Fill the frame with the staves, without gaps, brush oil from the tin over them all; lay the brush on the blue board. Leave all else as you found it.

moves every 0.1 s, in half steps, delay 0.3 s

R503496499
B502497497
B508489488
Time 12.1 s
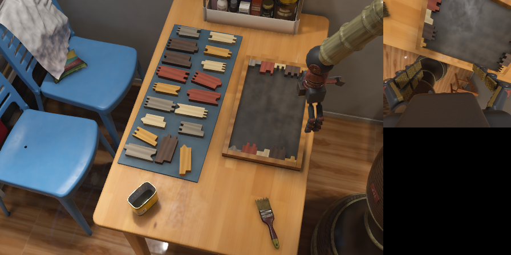C559 R576834467500600500488500599132e623677439

R500498500 B517479476
B525468465
B531459455
B536452448
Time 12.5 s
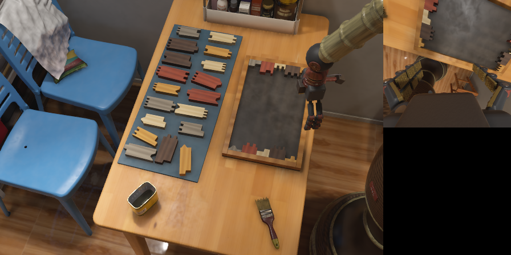C559 R575833473500600500491500600132e620677444

B538448443
B539446442
B538448444
B535453449
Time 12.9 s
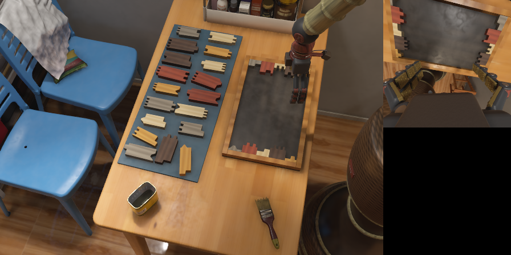C559 R568834505500600500505500600132e609677469

B530460456
B524469465
B516479477
B507490489
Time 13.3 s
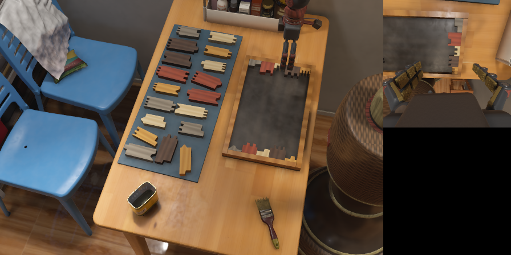C559 R567834538500600499520501598132e603676496

hold
hold
hold
hold
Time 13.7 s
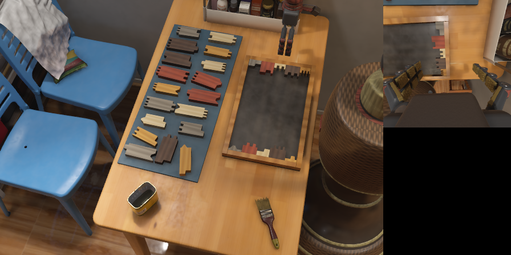C559 R568834547500600499524501597132e602676503

hold
hold
hold
hold
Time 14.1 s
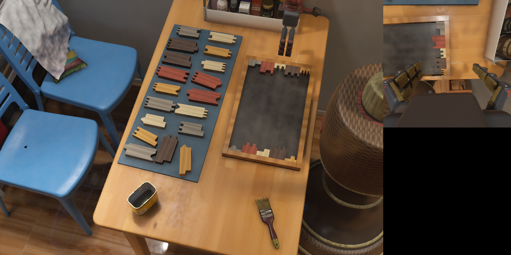C559 R567834547500600499524501597132e601677504

R481490492
R456484488
R426476481
R407470475500502500500
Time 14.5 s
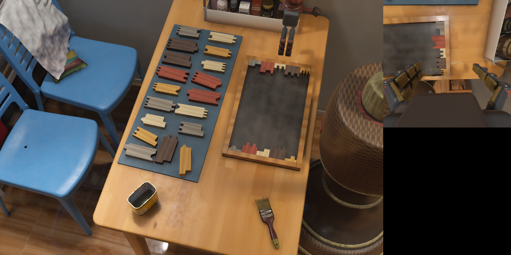C559 R566833547500600499524500597132e601677504

R391462471
R380458470
R375458467
R372458468499502502500
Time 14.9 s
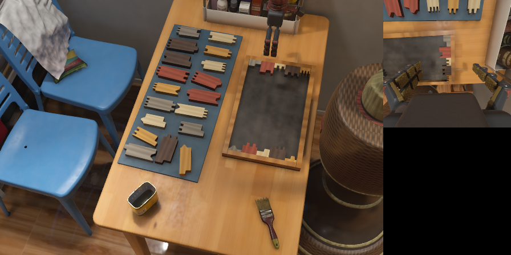C559 R548828542501600500525500597132e594676499

R373458466
R372456468
R374456469501502503500
R374458469
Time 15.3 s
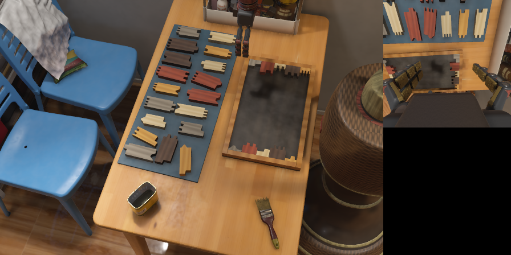C559 R522820536501600500526500597132e584678495

R375458467
R375458467
R374458469499502502500
R377460471
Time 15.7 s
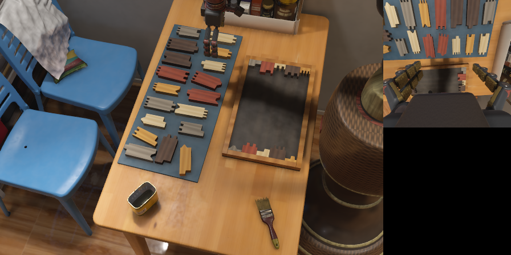C559 R496812530501600500527499596132e572683492

R388462472
R405466474
R429474480
R452482488501502503500
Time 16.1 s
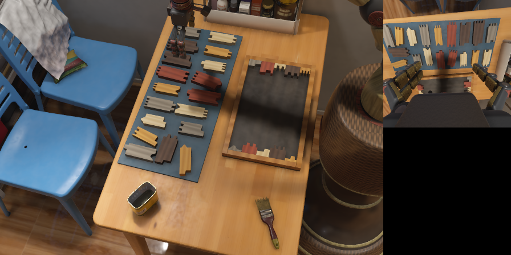C559 R470804523501600500528500596132e559691490

R476488494
hold
hold
hold
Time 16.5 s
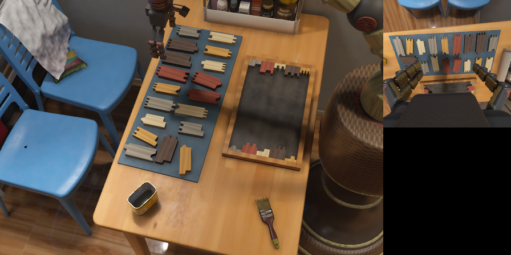C559 R459800520501600501528499596132e553697489

hold
R502498501
R504496502
hold
hold
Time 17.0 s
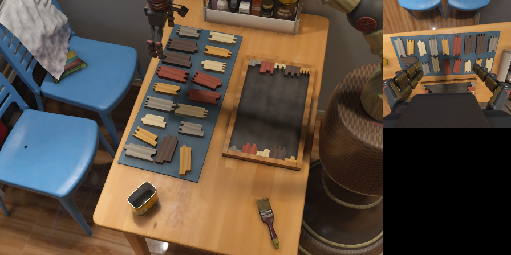C559 R459800520500600500528499596132e553697489

hold
hold
hold
R502504501e489520503
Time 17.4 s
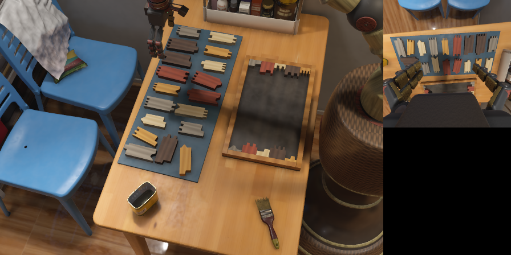C559 R459800521500600500528500596132e553696489

R502518501e489536503
R504536500e488550505
R504550500e488558505
R503546499e488556505
R503540499e489554503
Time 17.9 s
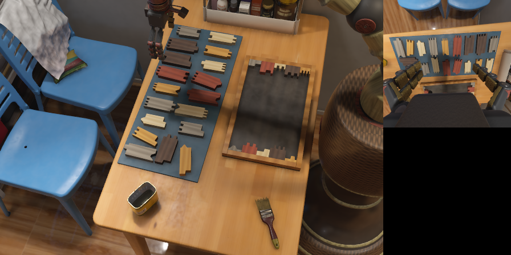C559 R459804521500600500528500596132e553700489

R502534501e491552504
R502534501e491552504
R502534501e489552503
R503534499e489550503
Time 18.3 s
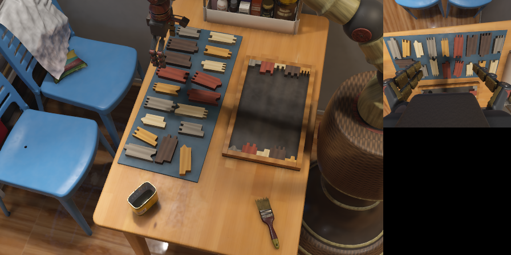C559 R459814521500600500528500596132e553709489

R503534499e491550504
R503532499e491550504
R503528499e492550502
R502516501e494542503
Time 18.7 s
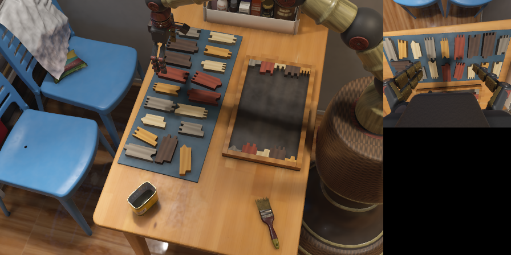C559 R459822521500600500528500596132e553717489

hold
hold
hold
hold
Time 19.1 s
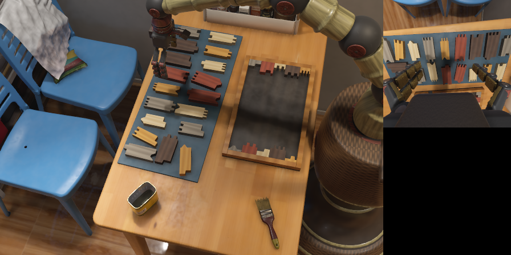C559 R459826521500600500528500596132e553723489

R503500499
R501508498500500500460
R498524499500500500460
R494552499500498500460
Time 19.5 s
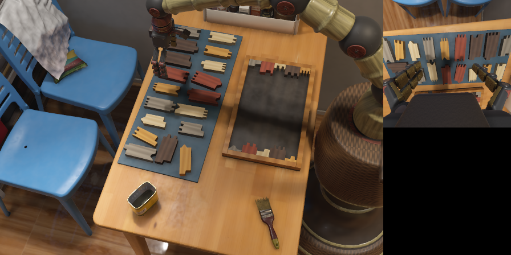C559 R459826521500600500528500596132e553723489

R487580500
R483602498499498502500
R482608499499498502460
R487592500499496502460
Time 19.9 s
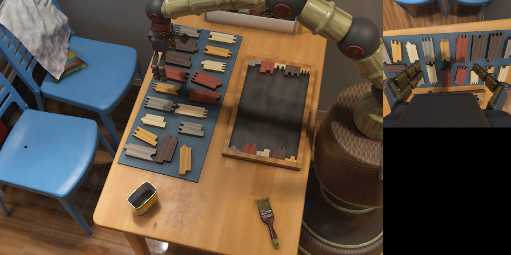C559 R457836520501600500528500596128e549728490

R491562500499498502460
R496530500501498503460
R500508500501500503460
R503498499499500502466
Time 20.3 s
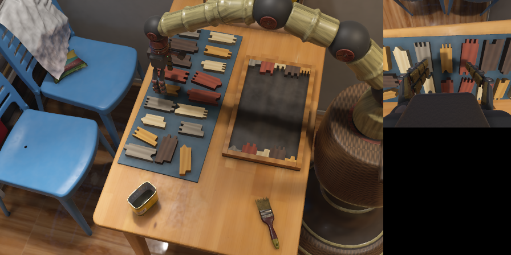C559 R453855520501600499526500597094e543740492

hold
R502498501500500500500
hold
hold
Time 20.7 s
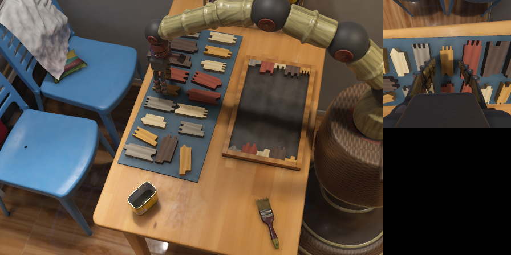C559 R453857520500600499526501597057e542740492

R503496499
hold
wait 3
R503496499
hold
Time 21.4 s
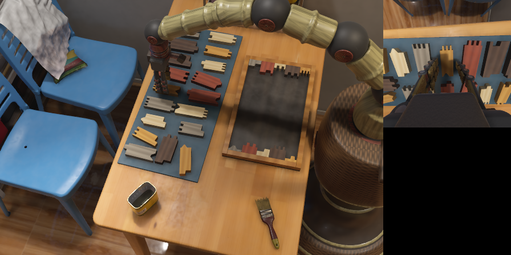C559 R453857520500600500526500597050e542740492

hold
R502504501
R502512501500498500500
R502522501
R502524501
R503520499
R503510499501500503479
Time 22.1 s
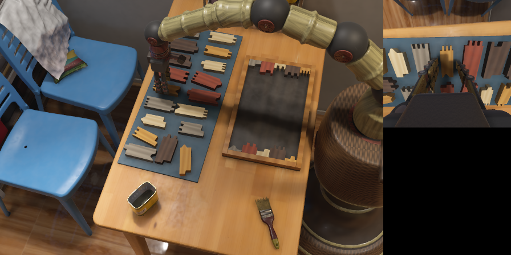C559 R453860520500600499525500597050e542742492

R503502499
hold
R502496501500500500500
hold
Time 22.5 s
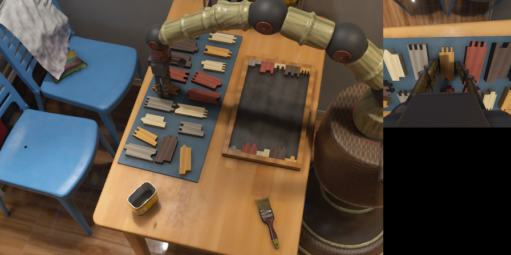C559 R453863520500600500525500597050e541743492

hold
hold
hold
R502476501
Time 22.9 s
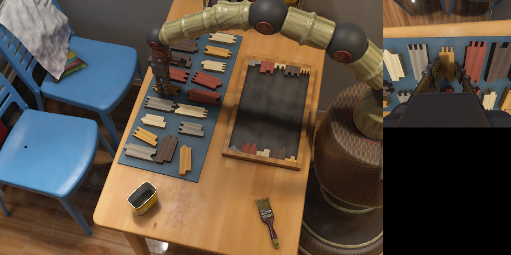C559 R453863520500600500525500597038e541744492

R504456500500502500500
R522450501500508500500
R550464500500516500500
R579478501500526500500
R600484504500534500500
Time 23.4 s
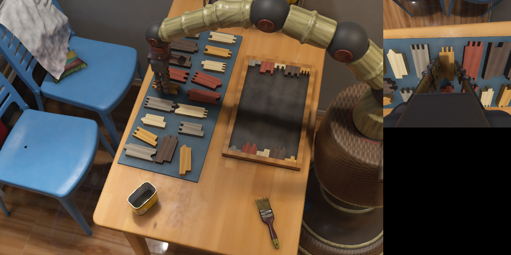C559 R454857520500600500527500596038e543739492

R622492504499540497500
R634494504499544497500
R639496504498546499500
R640496502498546499500
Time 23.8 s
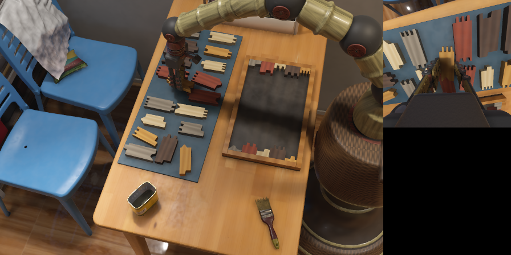C559 R473854521499600500548500588038e555725491

R639496504499546497500
R639496504499546497500
R639496504499546497500
R639496504499548497500
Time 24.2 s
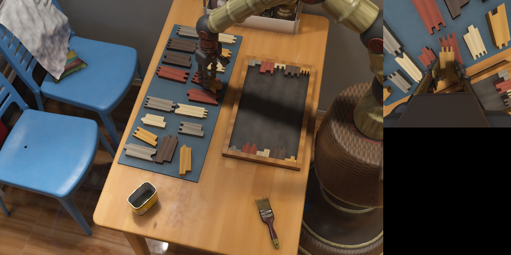C559 R502854522499600500574501567038e571712491

R639496504501548498500
R639496504501546498500
R639496504499546497500
R639496504499546497500
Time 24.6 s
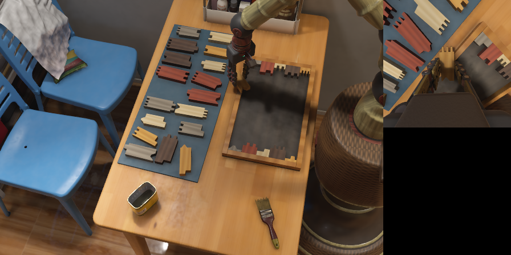C559 R530854522499600500592501539038e586703490

R639498504499546497500
R637498503501546498500
R625500504502542496500
R610502502500536496500
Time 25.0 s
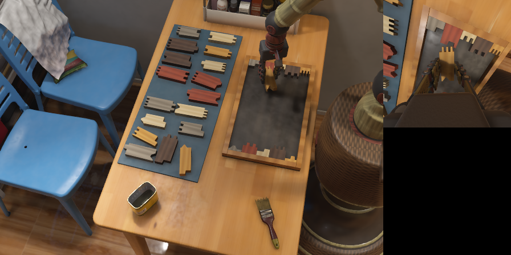C559 R558854523499600500600502507038e602697488

R582502503499528497500
R557504503501520498500
R530502503501510498500
hold
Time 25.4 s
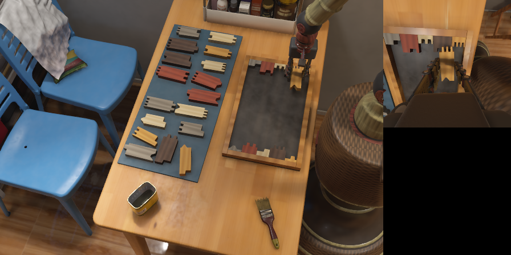C559 R581855523499600500598501480038e613695487

hold
hold
hold
R503502499
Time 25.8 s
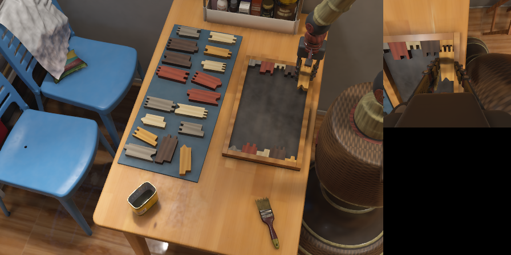C559 R584856524500600500597500476038e614695487

R503508499
R503510499
R503508499
R503504499
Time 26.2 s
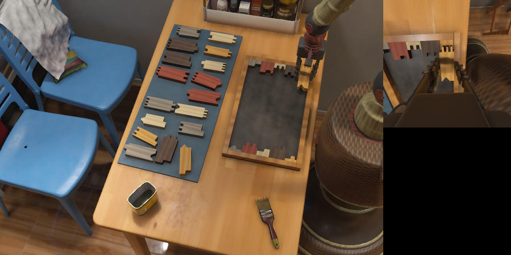C559 R585857524500600500597500476038e614695488

R501504498
R501506498
R501508498
R503508499500500500508
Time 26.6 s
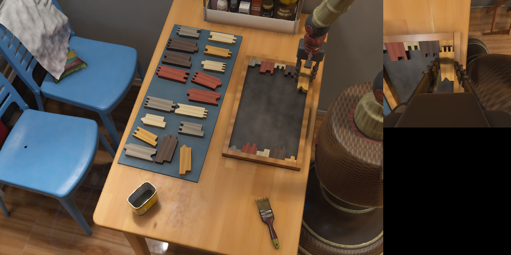C559 R585859524500600500597500476038e613696489

R503506499
R503506499
hold
R501502498500500500510
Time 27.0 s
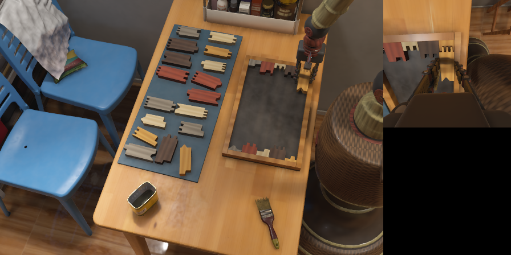C559 R585861524500600500597500476038e611697491

R501498498500500500504
hold
hold
hold
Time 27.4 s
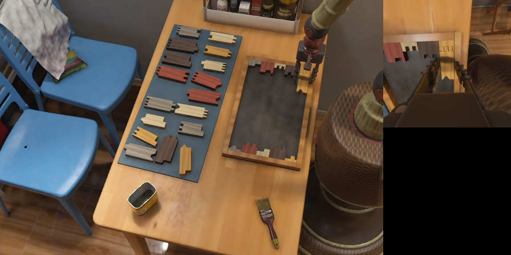C559 R585862524500600500597500476048e611698491

hold
hold
R500484500
R499470497502500501508
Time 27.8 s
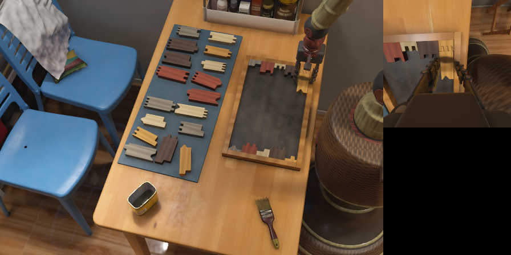C559 R585862524500600500597500476043e611698491

R484464487
R468468471500498500500
R442478455500496500500
R422486442499494502500
R407492432497494501500
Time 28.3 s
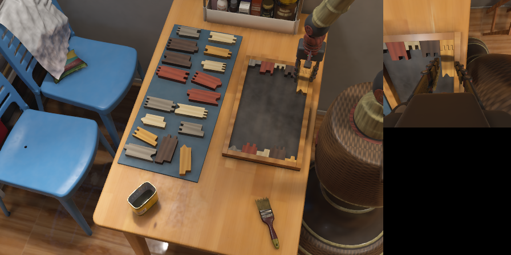C559 R583857522500600501597500476043e613695485

R399496426497494501500
R395498421499494502500
R393498420498494504500
R393498420498494504500
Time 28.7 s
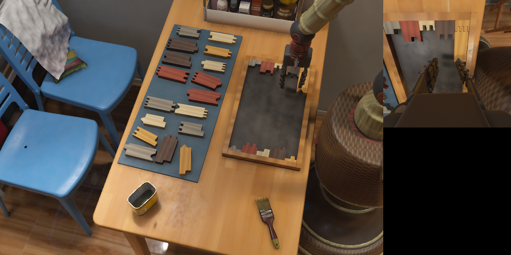C559 R566854511501600501598499480051e606695480

R392498422496494503500
R394498423496494503500
R394498423496494503500
R395498421498494504500
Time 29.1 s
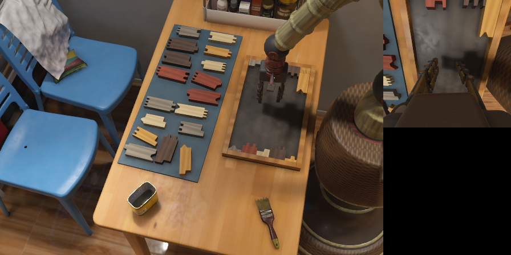C559 R545854495501600501599500484051e594697475

R395498421498494504500
R394498423498494504500
R393498424497494501500
R393498424497494501500
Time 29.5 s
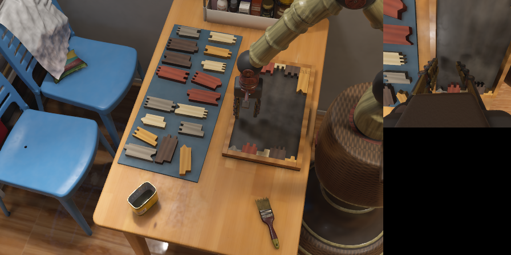C559 R523854479500600501599500488051e582702468

R395500425498494504500
R395498425498494504500
R397500426499492502500
R405502431499494502500
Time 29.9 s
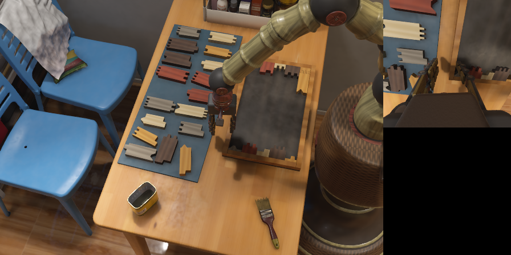C559 R501854463501600501600499493051e569709461

R418504440498494504500
R440504456
R459504471
R480504487
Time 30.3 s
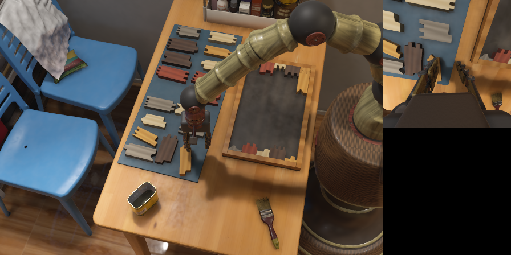C559 R480855448501600501600499497051e557718454

hold
R502496501
hold
R502498501
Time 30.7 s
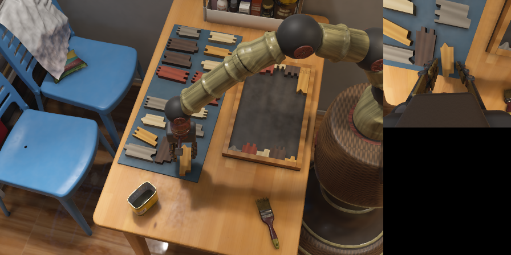C559 R472856442500600500600500498051e554721452

R504506505500498500500
R509516509
R510524507498500499500
R505526503
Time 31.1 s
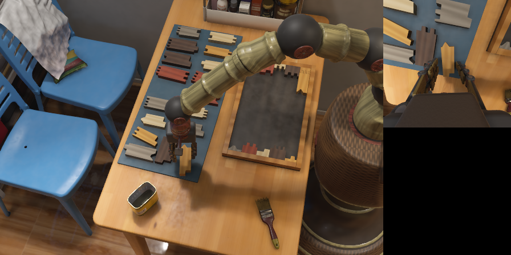C559 R472857442499600500600501498051e554722452

R502520501
R502512501500500500478
hold
hold
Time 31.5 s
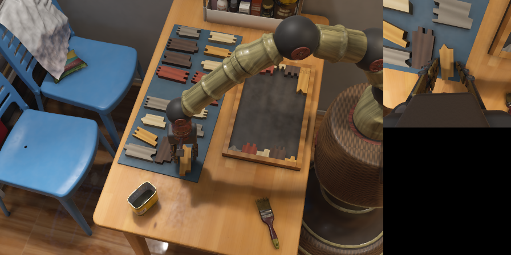C559 R473862443500600499600500499051e552724452

hold
hold
hold
hold
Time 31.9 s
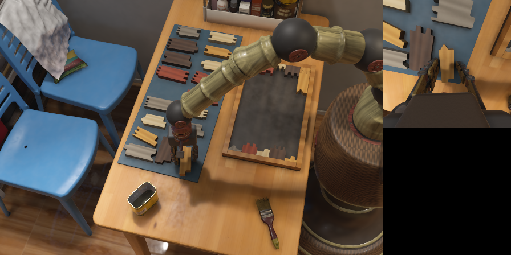C559 R473863443500600499600500499048e552725452

hold
hold
hold
R502476501
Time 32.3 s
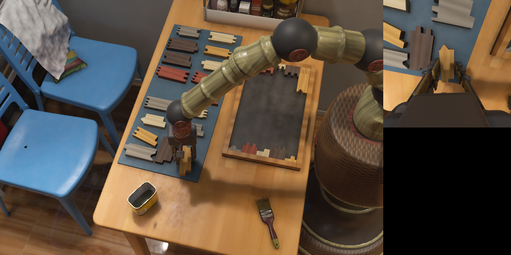C559 R473863443500600499600500499038e552725452

R505456503
R521452511
R546466525500502500500
R571478538500504500500
R591484551500506500500
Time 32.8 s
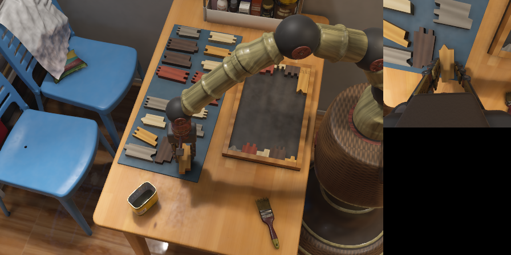C559 R475857444499600499600501499038e555720453

R611492560501508498500
R620494564501508498500
R625496567501508498500
R624496569501508498500
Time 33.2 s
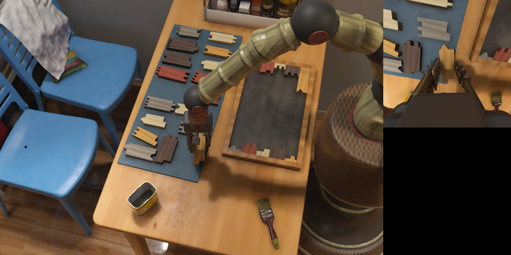C559 R492854453499600499600501495038e566711458

R625496567501508498500
R625496567501508498500
R625496567501506498500
R626498570502506496500
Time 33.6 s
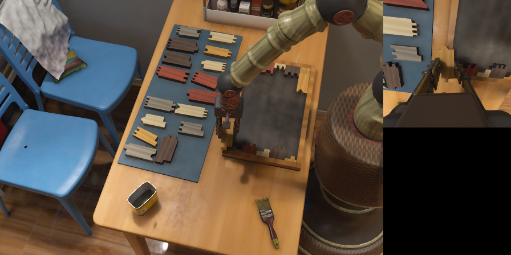C559 R517854467498600499599502489038e581702464

R626496570502508496500
R626496570501508498500
R624496569501508498500
R622500568502508496500
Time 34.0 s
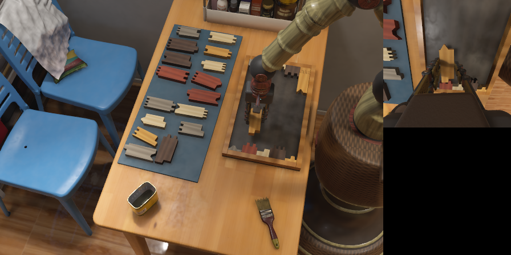C559 R543855481499600499599501484038e596697470

R614502563502506496500
R600502556502506496500
R575504542
R552504530504504497500
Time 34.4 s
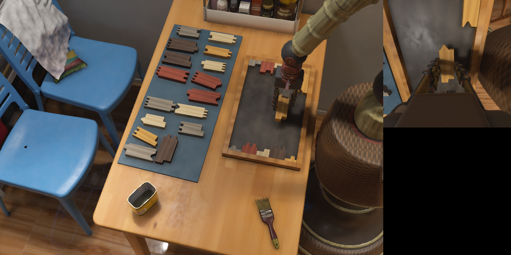C559 R567855494498600499598501479038e610693473

R528504515
R511500506501500498500
hold
R499496502
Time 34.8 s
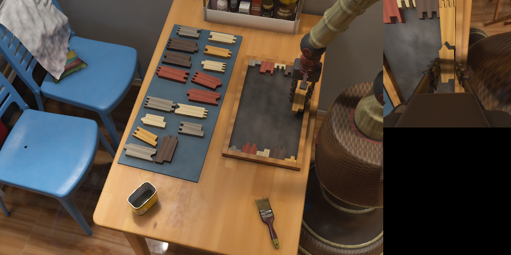C559 R579856500499600500597501476038e615693475

hold
R502502501
R504506502
R504508502
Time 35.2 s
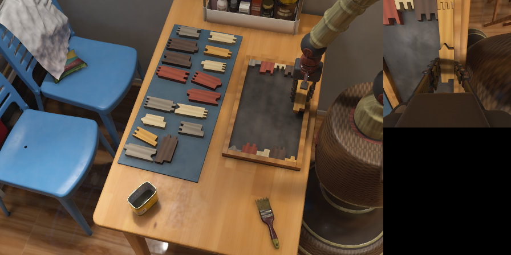C559 R579856500500600500597500476038e615693475

R502506501
R503506499
R503506499
R503504499
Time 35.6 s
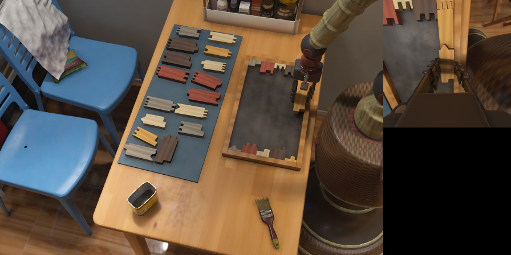C559 R579858500500600500597500476038e613694477

R502504501
R502504501499502502508
R502504501
R503502499500500500500
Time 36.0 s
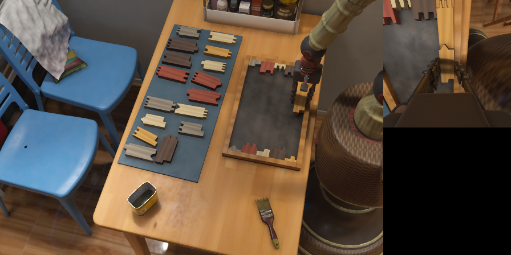C559 R579860500500600500597500476038e612695477

R503502499
R503500499500500500510
R502498501500500500504
hold
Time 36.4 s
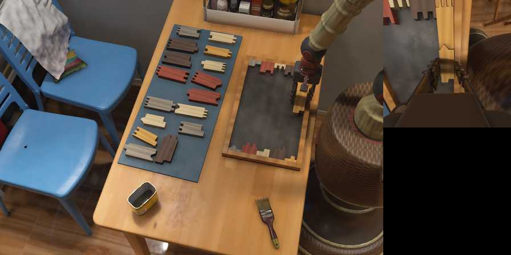C559 R579861500500600499597500476039e611695478

hold
hold
hold
hold
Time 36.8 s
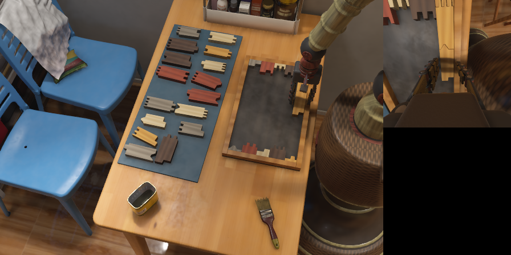C559 R579861500500600499597500476048e611695478

hold
R501484498
R498472499500498500505
R480468496502494501500
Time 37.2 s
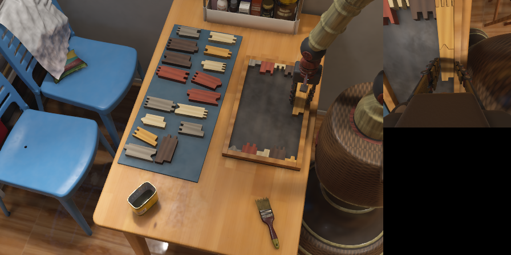C559 R579861500500600499597500476043e611695478

R458474489500488500500
R425480483500482500500
R401488477500476500500
R381494472499470502500
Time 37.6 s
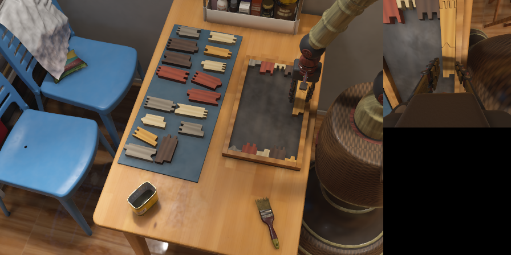C559 R575856499500600500598500480046e613693475

R372496468499466502500
R368498468499466502500
R366498467499466502500
R365498468496464503500
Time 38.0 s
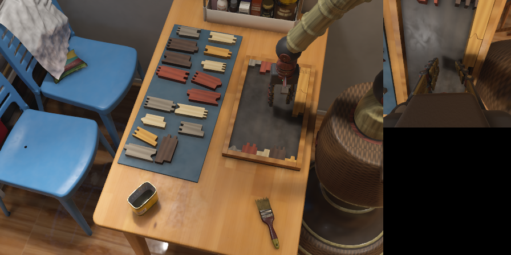C559 R552854494501600500600499500048e601696475

R365498468496464503500
R367498469498464504500
R367498469498466504500
R367498469499466502500
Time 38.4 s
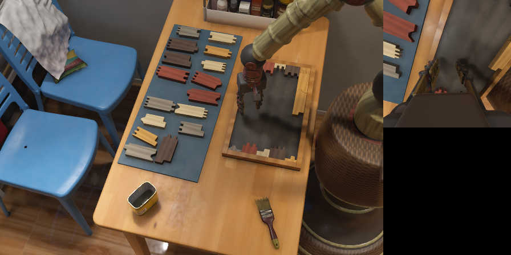C559 R524854487501600500597499524048e584702473

R367498469499466502500
R367498469498464504500
R367498469498466504500
R366498471500466504500
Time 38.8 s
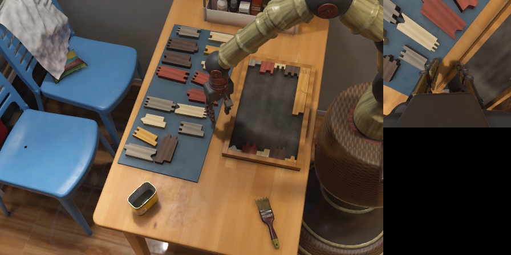C559 R497854481501600500588499547048e568710471

R366498471501466503500
R368498470499464502500
R370500471498466504500
R383502473498468504500
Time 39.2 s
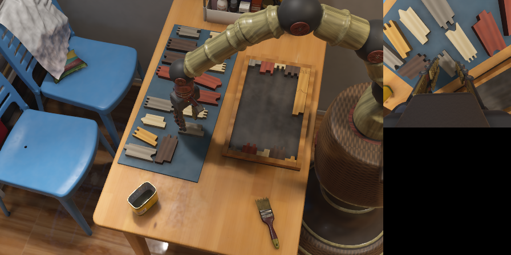C559 R469855474501600500574499567048e552723468

R399502477500474504500
R423504483501480503500
R447504490501486503500
R472502497499492502500
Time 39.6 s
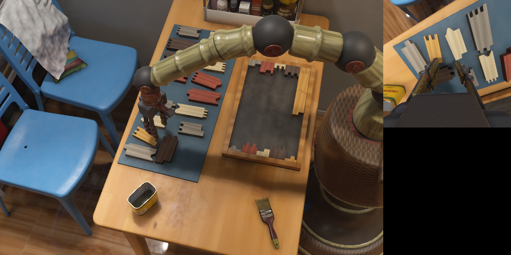C559 R444855468501600499557500582048e538740465

R493498501
hold
hold
R502496501
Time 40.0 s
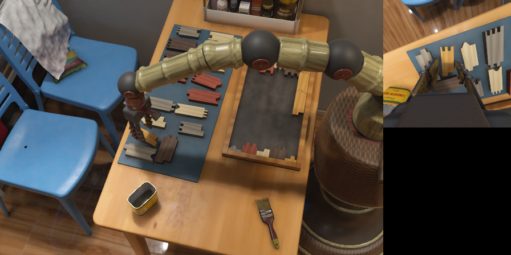C559 R436856467501600500551500586048e534748465

hold
R504502502
R504510505
R503518506501498503500
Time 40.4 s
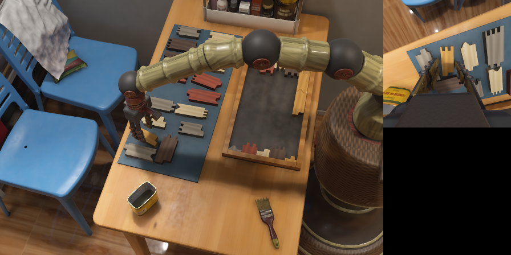C559 R436857467500600499552500586048e534747465

R504524505
R504522502
R502514501
R502506501500500500481
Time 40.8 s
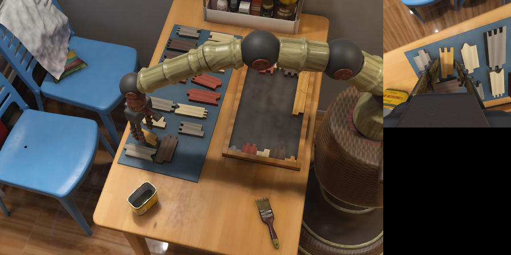C559 R437861467499600500551500586048e533749465

hold
hold
hold
hold
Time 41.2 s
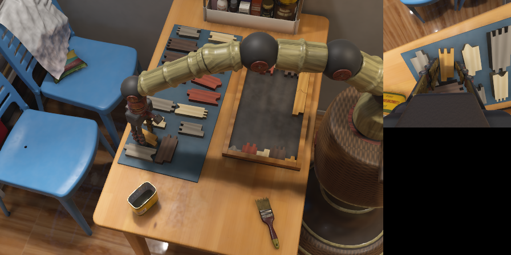C559 R436863467500600500551500586048e533750465

hold
hold
hold
hold
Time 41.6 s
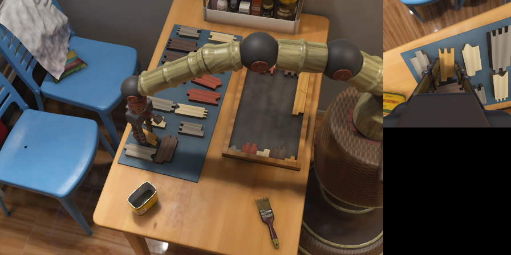C559 R437863467500600500551500586038e533750465

hold
R504474502
R506456501
R521450502500492500500
R546466504500484500500
R574480506500472500500
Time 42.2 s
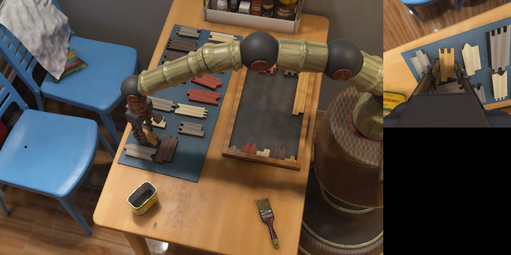C559 R437859467499600500551500586038e534748465

R596486508498464499500
R615490510499456497500
R627492509499452497500
R631496509501450498500
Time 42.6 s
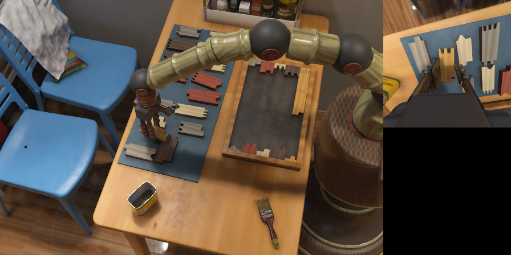C559 R450855468499600500535501594038e542734465

R630496508501450498500
R629496510501448498500
R630496511499448497500
R632496512499450497500
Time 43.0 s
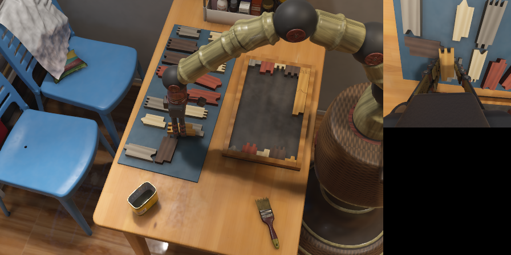C559 R476855470499600500501500600038e557719466

R630496511499450497500
R630496508501450498500
R631496509501450498500
R630496511501450498500
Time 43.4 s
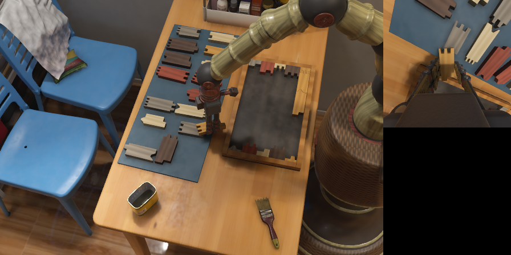C559 R502855472499600499465501594038e572708467

R630496511501450498500
R629496510502448496500
R629496510502448496500
R630496511499450497500
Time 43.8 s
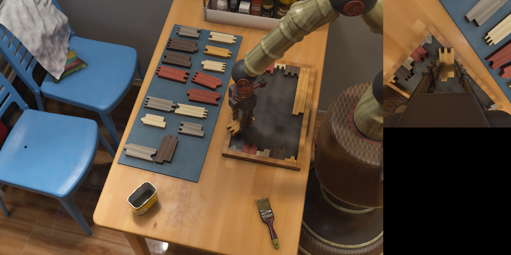C559 R529855474499600499434500575038e588700467

R629498510499452497500
R618500509501454498500
R603502507501460498500
R576504507501470498500
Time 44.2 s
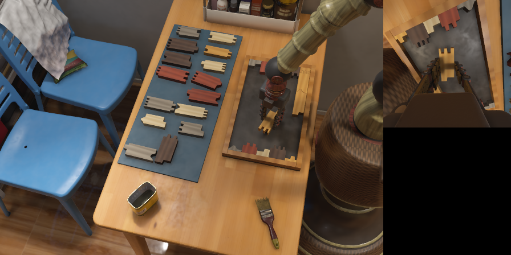C559 R555855476500600499412500547038e605695467

R554504506501480498500
R528502503501488498500
hold
hold
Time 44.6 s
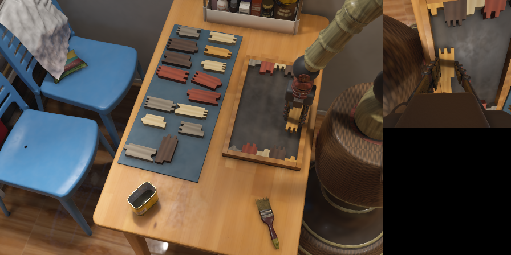C559 R572856477500600500403500526038e614693466

hold
hold
R504498502
R504502500
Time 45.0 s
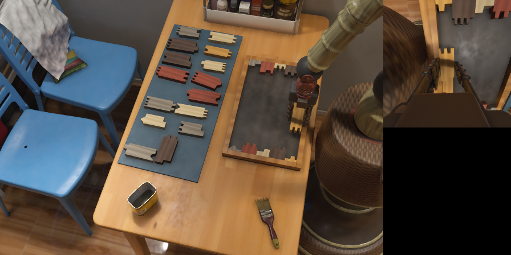C559 R573856477501600500403501524038e615693466

R503506499
R504508497
R503508499
R503506499
R502504501
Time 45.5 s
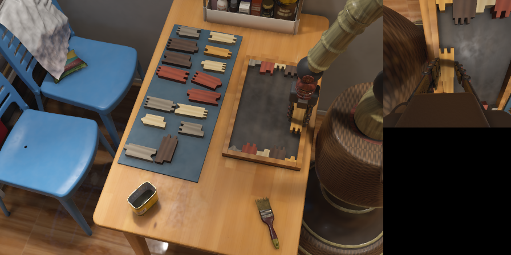C559 R573858477501600500403501524038e613693466

R502504501
R502504501
R502504501500500500508
R502504501
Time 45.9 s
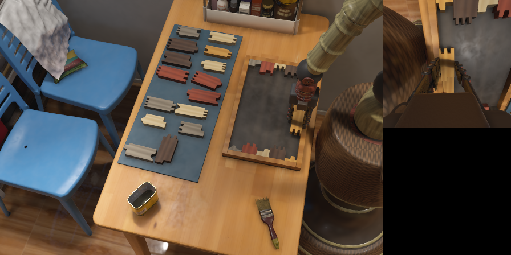C559 R574859476501600500403501524038e611694467

R502504501
R504502502
R504500502500500500510
R502498501500500500504
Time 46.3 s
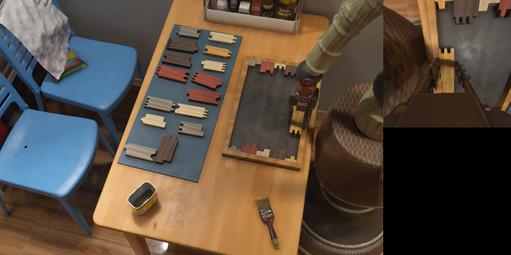C559 R574861476501600500403501524038e610695467

R502498501
hold
hold
hold
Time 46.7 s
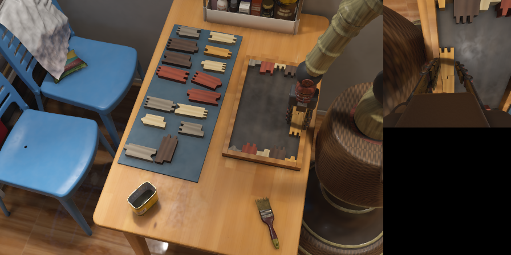C559 R574861476501600500403501524048e609695467

hold
hold
R502484501
R501472503499500502508
R489466517499508502500
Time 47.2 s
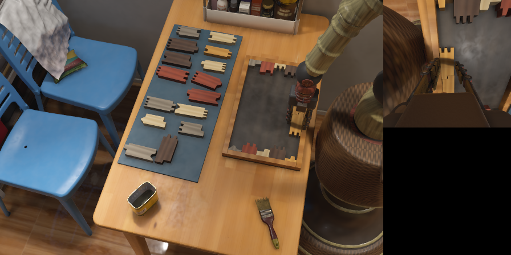C559 R574861477501600500403501524043e609695467

R474472536500518500500
R454480560500530500500
R442488578500540500500
R430492592500548500500
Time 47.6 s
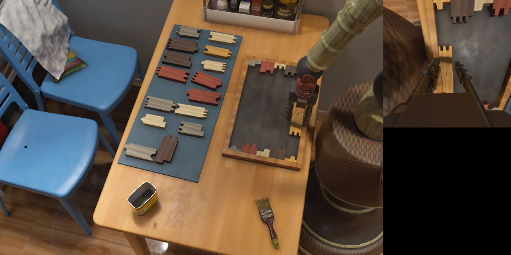C559 R571856480500600500404500529044e613693467

R426496601500552500500
R421498605502554501500
R421498605502556501500
R421498605502556501500
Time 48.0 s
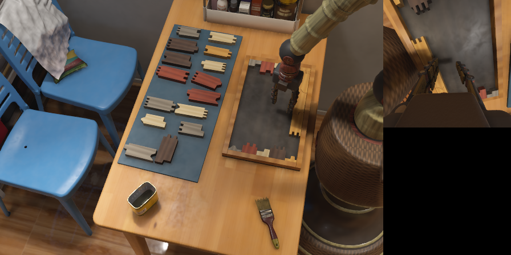C559 R557854497500600499418501558051e604695476

R421500605502556501500
R419498604504554500500
R420498602504554500500
R420498602504554502500
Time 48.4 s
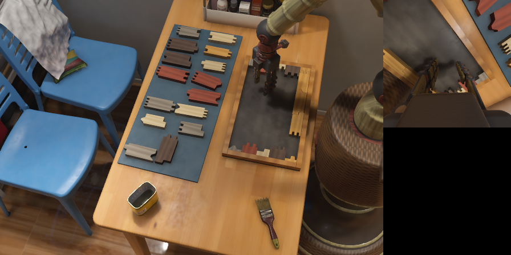C559 R541855519500600498447502585051e592701488

R420498602504556502500
R420498602502556501500
R421500601502554501500
R428502593504550502500
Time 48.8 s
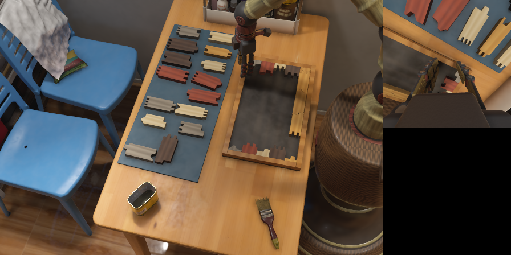C559 R524855540500600499483501599051e582710499

R438502578504542502500
R455504558504532502500
R469504540502522501500
R483502518501512503500
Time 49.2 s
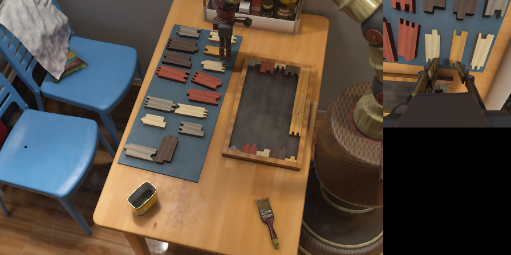C559 R509855559501600499519500598051e573720510

hold
hold
R502494496502500501500
R501496498
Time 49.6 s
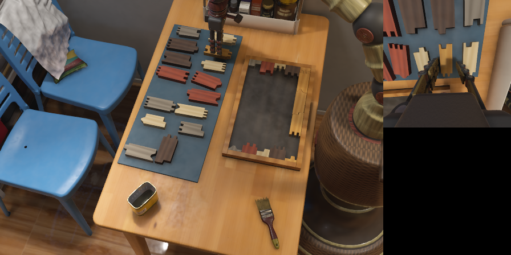C559 R504857565500600499529501596051e570725513

hold
hold
hold
R502496496
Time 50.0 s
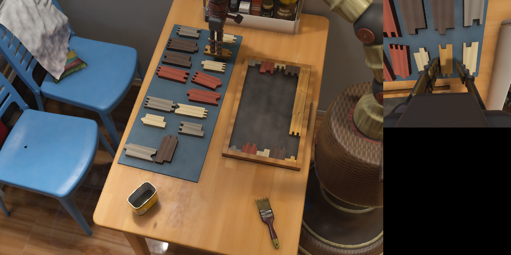C559 R504857565500600500529500596051e570724513

R500496496
R500496496
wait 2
R501506498
R499516497
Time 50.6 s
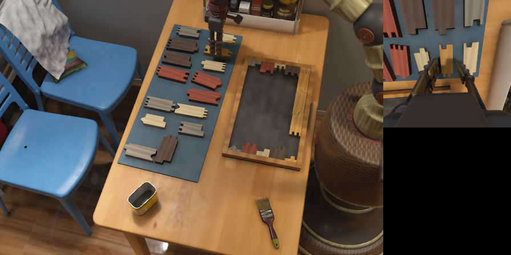C559 R504856565500600500529500596051e570724513

R499526497
R499524497
R501520498
R501510498500500500478
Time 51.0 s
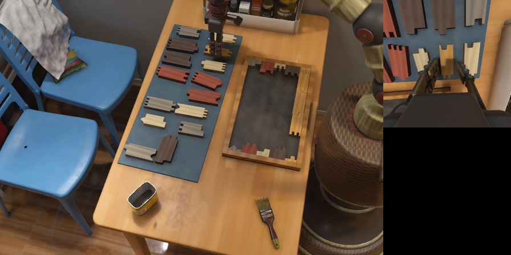C559 R504860565500600500529500596051e569726514

hold
hold
R502496496
hold
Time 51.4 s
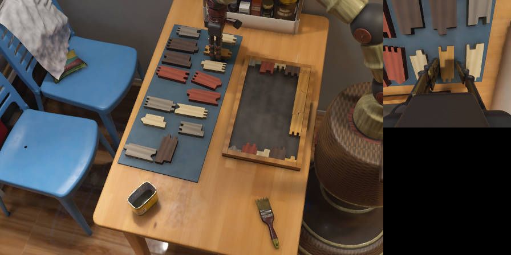C559 R503863565500600500529500596051e568728515

hold
hold
hold
hold
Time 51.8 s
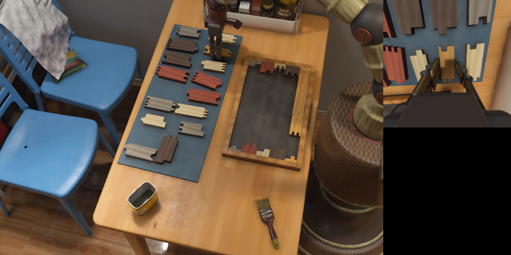C559 R503863565500600500529500596039e568728515

hold
R503474499
R505456496
R510450481502492501500
R524466459500484500500
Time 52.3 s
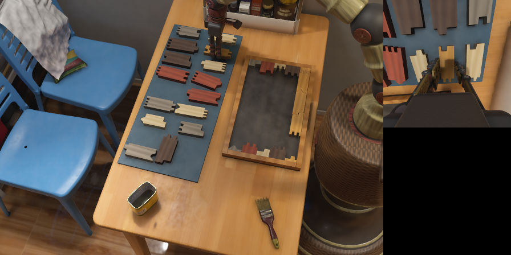C559 R503863565500600500529500596038e568728514

R538480434501472498500
R550486416501464498500
R560492396498458499500
R565492387498454499500
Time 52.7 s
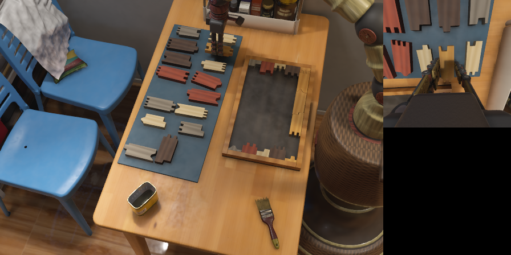C559 R507855559499600500522500598038e573719508

R567496384498452499500
R568496382498450499500
R568496382498450499500
R567496384498452499500
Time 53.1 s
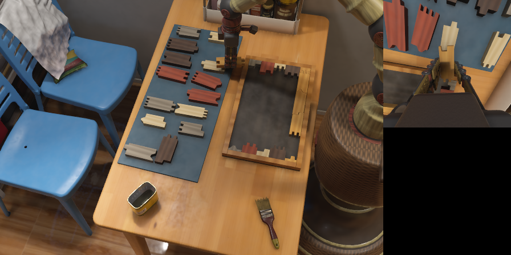C559 R519855538499600501491499600038e581709496

R567496384498452499500
R567496384498452499500
R570496383498450499500
R570496383498450499500
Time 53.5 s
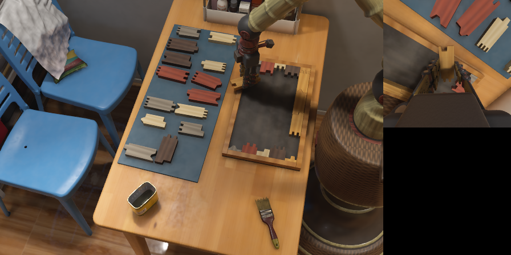C559 R533855515499600501458499591038e590702484

R570498383498450499500
R567496384496452498500
R567498384496452498500e535484455
R566498386496452498500e533486459
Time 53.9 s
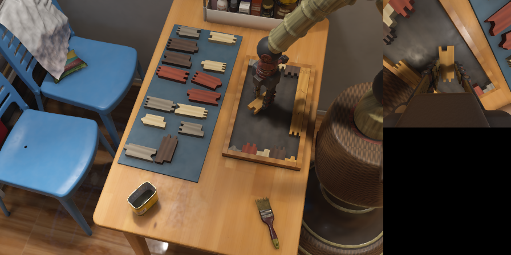C559 R547854491499600501429498570038e600696471

R561500394498456499500
R554502408496462498500
R541504431496470498500
R528506452496480498500
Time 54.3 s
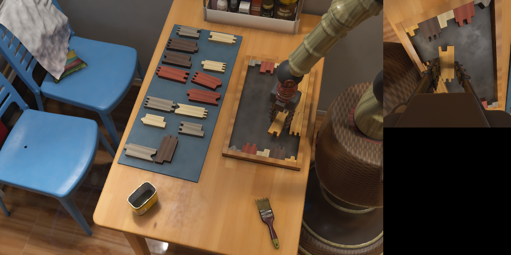C559 R560855467499600501409499542038e609693462

R516502475496490500500
R505498491
hold
R499498502500500500500
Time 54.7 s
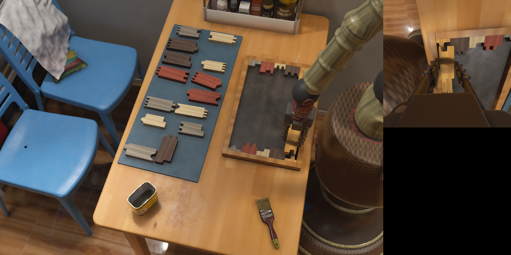C559 R568856454500600501403500524038e611693458

hold
hold
hold
R502496501
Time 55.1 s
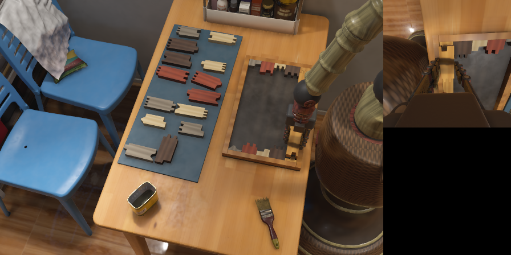C559 R568856454500600500403500524038e611693459

R501496503
hold
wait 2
R504500502
R504504502
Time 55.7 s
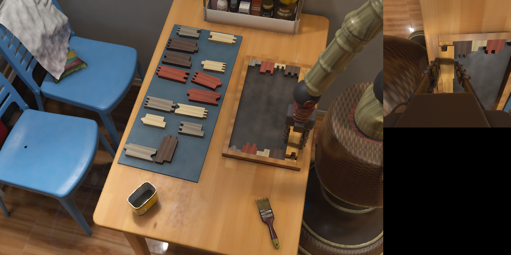C559 R568856454500600500403500524038e611693459

R505508503
R504508502
R504508502
R504506502
R504504502
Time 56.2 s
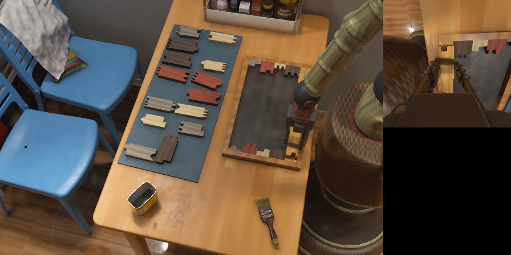C559 R568858454500600500403500524038e610694459

R502502501
R502504501500500500508
R502504501
R504502502
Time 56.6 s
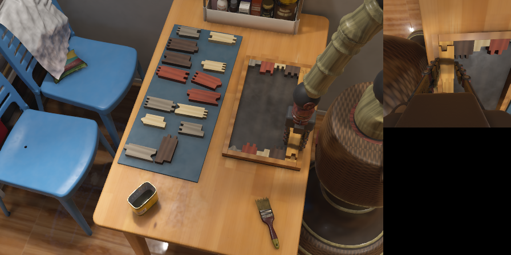C559 R568860454500600500403500524038e608695458

R502500501
R504500502500500500510
R502500501500500500504
hold
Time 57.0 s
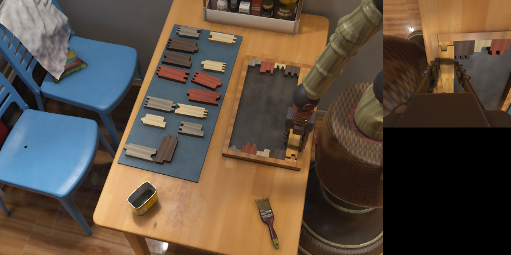C559 R568861454500600500403500524039e607695458

hold
hold
hold
hold
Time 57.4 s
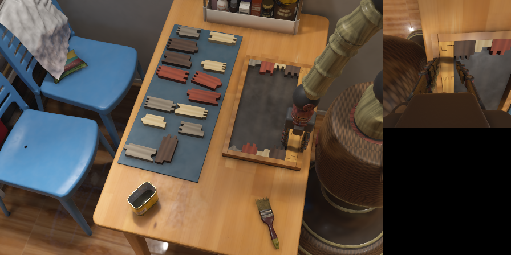C559 R568861454500600500403500524049e606695458

hold
hold
R502484501
R499470502500500500524
R481466501
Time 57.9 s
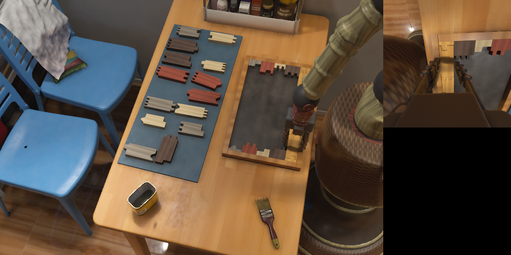C559 R568861454500600500403500524043e606695458

R459472501
R429480501500502500500
R406488502
R388494501
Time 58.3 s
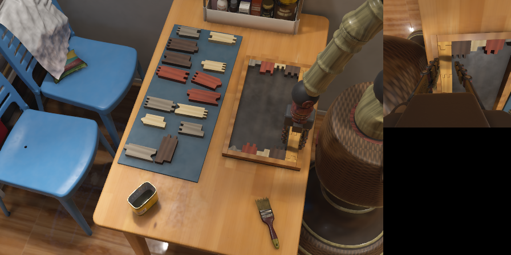C559 R564856454500600500403500524047e609693459

R376496502
R372496502501502503500
R372498502
R373498500501502503500
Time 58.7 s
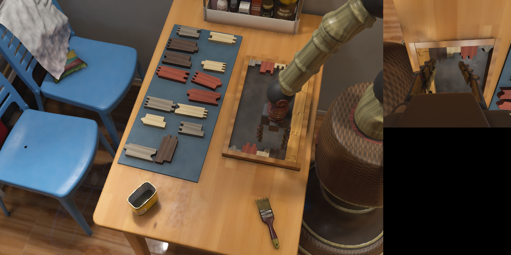C559 R542854454501600500403501524067e596697458

R375498501
R372496502499502502500
R372496502
R372498502501502503500
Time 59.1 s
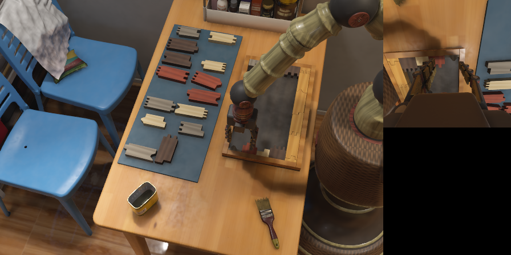C559 R515855454501600500403501526067e579704458

R375498501
R373498500
R375498501500502504500
R385502502
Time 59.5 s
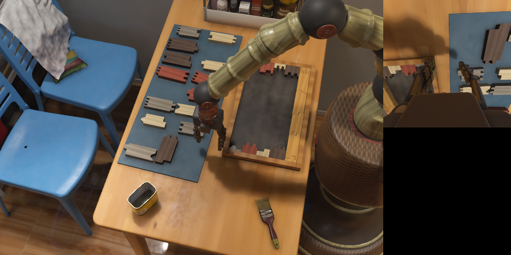C559 R489855454501600500404501527067e563713458

R402502502
R427502501
R450502500
R477502501
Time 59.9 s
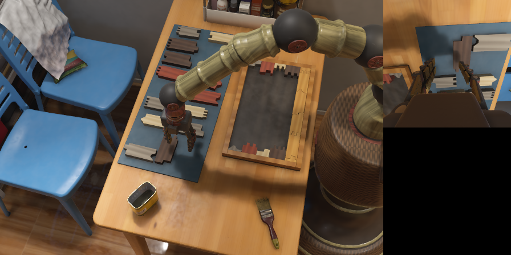C559 R464855454501600500404500528067e550726458

hold
hold
hold
R499506497500502500500
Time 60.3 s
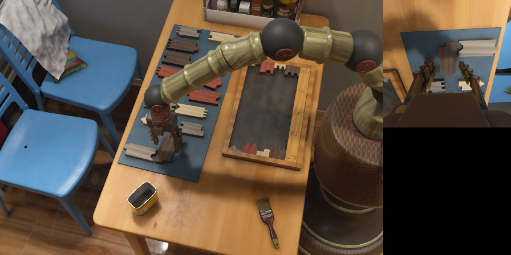C559 R457856454500600500404500528067e546730458

R496518495
R497528496
R501528498
R504518500
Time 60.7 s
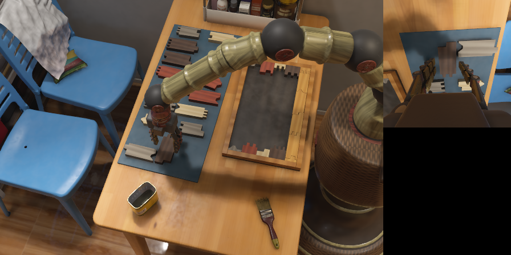C559 R457858454500600500404500529067e544732457

R504508502499500502478
R502502501
hold
hold
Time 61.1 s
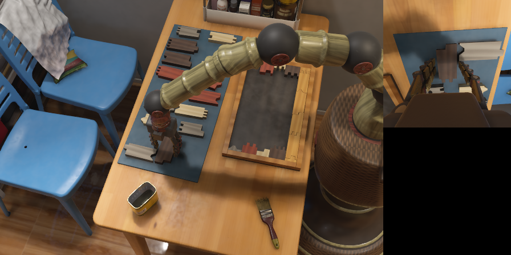C559 R456863453500600500404500529067e543734457

hold
R504496502
hold
hold
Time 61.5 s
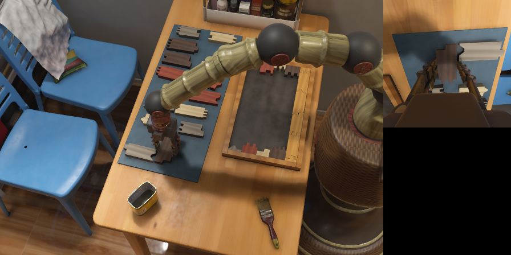C559 R456863453499600500404499529055e543734457

hold
R502474501
R505456503
R521450511
R544466524
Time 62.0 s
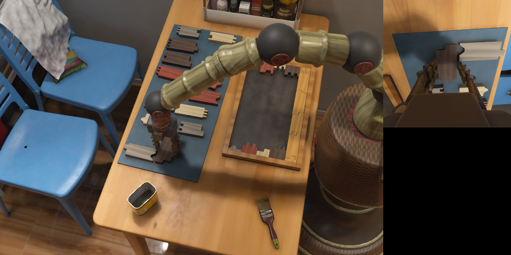C559 R456862453500600500404500529054e543734457

R569478541500498500500
R589484554
R606490564
R618494568
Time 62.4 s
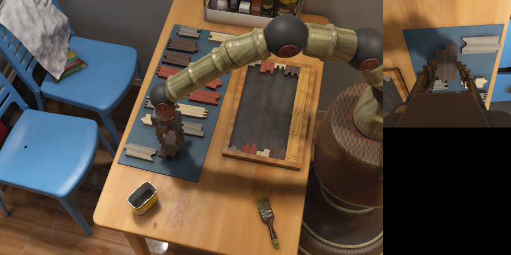C559 R464855458499600500404499528054e550725460

R623496571499498497500
R623496571
R622496572
R622496572
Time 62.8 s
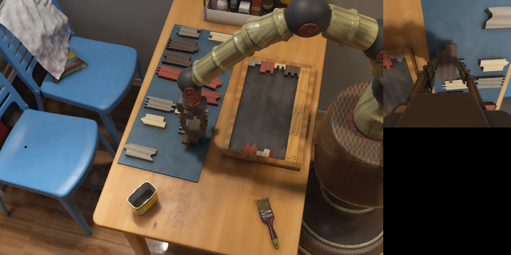C559 R487855471498600500404498527054e564713466

R622496572502498496500
R622496572
R621496571
R622496572
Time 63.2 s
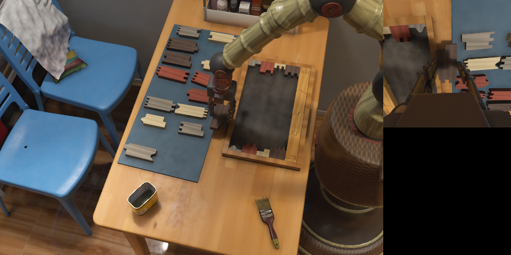C559 R512855485499600499404499526054e578705473

R622496572501498498500
R624496573
R624496573
R621498571
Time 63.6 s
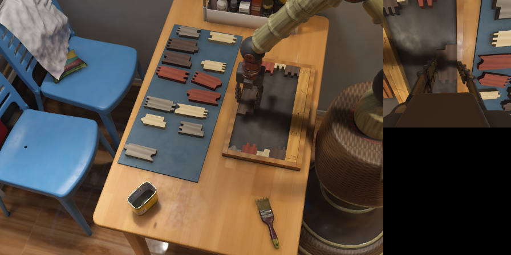C559 R537855500499600499403499526054e592700478

R611500564
R597502556504498497500
R574504544
R549504531
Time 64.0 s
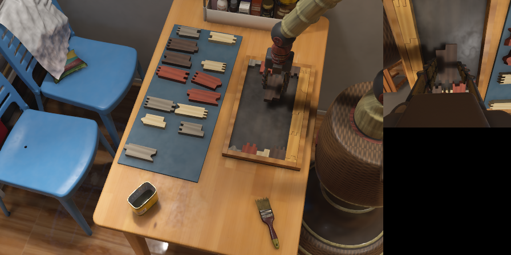C559 R561855514499600499403499525054e605697483

R525502516
R510500507
R502498501
hold
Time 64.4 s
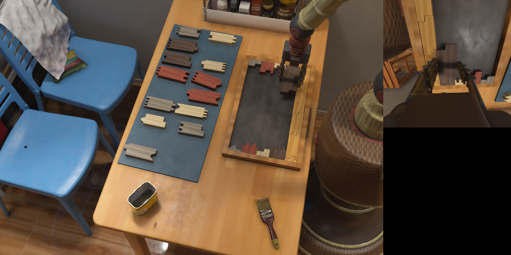C559 R572856520499600500403499524054e609696486

hold
hold
R501498498
R498502495
R498506492
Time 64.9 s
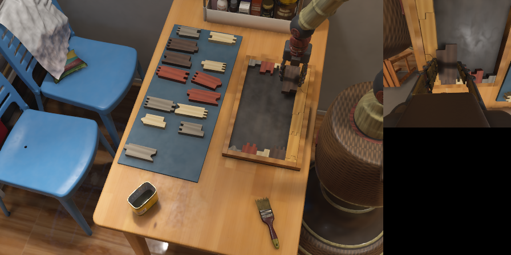C559 R572856521500600500403500524054e609696486

R498506492
R500506496
R501504498
R503504499
R502504501
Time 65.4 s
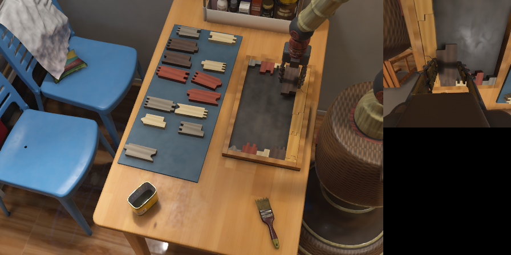C559 R571858519500600501403500524054e607697486

R503504499
R501504498500502500508
R501504498
R502502501500500500500
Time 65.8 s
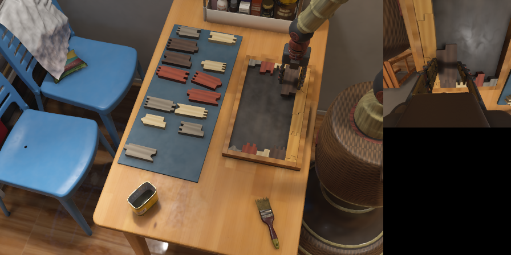C559 R571860520500600500403500524054e606698487

R502502501
R503500499500500500510
R503500499500500500504
hold
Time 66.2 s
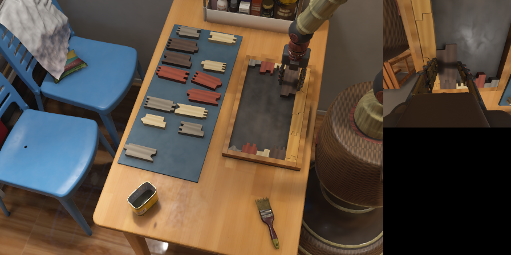C559 R571861520500600500403500525055e605699488

R501498498
R501496498
hold
hold
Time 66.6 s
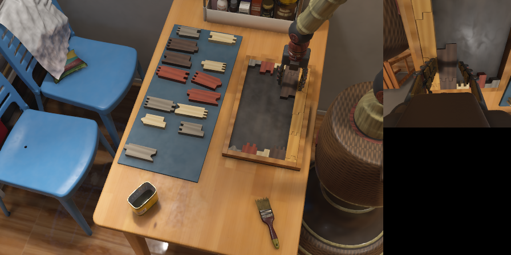C559 R572861520500600500403500525065e605699488

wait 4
R501498498
hold
hold
hold
R503484499
R498470499500500500504
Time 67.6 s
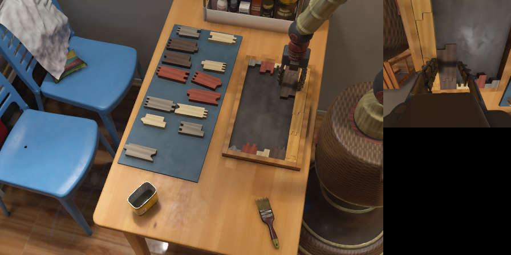C559 R571861519500600500403500525059e605699488

R481466506500508500500
R459472512500518500500
R430480524500530500500
R408486532499538502500
R391492539499546502500
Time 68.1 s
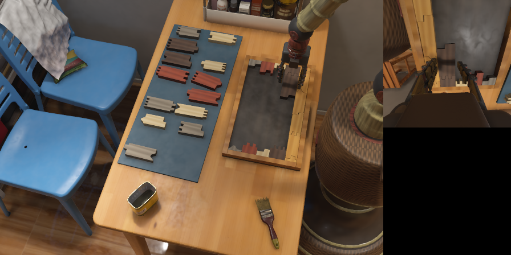C559 R569856520500600500404500528059e606697486

R381498540499552502500
R375498542502554501500
R375498542502554501500
R375496542501554503500
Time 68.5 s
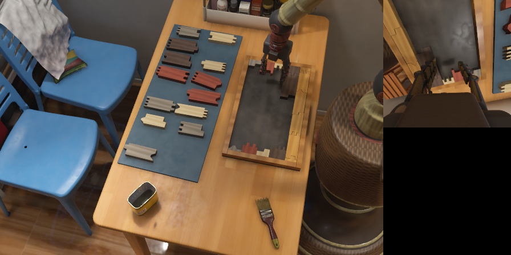C559 R549854527500600500416500554063e595701491

R375498542501554503500
R374498544501554503500
R374498544501554503500
R375498542501554503500
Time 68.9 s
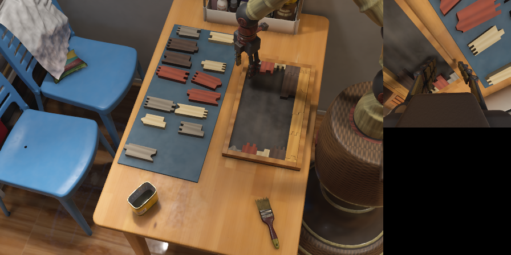C559 R523854536501600500443501582063e580710498

R375498542501554503500
R375498542503554504500
R378498541503554504500
R389500538501550503500
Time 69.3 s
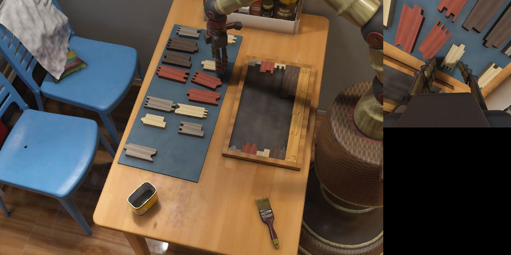C559 R497855545501600500478501598063e565723503

R403504532501542503500
R428506525501532503500
R450506516503522504500
R476500507503512504500
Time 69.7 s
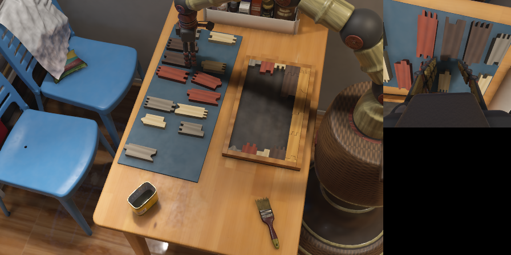C559 R472855553501600500514500599063e551739508

R493498501
hold
R503496499500500500500
hold
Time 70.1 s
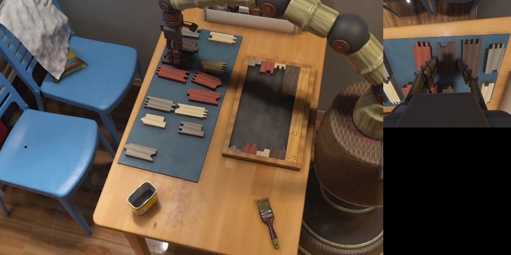C559 R463857556500600500528500596063e548745510

hold
R500506500
R500514500499498502500
R501524498
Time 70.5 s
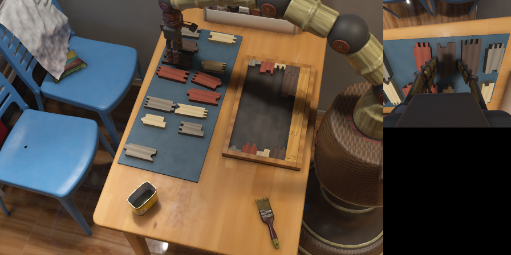C559 R463857556500600500528500596063e547746510

R501524498
R502520496
R502512496500500500482
hold
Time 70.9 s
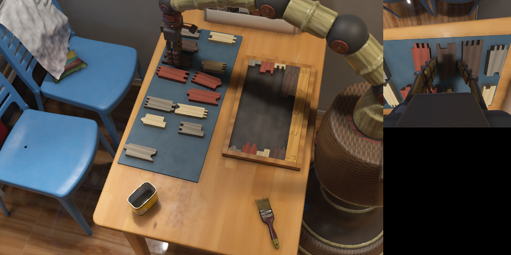C559 R463861557500600500527500596063e547749511

hold
R503494499502500501500
hold
hold
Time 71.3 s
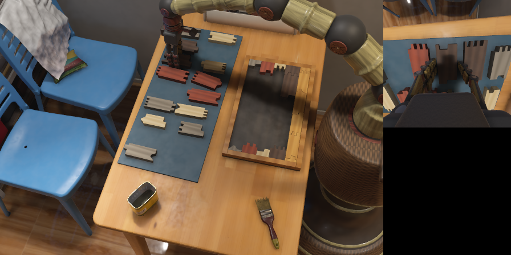C559 R463863557500600500527500596060e546750511

hold
hold
hold
R502496496
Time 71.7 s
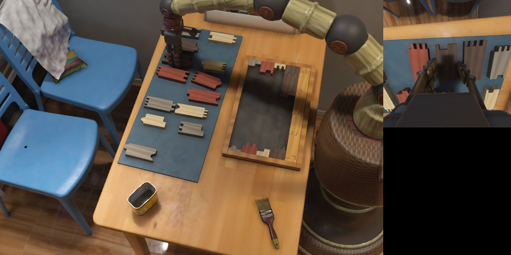C559 R463863557500600500527500596054e546749511

hold
R502494496
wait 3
R501476498
R505456496500498500500
R521450486500492500500
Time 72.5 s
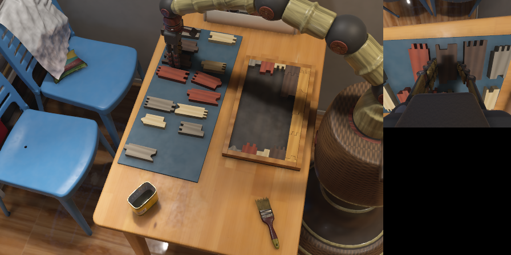C559 R463863556500600500527500596054e546749511

R544464474500482500500
R568478457500470500500
R587484444499462497500
R607490432499454497500
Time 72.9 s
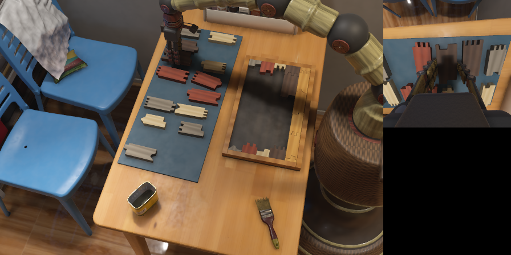C559 R465857555500600500524500597054e550741508

R616494428499448497500
R619494426498446499500
R620496424499446497500
R620496424499446497500
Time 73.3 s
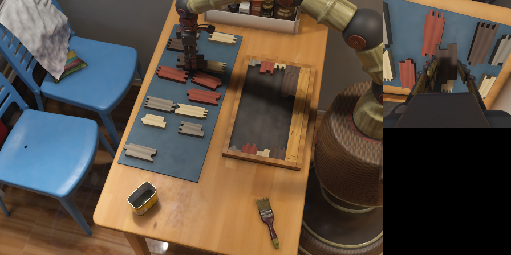C559 R484855544499600500495499600054e562724501

R620496424499446497500
R619494426499446497500
R622496425499446497500
R622496425499446497500
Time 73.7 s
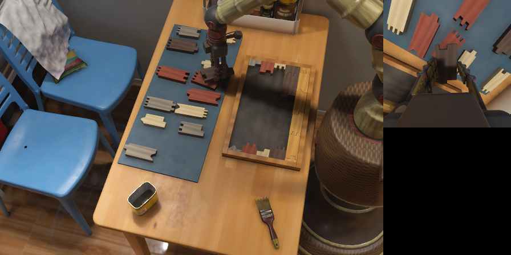C559 R508855528499600501458499591054e576710492

R621496427498446499500
R618496427498446499500
R618498427499446497500
R608500433499450497500
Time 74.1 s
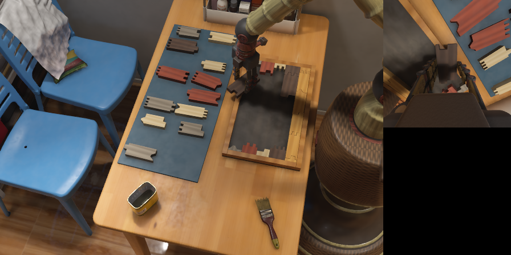C559 R533854513499600501427499568054e591701483

R595502442499458497500
R571504456499468497500
R550504470498478499500
R525502486498488499500
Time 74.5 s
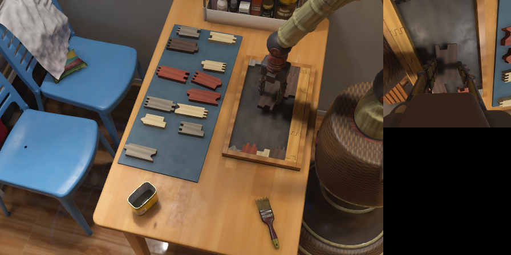C559 R556855499499600501407499537054e605696475

hold
hold
hold
hold
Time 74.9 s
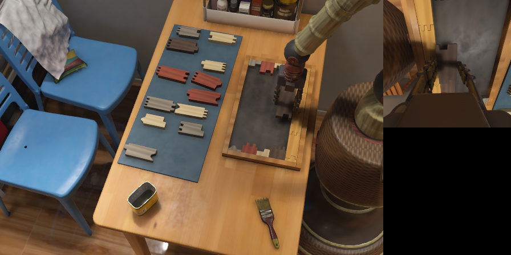C559 R565856493500600500403500524054e608695473

R503496499
hold
R502498501
hold
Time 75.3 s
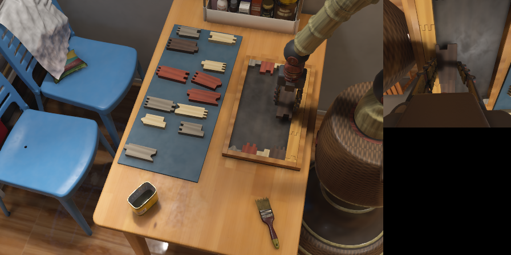C559 R565856493500600500403500524054e608695473

hold
hold
R503500499501500503500
R504504500501500507500
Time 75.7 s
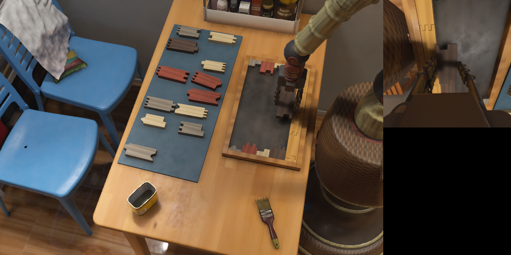C559 R565856493500600500403500524054e608695474

R505508498502500510500
R504506500502500508500
R502504501502500505500
R502502501
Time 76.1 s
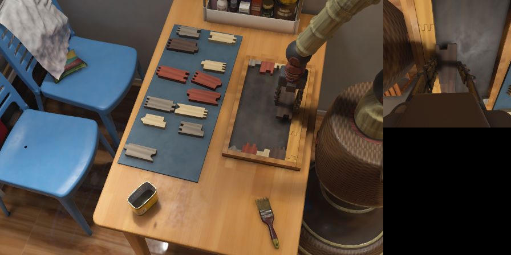C559 R565858493496600500403496524054e609695473

R503504499
hold
hold
R504498502501500498500
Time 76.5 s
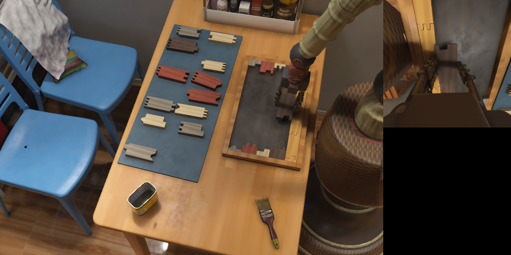C559 R566859493494600501403494524054e609696474

R504502502500500496500
R502504501498500492500
R500504500498500492500
R499502502498500495508
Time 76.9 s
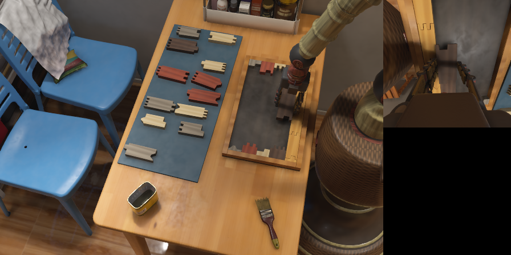C559 R566860493495600501403495524054e608696474

R502502501
hold
R503500499
R503500499500500500510
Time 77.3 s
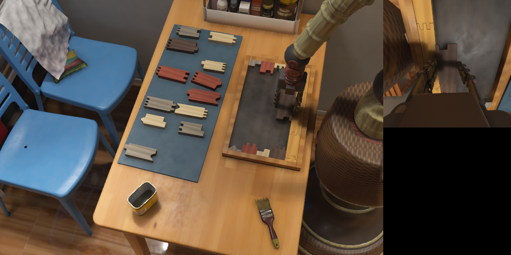C559 R566861494500600500403500524055e604697475

R502498501500500500504
hold
hold
hold
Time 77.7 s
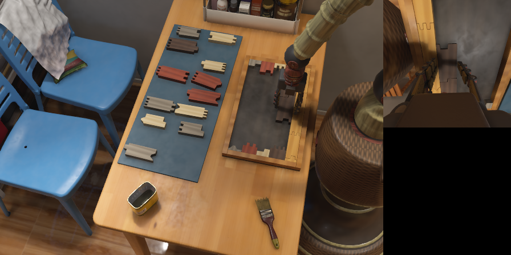C559 R566861493500600500403500524064e604697476

hold
hold
hold
hold
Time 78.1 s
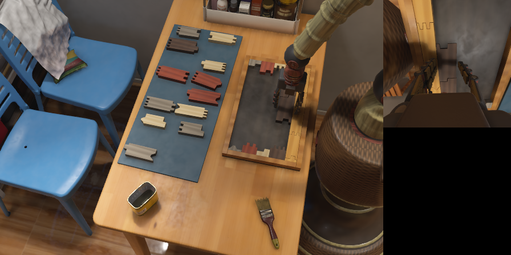C559 R566861494500600500403500524059e604697476

hold
hold
R500498500
hold
hold
R502498501
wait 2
R502486501
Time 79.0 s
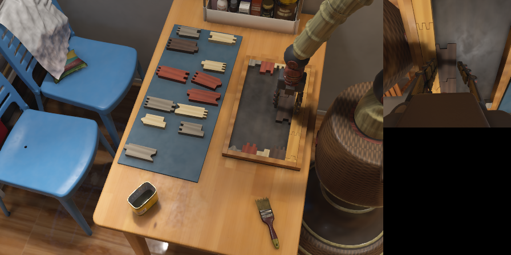C559 R565861494500600500403500524059e604697476

R502474501500500500508
R489466512500506500500
R473470524500514500500
R449478545500524500500
R429488560500532500500
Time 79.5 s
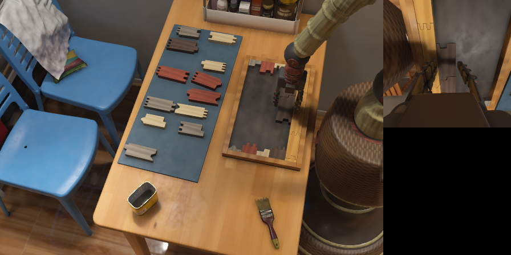C559 R565857494500600500403500525059e607695474

R413492574500540500500
R406496581500546500500
R402496586500548500500
R402498586502548501500
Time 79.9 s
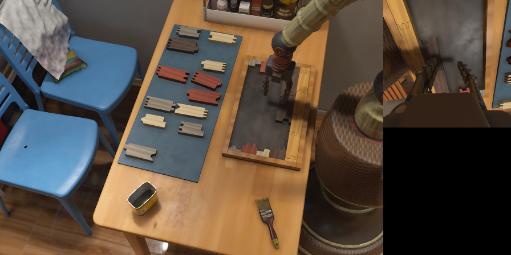C559 R551855505500600500411500545059e600698480

R400498585502546501500
R403498584502546501500
R400498585503548504500
R401498583503548504500
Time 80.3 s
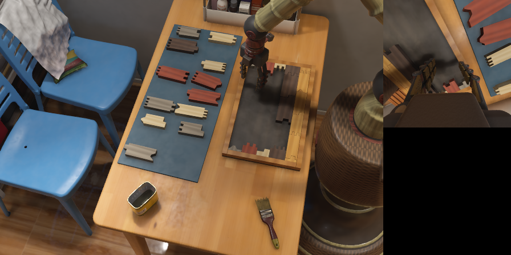C559 R530854523501600499431501573067e586705490

R401498583502548501500
R401498583502546501500
R400498585504546502500
R401496583503548504500
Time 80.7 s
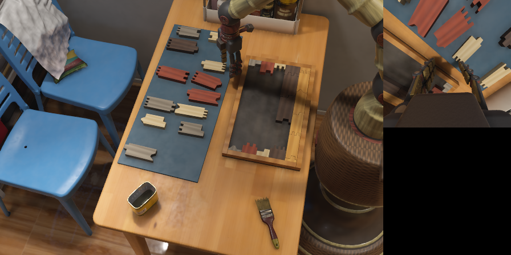C559 R509854540501600499460501591067e574715500

R401496583503548504500
R402498581501546503500
R407502575502542501500
R418502567502538501500
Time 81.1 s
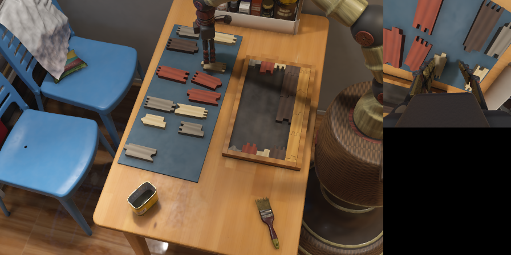C559 R488854558501600499493501600067e562729510

R439504551504530502500
R458502536503522504500
R477500517503512504500
hold
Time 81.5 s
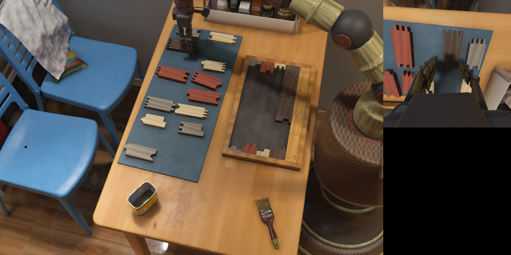C559 R471856573501600499520501598067e552748518

R502496496502500501500
hold
R502498496
R499506497
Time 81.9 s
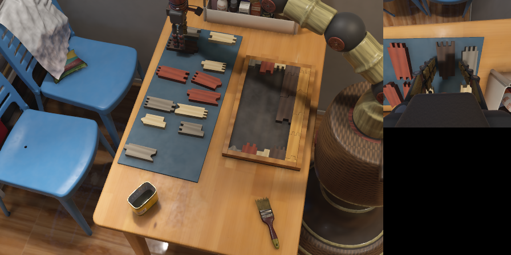C559 R468856575500600500525500597067e550751520

R500516496
R502526496
R502526496
R504520497
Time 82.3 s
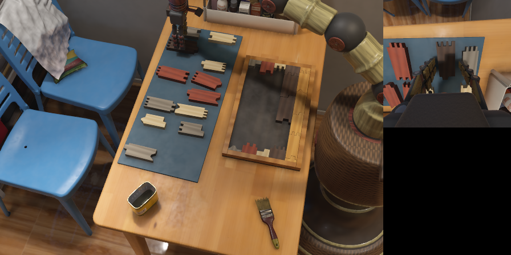C559 R468858575500600500525500597067e550753520

R504510497500500500478
R504504497
hold
hold
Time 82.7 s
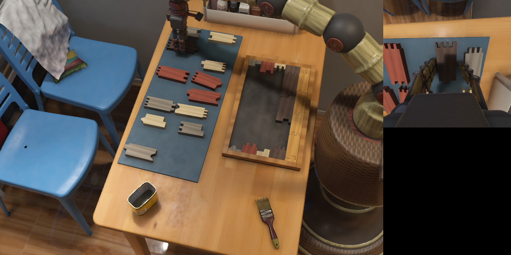C559 R468863575500600500525500597067e549755520

hold
hold
hold
hold
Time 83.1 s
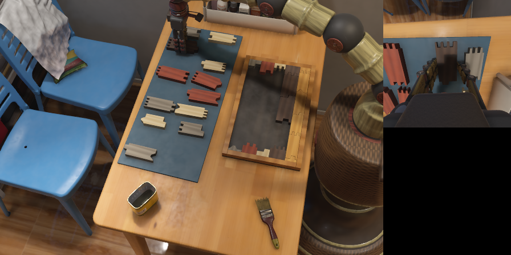C559 R468863575500600500525500597055e549756520

hold
hold
R503494495
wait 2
R501494498
R501494498
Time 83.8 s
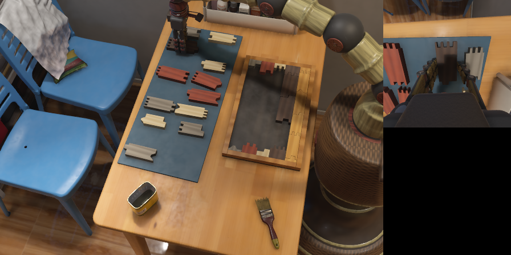C559 R468863575500600500525500597054e549755520

hold
R502478496
R502458496
R513450484502494501500
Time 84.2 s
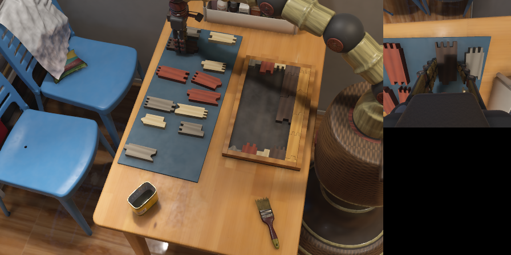C559 R468863575500600500525500597054e549755520

R529462468500488500500
R545476445500478500500
R559484427498470499500
R573490410498464499500
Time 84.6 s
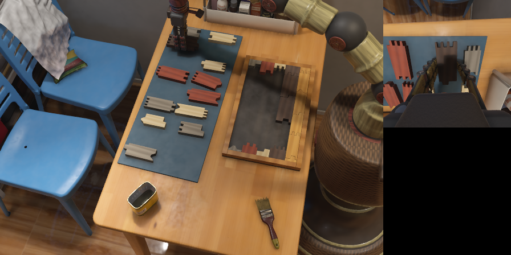C559 R470856572500600500521500598054e552747517

R581492400498460499500
R585494396500458500500
R587494397499456497500
R588496395499456497500
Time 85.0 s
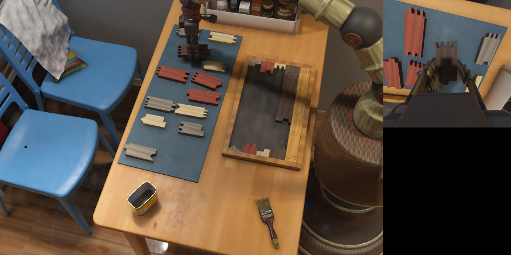C559 R484855555499600500497500600054e560729508

R585496396499458497500
R585496396498458499500
R585494396498458499500
R587494397499456497500
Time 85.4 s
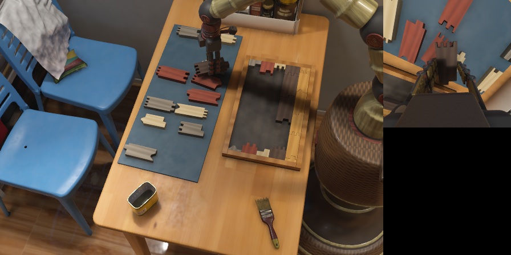C559 R502855534499600501467499594054e571715496

R587496397499456497500
R584496398497458496500
R584496398496458498500
R584496398498458499500
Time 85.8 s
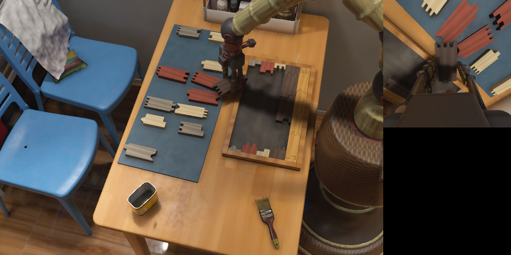C559 R520855513499600501440498580054e582706485

R587496397498456499500
R587496397498456499500
R586498399498458499500
R580500407498462499500
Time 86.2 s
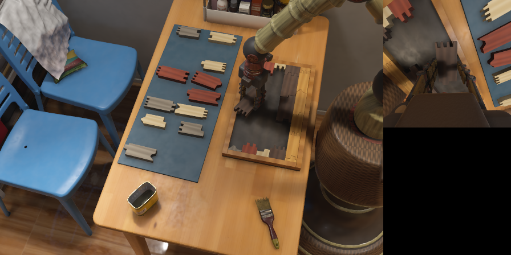C559 R537855492499600501418499558054e593699474

R569500417496466498500
R553502435496472498500
R538504455496480498500
R520504475498490499500
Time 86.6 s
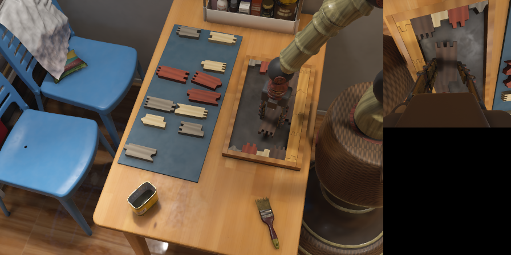C559 R554855472499600501406499533054e604695465

R507500490498496499500
hold
R501496503
hold
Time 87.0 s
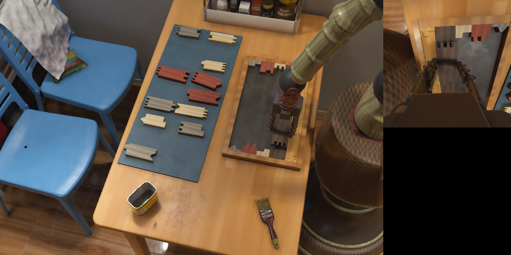C559 R559856466500600500403500524054e606695463

R503500504
R503504504
R503508504
R503508504
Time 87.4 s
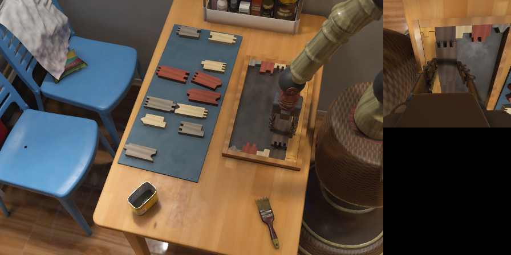C559 R559857466500600500403500524054e606695463

R504506502
R502504501
R502504501
R502504501
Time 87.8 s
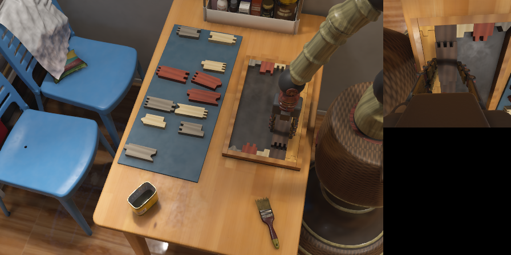C559 R559859466500600500403500524054e604696463

R502502501
R502496501500500500508
R502496501
hold
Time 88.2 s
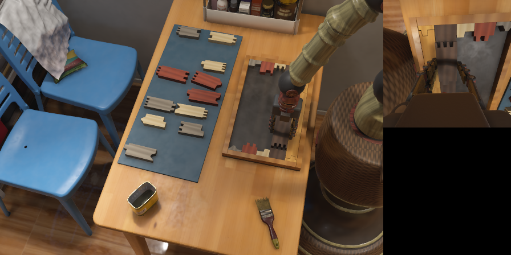C559 R559860466500600500403500524054e603697463

hold
hold
hold
R502496501500500500490
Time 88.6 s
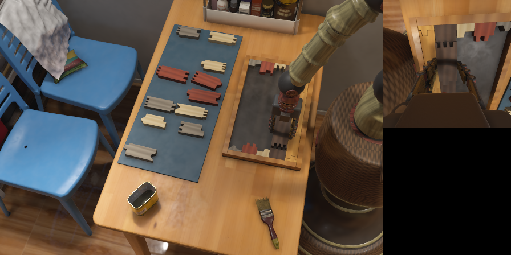C559 R559860466500600500403500524055e603697463

R502494501
R502492501
hold
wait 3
R502498501
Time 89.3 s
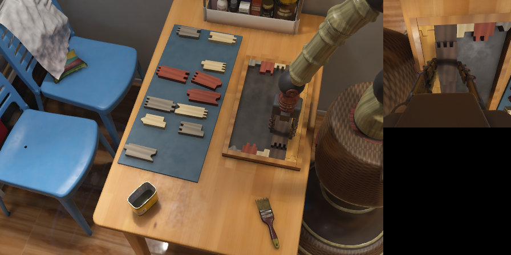C559 R559859466500600500403500524055e603696463

R502502501
R504504502
R504504502499500502508
R502496501500500500500
hold
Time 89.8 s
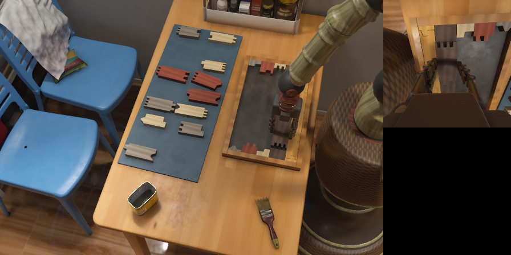C559 R559860466500600500403500524054e602697463

hold
hold
hold
hold
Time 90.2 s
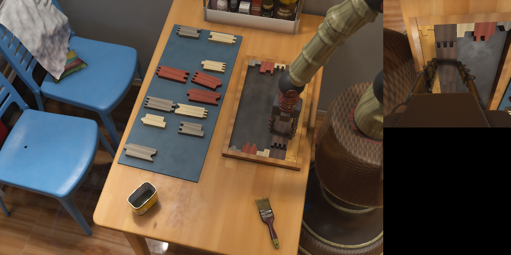C559 R559860466501600500403500524055e602697463

R502496501499500502490
R502492501
R504490502
R503490504496500500500
R503492504493500501500
R501496503
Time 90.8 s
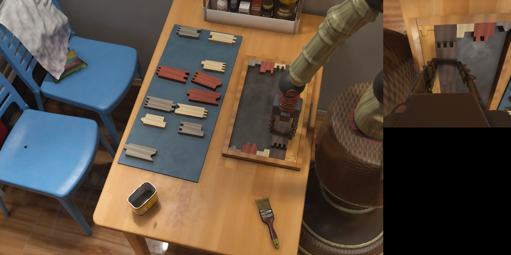C559 R559859466500600500403500524055e604696463

R502500501
R503502499
R502502501
hold
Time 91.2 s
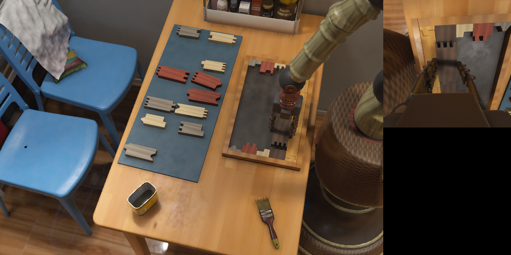C559 R559859467500600496403500524054e604696464

R503498504
R504500502502500501500
R503504499504500500500
R501504498505500498500
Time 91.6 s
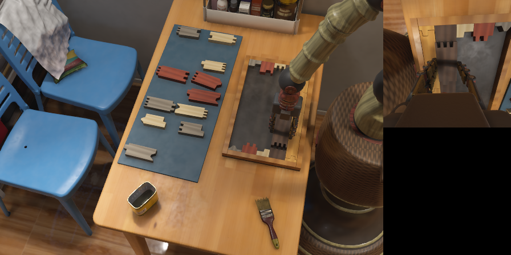C559 R559860467500600496403500524054e603697464

R500502500504500500508
hold
R504498500
R504498500
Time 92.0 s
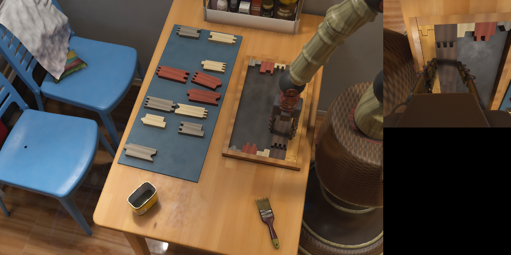C559 R559861467500600500403500524054e602697464

R502500501500500500510
R502500501500500500504
R502498501
hold
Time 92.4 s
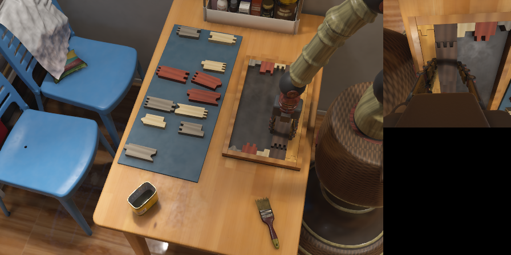C559 R559861466499600500403499524056e602697463

hold
hold
hold
hold
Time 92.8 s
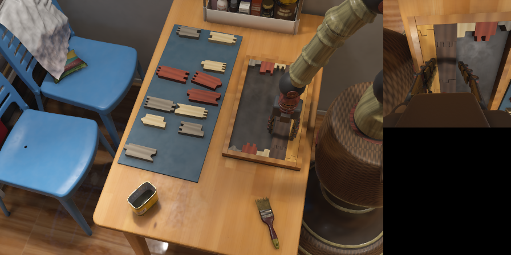C559 R559861466500600500403500524059e602697463

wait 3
R503498504
R502498505
hold
hold
R502498501
hold
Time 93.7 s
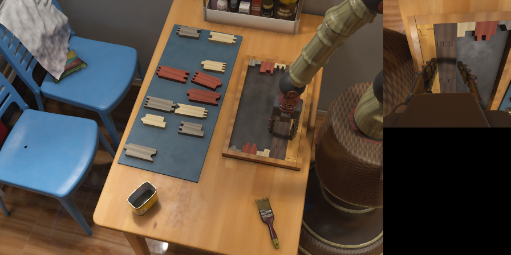C559 R559861467500600500403500524059e601697464

R502488501
R502474501500500500496
R497466514500506500500
R488470535500514500500
R476478562500524500500
R465486586500532500500
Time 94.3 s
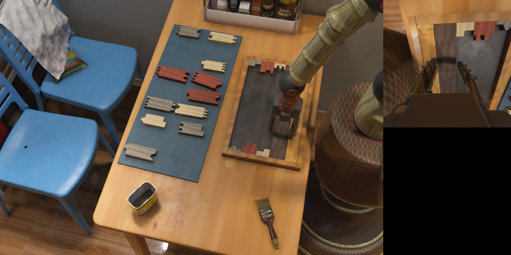C559 R559858467500600500403500524059e605695464

R457490606500540500500
R453494618501544498500
R450498623503548499500
R450500623504548500500
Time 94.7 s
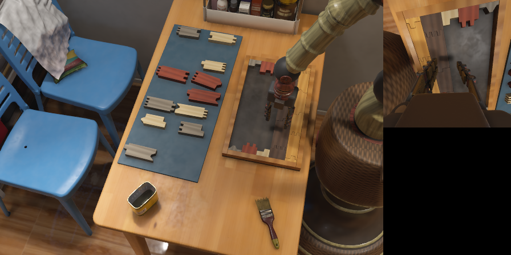C559 R553855480500600499409500542055e602696470

R452498624504550500500
R450498623502548501500
R449498625502548501500
R449498625503548499500
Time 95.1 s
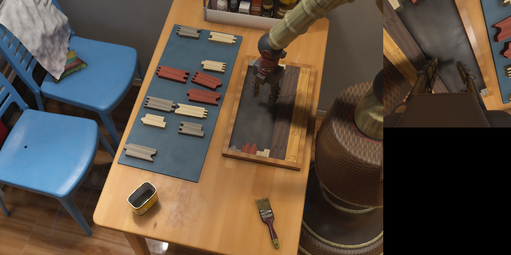C559 R542855505500600499428501569055e594700482

R450498623504550500500
R448498622504548502500
R450498623504548502500
R450498623503548499500
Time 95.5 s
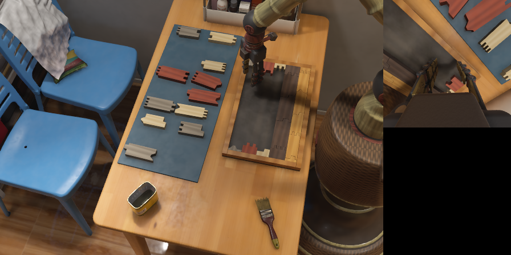C559 R532854530501600499455502589055e586706495

R449500620503548499500
R447500619504548502500
R451500612504546502500
R458500600502540501500
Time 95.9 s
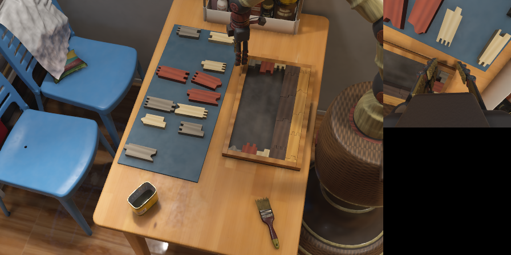C559 R521854555501600499488501599055e579716509

R468502576502532501500
R478504554504524502500
R487502529504514502500
hold
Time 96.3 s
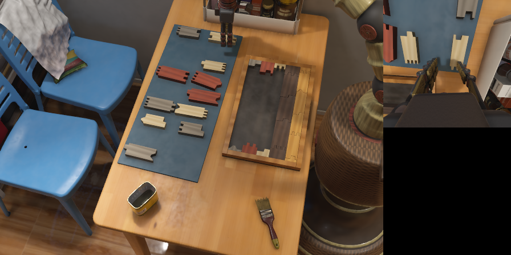C559 R511855578501600499518501598055e573727521

hold
hold
hold
hold
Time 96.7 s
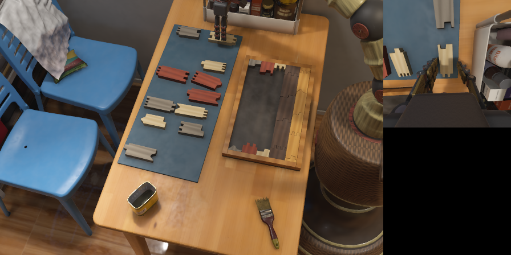C559 R509856584500600500527500596055e572729523

hold
R500496496
hold
R500496496
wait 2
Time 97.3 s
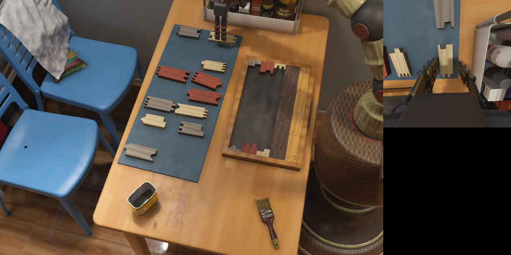C559 R509856583500600500527500596055e572729523

R501506498
R500518496
R500526496
R501526498
R501518498
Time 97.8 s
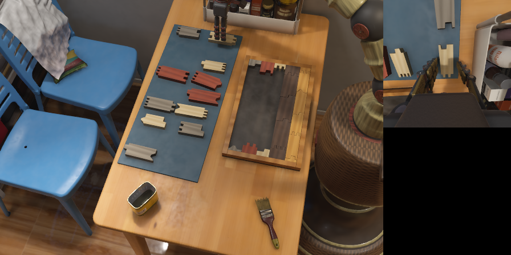C559 R509857583500600500527500596055e571731523

R504510497500500500478
R502502496
hold
hold
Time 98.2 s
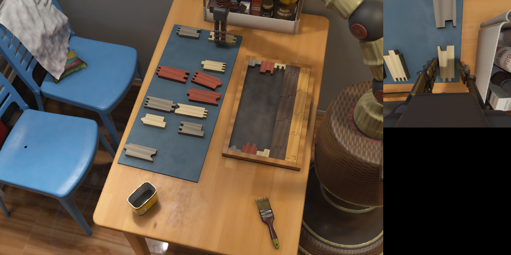C559 R508863583500600500527500596055e570733524

hold
hold
hold
hold
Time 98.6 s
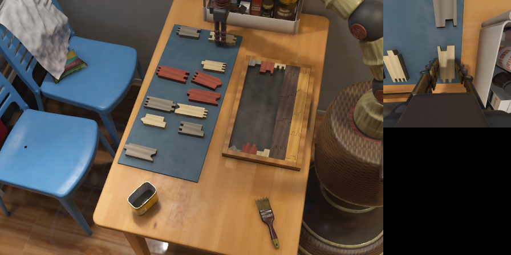C559 R508863583500600500527500596043e570733524

R501474498
R505454496500498500500
R514450487500488500500
R529466470500476500500
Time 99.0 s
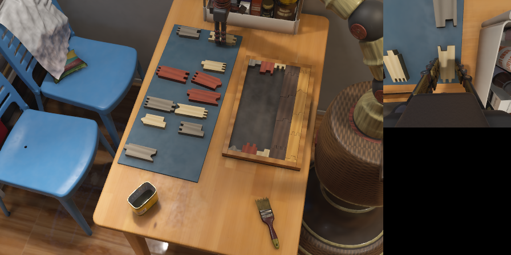C559 R509862583500600500527500596042e570733524

R546480452500462500500
R558486438500450500500
R571490427501438498500
R579494420501432498500
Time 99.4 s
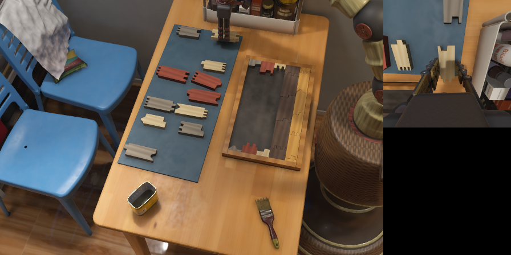C559 R514855578500600500511500599042e575724519

R583494417498430499500
R583496417498430499500
R583496417499430497500
R582496415499428497500
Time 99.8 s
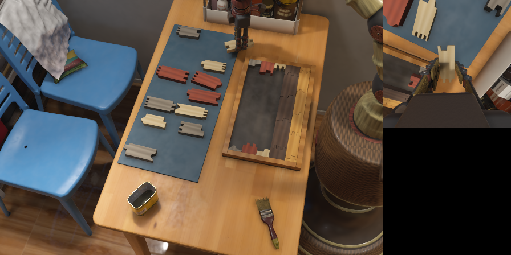C559 R529855562499600501465499594042e584713510

R581496416499428497500
R580498418498430499500
R575500424498436499500
R565500435498446499500
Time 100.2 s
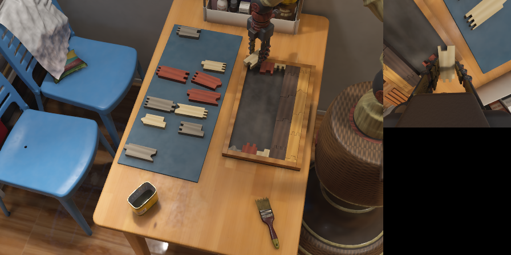C559 R546855545500600501424499565042e594705500

R549502451499458497500
R535504464499470497500
R518504480498484499500
hold
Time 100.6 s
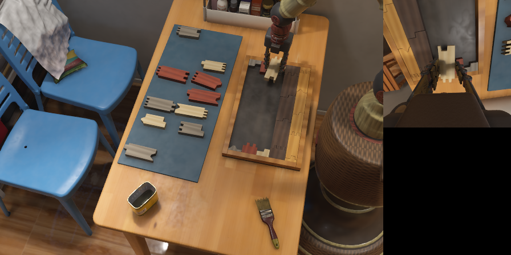C559 R559855532500600500405499531042e602700492

R502496501500500500500
hold
hold
R501498498
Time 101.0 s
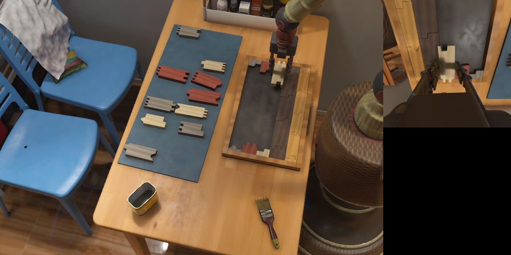C559 R561856530500600500403500524042e602700492

R500502496
R498504495
R498506495
R500506496
R502506496
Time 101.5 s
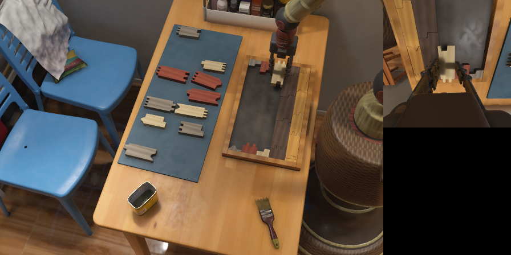C559 R561857529500600500403500524042e602700492

R501504498
R501504498
R501504498
R501504498500500500508
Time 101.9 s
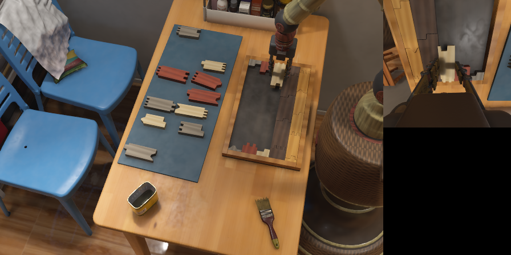C559 R561859529500600500403500524042e601701492

R503502499
R503502499
R503502499
R503500499500500500510
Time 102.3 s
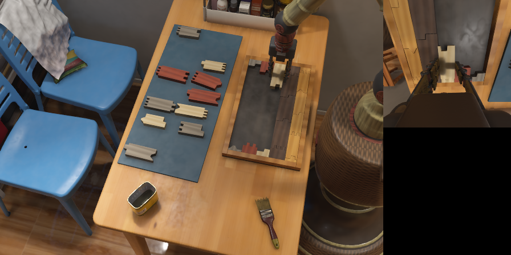C559 R561860529500600500403500524042e600702493

R501498498500500500504
hold
hold
hold
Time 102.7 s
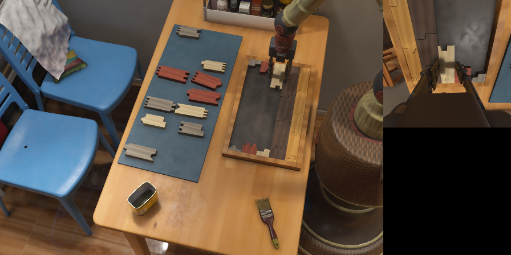C559 R561861529500600500403500524049e600702494

hold
hold
hold
hold
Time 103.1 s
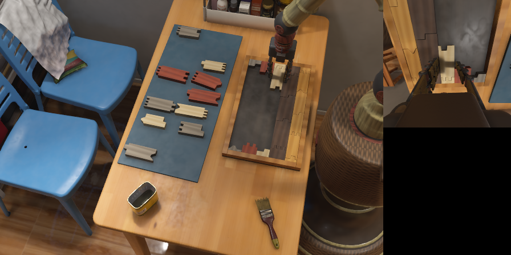C559 R561861529500600500403500524047e600702494

R503484499
R500470500500502500507
R486466504502512501500
R468472508502522501500
R447480515500538500500
R431486519500550500500
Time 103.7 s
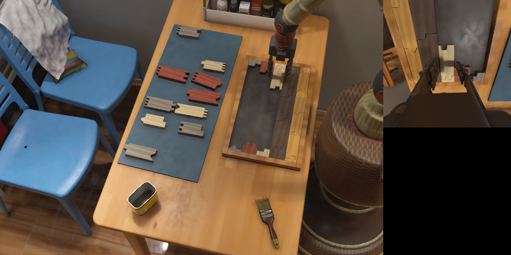C559 R561858529500600500403500525047e601700492

R417494524499560502500
R408496523499566502500
R407498525499570502500
R404498526502570501500
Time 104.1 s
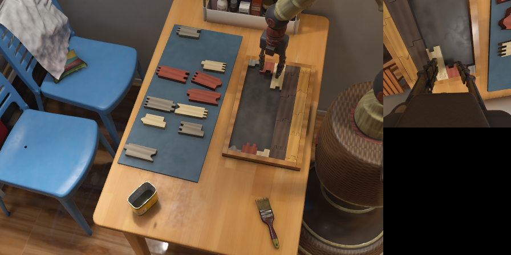C559 R549854532501600501415500552054e595702493

R406496527502570501500
R405496524501570503500
R406498527501570503500
R407500525501568503500
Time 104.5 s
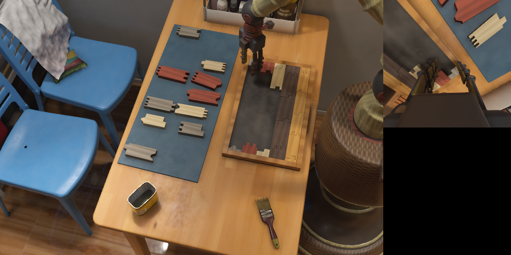C559 R529854538501600500449500586054e583709498

R414500524502562501500
R428502520502554501500
R445504514501542503500
R463504510501530503500
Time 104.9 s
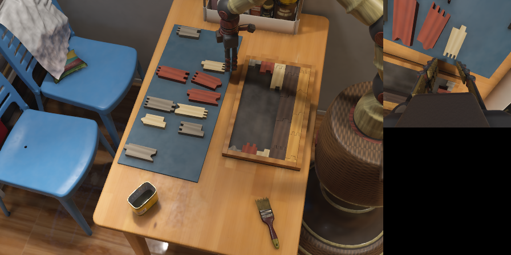C559 R509855544501600500496500600054e572716502

R482500504
hold
hold
hold
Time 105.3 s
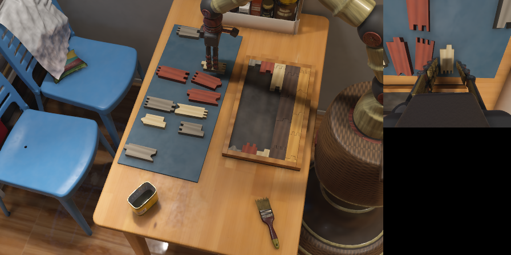C559 R499856547501600500523500597054e567721504

R503498499500502500500
R503500499
R503508499
R504518497499502502500
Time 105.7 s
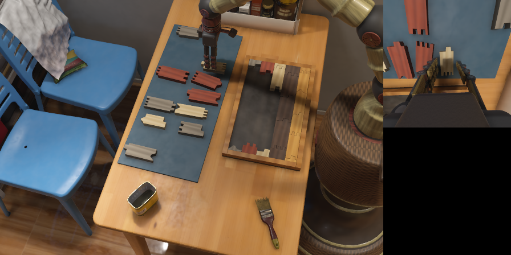C559 R498856547501600500523500597054e567721504

R504526497
R501526498
R501518498
R501510498502500501479
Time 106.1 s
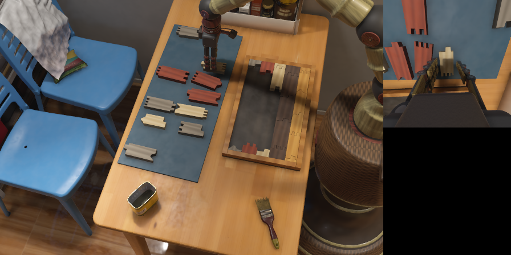C559 R499859547500600500525500597054e566723505

R501502498
hold
hold
hold
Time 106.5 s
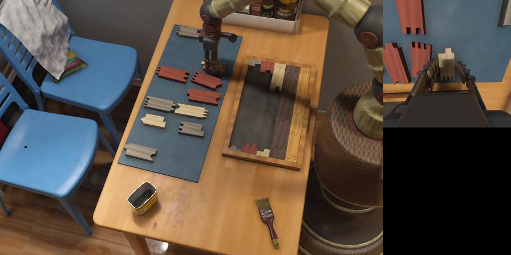C559 R499863547500600500525500597054e565725505

hold
hold
hold
hold
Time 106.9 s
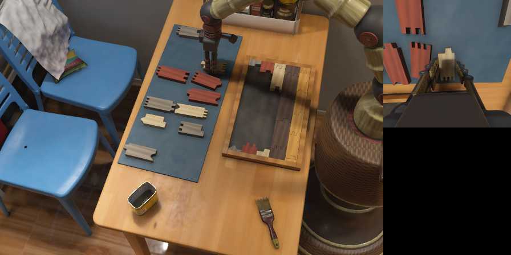C559 R499863547500600500525500597043e565725505

hold
R501474498
R504456497500502500500
R515452490500510500500
R533466477498522499500
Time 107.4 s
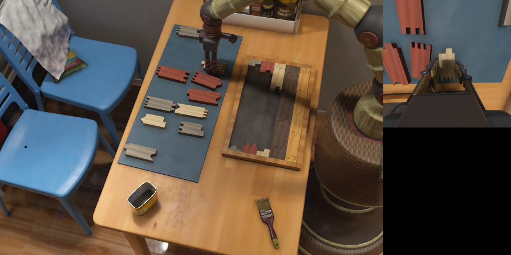C559 R499862547500600500525500597042e566724505

R549478463500538500500
R563484454500550500500
R578492444500560500500
R585494439498566499500
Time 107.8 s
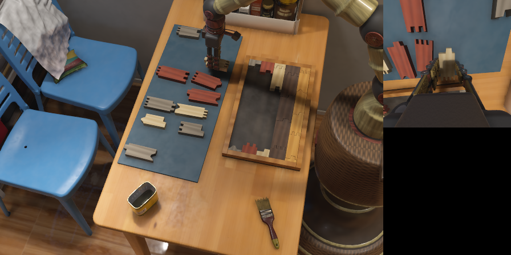C559 R504855543500600500539500592042e571717501

R589496436498570499500
R588496438498570499500
R588496438498570499500
R588496438498568499500
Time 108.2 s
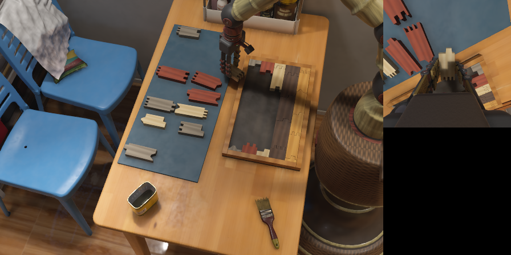C559 R521854531499600501576500565042e581708494

R588498438498568499500
R588500438499568497500
R580500443499564497500
R569502451498556499500
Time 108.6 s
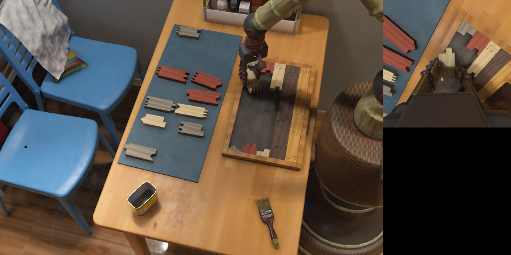C559 R538855519499600500598501522042e592702487

R551504464498542499500
R537504474498528499500
R520502488500516500500
R509500496500506500500
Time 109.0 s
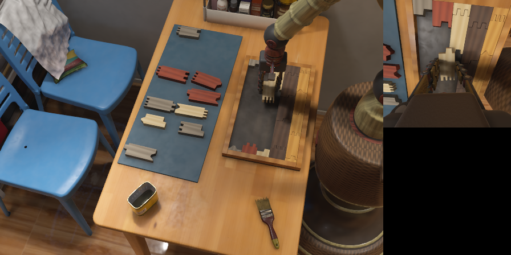C559 R553856508500600500598500482042e600698481

hold
hold
R500496500
hold
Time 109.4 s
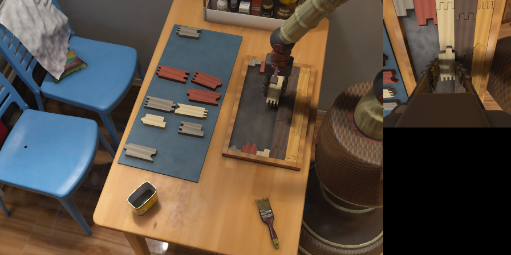C559 R555856507500600500597500475042e601698480

R502496501
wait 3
R502500501
R504504502
R506506501500498500500
R506506501
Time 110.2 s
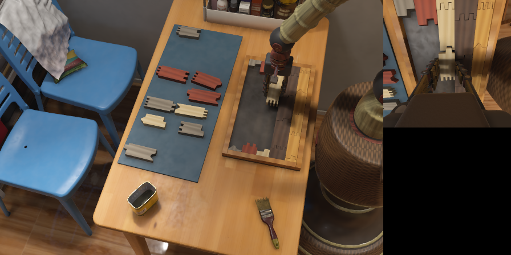C559 R555856507500600500597500476042e601698481

R504506502
R502506501
R502504501
R503504499
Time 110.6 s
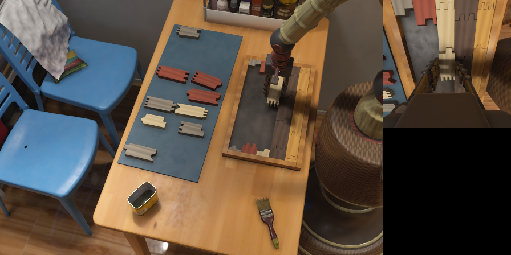C559 R556858507500600500597500476042e600699482

R503504499500500500508
R503504499
R502504501
hold
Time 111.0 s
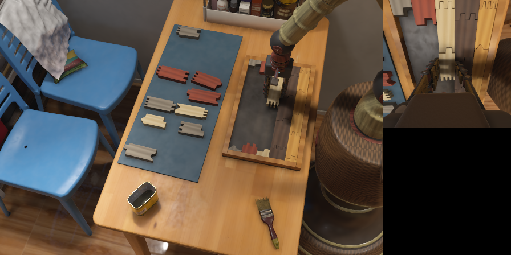C559 R556860507501600500597500476042e599700482

R502502501500500500510
R503500499500500500504
hold
hold
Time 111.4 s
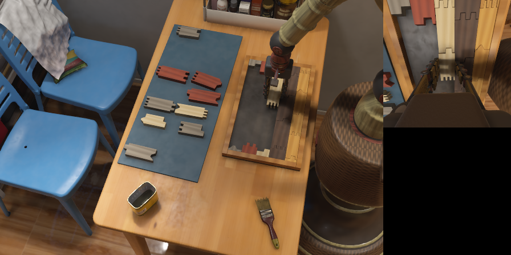C559 R556861508501600500597499476046e598700483

hold
hold
hold
hold
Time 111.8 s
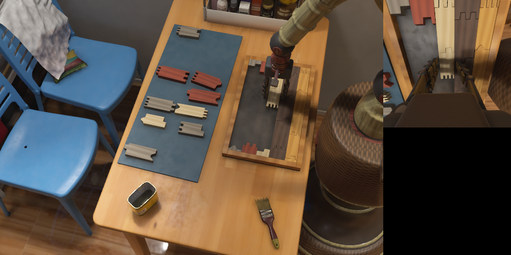C559 R556861507501600500597499476047e598700483

hold
R500484500
R498470499499498502508
R481464497501490503500
R463470494500478500500
R434480487500462500500
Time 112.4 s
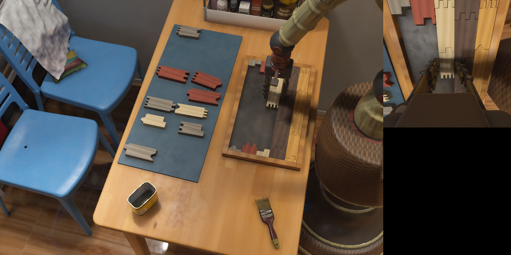C559 R556859507500600500597500477047e600699482

R411488484500450500500
R395494480500440500500
R386496480500432500500
R383498478499430502500
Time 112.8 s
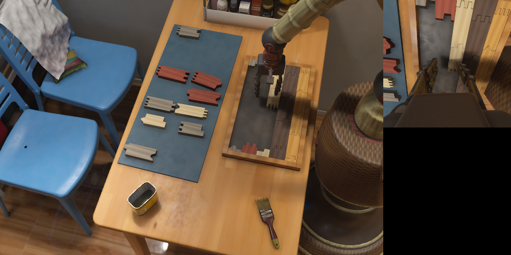C559 R543854505500600500600500501055e595699480

R381498477499430502500
R383498478499430502500
R382498480499430502500
R382498480498430504500
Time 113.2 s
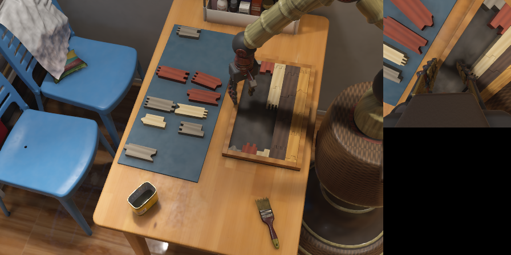C559 R519854501501600500588499547055e581705479

R383500478498432504500
R395502480499436502500
R408502485499446502500
R431504488499458502500
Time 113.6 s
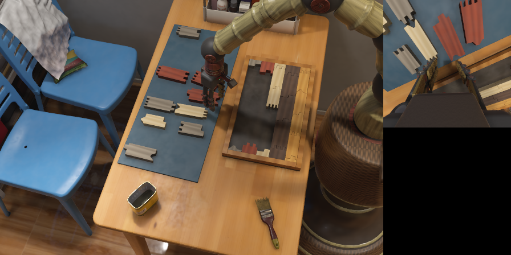C559 R494855496501600500555500584055e567713478

R452506492499472502500
R477504497499484502500
hold
hold
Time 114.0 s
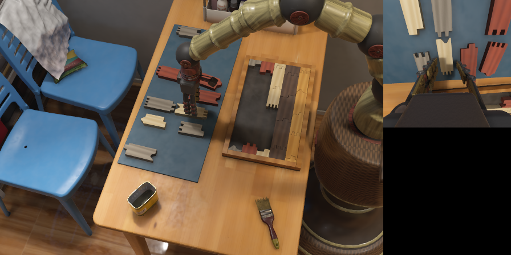C559 R479856493501600500526500597055e557721477

hold
hold
hold
hold
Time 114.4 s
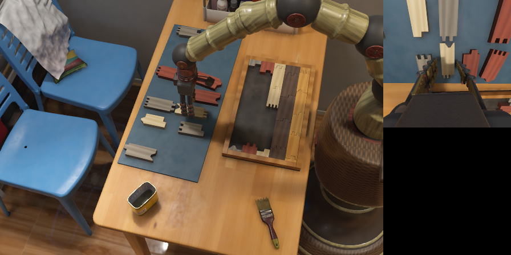C559 R478856493501600499523501597055e557721477

R504498502
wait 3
R503506504
R503516504501500503500
R503526504
R502524501
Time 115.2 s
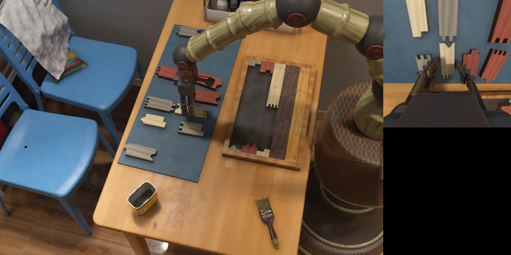C559 R478857493501600499523501597055e557722478

R502518501
R502510501500500500478
hold
hold
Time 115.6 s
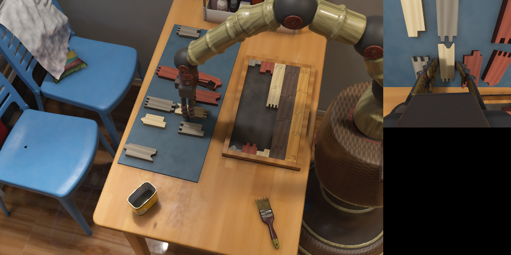C559 R478863494500600500523500597055e555724478

hold
hold
hold
hold
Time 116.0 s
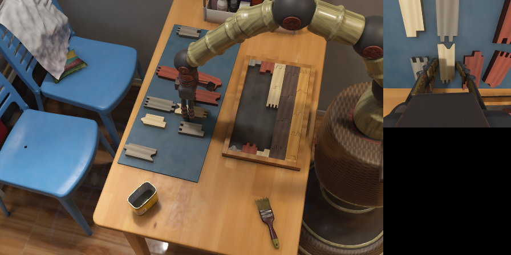C559 R478863494500600500523500597053e554725478

hold
hold
hold
R502476501
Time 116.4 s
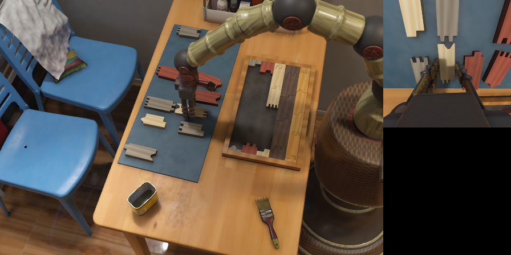C559 R478863494500600500523500597042e554725478

R506456501
R519450499500490500500
R540464497500476500500
R563478493500462500500
R583486490500450500500
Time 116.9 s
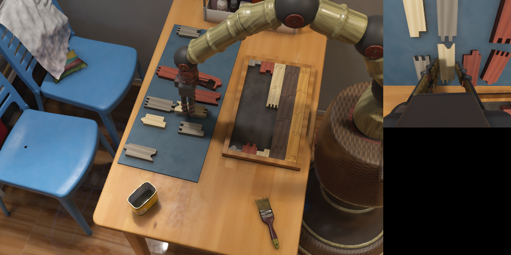C559 R479857493500600500521500598042e558720477

R600492488500440500500
R610494486499434497500
R614496486499432497500
R614498486499430497500
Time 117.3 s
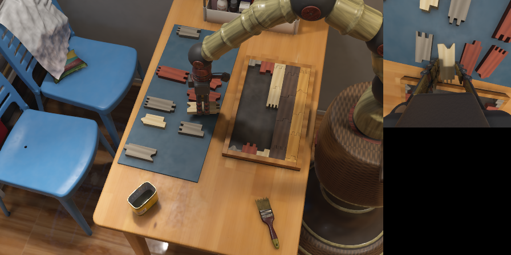C559 R494855491499600500487500599042e568712476

R612496485501430498500
R612496485501430498500
R612496485501432498500
R612498485499432497500
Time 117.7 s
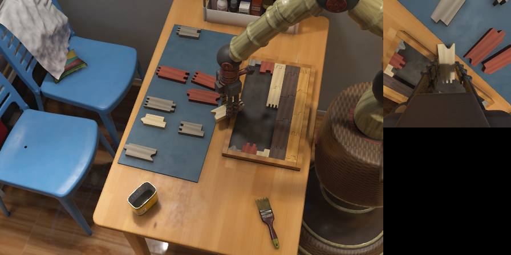C559 R518855488499600500442500581042e581704474

R602500487499438497500
R590502489499446497500
R567504493501458498500
R546506495500470500500
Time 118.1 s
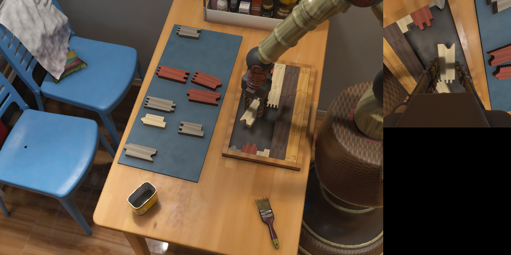C559 R540855485500600500411500546042e595698471

R524502497500484500500
hold
R502496501
hold
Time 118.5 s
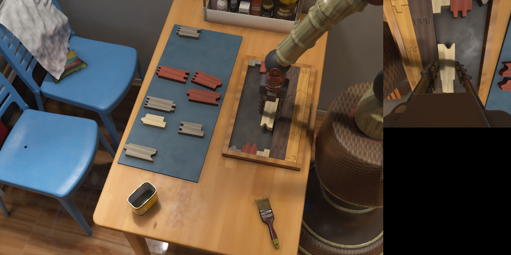C559 R550856484500600500403500524042e600697470

R502498501
R503502499
R501506498
R501508498
R501508498
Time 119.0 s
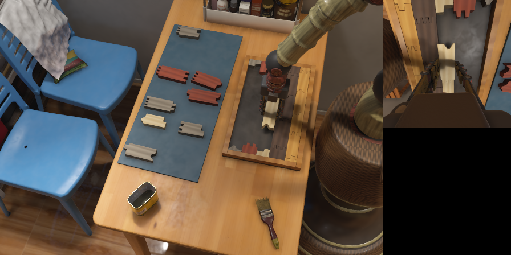C559 R550856484500600500403500524042e600697470

R503506499
R502504501
R504504502
R504504502
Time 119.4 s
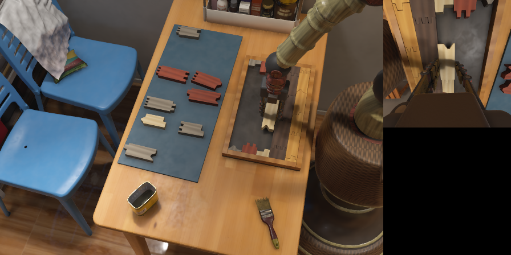C559 R550859483500600500403500524042e598698471

R502504501500500500508
R502502501
R502502501
hold
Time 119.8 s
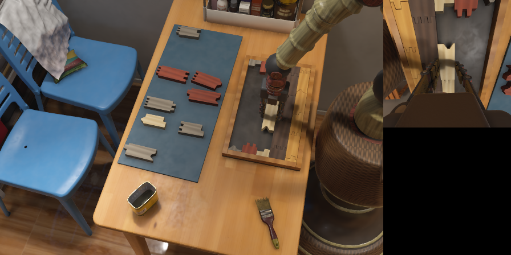C559 R550860483500600500403500524042e597699471

R502500501500500500510
R502500501500500500504
hold
hold
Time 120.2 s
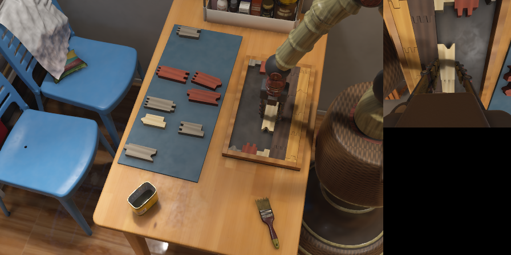C559 R550861483500600500403500524044e596699471

hold
hold
hold
hold
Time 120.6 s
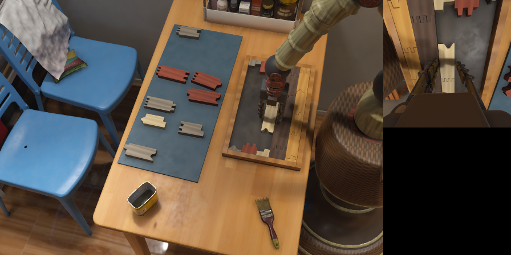C559 R550861483500600500403500524047e596700471

hold
R503484499
R500470500500502500508
R481464501500508500500
R461470502500518500500
R431480502498530499500
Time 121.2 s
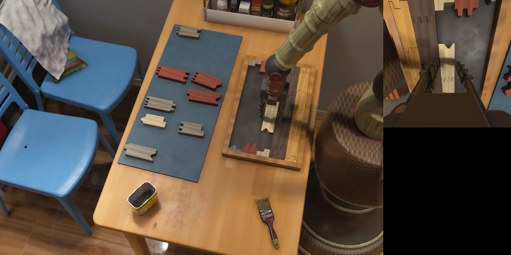C559 R550859483500600500403500525047e598698471

R408488503499538502500
R392494503499546502500
R383496503499552502500
R379498501499554502500
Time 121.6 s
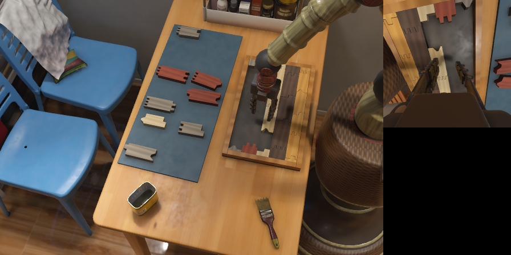C559 R537855483501600500409501542054e593699471

R376498502499554502500
R376498502501554503500
R376496502501554503500
R379498501501552503500
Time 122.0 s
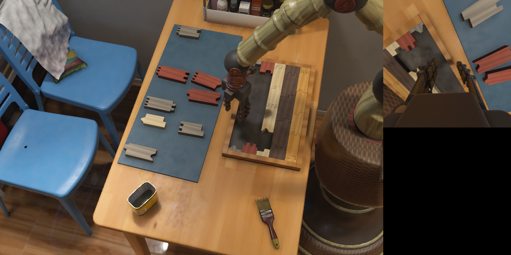C559 R512854484501600499431501573055e578706472

R376496502501552503500
R377498505499554502500
R377498505499554502500
R378498503501554503500
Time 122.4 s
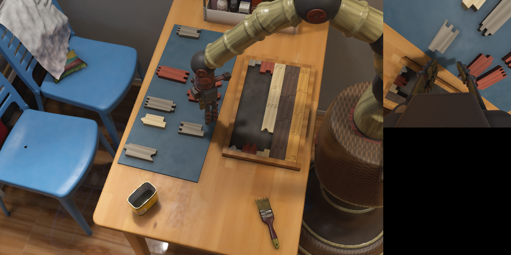C559 R486854484501600500463500593055e562715472

R379498501501552503500
R391500500501548503500
R405502504500542504500
R428502502500532504500
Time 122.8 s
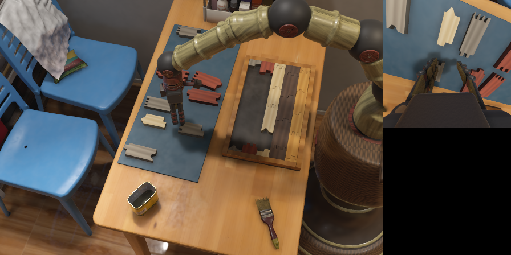C559 R460854484501600500501500600055e547729473

R451502503501522503500
R478500502501512503500
R495498502
hold
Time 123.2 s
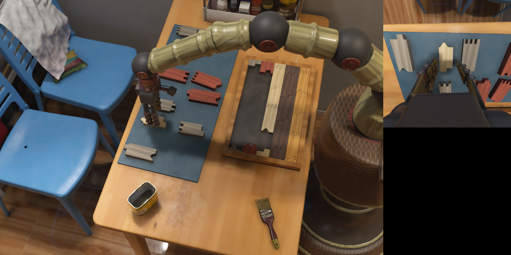C559 R444856484501600500525500597055e538742473

hold
R502508501
R502520501
R502528501498500499500
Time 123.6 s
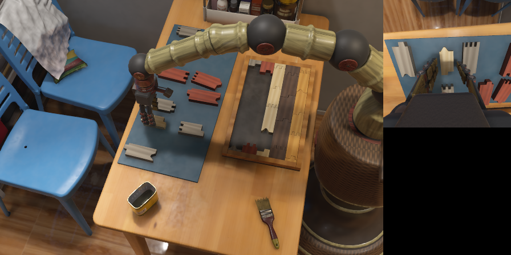C559 R443856484500600500527500596055e538742473

R502526501
R504520502
R504510502499500502478
hold
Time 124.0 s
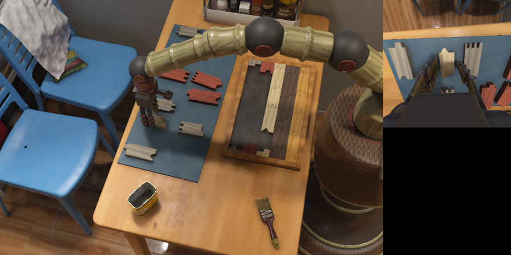C559 R442861484500600500527500596055e536746473

hold
R502496501
hold
hold
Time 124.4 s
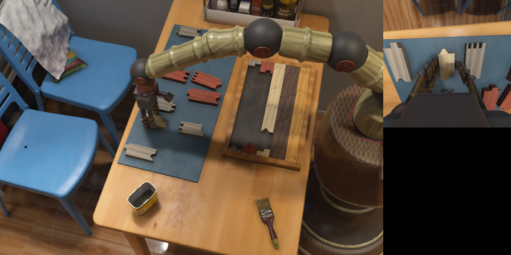C559 R443863484500600499527501596055e536746474

hold
hold
hold
hold
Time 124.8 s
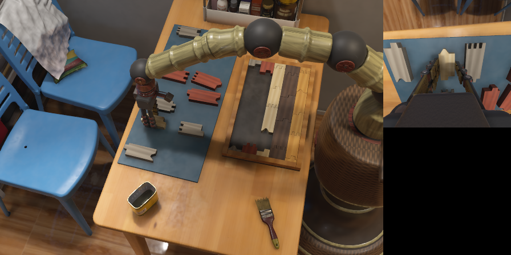C559 R442863484500600499527501596042e536746474

hold
hold
R503494499
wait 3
R504474502
R506454501
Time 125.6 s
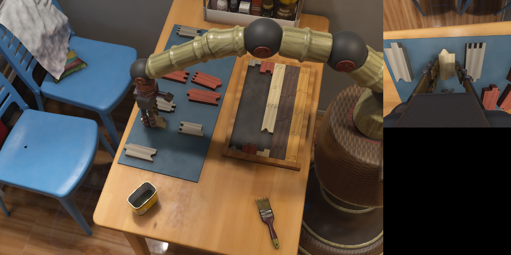C559 R443863484500600499527501596042e536746473

R522450496500508500500
R550468491501520498500
R577482484501532498500
R598484478500542500500
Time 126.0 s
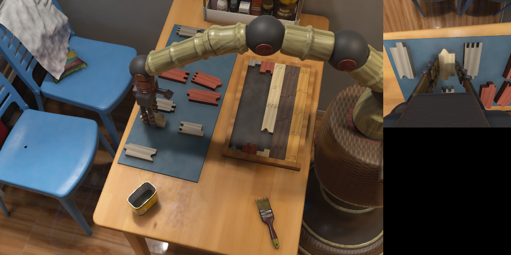C559 R444857484499600499528501596042e539741473

R619490473500552500500
R631492471498556499500
R637496469498558499500
R637496469499558497500
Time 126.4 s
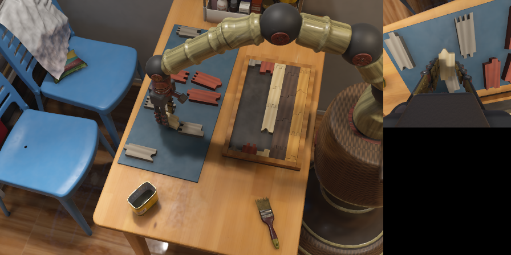C559 R463854479499600500555500584042e550726470

R635496468499560497500
R634496470499560497500
R637496469499560497500
R637496469498558499500
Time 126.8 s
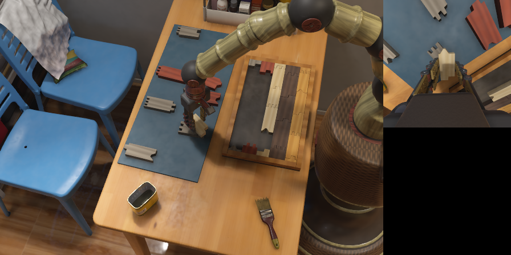C559 R490854473499600501584501554042e566712467

R637496469498558499500
R633498472499558497500
R622500472499554497500
R605502477499546497500
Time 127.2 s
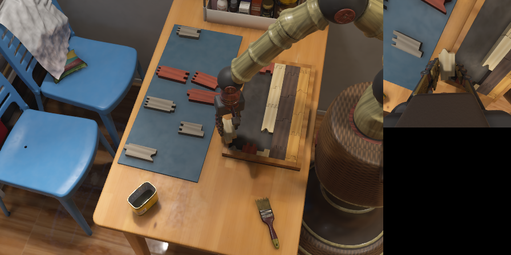C559 R518854466498600501599502515042e583703463

R580504482498536499500
R558506488498526499500
R531502494
hold
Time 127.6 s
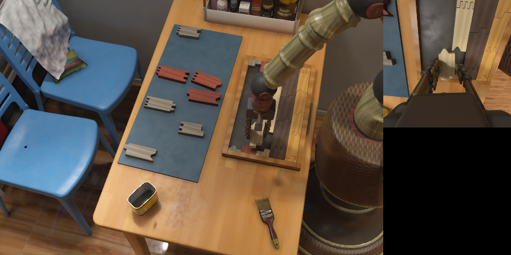C559 R540855461499600501598501482042e596698461

hold
R501498503
hold
hold
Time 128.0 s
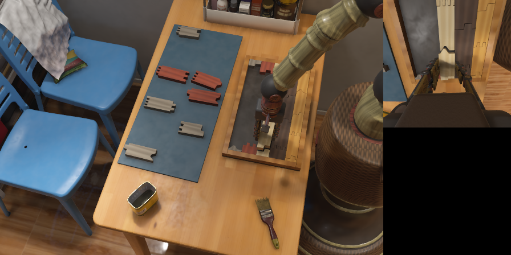C559 R544856460500600500597500476042e597698461

hold
R502498501
hold
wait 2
R504498502
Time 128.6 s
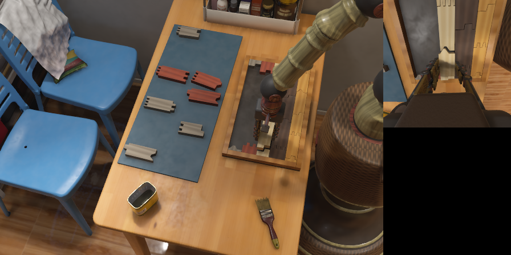C559 R544856460500600500597500477042e597698461

R504502505500502500500
R506506506
R504508505
R504506502
R504506502
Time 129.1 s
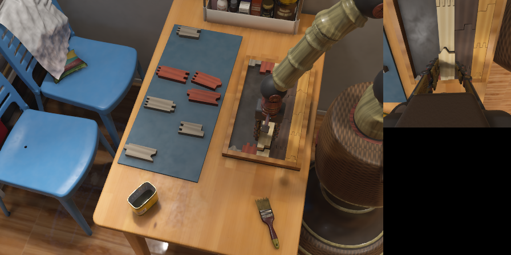C559 R544857461500600500597500476042e596698461

R504504502
R504504502
R502504501
R502504501500500500508
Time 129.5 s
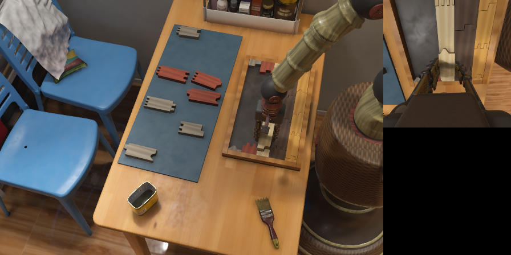C559 R545859461500600501597500476042e595699461

R502502501
R502502501
hold
R502500501500500500510
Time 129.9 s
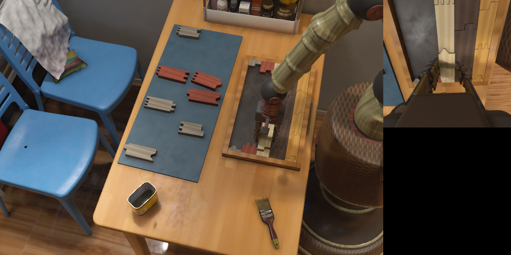C559 R545860461500600501597500476042e594700461

R504498502500500500504
hold
hold
hold
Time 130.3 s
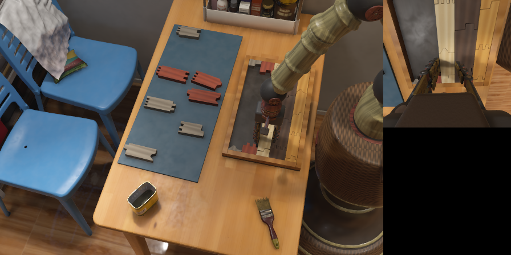C559 R545861461500600501597500476052e593700461

hold
hold
hold
R502484501
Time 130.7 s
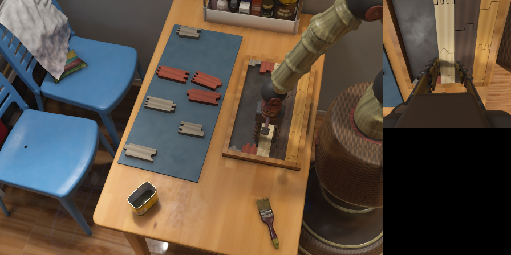C559 R545861461500600501597500476047e593700461

R499470502499498502514
R487466511499488502500
R474472527500476500500
R453480545501462498500
R438486557500450500500
R426494567500440500500
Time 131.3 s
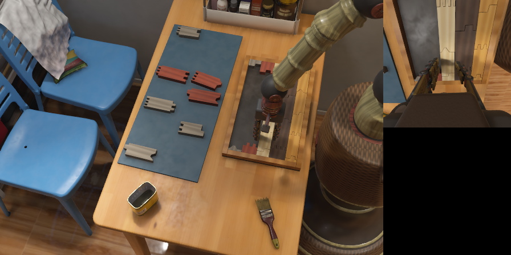C559 R543856462499600500598501481048e596698462

R420496573500434500500
R415496577500430500500
R415498577502430501500
R415498577502430501500
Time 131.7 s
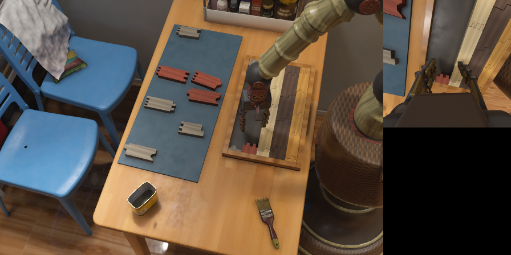C559 R530854474500600500598500518061e587701468

R416498575502430501500
R415498577501430503500
R419500575501432503500
R426500569502438501500
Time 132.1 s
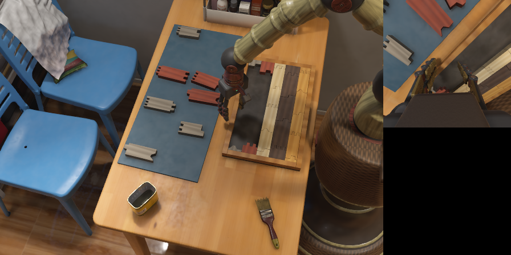C559 R512854490501600499578500563061e576707476

R436502561502444501500
R449504545502458501500
R466504529501470503500
R485502515501484503500
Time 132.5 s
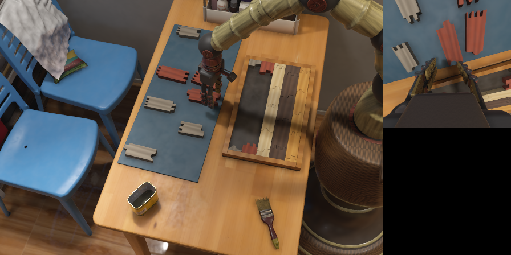C559 R495855504501600499542500591061e566715483

R497498505
hold
hold
hold
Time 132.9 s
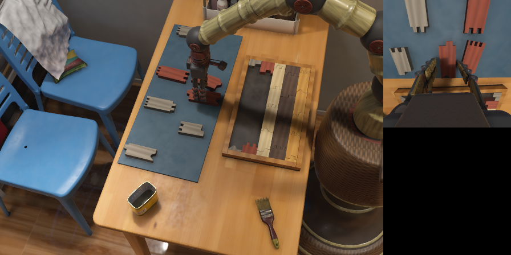C559 R488856510501600499524501597061e563718486

hold
hold
R501496498
hold
hold
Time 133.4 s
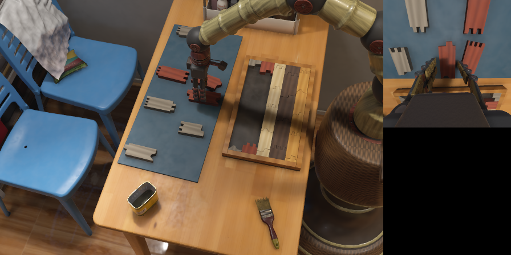C559 R488856510500600500524500597061e563718485

hold
R502510501
R502522501
R502530501
R502526501
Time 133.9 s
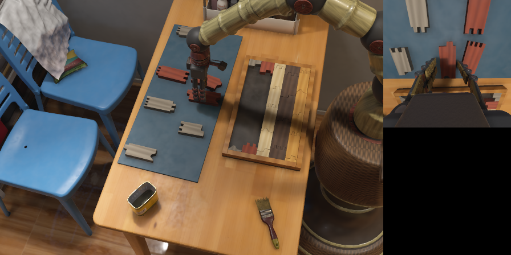C559 R488856510500600500524500597061e563718485

R502518501
R502510501500500500480
hold
R503498499
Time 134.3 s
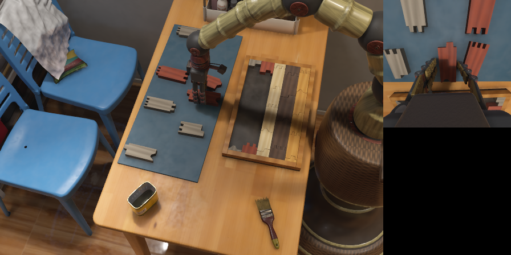C559 R488862510501600499524500597061e560722486

hold
hold
hold
hold
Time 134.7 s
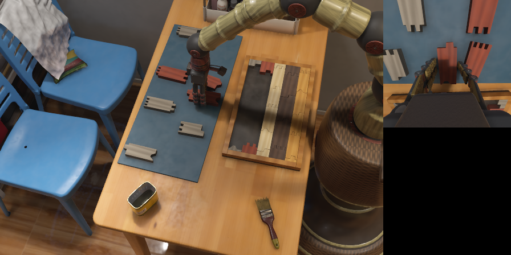C559 R488863510501600500524500597060e560722486

hold
hold
hold
R502476501
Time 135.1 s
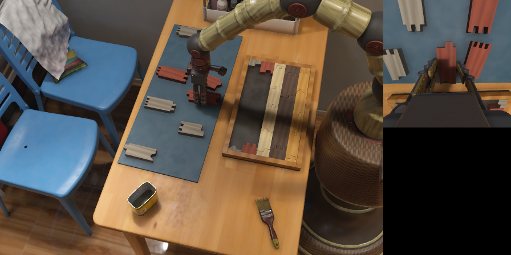C559 R488863510501600500524500597050e560722486

R504456502500502500500
R516450504500512500500
R535466507500524500500
R552478512500538500500
R566484517500550500500
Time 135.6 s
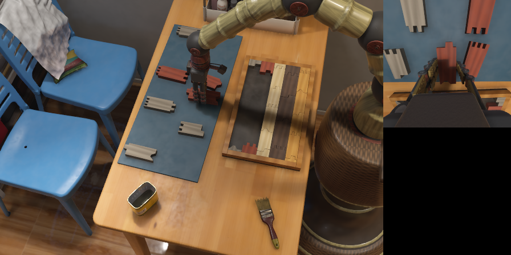C559 R488858510500600500525500597050e563718486

R583492519500560500500
R591496521500566500500
R593496521500568500500
R593496521499570497500
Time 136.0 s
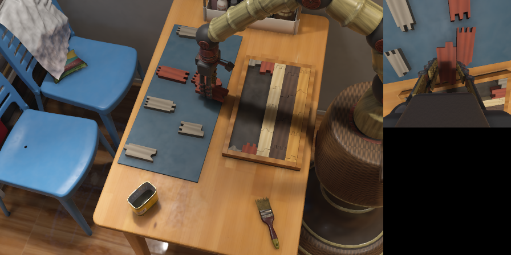C559 R500855513500600500552500585050e571712486

R592496522499570497500
R592496522499568497500
R592498522500568500500
R592498520501568498500
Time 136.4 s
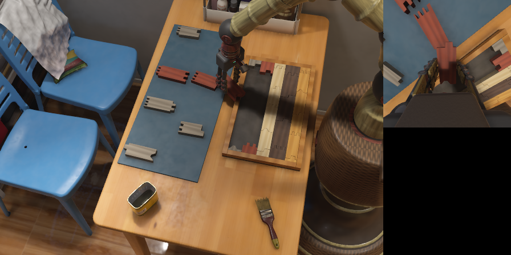C559 R518855517500600499587501550050e582707488

R585500519501562498500
R573502516501554498500
R555504511501542498500
R539504507501528498500
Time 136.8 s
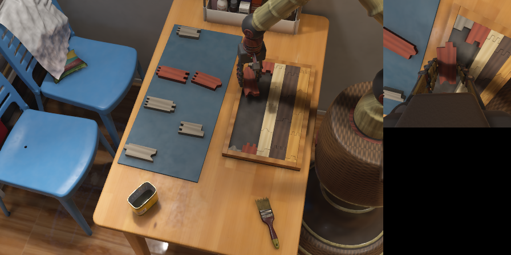C559 R537855521500600499600500504050e592703489

R520502504501514498500
hold
hold
hold
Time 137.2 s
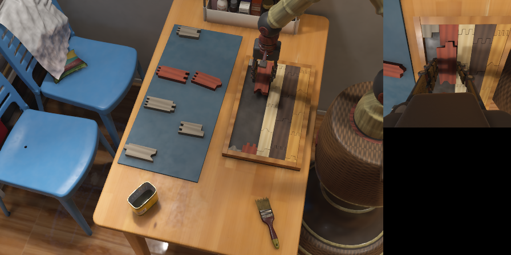C559 R547856524500600500597500477050e596702490

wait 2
R499500497
R498506495
R500508496
R501506498499500502500
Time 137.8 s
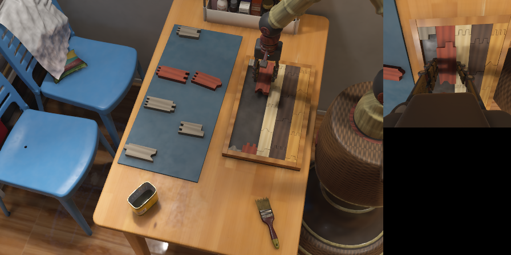C559 R548856524500600500597500476050e595702490

R501504498
R503504499
R503504499
R502504501500500500508
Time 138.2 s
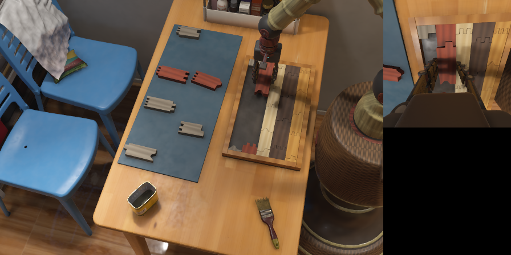C559 R547858523500600499597500476050e594703490

R501504498
R503504499
R503502499
R503500499502500501510
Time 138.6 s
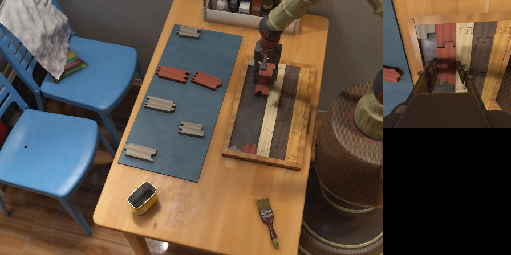C559 R547860523500600499597500476050e593704491

R501498498502500501504
R501498498500500500500
hold
hold
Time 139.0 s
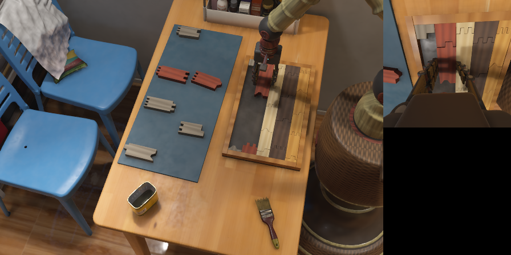C559 R547861523500600500597500476057e593704491

hold
hold
hold
R503484499
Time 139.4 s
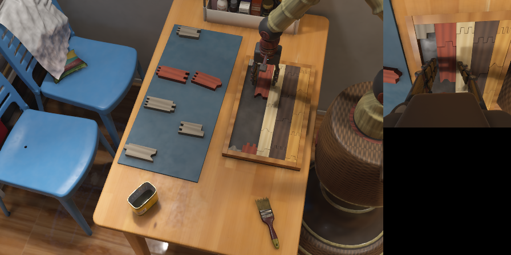C559 R547861523500600499597500476056e593704491

R500470500500498500508
R486464501500490500500
R468472501500476500500
R444480504500462500500
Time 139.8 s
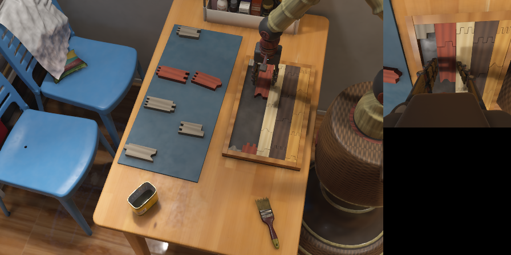C559 R547859523500600500597500476055e594703490

R426488506500448500500
R414494508500438500500
R405496508500432500500
R402498509500430500500
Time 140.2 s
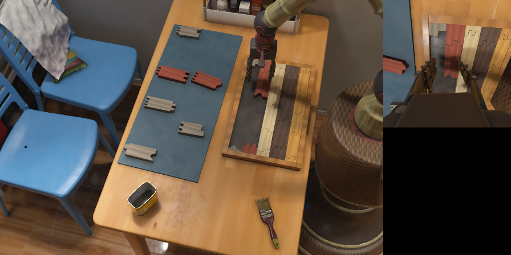C559 R539854524500600500600500496063e590703490

R400496508501430503500
R402498509501430503500
R404498510499430502500
R412502507499436502500
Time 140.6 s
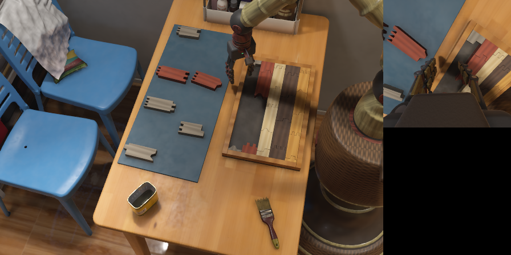C559 R519854526501600499590499543063e579709492

R424504507501444503500
R443506506501458503500
R461504504501470503500
R481502501499484502500
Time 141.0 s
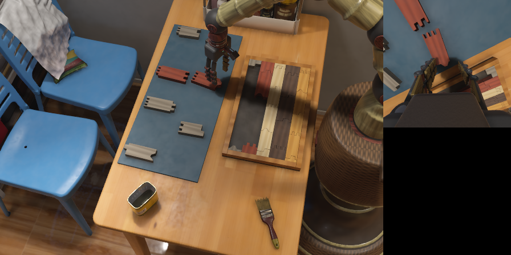C559 R500855528501600499561500580063e568717494

hold
hold
R503498499
R503500499
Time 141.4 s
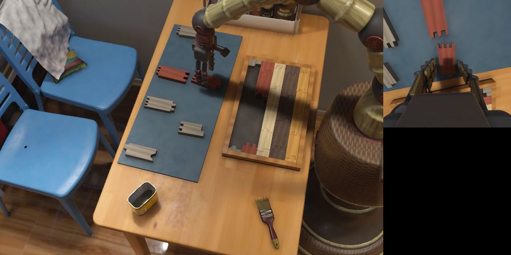C559 R492856529501600499545501590063e565720495

R501510498502500501500
R502520501
R503526499
R503526499
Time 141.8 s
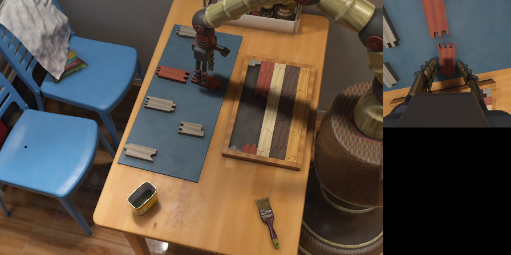C559 R492857529500600499545501589063e564720495

R501518498
R503512499500500500478
hold
hold
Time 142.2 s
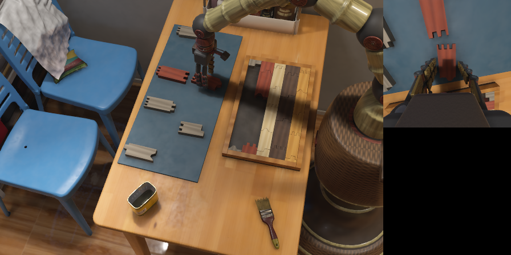C559 R492862529500600500545500589063e562723496

hold
hold
hold
hold
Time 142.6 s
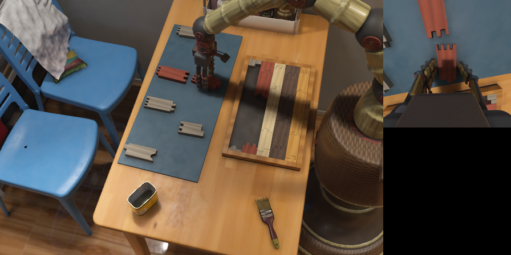C559 R492864529500600500545500589062e562724496

hold
hold
hold
R500476500
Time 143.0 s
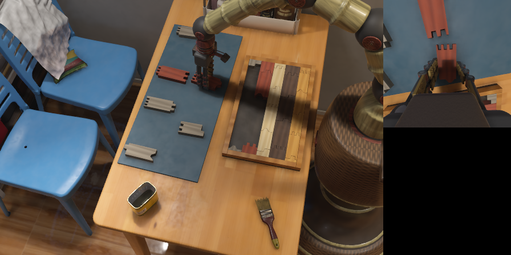C559 R492864529500600500545500589050e562724496

R503456499
R511450492502490501500
R525464484500476500500
R538478475500462500500
R547484468500452500500
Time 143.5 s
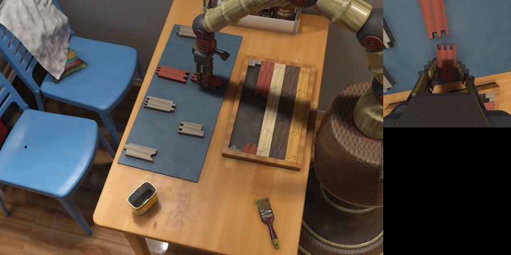C559 R493858529500600500544500590050e565720495

R557492462500442500500
R563494459500434500500
R567496456499432497500
R567494456499432497500
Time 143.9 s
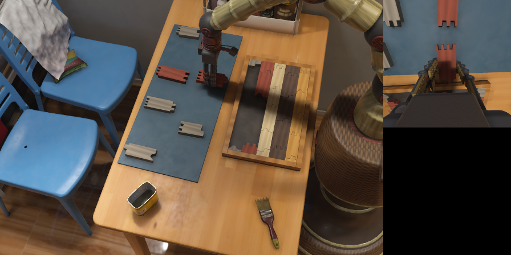C559 R500855523499600500517500599050e571713491

R565496455499432497500
R564496457500430500500
R566498458500430500500
R566496458500432500500
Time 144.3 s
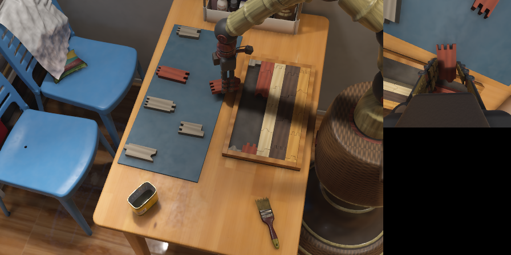C559 R514854515500600500469500595050e579707486

R566498458498432499500
R566498458499432497500
R559500461499438497500
R552502467500446500500
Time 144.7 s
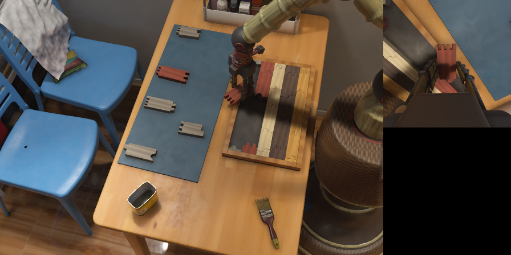C559 R527854506499600500428499569050e587703481

R539504473500460500500
R530504482498472499500
R515502492498486499500
hold
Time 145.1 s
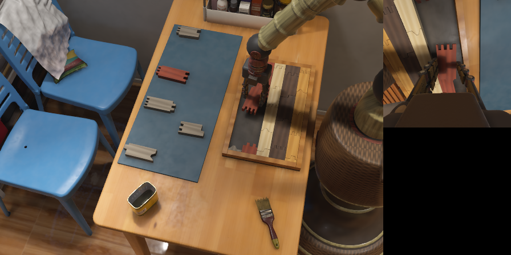C559 R538856498500600500406500533050e593700477

R502496501500500500500
hold
hold
R501502498
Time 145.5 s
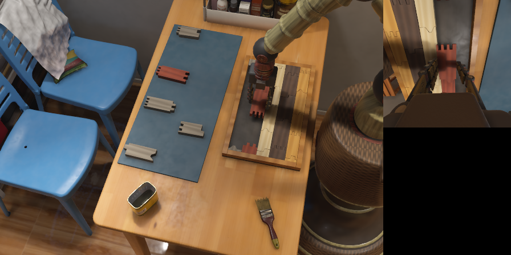C559 R541856497500600499403500525050e594700477

R501506498
R501510498
R500506500
R502506501
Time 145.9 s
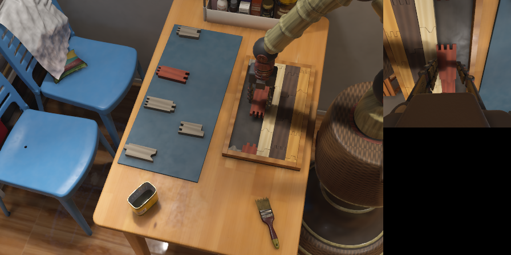C559 R541857496500600500403500525050e593700477

R502504501
R503504499
R503502499
R502504501500498500508
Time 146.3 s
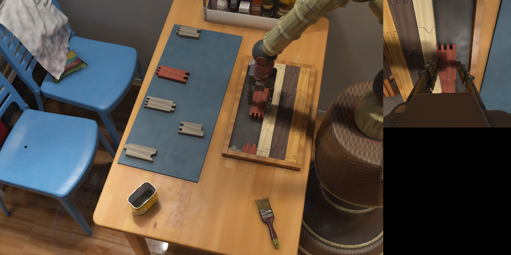C559 R541859496500600499403500525050e592701478

R502504501
R502502501
hold
R504500502500500500510
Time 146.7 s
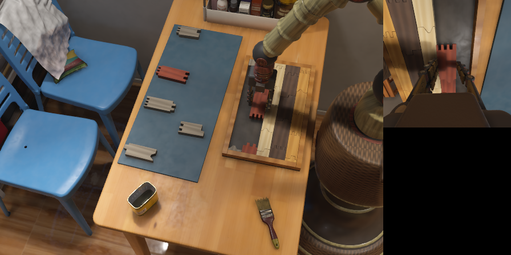C559 R541860496500600500403500524050e591702478

R502498501500500500504
hold
hold
R503498499
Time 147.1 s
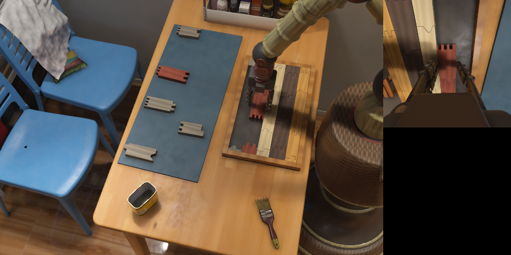C559 R541861496500600500403500524057e590702478

hold
hold
hold
hold
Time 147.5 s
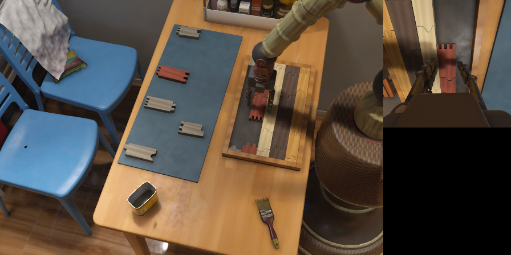C559 R541861496500600500403500524055e590702478

R502484501
R499470502500502500508
R484466509502510501500
R465472520500522500500
R440482531500536500500
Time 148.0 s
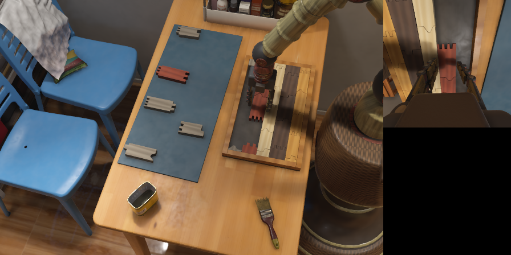C559 R541858496500600500403500524055e592701477

R418486542500546500500
R405494551500554500500
R397496556499560502500
R395498557501564503500
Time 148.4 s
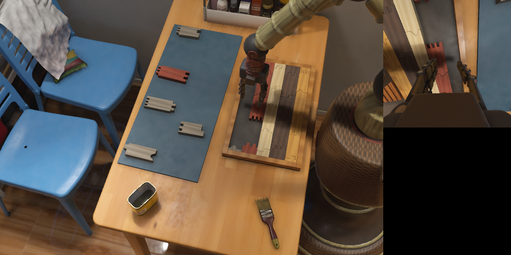C559 R529854502500600500411500546062e587702480

R392496558502564501500
R391498555502564501500
R390498557501562503500
R393498556503562504500
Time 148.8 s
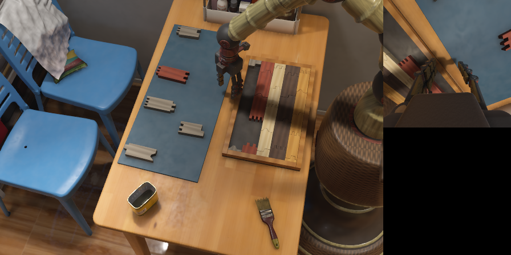C559 R507854513501600499439501579063e574710486

R393496556504564502500
R391498555502564501500
R394500554501562503500
R403502550501556503500
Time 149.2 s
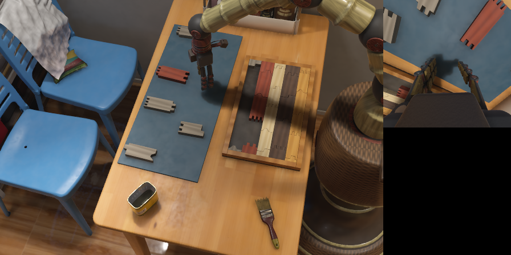C559 R484854525501600500480500598063e561722493

R417502544501550503500
R437504532501538503500
R458504523503526504500
R478502511504514502500
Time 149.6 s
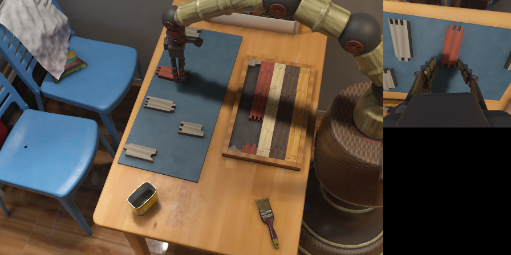C559 R464855535501600499520500598063e548737499

hold
hold
hold
hold
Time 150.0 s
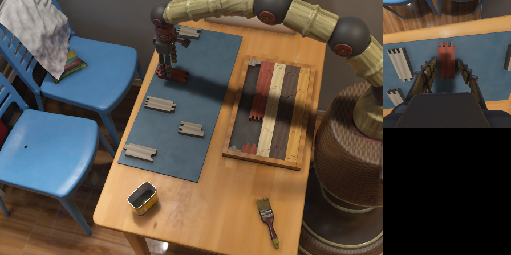C559 R457856539501600500533499594063e545743501

R503508499499500502500
R505520498
R505528498
R503526499499498502500
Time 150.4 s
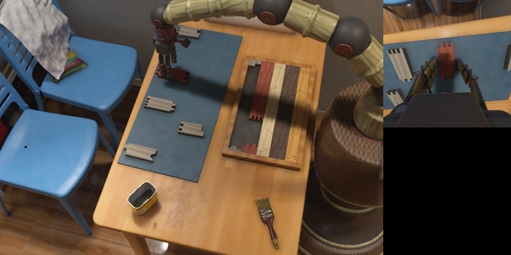C559 R457857539500600501533499595063e545743501

R501520498
R503510499500500500478
R501502498
hold
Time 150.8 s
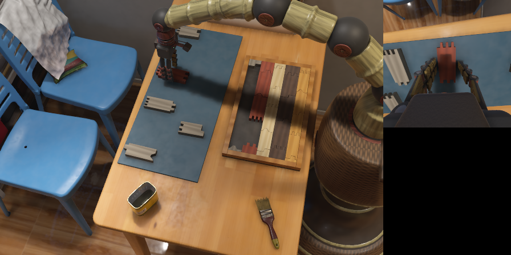C559 R458863539500600500532500595063e544746501

hold
hold
hold
hold
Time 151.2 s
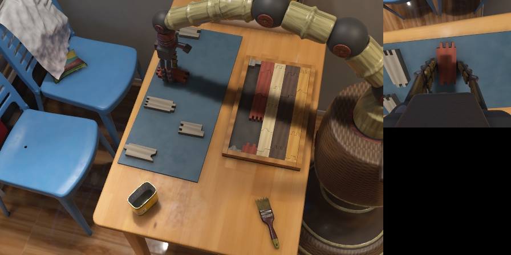C559 R458864539500600500532500595061e544747501

hold
hold
hold
R503474499
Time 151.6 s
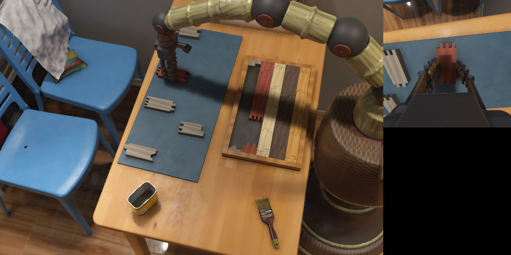C559 R458864539500600500532500595050e544747501

R505454496
R517448484499508502500
R538464468500520500500
R559478450500532500500
R573484432500540500500
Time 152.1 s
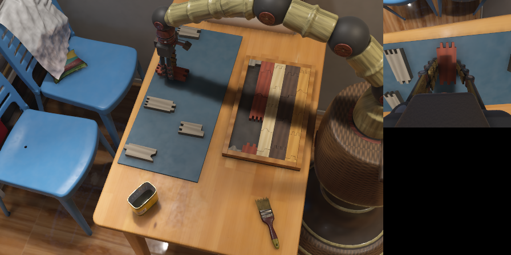C559 R459857537499600500534500594050e546741500

R589492418498548499500
R598494410498554499500
R601496409498556499500
R602494407499558497500
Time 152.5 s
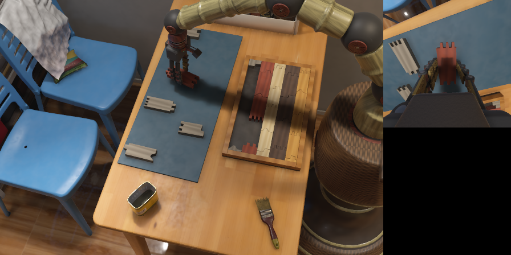C559 R473855525499600500558500581050e555727493

R601496409497558496500
R601496409496556498500
R603496410498556499500
R604496408498556499500
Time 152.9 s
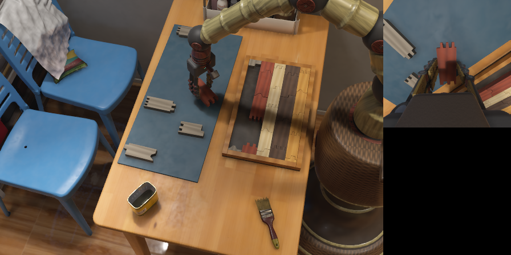C559 R494854506499600501586500551050e567714483

R602496407498558499500
R600498411498556499500
R591500419498552499500
R581502430496544498500
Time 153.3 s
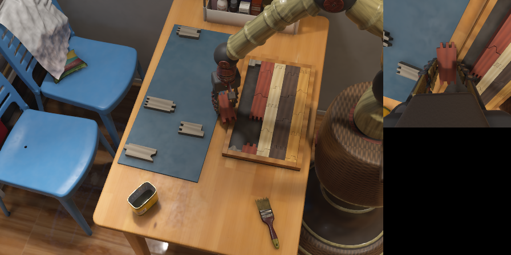C559 R515855487499600501599501513050e580705473

R561504446496534498500
R542504464498524499500
R521502482498512499500
hold
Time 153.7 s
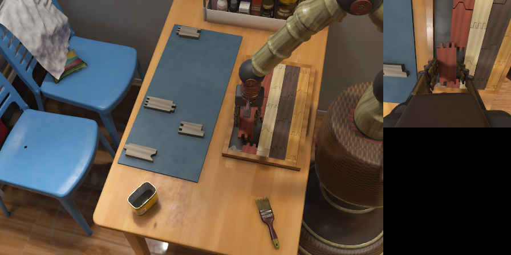C559 R531856472499600501598501482050e590700466

hold
hold
hold
hold
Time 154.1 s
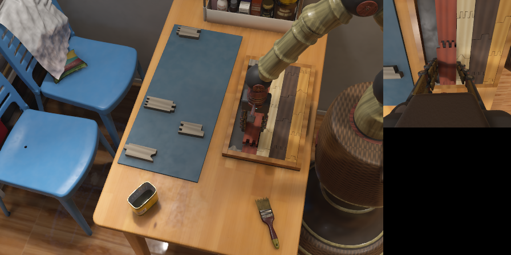C559 R534856470500600500597500476050e590700465

R504498502
R505502503497500501500
R507506504495500502500
R506506506495500502500
R504504505
R504502502
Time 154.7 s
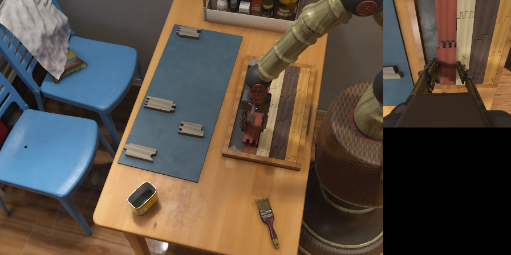C559 R534857470500600499597500476050e590700466

R503502499
R502502501
R503500504
hold
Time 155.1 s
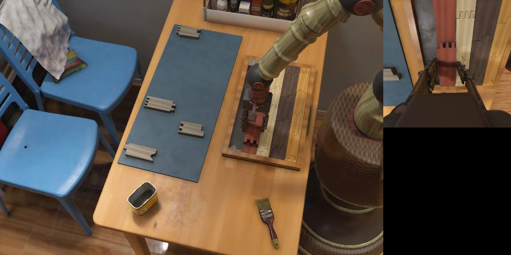C559 R535859470499600497597500476050e590701466

R502500501502500501500
R502504501504500500500
R503506499505500498500
R503502499503500499508
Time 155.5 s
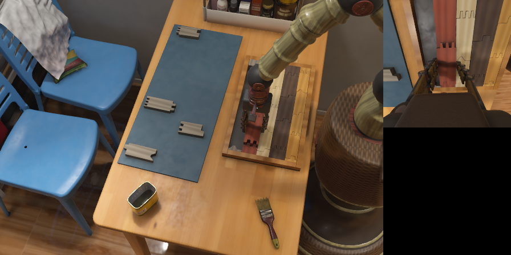C559 R535859471499600497597500476050e589701466

R502500501
hold
R502500501
R502500501500500500510
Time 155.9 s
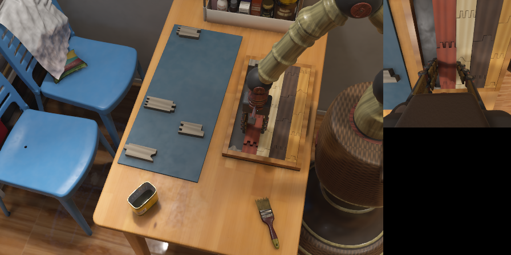C559 R535861470500600500597500476050e588702466

R502498501500500500504
hold
hold
hold
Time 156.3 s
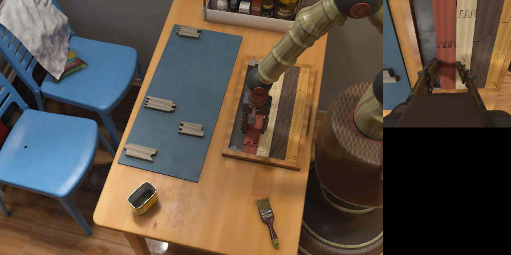C559 R535861470500600500597500476057e587702466

hold
hold
R502484501
R500472500500500500504
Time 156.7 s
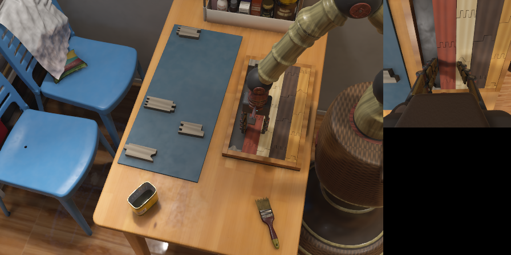C559 R535861470500600500597500476055e588702466

R488466501500490500500
R474472502500476500500
R454480505500462500500
R437488507500450500500
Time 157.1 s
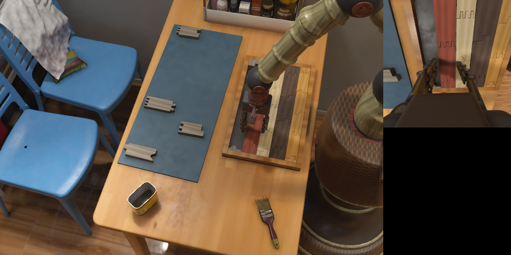C559 R534858470500600500597500477055e590700465

R424492507500440500500
R419496507500434500500
R418498506500430500500
R415496507499430502500
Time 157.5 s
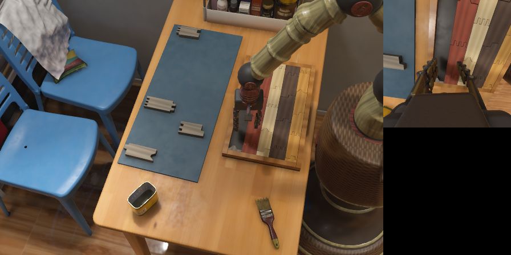C559 R524854471500600500600500506055e584702466

R415496507499430502500
R415496507501430503500
R417498507501430503500
R418500506499432502500
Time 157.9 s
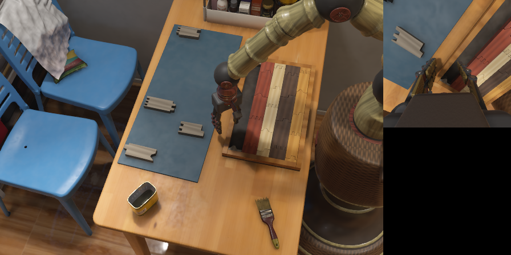C559 R506854472501600499585500553059e573708467

R424502507499438502500
R435502506501444503500
R452504506501458503500
R467504503501470503500
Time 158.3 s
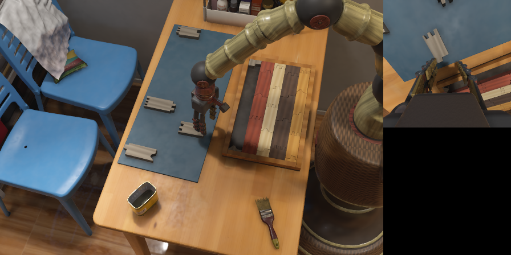C559 R488855473501600499550500587059e563715467

R485502503500484500500
R497498501
R502496501
hold
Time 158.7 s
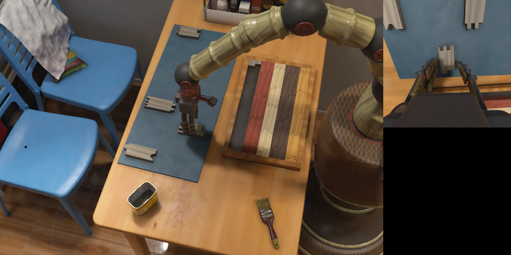C559 R478856474500600500524500597059e558719468

R502498501
R504508502
R504520502501502503500
R504528502
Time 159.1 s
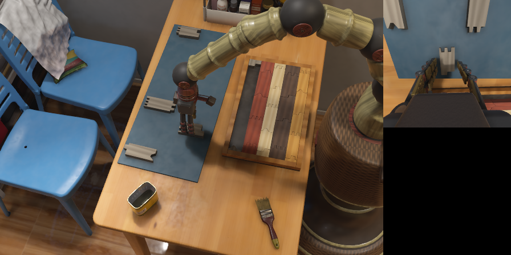C559 R478856474500600500523500597059e558719468

R504526500
R502518501
R502510501500500500478
hold
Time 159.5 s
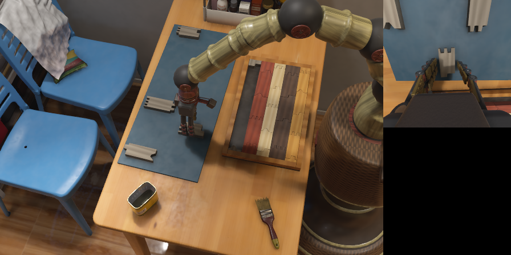C559 R478861474500600500524500597059e556722468

hold
hold
hold
hold
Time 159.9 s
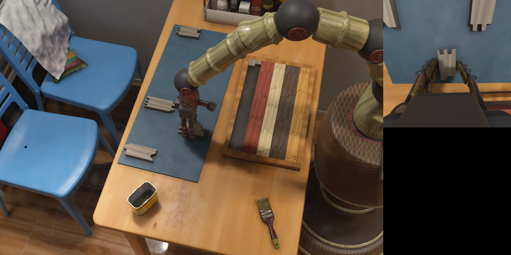C559 R478863474500600500524500597056e555723468

hold
hold
hold
hold
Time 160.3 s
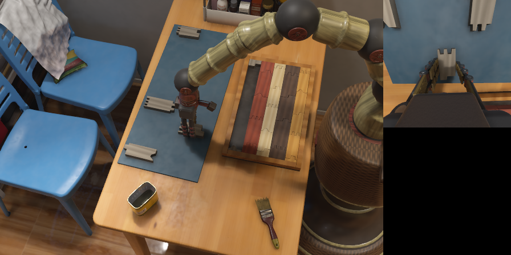C559 R478863474500600500524500597046e555723468

hold
R504496502
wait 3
R502474501
R504456505500498500500
R516450517499488502500
R534466534498476499500
R552478555498462499500
R569486571501450498500
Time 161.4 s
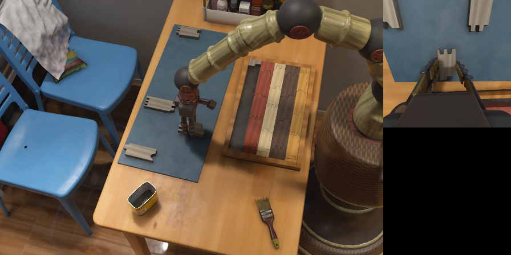C559 R479858474499600500523500597046e558719468

R582492585500440500500
R591494592500434500500
R596496597501432498500
R595496598503430499500
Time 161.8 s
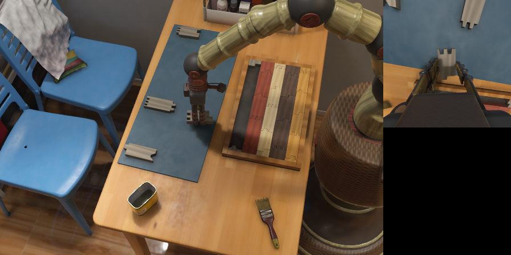C559 R490854486499600499493501600046e567713475

R593498598503430499500
R593498598503430499500
R596498597502430496500
R595498594501432498500
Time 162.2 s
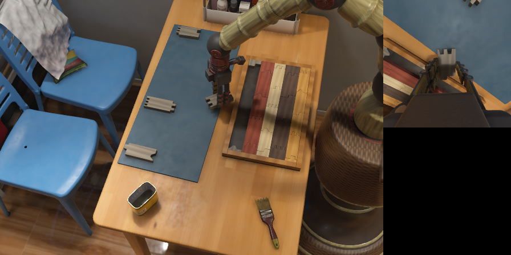C559 R509854506499600499447501585046e577708484

R584500588503436499500
R575502576503444499500
R556504557503458499500
R538506539501472498500
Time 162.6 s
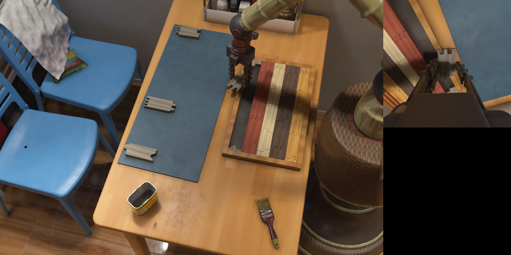C559 R528855525499600498414500551046e586706492

R522504519501484498500
hold
hold
hold
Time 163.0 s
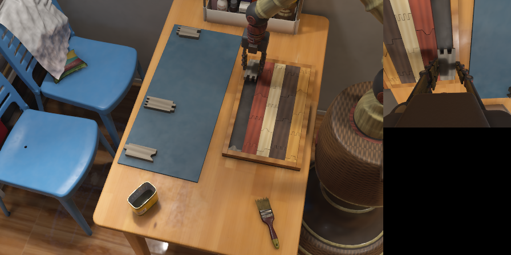C559 R538856536500600498403500526046e590706497

hold
hold
R499496497
hold
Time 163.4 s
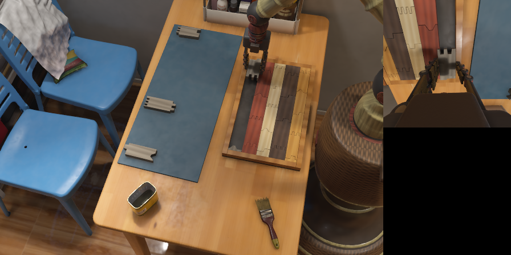C559 R538856536500600499403500524046e590706497

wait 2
R501500498
R498502495
R498506492
R497506494
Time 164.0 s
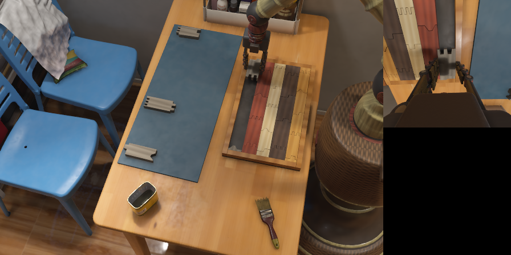C559 R538856536500600499403500524046e589706497

R500506496
R501504498
R503504499
R501504498
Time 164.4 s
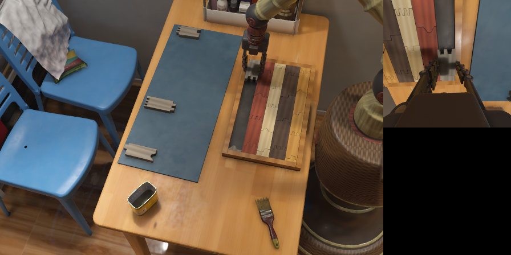C559 R537858535500600499403500524046e588707497

R501504498
R501504498502500501508
R503502499
R503502499
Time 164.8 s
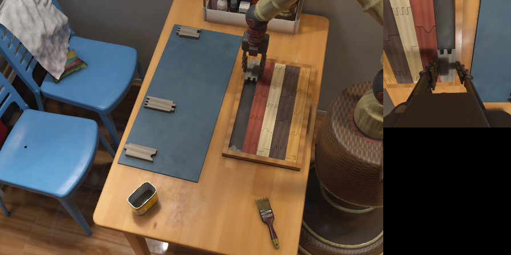C559 R537860535500600499403500524046e587708498

hold
R501500498500500500510
R501498498500500500504
hold
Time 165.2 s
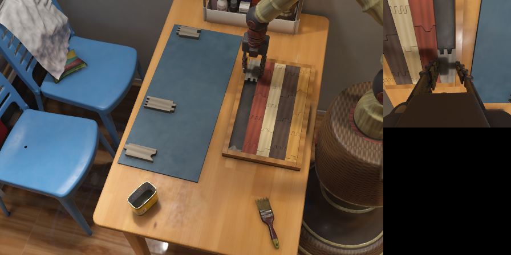C559 R537861535500600499403500524047e587709498

hold
hold
hold
hold
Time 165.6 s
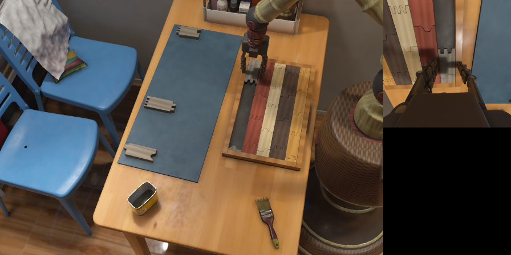C559 R537861535500600499403500524057e587709498

hold
R501482498
R499470497500502500508
R481464492500510500500
R461472484500520500500
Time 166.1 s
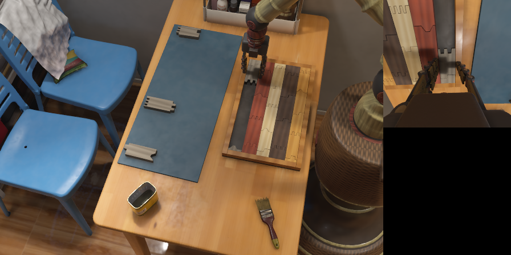C559 R537861535500600499403500524051e587708498

R435480474500532500500
R414488465500544500500
R396492460500554500500
R387496457500558500500
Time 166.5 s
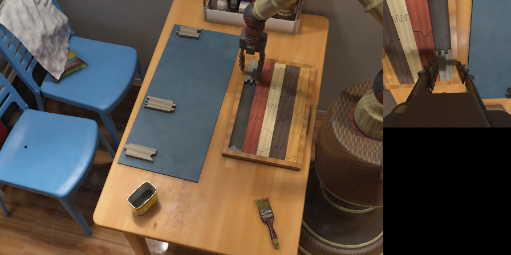C559 R532855533500600500406500534053e586707495

R384498454499560502500
R381498455501562503500
R381496455501562503500
R381496455499560502500
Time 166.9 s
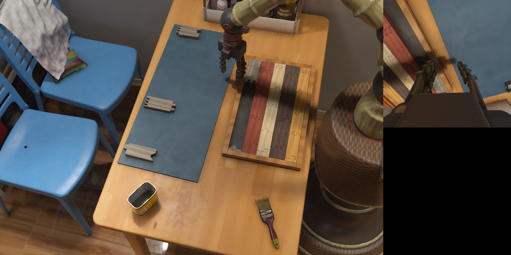C559 R510854525501600500425501566059e574712491

R383498455499560502500
R383498455499562502500
R383498455501562503500
R385498456501560503500
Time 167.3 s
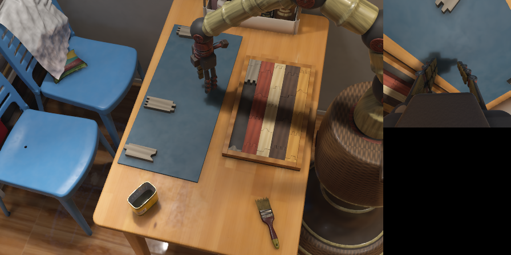C559 R486854516501600500460501592059e560721488

R395502462501556503500
R409502467499548502500
R434504476499536502500
R454504484500526504500
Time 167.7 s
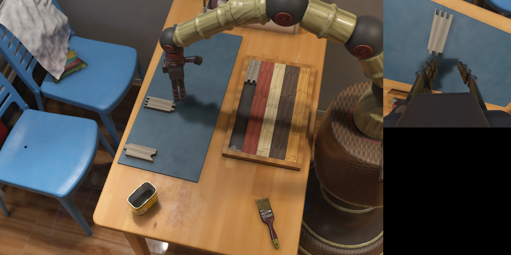C559 R461854507501600500502500600059e546733484

R479502493500514504500
hold
hold
hold
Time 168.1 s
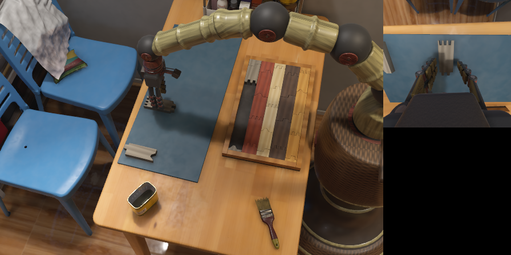C559 R448856502501600500526500597059e540741482

hold
hold
hold
R503496504
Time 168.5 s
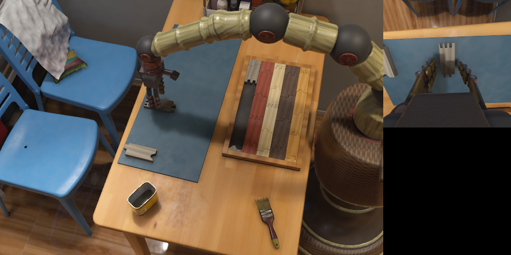C559 R448856502500600500527500596059e540741482

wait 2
R504496502
hold
R504502502
R502514501
R502526501
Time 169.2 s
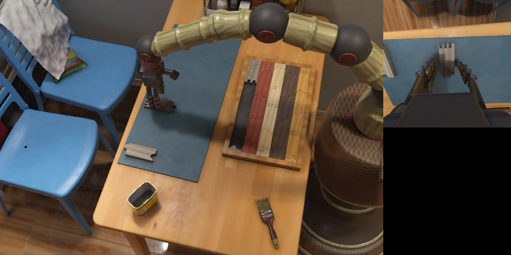C559 R448856502500600500526500596059e540741482

R502530501
R504524502
R504514502500500500500
R504504502500500500478
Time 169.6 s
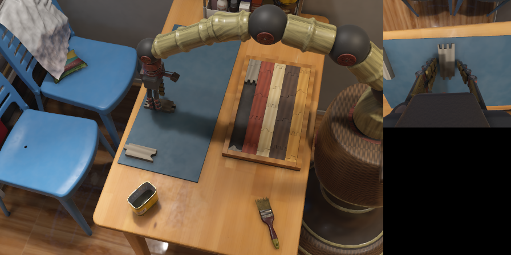C559 R447861502500600500527500596059e539744483

R503500499
hold
hold
hold
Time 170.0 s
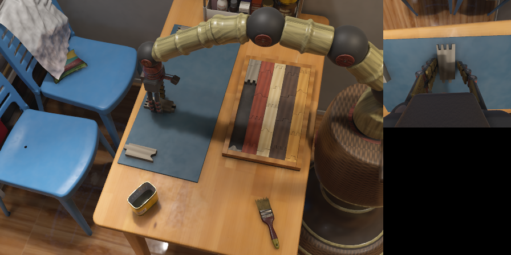C559 R447863502500600500527500596059e538745483

hold
hold
hold
hold
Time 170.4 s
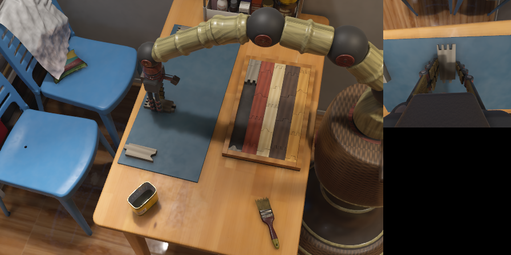C559 R447863502500600500526500596047e538745483

hold
R504476502
R505456503500498500500
R522450505500488500500
R546462507500476500500
R575476508500462500500
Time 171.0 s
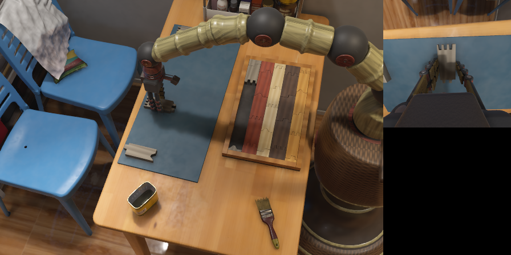C559 R448861502500600500526500596046e540743482

R595482513500450500500
R615490514499440497500
R626494515499432497500
R631496518499430497500
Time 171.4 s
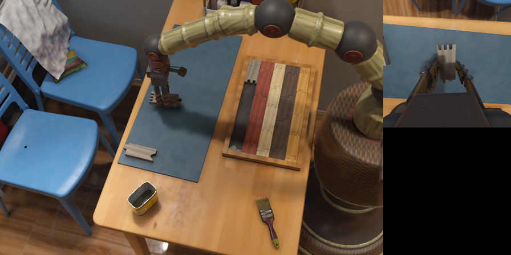C559 R458855504500600500506500600046e549730483

R631496518501430498500
R631496518501430498500
R630496515499428497500
R632498516499428497500
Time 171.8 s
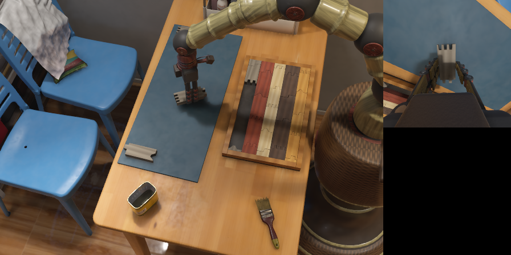C559 R484854507499600500460500592046e563717484

R629498517501430498500
R619500514501436498500
R603500512502444496500
R577504509502458496500
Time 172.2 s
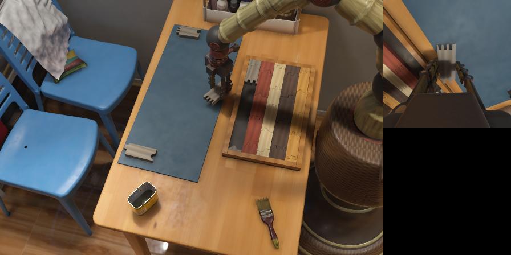C559 R510855510499600500420500561046e579708484

R554506506501470498500
R528502503499484497500
R511498501
R502496501500500500500
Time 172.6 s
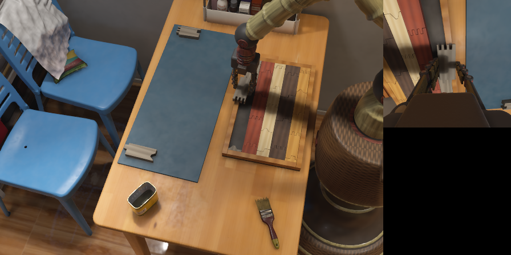C559 R529856512500600501404499529046e587704485

hold
hold
hold
hold
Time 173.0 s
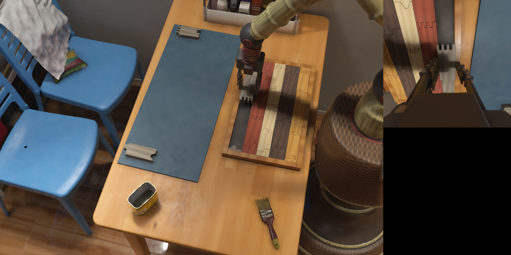C559 R532856513500600500403500524046e588704485

hold
R501498498
hold
hold
hold
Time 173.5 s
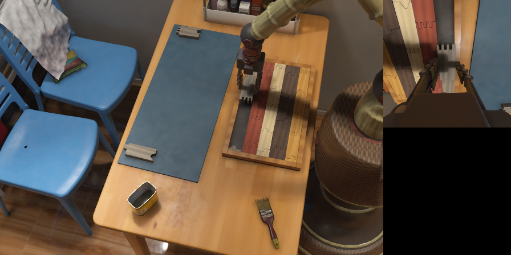C559 R532856513500600500403500524046e588704485

R503498499
R503504499
R501508498500498500500
R501508498
R501506498
R503504499
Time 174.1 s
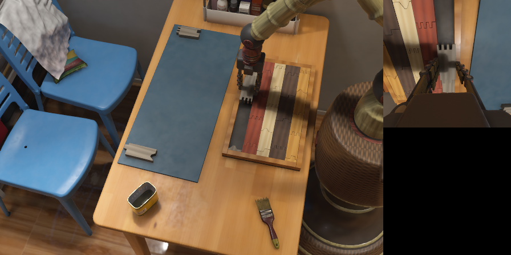C559 R532857512500600500403500524046e587704485

R503504499
R502504501
R502504501500500500508
R502502501
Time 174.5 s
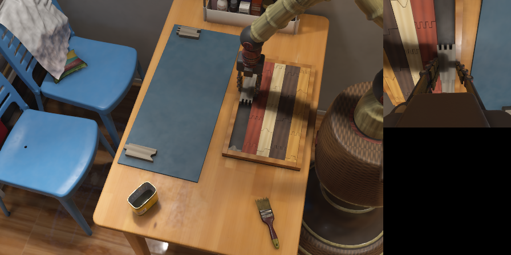C559 R532859512500600500403500523046e586705485

R503502499
R503502499
R503500499500500500510
R502498501500500500504
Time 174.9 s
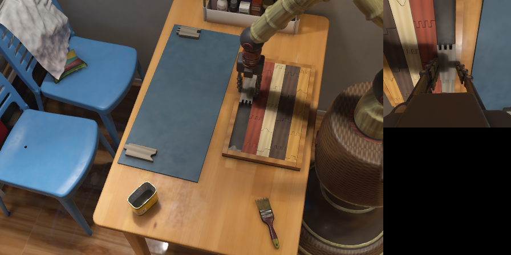C559 R532860512500600500403500523046e585706486

hold
hold
hold
hold
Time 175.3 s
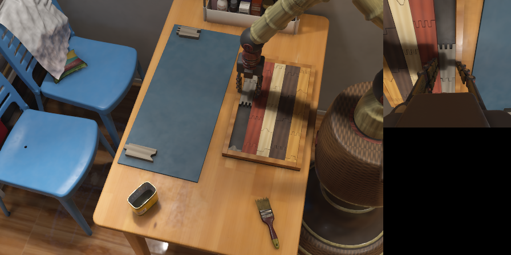C559 R532861512500600500403500523057e585706486

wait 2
R501484498
R499472502500502500508
R489466517500510500500
R477472535500520500500
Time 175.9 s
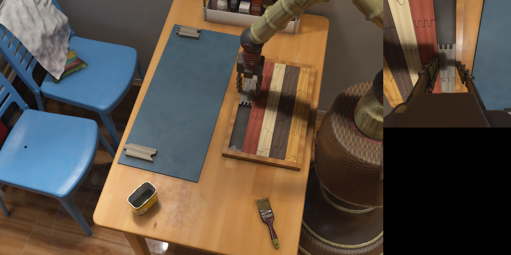C559 R532861512500600500403500523051e585706486

R458480561500534500500
R444488579500544500500
R434494594500552500500
R429496603502556501500
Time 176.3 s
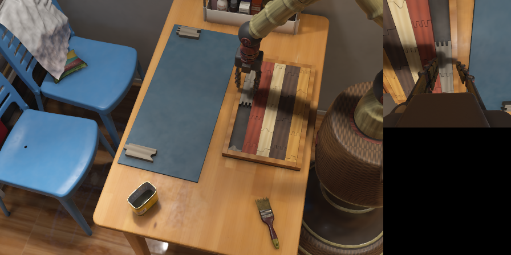C559 R528855517500600500406500533051e585705488

R426498608502560501500
R424496607502560501500
R424498607502560501500
R424498604504560502500
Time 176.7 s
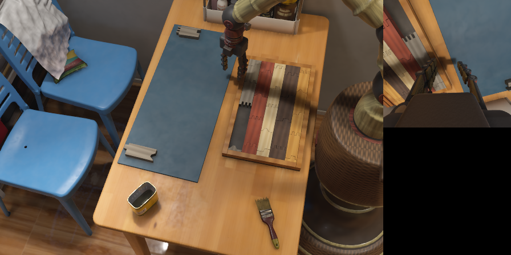C559 R514854537501600500424501565059e576714499

R424498604504560502500
R424496604503560504500
R425498605503560504500
R426500603504558502500
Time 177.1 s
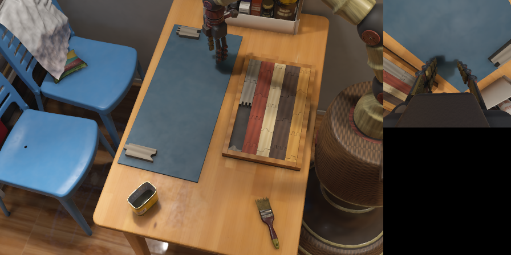C559 R498854559501600499459501591059e566727511

R431500595502554501500
R440502582504548502500
R454504560504536502500
R468502539504524502500
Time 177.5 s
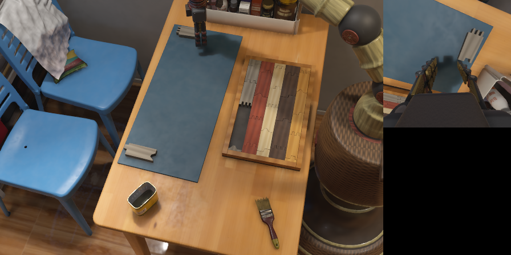C559 R482855581501600499499501600059e556746523

R485500519503512504500
hold
R504494497502500501500
R502494496
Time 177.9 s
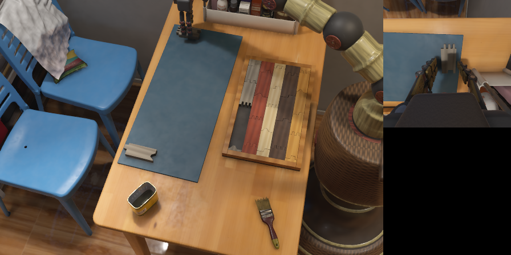C559 R473856593501600500523500597059e552761529

hold
hold
hold
R503494495
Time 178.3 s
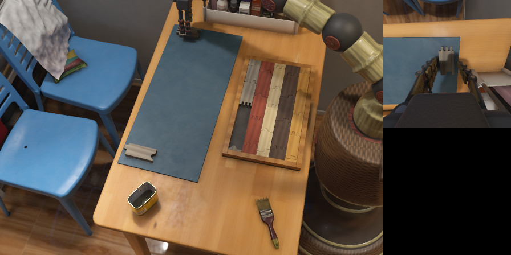C559 R473856593500600500524500597059e552761529

hold
R503494495
hold
hold
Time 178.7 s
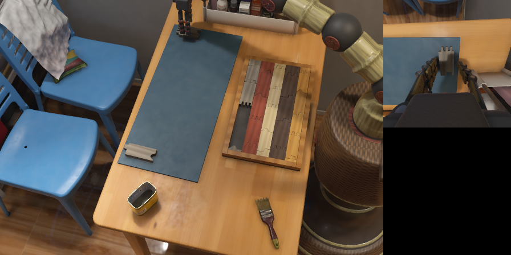C559 R473856593500600500524500597059e552760529

hold
R502508496
R502520496499498502500
R502530496
R501526498
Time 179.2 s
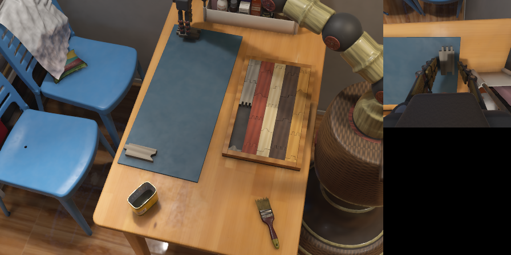C559 R473856593500600500523500597059e552761529

R502518496
R502508496500500500478
R504502497
hold
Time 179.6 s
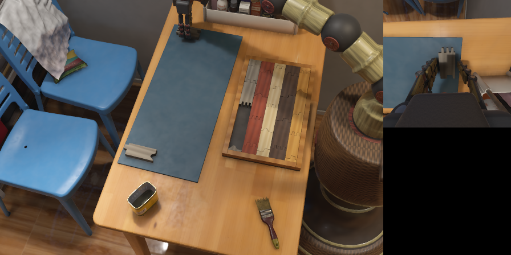C559 R473862593500600500523500597059e552764529

hold
hold
hold
hold
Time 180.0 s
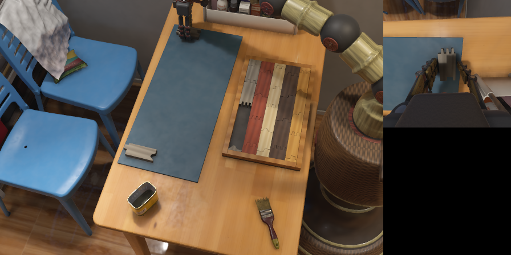C559 R473863593500600500523500597054e552765530

hold
hold
hold
R502474496
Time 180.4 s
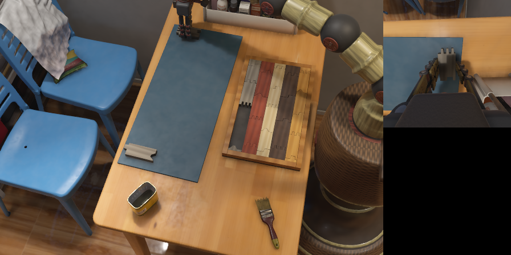C559 R473863593500600500523500597046e552765530

R504454493500502500500
R512448477502508501500
R524462456500518500500
R536476429500530500500
R544484410500538500500
R554490391500546500500
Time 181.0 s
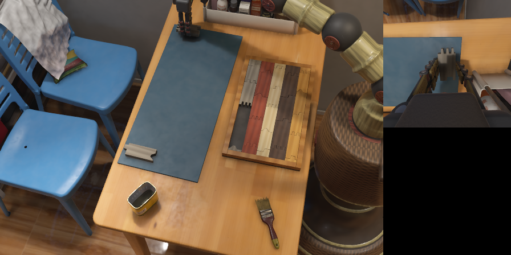C559 R474857590500600500526500596046e554754526

R561492383498550499500
R563494377498552499500
R563496377496552498500
R562496376496554498500
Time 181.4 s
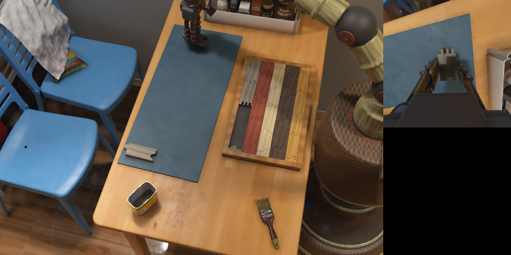C559 R484855571499600501553500585046e561734515

R561494378498554499500
R561494378498554499500
R562494376498552499500
R563496377498552499500
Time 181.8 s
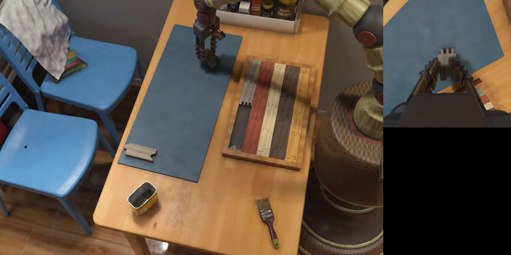C559 R496855546499600500581500559046e568720501

R563496377498554499500
R563496379498554499500
R560498380498552499500
R554500391496548500500
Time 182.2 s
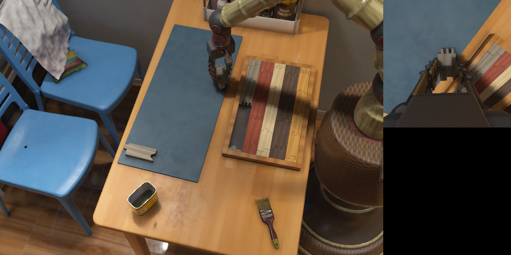C559 R509854522499600501597500525046e577710488

R549502404496542500500
R536504429498532499500
R526504451498522499500
R513502475498512499500
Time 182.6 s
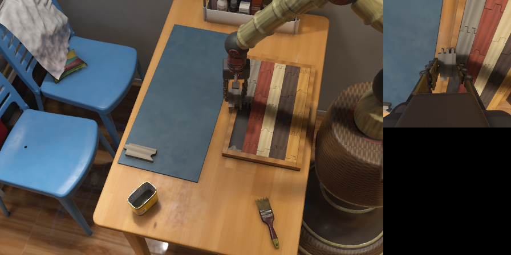C559 R521855498499600501599501490046e584704477

hold
hold
hold
hold
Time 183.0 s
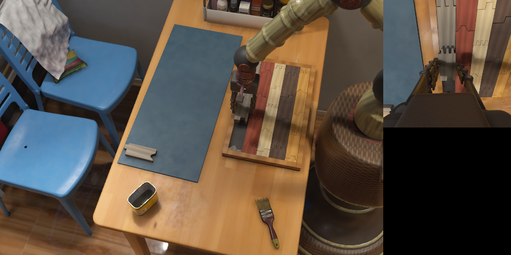C559 R526856489500600500597500476046e585703474

hold
R501498503
hold
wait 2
R504496502
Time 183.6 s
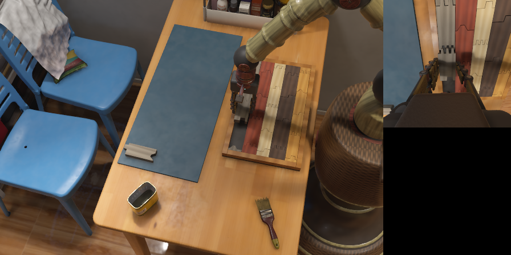C559 R525856489500600500597500476046e585703474

R504500505
R504506505502500501500
R505508503503498499500
R506508501
R504506502
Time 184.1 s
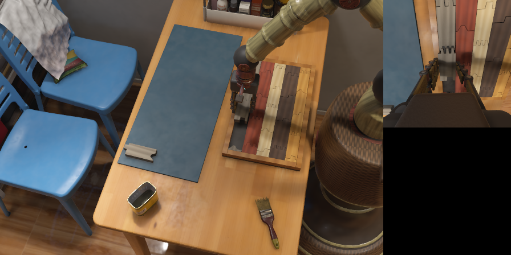C559 R526857490500600500597500476046e585704474

R504504502
R502502501
R502504501
R502504501
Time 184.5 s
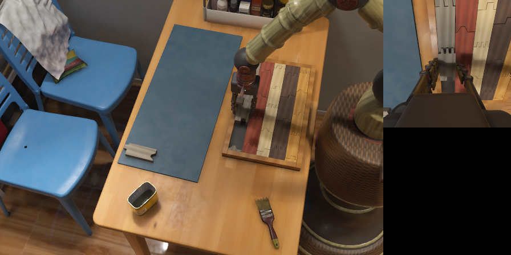C559 R526859490501600502597500477046e584705474

R504502502500500500508
R504500502
R504500502
R504500502
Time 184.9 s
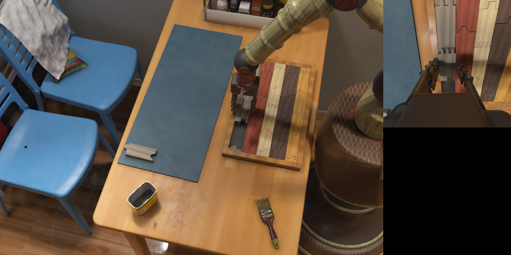C559 R526860490501600501597499477046e583705475

R502500501500502500510
R502498501500502500504
R502498501500500500500
hold
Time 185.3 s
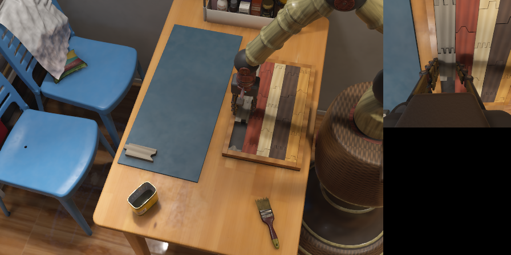C559 R526861490501600502597500477048e583705475

hold
hold
hold
hold
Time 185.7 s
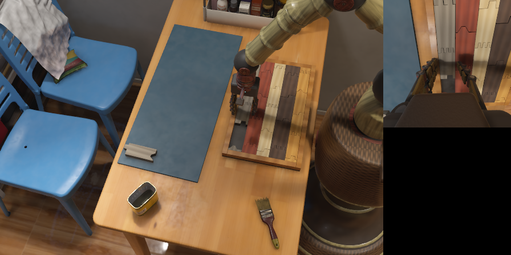C559 R526861490501600502597499476052e582706475

hold
R502484501
R498470499500498500508
R481464492500490500500
R459472483500480500500
R431482472500468500500
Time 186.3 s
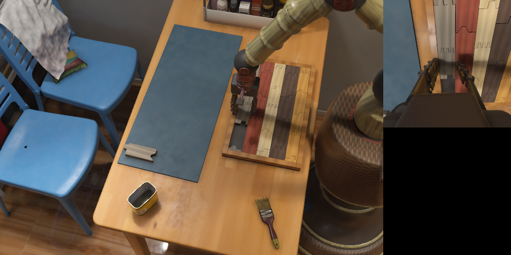C559 R526859490501600502597500476051e584704474

R409490462500458500500
R390494455499450502500
R382494450497446501500
R376496447497442501500
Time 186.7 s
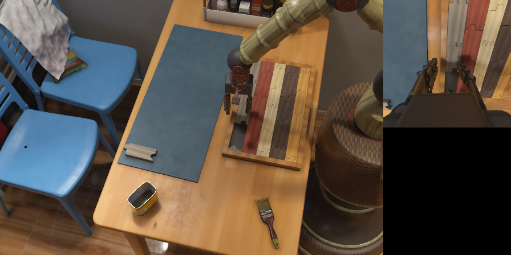C559 R516855486501600502600499493059e579706471

R375496449499442502500
R375498449499442502500
R375498449498442504500
R375498449496442503500
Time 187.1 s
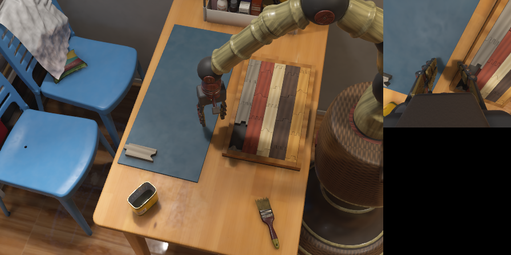C559 R491854475501600501595499532059e564714467

R377496450497442501500
R377498450499442502500
R380500449499442502500
R389502454498448504500
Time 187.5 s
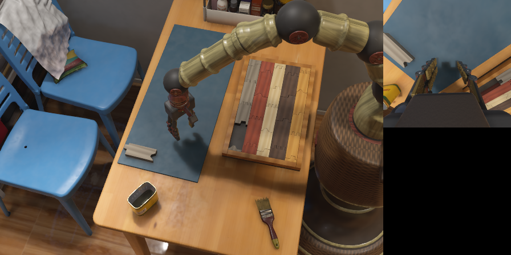C559 R465854465501600500574499567059e549727462

R403502461498454504500
R428504473498466504500
R451502481499476502500
R478500490499488502500
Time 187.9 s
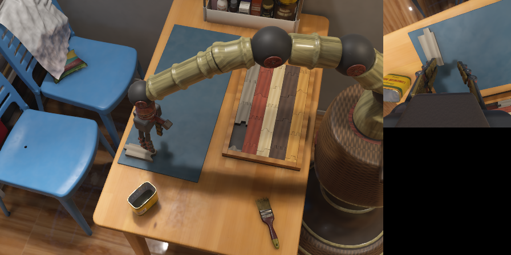C559 R441855454501600500542499591059e535746458

hold
R504496502
R504496502499500502500
hold
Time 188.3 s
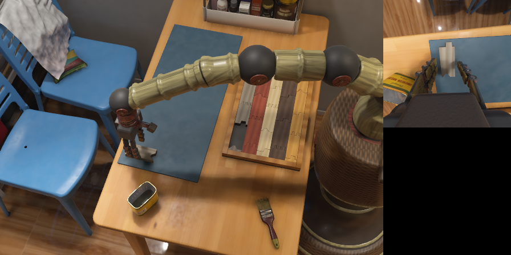C559 R431856450501600500528500596059e531753456

hold
R500506504
R499518506
R502528505
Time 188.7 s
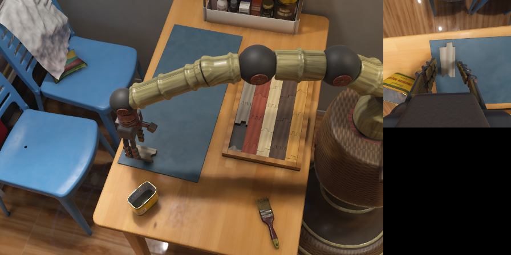C559 R431856451500600499528500596059e531753456

R503528504
R504518502
R504508502501498503478
hold
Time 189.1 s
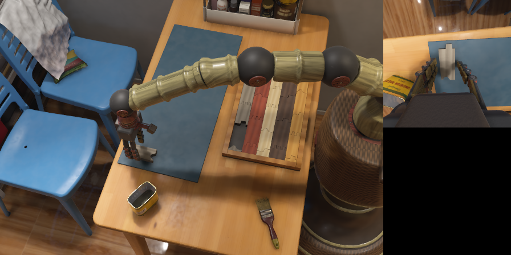C559 R431861451501600499528500596059e530757457

R504496500500500500500
hold
hold
hold
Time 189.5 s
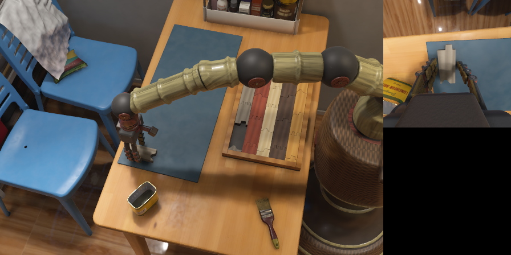C559 R431863451500600500527500596058e530757457

hold
hold
hold
hold
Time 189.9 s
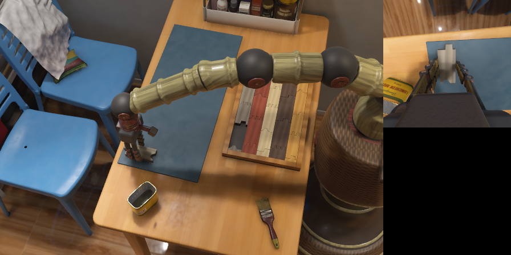C559 R431863451500600500528500596046e530757457

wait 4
R504474502
R508454502500502500500
R524448506499510502500
R550466509500522500500
R578478515500538500500
R601484518500550500500
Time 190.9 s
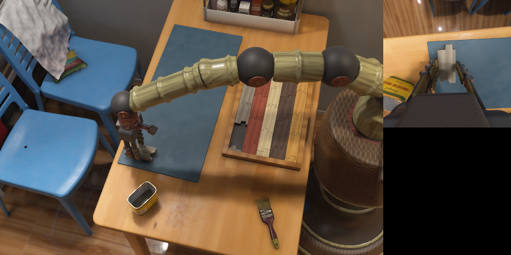C559 R431858451500600500529500596046e532751457

R622490522500558500500
R634492524499564497500
R641494526499568497500
R641496526499568497500
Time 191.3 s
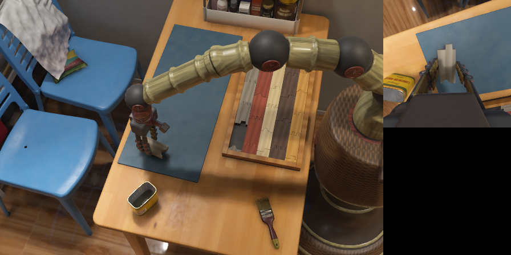C559 R448855454499600500555501584046e544733458

R640496523499568497500
R640496523499568497500
R639496525499568497500
R636498525499566497500
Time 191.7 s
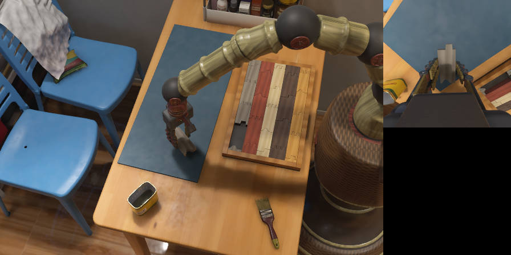C559 R477854459499600500587501549046e560717461

R624498523499560497500
R609500520499552497500
R583504515501540498500
R558506511501528498500
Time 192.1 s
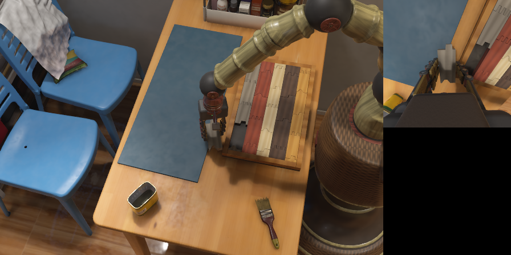C559 R505855464499600500600501503046e576706463

R529502504501516498500
R512498502
hold
hold
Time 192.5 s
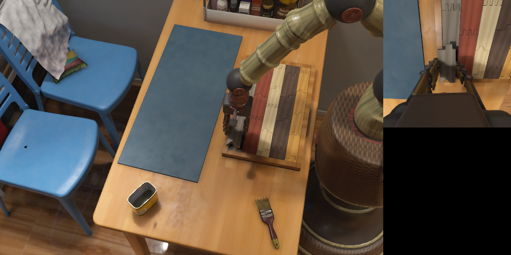C559 R520856467499600500597501477046e583704464

R501498503
R503504504
R504508505
R505508503
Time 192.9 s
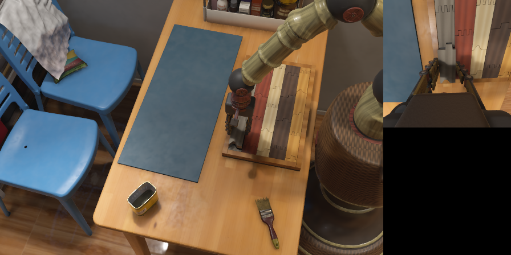C559 R521856467500600500597500476046e583703464

R504504502
R502504501
R502504501
R502504501
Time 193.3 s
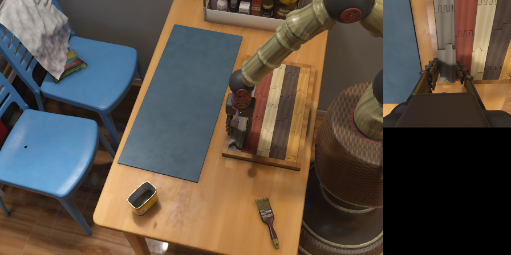C559 R521858467500600500597500476046e582704464

R502504501500498500508
R502502501
R502502501
R502502501
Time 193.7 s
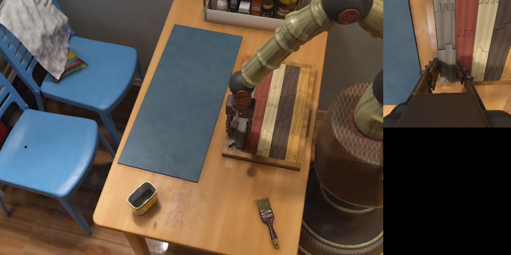C559 R521860467500600500597500476046e581705464

R504502502500500500510
R502498501500500500504
hold
R502498501
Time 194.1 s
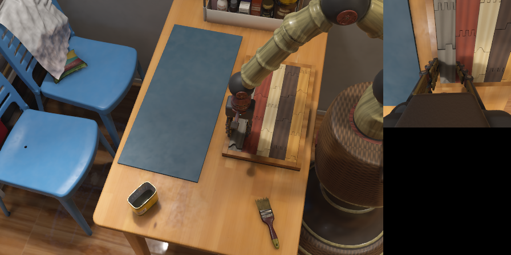C559 R521861467500600500597500477050e580706464

R504498502
hold
hold
hold
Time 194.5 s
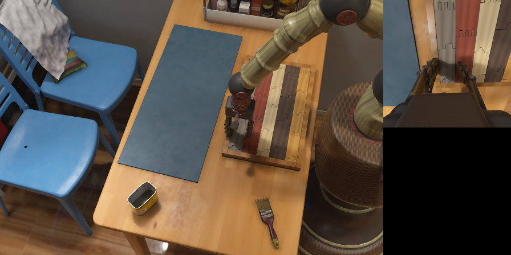C559 R521861467500600501597500477051e580706464

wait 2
R502494501
R502482501
R502470496499500502489
R507474479499498502500
R515486456500494500500
R520496425500488500500
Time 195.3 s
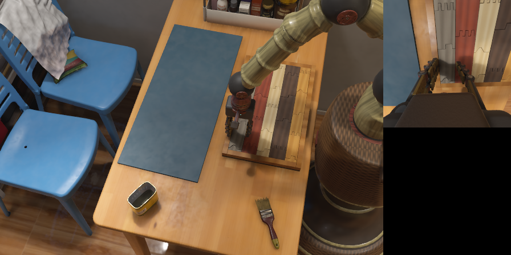C559 R521859467500600500597500477051e582704464

R523498401498486499500
R529498382498482499500
R536498369498480499500
R537498363497480501500
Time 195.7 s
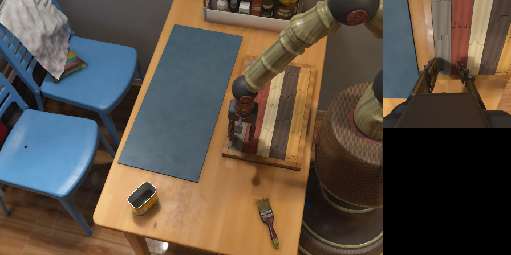C559 R524857456499600501598501482046e585703457

R535500362497480501500
R535500362496480498500
R535498362496480498500
R535498362496480498500
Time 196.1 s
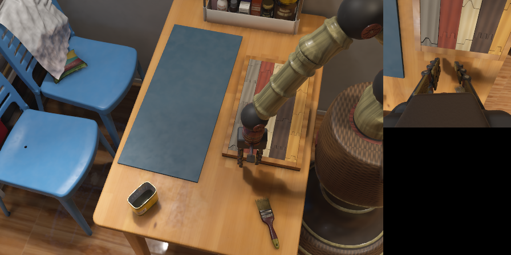C559 R530857429499600501600501496040e588703445

R534498364496480500500
R533498375496482500500
R528498393496484500500
R523498419496488498500
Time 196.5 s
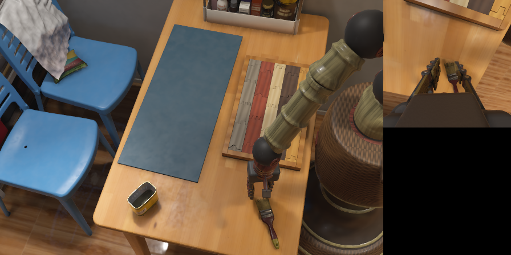C559 R537857401499600501599500510040e590705431

R517498443496492498500
R509498471
hold
R502496501
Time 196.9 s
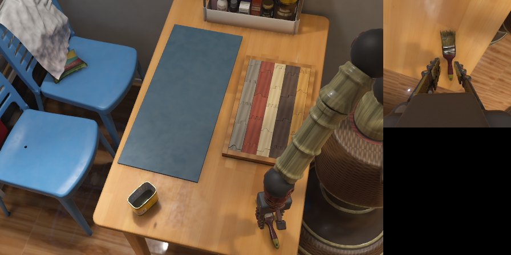C559 R542858381500600500598500520040e591707423

hold
R504500502
R509520505500498500500
R515538510
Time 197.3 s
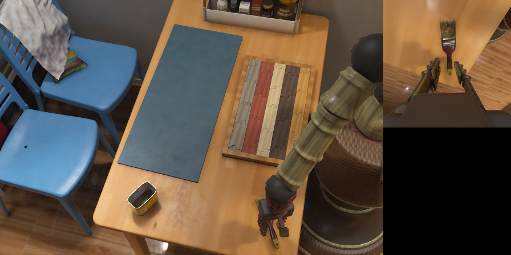C559 R542858378500600499598500521040e591707422

R513542509
R508534506
R504520502
R502510501499500502460
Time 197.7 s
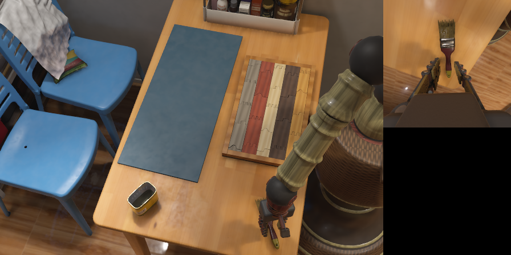C559 R544863379500600500598500522040e589710420

hold
hold
hold
hold
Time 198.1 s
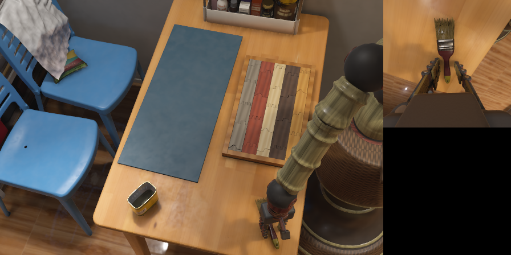C559 R544868380500600499598500522040e587712419

hold
hold
hold
hold
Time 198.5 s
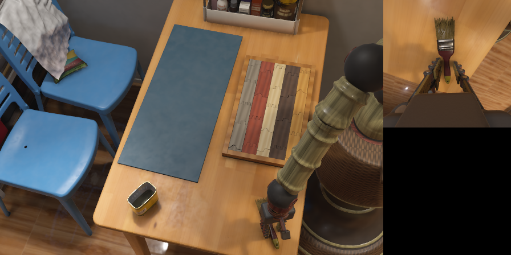C559 R544868380500600499598501522025e588712419

hold
hold
hold
R502494501
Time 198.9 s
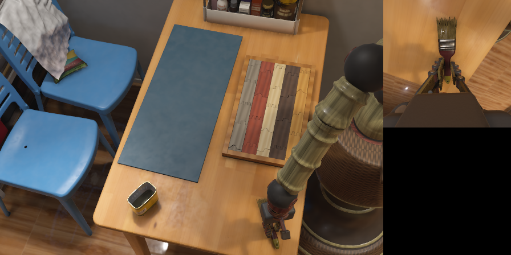C559 R544868380500600499598501522018e588712419

R502484501e497494496
R502468501e499478497
R502452501e503464499
R502452501e501464498
R502458501e497470496
R502464501e497472494
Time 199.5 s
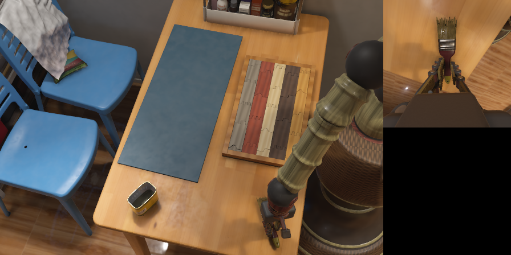C559 R544862380500600499598501522018e588707420

R502464501e496472495
R502466501e497472494
R504464502e496474495
R504466502e496474495
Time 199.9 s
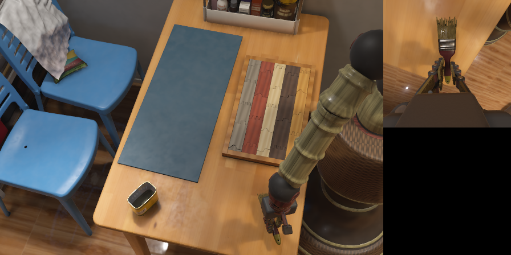C559 R544855380500600499598500522018e589700420

R502464501e497474494
R502468501e495476493
R502466501e495474493
R502466501e495474493
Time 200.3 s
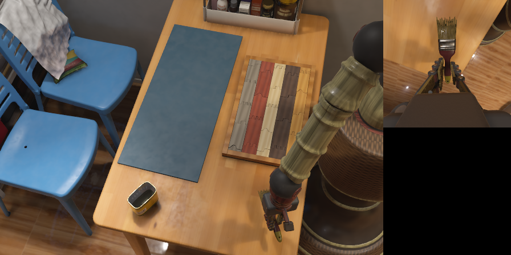C559 R544849380500600499598500522018e589694420

R502464501e497472494
R501464503e496474495
R503466504e496474495
R502474501e493480492
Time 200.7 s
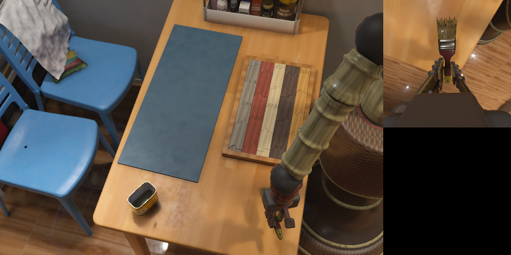C559 R544842379500600499598501522018e588687420

Re490490488
hold
hold
hold
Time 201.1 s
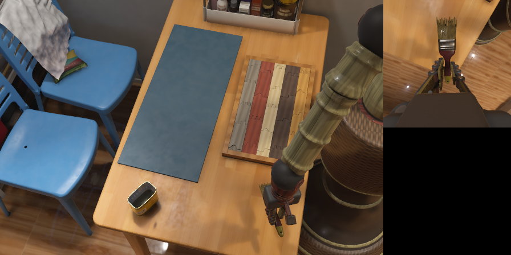C559 R544838380500600499598501522018e588682419

hold
R487492507504484500500
R469490511510466498500
R447488515515446497500
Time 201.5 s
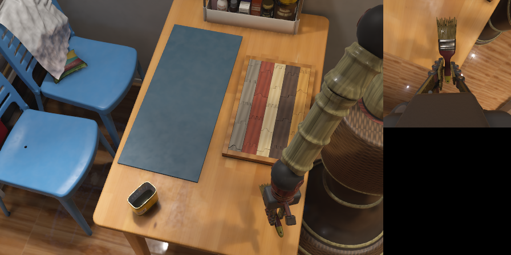C559 R544838380500600499598501522018e588682419

R432488520518432496500
R419486525521420495500
R411484527524412493500
R406482527527408492500
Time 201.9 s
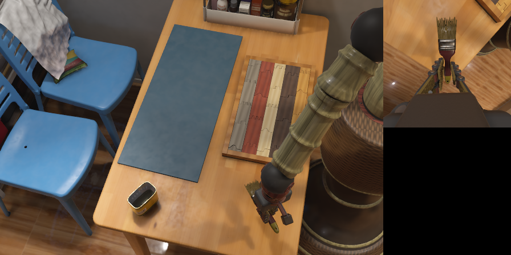C559 R534836382501600508584495554018e582685418

R406482527529406488500
R406482527530408487500
R406482527533410486500
R406482527534410484500
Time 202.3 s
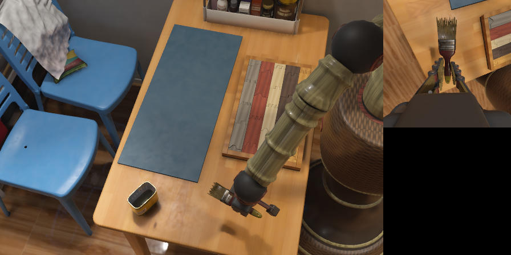C559 R515834387498597525535477591018e574691414

R406480527535412482500
R406480527537414481500
R406482527540416481500
R406482527541418479500
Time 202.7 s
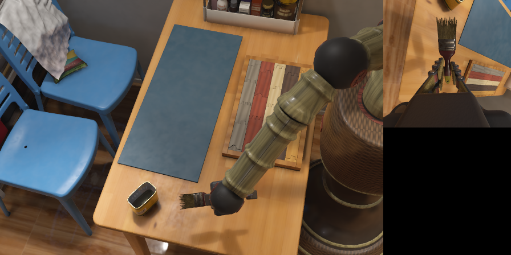C559 R495831393489590542473457586018e566698410

R404482526544420478500
R404480526547422475500
R404480526550422475500
R405480524552426476500
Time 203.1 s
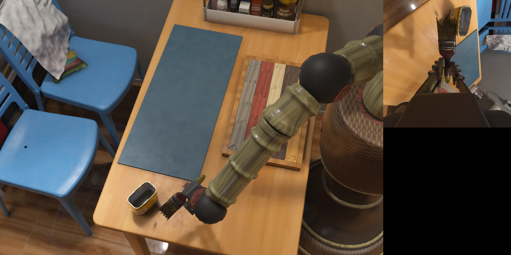C559 R475828398474579555426447542018e559706407

R407480525553428476500
R407480525556432476500
R407480525558436477500
R415482523554442479500
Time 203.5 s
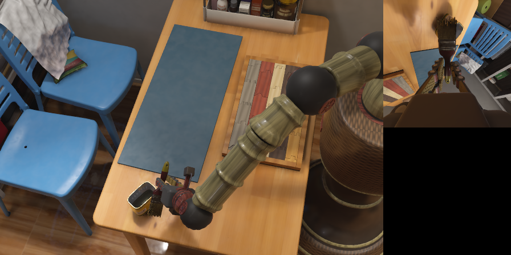C559 R455825403457564564411460480018e553715406

R427486518550450484500
R445486514539464487500
R463488510527476492500
R482492504515486497500
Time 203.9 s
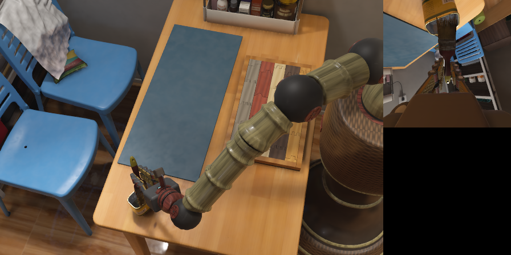C559 R437822408440548564424490436018e548723407

hold
hold
R504494502
hold
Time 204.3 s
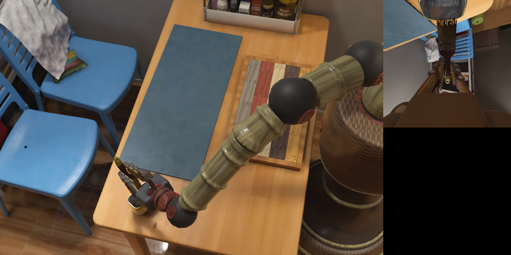C559 R432821409435542563431502428018e546725408

hold
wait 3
R508508502501500503500
R515524501503500504500
R521546495504500505500
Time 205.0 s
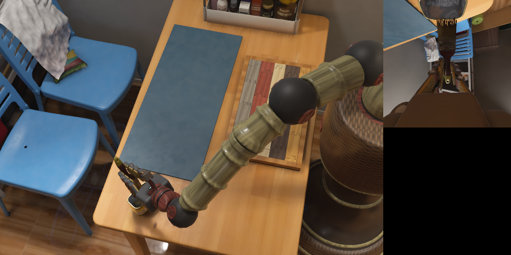C559 R432821409435542563431502428018e546725408

R519558490505500507500
R518568487505500507500
R517568489506498506500
R514552491
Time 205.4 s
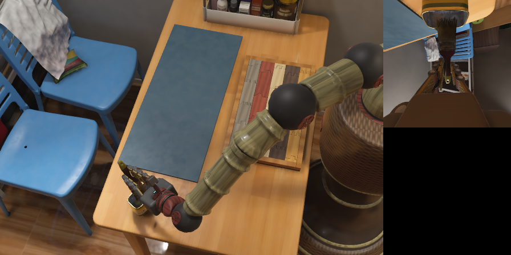C559 R434830407433538564431501428018e546732405

R511534497500500500500
R506516501
R504508502
hold
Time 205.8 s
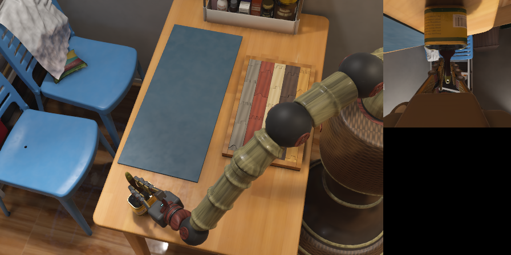C559 R437842405432534565431502427018e545743402

hold
R504496502
hold
hold
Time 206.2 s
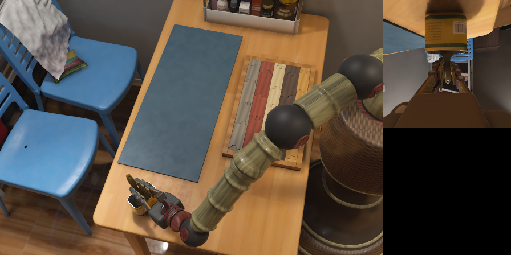C559 R437843405433535565431502428018e545744402

hold
R502496501500500500518
hold
hold
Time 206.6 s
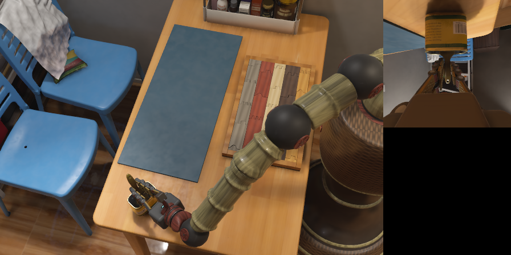C559 R437843405433535565431502428018e545744402

R504494502
hold
hold
hold
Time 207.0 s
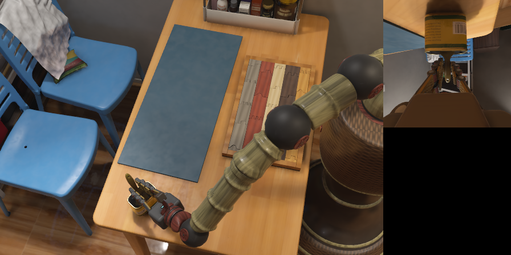C559 R437843405433535565431502428027e545744402

hold
R509490496499500502528
R519480485
R534460471
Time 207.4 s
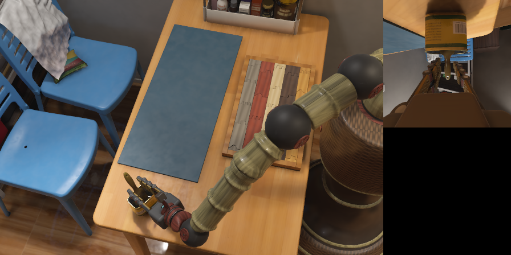C559 R437843405433535565431502428036e545744402

R547436459
R549410456
R543388462
R530400478496506500500
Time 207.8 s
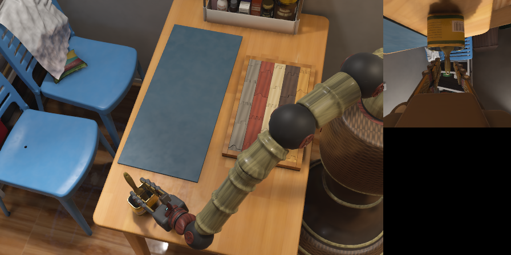C559 R443837400432535565431501427044e549737399

R516442500488516498500
R508480518478532499500
R505492528468546501500
R507490533461558504500
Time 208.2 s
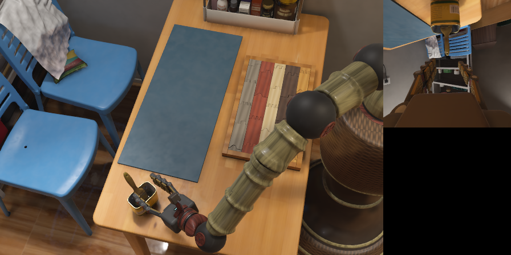C559 R449819395435538566428499430064e555723398

R511486538456566506500
R511486538454572509500
R510488537455576512500
R509492534458578514500
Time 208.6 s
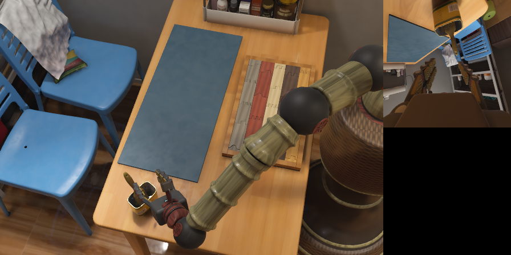C559 R450819401461555574408483464064e550724401

R508494532460580515500
R506496531464582517500
R505498530466584516500
R504500527468586517500
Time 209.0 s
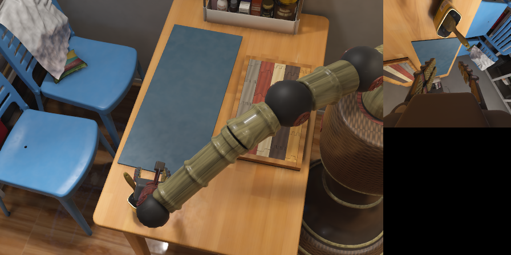C559 R452817407494575566407472524064e542728410

R502500526471588516500
R501498523474590518500
R499500522477592517500
R497498519478592515500
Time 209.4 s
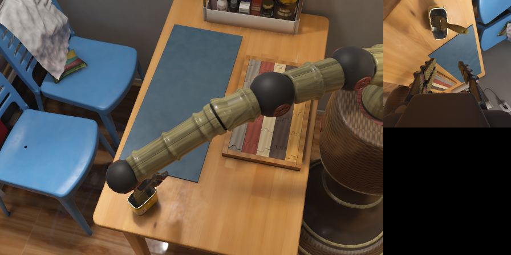C559 R451818411518588543442474577064e534733421

R495500518479592514500
R493498517481594515500
R491498516483594514500
R489496512484596512500
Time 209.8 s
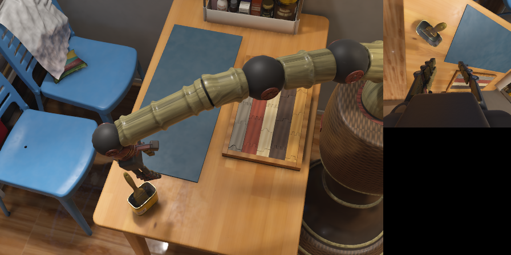C559 R450819414527595514504485599064e531731433

R488498510485596510500
R485498508486596509500
R482498508487596507500
R481498506488598505500
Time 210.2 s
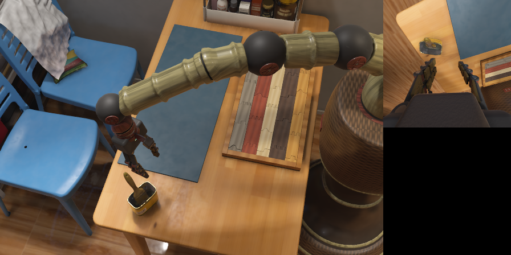C559 R447819416519597487566497575064e533720443

R479498505488598505500
R478498502487598502500
R478498502487598502500
R478498502488594501500
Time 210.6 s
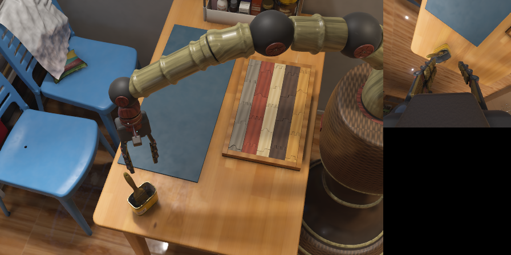C559 R442819417501596472599504515064e538711449

R479496500489584499500
R482498499491568500500
R488502498493550501500
R489520494496530500500
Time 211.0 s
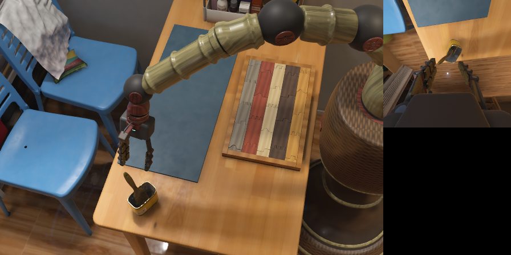C559 R437820417481594470587502451064e542705450

R487552486498514499500
R481574481
R480574478
R486556483
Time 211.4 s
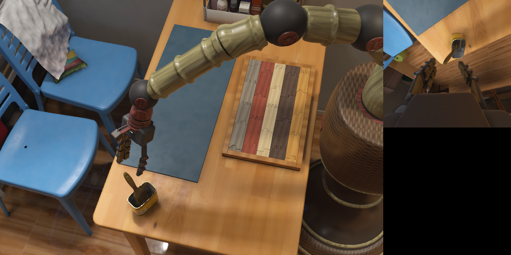C559 R434825416475593473572499431064e541708448

R494536490
R498516495
R501504498
hold
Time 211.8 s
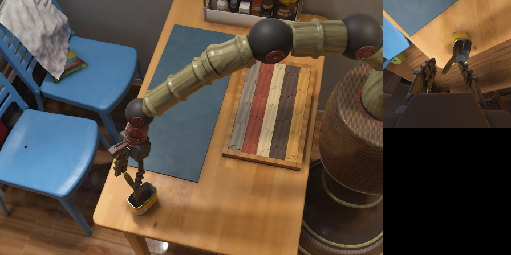C559 R430838412475593473572499431064e536718446

hold
hold
R511496492
R520496484501500503466
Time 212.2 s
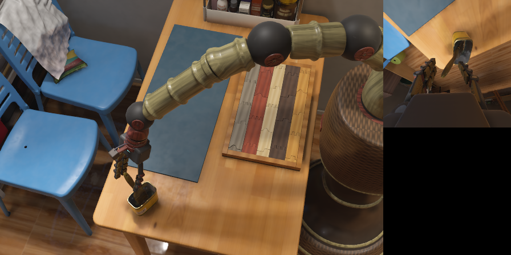C559 R430839412475593473572499431064e536719445

R531496471
R537494465
R537494465
R533496472
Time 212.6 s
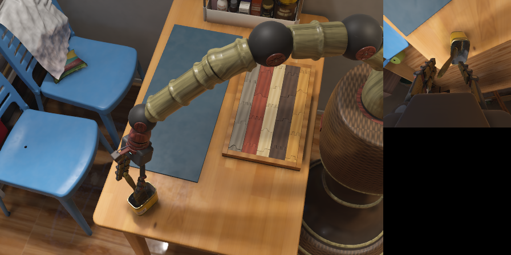C559 R433840408474593473572501431064e537717443

R524496481
R515496490498500499460
R508498498498500499461
hold
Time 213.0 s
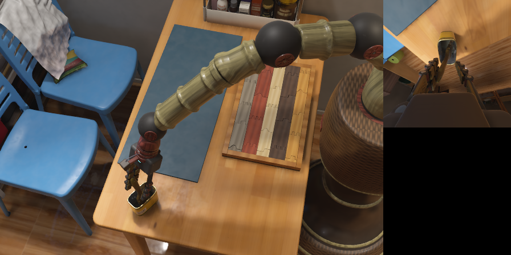C559 R439839402473593474572501430039e540713440

hold
hold
hold
hold
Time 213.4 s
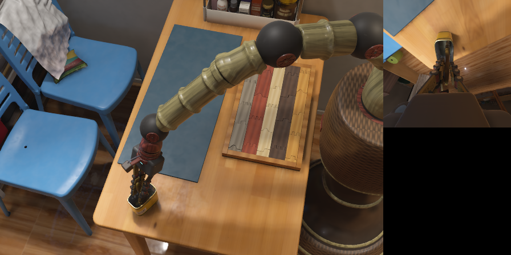C559 R439840402474593473572500430011e540713440

hold
R504480502
R503464504
R502438505
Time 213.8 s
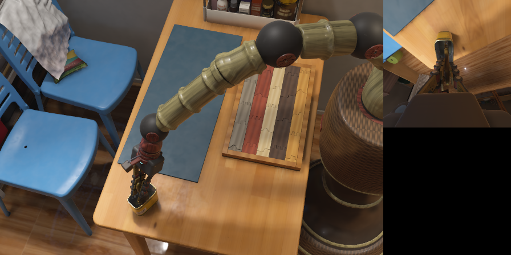C559 R440840402474593473572500430010e540713440

R502420505
R501402507
R504404509500498500500
R520434513499490502500
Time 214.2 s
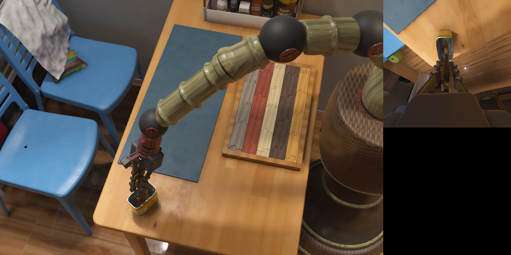C559 R439830402473592473572500430010e543707441

R542474518499480502500
R569498528500468504500
R589500534498460508500
R609502542497452510500
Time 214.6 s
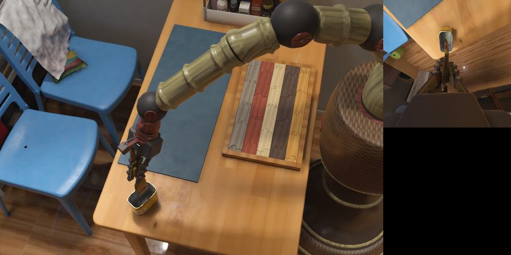C559 R443817405474592471576501435010e549698444

R622508547495446509500
R625512547498442508500
R623516546498442508500
R623516546498442508500
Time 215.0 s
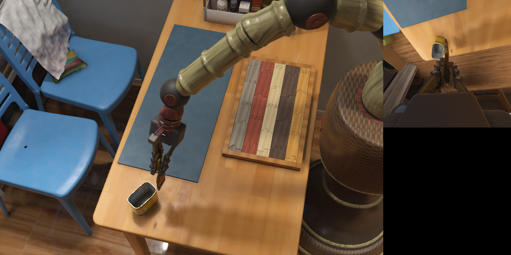C559 R464818412478590462593506463010e559689451

R625514547498442508500
R627512547497442510500
R627514547497442510500
R626516549498442508500
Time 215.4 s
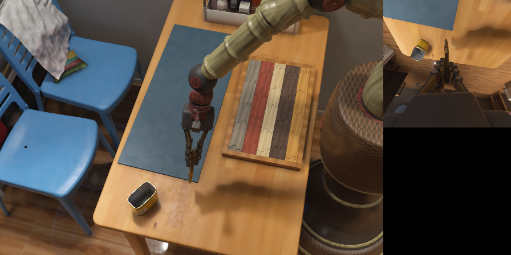C559 R488822422489588453599514502010e568685458

R626514549498442508500
R626514549498440508500
R627514547498440508500
R626514549498442508500
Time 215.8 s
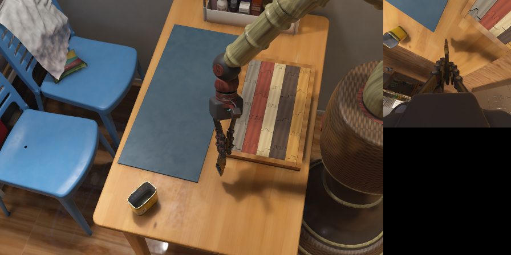C559 R514825431501586449589522539010e576683464

R626514549498442508500
R626514549498442508500
R621514549498442508500
R612512544498446508500
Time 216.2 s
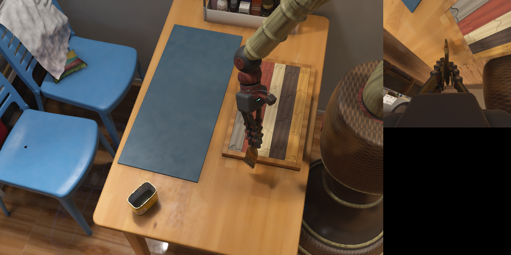C559 R539828441515586451565529570010e584681468

R599510540499454506500
R574508531500464504500
R553506524500474504500
R529510513501486503500
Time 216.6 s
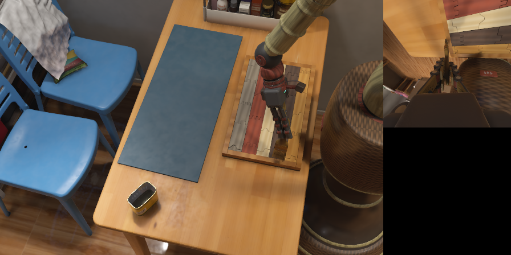C559 R562831450526586457534534588010e590679470

R511516506
R501516503501498498500
R501510503
R502504501
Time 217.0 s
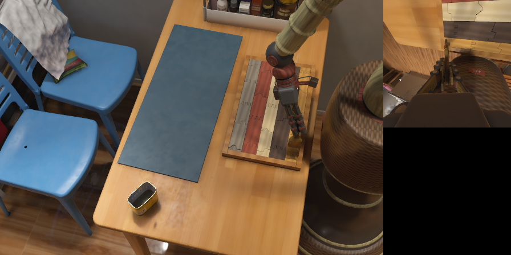C559 R569834452529587460522535591010e591680471

hold
R504496502
hold
hold
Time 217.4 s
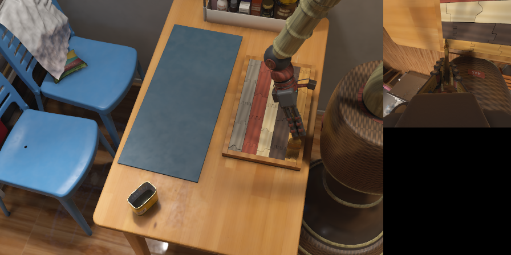C559 R568836452530587460522534591010e590681471

R502500501
R502502501
hold
hold
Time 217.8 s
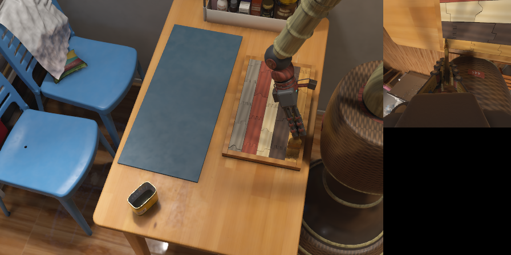C559 R568836453530587460522534591010e590681471

R504500505
R505502512499500502500
R509502525496500503500
R513504543496500503500
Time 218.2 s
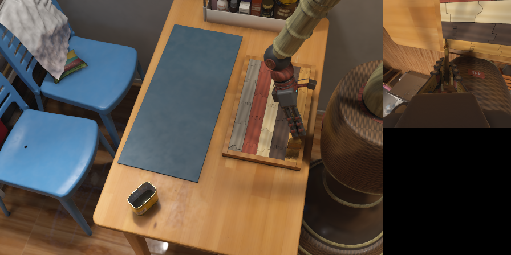C559 R568836453530587460522535591010e589682471

R520504565495500502500
R524504583493500501500
R526504596495500502500
R527502603
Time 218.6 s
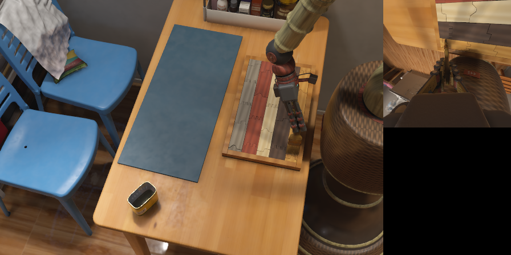C559 R570837460528585455522540589010e590683478

R530500605
R528500604
R529500602
R528500604
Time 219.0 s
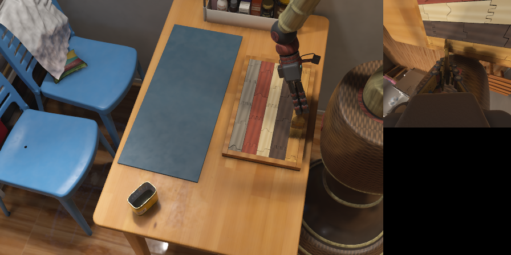C559 R575838481526583451522544587010e592685491

R527500605
R527500605
R528500604
R528500604
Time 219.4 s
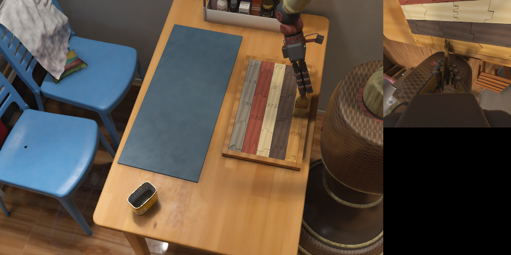C559 R580837501527583451522544587010e595687502

R528500601
R527500603
R528496604515498497500
R528492601526498494500
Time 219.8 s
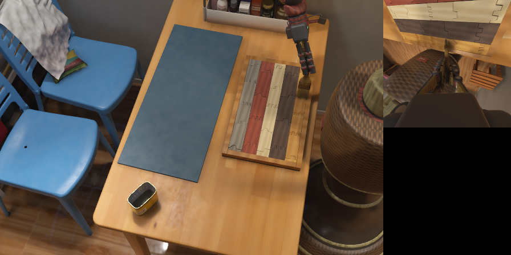C559 R585837523527583451522545587010e598691514

R522490582529498493500
R514492558523498494500
R508496532515498497500
hold
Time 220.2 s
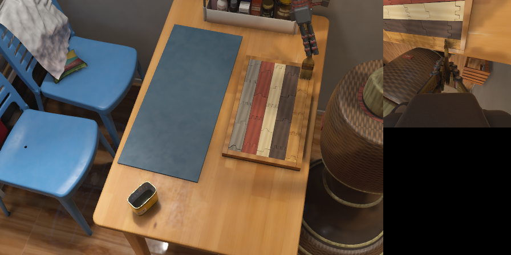C559 R590836542529587460523535591010e601691518

hold
R503500499
R501498498505500498500
R491484486515500497500
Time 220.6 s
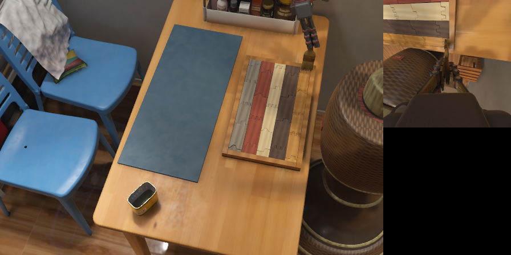C559 R591836546530588464522530593010e602691518

R478470470526500494500
R458470443544500490500
R444480422555500486500
R436496416559500486500
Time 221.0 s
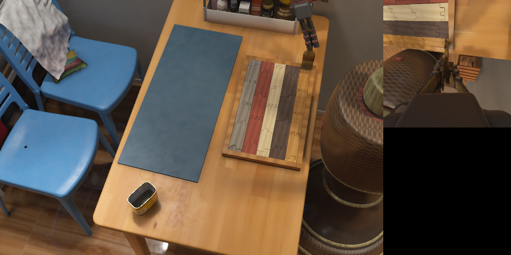C559 R589833544532591473523520595010e601687511

R438510421558500488500
R453520439546502491500
R475522466525502495500
R493518487507502499500
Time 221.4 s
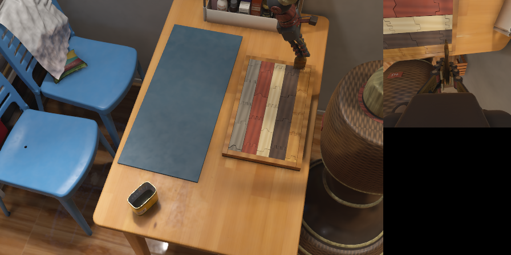C559 R577832528542590511522478595010e594683489

R501512494502502501500
R500504484
R494504469504500500500
R489504449505500498500
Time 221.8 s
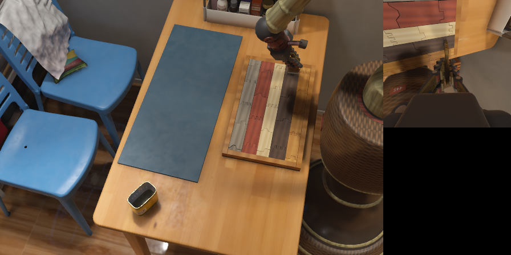C559 R574836523545587522522465591010e589686484

R485504426506500497500
R483504409505502498500
R480502401503502499500
R479502400
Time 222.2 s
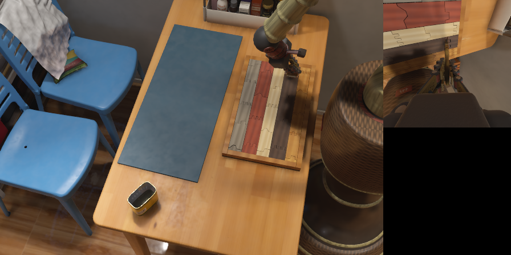C559 R571837514546585528521459589010e586687478

R479500400
R479500400
R479500400
R477500399
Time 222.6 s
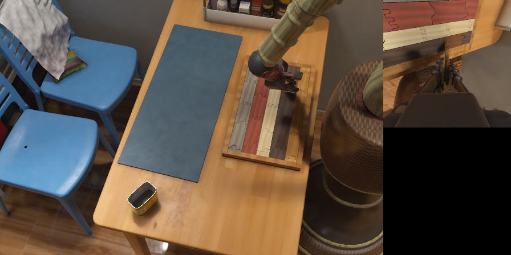C559 R566838494546583531521456587010e583688467

R477500399
R477500399
R478500402
R479496400488502501500
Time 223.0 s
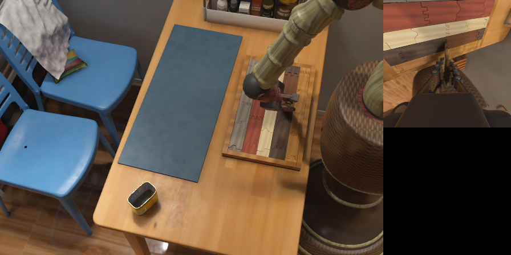C559 R561838473546583531521456587010e580689456

R477492399478502504500
R478490409472502505500
R483490430474500506500
R491494457482500504500
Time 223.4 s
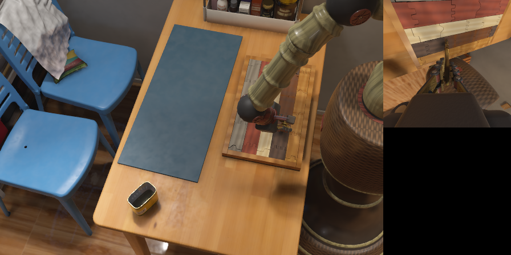C559 R556837453545585527521460589010e578690447

hold
R498498495
hold
hold
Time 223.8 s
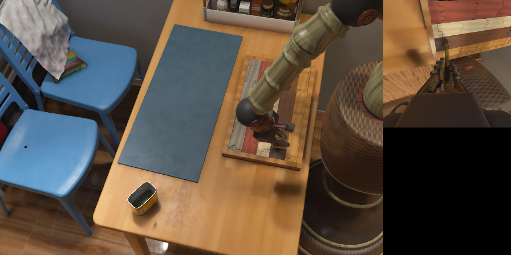C559 R554836443543589517522471593010e580688446

R502484501
R498470499
R483470493495496502500
R463480485495490502500
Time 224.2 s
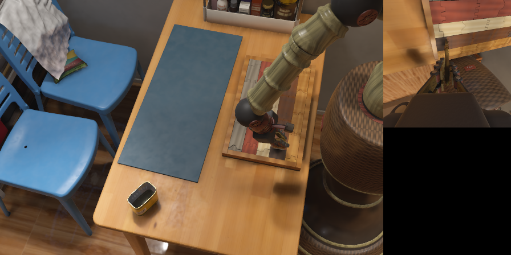C559 R554835442543589517522472593010e580687446

R435486472495484502500
R413484460494478503500
R398480452491474504500
R390478448489472508500
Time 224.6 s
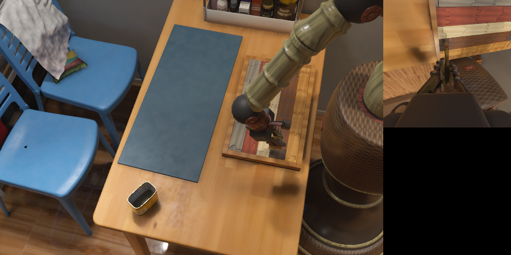C559 R546831439541590516517475595010e579687445

R386476446487470507500
R386476446487470507500
R383478447487470507500
R383478447489470508500
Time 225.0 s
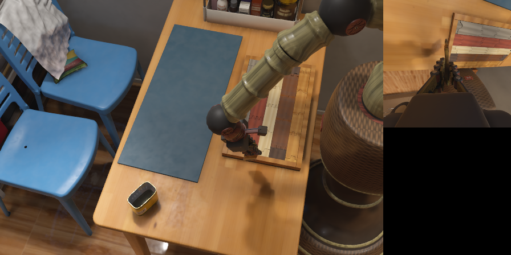C559 R524827428535592517498482598010e571691440

R384478445489470508500
R386476446489470508500
R385476447487470507500
R385476447487470507500
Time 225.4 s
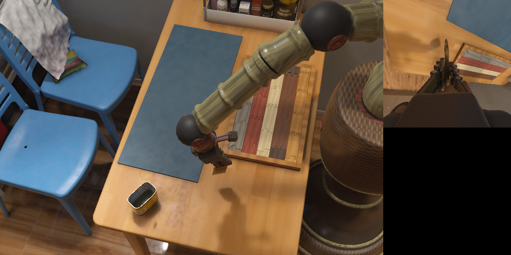C559 R499823417528594517478489597010e561698435

R383478447487470507500
R386478446489470508500
R398480450489472508500
R412482457492476507500
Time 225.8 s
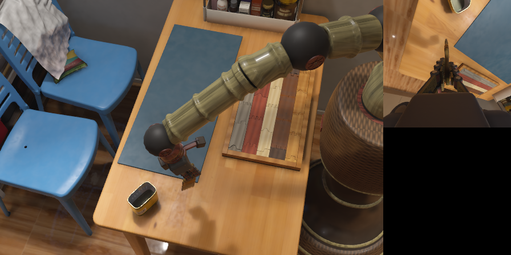C559 R475819405522597514458496591010e550709430

R435484469493482505500
R456488481495488504500
R480492491495494504500
R494494499
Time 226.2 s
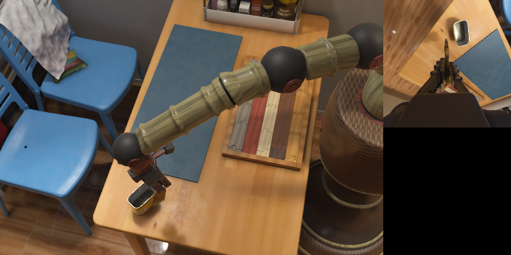C559 R456816396516598512443500582010e540722425

R504494502
hold
R503496504
R494496515
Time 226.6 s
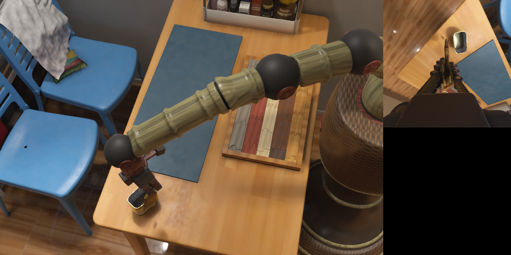C559 R453815394514598510441500580010e539724425

R486494531
R475496550
R469502558
R474514552
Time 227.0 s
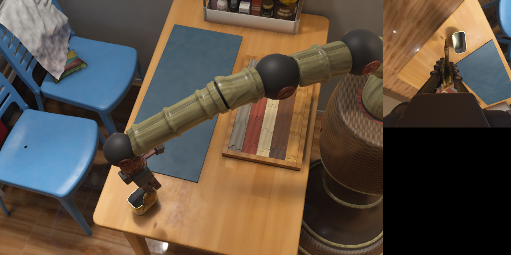C559 R451815397514598510441500581010e538725426

R484530534
R495552518
R502570505
R505580503
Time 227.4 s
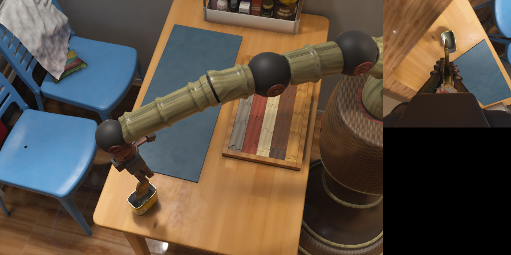C559 R445819407515598510441501581010e534731431

R504572502
R505554503
R505532503
R506512501
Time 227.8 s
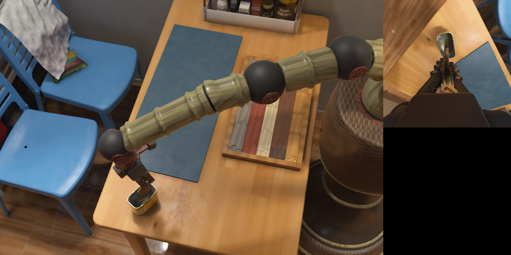C559 R444834407515598510441500580010e532739430

hold
hold
hold
hold
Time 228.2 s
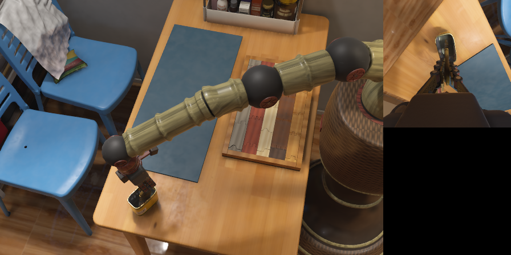C559 R444839407514598510441500581010e532742430

hold
hold
hold
hold
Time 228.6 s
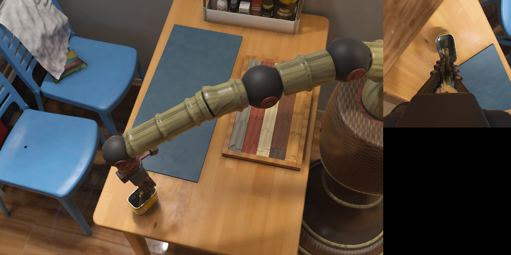C559 R444839407514598510441500581010e532742430

R506480501
R506462501
R504436502
R504420502
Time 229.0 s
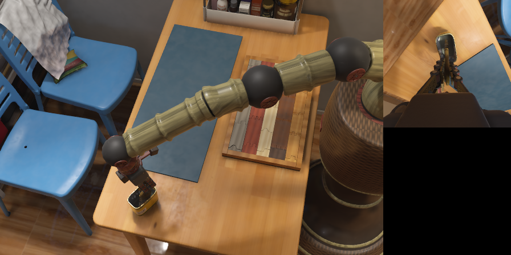C559 R445839407515598510441500581010e532741430

R504406502
R507408504
R521438511499504497500
R542476523497508496500
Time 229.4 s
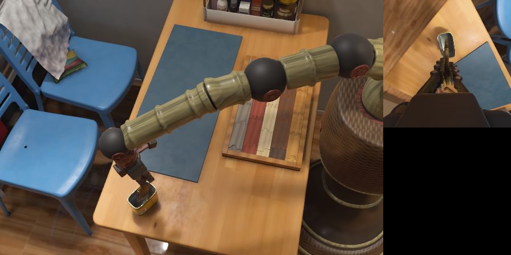C559 R445824407514598510441500580010e533732431

R569502537494514494500
R586504546492520494500
R604506556490524493500
R616512560491526491500
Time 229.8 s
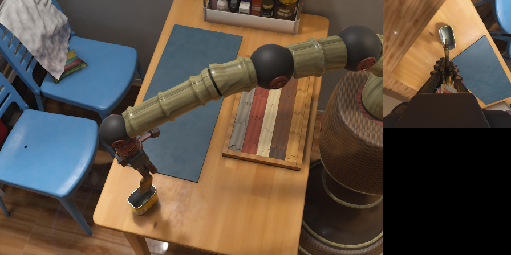C559 R452818411517598508445503583010e538720434

R621514563490528488500
R621516563490528488500
R618516563489528487500
R620516564490528488500
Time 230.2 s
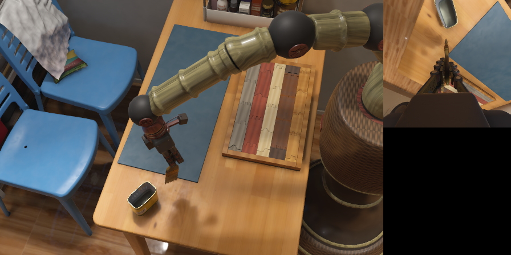C559 R474821422522598497461511592010e550704444

R620514564490528490500
R621514563490528490500
R621514563490526490500
R620516564490526488500
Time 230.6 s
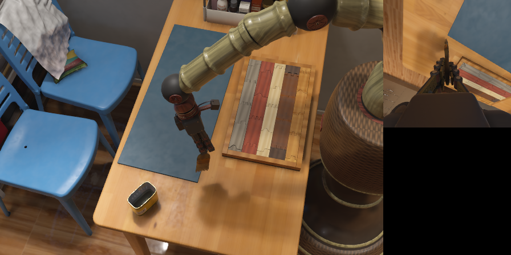C559 R498825435527595485482520596010e561693454

R620516564490526488500
R618516563490528488500
R610514557491526491500
R596512549491522491500
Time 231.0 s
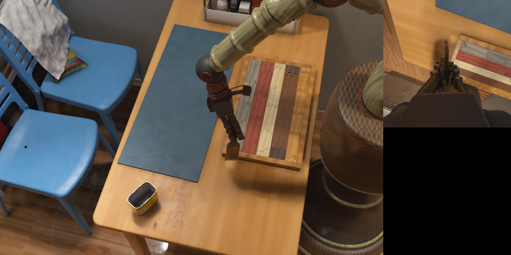C559 R523829448529591472502529596010e571687464

R574508540495516493500
R553508528497510494500
R528516515
R511526506
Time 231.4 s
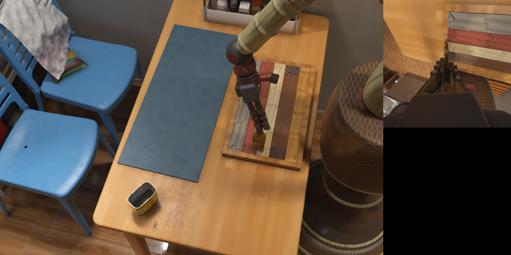C559 R542832458529588461520534592010e579685473

R502522505500500500500
R503510511
R510504524496500503500
R514504542496500503500
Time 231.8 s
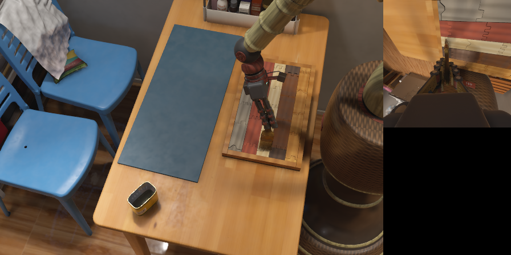C559 R545836460530587460522534591010e577687475

R518504564495500502500
R522504582495500502500
R528504601495500502500
R531502612
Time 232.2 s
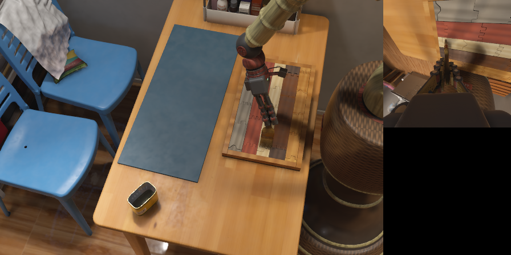C559 R547837468528585455522540589010e578689482

R533502620
R533500620
R531500621
R531500619
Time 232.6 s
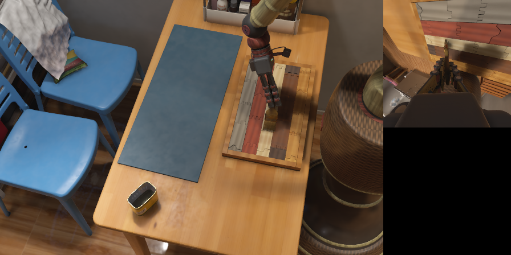C559 R553838489526583451522544587010e580691495

R531500621
R533500620
R533498620
R531500619
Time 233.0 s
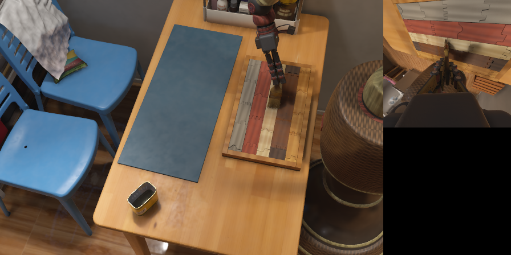C559 R559838513526583451522544587011e584694508

R531496619515498497500
R530490618526498494500
R524488595529498493500
R518492564523498494500
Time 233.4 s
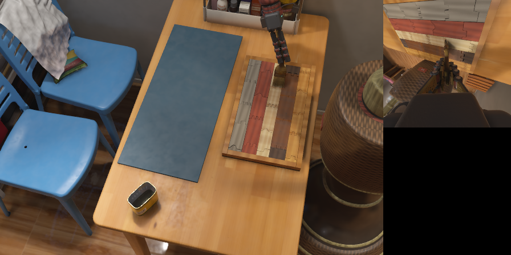C559 R565838538527584452522543588010e587699520

R510494532515498497500
R504498514
hold
hold
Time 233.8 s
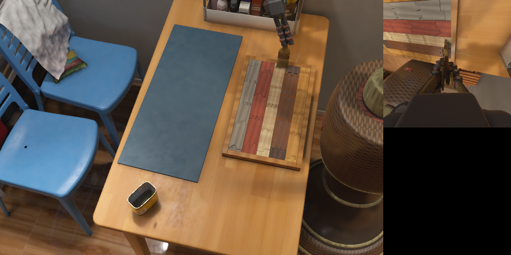C559 R568836552530589465522530593010e590697521

R490484485514500496500
R475470466529500493500
R452468433548500487500
R436478407562500486500
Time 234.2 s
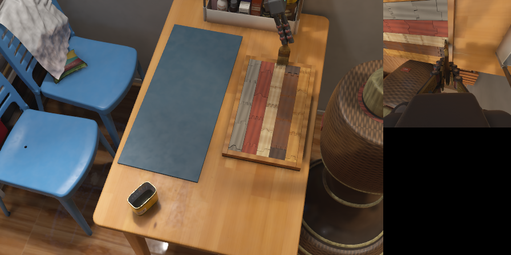C559 R568836552531589467523527594010e589696520

R429498400565500485500
R433512409561500487500
R456524442540502492500
R480522473520502497500
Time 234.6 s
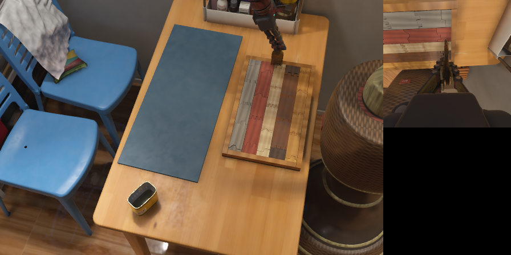C559 R556832536540591505523485596010e583688496

R498516492504502500500
R502508492
R498504478502500501500
R493504462503500499500
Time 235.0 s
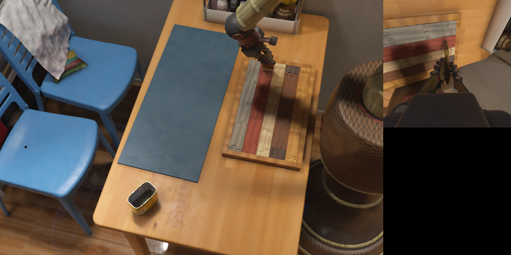C559 R550836528545587522522465591010e575692488

R486504441505500498500
R483504421508500498500
R480504405505500498500
R481502399
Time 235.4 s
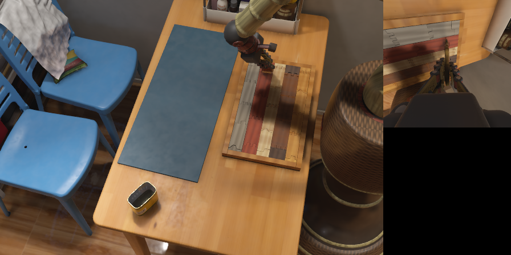C559 R548837521545585527521460589010e573693483

R480500398
R480500398496502500500
R478500397
R478500397
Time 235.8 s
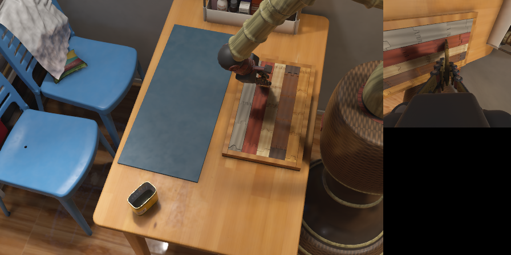C559 R543838501546583531521456587010e570694471

R477500399
R477500399
R478500397
R478500397
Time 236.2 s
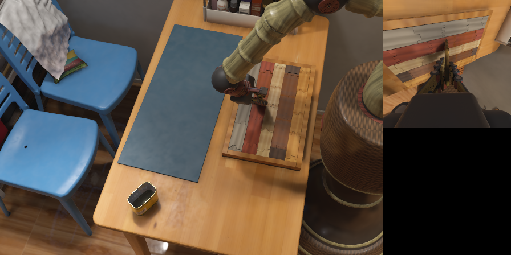C559 R538838481546583532521455587010e566695460

R478496397485502503500
R477490399475502505500
R480490414471502507500
R486492438475502505500
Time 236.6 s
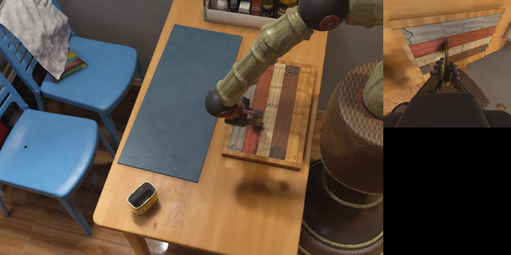C559 R533838460546584530521457588010e564697450

R494496465483500502500
R499498486490500502500
hold
R502500501
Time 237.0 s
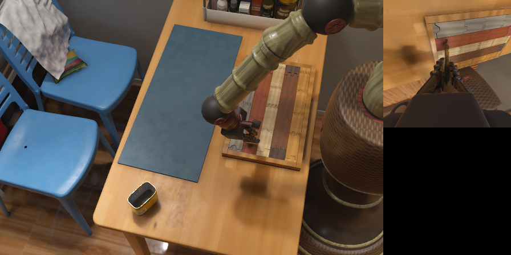C559 R530836446543588518522470593010e565695447

R502498501
R502488501
R502472501
R489468494497496501500
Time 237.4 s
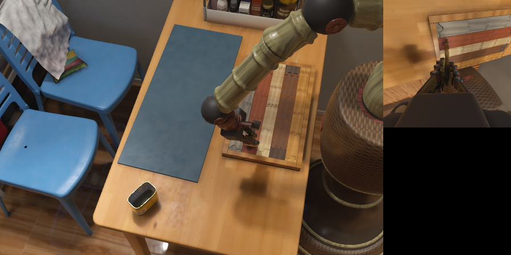C559 R530836446543589517522471593010e566695447

R471476482496490503500
R448484465495482502500
R428482452492476502500
R413478442488472505500
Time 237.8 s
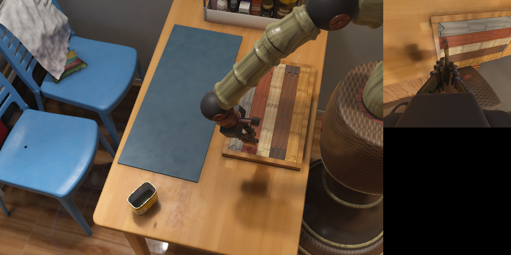C559 R527832444541590516520474594010e567692447

R406476438487468507500
R402474436487466507500
R400472433486466509500
R400474433486466509500
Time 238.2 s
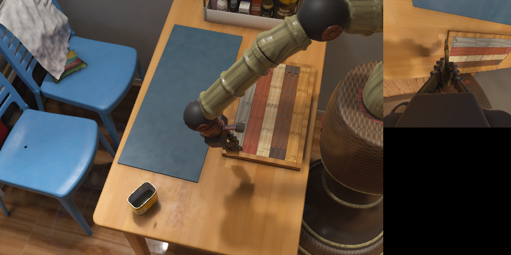C559 R510828433536592518501480598010e561696441

R400474433486466509500
R399474434487466507500
R399472434487466507500
R400474433486466509500
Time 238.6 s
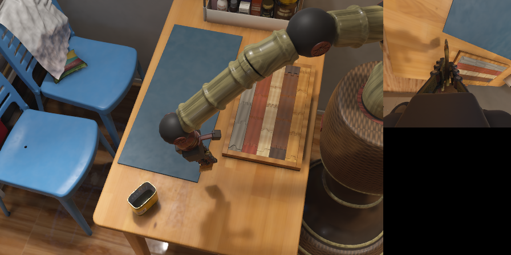C559 R489823418528595517478489597010e554702435

R402474434486466509500
R408476439487468507500
R419478448488472505500
R438484460490478506500
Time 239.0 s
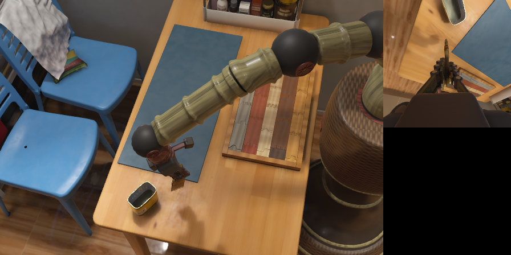C559 R468819404520597514456496590010e546713429

R457486470493484505500
R481490485
R495492497
R503494504499500502500
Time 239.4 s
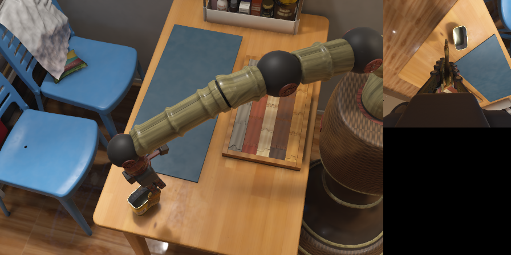C559 R453816395515598511442500581010e539724425

hold
hold
hold
hold
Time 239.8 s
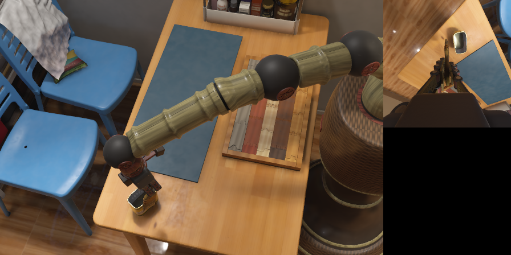C559 R452815394514598510441500580010e539724424

R494496515
R486494531
R475496550499500502500
R471502559
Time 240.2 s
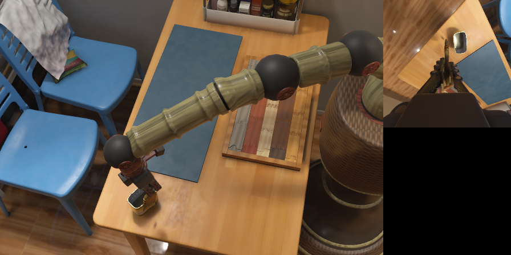C559 R452815395514598511441500580010e538725425

R474514552
R483528536
R495554518
R502572505
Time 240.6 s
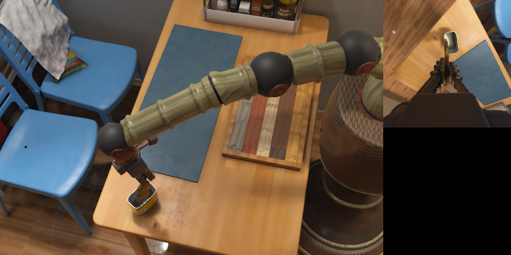C559 R445816405514599510441500580010e535729430

R506580501
R506572501
R505554503
R505534503
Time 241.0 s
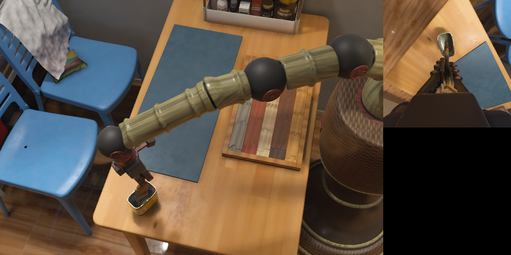C559 R444830407514598511441500580010e532737430

R504510502
Re492542498
hold
hold
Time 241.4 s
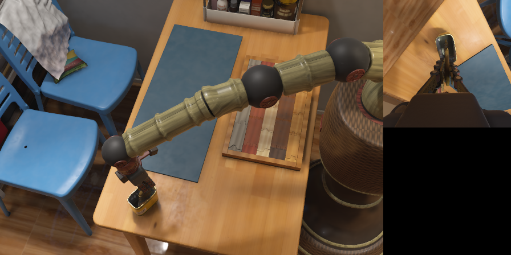C559 R444839407514598510441500580010e532741430

R504482502
R504462502
R504436502
R505420503
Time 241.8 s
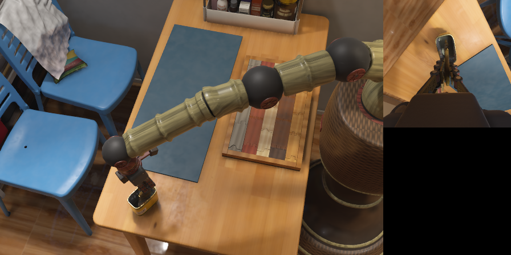C559 R444839407514598510441500580010e532742430

R504408502
R508408502
R525438509499504497500
R548476517497508496500
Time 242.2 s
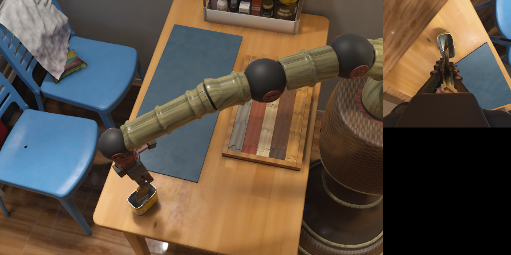C559 R444824407513599510441500580010e533733430

R575502529494514494500
R597506539492518494500
R617508545490522493500
R628510548491524491500
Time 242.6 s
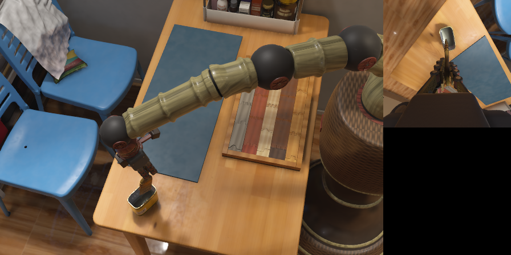C559 R452818410516598508445502583010e539720433

R633512549492524489500
R633512549492524489500
R631512548490524488500
R633512549490526490500
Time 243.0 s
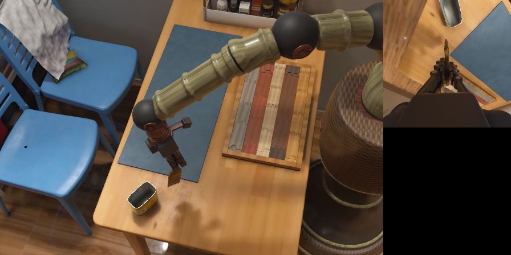C559 R477821419521598498459510591010e552702442

R632512550490526490500
R632512550491524491500
R630512549492524489500
R631514548492524489500
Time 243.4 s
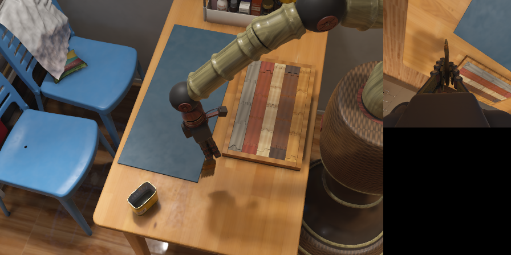C559 R504824429526596487477519596010e565690450

R631514548490524490500
R633512549490524490500
R632512550491524491500
R630512549492524489500
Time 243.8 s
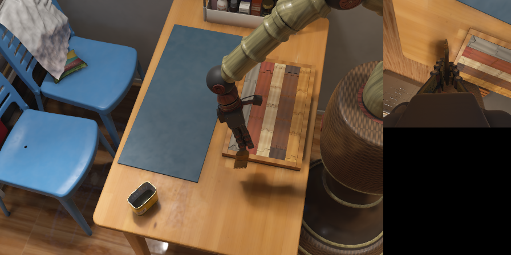C559 R530828438528593476495526596010e578684458

R620512544492522489500
R603510537493518492500
R577506530497514494500
R555506520498510495500e506500519
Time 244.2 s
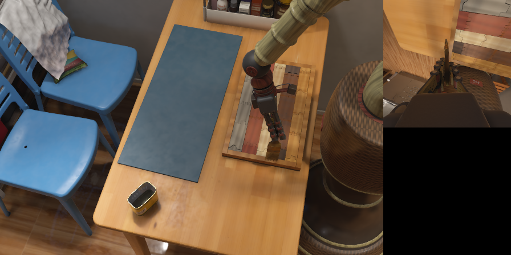C559 R557831448529589465514532594010e589680466

R528518511e485510515
R511530506e471522512
R503526506e476522507
R502510513497500501500e487510511
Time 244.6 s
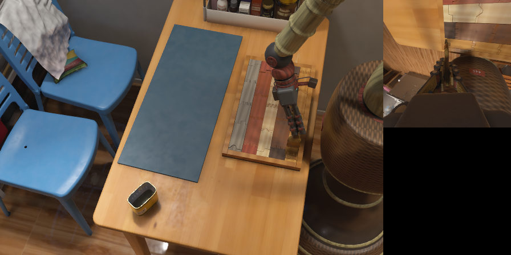C559 R568834452529587461522534591010e592679470

R509504525496500503500
R513504543496500503500
R520504565496500503500
R522504582495498502500
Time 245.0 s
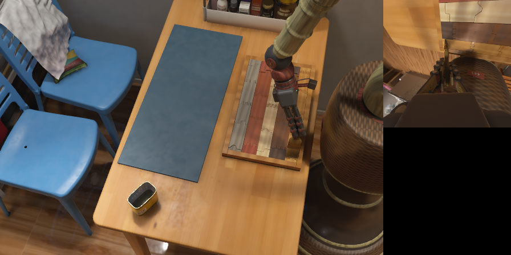C559 R569837454528586458522537590010e589682474

R522504582497498501500
R519502574500498500500
R518502569
R519500567
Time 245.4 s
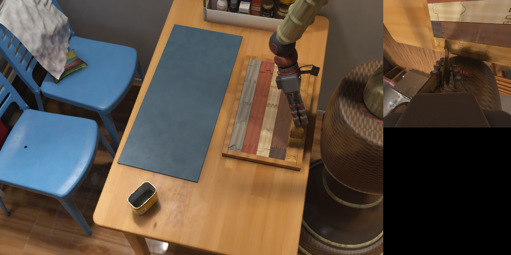C559 R572838469527583452522543587010e590685484

R517500561
R514500551
R509500530
R504500514
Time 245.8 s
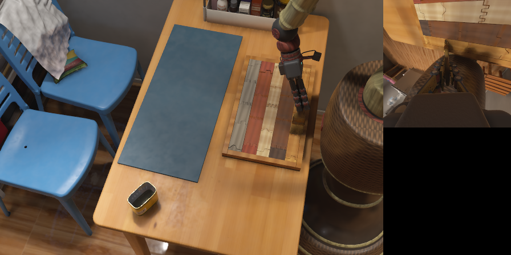C559 R576838482527583451522544587010e591686492

hold
hold
R483482489518500496500
R464464474533500493500
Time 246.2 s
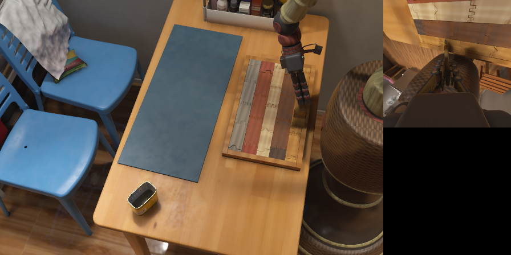C559 R577838486527583452521544587010e592686494

R444462456546498491500
R436474445550500488500
R428486443552502487500
R424494443555502486500
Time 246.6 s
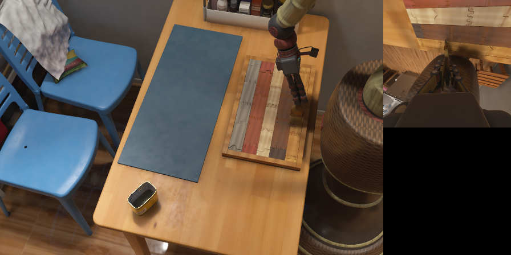C559 R571834481531590469522524594010e592680481

R425502441557502487500
R428508443556500489500
R443514454548500492500
R462520469535502494500
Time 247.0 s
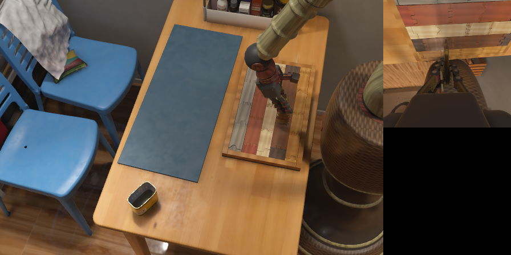C559 R555832470541591506523483596010e581681463

R483522486517502498500
R497520496
R503512499
R500504491
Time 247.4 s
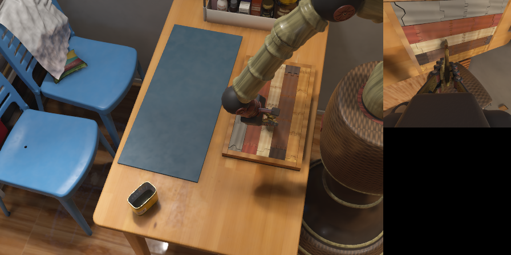C559 R546837462546583530521457588010e569691451

R495504475
R490502456495500502500
R486498433485500503500
R484494423478500504500
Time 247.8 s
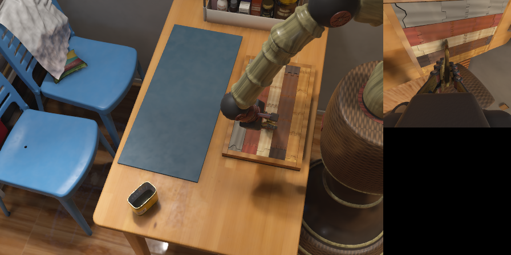C559 R545838460546583531521456587010e568692449

R488494442479500505500
R493496462484500505500
R495496468484500505500
R493496462482500504500
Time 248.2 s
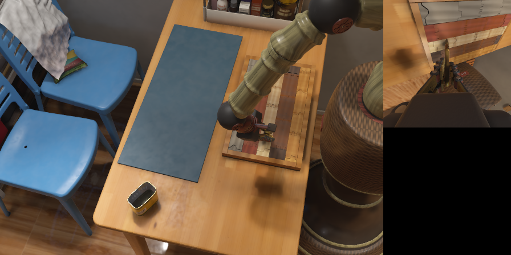C559 R542837447544586525522463590010e568692445

R496498473
hold
hold
R499498502493502501500
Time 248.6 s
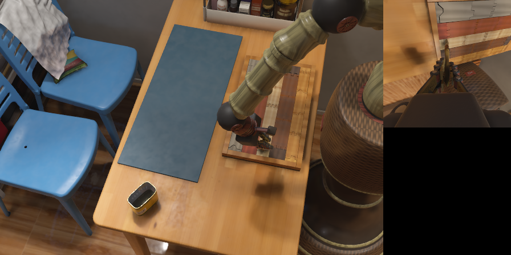C559 R541836440543589518522470593010e569690444

R490484515485500503500
R476472532471500507500
R453470563452500513500
R438482587438500514500
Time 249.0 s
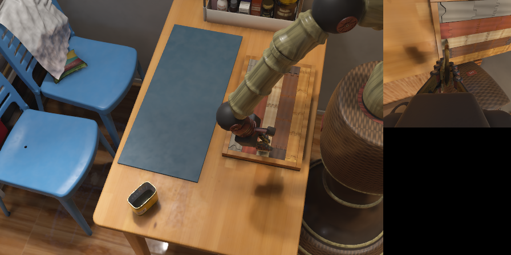C559 R540836441543589515522474594010e570690446

R428500595435500515500
R433516587440500515500
R455522558459500512500
R481522526480500507500
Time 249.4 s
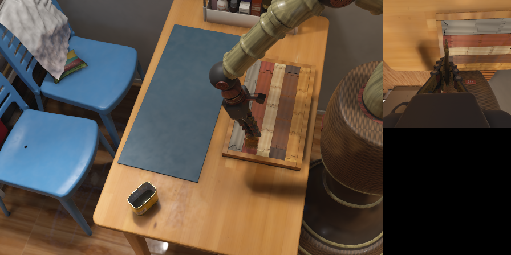C559 R528832456534591478524514596010e569688466

R501514507
R508508506499498502500
R510506519497500501500
R514506537497500501500
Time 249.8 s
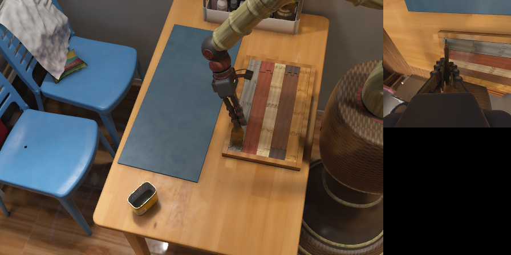C559 R521837464529587460522535591010e565695477

R518508560496500500500
R524508579495498502500
R527506594496498503500
R530504600500498500500
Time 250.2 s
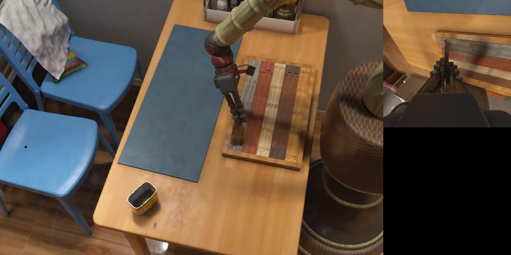C559 R522837471527585455522540589010e565696483

R531504603
R531502603
R529502602
R529502602
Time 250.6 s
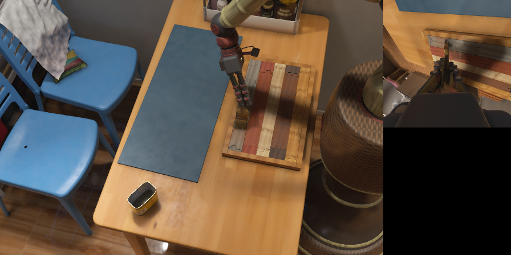C559 R527838490526583451521545587010e567699496

R529502602
R528502604
R529502602
R529502602
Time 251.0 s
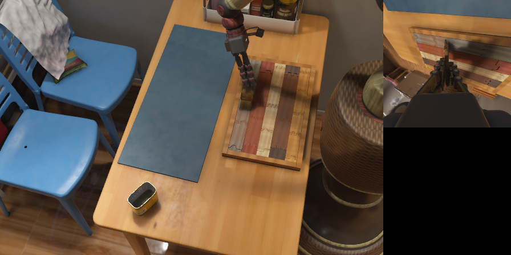C559 R532838511526583450521545587010e570702507

R529502602
R528500601
R528498601515500497500
R528492601528500495500
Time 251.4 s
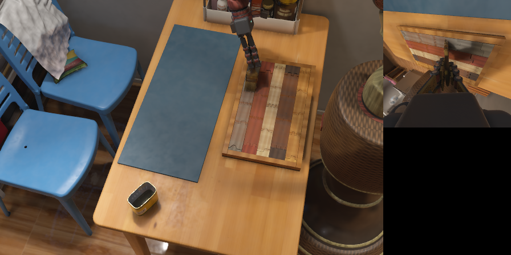C559 R538838532526583450521545587010e573706518

R524490586532498492500
R517492561526498494500
R509496534516498495500
Re501510494
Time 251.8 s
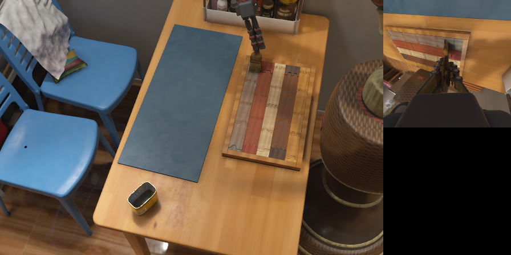C559 R543837552528587459523535591010e576707524

hold
R504502497505500498500
hold
R502500496
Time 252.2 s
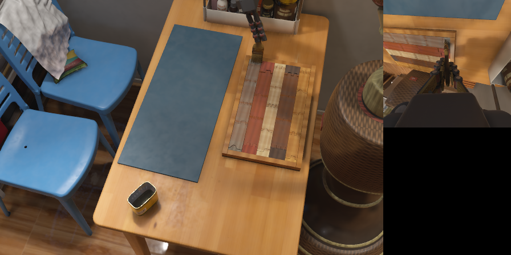C559 R544836557530589464523530593010e577707524

R497488480515498497500
R491472457527498492500
R482468415547500489500
R472478383562500486500
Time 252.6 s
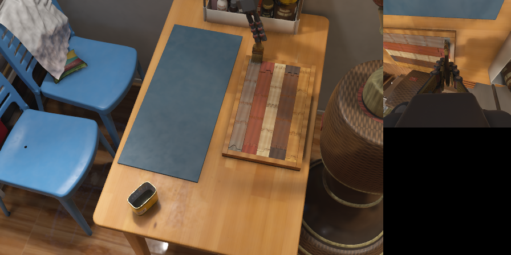C559 R543836556530589467523527594010e577705522

R468496365570500483500
R466512368569500482500
R473524397555500486500
R486526442532502492500
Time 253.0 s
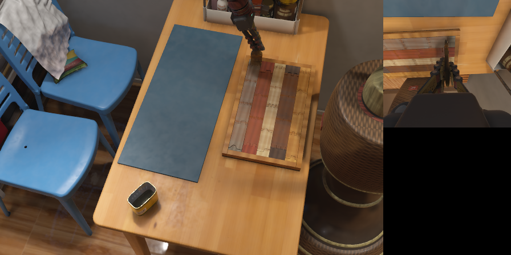C559 R539833535539592505523485596010e574693497

R498520478510502498500
R503510495502502501500
R501504485
R495504470
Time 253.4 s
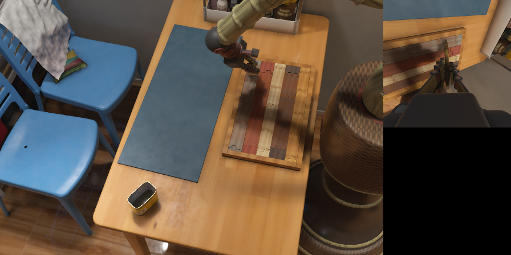C559 R535838521546584529521458588010e566698483

R491502450
R486502429
R483500409
R479500396
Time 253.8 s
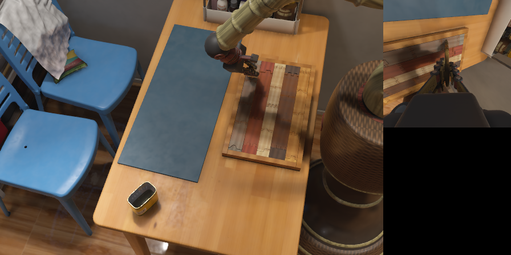C559 R533838515546584531521456587010e564698479

R475500389
R475500387
R476500387
R475500389
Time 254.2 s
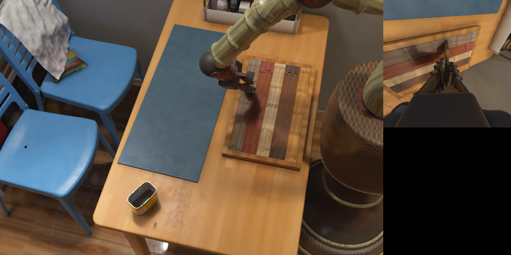C559 R529838495545583531521456587010e562699468

R474500388
R474500388
R475498387488502501500
R475494387478502504500
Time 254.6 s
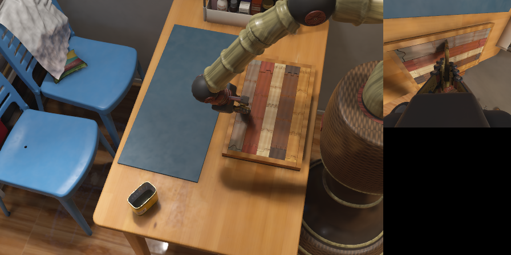C559 R523838472546583531521456587010e558701456

R477492399471500507500
R484492423472500505500
R492494452479502505500
R496498478487502502500
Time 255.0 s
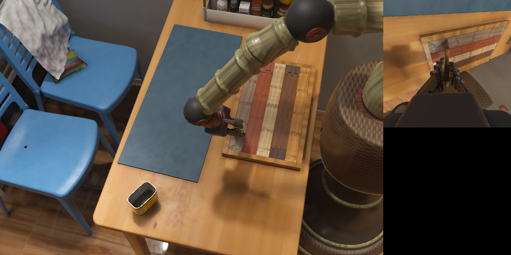C559 R518837450544587524522464591011e557701447

hold
hold
R502500501
R502494501
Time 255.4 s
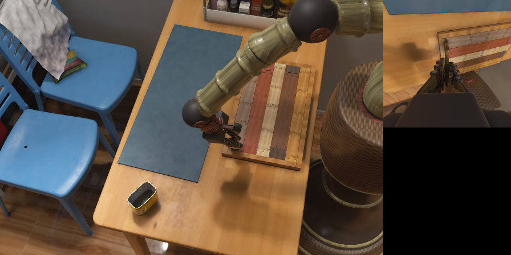C559 R516837444543589518523471593010e558700446

R502478501
R499470511500500500500
R489476528508500498500
R478492549519502494500
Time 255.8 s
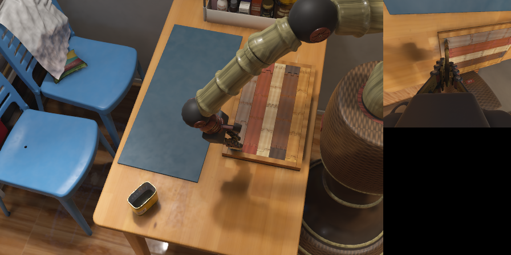C559 R516836443542589516522472593010e559699446

R467504571527502492500
R457514588534502491500
R451520603541500490500
R448524610544500490500
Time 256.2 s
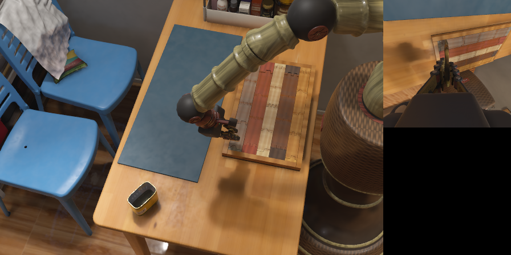C559 R512833452546585525522462590010e555702448

R447528612546500491500
R448530613546500491500
R448534613547500489500
R450534607544500490500
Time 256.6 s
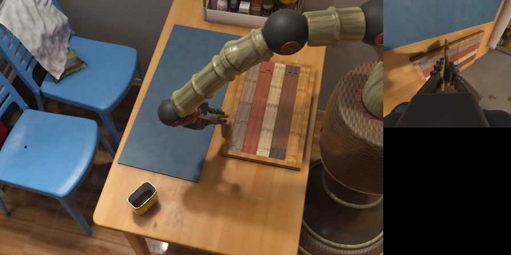C559 R500838473553571547519436575010e542719450

R455532596540498490500
R464524580533498493500
R476516562525498495500
R486518538520498497500
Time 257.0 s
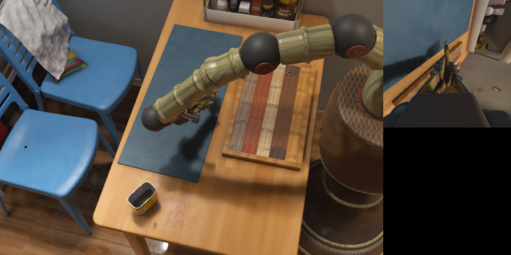C559 R489846495558550564514416552010e531745455

R495534513518498496500
R501546498518498496500
R500540496515498497500
R501526498511498497500
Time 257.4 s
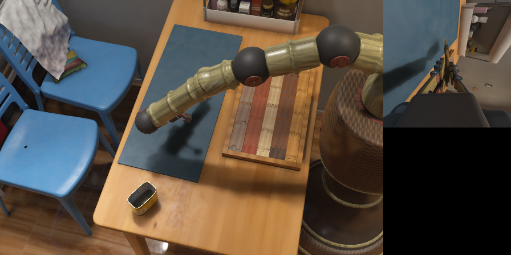C559 R485851503560537571511408539010e528761457

R503516499505500498500e510570494
R505508498504500500500e509556496
R504500500e504536497
Re498524499
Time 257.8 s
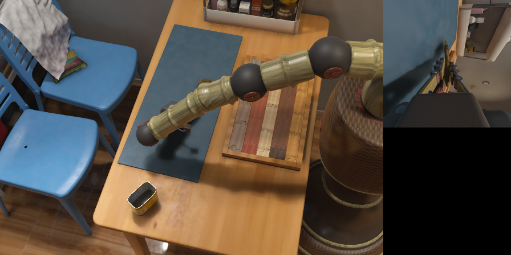C559 R485858502560530574508405531010e528775456

hold
hold
hold
R504496502501500498526
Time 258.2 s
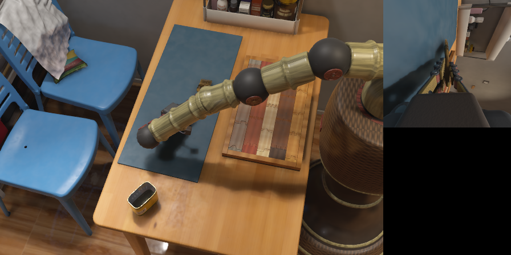C559 R485858502560529574509405530010e529777456

R504496502500498500500
R499498488493492505500
R492498473482484513500
R488498464476474519500
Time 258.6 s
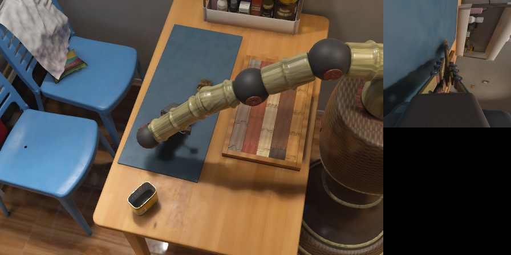C559 R485859502560528575508405530010e529778456

R489498465473466524500
R490500468467468528500
R489500469461472531500
R492498473455482528500
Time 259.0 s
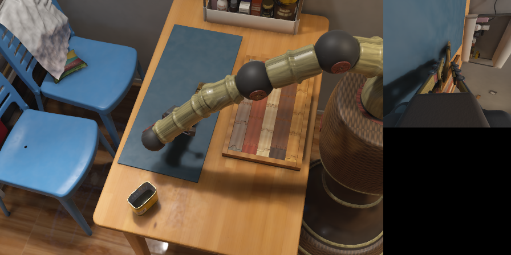C559 R483860496543545578512411544027e532759450

R494496477453490525500
R493494478456496519500
R493488476458498514500
R493466471463500510500
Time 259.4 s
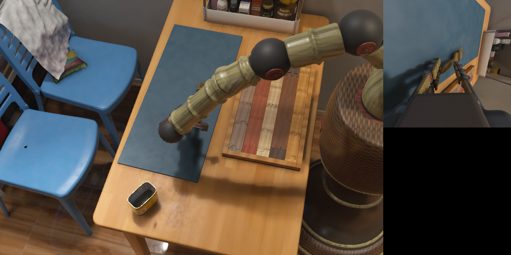C559 R481860490520572566520431570036e541735452

R491438470466500509500
R493412471468502508500
R494398477471502507500
R495404484479502505500
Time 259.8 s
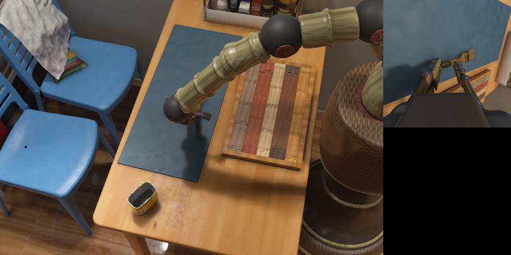C559 R479854484512588545524453585036e547721457

R497424489487500502500
R499456493494500499500
hold
hold
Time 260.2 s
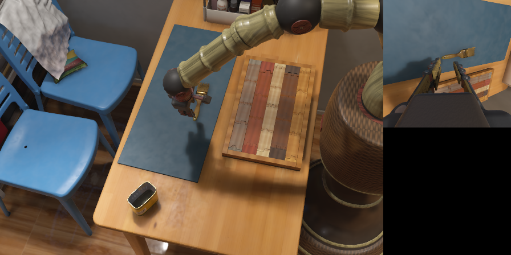C559 R478837480508595531526468591036e554706460

hold
Re465470502
Re465470502
hold
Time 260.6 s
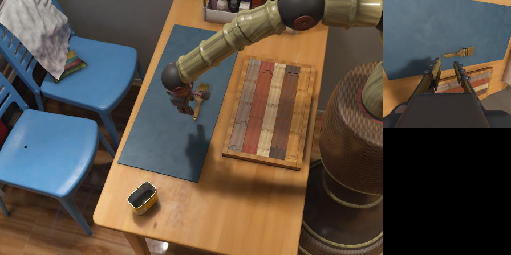C559 R477835480509595530525469591036e554705460

hold
hold
hold
hold
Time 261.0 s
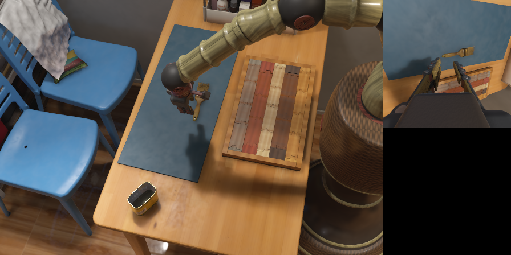C559 R478835480509595530526469591036e554705460

hold
hold
hold
hold
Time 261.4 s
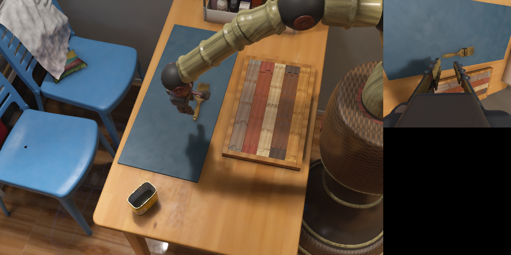C559 R478835480509595530526468591036e554705460

hold
hold
hold
hold
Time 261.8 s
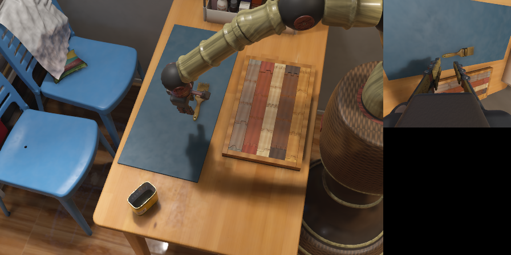C559 R478835480509595530526468591036e554705460

hold
hold
hold
hold
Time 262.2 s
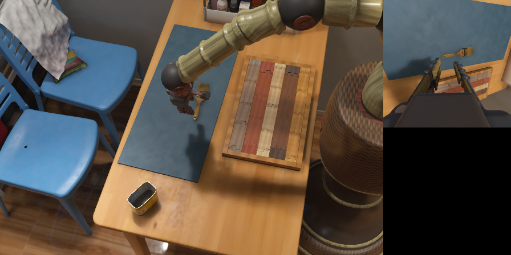C559 R478835480509595530526468591036e554705460

done
